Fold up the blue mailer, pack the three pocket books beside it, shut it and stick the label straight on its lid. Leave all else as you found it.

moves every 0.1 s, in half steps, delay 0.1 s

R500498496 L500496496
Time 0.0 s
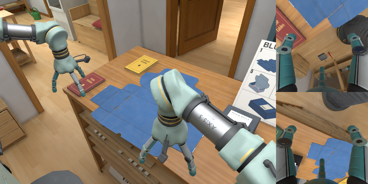C539 R511625331500600500432500574142t500418647i571541647m429541647e544576270 L416622418500600500568500427142t500582647i571459647m429459647e361541379

R500492496 L500492496
R500482496e500484502 L500480496e506486505
R500464498e500468502 L498462498e506468505
R498444498e500448502 L498442498e506448503
R498428498e498436502 L498428496e506438501
R498426496e498434502 L498428496e508436501
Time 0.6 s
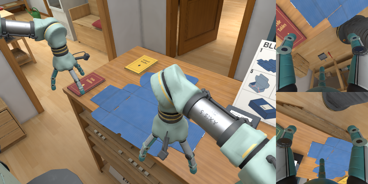C539 R511619331500600500432500574142t500418647i571541647m429541647e544569270 L416617418500600500568500427142t500582647i571459647m429459647e361535379

R498430496e498436502 L500430496e508438501
R500438496e500442502 L500436496e508442503
R500442498e500444502 L500440496e508444505
R500442498e500444502 L500440496e508444505
R498444498e500446502 L498444496e505444507
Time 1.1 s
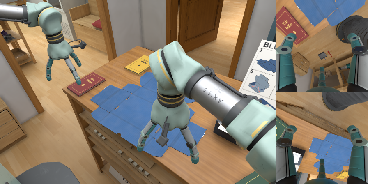C539 R511608331500600500432500574142t500418647i571541647m429541647e544559270 L416605418500600500568500427142t500582647i571459647m429459647e361526379

R498454496e502454502 L498454496e507448509
R498470496 L498470496e507466509
hold
hold
hold
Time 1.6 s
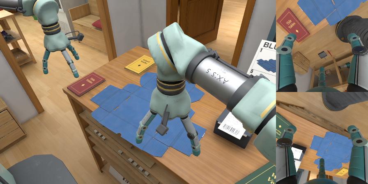C539 R511600331500600500432500574142t500418647i571541647m429541647e544551270 L416598418500600500568500427142t500582647i571459647m429459647e361517379

L500494498
hold
hold
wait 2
L501496494498498496500
L503498490497494492500
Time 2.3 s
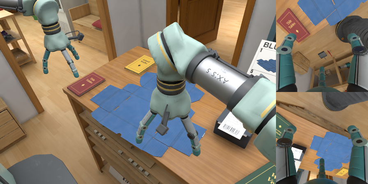C539 R511600331500600500432500574142t500418647i571541647m429541647e544551270 L416598418500600500568500427142t500582647i571459647m429459647e361517379

L507500489495490487500e490506501
L509500485494484483500e486508501
L514500483490480477500e482508498
L518500480487476471500e472516499
L524500478485470464500e466520499
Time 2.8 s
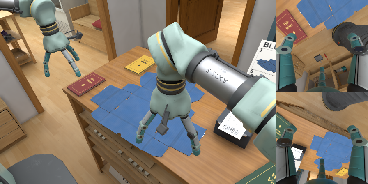C539 R511600331500600500432500574142t500418647i571541647m429541647e544551270 L419598416512599495574488434142t500582647i571459647m429459647e357519379

L528498477482466460500e462524498
L534492477478460456500e458528498
L538488478474456453500e454534498
L542482480469450449500e450542497
L546478484465446446500e448548499
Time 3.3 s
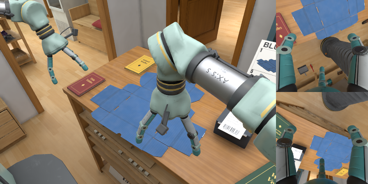C539 R511600331500600500432500574142t500418647i571541647m429541647e544551270 L425598413538592489581461455142t500582647i571459647m429459647e350522378

L549472489459440442500e446554499
L551464497456436439500e446560499
L552460505450432437500e450566501
L549456515444430436500e452572501
L544456524438428436500e455578504
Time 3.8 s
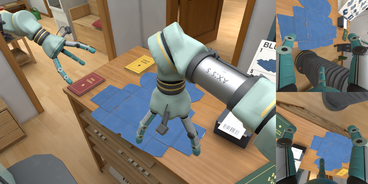C539 R511600331500600500432500574142t500418647i571541647m429541647e544551270 L436592412574567490567426502142t500582647i571459647m429459647e339532376

L537458536432428437500e461584506
L532466543425428441500e467588509
L525476549419428442500e475592512
L521492552413428447500e483594514
L519510552408430451500
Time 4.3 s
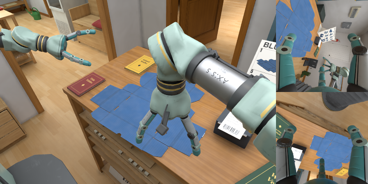C539 R511600331500600500432500574142t500418647i571541647m429541647e544551270 L444584422595528511514427567142t500582647i571459647m429459647e330550377

L520530546402432456500
L523550534397438464500
L528570519394442472500
L534588501391450480500
L540600484393454488500e535590532
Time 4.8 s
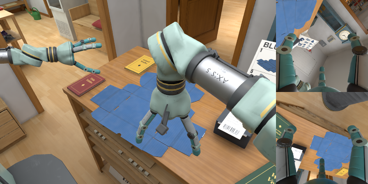C539 R511600331500600500432500574142t500418647i571541647m429541647e544551270 L449593430591522535467486593142t500582647i571459647m429459647e331567381

L548606464394460496500e545584534
L554606445399468504500e557578536
L561600428406474513500e570568541
L567592412414482522500e582562544
L566576402423490529500e590550545
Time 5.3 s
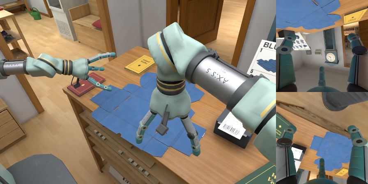C539 R511600331500600500432500574142t500418647i571541647m429541647e544551270 L458614421582546533447542574142t500582647i571459647m429459647e341581388

L560564393432498534500
L553550385442504539500
L544538380450510541500
L534526377458514544500
L524518380464518545500
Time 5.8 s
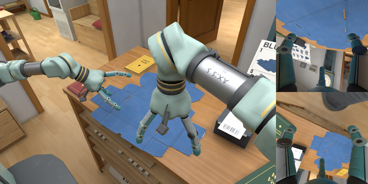C539 R511600331500600500432500574142t500418647i571541647m429541647e544551270 L468625400568573508436554555142t500582647i571459647m429459647e358588395

L513508385472522543500
L504502394478524542500
L495496403484526541500
L490492415490526539500
L487486426494524538500
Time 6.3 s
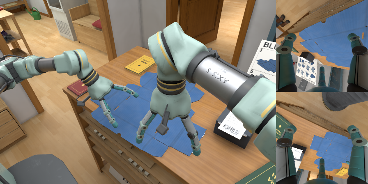C539 R511600331500600500432500574142t500418647i571541647m429541647e544551270 L469627381548587489431545556142t500582647i571459647m429459647e371587399

L484484436499524534500
L483482446501522530500
L482484456501520526500
L483484464502516522500
L487486473502514518500e538486504
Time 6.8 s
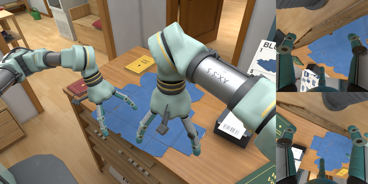C539 R511600331500600500432500574142t500418647i571541647m429541647e544551270 L465625370525595482432530567142t500582647i571459647m429459647e385580402

L488488479503512514500e534490501
L492490483503510512500e530496501
hold
hold
hold
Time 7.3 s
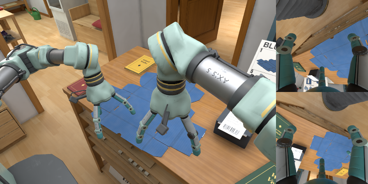C539 R511600331500600500432500574142t500418647i571541647m429541647e544551270 L463624367517597482434524571142t500582647i571459647m429459647e389578402

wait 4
L499496494
hold
hold
L498496496
hold
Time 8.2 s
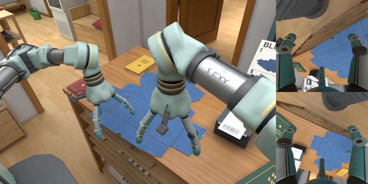C539 R511600331500600500432500574142t500418647i571541647m429541647e544551270 L463623367516597482434524571142t500582647i571459647m429459647e389578402

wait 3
R496498498502498502500
R494500497502494504500
R490502499503490508500e502506498
R486504501505486511500e502504496
R482504502507482513500e505506492
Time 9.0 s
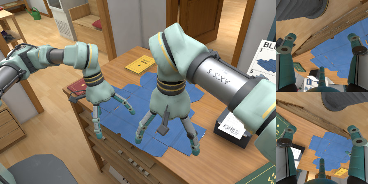C539 R510601331497600500430498571142t500418647i571541647m429541647e544552270 L463623367516597482434524571142t500582647i571459647m429459647e389578402

R478504502509480515500e505506492
R474504503510478519500e505506492
R467504505512474521500e507512491
R461504506514472525500e507512491
R457502508517470528500e507514491
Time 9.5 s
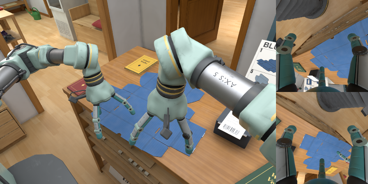C539 R505602332486599505422486560142t500418647i571541647m429541647e545552268 L463623367516597482434524571142t500582647i571459647m429459647e389578402

R453500510519470532500e509514485
R449496511523470534500e509516485
R445490513527470537500e509518485
R440484514530470541500e510518483
R440476516534472543500e512520477
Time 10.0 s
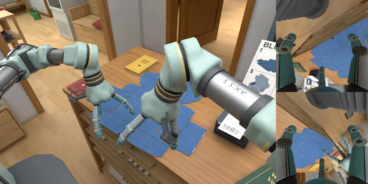C539 R495602335464592513417462541142t500418647i571541647m429541647e547555265 L463623367516597482434524571142t500582647i571459647m429459647e389578402

R440468520538476546500e512522477
R442460523542482546500e512522475
R445450527546486547500e513520473
R453442532548492549500e513524473
R463434535550498549500e513526471
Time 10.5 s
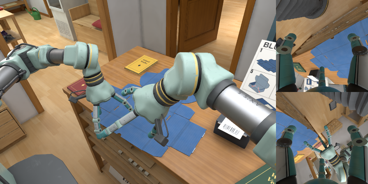C539 R482593341434570529431429512142t500418647i571541647m429541647e550558260 L463623367516597482434524571142t500582647i571459647m429459647e389578402

R474428542552506547500e510526475
R490422545554514547500e511528473
R507420551554524545500e511530471
R527420553552532541500e511530469
R549426555549542539500e511530465
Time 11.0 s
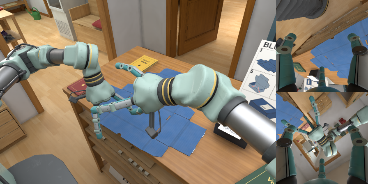C539 R479580350422537550453412491142t500418647i571541647m429541647e551561255 L463623367516597482434524571142t500582647i571459647m429459647e389578402

R571434557543550534500e509526469
R591446557537558530500e509530467
R609458553532564525500e507528467 Le502502500
R624472546524570520500
R627486536515570515500
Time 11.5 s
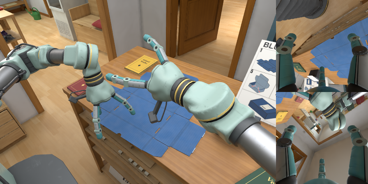C539 R494568362440505580467408480142t500418647i571541647m429541647e553566249 L463623367516597482434524571142t500582647i571459647m429459647e389578402

R616494527507566511500e504520480
R591496519499556508500e503514486
R565500510493546505500e500512498
R546504504486538503500e500510502
R536510497480532502500e498504504
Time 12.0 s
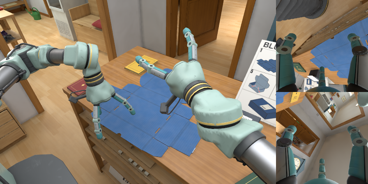C539 R515567368477500597467406492142t500418647i571541647m429541647e554569244 L463623367516597482434524571142t500582647i571459647m429459647e389578402

R539520492474530501500e500500498
R546536482468530501500e501498492
R555550471460532500500e501498486
R560562458454530500500e502496480
R558572445450526499500e502496474
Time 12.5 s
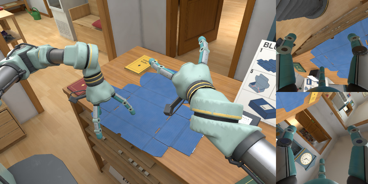C539 R525575365497521598468407519142t500418647i571541647m429541647e554569242 L463623367516597482434524571142t500582647i571459647m429459647e389578402

R551576435446522499500e502496474
R539578427444516497500e502498476 Le502500500
R528576420442510496500e502498478 Le502502500
R518574415442502496500e502498478 Le504502500
R507570410442496496500e502500476
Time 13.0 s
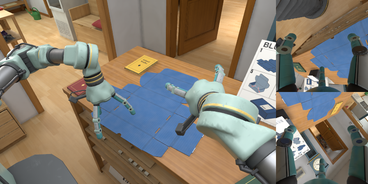C539 R533589353507550586470419550142t500418647i571541647m429541647e555569238 L463623367516597482434524571142t500582647i571459647m429459647e389578402

R499562407444492499500e500498478
R491554405446488499500e500496482
R485550404448484499500e500496484
R481542404452480499500e500498482
R479532408454476500500e499496486
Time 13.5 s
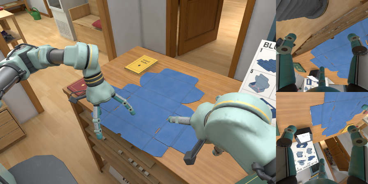C539 R533603333503579561464444575142t500418647i571541647m429541647e555568232 L463623367516597482434524571142t500582647i571459647m429459647e389578402

R476526411458474502500e499496488
R476522415462472502500e501502486
R478516419466472503500e499500486
R477510423470472503500e499498488
R479510430472472503500e499500492
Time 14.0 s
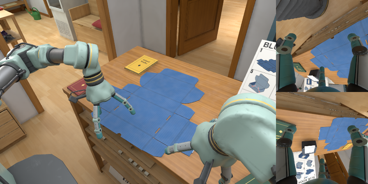C539 R529607318494591541452461579142t500418647i571541647m429541647e555568229 L463623367516597482434524571142t500582647i571459647m429459647e389577402

R480506436476474504500e499502494
R481500442478476502500e501504492
R483498448482478502500
R484498454484480502500
R488498463488482503500
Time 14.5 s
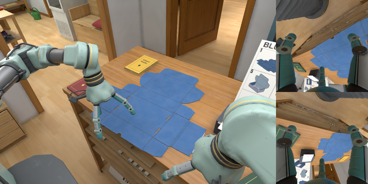C539 R525608306487596526440472575142t500418647i571541647m429541647e555568226 L463623367516597482434524571142t500582647i571459647m429459647e389578402

R491498469490486503500
R492498477492490501500e500502502
R494498483494492501500e499504506
R495498489
hold
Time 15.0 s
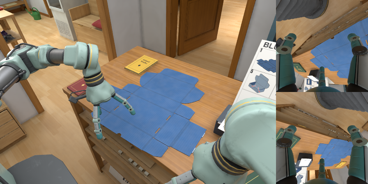C539 R524609301484597518434476571142t500418647i571541647m429541647e555567225 L463623367516597482434524571142t500582647i571459647m429459647e389578402

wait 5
R496496498
hold
hold
hold
hold
B502503502
B508512508
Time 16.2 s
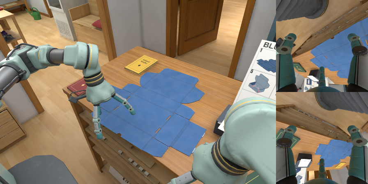C539 R523608300484597518434476571142t500418647i571541647m429541647e555567225 L463623367516597482434524571142t500582647i571459647m429459647e389578402

B517525516
B525538524
B530548529
B533552532
B533551532
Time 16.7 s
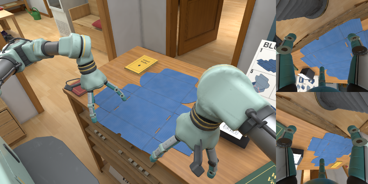C539 R517609327482597517429476566142t500418647i571541647m429541647e554567250 L453623389517597483429524566142t500582647i571459647m429459647e377578416

B529545529
B523536522
B514523514
hold
hold
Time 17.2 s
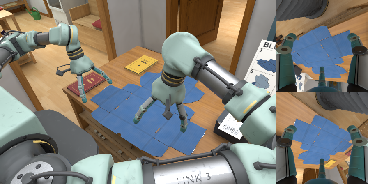C539 R507608356481597515424476560142t500418647i571541647m429541647e550567284 L438624413519597484424525560142t500582647i571459647m429459647e360577436

hold
hold
hold
hold
hold
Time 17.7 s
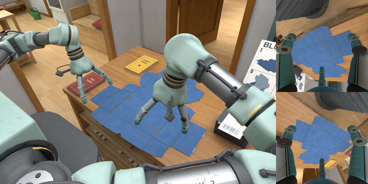C539 R508608355481597515424476560142t500418647i571541647m429541647e550567285 L439623412519597485424524561142t500582647i571459647m429459647e360578435

hold
hold
hold
hold
hold
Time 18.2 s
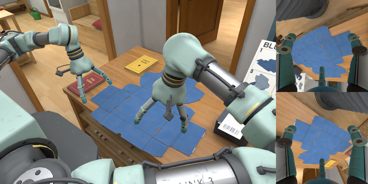C539 R508608355481597515424476560142t500418647i571541647m429541647e550567285 L438623411519597485424524561142t500582647i571459647m429459647e360578436

hold
hold
hold
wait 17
R498510498t500506500i495497500m505497500 L498508498t500494500i495503500m505503500
R498524498t500512500i490494500m510494500 L498518498t500488500i489506500m511506500
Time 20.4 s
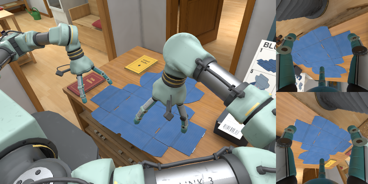C539 R508608355481597515424476560142t500418647i571541647m429541647e550567285 L438623411519597485424524561142t500582647i571459647m429459647e360578436

R498538498t500511500i490494500m510494500 L498528498t500489500i490506500m510506500
R500542498t500509499i491495499m509495499 L500532498t500491500i491505500m509505500
R500544498t500506500i491495500m509495500 L500532498t500494500i490505500m509505500
R500544498t500505500i490495500m510494500 L500532498t500495500i490506500m510506500
R498544498t500506500i490494500m510494500 L500534500t500495500i491506500m509505500
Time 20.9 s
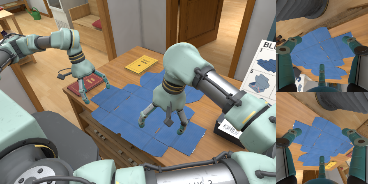C539 R508615355481597515424476560116t500433647i557533647m443533647e550571285 L438628411519597485424524561116t500567647i557467647m443467647e360581435

R498544498t500507500i490494500m510494500 L500534500t500493500i491506500m510506500
R498544498t500508500i490494500m510494500 L500534500t500492500i490506500m510506500
R500544498t500508500i490494499m510494499 L500532498t500492500i490505500m510506500
R498544496t500508500i490494495m510494495 L498532498t500492500i490506496m510506496
R498544496t500508500i490494491m510494491 L498532498t500492500i490506491m510506491
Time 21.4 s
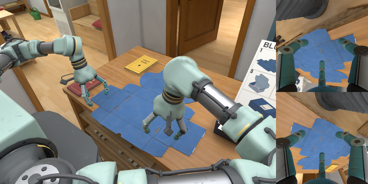C539 R508624355481597515424476561082t500445647i540523646m460523646e550579284 L439636412519597485424524561083t500555647i541477647m459477647e359586434

R498544496t500509500i489493487m511494487 L498532498t500492499i489506487m511506487
R498544498t500511495i494497493m506497493 L500532498t500490496i491505489m509505489
R500544498t500512492i497498495m503498495 L500530498t500488492i496502494m503502494
R500544498t500512488i498499498m502499498 L500528498t500488490i498501498m502501498
R500544498t500511493i497498498m503498498 L500526500t500489491i498501499m502501499
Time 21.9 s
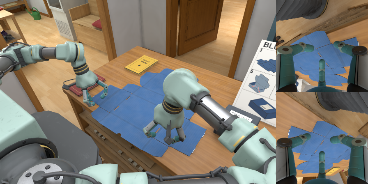C539 R508633355481597515424476560053t500462641i528516634m472516634e549584283 L439642412519597485424524561052t500539641i527485633m473484633e359590434

R498542498t500511498i489494494m511494494 L498526498t500490498i492505496m509505496
R498542498t500499501i499500500m501500500 L498526498t500503504i499500500m501500500
R498540498t500498497i502501501m498501501 L498526498t500502500i502499501
R498538498t500499497i503502502m497502502 L498526500t500498496i500500501m500500501
R498536498t500501497i503501501m497501501 L500524500t500490494i490506495m509506495
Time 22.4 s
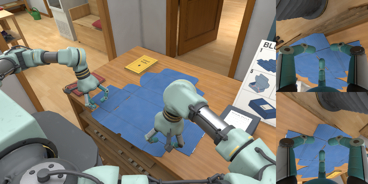C539 R508642355481597515424476560043t500469635i524514632m475514632e548590282 L439647412519597485424524561044t500533637i525486632m476485632e359594433

R500534498 L500522498t500498496i501499500m498499500
R500534498m499501500 L500520498
R500532498 L498518498i507496503
R498532498 L498516498t500501500
R498528498 L498514498
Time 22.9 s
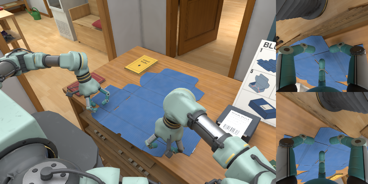C539 R508649354481597515424476560045t500470633i526515633m474515632e547594281 L439652412519597485424524561043t500530632i525485632m474485632e359596432

R498524498 L498510498
R498520498 L498508498
R498516500 L498506498
R498512500 L498506498
R500510500
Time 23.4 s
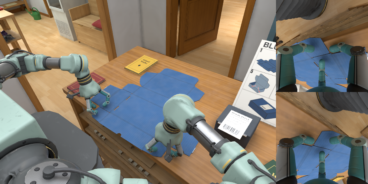C539 R508653354481597515424476560045t500470633i526515633m474515632e547596281 L439654412519597485424524561044t500530632i526485632m474485632e358598432

R500508498 L500504498
R500506498 L500506498
R498508498 L500508498t500501501
R498510498
L500508498
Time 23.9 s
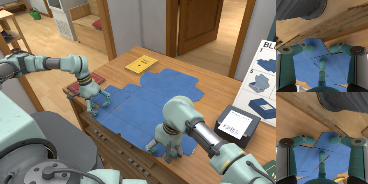C539 R508654354482597515424476560044t500471632i526515633m474515632e546597281 L439655412518597486424523561044t500529632i526485632m474485632e359598432

hold
hold
R494506503t500498502 L505506494t500502502
R489504505 L509504489
R485502509 L511504485
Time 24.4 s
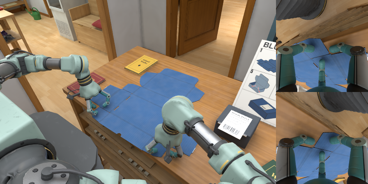C539 R508655354483597515424477561044t500471632i526515633m474515632e546597282 L439655412518597486424523561044t500529632i526485632m474485632e359598432

R481502510t500498502e495514514 L516502483t500501502
R479500512e494516516 L514502481
R479498510t500499502 L514498481
R483488506 L509488485t500501502
R487476505t500501502 L507476487t500499502
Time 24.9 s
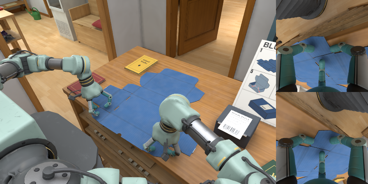C539 R506654356482597515424477561046t500468632i526515633m474515632e546598284 L441654410518597486424523561046t500532632i526485632m474485632e362598432

R487464505t500503501 L507464487t500497501
R485452507t500505499 L509452485t500494499
R477444512t500508498 L516442479t500492498
R468440517t500509497 L525440474t500491497
R459444526t500511495 L535444465t500489495
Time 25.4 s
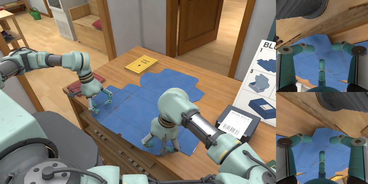C539 R505648357482597515424477561049t500463636i526515633m474515632e547595286 L443649409518597486424523561049t500537636i526485632m474485632e364594433

R448450535t500513494 L544452458t500487494e560482508
R440470542t500515494 L555472451t500486494e572498503
R433494548t500514496 L561494446496500498500t500487496
R431514550503500508500t500508500 L564512444493500493500t500493500
R433520548509500513500 L559520445489500489500t500500505
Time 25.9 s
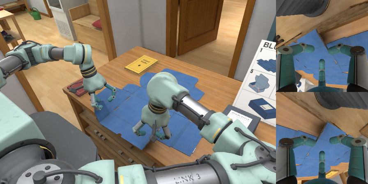C539 R497639363482597515424477561039t500478625i526515633m474515632e546589297 L450639403518597486424523561039t500523625i526485632m474485632e374589435

R437524544516500522500t500493509 L555526449482500478500t500505507
R442520541523500528500t500494505 L553520453477500470500t500506506
R451526533527500531500t500494504 L544526458475500467500t500506505
R457538526525500531500t500494503 L535536465477500470500t500507504
R468544521520500522500t500495502 L529544475482500476500t500505502
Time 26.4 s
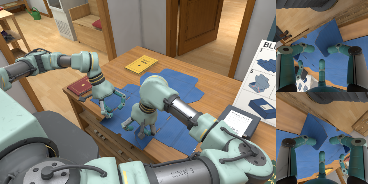C539 R485644372470592523428462558042t500474632i526515633m474515632e543598301 L461644393530592476428539558042t500526633i526485633m474485632e379599432

R478544516t500496501e477566484 L522544482t500504501
R487532511 L513532489t500503500
L507516493
Rt500499500 Lt500501500
R496506502 L502506496
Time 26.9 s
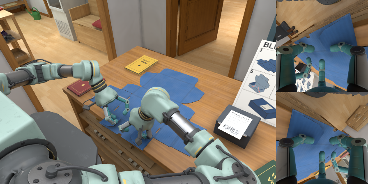C539 R481649376462587531432451554045t500469633i526515633m474515632e540608298 L466649390539587470432549555045t500531633i526485633m474485632e377609429

R500478498 L496480500
R507444491500500502500 L489446505498500500500t500500501
R520410482493500493500 L477412514505500509500
R535390473486500483500t500500501 L467390527514500517500
R560408484482500476500t500501500 L469408553520500524500t500499500
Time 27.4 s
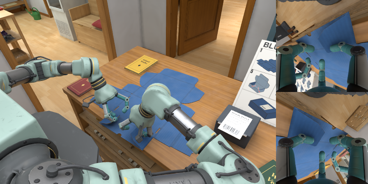C539 R482644375463588530432452555046t500468633i526515633m474515632e541604299 L465644391538587470432549554045t500532634i526485633m474485632e377604431

R586438502482500476500t500502499 L482438583520500524500t500499499e518420520
R610480527486500483500 L499478610514500519500t500499499e511458509
R622508544489500487500 L514508628511500513500
R628528552491500491500 L523526635507500509500
R629534555 L525534637505500507500
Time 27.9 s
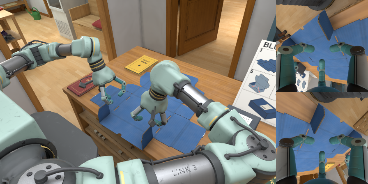C539 R499634376474594521426467559045t500470633i526515633m474515632e545589302 L462634406526594479426533559045t500531633i526485633m474485632e379590435

R629536555495500493500 L523536637505500507500
R629536555497500494500 L523538635505500507500
R627536554497500492500 L523538635507500507500
R625540554497500492500 L524540631
R608550547 L521550615506500505500
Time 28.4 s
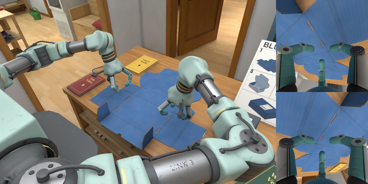C539 R523641387478596517425472560045t500470633i526515633m474515632e543590307 L467641433521596482425528560045t500530633i526485633m474485632e385591434

R585562536497500494500 L515560590
R552564521 L509564555
R527558511 L503558526504498500500
R508540503 L499540508
R500522498
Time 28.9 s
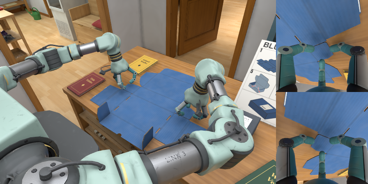C539 R540653394481597514424476560045t500470633i526515633m474515632e538596316 L470653450519597484424525560045t500530633i526485633m474485632e393597431

hold
hold
hold
R494500503 L505502494
R489500507t500499501 L509500491
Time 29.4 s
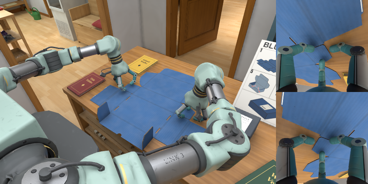C539 R540654394482597515424476560044t500470632i526515633m474515632e538596316 L470654450519597485424524560044t500530632i526485633m474485632e393597431

R485500511 L513500487
R483500512 L517500486
R481500514 L517500488
R481498512 L515498487
R485488511 L511488489
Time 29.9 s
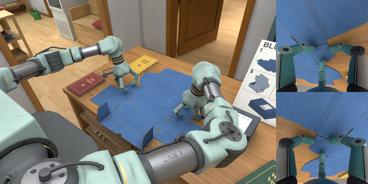C539 R538654396482597514424477561046t500468633i526515633m474515632e537596318 L472654449519597485424524560045t500532632i526485633m474485632e396597430

R487476509502500502500 L509476491
R485462509 L509462489t500497500
R483450508t500505499 L511450487t500495499
R477440512t500507498 L518442480500502498500t500493498
R468438519t500509497 L527440472t500492497
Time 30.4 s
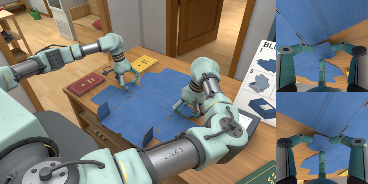C539 R537650397482597514424477561049t500464635i526515633m474515632e538594318 L473650449519597485424524560048t500536635i526485633m474485632e396595431

R457440528t500510496 L538442463t500491497
R446450537t500510496 L548450456t500490496
R437472544t500510496 L557470449t500489497
R431496550t500509498 L564494444t500490498
R431514550503500508500t500504502 L564512442492500495500
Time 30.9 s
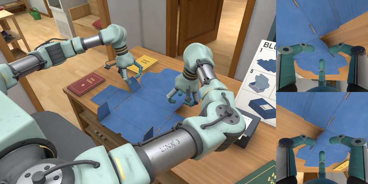C539 R529639404482597515424477561040t500477626i526515633m474515632e536587325 L481639442519597486424523561040t500523626i526485633m474485632e403588431

R433522548509500513500 L564522444489500489500t500501505
R439528544516500522500t500493509 L557528447482500480500t500507508
R444520541523500528500t500494505 L553520453477500470500t500506505
R449524533527500531500t500494503 L542526458475500467500t500506503
R457536526525500529500t500495502 L534536465477500470500t500505502
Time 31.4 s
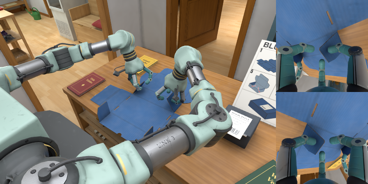C539 R518644413470592524428462558043t500472634i526515633m474515632e532594328 L493644433530592476428539558043t500528633i526485633m474485632e407595427

R468542521518500522500 L527542472482500478500t500504501
R476542516t500498500 L522542480
R485530511 L515530487t500502500
Rt500499499 L507516493498500496500
R494512501502500502500
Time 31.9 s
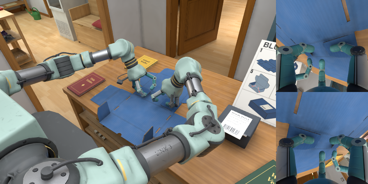C539 R513649416462587531432451554045t500468634i526515633m474515632e530601327 L497649429538587469432549554046t500532633i526485633m474485632e407602425

R494508501 L502508496498500498500t500499500
R498486498t500501500 L498486498
R505460492500500502500 L494460503498500500500t500499500
R511432487496500498500 L485432509502500502500
R520408478493500489500 L474408516507500509500t500499500
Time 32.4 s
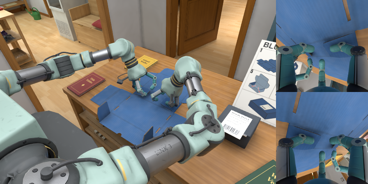C539 R514646416462587530432451555045t500469633i526515633m474515632e530599327 L497646430538587469432549554045t500531633i526485633m474485632e407600426

R525398470486500481500 L466400519514500517500
R529402469482500476500 L462402520520500524500
R524426476484500480500 L470426517516500520500
R515456485489500487500 L483456510511500513500
hold
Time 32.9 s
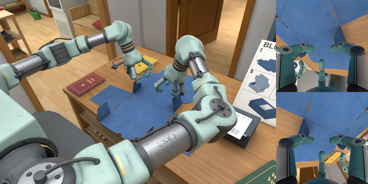C539 R519631411472593523427464558045t500469633i526515633m474515632e534587328 L491631434529593478427536558045t500530633i526485633m474485632e406588429

hold
hold
hold
hold
hold
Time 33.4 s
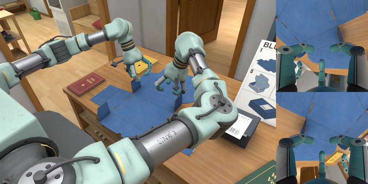C539 R519630411473594521427466559045t500469633i526515633m474515632e534585328 L491630434527594479427534559045t500530633i526485633m474485632e407586430

hold
L496496500
hold
L496496498
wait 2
R514490459498500496500 L489494467507492511500t500504503i507496507m493496508
R532482421495500493500 L480492438512484521500t500510511i511494513m489494513
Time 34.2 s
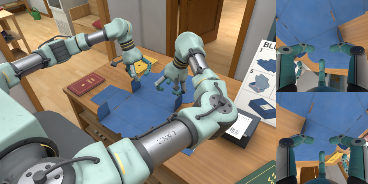C539 R519630411473594521427466559045t500469633i526515633m474515632e534585328 L490630434527594479427534559045t500531633i526485633m474485632e406585430

R550480382493500489500 L472488411517476530500t500517513i511494511m489494511
R555484367491500489500 L470488399519472532500i510494507m490495507
R555502363491500489500 L468490394521470534500m494497503
R553522366489500489500 L467502400521472532500
R550546374489500489500 L472534419517476528500
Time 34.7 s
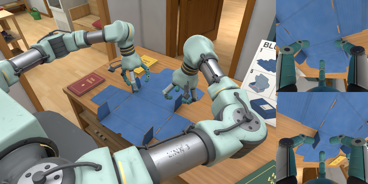C539 R529628390480596517425473560045t500469633i526515633m474515632e544583308 L485628418511599493414513549079t500548647i541476646m458476646e409576430

R548564382489500489500 L477568442512482521500
R545576390491500491500 L485596464t500501500
R540582397491500491500 L492606483
R530588418 L495602493
R519592444 L496588498e501574488
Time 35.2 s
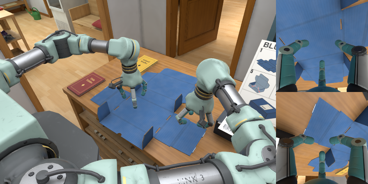C539 R537639370485598512423481562045t500469633i526515633m474515632e547587292 L482641409500600500409500541081t500549647i542476646m458476646e414579427

R509582471 L496570500e501562488
R501566488498500498500e488548497 L496552500e501550490
R494540499 L498532500
R485520507 Lt500499500
R485508513 Li500499501m500499501
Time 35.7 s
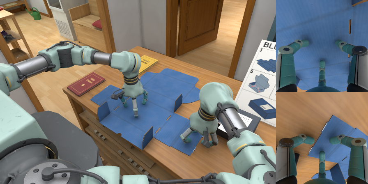C539 R540655363487599510423484562045t500469633i526515633m474515632e546596287 L482652409501600500409500540081t500549646i542476646m458477646e414589426

R482502516
R482500516 Lm500498501
R482500516
R485500513t500501501 Lt500498500i500498502
Lm500497501
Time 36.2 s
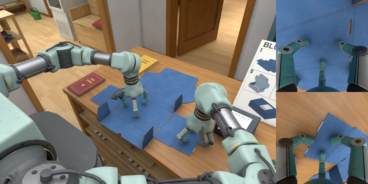C539 R538655364488599509423485562046t500468633i526515633m474515632e546597289 L482652409501600500409500540081t500550646i542477646m458477646e414589426

Rt500504500
Rt500506499 Lt500497501
Lm499496502
Rt500507499 Lt500496501i500497502
R491500507t500508499 Li500496502
R491492507507498509500 Lm499495501
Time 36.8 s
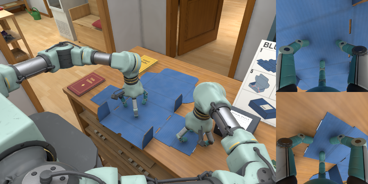C539 R537655365489599509423486562047t500466633i526515633m474515632e546597290 L482652409501600500408501540081t500550647i542477646m458477647e414589426

R493480505514498517500t500509499 Lt500496500m499495501
R493470505522498526500t500510498
R493462505525500531500t500511497 Lt500496500i501496502m499495501
R491458507527500535500t500512495
R489458509529500535500
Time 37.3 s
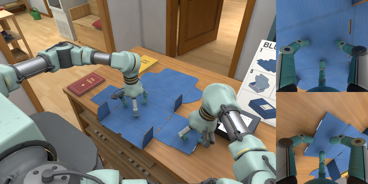C539 R537650365476595520426469560047t500466635i526515633m474515632e546597283 L482652409501600500408501540081t500549647i542477647m458477647e413589426

R485458513529498537500t500513494 Lt500495500i501495502m498494501
R483458514531498537500
R478460516530498539500
R478462518530500539500t500509498
R478464518530500539500 Li501495501m498494501
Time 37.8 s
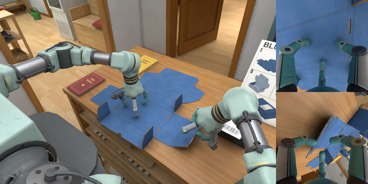C539 R536642366455582536436443551039t500478627i526515633m474515632e546598277 L482652409501600499408501540081t500549647i542476647m458476647e413589426

R480462516529500537500t500500503 Li501495501m498494501
R480454516525500531500t500497504
R476446520518500522500t500495505
R465434529513500515500t500494504
R452428540t500494503 Lm497495501
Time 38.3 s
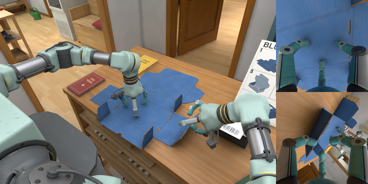C539 R531633370442567547448425542041t500475632i526515633m474515632e545600275 L482652409501600500408501540081t500548647i542476647m458475647e413589426

R437426550t500495502
R426430559t500496502
R415442568t500497501
R409454574t500499500
R404470577t500500499 Lt500497499m496495500
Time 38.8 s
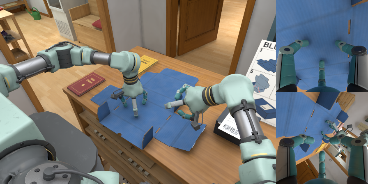C539 R518621380440565548450424541045t500469634i526515633m474515632e546598284 L482652409501600500408501540081t500548647i542475647m458475647e414589426

R404486577t500501499
R406504575
R417516566 Lt500498500i501496501
R454508536
R498494500
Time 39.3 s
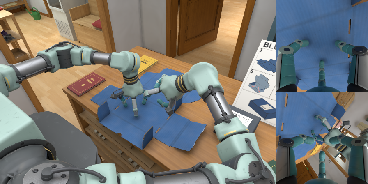C539 R501621394440565547450424540045t500470633i526515633m474515632e543600298 L482652409501600499408501540081t500548646i542475646m458475646e414589426

R543472466 Lt500498501m496495501
R570454444498500496500 Lt500499501
R583440436495500491500
R581434435489500487500
R559448453 Lt500499501m496495502
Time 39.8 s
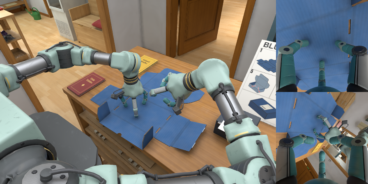C539 R511614386442567547448425541045t500470633i526515633m474515632e546596292 L482652409501600500409501540081t500548646i542476646m458475646e414589426

R533468473
hold
Lm495495501
hold
hold
Lt500500501
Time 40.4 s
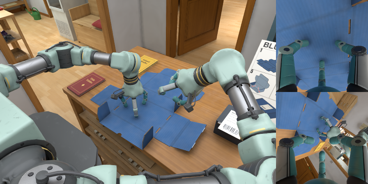C539 R516609381445570545445429544045t500470633i526515633m474515632e548589288 L482652409501600500409500540081t500548647i542476646m458476647e414589426

hold
R502500504 Lt500500501
Lt500501500
hold
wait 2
R522526482489500487500 Li501495502
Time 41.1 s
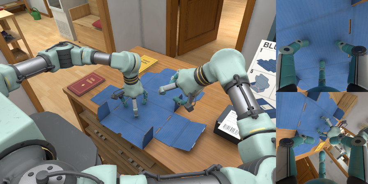C539 R517610382445570545445429544045t500470633i526515633m474515632e548589289 L482652409501600500409501540081t500548647i542476646m458476647e414589426

R546552462480500474500
R566574442471500463500
R575584435468500461500
R577586433466500459500 Lm494494501
R577588435466500459500
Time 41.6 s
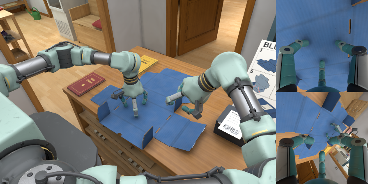C539 R526621373458584534434446553045t500470633i526515633m474515632e549587285 L482652409501600500409501541081t500548647i542476647m458476647e414589426

R568592442470500461500 Li501494501
R555596453473500467500
R535600469480500476500
R518598484487500485500
R500592498 Lt500501500
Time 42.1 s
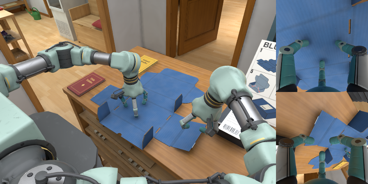C539 R538637364477595519426470560045t500470633i526515633m474515632e548588283 L482652409501600500409501541081t500548647i542476647m458476647e414589426

R491578507498500498500
R480556516504500504500
R474530522507500509500
R476498520513500515500
R483472514516500520500
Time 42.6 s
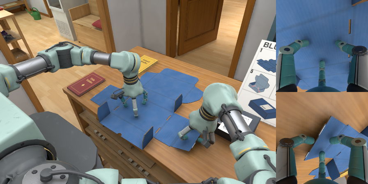C539 R536651365477596518425471560045t500470633i526515633m474515632e546596284 L482652409501600500409501541081t500549646i542476647m458476647e413589426

R487454509518500522500 Lm494493500
R491444509520500524500
R487440511520500524500 Li501493501
R482436516522500526500
R478434518522500526500 Lt500501501m495495501
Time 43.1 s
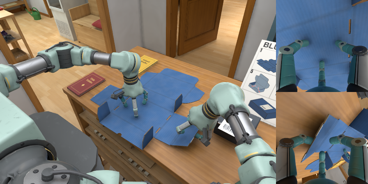C539 R533644367465590528430456556045t500469633i526515633m474515632e547596281 L482652409501600500409501541082t500549646i542476646m457475646e414589426

R474432524521500528500t500501499
R465432529521500528500 Lm496496501
R457434534521500528500
R446436543522500526500
R439440548520500524500 Lm497497501
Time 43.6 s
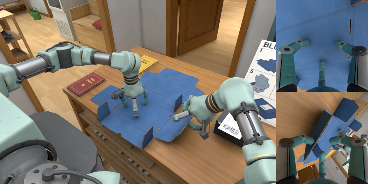C539 R527630372449576541441435547045t500469633i526515633m474515632e547596280 L482652409501600500409501541082t500548647i542476646m457474646e414589426

R428446557516500522500
R422456563512500517500 Li502493502
R413470572509500511500t500501500
R408484576505500507500 Lm498497502
R406502575 Lm498498501
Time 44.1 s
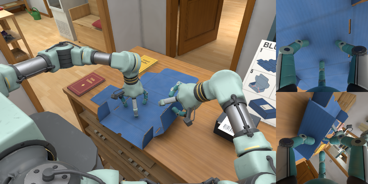C539 R513621384441565547449424541044t500470632i526515633m474515632e545598289 L482652409501600500409501541082t500549647i542476647m457475646e414589426

R415512566t500500501
R450506539 Li502492501
R493490505t500499501 Lm499498501
R535466471500500498500
R563448450498500496500 Lm499499501
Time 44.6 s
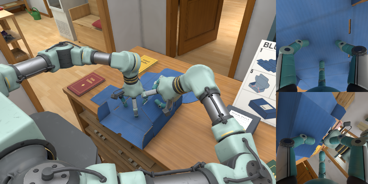C539 R501622393440564548450423540044t500471632i526515633m474515632e543600297 L482652409501600500409501541082t500548647i542476647m457474647e414589426

R576434439493500491500
R576432439489500487500
R557448455489500489500 Lm500499501
R533468475
Li503491501m500500501
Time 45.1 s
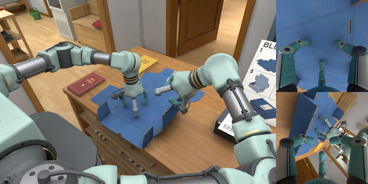C539 R515610382444570545445428544044t500470633i526515633m474515632e548589288 L482652409501600500409501541082t500549647i542476647m457475647e414589426

hold
R500498500
Lm501500500
R498500502500498498500t500497501i503502502m497502502 L496520500
R491502511495492489500t500494506i510506512m489506512 L496482500i503491500m501501500
R482504518490486479500t500480513i514508512m486508512 L494436499t500502500
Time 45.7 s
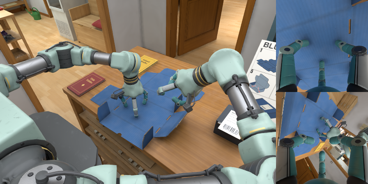C539 R516610381445571544445429544048t500468633i528516634m473516634e548588289 L482652409501600500409501541082t500549647i542476647m457474646e414589426

R475506528487480469500t500477512i518511510m481510510 L492388497498498500500
R467504527485478464500i513508504m487507504 L488354495494496495500t500500499i500503500
R465504527486476462500 L473366487483494490500t500499500i498507500
R465504527484476462500 L460396480471490483500
R467506529484474462500 L452432477462488478500t500499500i498504500
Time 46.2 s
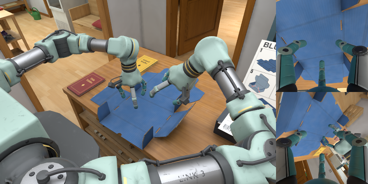C539 R512612386455584531427445541095t500445647i548528647m452527646e546581302 L481633408503600496408504539084t500549647i544473647m458475647e409574430

R469506531483476464500 L448458479456486476500
R469508531483476464500 L446476479454486475500
R469508531485476464500 L446486477454486474500
R467510529486476462500 L446490473454486474500e396572512
R467514529486474462500 L446492473454486474500
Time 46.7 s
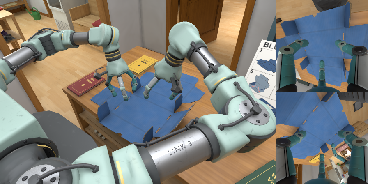C539 R507614391472595515411469532096t500444647i548528647m452528646e541573317 L472626403520593469408528526082t500549647i542475647m458475647e389581435

R465522529484474462500 L446494473454486474500
R465532531483476464500 L446496473452486473500
R465548529485478466500 L446496473452484475500
R467562527489482473500 L448496473454484475500
R472578521494488481500 L448496473454484475500
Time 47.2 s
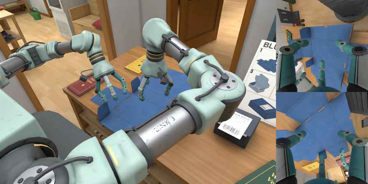C539 R501620397494600502402494519096t500444647i548528647m452528646e532570332 L462624398539575446413549505082t500549646i542475647m458475647e369594434

R476590518 L449498471454486474500
R481598514 L449502471454486474500
R481604510 L452512473456486474500
R481606510 L462538478466488481500
R483604510 L475564486475492486500
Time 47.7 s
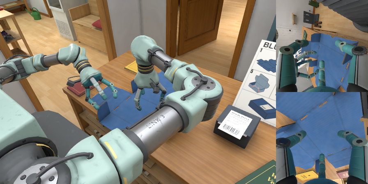C539 R497638401500600500401500515096t500444647i548528647m452528646e527582337 L453624393555549432423561481082t500549646i542475647m458475647e350606427

R487590509500500500500 L489580493
R491574505e477564506 L500582500
R496556500 L509564507
R498544498 L515540515
R501536494 L518506524496496498500
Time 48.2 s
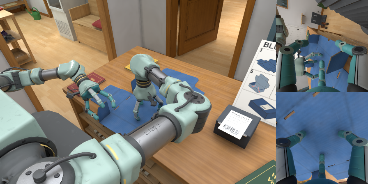C539 R495652403499600500401499515096t500444647i549527646m452527646e524592338 L452638392559540430426562474082t500549646i542475647m458475647e348614422

Rm499501501 L521478532492492495500
L524460541491488493500
Ri499501502 L526454545489486491500
L529456551489484489500
Ri498502503m499502502 L533460555489484489500t500496500
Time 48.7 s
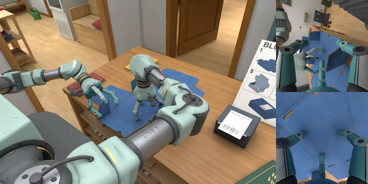C539 R495652403500600501401500515096t500444646i550527645m452527646e523593339 L455634398564535432430563466084t500552647i542475647m458475647e350614422

L536468560491484489500t500495500
Rm498502502 L538476562491486487500t500494500
L540488564491486487500t500494500
L540496564491486487500
Ri497503502m498503501 L540506564491484487500
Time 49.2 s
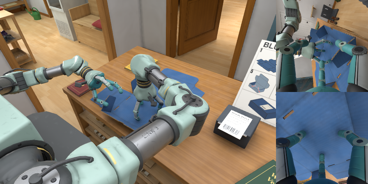C539 R495652403499600500401499515096t500444646i549527646m452527646e523593339 L461628407572526436438564456081t500548647i542475647m458475647e352615423

R499530494t500500501m497503501 L536514560491484487500
R499498492 L528514543
R499462488 L516510526t500502500
R497424486
R496390483 Lt500504500
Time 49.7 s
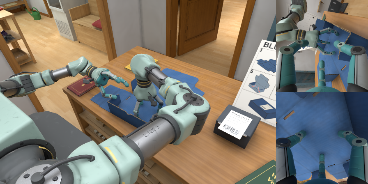C539 R495651402499600499401499515097t500444647i547530648m450529647e525590338 L467629418579517441446565447079t500545646i542475647m458475647e358620421

R493374473t500500499i501499499m501499499
R490384461i502498498 Lt500505501
R482420438i502498499 L499500494502500498500
R477464423m501499500
R479520430e525516466 Lt500505500
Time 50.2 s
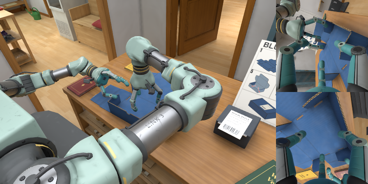C539 R493632398500600500401500515097t500444646i548528647m451529647e529576336 L467629418579517441447566447080t500546647i542475647m458475647e357620421

R485562450e514552475
R493592473e501580486 L500504496t500505500
R497602488e493588491 Lt500506500
R499596494
R500584498
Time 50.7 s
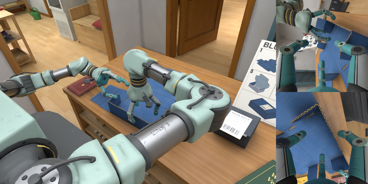C539 R491641389500600500401500515096t500444646i549528647m452528647e532583332 L467629419579516441447566447081t500547647i542475647m458475647e357620421

R500570498 Lt500506499
R502560498
R502540498
R503536494m499500501 Lt500506500
Rt500500501 Lt500506500
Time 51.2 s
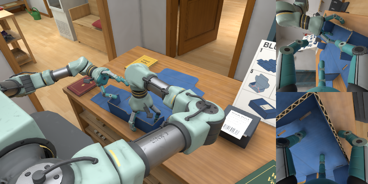C539 R490652389500600502401500515096t500444646i549528647m452528646e530592330 L467628418579516441447566447081t500548646i542475647m458475647e357620421

Rm498500501
hold
Rm498500502 Lt500507501
hold
Rt500500502m497500503 L502502498
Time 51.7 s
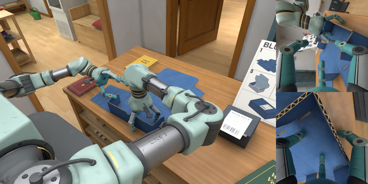C539 R490652389501600502401501516096t500444646i549528646m453528645e530593331 L467628418579516441447566447082t500548646i542475647m458475647e358620421

Ri499500501 L504474498
L510444505500498504500
Rm496500502 L528434525495490514500
Ri499501500 L550442545488480523500t500499500
L568464561483474531500t500495500e549442539
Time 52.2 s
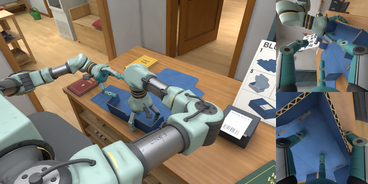C539 R490652389501600503401501516096t500444647i549528647m453528646e530593331 L469622420580519443446564445086t500555647i542475647m458475647e359615425

Rm495500502 L580478570480470536500e561442536
Ri498501501 L581486574480470538500t500496500e567438535
Rm495501502 L581488574480468538500
Rm494501502 L581498574480468538500
Rt500499500 L577512572482470536500
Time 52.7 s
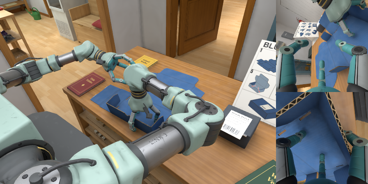C539 R490652389501600503401501515096t500444647i549528646m453528647e530593330 L483618433584531455446543428082t500549647i542475647m458476647e372604431

Rm494501501 L563542556485476529500
L545570538490482521500
Rm493501501 L524590520
L511594509
L500584498
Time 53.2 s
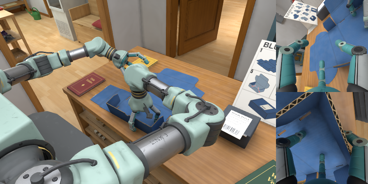C539 R490652389501600503401500515096t500444647i549528646m453528647e530593330 L493626442583541463450528418082t500549647i542475647m458476647e382603431

Rm493501501 L493568489
Rm492501501 L488546483
L482524476
Ri498501501 L478500476498504496500
Rm492502501 L474478475497510494500
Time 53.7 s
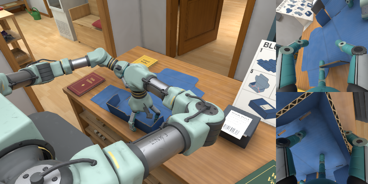C539 R490652389501600503401500515096t500444647i549528647m452528647e530593330 L491639441584541464451528418082t500549647i542475647m458476647e381609428

L472466475495514489500
Rm491502501 L468460473493516489500m501505500e472494503
L465460468493516489500m502507500
L463464464493516489500m504508500
L459470462491516489500m505510500
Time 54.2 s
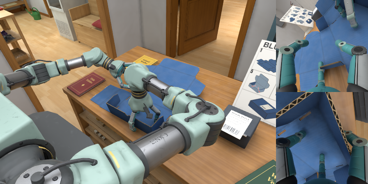C539 R490652389501600503401500515096t500444647i549528647m452528647e530593330 L486633436583535457446529421086t500549647i542475647m455469647e376609429

L458476460491518489500m505511500e471522489
Rm490502501 L456482460491518489500m506511500e471530485
L456488458491518489500m505512500e474536481
L456496456491516489500m503512500e474540477
L456502456491516489500m501511499e474540475
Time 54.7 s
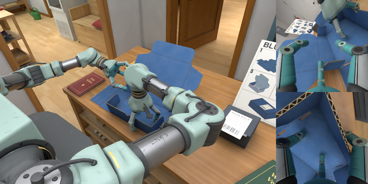C539 R490652389501600503401500515096t500444647i549528647m452528647e530593330 L477628428580526446440531426081t500549647i542475647m461472647e369614426

Rm490503500 L456512458495516485500m499511499e477546472
Rm489503500 L458522460504516482500m496510499e479550468
L465532466514514477500m494508500e481552464
R502534496 L474536473523510474500m492506500
R503522494 L486532483520506480500m491504501
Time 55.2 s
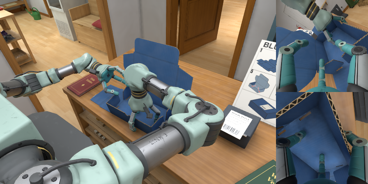C539 R490652389501600502401500515096t500444647i548528647m452528646e530593330 L470629421577519439437538432076t500549647i542475647m465480646e365621422

R501504494t500500501 L493522489m489502501
R503482492 Lt500503500m488501500
R503456490i499500500 Lt500506500m487500500
R503428490t500499500i501499499m492503500 Lt500508500m486499500
R503404490t500506499i494495499m509497500 Lt500509500m484499500
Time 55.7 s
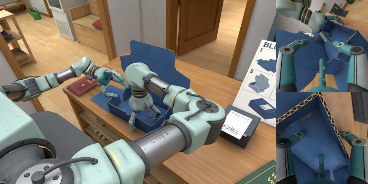C539 R491650388500600500401500515102t500444647i547529647m443530647e531588331 L469631420577517439440550438072t500543646i542475647m465480646e363624419

R505396490t500516498i481488497m526488499e512426501 Lt500510500m482499500
R507400491t500499500i502501500m504500500 Lt500511500m482499500
R507426495t500497500i497498500m501500500 Lt500511500m482499499
Rt500490500i511506500m493504499 Lt500510500m481499499
R502482498i507504500 Lm481499499
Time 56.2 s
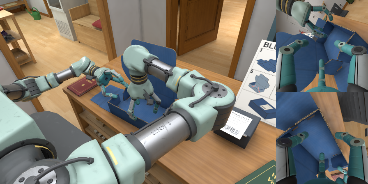C539 R492633387500600500401500515087t500448647i542525647m453527647e533577330 L468630419577517439440550438078t500547646i542475647m462477647e363624419

Ri506503500m499501500 Lt500509500m481500499
Rt500499500 Lm481500499
Lm480501499
hold
Lm479501499
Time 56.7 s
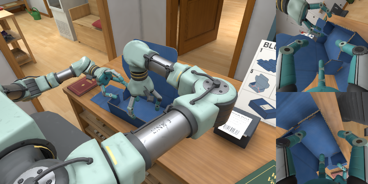C539 R492631387500600500401500515096t500444647i548528647m452528647e533575330 L468630419577517439440550438081t500549646i542475647m460475647e363624419

Lm479501498
R502498498 Lt500507501
Lm479502498
Lm479502498
Lt500506500
Lm478503498
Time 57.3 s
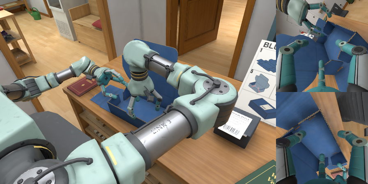C539 R492631387500600500401500515096t500444647i548528647m452528647e533575330 L468630419577517439440550438082t500550647i542475647m459475647e363624419

Lt500505500
hold
R511494495502504504500t500509500i493496500m507496500
R531484487505514511500t500512500i490494500m510494500 Lt500505499
R552474479508522519500t500511499i490494498m510494499 Lt500504499m477504497
R565466472510528523500t500511493i490494493m510494493
R571466471512530525500t500511490i490494489m510494489
R571464471512530525500t500512488i490494489m510494488
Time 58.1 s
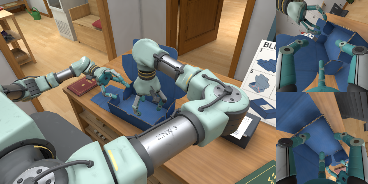C539 R499627384491600504404491526065t500460643i535520642m465520643e540576319 L468630419577517439440551438081t500549646i542475647m459475647e363624419

R573464471512532525500t500509495i496498499m504498499 Lm476504497
R571464473512532525500t500509498i488494497m511494497
R571464473512532525500t500496502i498499497m502499497
R571466473512530525500t500496499i500500496m500500496 Lt500504501
R575468469512530525500t500498497i503502498m497502498
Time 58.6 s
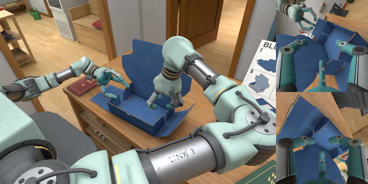C539 R512621379477596515414473543041t500469636i523514634m476514634e547576303 L468630419577517439440551438081t500549646i542475647m459476647e363624419

R580472463511530527500t500502497
R587480454512526525500 Lm475503497
R592494445512520525500
R594508437512514521500 Lt500504500
R593520433512508519500
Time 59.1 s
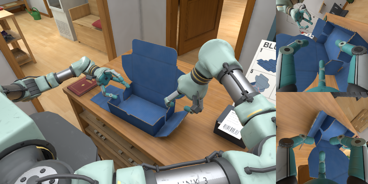C539 R526617372466590526427457554045t500469633i526515633m474515633e549578289 L468630419577517439440551438081t500549647i542475647m459476647e363624419

R576546443512504517500
R546578462514502517500
R513604489516500520500
R483616512518500522500
R463602531520500524500
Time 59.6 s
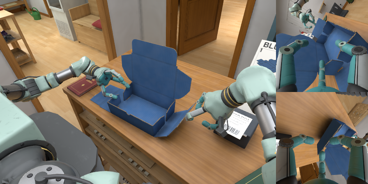C539 R538626363456582535436443552045t500469633i526515633m474515633e549587275 L468630419577517439440551438081t500549647i542475647m459476647e363624419

R448576543518500522500 Lm474502498
R437544550518500520500 Lt500503499m474502497
R432518556514500517500
R430500556513500515500
R432486556511500513500
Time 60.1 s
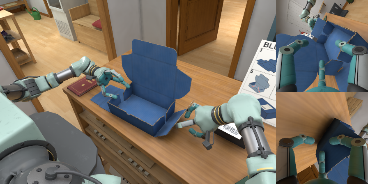C539 R529640370445571544445429544045t500469633i526515633m474515633e546600276 L468630419577517439440551438081t500549646i542475647m458476647e363624419

R435474552509502511500i501500500
R437462548
R439460548 Lt500503501
R439466548
R448488541
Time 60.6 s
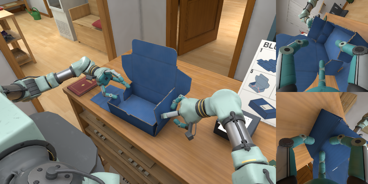C539 R516635381440564548450423540045t500469633i526515632m474515633e545602284 L468630419577517439440551438081t500549646i542475647m458476647e363624419

R463518531502500502500
R481538514507500509500
R491544505514498519500
R500542496521500528500
R505538492527500535500m500498500
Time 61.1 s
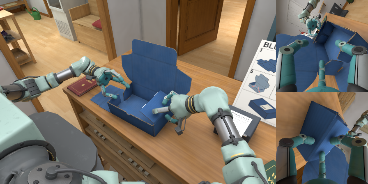C539 R510636385438560550453420538046t500469633i526516632m474517633e543606286 L468630419577517439440551438082t500549647i542475647m458476647e363624419

R507532493525500533500t500501501i497495499m504495498
R505524494518500522500t500501500i496494497m505493497
Rt500502500i495493497m506492497
Ri494492496m507492496
Rt500502501i493492497m507492496
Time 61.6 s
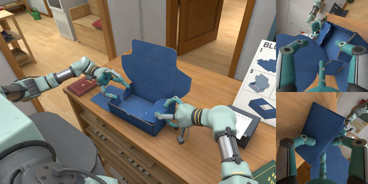C539 R511640385429541557468409526044t500473630i525519632m475519633e539615283 L468630419577517439440551438081t500548647i542475647m458476647e363624419

Rt500501502m506492497 Lt500504500
Rt500500502i496494498m504494498
Rt500499503i498495499m503494499
Rt500498502i499495499m502495499
Rm501495499 L502522498t500511500i506497500m469498495
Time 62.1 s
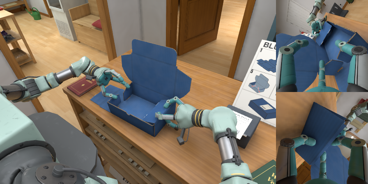C539 R511640385429541557468409525042t500473630i524518633m476518633e539616283 L468630419577517439440551438081t500549647i542475647m458476647e363624419

Rt500497502i500496499 L511518491t500520499i511494500m462494492
Rm500496499 L517506486t500522498m460493491
L515484485499500506500t500520497m462494490
Rt500498503i500496500 L513468487503500510500t500517497
L513464485512500521500m475501492
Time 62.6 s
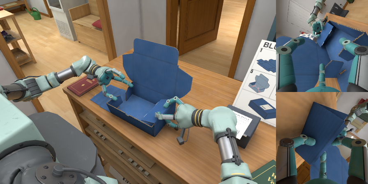C539 R511640385429540557468409525044t500472630i525519632m476519633e539616283 L471627417577518439440551439117t500567646i553470647m438465644e364623420

L520466482519500532500t500498501m484504495
Rt500498502 L524480476524500539500t500490502m495504499
Ri499495499 L528492477528498541500t500489502m509503504
Rt500500501i496493498m503493498 L529500475530498541500m523501507
L531504475532498541500m524500506
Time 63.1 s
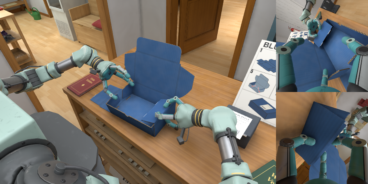C539 R511640385429541557468409525045t500472630i525519633m476519633e539616282 L475624414571541443430545445122t500563646i553469647m424470641e368612427

Ri497494498m502494498 L531506475534500541500m518500504
Rt500499502i498494499m501494499 L531508475534500541500
L531510475534500541500
Ri499495499m500495499 L531510475534500541500
L531510475534500541500m501500500
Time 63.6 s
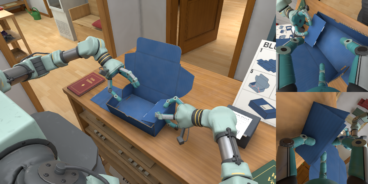C539 R511640385429540557468409525044t500472630i525519633m476519633e539616282 L480626410558567454420537453108t500562647i553469647m446469647e377602432

Rt500498502 L531510475534500541500
L531510475534498541500
L531512475534498541500
L533512475534498541500
L531518475532500539500
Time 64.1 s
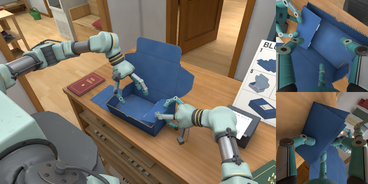C539 R511640385429540557468409525045t500472630i525519633m476519633e539616282 L486630405534590473411521460107t500562647i553469647m446469647e400586432

L528530477529500535500
L522544480523500528500
L515558487
Ri500496499m499496499 L509564491
R498506500 L507564493
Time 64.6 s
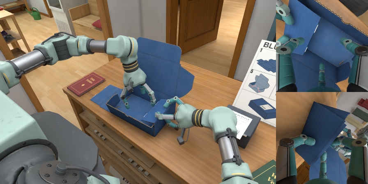C539 R511640385429540557468408525045t500472630i525519633m476519633e539616282 L491637402515598489408509462107t500562647i553469647m446469647e414582427

R498504500500500500500 L507558493
R498498498t500499502i498495500m501494500 L509554489
R500496498502498502500t500500501i498495499m501495499 L513560485
R500496498 L520564480i500498502
R502496500502498504500t500501501m502496499 L523564474i501497504
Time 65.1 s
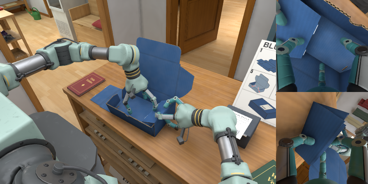C539 R511639385429541557468409525044t500470631i525517633m475517633e539615282 L493643401520597487409513462106t500562647i552472643m446469647e414587426

R500498502i498496499 L525560472i502495505
R498498504t500504500i495495497m505495497 L525554472i505492507
R506502499500500500500i496496498 L506500499500500500500t500497500i504492508m505503500
R506502499 L502502502t500494500i508489509
Li513486508
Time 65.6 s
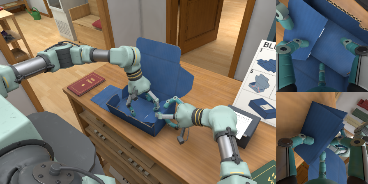C539 R511639385428540557468408525042t500469631i523516632m477515632e539615283 L495642399524596484409517462095t500560647i541479644m449471647e413589426

hold
Li510487502
Rm502496499 Lt500501500i511486500m500499500
Ri499496499m501497500 L496498496507500513500t500509500i520481497m492495500
Rt500502501i500497499m500497500 L490480501510502519500t500512500i525479495m490494500
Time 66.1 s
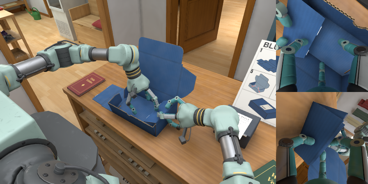C539 R513639385429541557467409525040t500470631i522516632m478515632e539615282 L495642400525595483409517462094t500557647i546475649m451472647e413588427

Ri500497500 L481456510510502519500i526478494
Rt500501501i501498500m499498500 L470434519505502515500i523482493
L457424530496502500500t500501500
L448424537483500484500i494508501
L446436537475500469500i488513503
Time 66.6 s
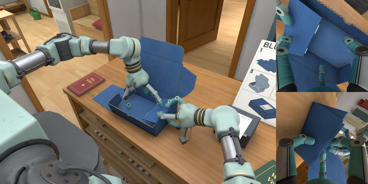C539 R513639384428540557468408525042t500470632i523517632m478517632e539615282 L491633403518597485408511463133t500568647i573452643m442466647e410579429

Ri501497500m499497500 L452448536469500463500i488512503
L459458532468500461500
Rm499497500 L463466529468500461500
Rt500500501 L465472525468500461500
L467476525468500459500i499501500
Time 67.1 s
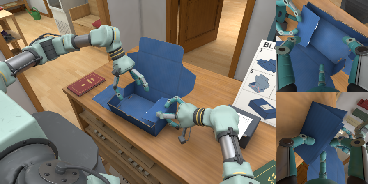C539 R512639385428540557468408525042t500470632i523517633m477517632e539615282 L483624409539586467412525460121t500568647i560465647m441466647e389587434

L470480523468500459500
L470482523468500459500
L472482521468498459500
L472482521468498459500
Ri501497500 L472484521468498461500
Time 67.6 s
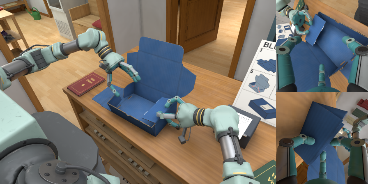C539 R512639385428540557468408525042t500470632i523517633m477517632e539615282 L479620413560564451421538453120t500568647i559466647m441466647e374599433

L472484521468500461500
L472488521468500461500
L472492521468500459500
L476510518471500463500
L478534516477498470500
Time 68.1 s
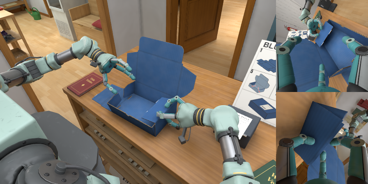C539 R512639385428540557468408525042t500470632i523517633m477517632e539615282 L474617417573535441432546444120t500568647i559466647m441466647e365611428

L485542509484500480500
L491534505
hold
L498504500498500498500
hold
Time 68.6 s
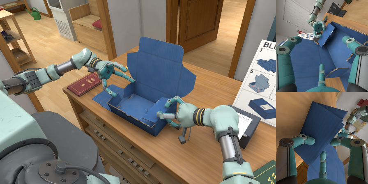C539 R512639385428540557468409525042t500470632i523517633m477517632e539615282 L472622419576521438437548439120t500568647i559466647m441466647e364618424

hold
L498498498
hold
hold
hold
L498498500
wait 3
L496506504498500496500t500505500i504497500m495497500
L491516507497500494500t500507500i506497500m494497500
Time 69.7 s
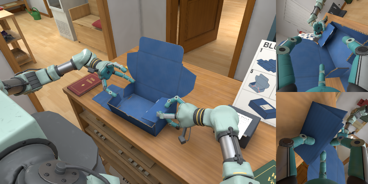C539 R512639385428540557468409525042t500470632i523517633m477517632e539615282 L472622419576521438437549439122t500569647i560466647m440465647e364618424

L489524507i505497500
L491524505496500496500
L496522502
L498522500
hold
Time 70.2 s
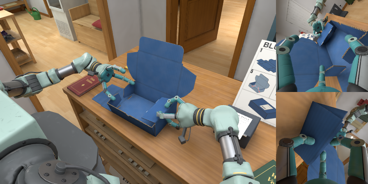C539 R512639385428540557468409525042t500470632i523517633m477517632e539615282 L471627420576517438439549438133t500575647i565463646m436462647e364621422

L498510498
hold
hold
L498510498t500496499i496502500m501504499
Lt500488499i489506500m508508499
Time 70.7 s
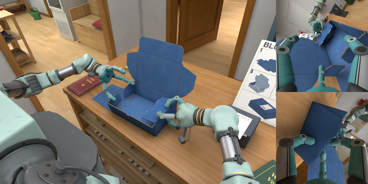C539 R512639385428540557468408524042t500470632i523517633m477517632e539615282 L471627420577517438439549438129t500572647i564463647m439461647e365621422

L498512498m508508500
L498512498t500493500i490506500m509509500
L498510498t500496500i489506500m510509500
L498510498t500496500i489506500m509509500
L496510498t500495500i490506500m509509500
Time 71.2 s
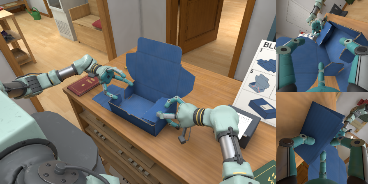C539 R512639385428540557468409525042t500470632i523517633m477517632e539615282 L471629420576517438439549438096t500559646i547473647m454470646e365622421

L496510498t500493500i491506500m503505500
L496510498t500492500i496503500m503505500
L498510498t500491500i496502500m503505500
L498510498t500492500
L498510498i490505499m507508500
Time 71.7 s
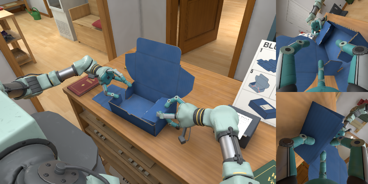C539 R512639385428540557468409525042t500470632i523517633m477517632e539615282 L471630420577517438439550438075t500547646i539477647m463474646e364622421

L496510496t500482496i475514492m522517493
L496510496t500473493i467519486m531522487
L498508496t500482495i481511492m518514492
L498506498t500498500i502499502m499500501
Lt500513501i518490496m483490496
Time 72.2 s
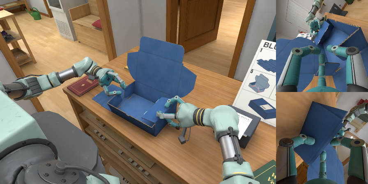C539 R512639385428540557468408525042t500470632i523517633m477517632e539615282 L470632420576517438439549438015t500523641i510494636m490494637e364623420

L496504500t500517499i524487505m473485505
Lt500523504i521488508m468483509
L498506500t500521505m479489510
R498498500 L498498500500500500500t500520505m485494506
R498498500 Lt500518503m487497503
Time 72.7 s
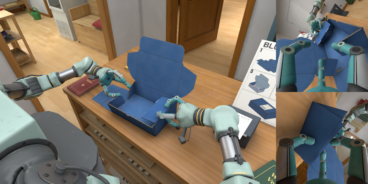C539 R512639385428540557468408524042t500470632i523517633m477517632e539615282 L471631420577516438439549438066t500538644i538478646m465477645e365623420

Lt500517502m488498502
Ri502497500m497498500 Lt500514501
Lt500513500m490500501
Rm498498500 Lt500512500m491501500
Rt500502500i500496499m500497499 Lm491502500
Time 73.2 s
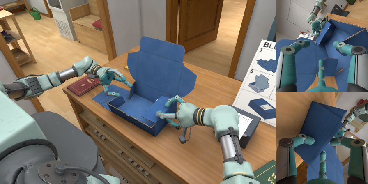C539 R512638385428540557468408525044t500469632i524517633m476517632e539615282 L471630420577515438440549437073t500543645i539478647m461475648e365623420

R498502500t500504499i498495498m503496498 Lm491503500
R500506500500500498500i497495498m503495498 L490512497506502505500m492503500
Lt500511501m492503499
Ri498495498 L490516497t500511502m492504499
Rt500501500i499496499m501496499
Ri500496499m500497499 L492520497m493504500
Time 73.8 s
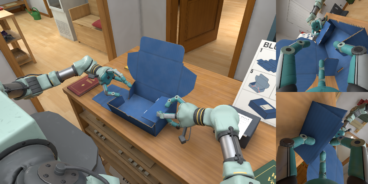C539 R513638385429541557468409524042t500471632i524517633m476517632e539615282 L470629420577517438439550438073t500543645i539478647m461476647e364623421

Ri500497499 L492522495m493504500
Rt500500501m499498500 L492524495m493505500
Ri501497500 L492524497m493505500
Ri500496500m501497500 L492524497t500514502
L492526497
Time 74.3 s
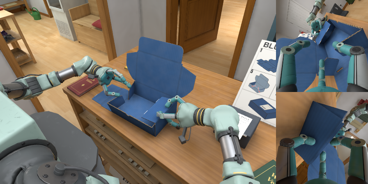C539 R513639385429541557468409524042t500472632i524517632m476517632e539615282 L470630420577517438439550438070t500540646i539478647m462478647e364623420

L492526497t500516501
Rm500497500 L490528495t500517501
L490528495m490503500
L490530495t500519501
L490532497t500520500m489503500
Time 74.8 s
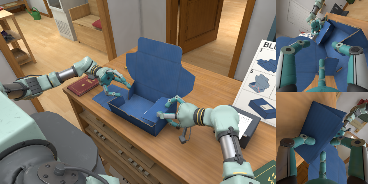C539 R513639385429541557468409524042t500472632i524517633m477517633e539615282 L470631420577516438440550438067t500538646i539478647m464479646e364623420

L490532497t500522500m488502500
L488534497t500523500m487502500
Lt500525501
Lt500526501m485501501
Lt500527501m484500501
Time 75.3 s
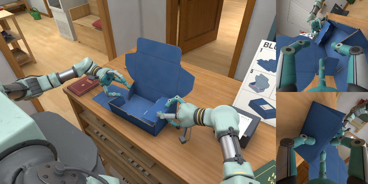C539 R513638385429541557468409524042t500472632i524517633m477517633e539615283 L471631420577516438440550437064t500536645i539478647m466480646e365624420

Lt500528501m483500501
Lt500529501m482500501
Lt500530501m481500501
Lt500531500m481499501
Lt500532500m480499501
Lt500532499m480499500
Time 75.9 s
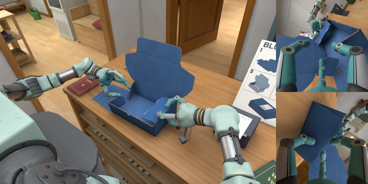C539 R513638385429540557468409524042t500472632i524517633m477516633e539615283 L471631420577515438440550437066t500538645i539478647m465479646e365624420

Lt500533499
R496506500 Lt500533499m480499499
R496510502 Lt500533499m479499499
R494512503500502502500 Lt500533499
R491516505 Lt500533499
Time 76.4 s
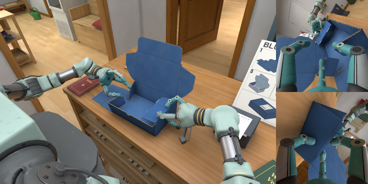C539 R513639385429540557468408524042t500472632i524517633m477517633e539615283 L471630420577515438440550437069t500540645i539478647m464478646e365624420

R491518505500502504500 Lt500533499
R491518505 Lt500534499m479500500
hold
L486528499m479500499
L486518501
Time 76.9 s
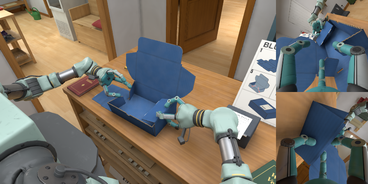C539 R512639385429539558470408524042t500474630i524519633m477518633e538616283 L471630419577515438440550437070t500541646i539478647m462478647e365624420

L486508501
L486498503
L488492503
L492488503t500520498m485499500
L496490504t500510499
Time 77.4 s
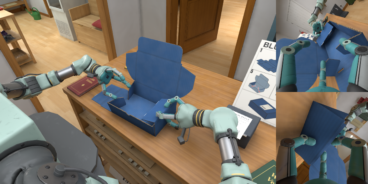C539 R512640385429539558470408524043t500473630i524519633m477519633e538616283 L470628420577517438439549438089t500562646i539478647m454479646e364622421

Lt500502500m490500500
Lt500494501m495499500
Lt500489501m498499500
Lt500482501m500499500
Lt500483500m502499500
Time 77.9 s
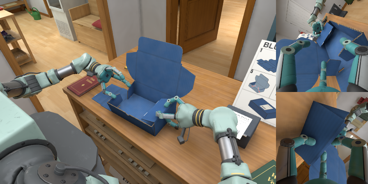C539 R512640386429539558470408524043t500473630i525519633m477519633e538616283 L470627420576518438438550439087t500556647i539478647m451479647e364621422

Lm502502500
Lt500494500m506500500
Lt500498500m508500500
Lm508499500
hold
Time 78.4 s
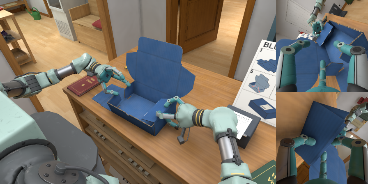C539 R512640386429539558470408524043t500473630i525519633m477519633e538616283 L470627420576518438438549439074t500544647i539478647m459478647e364621422

hold
hold
hold
hold
L498492500t500506500i505497500m495497500
L500486500t500514500i512493500m488493500
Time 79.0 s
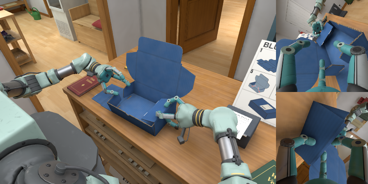C539 R512640386429539558470408524043t500473630i525519633m477519633e538616283 L470627420576518438438549439074t500545647i539477647m461478647e364621422

L500484500t500522500i519489500m481489500
Lt500525500i522487500m478487500
L500492500t500519500i519489499m481488499
L500494500t500511500i512493499
L500494500t500508499
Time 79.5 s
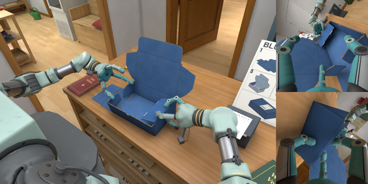C539 R512640386429539558470408524043t500473630i525519633m477519633e538616283 L470625420576518438438549439134t500575647i565462647m435462647e364620422

hold
L500496498t500502500m499500500
L500496498t500499500
L500494498
hold
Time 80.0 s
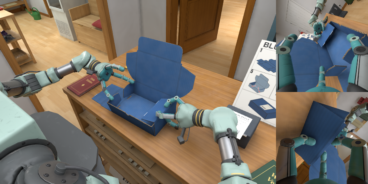C539 R512640386429539558470408524043t500473630i525519633m477519633e538616283 L470624420576518438438549439142t500579646i569460646m431460647e364620422

hold
L498496500
L498496500
L498494500
hold
L500494500
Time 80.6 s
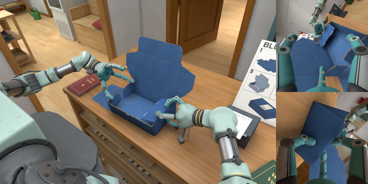C539 R512640386429539558470408524043t500473630i525519633m477519633e538616283 L470624420576518438438549439142t500579646i569460646m431461647e364620423

hold
hold
L498496498
hold
L498502500
L498512500
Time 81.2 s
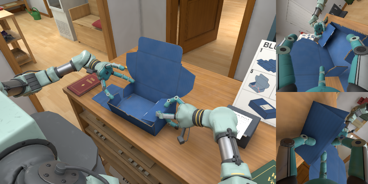C539 R512640386429539558470408524043t500473630i525519633m477519633e538616283 L470623420576518438438549439142t500579646i569460646m431461647e364619423

L498520500
L498524500
L498524500
L500522500
L500518500
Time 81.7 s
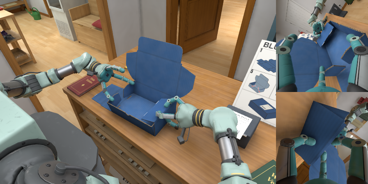C539 R512640386429539558470408524043t500473630i525519633m477519633e538616283 L470627420576518438438549439142t500578646i569460646m432460647e364621422

Lt500501500
hold
Lt500504499m496502499
hold
Lt500505498m494503498
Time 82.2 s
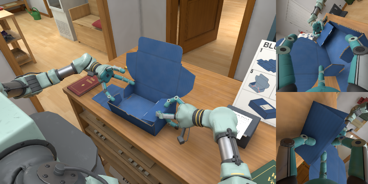C539 R512640386429539558470408524043t500473630i525519633m477519633e538616283 L470627420576518438438549438139t500577647i569460646m435459647e364621422

Lt500498499m500505499
Lt500500498m496505498
Lm494507497
Lt500502498m493510496
L496512498t500501498m493512496
Lm496515498
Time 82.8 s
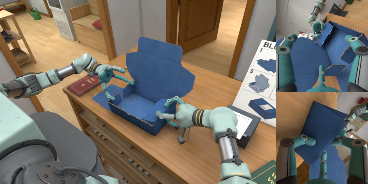C539 R512640386429539558470408524043t500473630i525519633m477519633e538616283 L470627420576518438438550439134t500574645i569460646m438465645e365621422

hold
L498512498500500502500
hold
hold
hold
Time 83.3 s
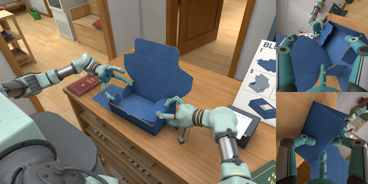C539 R512640386429539558470408524043t500473630i525519633m477519633e538616283 L470627420576519438439550439130t500573645i569460646m440471645e364621422

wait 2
R494512499 L496516498
R494514501 L496520498
R492514501 L496522498
L494526495
R492514503
Lm502492502
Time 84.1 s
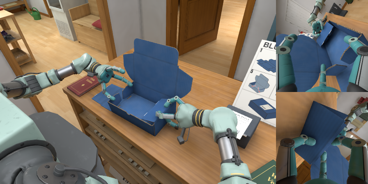C539 R512640386429539558470408524043t500473630i525519633m477519633e538616283 L470627420577518438439550439128t500571645i569460646m441471645e364621421

L496524498m507490503
Lm509490503
Lm504495502
Lm496501501
Lm493505499
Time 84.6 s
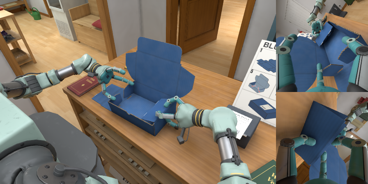C539 R512640386429539558470408524043t500473630i525519633m477519633e538616283 L470628420576519438438547437126t500567646i569460646m447459648e364621421

Lm490509497
R494508501 Lm487510495
R494502499 Lm486509494
R496494500 Lm483507494
R496488498 Lm480505495
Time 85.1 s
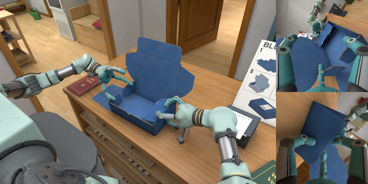C539 R512640386429539558470408524043t500472630i525519633m477519633e538616283 L470628420576519438438549438126t500569646i569460646m445465645e364621421

R496488498500500500500 L494522497m482506497
Rt500500501i501497499m498497499 L492522495
L491524493
Ri501498499 L491524491
Rt500504499i498496498m502497498
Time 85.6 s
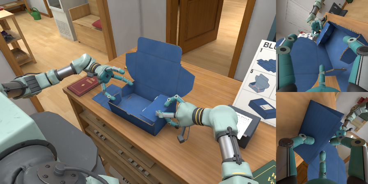C539 R512638385429539558469408525045t500469632i525517632m475516632e539615283 L470627419577519439439550439129t500569645i569460646m439465645e363621421

Rt500506498i495495497m505495497 L493524493
Rt500507497i493493496m508494496
Rt500504499i496495498m504496498
Rt500500501i499497500m501498500
Rt500498502i502499501m498499501
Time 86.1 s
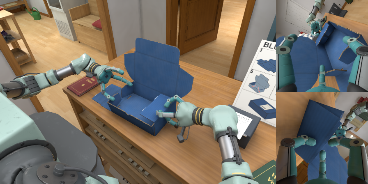C539 R512637385429539558470408524035t500474630i521514631m480514630e539615282 L469627419577519438439550439130t500569646i569460646m439466645e363622421

Ri503500501m497500502 Lt500498501m506502502
Rt500497502m496500502 Lt500481502m519509502
Ri503500501
Lt500491500m511508501
Ri502499501 Lt501500500m500499500
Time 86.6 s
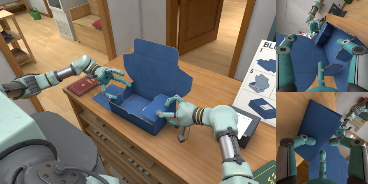C539 R512637386429539558470408524039t500473631i523515631m477515632e539615282 L469629419576519438438549439106t500551647i569460646m457470647e363622421

Rm498499501 Lt501502500m493493499
Rt500498502 Lt501501500m490491499
hold
hold
Rt500498501i502499501m498499500 Lt500497500m498502500
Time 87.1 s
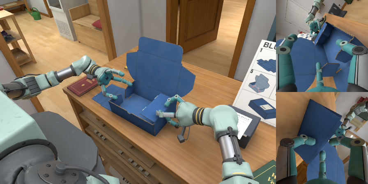C539 R512637385429539558470408524040t500472631i523515632m477515632e539615282 L469630419576519438438549439111t500551647i569460646m455460646e363622421

Lt500494499m505506500
Lt500491499m509507500
Lt500492499m509506500
Lt500494499m507503500
Lt500499500m501499500
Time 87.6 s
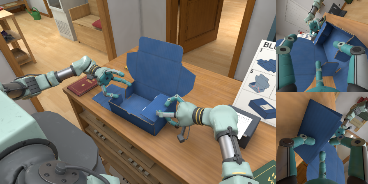C539 R512637386429539558470408525042t500471631i524516632m476515632e539615282 L469630419576519438438549439098t500542646i569460646m464464646e363623420

hold
Lt500517501i490506501m491503501
L500490500t500529500i487507500m478503501
L502478502t500535498i492505500m471500500
L502472504t500532496m471497498
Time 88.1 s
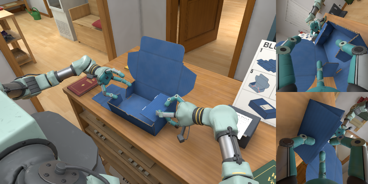C539 R512637386429539558470408524042t500471631i524516632m475515632e539615282 L469628419576518438438549438106t500561647i557467647m454468648e363622421

L501468506t500523495m475495496
Ri501499500 L501470506t500509497m478498495
Lt500492502m484499496
Lt500487504m492500498
Lt500488503m504501501
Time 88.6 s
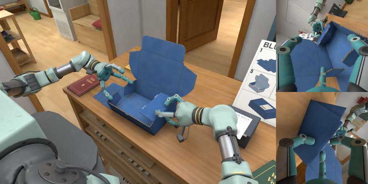C539 R512638386429539558470408524044t500470632i525516632m475516632e539616282 L470624420576519438438549439133t500574645i558467647m427464644e363620422

Lm512502503
Lm513502503
hold
hold
Lm502500500
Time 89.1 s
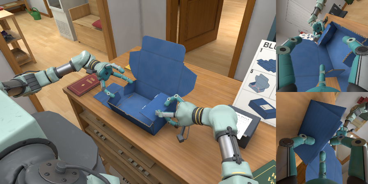C539 R512637386429539559470408524044t500470632i525516632m475516632e539616282 L470624420576519438438549439120t500568647i558467647m441466647e363620422

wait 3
L501504510500504500500
L502510518500508500500
L504518520
L503522512
L500520504
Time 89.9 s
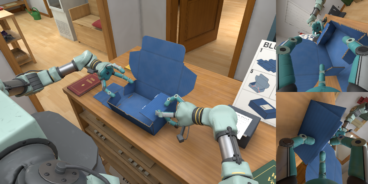C539 R512638386429539558470408524044t500470632i525516632m475516632e539616282 L470626422574519436436549441120t500568647i558467647m441466647e366619423

L498518500
hold
L500512498
Ri501499501m499499501 L507510493m497502500
R498502498500502500500 L513510485m496503500
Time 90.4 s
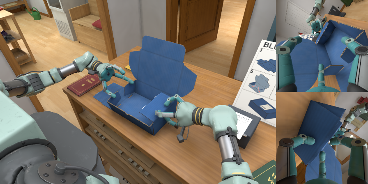C539 R512637386429539559470408524044t500470632i525516632m475516632e539616282 L470627422574518435436549441117t500566647i558467647m444464647e367620423

R496502500i502498501 L518510480t500503500m495503500
Ri502498500 L520512476t500504499m494503499
R496502500500502500500m499498501 L518514476m493504499
R496502498498504500500i502498500 L516514475
Ri502497500m498498500 L514516477t500503500m493505499
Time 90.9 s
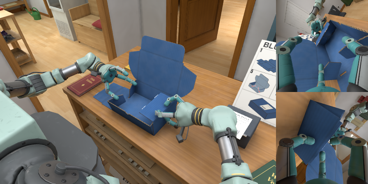C539 R511637386430538560471408525044t500470632i526516632m474516633e539616282 L474628419574519436436549441119t500567646i558467647m443463647e369621422

R496502498498504498500t500499501m498498500 L512516477m493506499
R496504500 L508516483
Rm499498500 Lm494507500
R496504500500500500500 Lm495508500
Rm499498500
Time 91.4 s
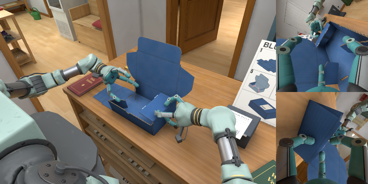C539 R511637386431539561470408526045t500470632i526515632m473515633e539616281 L476628417574519436436549441121t500569647i558467647m441464646e370622422

Ri502498501 Lm495508500
Lm495508499
Lt500501499m495509499
L503516490
Rm500498500 L505518486
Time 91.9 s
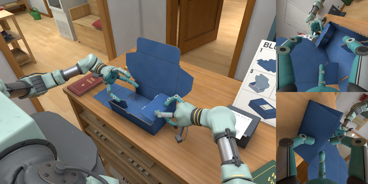C539 R511637386431539561471408526045t500470632i526515632m473515633e539616281 L476628417574519436436549441120t500568646i558467647m441466646e370622422

Rt500499502 L508518485t500501500
L508520483
Ri502497501 Lm495508500
Lt500500501
Lm494507500
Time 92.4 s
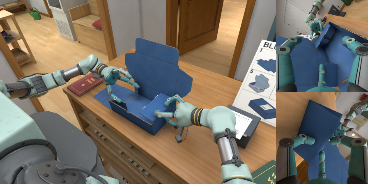C539 R511637386431539561471408526045t500470633i526515633m473515633e539616281 L477628415574519436436549441118t500568647i558467647m443467647e371623421

Lt500501500
Lm492506499
Lm491506499
Lt500503499m492502499
R496502500498500498500t500496502i505499502m497499501 Lt500503499m492501499
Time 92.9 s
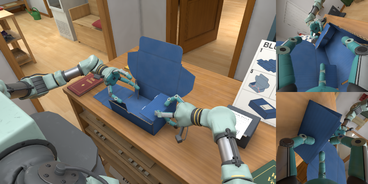C539 R511637386431539561471408526045t500470633i526515633m473515633e539616281 L477629415574519435436549441116t500566647i558467647m443469647e371623421

R494488501491500489500t500491509i515504513m488504512 Lt500504499m492501498
R493470505480500478500t500473515i523509515m480509515 Lm492501498
R491446507473500469500t500468512i529514512m473514513 Lm491501498
R489426509469500465500t500473506i518511504m487509504 Lt500504499m491500498
R493408507467500463500t500487499i502505499m496505499
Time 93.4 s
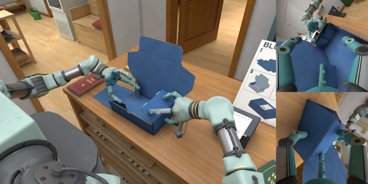C539 R511633386435551556461414534101t500442647i553527649m450526649e541610283 L478629415574519435436548441118t500567646i558467647m442468647e371623421

R496394504468500461500t500493501i491499499m509497498
R494388503468500461500t500494501i491497499 Lm491501498
R489388505468498461500t500505501i487493499m514492499 Lt500505500
R483406506470494461500t500509500i491495499m506497500 Lm491501498
R475428506472488461500t500511500i493496499m504498500
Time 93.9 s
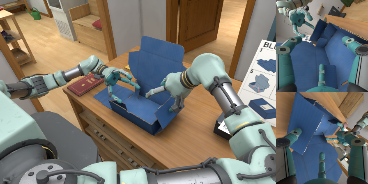C539 R510613387453578541440438551089t500436648i542524647m461522647e548584295 L478629415574518435436549441119t500568647i558467647m442466647e371623421

R469456505476480461500t500508499i507504500m490506500 Lt500504499m491502498
R465478505478474462500
R461494504480470462500
R459506504481470464500
R455514504483468464500 Lt500505499m490502499
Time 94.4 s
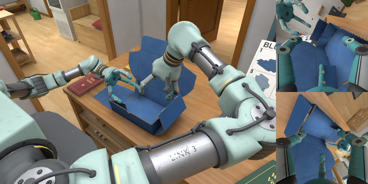C539 R504609387470593522420463547096t500444647i548527647m452528647e544570310 L478629415574518435436549441119t500568647i558467647m442466646e371623421

R455518504483466466500
R454522502483466466500
R454524502483466466500 Lm490503498
R453534504483466466500
R455548504483468466500
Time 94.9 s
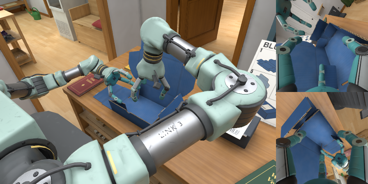C539 R497613387486599508407484533096t500444647i548528647m451528647e539565320 L478629415574518435436549441120t500568647i558467647m441465647e371623421

R463572505487474473500
R474588501 Lm490504498
R486576501497490492500
hold
R500518500500498498500 Lt500505498m490504497
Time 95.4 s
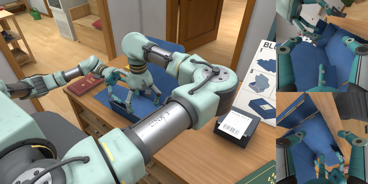C539 R491626388500600500402500520096t500444647i548528647m451528647e533568331 L477629415574518435436549441119t500568647i558467647m441465647e372623421

R500504498
hold
Lt500505499
R500502500
R498526504
R493554505
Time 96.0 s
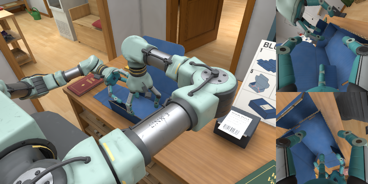C539 R491628388501600500402500519096t500444647i548528647m451528647e533570332 L478628415574518435436549441119t500568646i558467647m441466646e371623421

R493578507
R493588507 Lm490504499
R495588508
R497584506 Lt500505500
R499574506
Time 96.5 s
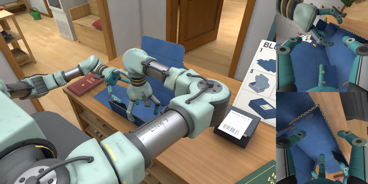C539 R490641390500600500402500519096t500444647i548528647m451528647e531579333 L478628415574518435436549441119t500568646i558467647m441466647e371623421

R504564504 Lt500504500
R504552504e490554497
R506542505e492542497 L498514498
R504528502e494532497 L496504498
L496490500t500504499
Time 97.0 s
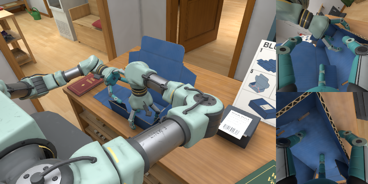C539 R491652391500600501402500519095t500444646i548528647m453528646e530589332 L477628415574518435436549441120t500568647i558467647m441466647e371623421

Rm498500501 L496476504
L495462510
Rm497500501 L486448519t500499500m494502499
Ri500501500m496500502 L475440530t500497501m497502499
L464434541m500500499
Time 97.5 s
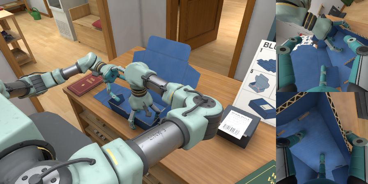C539 R491652391501600502402501520096t500444646i549528646m454528645e530589332 L476623416574519435436549441125t500571646i558467647m433469646e370620423

Ri499501500 L461434547t500498500m506497501e479450526
Rm495500502 L470450537m508496502
Rm494500502
Rt500500501i499501501
Rm493500502 Lm502500500
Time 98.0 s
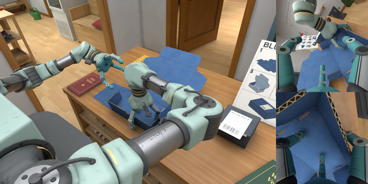C539 R491652391501600503402501520096t500444646i549528646m454528646e530589332 L470614422574519436436549441121t500568646i558467647m439466647e366613426

hold
Ri498501501m492500502 L502498500
hold
Rm491501501
L504500500
Rm490501501 L506500501
Rt500501500
hold
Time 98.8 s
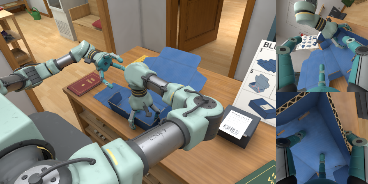C539 R491652391501600503402500519095t500444647i549528647m454528647e530590332 L470613423574519435436549441119t500568646i558467647m441466647e366613426

Ri498501500m489501500
hold
Rm488501500
hold
L509502507500498502500t500493500i495503500m505503500
Rt500501501m487502501 L526508521497494508500t500488500i490505500m510506500
Rm487502500 L545514534494488516500t500489500i490505500m510506500
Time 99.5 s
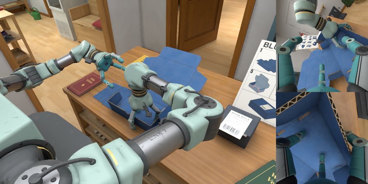C539 R491652391501600503402500519096t500444646i549528646m453528646e530590332 L471613424574519436436549440109t500562646i554469647m446469647e368613427

L556518546494484522500t500493500i490506500m510506500
Rm486502500 L563520550494480524500t500496500i492505500m504502500
L563520550494480524500t500496500i496503500m504502500
Ri499500500 L563520550494478524500t500494500i497502500m504502500
Rm485502500 L562522548494480524500t500499500i492504499m508505499
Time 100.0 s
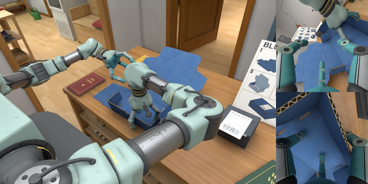C539 R491652391501600503402501519095t500444647i548529646m453528646e530589332 L481617432578526443437538432088t500553646i544475647m455474647e376610428

Ri499499500 L554528543494482520500t500501500i499501500m501501500
L541540532494486516500t500496500i496502500m504503500
Ri499499501 L526550521497490510500t500496500i503499500m499499500
Rm485503500 L513556509t500497500i502499500
L504554502
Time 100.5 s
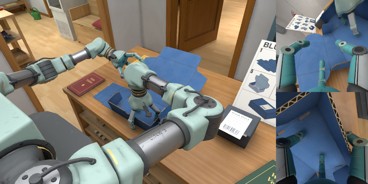C539 R491652391501600503402501519097t500444647i548529647m451528647e530589332 L490625439580533449440528425080t500549646i541477647m459476646e386609428

L496544496
Rt500501500 L493532489
Ri499498501 L489524487
L486514483500502498500
Rm489502499 L478500480498506496500
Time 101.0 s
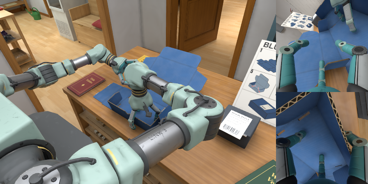C539 R491652391501600503402500519098t500444647i548529647m449528647e530589332 L488632437580533450441529425081t500549646i542476647m458475646e384612426

Ri499498500 L468488473495510493500
Rm491502499 L461482468493514491500
Rm494501500 L457482464491514491500m498504501
Rm496501501 L455488462491516491500
Rm497501501 L455492462491516491500e471526487
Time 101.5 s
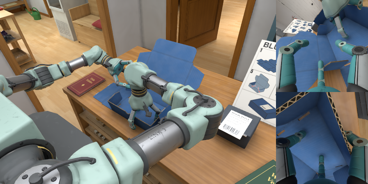C539 R491652391501600502402501519101t500444646i549529646m446529646e530589332 L482628432578527443437530428081t500549646i542476647m460472647e378614426

Rm498500501 L454500459491516491500m497506500e475532484
Rm499500501 L454506459489516489500e478540478
Rm500500501 L453514461491516489500m496506500e480542474
Ri498497501m501499501 L461518466493514489500m495506500
Rm502499501 L472516475495510493500m494507500
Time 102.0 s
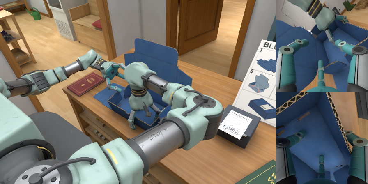C539 R491652391501600502402501520101t500444646i549529646m446529646e530589332 L474628425574520435433532433080t500549646i542476647m461473647e374619423

Rm503499501 Lm493507500
Rm504499502 Lm491507500
Rm505498502 Lm490507499
Rt500501501m506498502 Lm489507499
Rm506498501 Lm488507499
R502520498m507497501 Lm487507500
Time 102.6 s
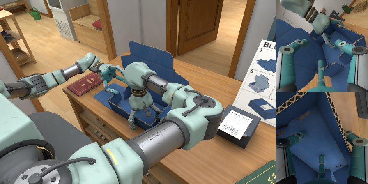C539 R491652391501600502402501520100t500444647i550528647m447529647e530589332 L471629423572517433432534435079t500549647i542476647m462474646e372622421

R502512498i497498501m508497501 Lm486508500
R504502498i496498501m509497501 Lm486508499
R506498501m510497501 Lm485508499
R508494505 Lm485508499
R509494507m510496501 Lm483507499
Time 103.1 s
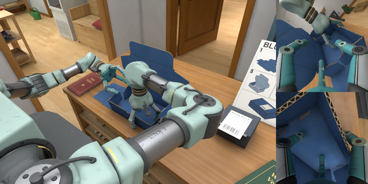C539 R491652392501600502402501520097t500444647i548527647m449530647e530589333 L471628423572517433432534435079t500549647i542476647m462476646e372622421

R509494507 L498512496
Ri498500500m505496500 Lm482506499
R506496503t500499499 Lm482506499
Ri499501499m498500499 Lm481506499
Rm495502499 Lm481506499
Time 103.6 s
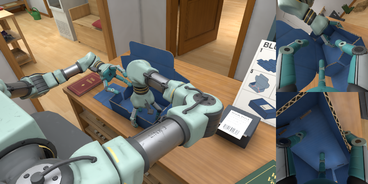C539 R492651393501600501402500519091t500444647i547527647m458525647e529588333 L471628423572517433432535435079t500549647i542476647m461476647e372622421

Rm494503500 Lm480506498
Ri500501500m496502500
Ri500501500 Lm480505498
L498516496498500504500m480505498
Ri501500500 L499518494502500500500m479505498
Rm499500500 L497522494507498495500
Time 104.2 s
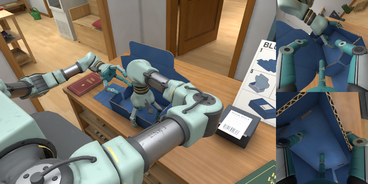C539 R492651393501600500402501519096t500444646i548528646m452528647e529588333 L471628423572517433432536436080t500549647i542476647m460477647e372622421

Ri500500501 L497524494511498491500
L495528493513498489500m479504497
L497528494513498489500m478504497
L496528496511498491500m478503497
L498524496506498497500
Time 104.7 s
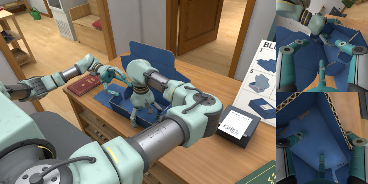C539 R493651393501600501402500519097t500444646i549528647m452528647e529588333 L471630422575516436437548439078t500547646i542476647m459478647e370625419

L498524498m478502497
Lt500504500
Lt500505500m479501497
L498522498498500504500t500506501m478501497
Lt500507501m478500497
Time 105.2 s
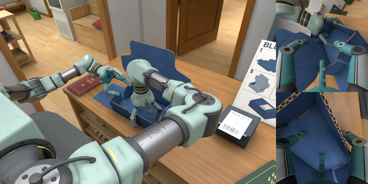C539 R492651393501600500402500519096t500444646i548528647m452528647e529588333 L471630422576517437438551440078t500545646i542476647m458478647e369626419

Lt500508501
Lt500508500
Lt500508500m479500498
L500524496t500509500
R503486494500498500500
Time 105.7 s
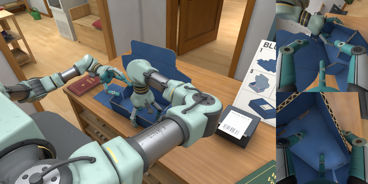C539 R492651393501600500402500519096t500444646i548528647m452528647e529588333 L471630422576517437439551440080t500546647i542476647m457476647e369626419

R503462486500494500500 Lt500509500m480500497
R506430480500492500500 Lt500509500
R508402481 Lt500510500m481501497
R508384483
R508374485 Lt500510500m481502498
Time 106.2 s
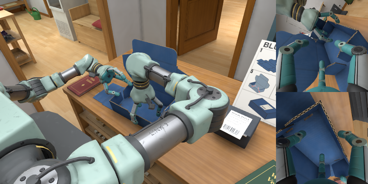C539 R493641390501600501401501516096t500444646i548528647m452528647e531582332 L471629422576517437439551440081t500547647i542476647m457475647e369626419

R505388488
R505424492 Lt500510500m482502498
R502460496
Lt500511500
Lm483503498
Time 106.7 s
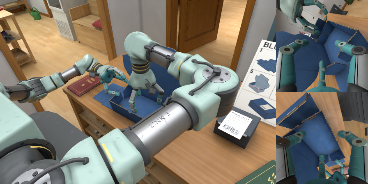C539 R494625389501600500401500516096t500444646i548528647m452528647e533568331 L471629422576517437439551440081t500548647i542476647m457475647e369626419

hold
hold
R523486492505512511500t500508501i495496500m506497500 Lm484503499
R548476486508524521500t500512501i491494500m510494500
R568464480513534529500t500511500i491494499m510494499e552520415 Lm484504499
R577462477515540532500t500511494i490494494m510494494 Lt500511500
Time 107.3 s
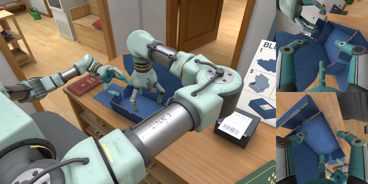C539 R496623388497600502402497520085t500450647i544525647m456525647e535567328 L471629423576517437439551440082t500548647i542476647m457475647e369626419

R579460477515540534500t500511490i489494489m510494489 Lm485504498
R579460477515542534500t500512487i489494487m511494487
R579460475515540534500t500510493i497498499m503498499 Lm485504498
R579462473515540534500t500508498i489494497m511494497 Lm485504498
R584470466515536534500t500497502i497499497m502499497
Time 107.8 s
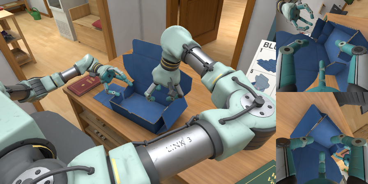C539 R512615384476596516415471545049t500470635i529517637m471517637e546571306 L471629422576517437438550440081t500548647i542476647m457475647e369625419

R588482458515532532500t500496499i499500495m501500495 Lt500511499
R589500448515522528500t500498497i502501498m498501498 Lm485504498
R588516442514514521500t500502497
R578544443514506519500
R565572450514504517500
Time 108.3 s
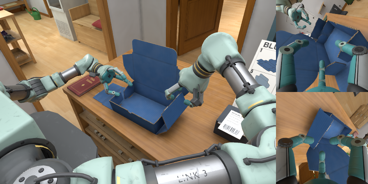C539 R528614376462588530431452554045t500469633i526515633m474515633e549577288 L471629422576517437438550439081t500548646i542476647m458476647e370625419

R537602469516502520500 Lt500511500
R509620491518500522500
R480620516520500524500
R461606532522500526500
R443570547522500526500
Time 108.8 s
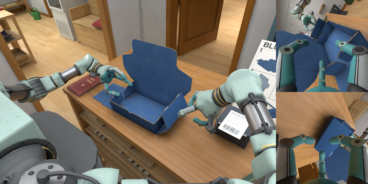C539 R533631372452579539439438549044t500470633i526515633m474515633e548590280 L471629422576517437438550439081t500549646i542476647m458476647e370625419

R433532554522500526500
R430492556516500520500 Lt500511501
R431468554
R433464552i501500500 Lm485503499
R435474552
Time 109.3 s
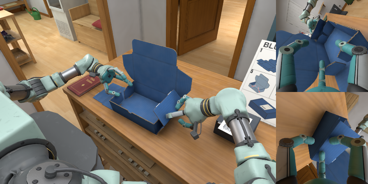C539 R522637381441565548449424541044t500470633i525515633m474515633e545601284 L471629422576517437438550439081t500549647i542476647m458476647e370625419

R450502541498500498500
R463530529497500494500 Lt500510499
R478542516487500485500m499501500
R485542511480500476500
R489534509475500469500
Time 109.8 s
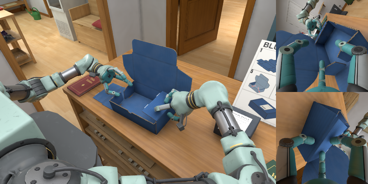C539 R513637389442567547448426542045t500470633i526516633m474516633e544602291 L471629422576517437438550439081t500549647i542476647m458476647e370625419

R487530509473500467500m499499499
R489526507473500467500
R489524507473502467500t500501500i497497498m503497498
R491522507475500467500t500502500i495496498m505496499
R491520505473500467500m505496499
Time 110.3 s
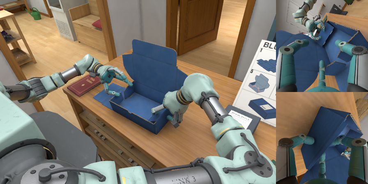C539 R512643389457584534435445553046t500469632i526516632m474516632e544596299 L471629422576517437438550439081t500549647i542476647m458476647e370625419

R491520505473500467500 Lm486504499
R493520505473500467500
R493520505473500467500
R493518505475500469500
R496512504482500476500i500499500 Lt500508500
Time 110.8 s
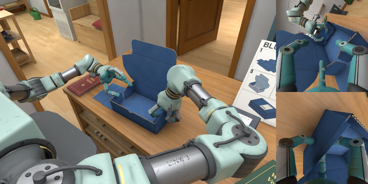C539 R511647390477595519426470560038t500469632i521513631m479513631e542590311 L471630422576517437438550440082t500550647i542476647m458476647e370626419

R496508502i502500500m499500500
Rt500501500i502500501m498501501 Lt500507500m485503499
Ri503501501m497501501 Lt500506500
R498502500498500500500m497501501
Ri503501501 Lt500505500m484503499
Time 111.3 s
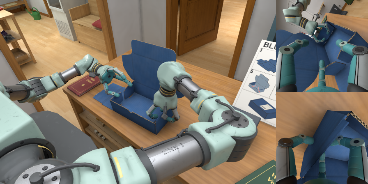C539 R511649390487598512423482562041t500469632i522514631m477514631e540587316 L471630422576517437438551440082t500551647i542476647m459476647e369626419

R500500500i501500500
Rt500503499i498498499m502498499 Lt500505500
R500498500502500502500t500505499i495496498m505497498 Lt500505500
R502494498509500511500m505496498 Lt500505500m484502499
R502486498518500522500t500505498 Lt500504500
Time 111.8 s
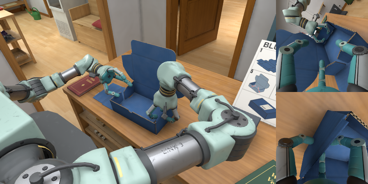C539 R511649390487598511423482562039t500469633i522513631m478513631e540587316 L471630422576517437438551440081t500550647i542476647m459476647e369626419

R504480496525500533500t500504498i499499500m501499500
R504476496531500537500t500503499i502500501m498500501 Lm483502498
R504476496532500539500t500502499i503501501m497501501 Lt500504500
R506476497532500539500t500501499i503501501m497501501
R506476497531500537500t500501499
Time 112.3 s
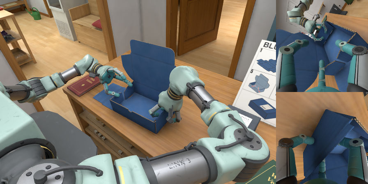C539 R511646390469592525429460558038t500469633i521513631m479513631e543592306 L471630422576517437438551440081t500549646i542476647m459476647e369626419

R508474497531500537500i502500501m498500501 Lm482502498
R509474495531500537500
R509474493532500539500i500499500
R509474493532500539500
R509474493532500539500m501499499 Lt500504500
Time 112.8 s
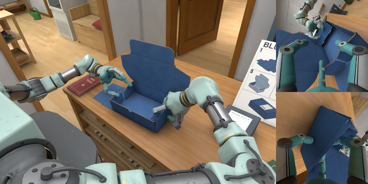C539 R512641389448575542442433547044t500467633i524515633m476515632e544600295 L471630422576517437438551440081t500549646i542476647m459476647e369626419

R507474495530500539500 Lm481502498
R507476495529500537500
R504482496521500528500
Lt500504501
R500494500507500507500
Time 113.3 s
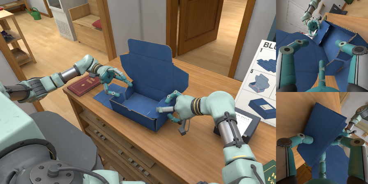C539 R514636388432549554462413531045t500466633i524516633m476516632e541609287 L471630422576517437438551440081t500549646i542476647m459476647e369626419

hold
hold
hold
R496498504t500504499i500498499 Lm481503498
R496494504t500501500i500499500m500499500
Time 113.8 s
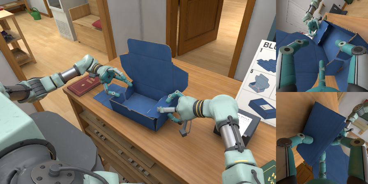C539 R514635388432547556463412529045t500466633i524516633m476515632e541609286 L471630422576517437438551440081t500549647i542476647m459476647e369626419

R498490502504500504500t500499501i501500500m499500500 Lt500503500
R500486500507500511500t500499502i502501500m498501500
R502486496514500517500t500497504i503502500m497502501 Lt500503499
R507486495520500524500t500496506i504503502m496503503
R509488493523500528500t500493509i508504509m492504509 Lm480503497
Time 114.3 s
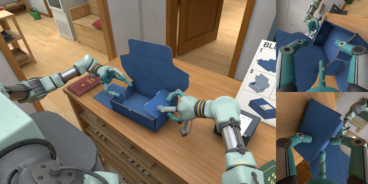C539 R514633387429539558469408524053t500460637i527517633m474517633e540611285 L471630422576517437439551440080t500548646i542476647m459476647e369626418

R509490493523500530500t500497506i507503508m493503508 Lt500504500
R507494495522500526500m495501505
R504496496518500522500t500507497e478542504
Ri501499500
Rt500506496 Lm479503498
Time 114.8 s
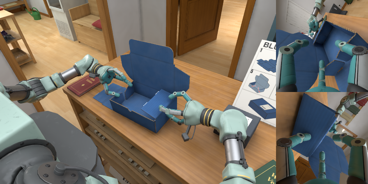C539 R516631386424519562485402512063t500461641i534520641m466520641e537619284 L471630422576517437439551440080t500548646i542476647m459476646e369626419

Rt500503498
hold
Rt500501501 Lt500505501
R498500502
Ri496498495m503498495
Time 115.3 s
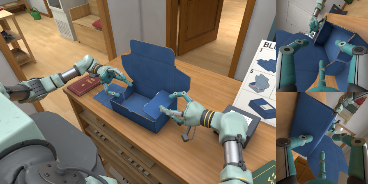C539 R516631386424518562486402511061t500463640i534520641m466520641e536620284 L471630422576517437439551440081t500549647i542476647m458476647e369626419

R495502506t500506496i489494491m510494491 Lm479503498
R493506509498500498500t500510493i489494493m510494493e493510513
R493508511t500509493i491495496m509495496e491514515
R493510509496500496500i494497499m506497499e491516515 Lt500504500
R493510507496500496500i495497499m505497499
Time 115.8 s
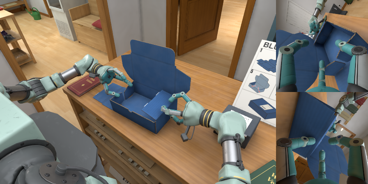C539 R515632387424519562485402512036t500473633i522513633m478513633e535621285 L471630422576517437439551440081t500549647i542476647m458475647e369626419

R493510505496500496500t500503500
R495508506496500496500t500505500
R496508504496500496500t500504500i498499499m502499499
R498508504496500496500t500508497i490494494m510494494 Lt500504499
R498508502496500496500t500512493i483490487m517490487 Lm480504498
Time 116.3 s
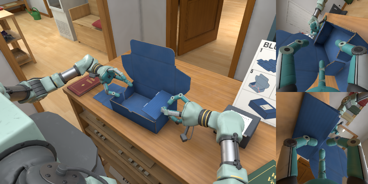C539 R515634388424522562482403514026t500478631i518510632m482511632e535622286 L471630422576517437438551440081t500549647i542476647m458475647e369626419

R498508502496500496500t500513493i483490488m517490488
R498508500496500496500t500495505i508505506m492504506 Lt500504500
R500508500496500496500t500488508i511508509
R500508500496500496500t500487508
R496510502496500496500t500491505i507504504m493504504
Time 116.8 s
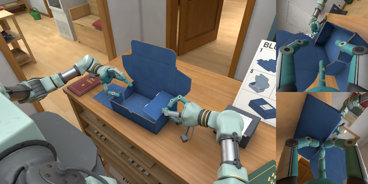C539 R515636387425526561479403516021t500479633i515509631m486508630e535621286 L471630422576517437438551440081t500549646i542476647m458475647e369626419

R492512503494500495500t500495503m494504504 Lt500504501
R489514505495498493500i504502502
R489518505493498493500t500499500m494503504
R487522507491498491500t500501499i504500502m493502504
R487526507491500489500t500504498i505499502 Lm481505498
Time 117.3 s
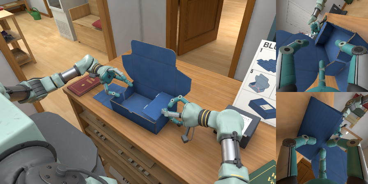C539 R516637387426530560476405518028t500474635i516513632m485512630e536621286 L471630422576517437438551440082t500549647i542476647m458475647e369626419

R485528507489500487500t500504498i505498503m492500505
R485530509489500487500
R485528509t500502499i504496503m492499506 L496522502
R483528508493498493500i504494503
R483526508i504492504
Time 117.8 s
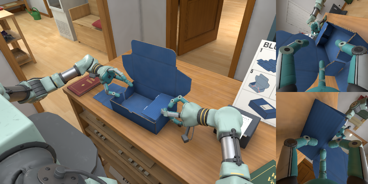C539 R516639387429537560471407522029t500479633i517518631m483513631e537619286 L471630422576517437439552440082t500549647i542476647m457475647e370626419

Ri504490504m491497507 Lm482506497
Ri504489504 Lm483506497
Ri504488504m491496507
Ri505487503m490496507 Lm483506498
R483524510t500495500i509488503m484498506
R485516509t500491500i515491503m479502506
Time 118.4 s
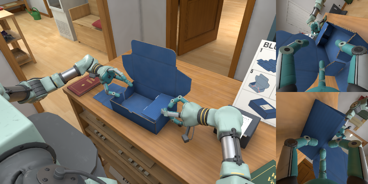C539 R516639387429537560470407523028t500479633i517518632m483512632e537618286 L471630422576517437439552440082t500549647i542476647m457475647e370626419

R487506507i517491503m477503506 Lm483507498
R487498505496498500500i518490503m478505506 Lt500503500
R488492503500496500500i518490502m480506506
R486492503i517490501m482506505
R485494505m487508505
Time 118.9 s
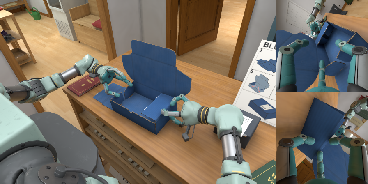C539 R516637387429538559471407524047t500470633i528513633m469510632e537618286 L471630422576517437438551440081t500549647i542476647m458476647e369626419

R487498507500498500500i509492500m491509505
R487500507i505495500m495509504
Ri503498501m509502498 Lt500503499
R492504503i501500502m513498496
Ri500501502m512497496
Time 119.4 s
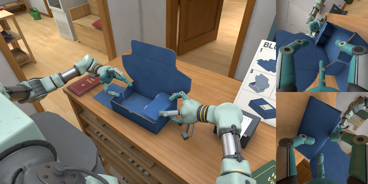C539 R515636388428537558471407523056t500470633i534508632m461519637e537617286 L471630422576517437439551440081t500549647i542476647m458476647e369626419

Ri499501503 Lt500503500m482506499
Rt500499501i499502503
Ri498502503m502499500 Lt500503501
Rt500500499i497503503
Rt500501499i496504503
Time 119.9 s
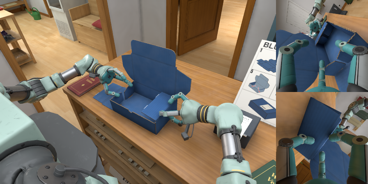C539 R515636387428537558471407523048t500469634i532509632m473515633e537617286 L471630422576517437438551440081t500549646i542476647m458476647e369626419

hold
Ri495505502
R493500507 Lm483507497
R495494506i496505502
R495488506496502496500i497503502
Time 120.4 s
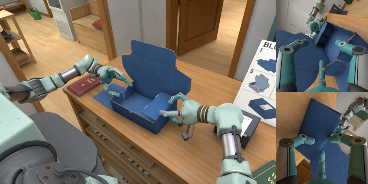C539 R515636387428537558471407523045t500470633i527514634m474515633e537618286 L471630422576517437438551440080t500548647i542476647m459477647e369626419

R498488504489502487500i498502500
R496492504482500478500i499501499 Lm481504498
R491500505477500472500i500500498
R489506507473500467500 Lm481503498
R489508509471500465500t500499500
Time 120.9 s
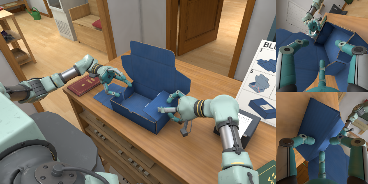C539 R514636388432550554461413531044t500470632i526515633m474515633e539614287 L471630422576517437438551440079t500548647i542476647m459478646e369626419

R489508509475500467500 Lm480502498
R493506505482500478500
hold
R498502502i498499499m502499499 Lt500504500m480501498
Rt500502499i495497498m505497497
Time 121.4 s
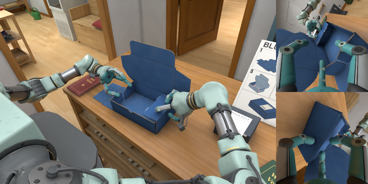C539 R513638389442566547448425542045t500469632i526515632m474515633e542607292 L471630422576517437438551440079t500548647i542476647m459478646e369626419

Rt500504499i494496497m506496497 Lm479501498
Rt500502499i496497498m504497498
Rt500502499i498498500 Lm479500498
Rt500504499i498498500m503498500
R498500502500500498500t500503500i499499501m502498501 Lm479500498
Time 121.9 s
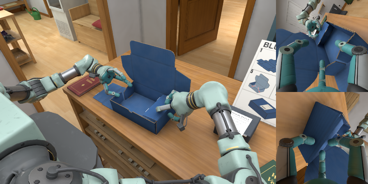C539 R513638389442567547448426542036t500471632i521513631m479513630e542607292 L471630422576517437438551440080t500548647i542476647m458477647e369626419

R498504502497500494500m501499501 Lt500505500m479500498
R496508504491500487500t500501500i500500501m499499501 Lm479500498
R496514504486500483500i501500500
R493518505482500478500t500501501i500499501m500499501 Lm480500498
R493520505480500476500
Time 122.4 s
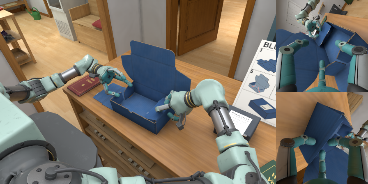C539 R513639389447573543443432546035t500473632i521513631m480513632e542604294 L471630422576517437438551440081t500548647i542476647m458476647e369626419

R493520505480500476500
R493518505480500476500
R493520505480500476500 Lm480501497
R493516505
R496510504491500489500i501499500m499499500
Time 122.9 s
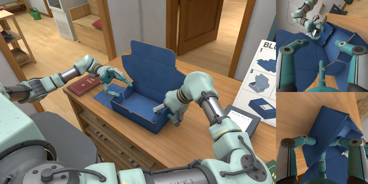C539 R513642390458584534434446553034t500473632i520513632m480513632e543601299 L471630422576517437438551440081t500549647i542476647m458475647e369626419

hold
R496504502 Lm481501497
hold
hold
R498506502496500496500
R498508500493500491500t500503499i496497498m504496498
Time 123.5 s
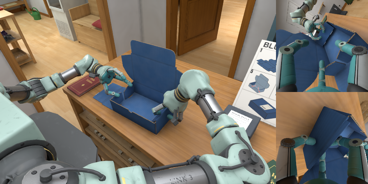C539 R513643390462587532432450554035t500473632i521513632m479513632e542599302 L471630422576517437438551440081t500549647i542476647m458476647e369626419

R500510500489500487500
R500510498487500487500t500504499i496496498m505496498
R500510498487500485500t500504499i496497499m504497498 Lm480502498
R502508498487500485500t500504499i496497499m504497498
R502510496485500485500t500505499i496497499m504496498 Lt500505500
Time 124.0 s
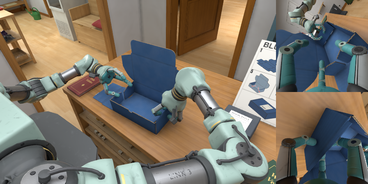C539 R513645389468591527429458557028t500476631i518511631m483511631e542597305 L471630422576517437438551440081t500549647i542476647m458475647e369626419

R504508496485500485500t500505499i496496498m505495498
R505510494485500485500t500505498i495495497m505495497
R507510495487500485500t500506498i494494497m506494497
R507510495489500487500t500506498i494493497m506493497
Rt500506498i494493496m506492496
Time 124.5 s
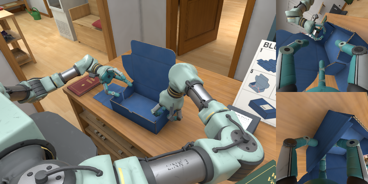C539 R513646389477596519425470560022t500479631i514511630m486511630e542594309 L471630422576517437439551440081t500548647i542476647m458475647e369626419

R507508495495500493500t500507498i494492496m507492496
Rt500508497i493491495m507491495
Rt500508497i492491495m508491495
Rt500509496i492490493m508490493
Lt500505501m480503499
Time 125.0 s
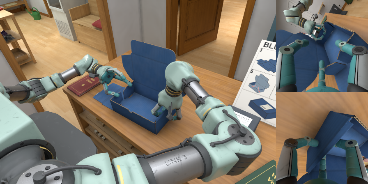C539 R514646389482597516424476561018t500481631i512510631m489510631e541592311 L471630422576517437439551440081t500549646i542476647m458475647e369626419

Rt500509495i492489492m508489492
hold
Rt500510495i491488491m509488491 Lt500504500
Lt500501500i498501500m491503499
Rt500511495i491487491m509487491 Lt500495499i492504499m505505498
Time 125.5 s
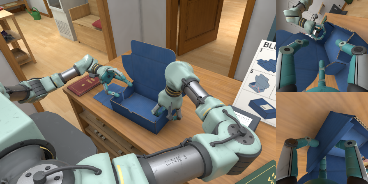C539 R514646389482597515424476561015t500482630i510510630m490510630e541592311 L471630422576517437439551440082t500550647i542476647m458475648e369626419

Rt500511494i490487490m510487490 Lt500490498i487507498m512508497
Lt500490499
Rt500512494i490487489m510486489 Lt500498500i498501500m502505500
Lt500505501i504498501m497499501
Ri492487490m508487490 Lt500508501i506496501m494497501
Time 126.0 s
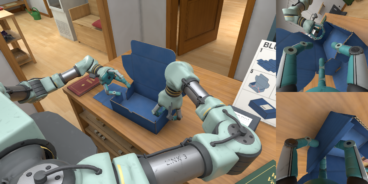C539 R514646389482597515424476561013t500482630i509509630m491509630e541592311 L471631422575517437438549439056t500537645i531482645m469481645e369626419

Rt500511495i493488491m507487491 Lt500508501i506497501m493497501
Rt500510495i494488492 Lt500509501m493497501
Ri495488492m506488492 Li504498500
Rt500509496i495488493m505488493 Lm494498501
Ri496488493 Lt500509501m494498500
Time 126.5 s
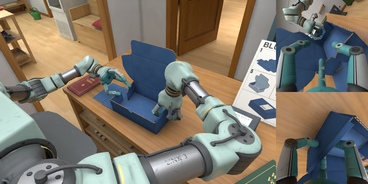C539 R514646389482597515424476561013t500482630i509509630m492509630e541592311 L471631422575517436438549439067t500539646i539478646m465478646e369626419

Rm504488493
Li501499500
hold
hold
Ri497488494m503488493 L498502496
L498492496
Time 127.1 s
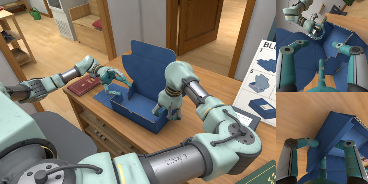C539 R514646389482597515424476561013t500482630i509509630m491509630e541592311 L471631422575517436438549439070t500539646i540477646m464477646e369626419

L501478494
L503462494i501500500m496499500
Ri493492492m507492492 L505442494
L505430494t500502500i502499500m498499500
L503444494
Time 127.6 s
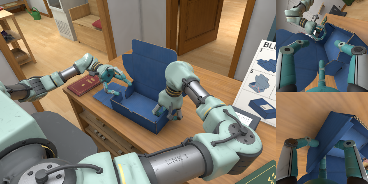C539 R514647389482597515424477561012t500482630i508509630m492509630e541592311 L471626422575517437437549439078t500547647i541477646m459476646e369624420

L500466496
hold
Rt500509496i493491493m508491493
L500496498
hold
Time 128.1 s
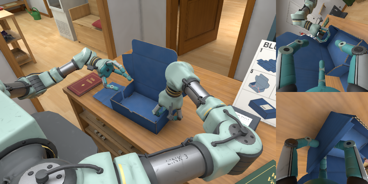C539 R514647389482597515424477561012t500482630i508509629m492509629e541592311 L471621422575517436437549439081t500548647i542476646m458476646e368622421

hold
hold
Rt500508496i494492493m506491493 L500498496
L499496494
hold
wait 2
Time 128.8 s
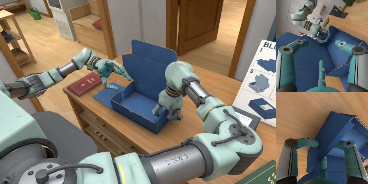C539 R514647389482597515424476561012t500482630i508509629m493509629e541592311 L471620421575517436437549439081t500548647i542476646m458476646e368622421

L500498498
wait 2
L509502491511500511500t500508500i507496500m493496500
L515504485520500524500t500517500i514492500m485492500
L522508480529500535500t500520500i518489500m481490500
L526510478532500539500t500515500
L526510478534498539500m493496500
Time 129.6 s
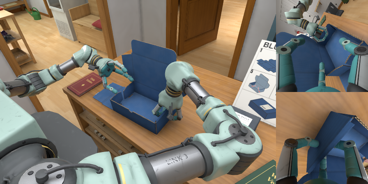C539 R514647389482597515424477561012t500482630i508509629m493509629e541592311 L473622420572532439432547444116t500566647i557467647m443467647e370617425

L526510478534498541500
L526510478534498541500
L526510478534498541500
L528512477534498539500
L528512477534498539500
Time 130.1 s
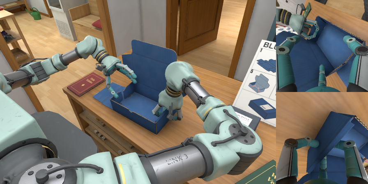C539 R514647389482597515424477561012t500482630i508509629m493509629e541592311 L478625416560562450421538453126t500571647i561464646m439465647e377606430

L528512477534498541500
L526512476534498541500
L526514476534500541500
L526516476534500541500
L528522479534500541500
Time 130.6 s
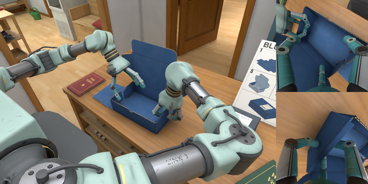C539 R514647389482597515424476561012t500482630i508509629m493509629e541592311 L482629412541585466412526459126t500571647i561464646m439465647e392594432

L528528479534498539500
L528544477534498539500
L529558475531500535500
L527572474523500528500
L526578476516500520500
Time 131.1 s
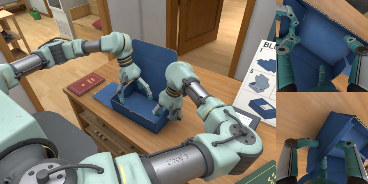C539 R514647389482597515424476561012t500482630i508509629m493509629e541592311 L487637409517598486408511463126t500571647i561464646m439465647e410586428

L526572476511500511500e554542465
L529560475507500507500
L529542475
L527528474
L524516476
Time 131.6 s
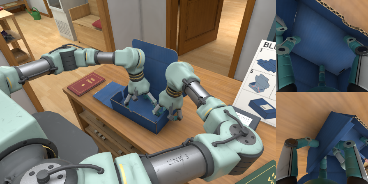C539 R514647389482597515424476561012t500482630i508509629m493509629e541592311 L492649405509599492407506463126t500571647i561464646m439465647e417592423

L520508480
L513504485
hold
Li501500500
Lt500498500m503499501
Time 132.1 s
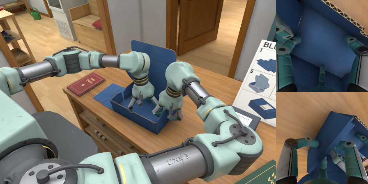C539 R514647389482597515424477561012t500483629i507509629m493509629e541592311 L496651403509599493407506463127t500572647i560465647m437465646e422593421

L501502494i503500500
hold
Rt500506498i495494496m505494495 Lt500497500i504499499
R498498496502500504500t500502499i498498498m502498498 Lm504499501
R498496496503500506500t500499500i501500500m499500500 L501502494i504499499
R496492496509498513500t500498500i502501500m498501500 Lt500498501m505499501
R496488498514498517500t500497500i503502500m497502500 L503502492i505499499
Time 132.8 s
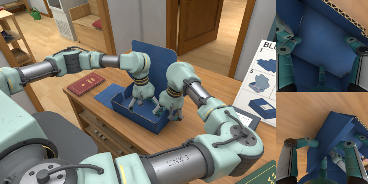C539 R515647388480597516425474560014t500481630i508510629m492510629e542593310 L496651402509599493407506463125t500570646i560465647m438463647e422593420

R496484500522500526500t500496500i504502500m496502500 L505502490
R496480500527500535500t500487503i516506502m484506502 L507502489m503501500
R496478500532500539500t500486504i519507503m481507503 L507502487i504498498
R498478500534500541500t500492502i519507503m482506502 L509502487
R500476498534500541500t500501500i508502502m493501501 L507502487m501501500
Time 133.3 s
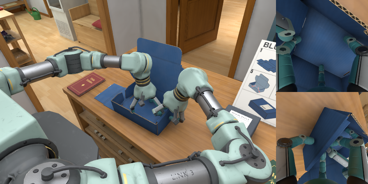C539 R513644389463588529431452555044t500467633i524515631m476516632e543597303 L498651401509599493407506463124t500570647i561466647m441464646e423593420

R502476498534500541500i500499501m500499500 L509502489t500499501i504497499
R500476498534500541500t500504500m503498501 L507502489m500501501
R500478498534500541500t500506498 L507502489
R500480496534500541500t500507498 L505502488t500498500
R500484496534500543500t500509497 L505502490i507495498
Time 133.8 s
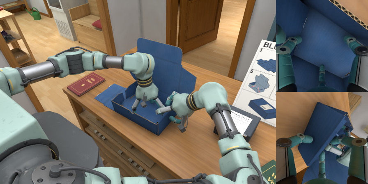C539 R514640388442567546447426541049t500464634i527515632m474515633e542606292 L499651400509599493407506463124t500572647i559466647m438465647e425592418

R500486498532500541500t500509497 L503502490i508495498
R498490498530500539500t500510497 L503502490
R496492500523500528500t500509497 Li510494497
Rt500508498
Rt500507499 Li511493497m504500501
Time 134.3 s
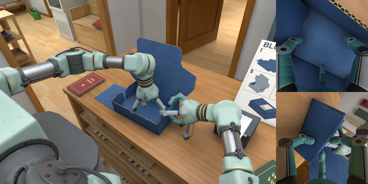C539 R516638387429541557468409526044t500471631i527515632m474515633e538616285 L500651400509599494407506463124t500571647i558467647m437465647e426592418

Li512493496
Li512492496m505499500
Rt500504501 Li513492496
Rt500503501 Lm505500501
R487496507502498502500t500502501 L505500488t500497501i514492496
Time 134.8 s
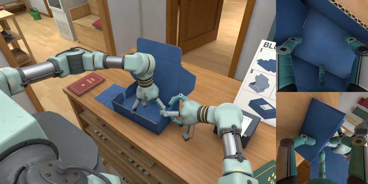C539 R516638387429540558469408525043t500473631i527515632m474515633e538617285 L500651400509599493407506463124t500571647i559466647m439464646e426592418

R485498507504498504500 L511496485496500498500t500497500i514491495
R485502509503498506500t500501501 L516492481i515491495
R483504508505498507500t500501502 L520488478
R483504508505498507500t500500503 L520484476496502496500t500500501i517490494m503500501
R481504508505498507500t500499504 L520482476t500502500i519489492
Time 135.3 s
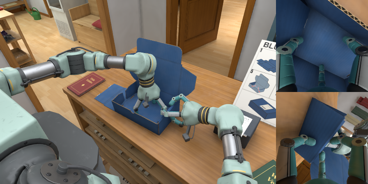C539 R517638387428537558471407523042t500474629i527515632m474515633e537618285 L502650399509599493407506463117t500569647i554469649m441464647e427592417

R479506508505498509500t500498505 L518482478i522487491m498500500
R477508510t500496506 Li525486490m497500499
R475508510503498506500t500495507m499499499 Lt500501500i528484489
Rt500494507i499498500 Li531482488
Rt500492508 Li533481487
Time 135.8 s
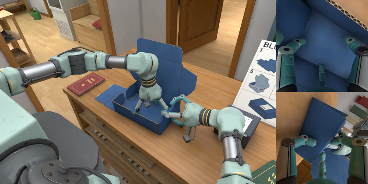C539 R517639387427534559473406521042t500475628i526516633m474517633e537619285 L503650398509599493407506463117t500571647i551471649m439464647e428592416

Rt500492509m500498500 Li534480485
Rt500491509i499497500m500497500 Li536480484
Li537479483
R475506510t500491509 Li538478481
R477514510498498500500t500491510i500498500 L510488483i539478480
R481522508496498496500t500490510 L510490483i539477479
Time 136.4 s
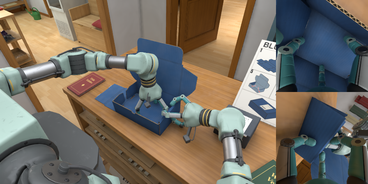C539 R517639387427534559473406521042t500474628i526515633m474515633e537619285 L503650398509599493407506463120t500571647i553469649m439464647e428592416

R483530508493498493500 L510492483i538478479
R485536507491496491500t500489510 L512492481496500498500
R487542505491496491500t500488510i500497499 L512494483i536480480
R490546503491496491500t500491509i500496499 L514494483i535481480
R490548501491498491500t500497504i496495498m505493497 L513498485
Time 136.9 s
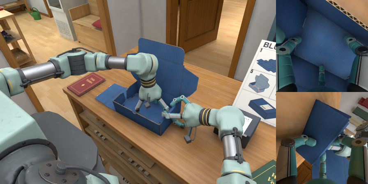C539 R518642387429541557467409525046t500474629i527518634m473519634e537618286 L503650398509599493407506463125t500571647i561465647m439464646e429592416

R490546501491498491500t500503501i489491494m512489493 L511502485m499501500
R488540501t500508500i483486490m518485489 L511504485498500500500
R488534501t500507501m516485490 L509504487i529484483
Rt500505503i491486494m510486494 L509504487i528484484
Rt500502505i497488498m503489498 Li527485485m499502501
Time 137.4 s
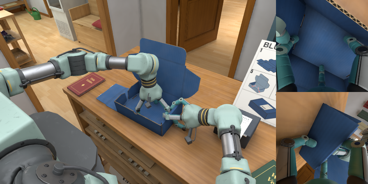C539 R519645387432548555462412529037t500476625i518521630m482520629e538617287 L503650398509599493407506463129t500571647i565463645m439463646e429592415

Rt500499505i500490499m499491500 Li526485485
Rt500498506i502491500m497492501 Li525485486
Rt500497507i503491501m497492501 Lt500499500i524485487m498503500
Rt500496507i503492501m497492501 Li524486487
Ri504492501 Li523486488
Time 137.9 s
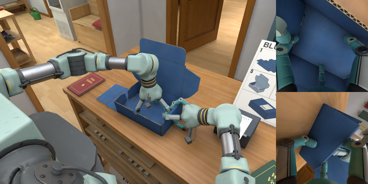C539 R519645387432548555461412529040t500477625i521523632m480522632e538617287 L503651398510599493407507463129t500572646i565463645m439464647e429592415

R490532499498498502500m497492500 Li522486488
R490538497496498500500m497492500 Lt500498500i522487489
R492544497496498498500t500495507i503492500 Li521487489
R492548495494498497500 Li521487490
R494552495494498497500i503491500 Li520488490
R495556493492498497500
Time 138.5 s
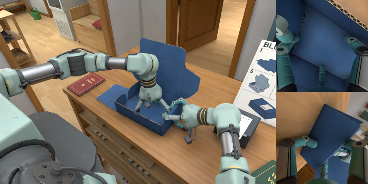C539 R519646387433550555460414530042t500478625i523524632m479523632e538616288 L503651398510599493407507463129t500571646i565463646m438465647e429593415

R495556493i501489500m499490500 Li519489491
Rt500495507i499488499m500488499 Lt500499501i518489491
Rm501488499
Lt500500501i517490492m500502500
R495550493500496504500i498487499 Li517491492
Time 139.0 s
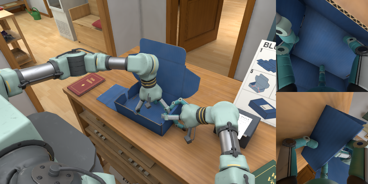C539 R519647387435554554457416533043t500480624i524525632m478525632e538615288 L503651398509599493407506463128t500570647i564462646m437465647e430592415

Lt500498500i500501500m505503501
Lt500493501i490506502m511505502
Lt500489501i483510503m517508502
Lm515507502
Lt500497500i496503500m507503501
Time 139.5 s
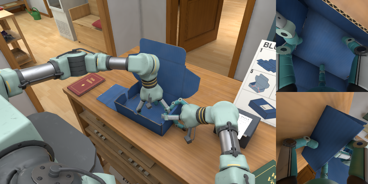C539 R519647387436555553456416533042t500480624i523525632m479524632e538615288 L504650397510599493407506463113t500565648i554468648m443468647e431592414

Lt500503500i504498500m499499501
Ri499488499 Lt500505500i507496499m496498500
Lt500505499i508496498m495497499
Lt500506499i510495498m490494498
Lt500505499i512494497m488493498
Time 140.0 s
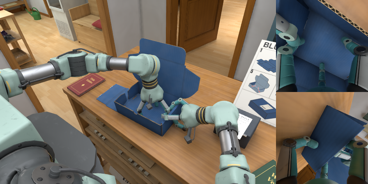C539 R519647387436555553456416533042t500480624i523525632m479524632e538615288 L505650396510599493407507463110t500566647i553469648m447469648e431592414

Li513494497m487493498
Li513493497m490495498
Li513493496
Li512493496
R495550493498496504500 Lt500501500i512493496m500500499
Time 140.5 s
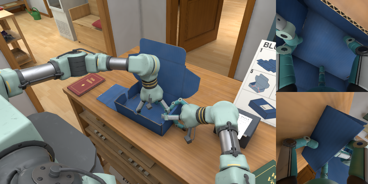C539 R519647387436555553456416533042t500480624i523525632m479524632e538615288 L504651397509599493408506462127t500570647i558467648m433462645e431592414

R497552492494496499500 L506502497500502498500i512492495m501501500
R499552490491496493500 L509502495i513492495m503502501
R501554488487496489500 L511502495i513491495m504502502
R501554486485498487500 L511502495i514491494m505503502
R504554484483498484500t500493508i500487499m500488499e502494504 L511502493i514490494m506503502
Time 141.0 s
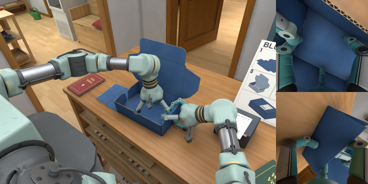C539 R519648387438559551453420536042t500480624i524526632m479524632e539614289 L504651397509599493407505463127t500572646i559467648m434462645e431592414

R506552482485498487500t500492508i500488500 L513502493498502498500
Ri501489500m499489500 L513502491i514488493m507503501
Rm498490500 Lt500498500m507502501
Rt500491507i501490500 L511504489
Ri502490500 Li513490494m505502501
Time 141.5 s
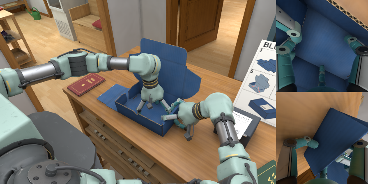C539 R520649386444569546445428542041t500481625i524524632m478523632e541610290 L505651397509599493407506463127t500572646i561464646m438464646e432592413

Lt500498501m505503502
Li513492495
Li513493495
Rm498492500
R497540490 Li513494495m503503501
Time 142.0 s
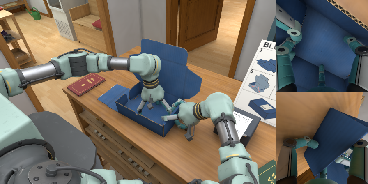C539 R521649386445569546445428542041t500481624i524524632m477522632e541610290 L505651397509599493407506463126t500571647i562463646m439464647e432592413

R497530490498498504500
R497518492
R497506494498500504500t500491508 Li512494495
R497492494 Lm502503501
R496478496500500502500i501494500 Lt500498500i511495496
R494464495
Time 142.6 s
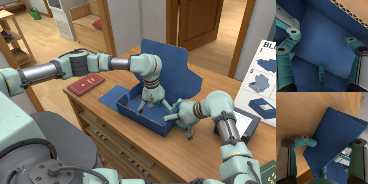C539 R521648385445571545445429544042t500473629i525517632m476517632e542608290 L506651397509599493407506463126t500571647i563463646m440465647e432592413

R492450499 Lm501502501
R490438501500500502500 Li509495497m500502501
R490434501500500500500t500501500i500500501m499501501 Li508496497
R492440501t500502499 Lt500499501m499502501
Li507497497m499502500
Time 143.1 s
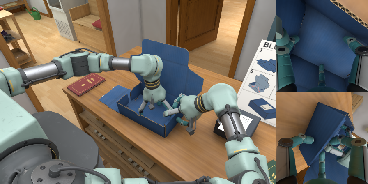C539 R521638385445571545445429544046t500467634i526515633m475515633e544603289 L507651396509599494407506464126t500570647i564463646m441465647e432592413

Rt500504498 Lm498502500
Li506498497
Rt500504499
Rt500505499 Lt500500499i506498498m497502500
Li506498498
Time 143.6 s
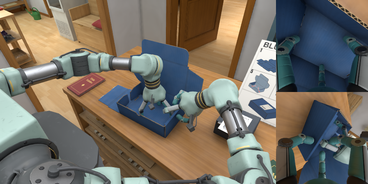C539 R521636385445571545445429544046t500468633i526515633m474515633e544602289 L507651396509599493407506464125t500570647i563463646m440465647e432592413

R494492501t500500503i507504507m492504507 Lm497501499
R500490498t500490512i513508513m486507513 Lt500501500i505498498m497501499
R505486494500498500500t500475513i520512512m480511512 Li505499498m496501499
R511488491t500469510i521512507m479512507 Li505499499
R522480484496498496500t500479503
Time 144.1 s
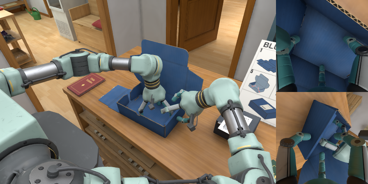C539 R521635385445570544445429544082t500452646i542525646m458524646e544602289 L507651396509599493407506464126t500570647i563464646m439465646e432592413

R531466475491500489500t500492500 Lt500502500i504499499
R539452468486500483500
R546442462482500476500 Li503500499
R542446464482500478500 L494500501
R529462475 L489496505i503500499m498500500
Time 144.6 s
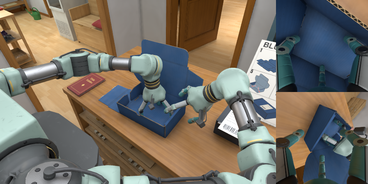C539 R529627379452579538438439549107t500438647i553531647m447530647e547592287 L507651396509599493407506463128t500571647i563464646m438465646e432592413

R513478485493500491500 L485492509i502500499
L483488514m499500500
L485486515t500499500i498500500
Li497501501m502500500
hold
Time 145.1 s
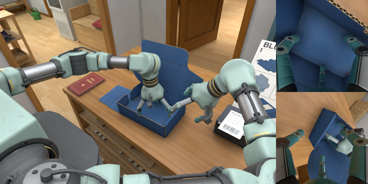C539 R532625377455582536436442551107t500438647i553531647m447530647e548589287 L505650398509599492407506463128t500571646i564464646m437465646e429591415

Lm502499500
L496496500
Li499500500
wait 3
R494496501 L494498501
R492496501 L492498501
hold
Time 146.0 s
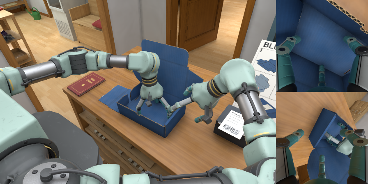C539 R532625377455582536436442550107t500438647i553531647m447530647e548589287 L504649398509599492407506464126t500571647i561465646m439464646e429591416

hold
L496496500
hold
hold
R492496503499488492500 L487468507500500498500t500495500i495503500m505503500
R485494509498476484500 L476440516498500498500t500488500i489506500m511507500
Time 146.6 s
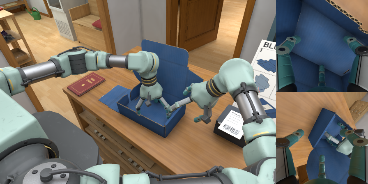C539 R531625377455582536436443550107t500438647i553531647m447530647e548589287 L504649399509599492407506463125t500571647i561465646m439464646e429591416

R479492514496464478500 L465412525496500496500i489506500m511507500
R476490516496460476500 L459402528496500496500t500492500i489506500m511507500
R476492516495460473500 L457398530496500496500t500496500i489506500m511506500
R478492516497460474500 L451402527496504496500t500496500i489506500m511506500
R479492514497460474500 L434414522498512496500t500494500i489506497m511506497e444460537
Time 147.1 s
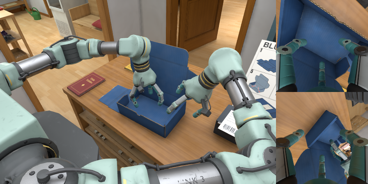C539 R528624379460588524419454535107t500438647i553531647m447530647e547587295 L498634403512599491407508463091t500558647i545474646m455474646e423582422

R479492514497460474500 L416430514500522496500t500492500i490506493m510506493
R477492514497458474500 L399452508502532496500t500491500i489507488m511506488
R474492516495458473500 L387470501504540496500t500490498i490506489m510506489
R474492516495458473500 L384486499504544496500t500488493i496502494m504502494
R476494516495460473500 L386494499506546497500t500488489i497501497m503502497
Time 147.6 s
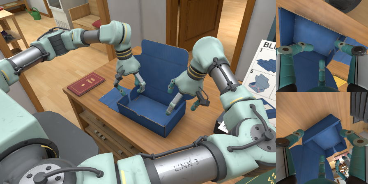C539 R524624382472595512405471509107t500438647i553531647m447530647e545582306 L480623406513599489402511483054t500542644i527484634m472484633e405576431

R476494516497460474500 L393502508506544497500t500488490i501500500m500500499
R476496516497460474500 L400506516506544497500t500490497i492505496m508505496
R474496516497460474500 L411516528506544497500t500503503i499501500m501501500e418534514
R472498517496458476500 L422522539506544497500t500502500e423546509
R468504519496458476500 L433534554506546497500t500499495
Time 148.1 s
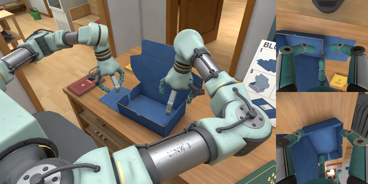C539 R520623385487599504402488484107t500438647i553531647m447530647e542579315 L461625409513599490402514512044t500534638i525486632m475486632e388581435

R464510523496460476500 L445542569506544497500t500494496i493504497m506504497
R455530530498468480500 L456550582506544497500t500500499i501499500m499499500
R450552535498476484500 L465558593506544497500t500500499
R457578530499486490500 L472562600506544497500
R470594521 L476566604506544497500
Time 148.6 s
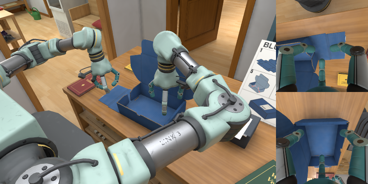C539 R513630391499600500407499464107t500438647i553531647m447531647e536582325 L453634424513599489410516541044t500531633i526485632m474485632e377591435

R483600510 L480568599506542497500
R492598503 L481570589506538497500
R496588498 L488574563506528497500
R498576496e482568496 L492576539e504562478
R500560496 L496568516
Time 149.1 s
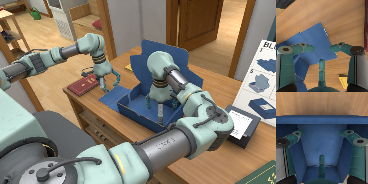C539 R511647393500600500407500463107t500438647i553531647m447531647e533593326 L450647440512599489421516560045t500530633i526485633m474485632e374599432

R500548496 L500554504
R500532498 L505532494
L511514489
L515504487
L519500486
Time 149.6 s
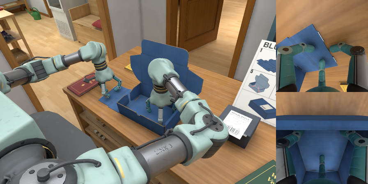C539 R511652393499600500407500463108t500438647i555531646m447531646e531599326 L450655440513599490423516561045t500530632i526485633m474485632e376607430

Ri498499501 L519500486
L519500486
hold
Ri497499502m498500501 L513500489t500497500
Rt500501500 Lt500495500
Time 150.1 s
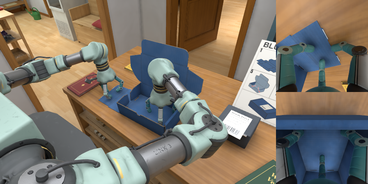C539 R511652393500600500407500463109t500438647i555531646m448531646e531599326 L452655439512599491422515561047t500535633i526485633m474485632e378607430

Ri496499502 Lt500494500
Lt500493499
Ri495499502m497499501 Lt500492499
L509500493496502498500t500491498
L507492495493502491500t500490498
Ri495499502m496499501 L505482494485502485500t500489498
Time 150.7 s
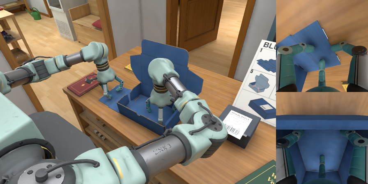C539 R511652393499600500407499463108t500438647i555531646m448531646e531599326 L452655439512599491422515561047t500534634i526485633m474485632e378607430

Ri494498502 L504472496480502476500
Rt500501500 L505462494477502472500t500489496
L509458493475502467500t500489495
L511456491473502465500t500488495
Ri493498501m495500500 L513458487471502463500t500488495
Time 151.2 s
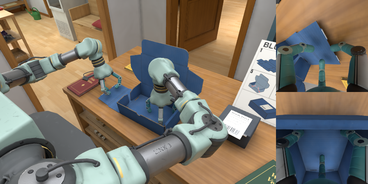C539 R511652393499600500407499463108t500438647i555531647m448531647e531599326 L452649439528594478427535558046t500532633i526485633m474485632e371607430

Rt500502500 L515458485469502463500
L518462484469502463500
Ri492498501 L518466484469502463500
L517468486469500463500t500496501
Rt500501500m495500501 L513470487469500463500t500500503
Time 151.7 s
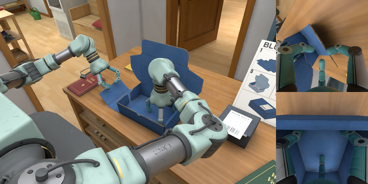C539 R511652393499600500407499463108t500439646i554532646m447531646e531599326 L454642438546581463437559551039t500522628i526485633m474485632e367609429

Ri492497502m495500501 L513468489471500465500t500503504e492534481
Ri492496502 L511466489471500465500t500505504e496532483
L515460485475500469500t500506503
L518456484480500476500t500506503
L515464485487500485500t500505503
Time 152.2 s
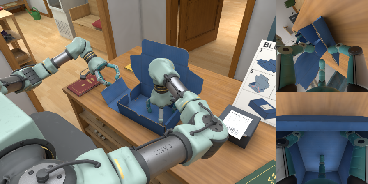C539 R511652393499600500407499463108t500439646i554532646m447531647e531599326 L457634435562560450453580538042t500527632i526485633m474485632e364615425

Ri492496502 L511476489t500504502
Lt500503502
Rt500500501i492495502m495500500 Lt500503501
L504496496498500498500
hold
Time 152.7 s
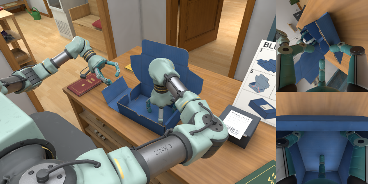C539 R511652393499600500407499463108t500439647i554531647m447531647e531599326 L458631435564557448456582536045t500531633i526485633m474485632e365615425

hold
L518482484
L535464471t500499500
L550448457
L561444450
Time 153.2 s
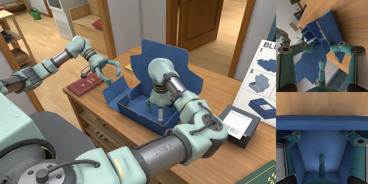C539 R511652393499600500407499463108t500439647i554531647m447531647e531599326 L461627432565556448456583535045t500531633i526485633m474485632e367614426

Ri491495501 L568448444t500499500
Rt500500499 L574452439
L581464433
L587478430502500502500t500499500
L587494430504500504500
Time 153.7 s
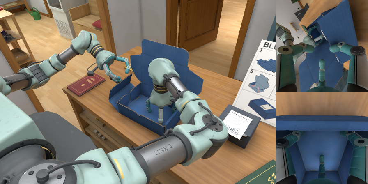C539 R511652393499600500407499463108t500438646i554531646m447531647e531599326 L473620422564556448456583535045t500531633i526485633m474485632e374612427

Rm495501500 L585506432505500507500
L574518439505500507500t500500501
Rt500500501 L559520451505500509500
Ri491494502 L520502484505500509500e530496497
L478480518505500507500t500502501e493478511
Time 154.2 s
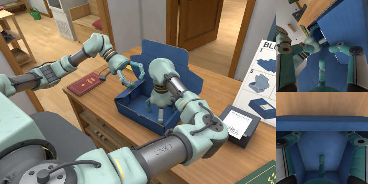C539 R511652393499600500407499463108t500439646i554531646m446531646e531599326 L488621410561561450452579539043t500529633i526485633m474485632e389613426

L441460547505498507500e461462524
L422454563507500507500t500503501
L415454568507500509500
L413460570509500511500t500502501
L413468572511500513500
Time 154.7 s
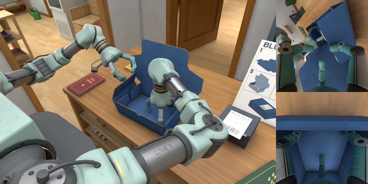C539 R511652393499600500407499463108t500438647i554531646m446531646e531599326 L476615419559566453449575541045t500531634i526485633m474485632e382606430

L413482572512500517500
L413502572516500522500t500499499
L413518570520500524500
Rt500499500 L415530570522500526500
Ri490493502 L419534567522500526500
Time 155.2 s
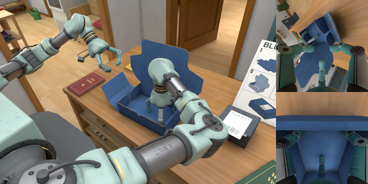C539 R511652393499600500407499463108t500438647i554531646m446531646e531599326 L459614433550577460440564548045t500531633i526485633m474485632e370597433

L441528549516500522500
Rm495502501
hold
hold
Rm495502500 L500498500
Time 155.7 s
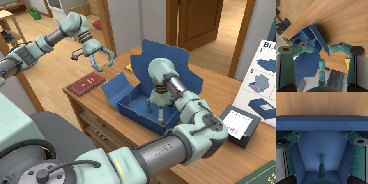C539 R511652393499600500407499463108t500438647i554531647m447530647e531599326 L450618441542585467434553553045t500531633i526485633m474485632e365593434

hold
L500506500
L500542502496500496500
L500584502491500489500e492570479
L509614493486500483500e493598467
L524620478480500476500
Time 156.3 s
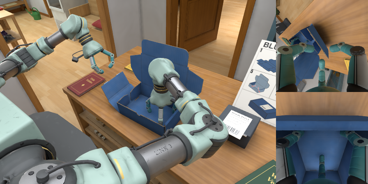C539 R511652393499600500407499463108t500438647i554531647m447530647e531599326 L449623441543584466435555552045t500531633i526485633m474485632e364596433

L542596462480500476500
L559568451482500476500
Rm495503500 L567538446484500478500
L572518443486500481500
L570500442487500485500
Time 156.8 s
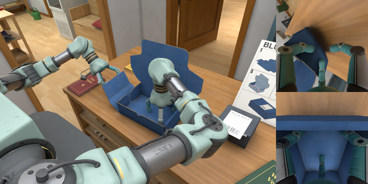C539 R511652393499600500407499463108t500438647i554531647m447530647e531599326 L457640435554572456444570545045t500531633i526485633m474485632e366613426

Ri489494501 L568484444491500489500
Rm495503499 L563466448495500491500
L561454452496500496500
L561452452m500500501
L561462452
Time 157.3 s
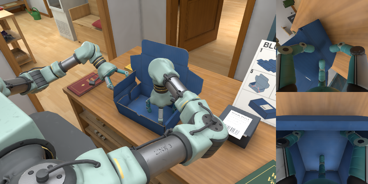C539 R511652393500600500407499463108t500438647i554531646m446531646e531599326 L471636424560564452450577541045t500531633i526485633m474485632e375617425

L550494459
Ri489493502 L533524471498500498500
Rm496503501 L515542485489500487500
L500546496480500476500
L494542501473500467500i500501500
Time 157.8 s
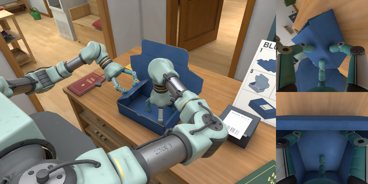C539 R511652393500600499407499463108t500438647i554531647m446531646e531599326 L478636418562561450453579539045t500531633i526484633m474484633e379621422

Rt500500499 L489536505471500465500t500501500i499503499m501503499
L491528505478500474500t500498500i496506498m505506497
Lt500498499i495507497m506507496
Rt500500501m497502500 L498514500495500493500t500498500i494507497
Lt500498500i494507497m506507497
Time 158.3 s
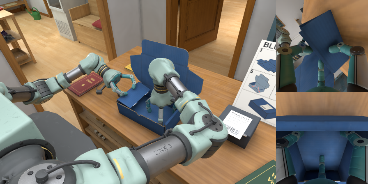C539 R511652393499600499407499463108t500438646i553531647m446531647e531599326 L477640418571542443468591526043t500528630i525482632m475482632e376628417

Lt500500501i496506498m504506498
L502508498498500500500t500501502i498505499m502505499
hold
Ri489493501m498502500 Lt500502502i499504500m501504500
Li500504500m500504500
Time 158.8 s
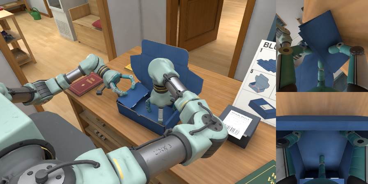C539 R511652393499600500407499463108t500438647i553531647m446531646e531599326 L477640418571540443469591526041t500527630i524483632m477483632e376629417

hold
Rm498502501 L500510498
hold
R498510498502500500500 Lm500503500
R496486500506500503500m499502501
R494462503507500507500 Li500503500
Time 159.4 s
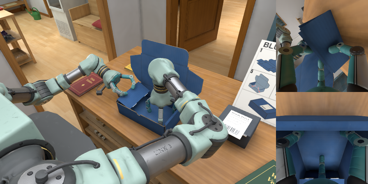C539 R511652393499600500407499463108t500438647i553530647m446531647e531599326 L477640418571540443469592525042t500528630i524482633m476483633e376629417

R489436505511500509500t500501499 Lt500502502
R487414507511502511500i501501500m501499499
R481404510511502511500i508505499m502498499
R470412519511500513500t500499500i509506499
R452430536511500513500
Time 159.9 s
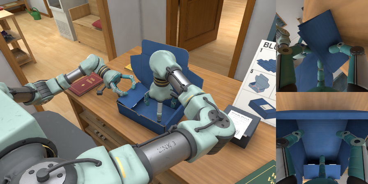C539 R509642394494600505407496464103t500439646i547526647m446532647e534593325 L477640418571540442469592525044t500529631i525481633m477482633e376629417

R446462541509500511500
R448500539507500509500e470520535
R463532529e469540529
R478554516
R487560509 L500506498
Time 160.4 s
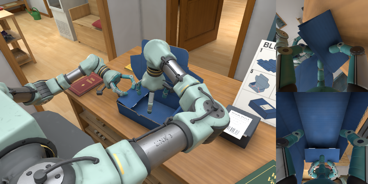C539 R500636402487599511407492463107t500438646i553530647m447531646e530594331 L477640418571540442469592525044t500529631i525481633m477482633e376629417

R491558505 L500504498
R489552505 L502500498500500500500
R487548509 L502496498i500503499m498503499
R481542512 L502494500498500498500
R479536514 L502490500
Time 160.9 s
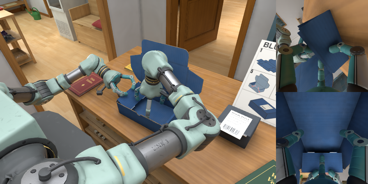C539 R498647404486598511407491463107t500438646i553530647m447531646e527601331 L477640418571540442469592525043t500529631i525483633m476484633e376629417

R479526512
R483516508
Lt500498500i499502499m501502499
Rm497502501 Lt500496499i496504498m504504498
Ri498501501m496502501 Lt500494499i493505497m507505497
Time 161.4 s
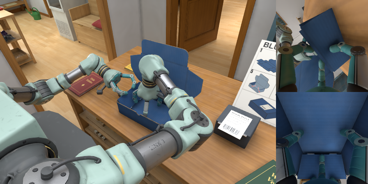C539 R495650406487599511407491463106t500438646i555530646m449529646e524602333 L478639419571539442469592525044t500531632i525484633m475484632e376628417

Rm495503500
Ri498502501 Lt500497499i497503498m503503498
Ri497502501m495503499 Lt500499500i500502499m500502499
R494504501m494503499 Lt500500501i501501500m499501500
R489502505m494504499 L502500498t500501501i502500500m498500500
R483498510i497502501m493504499
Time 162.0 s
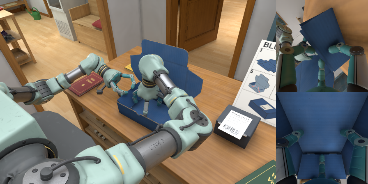C539 R495650406487599510408491463107t500438646i555530646m449530647e524602334 L478639419571539442469592525038t500528631i523486632m477486631e376628417

R479496514502502500500i496502501 L504500496i502500500
R474494516m491505499 L506500497500502500500t500502502m498500501
R474492518i496500501 L507500495
R476490518m487507499 L507502493
R474488518i500499500m484509498 L509502491498502498500
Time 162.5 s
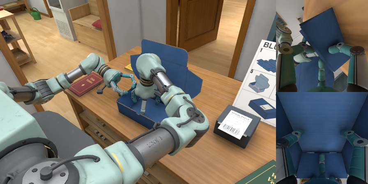C539 R493650408487599510407492464102t500438646i552532647m454527647e522602336 L478639420571540442469592525041t500528630i524485632m476485632e376628417

R477488514i502499499m482510497
R479488512m479512496 L509500489498502498500
Rm476513495
R483490504i501500500m474515494 Li501500500
Rm472516493
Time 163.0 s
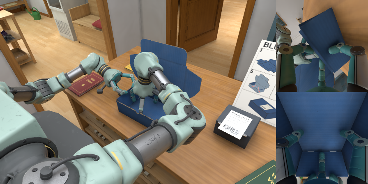C539 R491650410487599511407492464100t500438646i553531646m457525648e521601338 L477639420571540442469592526041t500527628i525485632m475485632e377628418

Rm471517492
Rm470518491 Li499501500m501501500
Rm469518491 Lt500501504i498502499m502502499
Rm469518490 L512498483t500500504i497503499m503502499
Rm469518490 L512500483
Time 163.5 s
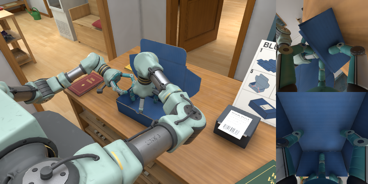C539 R491650410487599511407492464103t500438646i553531647m452527648e521601337 L477639421571541442469591526040t500527627i525485632m476486632e376628418

R483492506m469518489 L513510487500502500500i499502500m501501499
R483494510m469519489 L513518489502502502500t500501505i500501500
R481496512m469519488 L513528491504502504500m499500500
R481496514m469519488 L511532491504500504500t500503506i501500500
R481498514 L509536491505500507500t500505508
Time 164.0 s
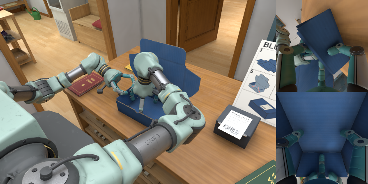C539 R491650411487599511407492464106t500438646i553531647m448529647e520602338 L477641421570543443467590527037t500523624i524485632m476485632e377627418

Rm470518488 L507536491505500507500t500507509m499501500
R481496512m470518488 L507530489m499501500
Ri500499500
Lm500503500
Lt500505509i497506499m502505499
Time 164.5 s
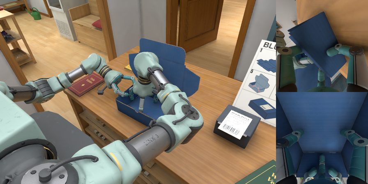C539 R491650411487599511407492464108t500438646i554531646m448531647e520602339 L477644422569547445464588531040t500522623i525481632m475482632e378627418

L507520487t500504508i496507498m504506498
Lt500503507i495508497m505507497
Rm469517488 L507520487498502500500
R479496510 L509522487500502502500
R479496514i499498501m469516488 L509526487501502506500i495508498m504507498
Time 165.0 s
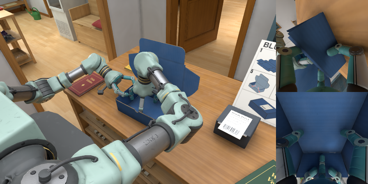C539 R491650411487599510407492464108t500438646i554532646m447531647e519602339 L477645422568548445463588531039t500523624i524481631m477482631e378627418

R476496516 L511530487503502508500t500502508i495509498m505508498
R476496518 L511532489505502509500i494509498
R476496520i498498501m469516488 L511534489505502509500t500503508i496508498
R474496520i497498501 L511536489505502509500t500504508i496508499m503508499
Lt500505509
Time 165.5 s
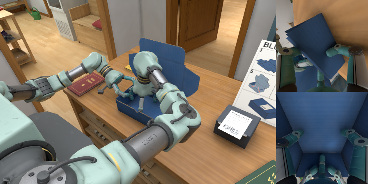C539 R491650412487599510407492464108t500438646i555531646m448531647e518601340 L478646422566555448458584535036t500521622i521481631m479482631e379625419

R476496516i496499501m469516488 Lt500506510i498508500m501507500
Rm469515488 Li499508500
Ri495499501 Lt500506510i500507500m499506500
Ri494499501 Lt500507511i500507500m499506501
hold
Li501507500m499505500
Ri493499501 L507532489
R477496514m470514488 L505534490m499506500
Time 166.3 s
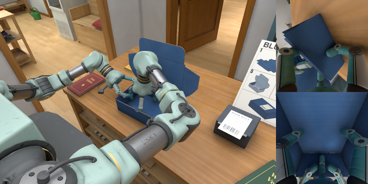C539 R491650413487599510407492464109t500438646i555531646m447531647e518601341 L478646422565557449456582536037t500521622i522480632m479481632e379625420

R476498516i492499501 L501536494
L498538496496502498500t500507511
L496538496i500508500
L496540496494502497500
R481500512m472515488 L494542497t500504509i498510499m501509499
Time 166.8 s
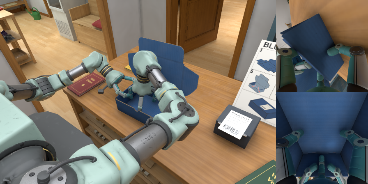C539 R490650413487599510407492464108t500438646i552531646m444530647e517601341 L477647423565556449457583536041t500523624i523477633m478479633e379625420

Ri496499501m474515488 L494544497t500504508i497511498
Lt500503508i496512497m503511497
Rt500501501m475515489 L494542497
Ri497499501m475515489 Li497513498m502511498
Rm476515490 Lt500504508i498512499m501511499
R481502512i498499502 Lt500505508
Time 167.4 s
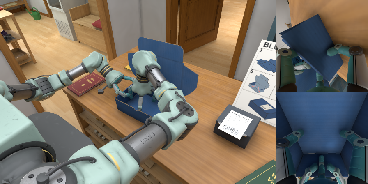C539 R490650413488599510407492464108t500438647i552531646m444531647e517601342 L477647424565557449457582536041t500522624i522476632m479478632e379625420

Rm477515490 Li499512500m500510500
Ri499498501 L494542497
R481504512i499498501m477514490 L494546497496502500500m500510500
R481506514m477514491 L492548499498500502500i499512499
R483508514i499498501m477514491 L492550501500500504500t500504508i496514498m502512498e506524482
R483512514504498502500m477514491 L490552503500502504500
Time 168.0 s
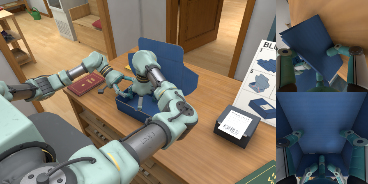C539 R490650413488599509407492464108t500439647i552531647m446531647e517601342 L477647424564557449456582537042t500522623i523475633m479477633e379624420

Rt500500499m477513491 L490556503500502504500
R483514512i499498501 L489556505500502504500i497514498
Ri500498501m478513492 L490556503
R485512511m480513492
Ri502498501m481512493 Lt500506509i498513499m500511499
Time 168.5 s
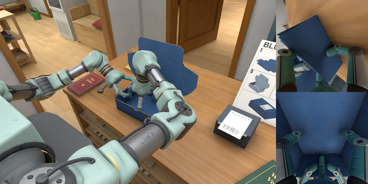C539 R489650414487599509407491464108t500439646i551531647m443532646e516601343 L476648425563561452453579539040t500520623i522475632m480477632e379624420

Ri503498501m482512493 Lt500507509i499513499m500511500
Rt500500501m483511494 Li500512500m499511500
Ri504498501m484511494 Lt500508509
Ri504498500 Lt500508510i501512500m499511500
Ri505498500m485510494 Li500513500
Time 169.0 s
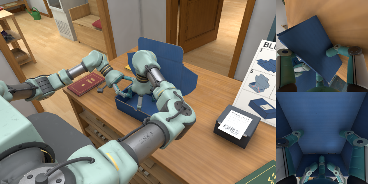C539 R489650414487599510407491464109t500439647i551531647m443532646e516601343 L476648425563562452453579539041t500520623i522475632m479477632e379624420

Rt500499500 L494554495494502499500t500507510i498514499m501512499
R485512509i506498500m486510495 L496556496496502504500
R485512511m486510495 L496560496499502506500t500507509
R485512513i506498501m487509496 L498562496501502508500
R485512515i506498501 L500564496501502508500
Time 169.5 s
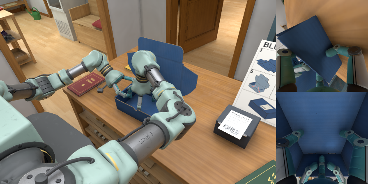C539 R489650415488599510407492465108t500438647i552531646m445532646e516601343 L476649425561563453451577540040t500519622i522475632m479477632e380624420

R499502506500500500500i506498501m486510496 L499502506498500500500
Lt500509511
Rm485510495
Ri505498500m485508495
hold
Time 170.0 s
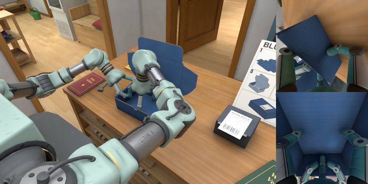C539 R490650416488599509407492465111t500438647i554531647m444534647e516600343 L477648426560566455449575542037t500523625i522481632m480482632e380622422

R494504495t500501500i502499500m492503498 L496508496t500503506i498505499
R494510497504498500500t500507500i492496501m507495501 L496502496t500506510i503502503m496501504
R494516497506496503500t500513500i485492500m517490501 L494492495t500521518i513495509m486495509
Rt500516500i479489500m523487501 L490482497494502497500t500533521i526488513m474488513
Rt500510500i481491500m515491500 L492478495t500535516i528487510m472487510
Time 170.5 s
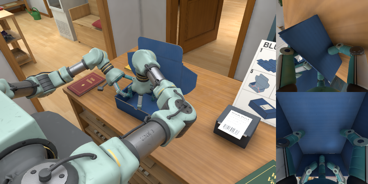C539 R489650415487599509407492464098t500445647i553529646m452528647e516601343 L476646427560566454449575542052t500532635i529479639m472480639e379621422

Rt500502501i489495501m504498500 L492476497t500531506i522491505m477490505
R500514500t500495500i498499501m495503500 L488472503498502502500t500525499i510497501m489496501
Rt500493500i503501501m492505500 L485462507500500504500t500521496
Rt500491500i505502501m492505500 L483452510503500508500t500517496
Rt500492500i505503501m493504500 L476444516507500513500
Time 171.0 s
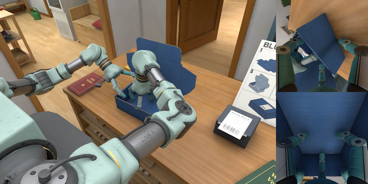C539 R489651415487599510407492463084t500450646i544526646m458524647e516601343 L475641426559565453450576541108t500563646i554469647m447469646e378619424

Ri505503501m494503500 L467434525512500517500t500497501
Rt500494501i505503501 L457432532518500522500t500492503
Rt500494500i505504501 L450432539522500526500t500491503
R509498487i506504501m498501499 L459446532518500522500
R520476480 L474466522
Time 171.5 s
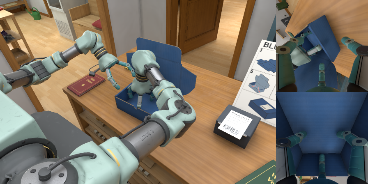C539 R489651416487599510407492463095t500444647i546526646m450529647e516601343 L467629432550576460440565548109t500563646i554469647m446469646e375604431

R533440469
R542402464t500501500i504501500m501500500
R544372460t500498500i503502500m498501500
R542366460
R533394469
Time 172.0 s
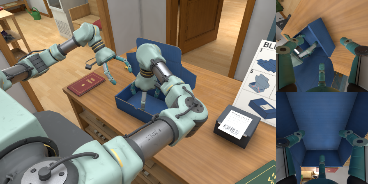C539 R494640412487598511407492463102t500441646i551530647m449530646e523594338 L465627435547580462438560550108t500562647i554469647m446469646e375601432

R520434480
hold
hold
hold
R500496496
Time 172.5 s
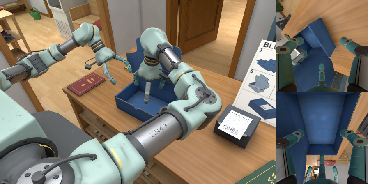C539 R499627408487598511407492463107t500439646i553531647m447530646e528585336 L465627435547580462438560550108t500562647i554469647m446469646e375601432

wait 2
R500498496 L500498496
R503498494 L503498494
hold
R503498494
hold
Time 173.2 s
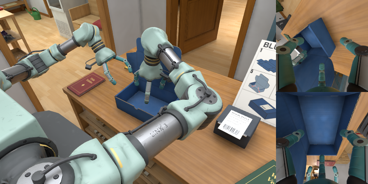C539 R499627408487598511407492463107t500439646i553531647m447530646e528585336 L465627434547580462438560550108t500562647i554469647m446469646e375602432

hold
R500496496 L500496496
hold
R503496494500502500500 L496496500500498500500
R508494485498512504500 L468498517496486500500
R515492473495526508500 L438500536490470501500
R519490466493536511500 L412502554486458503500
R522488462493542513500 L402502559484452502500
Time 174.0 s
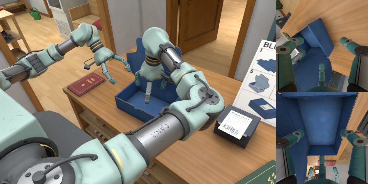C539 R500626406485598511405489470107t500439646i553531647m447530646e530584333 L460627437550579464434561543108t500562647i554469647m446469646e367602432

R524488460491542515500 L404500559484450502500
R526490458491544515500 L410502554486448503500
R526490458491544515500 L419502546486448503500e418500480
R526490458491544515500 L428500539486448503500
R526488458491544513500 L434500534484450500500
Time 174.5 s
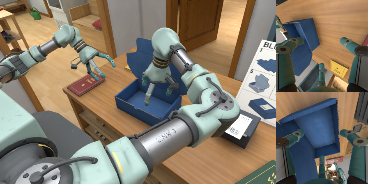C539 R505625399479597510402479498107t500439646i553531647m447530646e536581325 L443628449559577474423563512108t500562647i554469647m446469646e348601428

R526488458491544513500 L439500530484450500500
R524488458491544513500 L441500528484448500500
R524490458491542515500e520502462 L443502527484448502500
R526490458491542515500e520500460 L448500523484448502500
R526490458491542515500 L450500521484448502500
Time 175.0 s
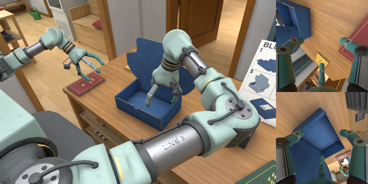C539 R509623391474596511408471528107t500439646i553531647m447530646e541580316 L432628455565575488424562479108t500562647i554469647m446469646e335598424

R526490458491544515500 L452500519484448502500
R526488458491544513500 L454500520484448502500
R524490458491544515500 L454500520486450503500
R524488458491544513500 L456500518486450503500
R524490458491544515500 L458500516484450502500
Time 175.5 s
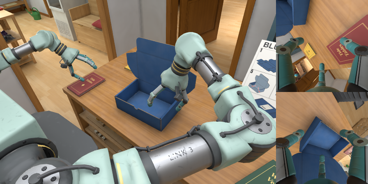C539 R513621385469594513421466552107t500439646i553531647m447530646e544579309 L424629460566575501434558451108t500562647i554469647m446469646e327594421

R524488458491544515500 L458500516484448500500
R526490458491544515500 L460500514484448500500
R526488460491542513500 L460502514486448501500
R526490458491542513500 L465500513486448503500
R524490458491542513500 L465500511484448502500
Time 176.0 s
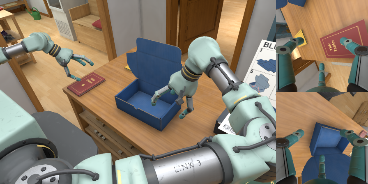C539 R519620377464592518445464576107t500439646i553531647m447530646e548577296 L415629464562577516457550425108t500562647i554469647m446469646e319588417

R524490458491544515500 L467500509484448502500
R524490458491544515500 L469500507484448502500
R524488458491544515500 L473500505484448502500
R524490458491544515500 L478500504484448502500
R524490458491544513500 L482500498484448500500
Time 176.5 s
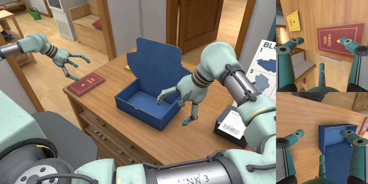C539 R523618371461590522470465589107t500439646i553531647m447530646e550576288 L409630466554580526482541411108t500562647i554469647m446469646e316585415

R524490458491544513500 L489500493486448501500
R524488458489544513500 L497500486486448503500
R524488458491542515500 L506500480484448502500
R524488460491542515500 L512500475484448502500
R524490462491540513500 L516498475486450501500
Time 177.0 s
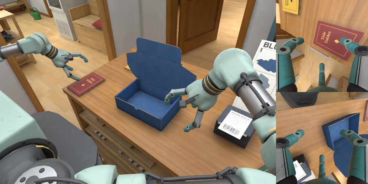C539 R527616363461588528500470595107t500439646i553531647m447530646e550574277 L407631466543584534513532406108t500562647i554469647m446469646e318586416

R517492471493530509500 L512498479490464501500
R508494481495518506500
hold
R498498496
R498498498
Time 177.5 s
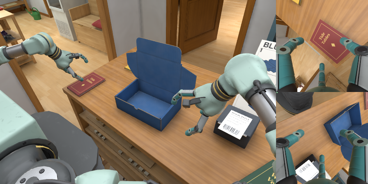C539 R530615358461586531519474595107t500439646i553531647m447530646e550573270 L409631463534586537534526409108t500562647i554469647m446469646e322588419

hold
L500498498
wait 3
R498498500
hold
L500498498
hold
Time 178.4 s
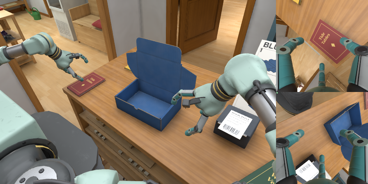C539 R530615359461586531519475595107t500439646i553531647m447530646e550573270 L409631463534586537534525409108t500562647i554469647m446469646e322588419

hold
B503499500
L498498498 B513498499
B524496499
B530495498
B527496499
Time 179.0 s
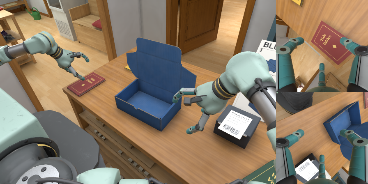C539 R534615362461586532520474595107t500439646i553531647m447530646e555573276 L413631466534586537534526409108t500562647i554469647m446469646e329589425

B516498499
R493494489
hold
hold
hold
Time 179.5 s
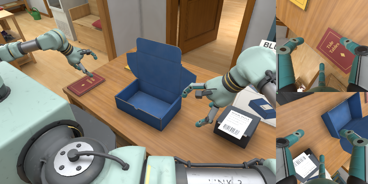C539 R539615365461586532520474595107t500439646i553531647m447530646e558573276 L418631470534586537533526409108t500562647i554469647m446469646e331587427

hold
hold
hold
hold
hold
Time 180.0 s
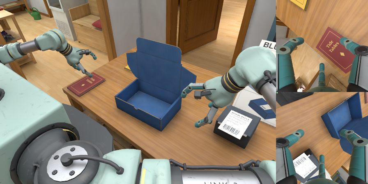C539 R540616367461586531520475595107t500439646i553531647m447530646e558573277 L419632471534587537533525409108t500562647i554469647m446469646e332588427

hold
hold
hold
hold
Lt500506500i505497500m494497500
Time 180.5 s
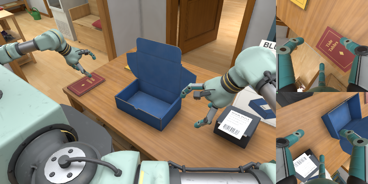C539 R539615366461586531520475595107t500439646i553531647m447530646e558573277 L418631471534586537533525409108t500562647i554469647m446469646e332588427

R498496496 Lt500522496i519489497m481489497
Lt500537488i533481489m467481489
Lt500538482i535480483m466480483
Li524486484m476486484
Lt500512491m488493490
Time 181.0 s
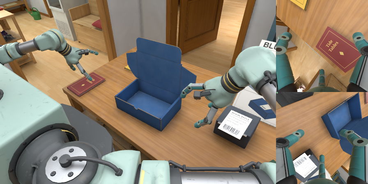C539 R539615366461586531520475595107t500439646i553531647m447530646e558573277 L418631470534586537533525409142t500597637i584452638m417452638e331588427

Lt500509493
R498498498
Lt500501498
Lt500500499
Rt500493500i506503499m494504500
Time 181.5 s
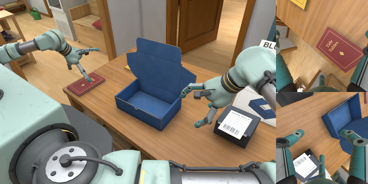C539 R539615366461586531520475595107t500439646i553531647m447530646e558573277 L418631471534586537533525409142t500609628i594446630m406445630e332588427

Rt500478496i520511496m480512496
Rt500463488i533519489m467519489
Rt500463483i535520483m465520483
Rt500474485i524514485m475514485
Ri512507490
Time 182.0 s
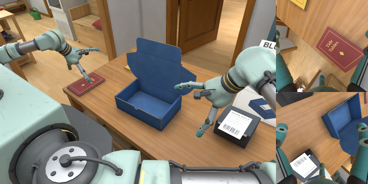C539 R539615366461586531520475595142t500400635i591553633m409553633e558573277 L418631471534586537533525409142t500609627i594446630m406445630e331588427

hold
Rt500495495
Rt500499497
R500498496500502500500t500503501i497498502m503498502 L498498498t500496503i497502502m503502502
R511502485500514500500t500511509i489493508m511494508 L498510498t500488510i489507508m511507508
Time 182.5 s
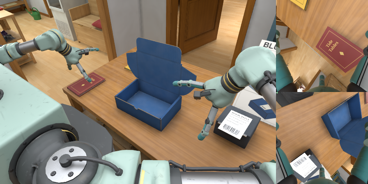C539 R539615366461586531520475595142t500392627i594554630m405555629e558573277 L418631471534586537533525409142t500609627i594446630m406445630e331588427

R525506472500530500500t500512511i489493509 L500524498t500488510i489507508m511507508
R538510459500544500500t500512510i490494508m510494507 L500536496t500489509i490505507m510506507
R543512452500552500500t500506504i496498502m507496505 L502542496t500495503i493504504m507504504
R545512450500554500500t500505503i493497504m502499500 L502544496t500499501i499501501m501501501
R545512450500554500500t500510505i487493507m508495504 L502544496t500496502i494504503m506503503
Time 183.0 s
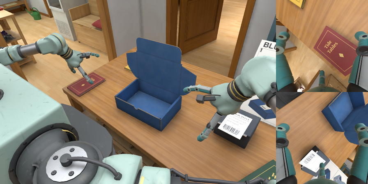C539 R546617360470587540543475587142t500407640i581547639m418547639e557574266 L419638470534586537533525409142t500594639i580454639m420454639e332590427

R547512452500554500500t500501500i498499501m503498502 L500544498498498500500t500485506i481511508m519511508
R545512452500554500500t500507503i491494504m513493507 L500542498t500499500i500499500m500499500
R545514452500554500500t500495498i506503497m498502500 L498542498t500490505i488506506m512507506
R545512452500554500500 L500540498500500500500t500506499i509495497m491495497
R545512454500554500500 L498530498t500505498i508496496m493496496
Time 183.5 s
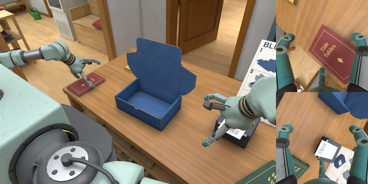C539 R554620352484587547568475569142t500411642i575543643m424544643e554574256 L419645470534587536534525409142t500585643i571459645m429459645e332593427

R545512454500554500500m497501498 Lm490494495
R545512454500554498500 Li505497497m495497497
R545514452500554498500 Lm497499499
R545512454500554500500
R545512454500556500500
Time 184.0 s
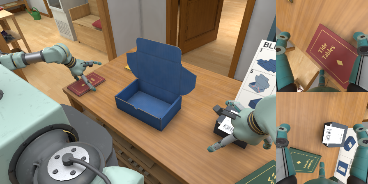C539 R564623344502587550588475540142t500407640i580546641m420546640e550573246 L419648470534587536534525409142t500592640i581454640m420453640e332595426

R544512456500556500500 Lt500501499
R544512456500554500500
R545512454500554498500 Lm499501499
R545512454500554500500 Lt500501500
R545512454500554498500 Lt500503499i499501501m500501500
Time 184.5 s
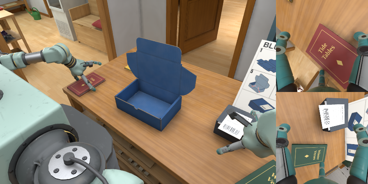C539 R574626334521587545597475503142t500407640i580546641m420546640e546573239 L419648470534587536534525409142t500593639i581454640m420453640e332595426

R544512456500554500500 Lt500498502i493504504m507504504
R544512456500554500500 Lt500492504i486508507m514508507
R544512456500556500500 Lt500488505i485509507m516510508
R546512456500556500500 Lt500492504i493504503m509506505
R546512458500556498500 Lt500497501i502499499m501502501
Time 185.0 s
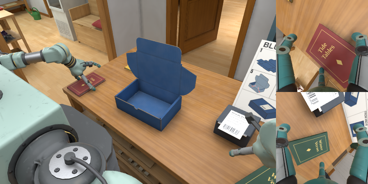C539 R582629326534587536593476472142t500407640i580546641m420546640e545573237 L419648470534587536534525409142t500587642i567461647m430457645e332595426

R546512458500554498500 Lt500501500i507496497m496500499
R544512460500552498500 Lt500502499i507496497m495499498
R531508469498540500500 Lt500503499i506496497m494498498
R518504482 Lt500504498i505497497m493498497
Lm494498497
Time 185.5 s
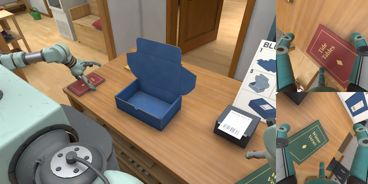C539 R591631319544587523579475443142t500407640i580546641m420546640e545573238 L419648470533587536534525409142t500588642i575457643m427456644e333595426

Li503498498
R498496498 Lt500502499m496499498
hold
R498498498 Lt500489506i486508507m513509506
R496518500 Lt500478509i475515509m524516508
R494540499 Lt500468510i462522508m538524508
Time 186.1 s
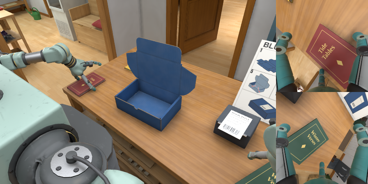C539 R592632318545587522577475441142t500407640i580546641m420546640e545574238 L419648470534587536534524409142t500588643i572458645m427456644e332595426

R492558501 Lt500463507i457525502m544527503
R494564501 Lt500467505i468519499m536523500
R494558503 Lt500466503i480511497m529528498
R496552502 Lt500460498i486508492m528538492
R496546500 Lt500466499i498501496m520538495
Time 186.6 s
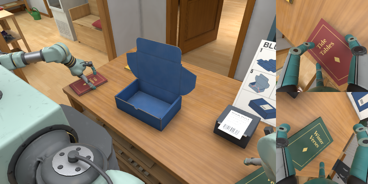C539 R591642318545587522577475442142t500407640i580546641m420546640e546576240 L419648470535587535534523409095t500575648i524486648m453457649e332595426

R496538498 Lt501474500i512493500m509534497
R496526498 Lt501481502i522487504m503529500
Lt501486502i523487503m502524500
Lt501489502i518490501m505519501
Lt501491502i513493500m507515502
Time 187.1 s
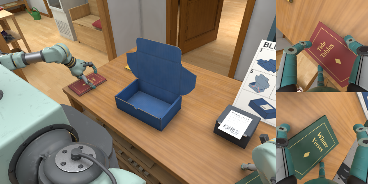C539 R591648318545587522577475441142t500407640i580546641m420546640e547577240 L419648470535587536534524409113t500573645i541476648m440459646e332595426

Lt500492502i509495499m507513502
Lt500493502i507496499m506511502
Rt500500499 Lt500491502i502499500m509513502
L498498498t500485502i492504500m518519502
L498484498t500476502i478512499m531527500
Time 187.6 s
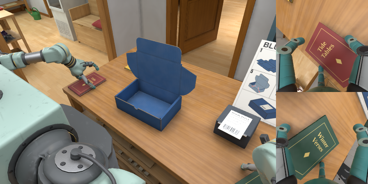C539 R591648318544587522577476441142t500407640i580546641m420546640e547577240 L419648470534587536534524409123t500574646i553470648m439460646e332595426

L500464496t500464501i466519494m544534495
R498500500500500498500 L508442481502508500500t500466501i475514495m538533496
Rt500501501i497498502m503498502 L520428460502518500500t500472502i495503500m525532499
Rt500505503i491495505m509495505 L533428427502530500500t500479502i515492504m510530501
R498502498t500510504i486492506m515491507 L548434402502542500500t501484502i522488504m503527501
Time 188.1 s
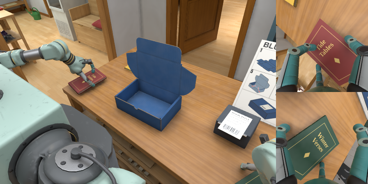C539 R591648319545587522577475441142t500407640i578545641m420546640e546577240 L421641467536587535530525408096t500574646i524486645m450456646e332592427

Rt500509504i490494504m512493506 L555440385500548500500t501487502i520489502m501521501
Rt500505503i498499501m505496503 L560444375500552500500t501489502i515491500m504517501
R500504498t500500501i505503498m499499500 L563444371500554500500t501491502i511494499m507513502
Rt500499500i507504497m496500499 L563446371500554500500t500492502i508495499m508511502
Rt500498499i506504497m495501498 L566448376498554500500t500493501i506497499m508509502
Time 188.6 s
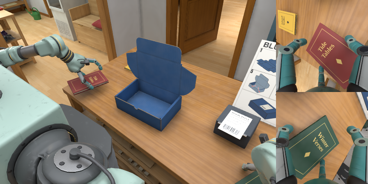C539 R590648318545587522577475441142t500413643i570540646m429543645e546577240 L430631448544586524503526403120t500574645i549472648m438461645e335591429

Rt500497498i505503497m494502497 L570452380498554500500t500490502i499500500m513512503
Ri504502498m494502497 L579458391500554500500t500483502i488507500m523519502
Rt500497499 L588464402500554500500t500473502i475514498m536526499
Ri502501499 L599474415500554500500t500463501i468519494m544532495
Rm497500499 L609482430500554502500t500467501i480512496m535532497e641526534
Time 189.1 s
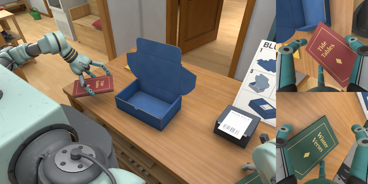C539 R591648318545587522577475441142t500410642i577544642m424545642e546577240 L446622424550586506466526409107t500574645i537479647m446459646e355594438

Rt500498499i502501499 L620490443500554500500t500474502i500500501m518532500e651532523
Rm497500499 L629498452500554500500t500481502i517490504m505530501e655534513
L634502461498554500500t501485502i521487504m501526501e654532503
Rm498500499 L638506465500554500500t501487503i518489502m501520502e655530493
L640506467500554500500t501490502i513492500m505515502e656526483
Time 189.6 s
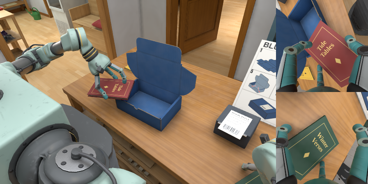C539 R591648318545587522577475441142t500409641i579545641m423546642e546577240 L470622413548587487436525427112t500574645i540477648m441460646e384599441

L642506467500554498500t500491502i510495499m508512502
L642508467500554498500t500492502i507496499m509510502
L636508469500552498500t500491502m510510502
L603506476500538500500t500488502i496502500m516514502
Lt500479503i484509500m528521501
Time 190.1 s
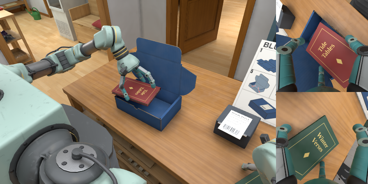C539 R591648318545587522577476441142t500409641i579545641m422546641e546577240 L497624407541587471415525454123t500575645i552470647m438461646e412601435

L523498492t500468502i471517497m540529498
L504496498502502498500t500464501i471517495m542533495
Lt500469502i486508498m529533498
Lt500477502i507496502m513532500
Rt500510505i485492507m513491507 L498498500t501484502i521488504m502528501
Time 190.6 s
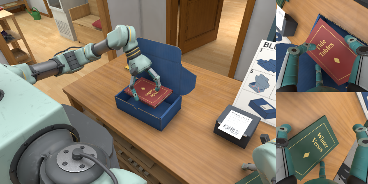C539 R591648318545587522577476441142t500409641i579545641m422546641e546577240 L502624406539587469412525459095t500574646i523487645m451456646e416601434

Rt500522509i474485510m524485510 L500512500t501487502i523487502m499521501
Rt500533510i462478508m537477510 L502530500t501489502i518490500m502517501e505530486
Rt500539508i456475502m546471505 L504550500t501491502i512493500m506513502
Rt500532504i467481498m537476501 L504564500t500492502i508495500m507511503
Rm529473499 L502572500t500493501i506497499m507509502
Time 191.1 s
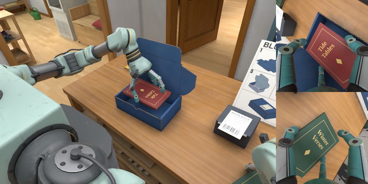C539 R590648319544587523577477441113t500424648i542524651m445539649e546577240 L503628406539587469412525459120t500575645i549472648m438461645e416604432

Rt500539498i487492493m529464493 L500574500t500490502i499501500m514512503
Rt500535499i496498496m522464495 L498572500t500482503i487508500m525519502
Rt500528500i508505500m512466497 L496566500t500471502i473515497m538527498
Rt501520502i520512504m504470500 L496554500t500463501i467518494m543533495
Rt501514502i523513503m501475500 L496540500t500465501i479512496m534534496e498532482
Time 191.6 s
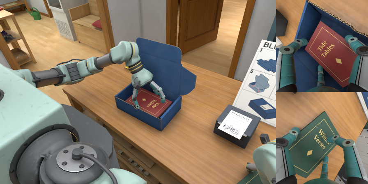C539 R590648319544587523577477441095t500428646i522513645m449544647e546577240 L503642406539587469412525459111t500574646i541477648m444459646e414614429

Rt501511502i519511501m502480501 L496524500t500473502i501500501m519533499
Rt501509502i514508500m504485502 Lt500481502i517490504m506530501
Rt501508502i510506500m505487502 Lt501485502i522487504m501526501
Rt500507501i508504499m504489501 Lt501487502i519489501m501521501
Rt500508502i504502499m506488502 Lt501489502i514492500m504516501
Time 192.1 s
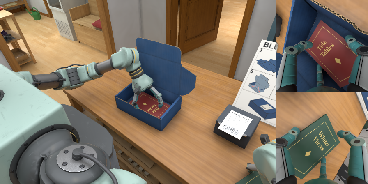C539 R591648318544587523577476441120t500427646i549528648m439541646e546577240 L503647406539587469412525459108t500574645i536479648m444459646e413618426

R498500498t500514503i493496500m516481503 Lt501491502i510494499m506512502
R498486498t500524503i478487499m530473501 L498498500t500492502i508496500m506511502
R498466500t500535500i466480494m543466496 Li506497500m506510502
R491440505498492498500 Lt500489502i500501500m511513502
R483416514498482498500t500529501i493496499m527468499 Lt500483503i489507500m521519502
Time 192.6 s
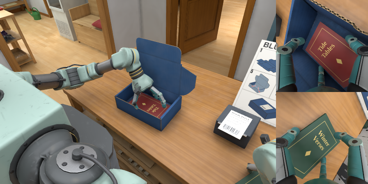C539 R591647318544587522577476441099t500428646i527515645m447543646e546576239 L503647406539587469412525459123t500575645i553469648m439461645e413618426

R470408523500470500500t500520502i514508504m511468501 Lt500472502i475514498m534526499
R461410532500460500500t501515502i522513505m503472502 Lt500463501i467518494m544532495
R456418538500452500500t501512502i521512503m501478502 Lt500466502i478512496m537532497
R454428540500450500500t501510502i516509501m504484502 Lt500473502i498501500m522532499
R454438542500448500500t501508502i511507500m507488502 Lt500480502i516491504m508530501
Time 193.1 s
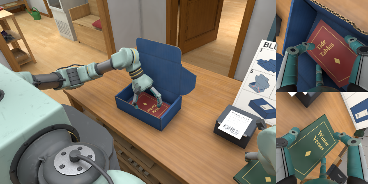C539 R586632323540587530586475456113t500427646i540523648m439540646e545574237 L503647406539587469412525459095t500573646i523487644m451456646e413618426

R454446542500448500500t500507502i508505499m508490502 Lt501485502i522488504m502526501
R454452542500448500500t500508502i504503499m509490502 Lt501487502i519489502m501521501
R454456542500448500500t500514502i494496500m519484503 Lt501489502i514492500m504516501
R454460542500448500500t500525502i479488499m532477501 Lt501491502i510494499m506513502
R454464542500446500500t500536500i467481494m544469496 Lt500492502i508495499m506511502
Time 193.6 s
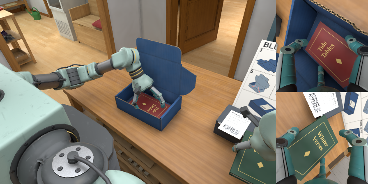C539 R577622332526587542596475491119t500426646i548528648m439539646e546573238 L503647406539587469412525460118t500575645i547473648m440461645e413618426

R454468542500446500500m541467496e515494528 Li506496499m506510502e504500498
R454468544500448500500t500529501i492495498m526466498 Lt500489502i499500500m511513502
R454470544500448500500t500521502i513507504m510467501 Lt500483503i489506501m520519502
R454472544500448500500t501515502i522513505m502471502 Lt500473503i476514499m533526500
R454474542500448502500t501512502i522513503m500477502 Lt500463501i467519494m543533495
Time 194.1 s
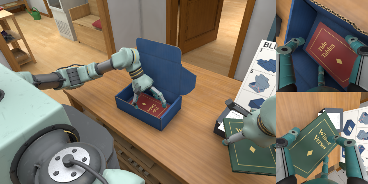C539 R568616340510587549594475525101t500427646i529517647m447543647e548572243 L503647406539587469412525459117t500575645i547473648m441461646e413618426

R454474542500448500500t501510502i516510501m503483502 Lt500466502i478513496m537532497
R454474542500448500500t501509502i511507500m507488502 Lt500473502i497502500m524532499
R454476544500448500500t500507502i508505499m508490502 Lt500480502i516491504m510530501
R454478544500448500500t500508502i504502499m510490502 Lt501485502i522488504m504526501
R454480544500448500500t500514502i494496499m519484502 Lt501488502i520489502m502521502
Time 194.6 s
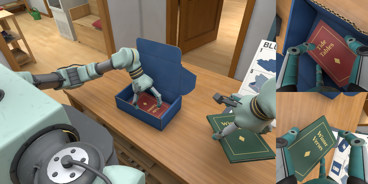C539 R559612348493587549580475555122t500425646i551530648m437539646e552572252 L503647406539587469412525459103t500574645i532481647m447458646e413618426

R454484544500448500500t500525502i479488499m532477501 Lt501489502i514492500m504517502
R454486544500448500500t500536500i467481494m544469496 Lt501491502i510494499m505513502
R453490546500446500500t500535501i475485495m539468497 Lt500492502i508495499m506511501
R453496546500448500500t500528501i494496499m524467499 Lt500491502i504498499m507512501
R453504546500448500500t500520502i514508504m508468501 Lt500487502i497502500m513515502
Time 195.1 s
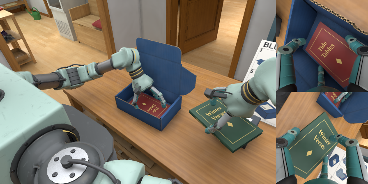C539 R552610356478587545559475577095t500428646i523514644m450545646e555572261 L503647406539587469412524459121t500575645i551471648m439461646e413618426

R454514544500448500500t501515502i522513505m501473502e515506574 Lt500479503i484509500m525522501
R454522544500448500500t501512502i520512502m500479501 Lt500468502i471516497m538530498
R454526542500448500500t501510502i515509500m504484502 Lt500464501i470517494m543533495
R465518533500462500500t501508502i511506499m507488502 Lt500469502i486508498m532532498
R476510520t500507501i508505499m508491502 Lt500477502i507496502m516531500
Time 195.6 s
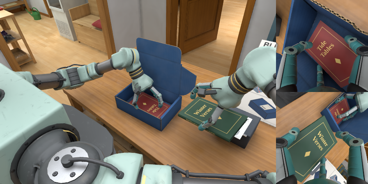C539 R543613364464587535530475592117t500427646i545526648m437539646e558573274 L503647406539587469412525459099t500573646i527484645m448457646e413618426

Rm509491502 Lt501483502i520489504m506528501
Rt500511502i497498500m516487503 Lt501486502i521488503m502524501
Rt500520503i484490500m528479502 Lt501488502i517490500m502519501
Rt500532502i470483497m541472498 Lt501490503i512493500m504514502
Rt500536501i470483495m542468496 Lt501491502i509495499m506512502
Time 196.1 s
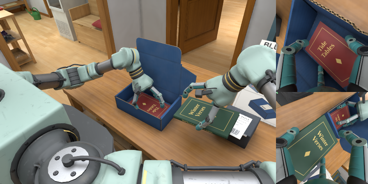C539 R540615367461587531521475595118t500426646i547527648m440540646e558574278 L503647406539587469412525460115t500575645i544475648m440461646e413618426

Rt500532501i485491497m531467498 Lt500492502i507496499m506510502
Rt500524502i506503502m513467501 Lt500491502i503498500m508511502
R496496502t501517502i520511504m502471501 Lt500486502i494504500m517517502
Rt501513502i522513503m499476501 Lt500476503i480512500m529524501
Rt501511502i518511501m502482502 Lt500465501i467519495m542532496
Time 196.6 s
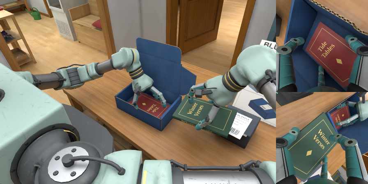C539 R540615367461587531521475595107t500427646i535520648m442541646e558574279 L503647406539587469412525459119t500574645i549472648m440461646e413618426

Rt501509502i513508500m506487502 Lt500465501m542533495
Rt500508501i509505499m508490502 Lt500471501i491505498m528532498
Rt500507501i507504499m508492502 Lt500478502i511493503m513531500
Rt500510502i500499500m514488503 Lt501487502i524486504m502525501
Rt500518503i486492500m527480503 Lt500501502i521488503m497497501
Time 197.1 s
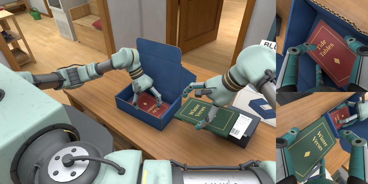C539 R540615367461587531521475595123t500426645i552530648m437539646e558574279 L503647406539587469412525459101t500574645i530483646m448457646e413618426

Rt500530502i471483497m540473499 Lt500496504m503494502
Rt500536501i468482494m544469496 Lt500492505m510491502
Rt500534501i481489496m534467497 Lt500496503m509491501
Rt500526502i503502501m516467500 L498500500t500503501m498494500
Rt500518502i519511504m503470501 Lt500511497m488498498
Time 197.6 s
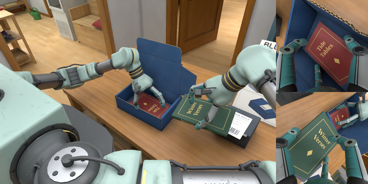C539 R540615367461587531521475595093t500427646i521512644m452545647e558574279 L503647406539587469412524459115t500573649i546473648m451449648e413617427

Rt501514502i523513504m498475501 Lt500520492m477500496
Rt501512502i519511502m500481502 Lt500523488m477502495
Rt501509502i514508500m505486502 Lt500523487m477503494
Rt500508501i510506499m508489502 Lt500522487m483498494
Rt500507501i507504499m508491502 L494500499t500520488m489488493
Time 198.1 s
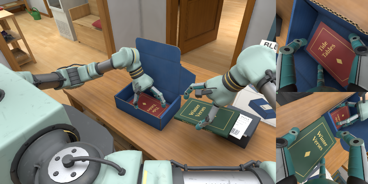C539 R540615367461587531521475595120t500426646i548528648m437539646e558574279 L504647406539587469412526460125t500587644i547473648m440462650e413618426

Rt500510502i501500500m513488503 Lt500514492m492481493
Rt500516502i489494500m523482502
Rt500527502i475486498m537475500
Rt500536501i468482494m544469496
Rt500534501i479488496m535468497 Lt500483507m497499500
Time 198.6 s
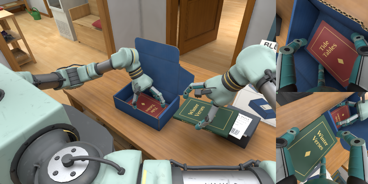C539 R540615367461587531521475595107t500427646i536521647m445542646e558574279 L503647406539587470412525459125t500588643i547473648m442462650e413618427

Rt500527502i499499501m519468500 Lt500482507m498500501
Rt500519502i516509504m505470501 Lt500482507m499502501
Rt501515502i522512504m500474502 Lt500485505m499503501
Rt501512502i519511501m500480501 Lt500493504m497503501
R496496500500498500500t501510502i514508500m504485502 Lt500498502m497504501
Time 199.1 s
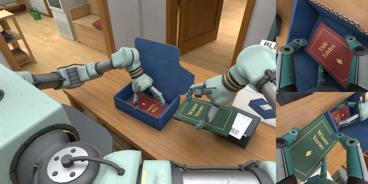C539 R540615367461587531521475595108t500427646i536521648m442541646e558574279 L503647406538587469412524459119t500575649i547473648m438460650e413617427

Rt500508502i510506499m507489502 Lt500507498m495503500
Rt500507501i508505499m508491502 Lt500515493m493502499
Ri504503499m509491502 Lt500517491m492501497
Rt500512502i495497500m518486503 Lt500508495m491499496
Rt500522503i482489500m530479502 Lt500503497m493498496
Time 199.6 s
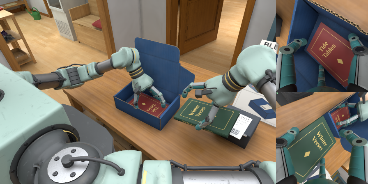C539 R540615367460586531520475595123t500426645i552530647m437539646e558574279 L504647406539587469412525460126t500585645i547473648m436462650e413617427

Rt500533502i469482496m543471498 Lt500499500m495495496
Rt500536501i472484495m541468496 Lt500496501m494492495
Rt500530501i488494498m528467498 Lt500494503m493490495
R498496500t500522502i509506503m510468501 Lt500493504m493490496
Rt501514502i523513504m499474501 Lt500492504m493497495
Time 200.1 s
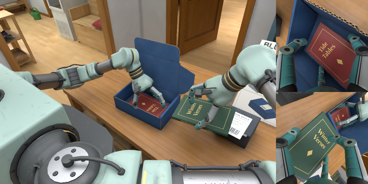C539 R540615367460586531520475595094t500427646i522513644m452545647e558574279 L503647406539587469412525460125t500580646i547473648m435459648e413618427

Rt501512502i523513503m497479501 Lt500496502m492501495
Rt501510502i518510500m501484501 Lt500501500m490504495
Rt501508502i512507499m506489502 Lt500504498m495508498
Rt500507501i508504499m508491502 Lt500507496m502509501
Lt500509494m509509504
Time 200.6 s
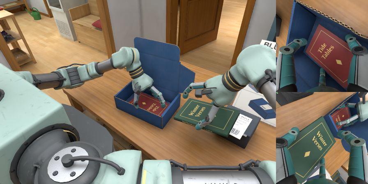C539 R540615367460586531520475595121t500426646i549528648m437539645e558574279 L503647406538587469412524460127t500577648i547473648m427461643e414617427

Rt500511502i497498500m515487503
Rt500520503i484491500m527480503 Lt500495501m510495505
Rt500531502i470483497m540473499 Lt500489504m513492504
Rt500536501i469482494m543469496 Lt500488505m513492504
Rt500533501i483490497m532467498 L498500498t500495503m506496502
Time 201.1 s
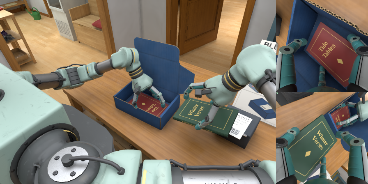C539 R540615367460586531520475595109t500427646i538522648m444541647e558574279 L503647406539587470412525459122t500578646i547473648m436460648e413618427

Rt500525502i505503502m515467500 Lt500498502m496503499
Rt501517502i520511504m502471501 Lt500500501m488508496
Rt501514502i522513503m499476501 Lt500503500m488508496
Rt501511502i518511501m501482501 Lt500507498m488508495
Rt501509502i514508500m505488502 Lt500502500m492502498
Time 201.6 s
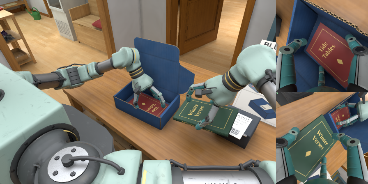C539 R540615367460586531520475595113t500426646i540523648m439539646e558574279 L503647406538587469412524460123t500578648i547473648m433462646e414617427

Rt500507501i511506499m507490502 Lt500501500m498500501
Rt500507501i508504499m507492502 Lt500498502m509499505
Rt500508501i503502499m509491502 Lt500496502m511494504
Rt500513502i492496500m519484503 Lt500495502m513492504
Rt500524502i478487499m532477501 Lt500494501m511492502
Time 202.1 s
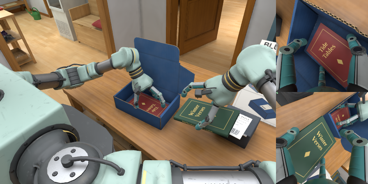C539 R540615367460586531520475595124t500426645i553531647m437539645e558574279 L503647406539587469412524459124t500580648i547473648m435460648e413617427

Rt500535501i466480495m545469496 Lt500493500m502498500
Ri474485495m539468496 Lt500495499m494504498
Rt500529502i493496500m524468500 Lt500494499m491505498
Rt500521502i513508504m507469501 Lt500497500m493504498
Rt501516502i521513504m500473501 Lt500500501m492504498
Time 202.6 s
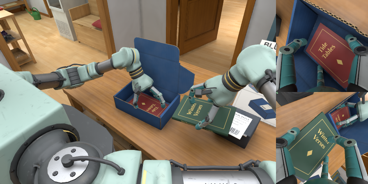C539 R540615367460586531520475595094t500427646i522513644m452545646e558574279 L503647406538587468412524459120t500576647i547473648m439457648e413617427

Rt501513502i520512502m499479501 Lt500499503m490506497
Rt501510502i516509500m503484502 Lt500494504m489506497
Rt501509502i511506499m507488502 Lt500493504m491505498
Rt500507502i508505499m508491502 Lt500498502m495502499
Rt500512502i498499500m517486503 L498498502t500502500m501500501
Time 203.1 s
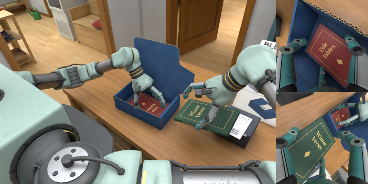C539 R540615367460586531520475595120t500426645i548528648m437538645e558574279 L503647406538587469412525460123t500575650i547473648m430462646e413617427

Rt500523502i483490499m531479501 L498486502
Rt500535501i468481495m544471497 L498470500
Rt500536501i471483494m542468496 L498448500t500504496m509495502
R488496503t500536500i483490496m534463496 L496428498m512492502
R473494511t500532501i500500501m521461498 L494416497t500502498m511493501
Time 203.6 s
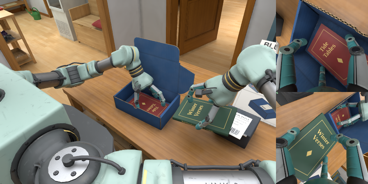C539 R540615367460586531520475595096t500427646i524514644m451545646e558574279 L503644406539587469412525459123t500577649i547473648m432461647e414615428

R458496520t501524502i514508505m509464500 L494408495t500500501m504497500
R447496527t501518502i521512505m501470501 L494404495t500499501m495503499e516438522
R451496527t501514502i521512503m500476502 L494416497t500499500m492505499e517446516
R466496519t501511502i517510501m504483502 L494440497m492505498
Rt501509502i513507499m508488502 L496468498m495503499
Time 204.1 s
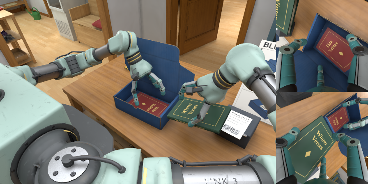C539 R533615371460587531520475595113t500427645i540523649m438539646e559574283 L503626405539587469412525459123t500578647i547473648m436459648e416603433

Rt501511502i505503499m513487502
Rt501519502i491495499m526479502
R496496498t500530502i475486497m539471499
Rt500535501i471483495m543467496
Rt500535500i479488495m539464495
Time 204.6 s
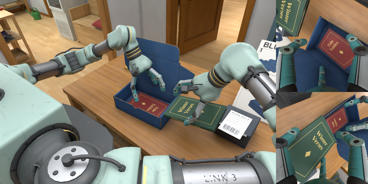C539 R532615372460586531520475595110t500427646i538522647m442541646e559574284 L503624405539587469412525459124t500578647i547473648m432461647e416602433

Rt500532501i495497499m527462497
Rt501526502i511506504m513465500 L494496501
Rt501518502i522512505m503471501 L492496501
Rt501514502i523513503m500477501
Rt501511502i519511500m502483501
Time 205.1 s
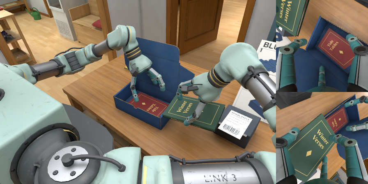C539 R532615372460586531520475595103t500427645i530517647m445542646e559574284 L503624405539587469412525459124t500578647i547473648m432461647e416602433

Rt501509502i513508499m506488502
Rt501511502i504503500m513487503
Rt501519503i489494500m527479503
Rt500531502i474485497m540472499
Rt500536501i470483494m543468496 L473482511500494498500
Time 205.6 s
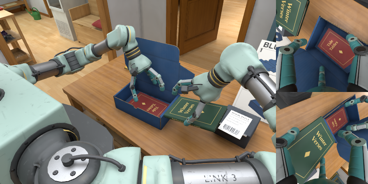C539 R532615372460586531520475595118t500426646i546527648m439539646e559574284 L502624405539587469412525459124t500578647i547473648m432461647e416602433

R496496502i480488495m537465496 L437458526500486496500
R482498518502500502500t500533501i495497499m526462497 L404436541501480494500
R464498545505500507500t501525502i512507504m512464500 L385424549501476494500e385460545
R447498567509498511500t501519502i520512505m504469501 L378422555501474492500e378458538
R438500580513498513500t501515502i522512503m500476501 L380424559501472492500e377458530
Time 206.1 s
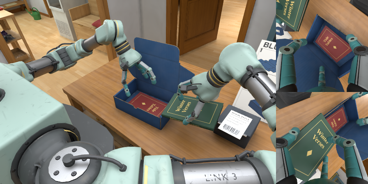C539 R530615374459586532520475595095t500427646i523513645m450543647e559574285 L492617410543586473416527452124t500578647i547473648m432461647e404597439

R438500584513498515500t501512502i518510501m503483501 L385428567499466492500e373460522
R436500584513498515500t501510502i514508500m507488502 L394434578499462492500e374464514
R438500584513498515500t501512502i505503500m514486503 L409448592499456490500e383476505
R438502580513498515500t501518502i491495499m525479502 L424460603501454488500e396484498
R436504576511498513500t500529502i475486496m539472499 L443476611501452488500e420502492
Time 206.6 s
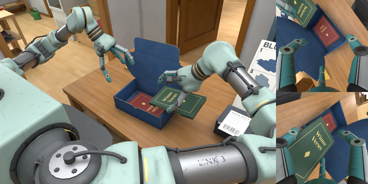C539 R518616391450578538522469593119t500426646i548528648m437539646e557580301 L470603426555583485433532433124t500578647i547473648m432461647e375589443

R435506572509498511500t500535501i471483494m544467496 L461486617501450488500e441510490
R433508568507498509500i479488495m540465496 L475494618501448488500e461518490
R432512564t500533501i495497499m528463497 L483500619501448486500e471518491
R432516558504500504500t501525502i512507504m513465500 L487504619501448486500
R433516552t501519502i520512505m503470501 L489504617501448486500
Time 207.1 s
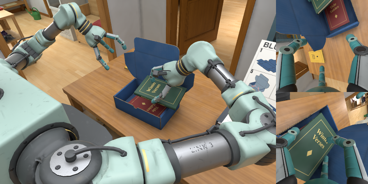C539 R505618405445573541523466591080t500436647i521512644m456535648e553585315 L463601449563578505461537415124t500578647i547473648m432461647e366592441

R433518546t500495499i527516502m488508499 L490506620503448486500
R433518544t500491499m488517500 L495508618503448486500
R449514533t500495499i513507499 L501508597503458490500
L502506560
R487502507
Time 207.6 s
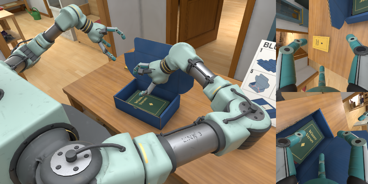C539 R493621414444572541523466591099t500442647i549528647m451528647e548587324 L462603472564572526493539408124t500578647i547473648m432461647e365594440

hold
hold
hold
R499496494 L501496492
L503496494500498498500
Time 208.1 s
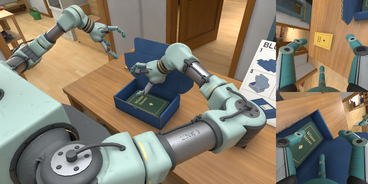C539 R492622415444572541523466591100t500442647i550529647m450529647e548587325 L462603474563572529496540408124t500578647i547473648m432461647e366595440

R499496494502500500500 L512506525500486496500
R501496494 L524518563501472492500
L541536592501460490500
L560550602501458488500
L577562596503460490500
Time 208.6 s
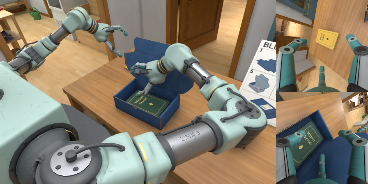C539 R492621415444572542523465591100t500442647i550529647m450529647e549587324 L467607485561569539513539409124t500578647i547473648m432461647e372598440

L590572587503466490500
L597576578503468492500
L602578572503472492500
L604578570503472494500
L598574564503474494500
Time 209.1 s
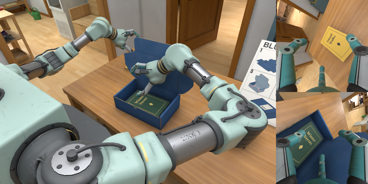C539 R492621415444572542523465591100t500442647i550529647m450529647e549587324 L485622502556566551534538414124t500578647i547473648m432461647e394605438

L574556545
hold
L515510508502494498500
L502500500
hold
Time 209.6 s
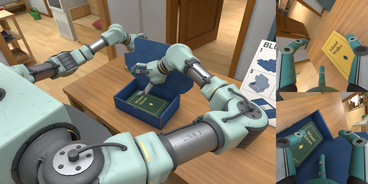C539 R492621414444572542523465591100t500442647i550529647m450529647e549587324 L494629508552565556541538417124t500578647i547473648m432461647e407605435

R498498498
hold
hold
R500498496 L500496496
R501500494 L502494496
hold
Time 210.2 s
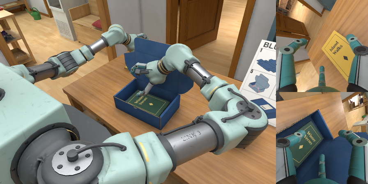C539 R493621414444572542523465591100t500442647i550529647m450529647e549588324 L495629509552564556542538418124t500578647i547473648m432461647e407605435

hold
L500496496
hold
hold
R523488466502500504500t500510500i494497500m505497500 L498506496t500501500i522487499m499500500
R551478433503500508500t500514500i491495500m509494500 L498516496t500509496i529483495m492495496
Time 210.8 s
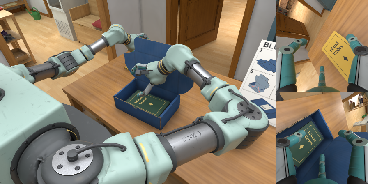C539 R493622414444572542523465591100t500442647i550529647m450529647e549588323 L495629509552564556542538418125t500578647i547473648m432461647e407605435

R576470401503500512500i491495500m509495500 L499524494t500513493i529483491m487493493
R585468388505498513500t500509500i490494500m510494500 L501528492t500512494
R588466384505498515500t500509500i490494500m510494500 L503528492
R586466384505498515500t500504500i491495500m505497500 L501528494
R587466388504498517500t500505500i495497500m505497500 L498528498
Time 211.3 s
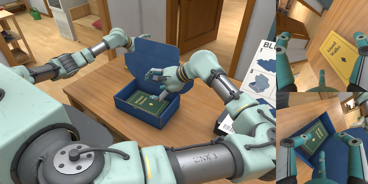C539 R507617396439566543525465590066t500460647i536521647m464521647e555588305 L495634508552564556542538418142t500592640i579454641m420454640e407607434

R591464394504498517500t500504499i495497498m506497498 L498528498
R601460411504498518500t500512497i486492495m515491495 L498526498
R611454436506498521500t500501500i499500500m501499500 L498526498
R617450475506498523500 L498524498
R617446515508498523500m494504502e499502554 L498524498
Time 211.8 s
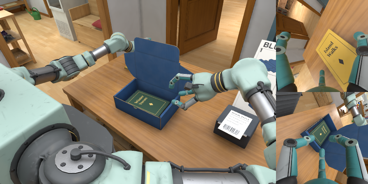C539 R528609379430556545529465589052t500466646i529517646m471516646e557586283 L496640508552564556542538418142t500593640i580454640m420454640e408610433

R612446551508498523500e489530611 L498524498
R604450572508498521500t500499500e475550658 L496524500
R587460577506498519500i501500500e463546675 L496522500
R574468571504500517500e457520673 L496516498
R560474564503500514500e454482662 L496512498
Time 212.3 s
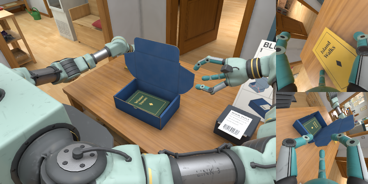C539 R547599389423544546532464588057t500464646i531518647m468518646e555591301 L496645508552564556542538418142t500593640i580454640m420454640e408611432

R540482548501500510500e461466629 L496508496
R519490530
L496508498
L496508498
Lt500501499
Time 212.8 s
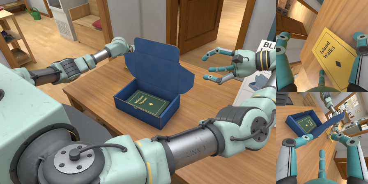C539 R554597396421539546534465587057t500463646i532518647m468518646e549589322 L496645508552564556542538418142t500592641i580454640m420452640e409611432

Lt500502499m499502501
hold
Lm499503501
R494496499 Lm499503500
R492496501
R492496501 Lt500502499m498503500
R492496501
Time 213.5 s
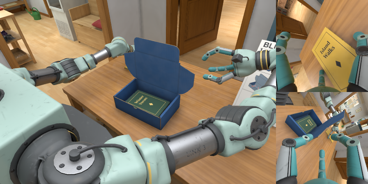C539 R554597396421539546534466587057t500463646i532518647m468518646e549588322 L496645508552564556542538418142t500592640i580454640m420453640e409611432

Lm498504500
Lt500502499
Lt500503499
hold
Lt500498501i498501502m502505502
Lt500489506i490506506m510507506
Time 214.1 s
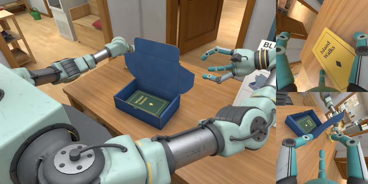C539 R553596397421539546534466587057t500463646i532518647m468518646e549589322 L496645508552564556542538418142t500593641i580454640m420453640e409611432

Lt500487506
Li490506504m510506505
Lt500491503i492505502m507506503
Li488507501m506505502
Lt500494501i489506500m502503501
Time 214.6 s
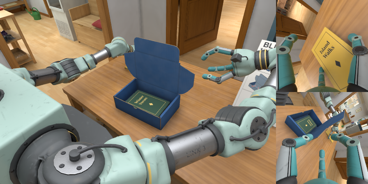C539 R553597397421539547534466587057t500463646i532518647m468518646e549589322 L496645508552564556542538417141t500580646i565463647m431458645e409611432

Lt500493500i491505500
Lt500488501i496502500
R496498498 Lt500489500i498501500m499502501
Lt500495501m501503501
Lt500495502i486508501m516513504
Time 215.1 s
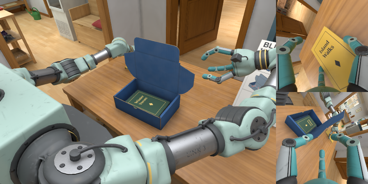C539 R553597397421539546534466587057t500463646i532518647m468518646e549589322 L496646508552564557542539418127t500570646i556468647m433457646e409612432

Lt500484503i471517498m532522504
Lt500472502i462522493m543529501
L496500498t500471502i472516494m539528501
L496484498t500465498i483510493m535534496
L496464496t500473499i501499501m520533499
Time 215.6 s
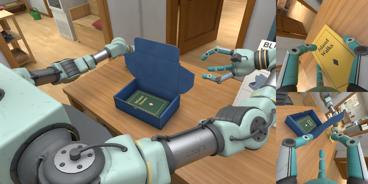C539 R553597397421539546534466587057t500463646i532518647m468518646e549589322 L496646508552564556542538417092t500570648i519489642m447454648e409612432

L483444490502504500500t500481500i513492504m508531500
L468428481502508500500t501486501i519489506m503527501
L437430464500514500500t501489502i518490504m504522502
L414438452500518500500t501491501i513493502m508516502e391502522
L397446442500522500500t501492502i510495501m509512503
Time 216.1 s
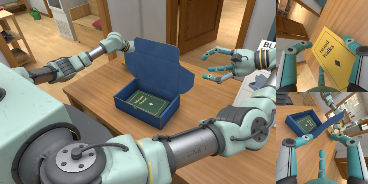C539 R553597397421539546534466587057t500463646i532518647m468518646e549589322 L489635504555564554537538416111t500571646i537479647m435460645e398611434

L390452435500524500500t501493501i507496500m509510502
L390454429500530500500i505497500m509509502
L391456423500534500500t500493501i504497500m508508502
L398460416500540500500i503498500
L402464408500546500500t500494501m507507502
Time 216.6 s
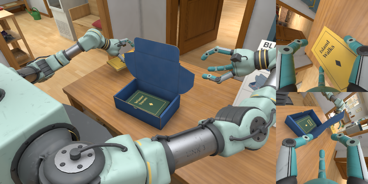C539 R553597397421539546534466587057t500463646i532518647m468518646e549589322 L469627491564564543521539410118t500572646i545474647m435460645e371610436

L413468403498550500500i502499500
L419472402498554500500t500491502i498501500m510509503
L425476402498554502500t500487502i494504500m515512504
L427476403500556500500t500484502i489506499m519514504
L429476403500556500500m519515503
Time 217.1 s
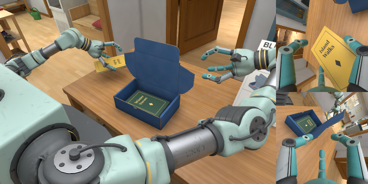C539 R553597397421540546534466587057t500463646i532518647m468518646e549589322 L455623474573564522494539408115t500571646i542475647m436460645e352605433

L431476403500556500500t500487502i497502500m513515503
L439476404500554500500t500490501i504498500m509514502
L449478403498554500500t500491501i506497500m506513502
L472480399498554500500t501492501i507496500m506511502
L498482397498556500500t500493501m506510502
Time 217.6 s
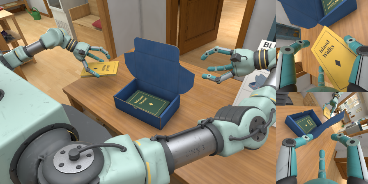C539 R553596397421540546534466587057t500463646i532518647m468518646e549589322 L443619454576564493459539417114t500572646i541476646m436460645e336597428

L534486399500554500500i504497500m507509502
L566488402500550500500t500493501i503498500m507508502
L591490406500544500500m507507502
L607492412500540500500t500494501i502499500
L613494416500536500500t500493501i501500500m507508502
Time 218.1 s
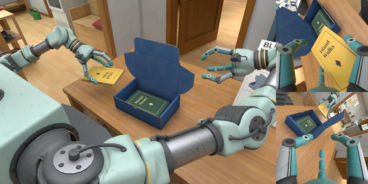C539 R553597397421540546534466587057t500463646i532518647m468518646e549589322 L454618435570564469435538434118t500572646i546473646m435460645e349601433

L614496421500534500500t500490502i497502500m511510503e644534530
L612498424500530500500t500486502i493504500m515513503
L609500428500526500500t500485502i491505500m517514504
L607502432500520500500t500487502i494503500m515514504
L605506436t500490501i499500500m511513503
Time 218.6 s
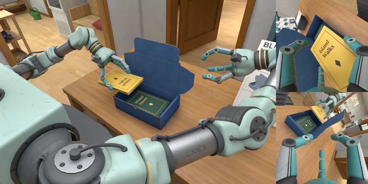C539 R553597397421540546534466587057t500463646i532518647m468518646e549589322 L476618421562564455423538448111t500571646i539478646m438459645e374606438

L602508440t500491501i504498500m508513502
L598510441t500492501i506497500m506511502
L594510445t500493501i506497500m506510502e600520484
L589510448m507509502e598520479
L566506460t500493501i503498500m507508502
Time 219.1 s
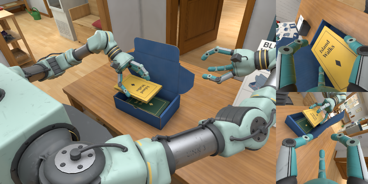C539 R553597397421539546534466587057t500463646i532518647m468518646e549589322 L493620411561564454422538450116t500572645i544475647m436460645e390609437

Lm506507502
Lt500494501i502499500
Lt500493501i500500501m508508502
L498496498t500489502i495503500m512511503
Lt500485502i490506499m517514503
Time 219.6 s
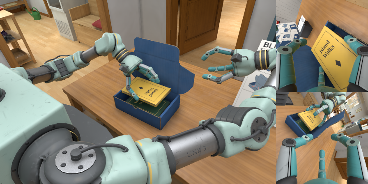C539 R553597397421539546534466587057t500463646i532518647m468518646e549589322 L500621407561564454422538450117t500572645i545474647m436460645e399611435

L498498498t500483502i489507499m519515503
L496512500t500486502i495503500m516514503
L494532501500502500500t500489501i502499500m511514503
L494552503t500491502i506496501m508514503
L494564503t500492501i507496500m507512502
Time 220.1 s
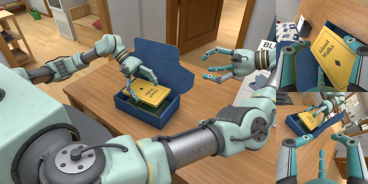C539 R553597397421539546534466587057t500463646i532518647m468518646e549589322 L500625408561564454422538450112t500571646i539478646m437459645e398613434

L496566502t500493501i506497500m507511502
L496562500i504497500m507509502
L498550498t500493501i503498500m507508502
L498538498t500494501i502498500
L498522498i502499500m507507502
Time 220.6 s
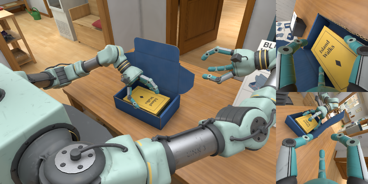C539 R553597397421539546534466587057t500463646i532518647m468518646e549589322 L500637408561564453422538451118t500572646i545474647m435460645e396619430

Lm507508502
Lt500491502i497502500m510510503
Lt500486502i492505500m515513504
Lt500483502i489506499m519515503
Lt500485501i493504499m517514503
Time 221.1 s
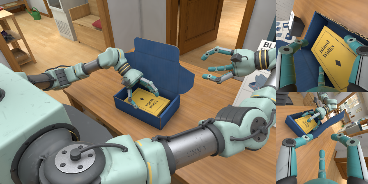C539 R553597397421539546534466587057t500463646i532518647m468518646e549589322 L500638408561564453422538451112t500571646i540477646m437459645e396620430

Lt500488502i499500500m512514503
Lt500491502i505497501m508514503
L496496500t500492502i506496501m507513503
L494496501t500492501i506497500m506511502
Lt500493501i505498500m507509502
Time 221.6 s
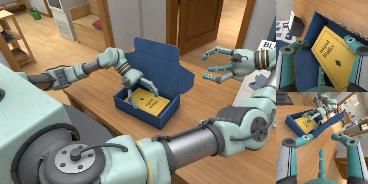C539 R553597397421539546534466587057t500463646i532518647m468518646e549589322 L500638408561564453422538451115t500572646i542475647m436460645e396620430

Li504498500m507508502
Lm507507502
Lt500494501i502499500
L498498498t500491502i498501500m510509503
Lt500487502i493504500m515512503
Lt500501501m497498500
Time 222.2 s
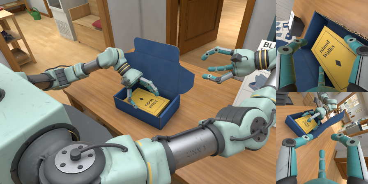C539 R553597397421539546534466587057t500463646i532518647m468518646e549589322 L499638408561564453422538451116t500572646i544475647m436460645e396620430

Lt500499502
Lt500497503m496500501
Lt500497503m496501501
Lt500501501m500502500
Lt500507499m503503500
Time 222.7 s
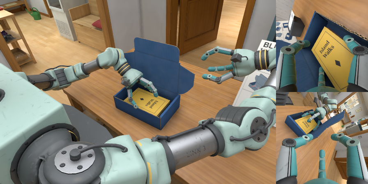C539 R553597397421539546534466587057t500463646i532518647m468518646e549589322 L499638408561564453422538451116t500572649i539477647m430459645e396620430

Lt500514495m501500498
Lt500517493m502500499
Lt500509496m503499499
Lt500511495m502498500
Lm500495500
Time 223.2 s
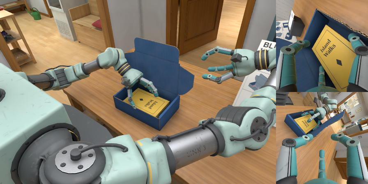C539 R553597397421539546534466587057t500463646i532518647m468518646e549589322 L499638408561564454422538450119t500583645i539477647m436462645e396620430

Lm498494500
Lt500508497m498493500
Lt500506497m496492498
Lt500506498m494491497
L498490498
L498478498
L498458498
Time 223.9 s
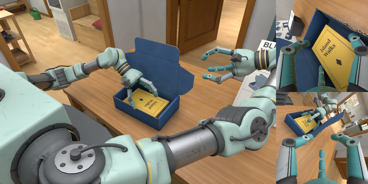C539 R553597397421539546534466587057t500463646i532518647m468518646e549589322 L499638408561564453422538450121t500583646i539477647m435460646e396620430

L496436498
L496420498e514460519
L494410495
L494414495
L496438498t500495501m501504500
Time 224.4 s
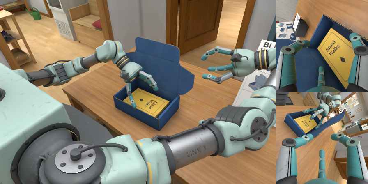C539 R553597397421539546534466587057t500463646i532518647m468518646e549589322 L499626408561564453422538450127t500588644i539477647m432455645e397612434

L498468500m500507500
Lt500495501m500508500
Lt500497501m500503501
Lt500497501m500500501
L496498498t500497501
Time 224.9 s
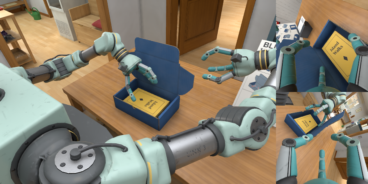C539 R553597397421539546534466587057t500463646i532518647m468518646e549589322 L499621408561564453422538450121t500582645i539477647m432462645e398610435

Lt500497501m500499501
hold
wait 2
L469476511498500498500t500487500i495502500m508504500
L441454524496500498500t500482500m511506500
L414434536494502495500t500484500i495503500m510506500
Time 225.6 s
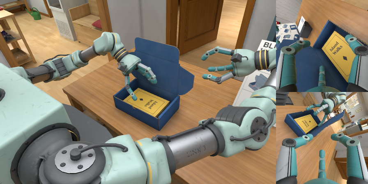C539 R553597397421539546534466587057t500463646i532518647m468518646e549589322 L496619409561564453422538450104t500567647i536479647m439464647e395609436

L404426541492502495500t500489500i496503500m510506500
L401424543490502495500t500492500m511506500
L401422543490502497500t500493500m511506500e424462515
L404422541490502497500t500492500m510506500e422458513
L404422541492504497500t500491500m510506500e427458509
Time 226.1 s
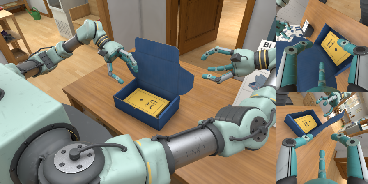C539 R553597397421539546534466587057t500463646i532518647m468518646e549589322 L478605417562559449423537449080t500553647i533481647m454473647e379601440

L405424543492504497500t500490500m510506500
L407424547490504495500t500488500m510506500
L414428558488504495500t500497500i495503499m504502500
R494498499 L429438574487504493500t500489498i484509495m514508497
R483498506 L461460591485504492500t500498500i499500500m502501500
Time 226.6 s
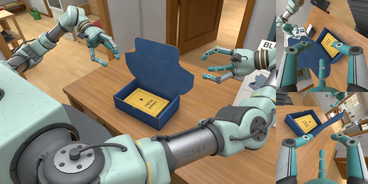C539 R553596397421539546534466587057t500463646i532518647m468518646e549589322 L463592425563555445423536448062t500541647i530483646m465480647e367594441

R470498515500502502500 L496482604483504492500t500487497i491505497m513508497
R462498522 L532506606483504492500t500501500i509495502m498499501
R455498526 L555524602484504494500
R455498526500502500500 L567534595486502495500
R453496526500504500500 L574538585486502495500t500502501m497498501
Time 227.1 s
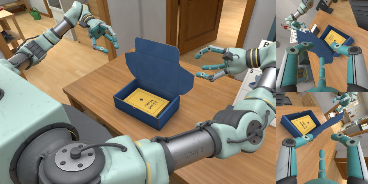C539 R547597401421539547535466587057t500463646i532518647m468518646e548593323 L466591447564544437423534446055t500536646i531482646m470483646e376591443

R454496524 L581534556490502495500i501499500e633500497
R453496526 L588526523492502497500e628508486
R453498526500502502500 L588516484496500498500e604520484
R456498524500502502500 L580508461
R464498517 L556502461
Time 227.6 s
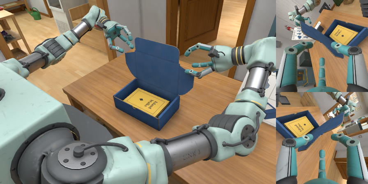C539 R539597406422539548537466587057t500463646i532518647m468518646e546597323 L480596453564539434423533446057t500537647i532482646m468482647e394592442

R477498508500502500500
hold
hold
hold
hold
hold
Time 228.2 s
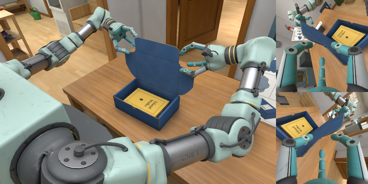C539 R536597408422539549538467586057t500463646i532518647m468518646e545600324 L485597449564539434423533445057t500537647i532481646m468482647e399594441

R498496498
hold
L498496496
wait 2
R481498512502500498500 L518496482502500498500
R463498529504500496500 L533498467504500496500
R448498539509500493500 L544498458511500491500
R446496541513500489500 L540498458517500486500
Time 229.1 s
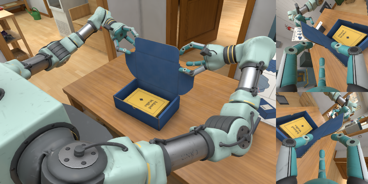C539 R534597410422539549538466586057t500463646i532518647m468518646e544600325 L487596448564539434424534445057t500537647i532481646m468482647e400595440

R455496528522500482500e476530524 L525496466526498478500
R467494513531500475500e479538512 L510494475535498471500
R480494498537500469500 L500494484539498468500
R487494491541500468500 L493494485541500466500
R489494487543500466500 L491494487541500466500
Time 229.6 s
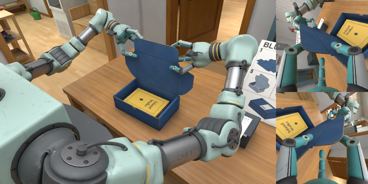C539 R527597415427541555532450580057t500463646i532518647m468518646e540606328 L493596442570541442430553452057t500537647i532481646m468482647e399601439

R491494487543500466500 L489492487541500466500
R489494487543500466500 L489492487541500466500
R489494485543500466500 L489494487541500468500i501501500
R489496485543500466500e468552495 L487496485541500466500
R489498485543500466500 L487498485541500466500
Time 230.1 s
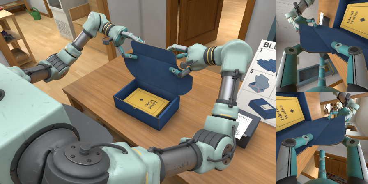C539 R525596413437538567516422560058t500463646i531519647m468518646e537617324 L491595440580538453446579472058t500538647i531480646m468482647e393611435

R489500485543500466500 L487502485543500466500t500499500i502503501
R489504485543500466500 L489504487543500466500
R489508485544500464500 L489510487543500466500t500499500e495562463
R489512485544500464500t500500501i502498500 L489514487543500466500i502504500e500566458
R489518485544500464500 L489522485543500466500
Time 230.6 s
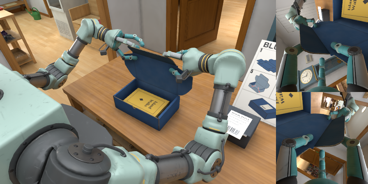C539 R523596411444531577497407536057t500464646i531520647m468518646e529628323 L489595438587531463465594496057t500536646i531480647m468482647e391622430

R489526487541500466500i503498500e434562502 L489530487541500468500t500501500
R491540489533500473500t500498500i503497500e436558500 L493542489531500475500i502504499
R494552495e444550499 L497554494t500502500
R500562502502500498500e464532495 L502560500502500500500i502506499
R505562507487500509500i503495500e484516494 L506560505489500511500t500502500
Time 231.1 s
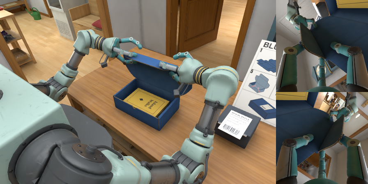C539 R521601409450523583480403515058t500464646i532521647m468518646e519638322 L488602436592523469481597516058t500536646i533479647m468482647e390633421

R505548509483500512500t500498501 L507546507485500515500i500507499
R503532506485500511500i502494500 L506532505487500511500
Ri500493499 L504516502491500507500
R500504500t500501499i498494499 L500504500i498505500
R495476493507500495500t500501499 L495478493507500495500t500499501i497504500
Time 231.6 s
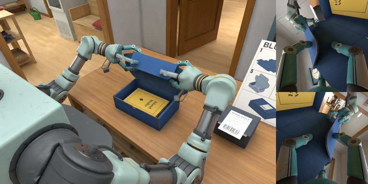C539 R522609410448526581486403522061t500462647i535519647m468518646e518639321 L489609437591526467476597509059t500537646i535483646m468482647e390633421

R493452487515500485500i497496499 L491452489517500488500
R500436482513500489500i496497500 L482436494513500491500t500499500i496502499
R514436477500500500500i496498500 L475434508500500500500
R533446469485500513500i496499500e564452486 L463446525485500513500
R550458459476500520500i497500500e573444473 L450458539476500518500i499499500
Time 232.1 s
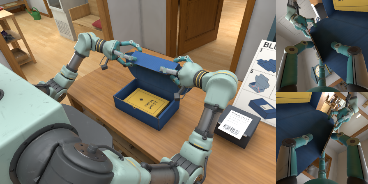C539 R523601408449525582483403518057t500463646i533516647m468518646e524635320 L486601437591525468478597513056t500536647i531485646m468482647e387629425

R570472444476500520500e572446459 L435472554476500520500i500497501
R581482433480500516500i498501500e569450446 L420482563480500516500i501497501
R589488426485500513500i499501500e564454440 L411488570485500513500
R587490428489500511500i501502500e556458443 L411492568487500509500
R566492444 L433492552
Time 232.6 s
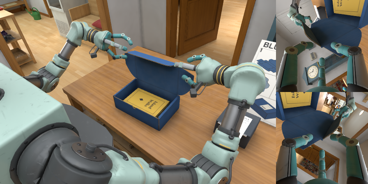C539 R535597399446530579492405531056t500463646i530517647m468518646e534627312 L475597447589530465468595500057t500536647i531482647m468482647e379620431

Ri502501500 L461494530496500504500
R515496485498500502500
hold
L498498498
hold
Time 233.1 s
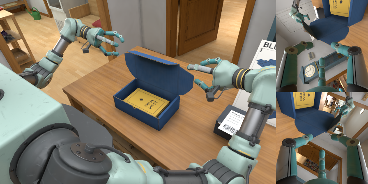C539 R543597392445531578496406534058t500463646i532518647m468518646e540624306 L467597454588531464466594497057t500536647i531482647m468482647e373616433

hold
hold
R498498496
R500498496
hold
R500498496
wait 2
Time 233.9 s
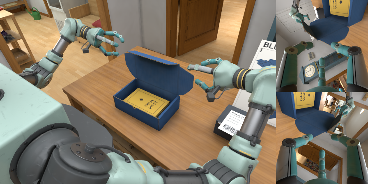C539 R544597392445531578496406535058t500463646i532518647m468518646e540623306 L467597454588531464465594497057t500536647i531482647m468482647e373616433

R504502502492512503500t500492500i508505500m492504500 L502502504493488507500t500508500i507496500m493496500
R510506505483526508500t500484500i515509500m485508500 L505506511489476515500t500517500i515491500m486492500
R515510509475536512500t500485500i513508500 L506510517482464522500m486492500e490498499
R517512510473542513500 L506510519482458524500
R519512512473544513500e502498496 L506510519480456524500
R519512512473544513500m499501500e504496498 L508510519482454524500m499499500
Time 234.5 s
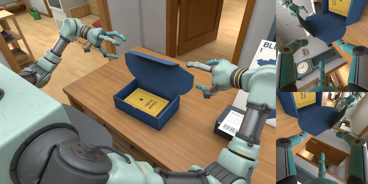C539 R546598394455537581506410544089t500447647i545526647m455526647e540624304 L468598456589537474458590485088t500552647i545474647m455474647e371616433

R519512512471544513500e506492503 L510510519482454524500
R519510512471544513500 L510510521482454524500
R519510512471544513500 L510512521479456526500
R517510512471546513500 L508510519479456526500
R517510512471546513500 L508510519479456526500
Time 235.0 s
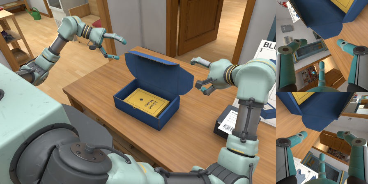C539 R550602397478551583530423556091t500447646i546527647m454527647e542621303 L470602461586551496452577458091t500553647i546473647m454473647e369611435

R519510514471546513500 L508510519482456524500
R519510514473544513500e514466525 L510512521482456524500
R519512514473544513500e513464527 L510512521482456524500
R519512514473544513500e511462533 L512510521479456526500
R519510514471544513500e513458535 L512510521479454526500
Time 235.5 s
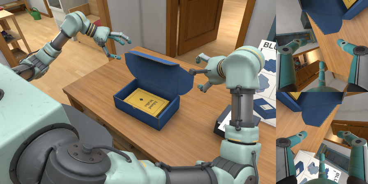C539 R554605399494564577551436557091t500447646i546527647m454527647e545616305 L471605466576564511455564438091t500553647i546473647m454473647e372605438

R519510514471544513500 L512510519479454526500
R517510516471544513500 L512510517482456524500
R504508522475538512500 L522508506484464521500
R492504525481530508500 L529504495488472517500
R484502521 L525502490493482511500
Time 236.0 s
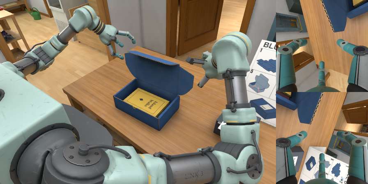C539 R558608403509579561573453549091t500447646i546527647m454527647e547606314 L474608470558578522468547418091t500553647i546473647m454473647e382596442

hold
R494498503
hold
R498496498500500500500
R498496498
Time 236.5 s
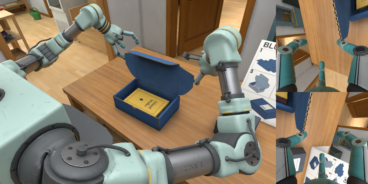C539 R557608405511581558577456547091t500447646i546527647m454527647e547604316 L477608469554581523471544415091t500553647i546473647m454473647e385595442

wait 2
R494498499 L503498494
R490498503 L505498492
R487498505 L507498491
R487496507 L505496488
L500496480
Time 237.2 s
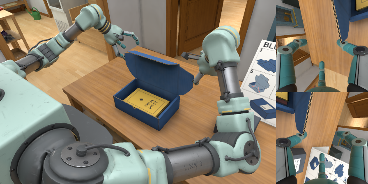C539 R556609406511581558577456547091t500447646i546527647m454527647e547604317 L478608468554581523471544415091t500553647i546473647m454473647e386595442

R494496501 L491496469
L486496460e492510497
L484496452e492510497
L489496449t500502500e492510497
L493498447e494502499
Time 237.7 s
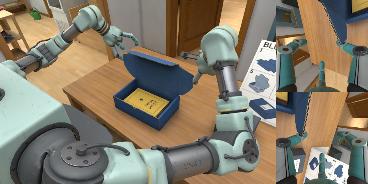C539 R555608406511581558576456547090t500448646i546527647m454527647e547604317 L475608464554581524470544415090t500552647i546473647m454473647e383596442

L497498445t500503500e498500500
Rt500498500 L501498446t500503500
L507498448t500503500
Rt500497500 L511498451
L516496455498500496500
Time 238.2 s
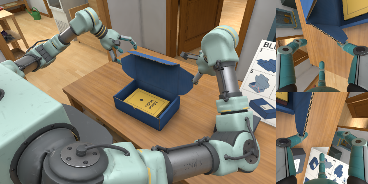C539 R555608406511581558576456547090t500448646i546527647m454527647e547604317 L475608455554581523470544415091t500554646i546473647m454473647e382595442

L524492460499504492500
L531484473499512486500
L534478483500518480500
L525480492500516482500t500499501
L515486495499510486500
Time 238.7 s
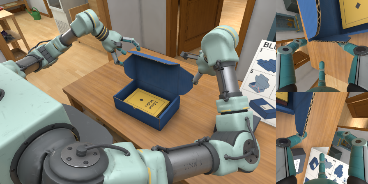C539 R555608406511581558576456547091t500447646i546527647m454527647e547604317 L480607449559578520469546417092t500555646i546473647m454473647e384597441

Lt500499500
Lt500498500
Rt500498501 L500496498
hold
R492498499
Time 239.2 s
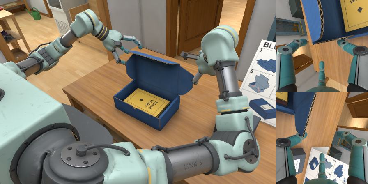C539 R555608406511581558576456547091t500447647i546527647m454527647e547604317 L482605449564574517467547418091t500554647i546473647m454473647e384599441

R485498492t500497500
R473498483
R466498479 Lt500499499
R460498476t500497499e499512490
R458498478e499510492
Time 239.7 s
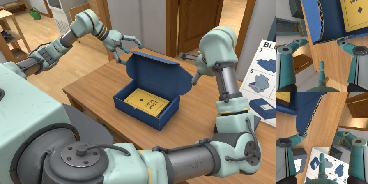C539 R553608404511581558576456547091t500447647i546527647m454527647e547604315 L482605449565574517467547418091t500554647i546473647m454473647e384599441

R456498480 Lt500499500
R454498481
R453498485
R451498491t500499500
R450498497 Lt500501500
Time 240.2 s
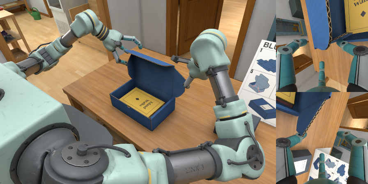C539 R545608401511581558576456547091t500446646i546527647m454527647e548605313 L482605449565574518468547418090t500552646i546473647m454473647e384599441

R449498503
R451496507502500502500 L496496496
R453486512512490503500 L491498487
R459476512522482506500e481538506 L484498476
R469476509522480506500 L484498476t500501501
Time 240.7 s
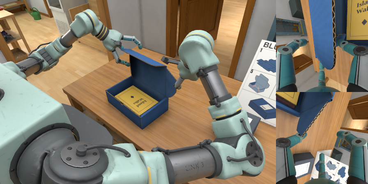C539 R538608401510580559576455547091t500446646i546527647m454527647e548604314 L481605449565574517468547418090t500553646i546473647m454473647e384599441

R482482504516488504500
hold
Rt500501500
hold
hold
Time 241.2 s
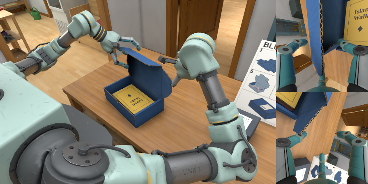C539 R534605403503574567573452549091t500446646i546527647m454527647e546609314 L480605446565574517468547418091t500554647i546473647m454473647e382599441

hold
hold
R496498500
L498496500
R494498499
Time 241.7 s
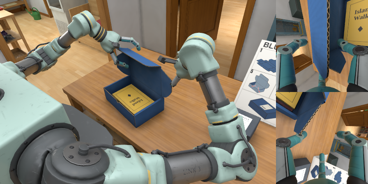C539 R534605403503574567573452549091t500446646i546527647m454527647e546609314 L480605446565574517468547418091t500554647i546473647m454473647e382599441

hold
hold
hold
R500496496 L484474502
R503496494 L467450507
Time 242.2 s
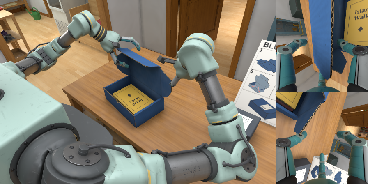C539 R533605403503574567573453549091t500447646i546527647m454527647e546609314 L480605446565574517468547418091t500554647i546473647m454473647e382598441

R505496490 L452434521502502500500e471456511
R505496488 L443432533502506502500e467460509
R505498486498504500500 L437446552501510506500
R505500486498510500500 L437460568499514508500
R505502488496516500500 L448478581501518508500
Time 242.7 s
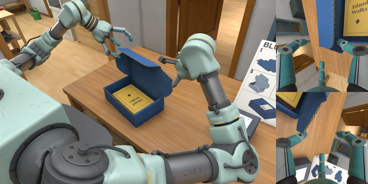C539 R534605401504575566574453548091t500447646i546527647m454527647e546609313 L469594453564576516464547420091t500554647i546473647m454473647e375590443

R503504490494520499500 L466496581501520508500
R503504490494522499500 L502518566501518508500
R503504490494522499500 L534534545501516508500
R503504488494522499500 L560546528501514508500
R503504488492522499500 L573552519501512506500
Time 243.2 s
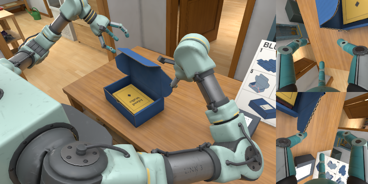C539 R535607400513577562580454540091t500447646i546527647m454527647e548606312 L469598466561579508452545425091t500554647i546473647m454473647e378590443

R503502488492522499500 L575552515501510506500e587530492
R501502488492522499500 L573550511502510504500
R501504490492522501500 L562540500502508504500
R501504490494522501500 L551526487
R501502492496516500500 L534512483
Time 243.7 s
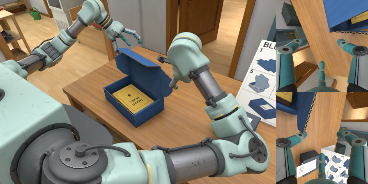C539 R536608398522580556585456530091t500447646i546527647m454527647e549600314 L483607468559581504446543428091t500554647i546473647m454473647e392595441

hold
R496498496498504500500
L500498496
R498496498
hold
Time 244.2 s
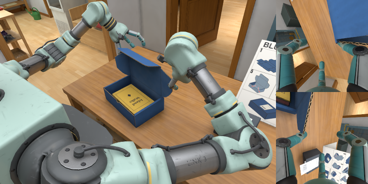C539 R536608397524581553586456527091t500447646i546527647m454527647e550599314 L485608466559581505446544428091t500554647i546473647m454473647e394595441

hold
R496496502e493510509 L501496494
R492496503 L503496490
R489498507 L505496488
R487498507 L507498489
R482498502 L505498490
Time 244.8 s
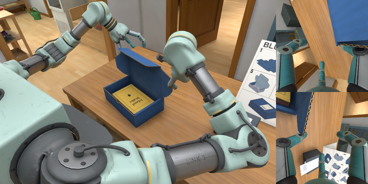C539 R536608398524581553586456527091t500447646i546527647m454527647e549599315 L486608465559581505446544428091t500554647i546473647m454473647e394595441

R472498495
R463498490
R457498490 Lt500499499
R455498490t500497500
R457500492t500496500
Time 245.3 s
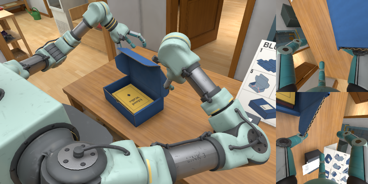C539 R530609397524581553585456528089t500449646i546527647m454527647e549597316 L486608465558581505445544429090t500552646i546473647m454473647e394595441

R466498495 Lt500501500
Rt500496500
Lt500502500
R494498499
Rt500498501
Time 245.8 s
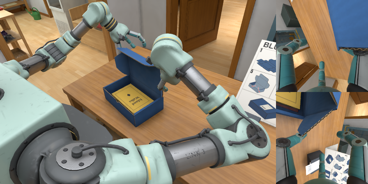C539 R527609396524581553586456528091t500446646i546527647m454527647e549596317 L486608465558581505445544429090t500553646i546473647m454473647e394595441

Lt500502500
hold
R494498499t500499500
R484498502
R469498507502500500500t500500499e490508523
R457498510
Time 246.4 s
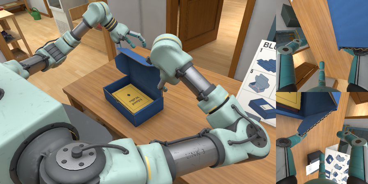C539 R526609397524581553586456527092t500445647i546527647m454527647e549596317 L486608465558581505445544429091t500553646i546473647m454473647e394595441

R451498511
R452496516502500500500t500501500
R454494520504496500500 Lt500502501
R462486522512490499500
R468478523520482500500e476548516
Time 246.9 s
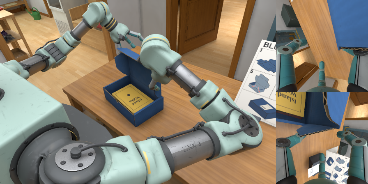C539 R518609400523580555585456528091t500446646i546527647m454527647e547595324 L486608465558581505445544429091t500554647i546473647m454473647e394595441

R471476525524474498500e471570509
R473480528524470498500
R475486532522466498500
R476490536522464498500
R478494538520464498500t500500501 Lt500501499
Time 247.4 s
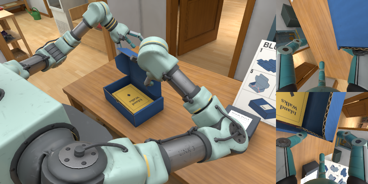C539 R512606406513572568579451537091t500447646i546527647m454527647e541607325 L486608465558581505445544429091t500554647i546473647m454473647e394595441

R482494538520466498500
R489496529514476499500
R495496514
R503498490500502500500
R511498469494516499500e511488493
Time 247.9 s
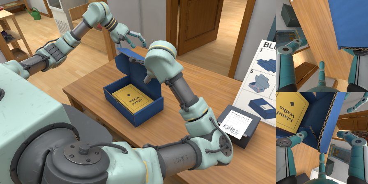C539 R509605412501565576571447545091t500447647i546527647m454527647e537615326 L486608465558581505445544429091t500554646i546473647m454473647e394595441

R518498456490522499500t500500499
R525498452490524501500
R530498457492518501500
R534498463 L501496494500500500500
R527496474 Lt500501500
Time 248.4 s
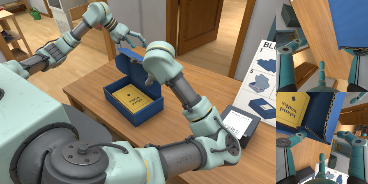C539 R513605405509569572576449539091t500446646i546527647m454527647e542610321 L486608465559581505445544429091t500554646i546473647m454473647e394595441

hold
Rt500501500
hold
hold
hold
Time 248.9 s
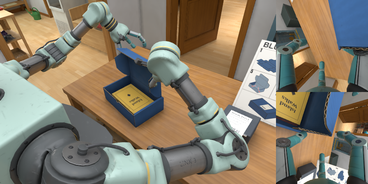C539 R516605403510570571577449539091t500447646i546527647m454527647e543609319 L486608465559581504445544429091t500554646i546473647m454473647e394595441

hold
R500498496
R503498494t500500501
hold
Lt500500501
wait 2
R505498492 L492496503
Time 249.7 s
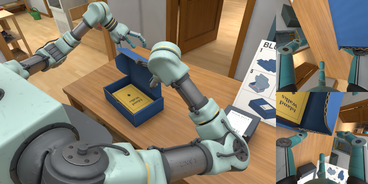C539 R516605403510570571577449539091t500447647i546527647m454527647e543609319 L486608465559581504445544429091t500553647i546473647m454473647e394595441

R509498489500502500500t500500499 L481496508500500498500
R509498487 L467494505499502494500
L456492498499504490500t500500499
L449490489497506488500
L445490485497508486500
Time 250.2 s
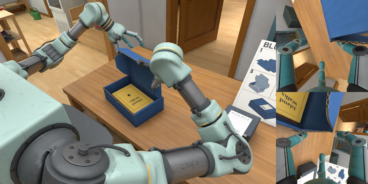C539 R518605401510570571577449538090t500447646i546527647m454527647e544609317 L482607465561579503446545429091t500554647i546473647m454473647e391596441

L445488483495510485500
L448490481496510483500
Rt500499500 L462490478497512486500e461526490
L476492474497514486500
R494496499502498500500 L493494473499514488500
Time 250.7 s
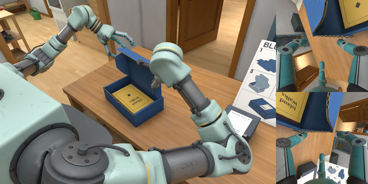C539 R518605401511570571577449538090t500447646i546527647m454527647e544609317 L473606462569573498446549431091t500554646i546473647m454473647e378600440

R490498503506496501500t500499501 L500496476497514490500
R485498505506494501500 L502498478497512492500
R481498506508492501500 L504496478497512492500
R482498504506492501500t500499500e481528510 L502496478497512492500
R482498504508492501500e481528508 L504496480497512492500
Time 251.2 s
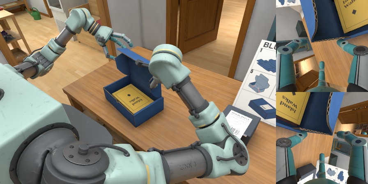C539 R516605402508568573576448539091t500447647i546527647m454527647e543611318 L473605458573568490443551435091t500553646i546473647m454473647e377604439

R486496503e485522507 L502498484499508494500
hold
hold
hold
hold
Rt500499499 Lt500501501
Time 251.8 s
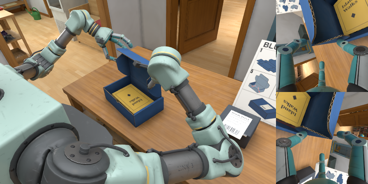C539 R514605403506565575575447540091t500446647i546527647m454527647e541614318 L473605456574566486442553438091t500553647i546473647m454473647e377605438

hold
L502498496
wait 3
Rt500500501 L500496496
Lt500499499
hold
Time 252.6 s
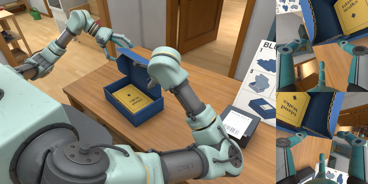C539 R513605403506565575575447540091t500446647i546527647m454527647e541614318 L473605456574566486442552438091t500554647i546473647m454473647e377605438

R500498498500498500500 L500496496500502500500
R498496502504486498500 L503496492500516496500
R493496505509470495500 L505496488503530492500
R491496509511458493500 L509496485503542486500
R489496511513452491500e479540488 L512494483506548484500t500501500
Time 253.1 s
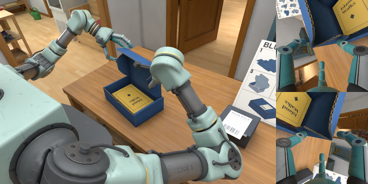C539 R513605404498563577569445547091t500446647i546527647m454527647e540617317 L474605455574564478437555445090t500553646i546473647m454473647e379606438

R489494511513450491500t500500499e480534494 L512492483506550484500
R489492511513448491500e482526500 L512490483505552486500
R487486511509448491500e493506509 L510486481509552491500
R485480511503448488500e502484520 L508480477511552495500
R481472508497450486500 L504474474516550500500
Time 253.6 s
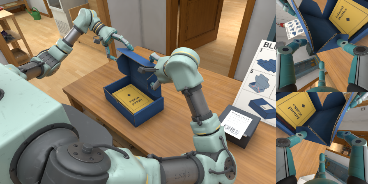C539 R510604407476559577547438563091t500446646i546527647m454527647e538620317 L476604451568559457427562471091t500554646i546473647m454473647e387603439

R475472506496452482500t500501501 L501472472520548500500
R470482499500454478500 L493482469522546496500t500500501
R467494491506456475500 L485496466525544488500
R463508486511456473500 L479508466524542482500
R461514484515458471500e483520510 L475514463524542478500
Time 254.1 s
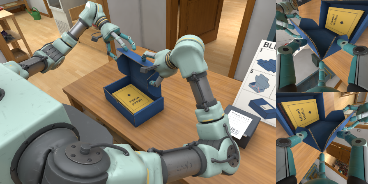C539 R504601407462564567517433572091t500447647i546527647m454527647e540615321 L475601446556564447426567503091t500554647i546473647m454473647e392598441

R460518482517458469500e479526510 L475518465524542476500
R463518484517462471500e477528510 L477518466522540478500
R473512487512470479500i501499500 L482512474518530484500
R483506492
Lt500499499i500501500
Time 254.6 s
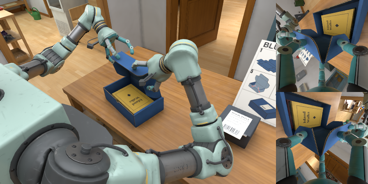C539 R498604404457564564489426567091t500447647i546527647m454527647e537618322 L471605440551564443438574528091t500554647i546472647m454473647e390602440

hold
Ri501499500 Li501502500
Rt500500499
R496500496502500498500 L498500496500502498500
R489510489507492491500 L489510489507508491500t500499500
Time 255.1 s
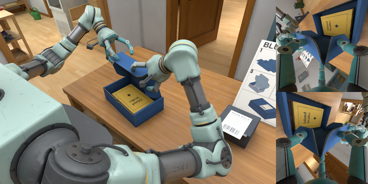C539 R498605404457564564488426566091t500447646i547527647m454527647e537619322 L470605440551564443439574529091t500554646i547473647m454473647e390602439

R478520482512482481500 L480522480514518483500e493538485
R468532477516474475500 L471532471520524478500e488552481
R464536474519470472500 L469536469523530474500
R466542475519468474500t500500501i500499500 L469540471523532474500
R470544477519468474500i499500500 L470544473520534476500i499500500
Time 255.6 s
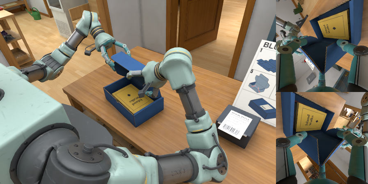C539 R494610401457564564470424557092t500447646i547526647m453527647e534623320 L467610436551564443452576543091t500553646i547474647m453473647e388608437

R472546477518466476500e461552484 L472546475518534478500i499499500m501501500
R474546479516466477500m502499500e461550484 L476546480516534479500t500500501e485526487
R481534484511474485500 L481534484511526485500
Rt500501500 Lm502502500
Rm503499500
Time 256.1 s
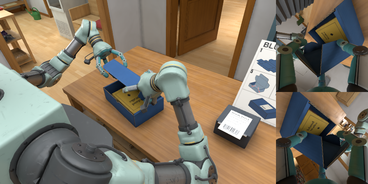C539 R489618397453564561449424540092t500446647i546526647m452527646e528633316 L462618433547564439474576560092t500553647i546473647m452473647e384616434

L498500496502502500500t500498500i496502500m504503500
Rm503498500 Lt500494499i492505499m508504499
Lm508504500
L500498496t500493499i493504499m509505499
Lt500495500i494502500m510506500
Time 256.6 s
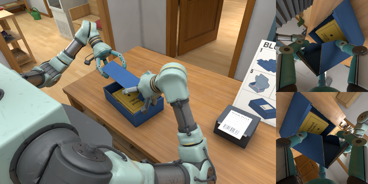C539 R489619397453564561448424540092t500446647i546526647m453527646e528633316 L462618433547564439475575561082t500549646i540478646m454474646e384616434

Rm503498501 Lt500498500i497500500m507504500
Lt500501500i499498501m506503500
Lt500502500i500497501m504502500
R498500496502500498500 L498500496500500500500t500502500i500497500
R493506493505500492500m503498500 L495508493505500494500t500502500i500498500m503501500
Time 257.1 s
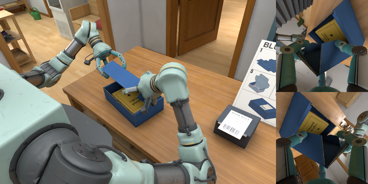C539 R489618397453564561448424540092t500446647i546526647m454527647e528633316 L462618433547564439475576561083t500548646i541476647m454474646e384616434

R489514491509500487500t500501499 L491514491509500487500t500502500
R485520489514500481500 L487520489514500481500i500499500
R485522487516500479500 L485522487516500479500m502501500
R485524487516500477500t500501500e457542486 L485524487518500480500
R487524489516500479500m502498500 L487524489516500481500
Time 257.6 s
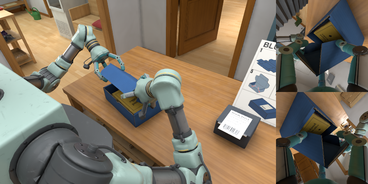C539 R487622396460563566440427534091t500447646i546526647m454527647e523638314 L460622431554563445483573567086t500550646i543475646m454473646e381623429

R491516491511500485500 L491516491511500487500
hold
Rt500501501 L498502496
Rm503498500 Li500500501
hold
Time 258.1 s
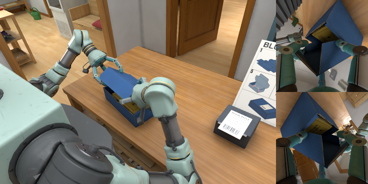C539 R486624395464562569436430530091t500447647i546526647m453526647e519642312 L459624431558563448487570570086t500550646i542475646m454473646e379628426

hold
R493488487
R488474479 Li499501499
R483462470
R481456466498500502500
R487456473489502507500
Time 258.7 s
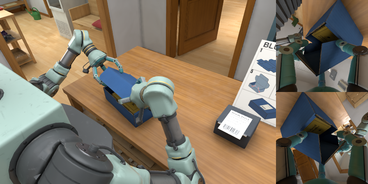C539 R485622393464563569436430530090t500447647i546526647m454525647e522640312 L459624431558563448487570570087t500550646i543475646m454473646e379628426

R496458480478504516500t500500499m501501499
R505462488468506523500m499502500e564424526 Li500499500
R513468495461508528500t500499500m498502500e558424524
R514478499459510530500e546432523
R518488504457510530500e537442516
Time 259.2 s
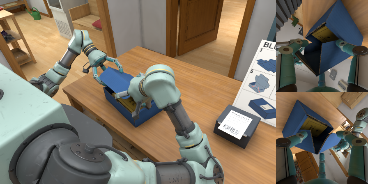C539 R484615390460568562443429542090t500447646i546526647m455526647e533628316 L459624431558563448487570570087t500550646i543475646m454473646e379628426

R516502506459510528500
R517516508463508527500
R515526509467508525500
R513532509470508521500 L498496496
R510524505478506516500 L489486493
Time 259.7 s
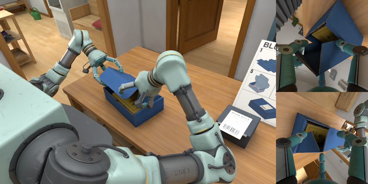C539 R487617391449574544461434564091t500446647i546526647m454527647e538620317 L459624431558563448487570570087t500550646i543475646m454472646e379628426

L479474490
L469462487
L465456487500500502500i500501500
L471456491495498512500
L480458498492496525500t500502500i503499500m500500501
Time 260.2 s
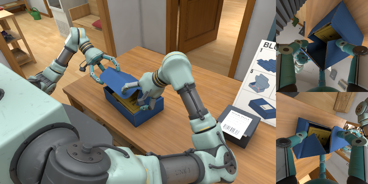C539 R488619391446574540466437570092t500446647i546526647m454528647e538620317 L454620429557563448487570570086t500551646i543475646m455474646e374624428

Rm500498500 L494462503486492537500t500503500i503498500m499499500e504424547
L501468508484490545500e517416550
L507478511481490546500
R500498498m500498500 L511488511481490548500m499500500
L513502511483490547500
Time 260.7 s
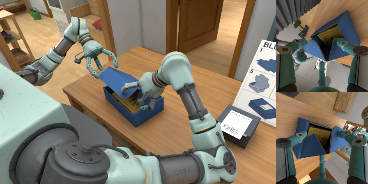C539 R488619392446574540466437570092t500446647i547527647m453528646e538620317 L453614430546570445469571563090t500553646i546474646m454473646e374612435

Rm500497500 L513516509486490543500
L515526509486490539500
L513530507487492535500
L512522505492494525500
Ri499500500m501498501 L506512503
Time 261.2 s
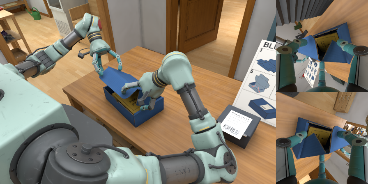C539 R488619392446574540466437570092t500446647i547527647m453527646e538620317 L455617432529574439446565553090t500553646i546474646m454473647e380602440

L502504500
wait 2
Rm502498500
hold
R500504500502500496500 L502504498502500496500
R504514502507500491500 L504514500507500491500
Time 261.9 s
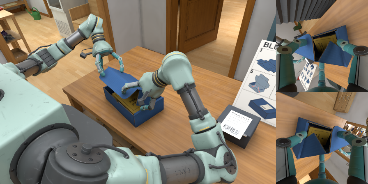C539 R488619392446574540466437570092t500446647i546527647m453527647e538620317 L456619433525574438441562551091t500553646i546473646m454472647e382601440

R506524505511500485500m502498499e480528498 L508522503511500485500m500502500
R510530505514500481500e476534496 L510528505514500481500
R510534505514500481500 L510532505516500481500
R511534507512500481500i499500500m500498500 L509534507514500483500i499500501m501501500
R511534507512500483500 L509534507513500485500e508550477
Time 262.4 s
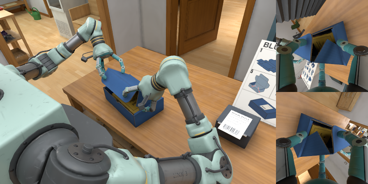C539 R489623393452576545460436566091t500446647i547527646m455526646e536624316 L457623434531576443446564555092t500553646i547473646m453474646e381606438

R512536505511500485500m499499501 L510534505511500485500
R508530503509500487500 L508530503511500487500i498501500
L506520501
R502508500i497498500 Li497502500
Ri496498500
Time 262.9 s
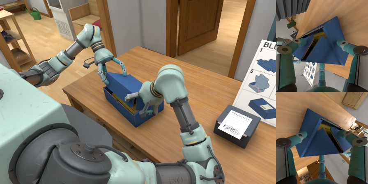C539 R491630394460577550454436561093t500446647i548528646m453527647e531630314 L459630435539576448453564560092t500553646i548472647m454473646e382615434

Li496502500
hold
Ri495498501
Li495502500
hold
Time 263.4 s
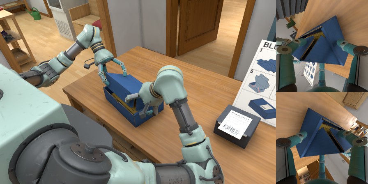C539 R491630394460577550453436561092t500446647i548527646m453527647e531630314 L459630436539577449453564561092t500553646i548473647m454473646e382616434

Li495503500
Ri496498500
Rm501499500
hold
R498504498502500496500 L498502498502500496500m501501501
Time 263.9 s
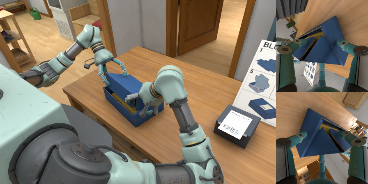C539 R491630394460577550453436561091t500446647i546527647m454527647e531630314 L459630436539577449453564561091t500553646i546473647m454473646e382616434

R496512496509500489500 L496512496509500489500
R493522493514500481500 L495522493514500483500
R493530491518502478500e458550482 L493530491516500479500m500501500
R493528491516502481500i496499499 L493528491516500481500
R495520493
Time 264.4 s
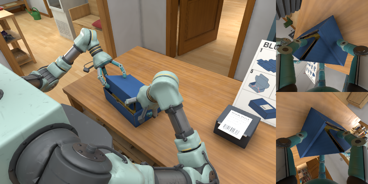C539 R490634394468576557447436556091t500446647i546526647m453527647e527636311 L459634435547576454459564565091t500553646i546474647m453473647e379623429

R498510496505500492500i497499499m501498500
L500504498502500498500i497501500
Rm502497500 Lm502502500
L500500498m502503500
Ri498499500m502497500 Lm502503500
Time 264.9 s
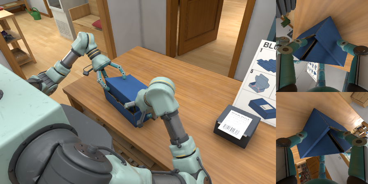C539 R490635393471575559445437554092t500446647i546527646m453528646e525638311 L458635435549575457461564567091t500553646i546474647m453472647e378625427

R498498498493500505500m503497500 L500496496499500506500i498500500
R496492496483500510500 L499492494496500520500m503503500
R496488496470500517500 L497486494491500531500
R495484493464500523500 L497484494488500541500m503503500
R495486493461500526500i498500501m504496501e539444532 L495486493484500543500
R493488491465500531500 L495490493480500542500m505503501
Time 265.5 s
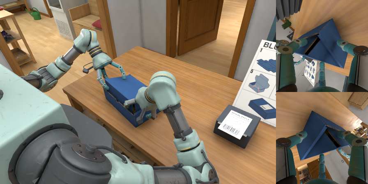C539 R490634393466579551449439561092t500446647i546526646m452528646e530632314 L458634434540579454454561565092t500553646i546474647m452473646e379619432

R493498491471500529500m506495501 L493498493481500534500i497499500
R493510491482500520500i496500500 L493510491
R493522493491500509500m508494500 L493522491495500510500m508504500
R493528493500500498500i499500500 L493528491502500500500i499500500m506504500
R493526493i502500500m505496500 L495524493505500494500i501500500
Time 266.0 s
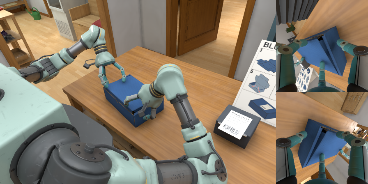C539 R488635392454581537458443571089t500446647i544526647m455526647e533628315 L456635433524581446442557559089t500553646i544473647m455474647e381611436

L496516496i502500500
R496510496500500498500m502496500 Lm501503500e507518491
Ri501501500m502495500 Lm501503500
Lm500504500
L500506496
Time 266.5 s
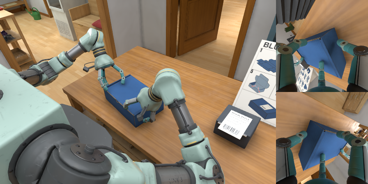C539 R488637391457581540457443569091t500446647i546526647m455528646e531630314 L456637433528581448444558560089t500553646i546473647m457472646e381614434

Rm501494501 Lm498504501
Rm501493501 Lm498505501
Rm500493501 Lm497505501
R498498498t500507500i494496500m507492501 L500498498500502504500t500492501i494504500m506507501
R500484496t500512500i490494500m510492501 L498482500t500488501i490506500m510508501
R505466492t500512500i490494500 L495464506t500488500i490506500
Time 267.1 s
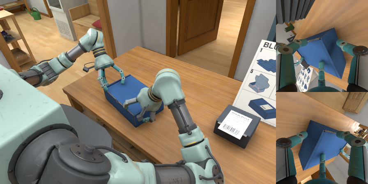C539 R488636391457581540456443569082t500452647i542524647m457527647e532630314 L456636433527581448444558560080t500547647i542476647m458473647e381614435

R511448489t500512500i490494500m509493500e529460511 L493446511t500488500i490506500m509508500
R517432486t500512500i489494500m510493500e535450509 L492430517t500487500i489506500m510507500
R526424484t500513500i489494500m511493500 L494424524t500487500i489506500m511507500e501430528
R530420483t500513500i489493500m511494500 L495420530t500487500i489506500m511507500e503424528
R534420485t500511500i489494500m512493500 L497420532t500494500i489506500m511507500
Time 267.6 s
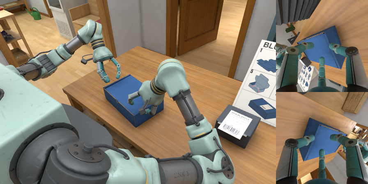C539 R491627389456581539457443570047t500470647i528516647m472516647e537623315 L454627436526581448444557560046t500529647i528484647m473484647e380607438

R529430487t500506499i495497499m506497499 L497430528t500494500i495503500m506503500
R519452490t500503499i495497499m506497499 L496452518i495503499m505503499
Rt500505498i494496497m506497497 L497474508t500492498i493504497m508504497
Rt500501500i498499500m502499500 Lt500498500i497502500m502501500
Rt500505499i494497498m506496498
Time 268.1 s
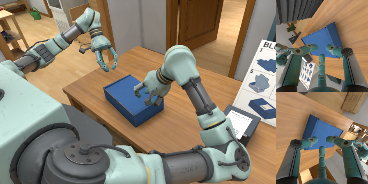C539 R495617388456581538457443570023t500481646i517510645m483510645e544612315 L454617441526581447444557560021t500518646i516490645m484491646e381595442

R500496498t500498501i502501501m499500501 Lm498499501
Ri502501501 Lt500501500
B496500501
B485502502
B469503504
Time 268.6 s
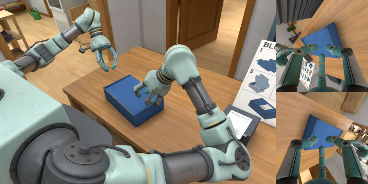C539 R495617387456581538457443570026t500479646i518510646m482510646e542612314 L453617441526581447443557560024t500520647i517490647m483490647e379595440

B458504506
B456504506
B464504505
B480502502
R513508513500500502500
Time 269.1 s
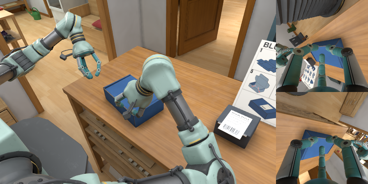C539 R478615373456581538455443569026t500479646i518510646m482510646e530612303 L435615426528581449443557559025t500520647i517490647m482490647e364595427

hold
hold
hold
hold
hold
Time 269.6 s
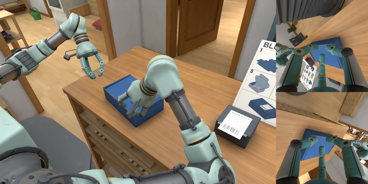C539 R481617375455581538455443569026t500479646i518510646m482510646e530613303 L439617428527581448443557559025t500520647i517490647m482490647e365595427

hold
L504500502
R506500503
hold
hold
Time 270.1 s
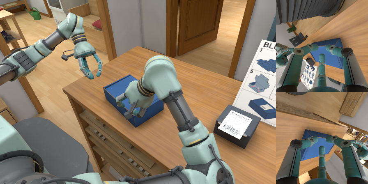C539 R481617375455581538455443569026t500479646i518510646m482510646e530613303 L439617428527581448443557559025t500520647i517490647m482490647e365595427

hold
hold
R515502491505492486500 L516496502506514499500e530482505
R534506485508484475500 L533496509513530495500e551464509
R548510479512478463500 L549496513519542494500e571456509
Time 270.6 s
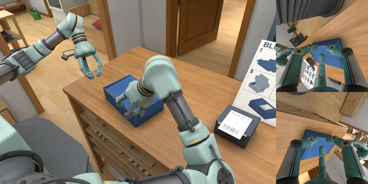C539 R481617375457582538453443568026t500479646i518510646m482510646e530613303 L439617428526581448444556561025t500520647i517490647m482490647e365595427

R553510475514474457500 L553494513521548492500e580450508
R553510473514474455500 L553494513521548492500e586454504
R553510473515474453500 L553492515521550492500e585454498
R553510473514474455500 L553494515523550492500e587458494
R553510475514474455500 L553494515523550492500e587460490
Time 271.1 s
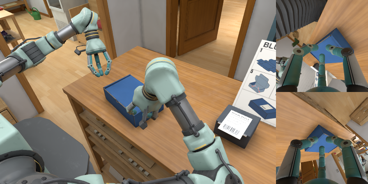C539 R493620370476588541426456551026t500479646i518510646m482510646e533611298 L450616432513587453472549583025t500520647i517490647m482490647e381584428

R555510475514474455500 L553494515523548492500e586460488
R553510475512474455500 L553494515523548492500e582462484
R555512473513474453500 L551494513523548492500e582466482
R553512473512474455500 L551496513523550494500e587470476
R553512473515474453500 L551494513521550492500e583478472
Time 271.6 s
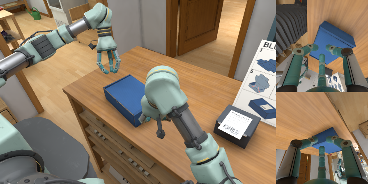C539 R503622366493589545410474536026t500479646i518510646m482510646e533613292 L459616435505592462500538593025t500520647i517490647m482490647e393579427

R553512473514474455500 L551496513521550492500e581480470
R553512473514474455500 L551494515521550492500e580482465
R553512475514474455500 L551494515523550492500
R553514475515474453500 L551496515523548492500
R553514475515474453500e454570455 L549494515523548492500
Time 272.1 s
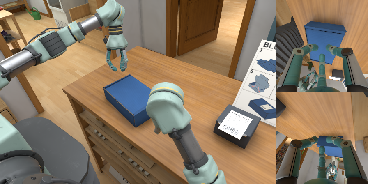C539 R515625361511583555401502516026t500479646i518510646m482510646e528625283 L470616439498597476536523591025t500520647i517490647m482490647e410574420

R553512475515474453500 L549496513523548492500
R553512475514474455500 L547496513521550492500
R553512475514474455500 L549496513521550492500
R553514473515474453500 L547496513521550492500
R553514473515474453500 L547496513523550492500
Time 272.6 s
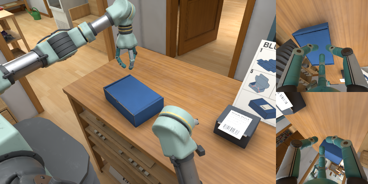C539 R525627357523572566405530500026t500479646i518510646m482510646e516639274 L480615443498599490564509576025t500520647i517490647m482490647e422573413

R553514473515474453500e408572471 L543496512523548492500
R555514473513474453500e415562470 L531496509517536496500
R555514473513474453500
R555514473513476451500
R555514473515474451500 L496496498502502498500
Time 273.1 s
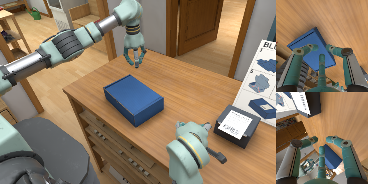C539 R535630353529559575417554489026t500479646i518510646m482510646e503649268 L486615445499600500579501561025t500520647i517490647m482490647e428571408

R555514473515474451500
R555514473515474453500e451520463
R555514475515474453500
R555514475515474453500
R557514475515474453500
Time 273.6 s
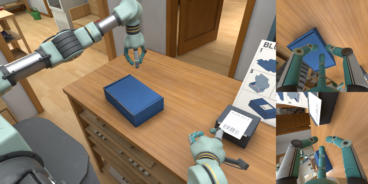C539 R547633348530541586442579483026t500479646i518510646m482510646e492654258 L487615445500600500579500561025t500520647i517490647m482490647e428571408

R555510475516476455500
R548500481514482461500e536460415
R534500485511486471500e580410359
R521502490506490480500e615360328
R513506493503492486500e623334349
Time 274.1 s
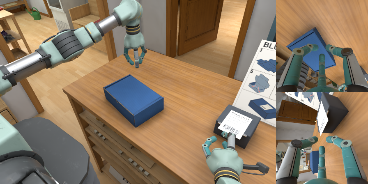C539 R556634346527528592463591483026t500479646i518510646m482510646e495650247 L487615445500600500579500561025t500520647i517490647m482490647e428571408

R509506491503494488500e617326387
R509504493505494488500e603338428
R509502493505492488500e589356456
R511502493505492486500e580366482
R517502490506490484500e580364500
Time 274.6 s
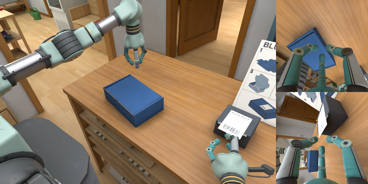C539 R558636345524523594472595484026t500479646i518510646m482510646e518615223 L487615445500600500579500561025t500520647i517490647m482490647e428571408

R523504486506488480500e575370513
R528504481508486477500
R536504477509484473500
R541506476511480467500e526474527
R534506479509480469500e516496524
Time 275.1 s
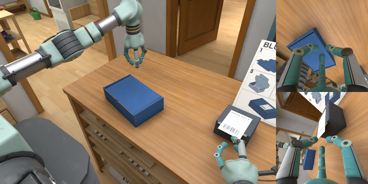C539 R565637342519514597489599488026t500479646i518510646m482510646e529596226 L487615445500600500579500561025t500520647i517490647m482490647e428571408

R519506486
hold
hold
hold
hold
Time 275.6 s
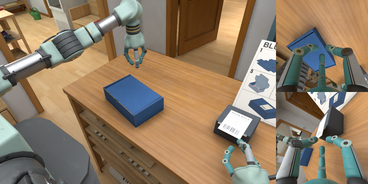C539 R568638340513511599498599490026t500479646i518510646m482510646e530597228 L487615445500600500579500561025t500520647i517490647m482490647e428571408

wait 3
R494496501 L488498495
hold
L486498497
hold
hold
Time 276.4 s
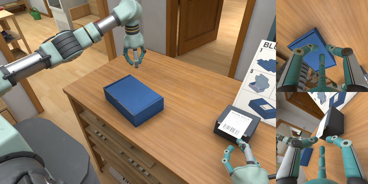C539 R568638341514511598498599489026t500479646i518510646m482510646e530597228 L486615445500600500579500561025t500520647i517490647m482490647e427572409

hold
R497496512
R500494526
R502492538
R502492542
R502492538
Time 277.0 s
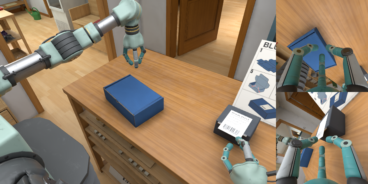C539 R568638343513511599498599490026t500479646i518510646m482510646e530599230 L486615445500600500579500561025t500520647i517490647m482490647e427572409

R501496534
R499496528
R500496522
R499496514
hold
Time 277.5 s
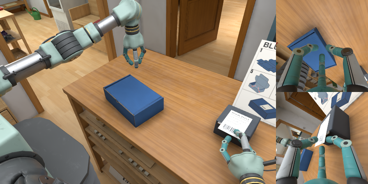C539 R569637351513511599498599490026t500479646i518510646m482510646e532602235 L486615445500600500579500561025t500520647i517490647m482490647e427572409

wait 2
R496496500
hold
Rt500504500i497498500m503499500
Rt500505500i496498500m504498500
Rt500505500i496498500
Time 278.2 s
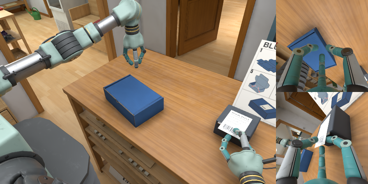C539 R569637351514511599498599489023t500481647i517510647m483510646e532602235 L486615445500600500579500561025t500520647i517490647m482490647e427572409

Rt500505500i496498500m504498500
Rt500505500i496498500m504498500
Rt500505500i496497500m504498500
Rt500505500i496497500m504498500
Rt500505500i495497500m504497500
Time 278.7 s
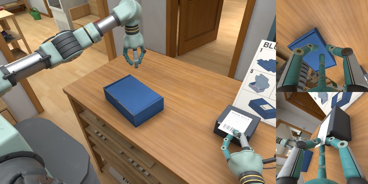C539 R569637351514511599498599490008t500489647i511506647m489506646e532602235 L486615445500600500579500561025t500520647i517490647m482490647e427572409

Rt500505500i495498500m504497500
Rt500500499i495497500m504497500
Rt500503498i496497497m504498497
Rt500509495i490494493m509494493
Rt500514493i485491489m513492491
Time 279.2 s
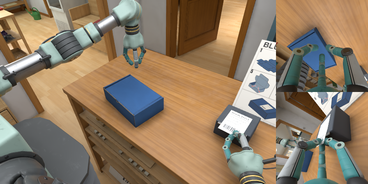C539 R569637351514511599498599490000t500491646i507504646m494505646e532602235 L486615445500600500579500561025t500520647i517490647m482490647e427572409

Rt500514493m514491491
Ri485491490
Rt500512493
hold
hold
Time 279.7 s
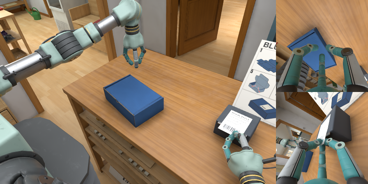C539 R569637351514511599498599490000t500493646i506504646m495504645e532602235 L486615445500600500579500561025t500520647i517490647m482490647e427572409

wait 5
R494490497
R494482495
R494474495
R492466495
R494458495
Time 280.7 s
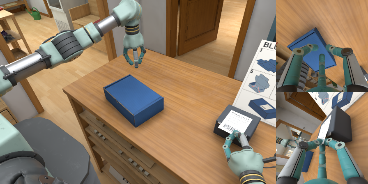C539 R569636351514511598498599489000t500493646i506504646m495504645e532601235 L486615445500600500579500561025t500520647i517490647m482490647e427572409

R494452497
R498444502
R500436504
R503426508
R507416511
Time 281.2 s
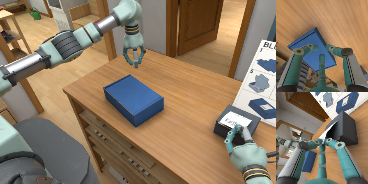C539 R569626351514511598498599489000t500493646i506504646m495504645e533595232 L486615445500600500579500561025t500520647i517490647m482490647e427572409

R509408513
R509406513
R507428509
hold
hold
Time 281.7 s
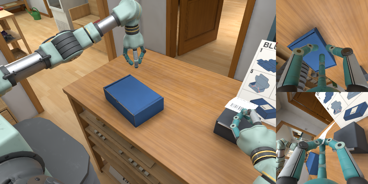C539 R571611354514511599498599489000t500493646i506504646m495504645e535587233 L486615445500600500579500561025t500520647i517490647m482490647e427572409

R496492500
hold
hold
hold
hold
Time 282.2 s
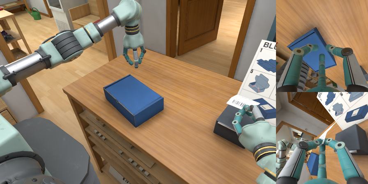C539 R572610354514511598498599489000t500493646i506504646m495504645e535586233 L486615445500600500579500561025t500520647i517490647m482490647e427572409

hold
R458502522
R420506542502504498500
R383512563
R371514566502506498500e477624534
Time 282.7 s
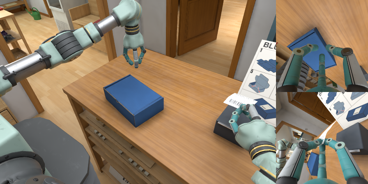C539 R566610358514510599499599490000t500493646i506504646m495504645e534593234 L486615445500600500579500561025t500520647i517490647m482490647e427572409

R369512566500508500500 L494498495
R369510566500508500500
R369508568502508498500
R369510568502508498500
R369510570
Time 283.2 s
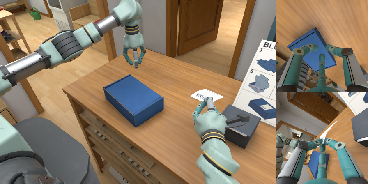C539 R544613369518510598498599490000t500493646i506504646m495504645e530612241 L486615445500600500579500561025t500520647i517490647m482490647e427572409

R367510572500506500500e447616609
R367510572500506498500e438612619 L494496497
R367510572500506498500e424610625
R369510570500508498500e414602626
R369510570
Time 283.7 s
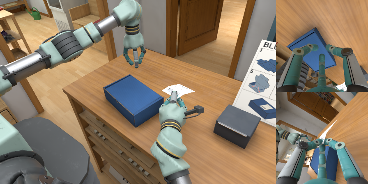C539 R520616383522509597499600491000t500493646i506504646m495504645e520634261 L486615445500600500579500561025t500520647i517490647m482490647e427572409

R369510572502506500500
R367510572502506500500
R367512572502508500500 L494498495
R367512572e367554608
R367512570500506498500
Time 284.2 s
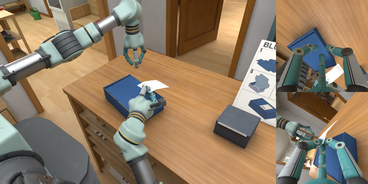C539 R495618397526508596499600492000t500493646i506504646m495504645e500650284 L486615445500600500579500561025t500520647i517490647m482490647e427572409

R373510566500506498500
R405506549
hold
hold
R494498499
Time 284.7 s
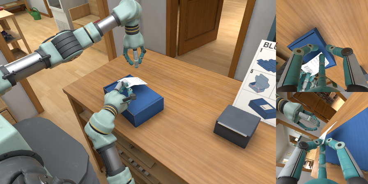C539 R474621408530508595499600492000t500493646i506504646m495504645e479656299 L486615446500600500579500561025t500520647i517490647m482490647e427572409

hold
hold
hold
hold
R500498498
hold
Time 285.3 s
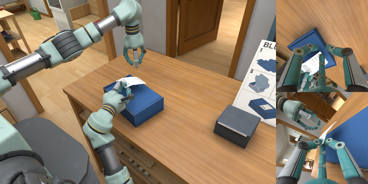C539 R474621409530508595499600492000t500493646i506504646m495504645e478656299 L486615446500600500579500561025t500520647i517490647m482490647e427572409

hold
R503508494497500506500 L500504476502500496500
R503518492495500510500 L504512458507500493500
R503526490495500512500 L506520442509500491500
R501526490495500512500 L506524434509500489500
R501522492 L509524433507500489500
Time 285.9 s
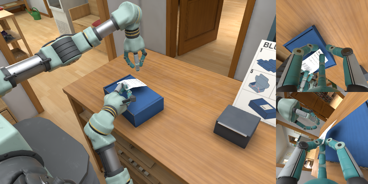C539 R474624408530511595495599490000t500493646i506504646m495504645e478656298 L487617440503600504579495561025t500520647i517490647m482490647e424577411

R501520494497500506500 L509526431507500489500
R500518496 L510524433507500489500
R500514498 L510526435507500489500
L507532452505500490500
R498504498 L503536472
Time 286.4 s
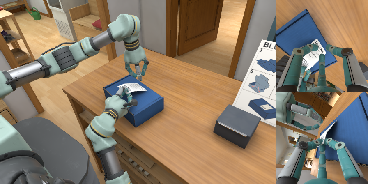C539 R475628407529513595492599489000t500493646i506504646m495504645e477657295 L490623428511599509578485560025t500520647i517490647m482490647e417589414

L499540488
L499540494
L498536496
L498532496
L498526498
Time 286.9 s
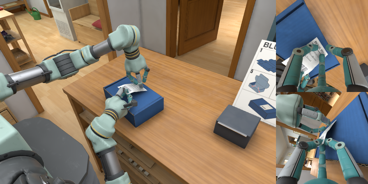C539 R475628407529513595492599488000t500493646i506504646m495504645e477657295 L490631426512599509578484560025t500520647i517490647m482490647e416595413

L498522498
L498516498
Li501499500
hold
hold
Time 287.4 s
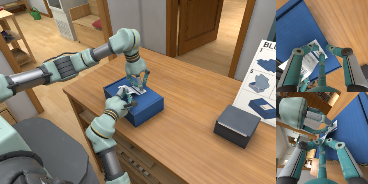C539 R475629407529514595492599488000t500493646i506505646m495504645e477657295 L490633426513599509578484560024t500520647i517490646m483490646e416596413

Rt500496499 Li501499501m499499501
Lm498499501
Rt500495499
R498494498t500495499m512494491 Li501498501
R498494498t500495499 Li502498502
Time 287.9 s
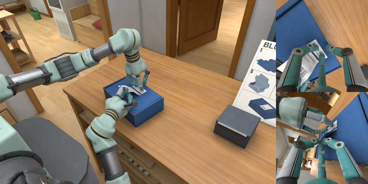C539 R475629407529514595492599488002t500485646i506501645m495500644e478657295 L490633426513599509578484560024t500520647i517490646m483490646e416596413

Rt500495499
Rt500495499 Lm498499502
Rt500494499
Rt500494499 Lm497498502
Rt500491501 Li503498502
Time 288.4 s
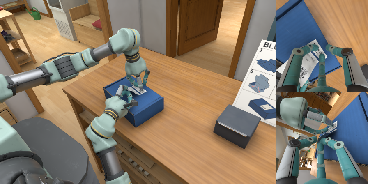C539 R474628407529513595492599489009t500475645i506499645m496497642e478657295 L490633426513599509578484560024t500520647i517490646m483490646e416596413

Rt500491502
hold
Li503497502
hold
Lm496498502
Li504497502
R494498495
R487498489
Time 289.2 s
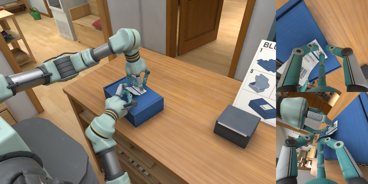C539 R475628407529513595492599489015t500466647i506498645m496496642e478657295 L490633426513599509578484560024t500520647i517490646m483490646e416596413

R479498484 Li504497503m495498502
R474500479
R472500477
R468498475
R466496473 Li505496502m495497502
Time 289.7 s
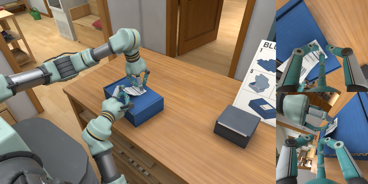C539 R471628404529513595492599488015t500466647i506498645m496496642e475658294 L490633426513599510578484560024t500520647i517490646m482490646e416596413

R462494472e481506490
R468480475e490502501 L498502498500500502500i506496502
R478458482e508492525 L498492498497500506500
R489436491e519484548 L493482493493500509500i506496503
R496422496e528476563 L483474486491500511500
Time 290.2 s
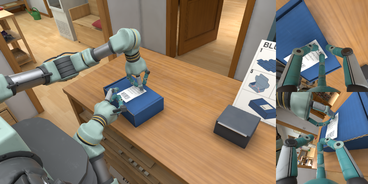C539 R465627400529513595492599489015t500466647i506498645m496496642e472659292 L490633426512599509578485560025t500520647i518489647m482490647e417596413

R498418498e522474568 L468470475489500513500i502499501m500500501
R496416496e515472572 L455472466489498515500i497502498m503502499
R496414496e505472573 L453486463489500515500i496503498m504502498
R498414498 L461500470
R498428498 L474510479495500508500
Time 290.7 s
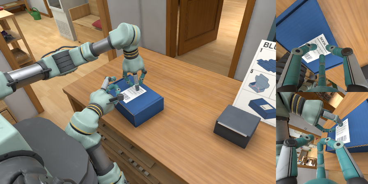C539 R465612399529513595492599489015t500466647i506498645m496496642e475655304 L485629422503600503579496561028t500520647i520488648m481489647e415590415

R500452498
hold
hold
L498498496
hold
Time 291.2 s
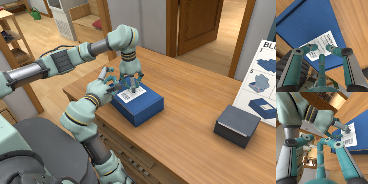C539 R465603400529514595492599488015t500466647i506498645m496496642e472652312 L481631420500600501579500561026t500520647i519489647m482489646e414590416

R498498498
hold
hold
L502498498
L504498500
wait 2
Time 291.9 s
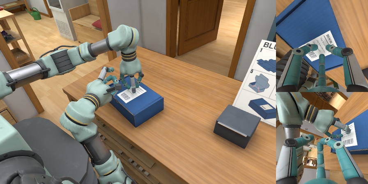C539 R465603399529513595492599488015t500466647i506498645m496496642e472652312 L482631420500600500579500561026t500520647i519489647m482489646e414590416

hold
hold
L498504496
L498512496
L498520496
L498520498
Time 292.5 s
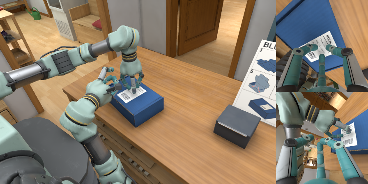C539 R465603399529513595492599488015t500466647i506498645m496496642e472652312 L482633420500600500579500561026t500520647i519489647m482489646e414592415

L500514498
L498506498
L494494495
L491484491i499501499
L476476480t500501500
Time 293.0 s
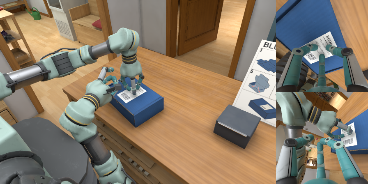C539 R465603399529513595492599488015t500466647i506498645m496496642e472652312 L482634420500600501579500561026t500520647i518489647m482489646e414592415

L461474468i499500500
L450482461
L450496459
L463508470
L478518482
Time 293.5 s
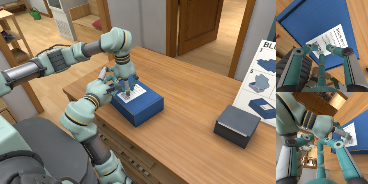C539 R464603399529513595492599489015t500466647i506498645m496496642e472652312 L474631414500600501579499561026t500521646i517489647m482489646e407590420

L491522491
L496522496
L500514498
hold
L498508498t500500501i501500500
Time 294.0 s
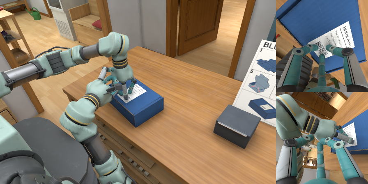C539 R465603399529513595492599489015t500466647i506498645m496496642e472652312 L473634413500600501579499561025t500521646i517489647m482489646e405593420

hold
hold
L498508496498500502500i501501500
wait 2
Rt500508500i502505499m495507502 L498494496t500502501
Rt500503500i522516502m476517505 L496480496
L486460499
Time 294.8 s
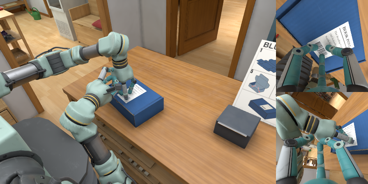C539 R465603399529513595492599488014t500470647i507501644m493499643e472652312 L473634413501600501579499561025t500520646i518490646m482489646e406592420

Ri518512502m483513503 L472440501i500499500
Ri507506501 L443428505t500499500
L417422506e430442535
Ri500501500m500501500 L397420510e410442538
L388418511
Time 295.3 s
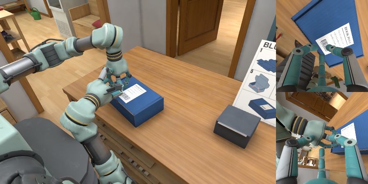C539 R464603399529513595492599489047t500468647i527515647m473515647e472652312 L465623414500600500579500562026t500520647i518489646m482489646e396582425

L387416509
L393422510e395420522
Rm512504499 L417438504m501496501e420436514
Rm524509500
Rm535510499 Lm505488501
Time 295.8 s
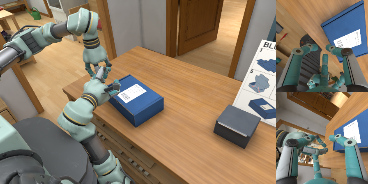C539 R461601399525512596490599490063t500469647i527515647m444505646e471652313 L446611417498600502577500564028t500520647i518489646m476503645e381569429

Rm542509498 Lm507484502
Rm547508496 Lm508482502
Rm528501495 L494496495m504486501
Rm499500501 Lm500498500
Rm490500503 Lm499502500
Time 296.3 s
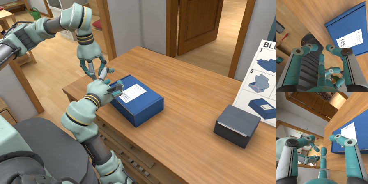C539 R465603400529513595492599489040t500469647i527515647m486516643e472652312 L444609417499600500579500562026t500520647i518489646m484486647e378568430

Rm489499503 Lm498503500
R500496496 Lm499502500
hold
R500496496
hold
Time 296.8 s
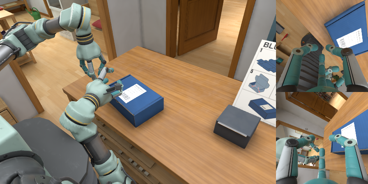C539 R465603400529513595492599488045t500469647i527515647m474515646e472652313 L444609417500600500579500561025t500520647i518489646m482489647e378569430

hold
hold
hold
hold
hold
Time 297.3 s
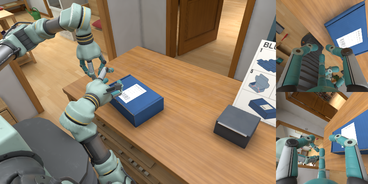C539 R464603400529513595492599488045t500469647i527515647m474515646e472652313 L444609417500600500579500561025t500520647i518489646m482490647e378569430

done
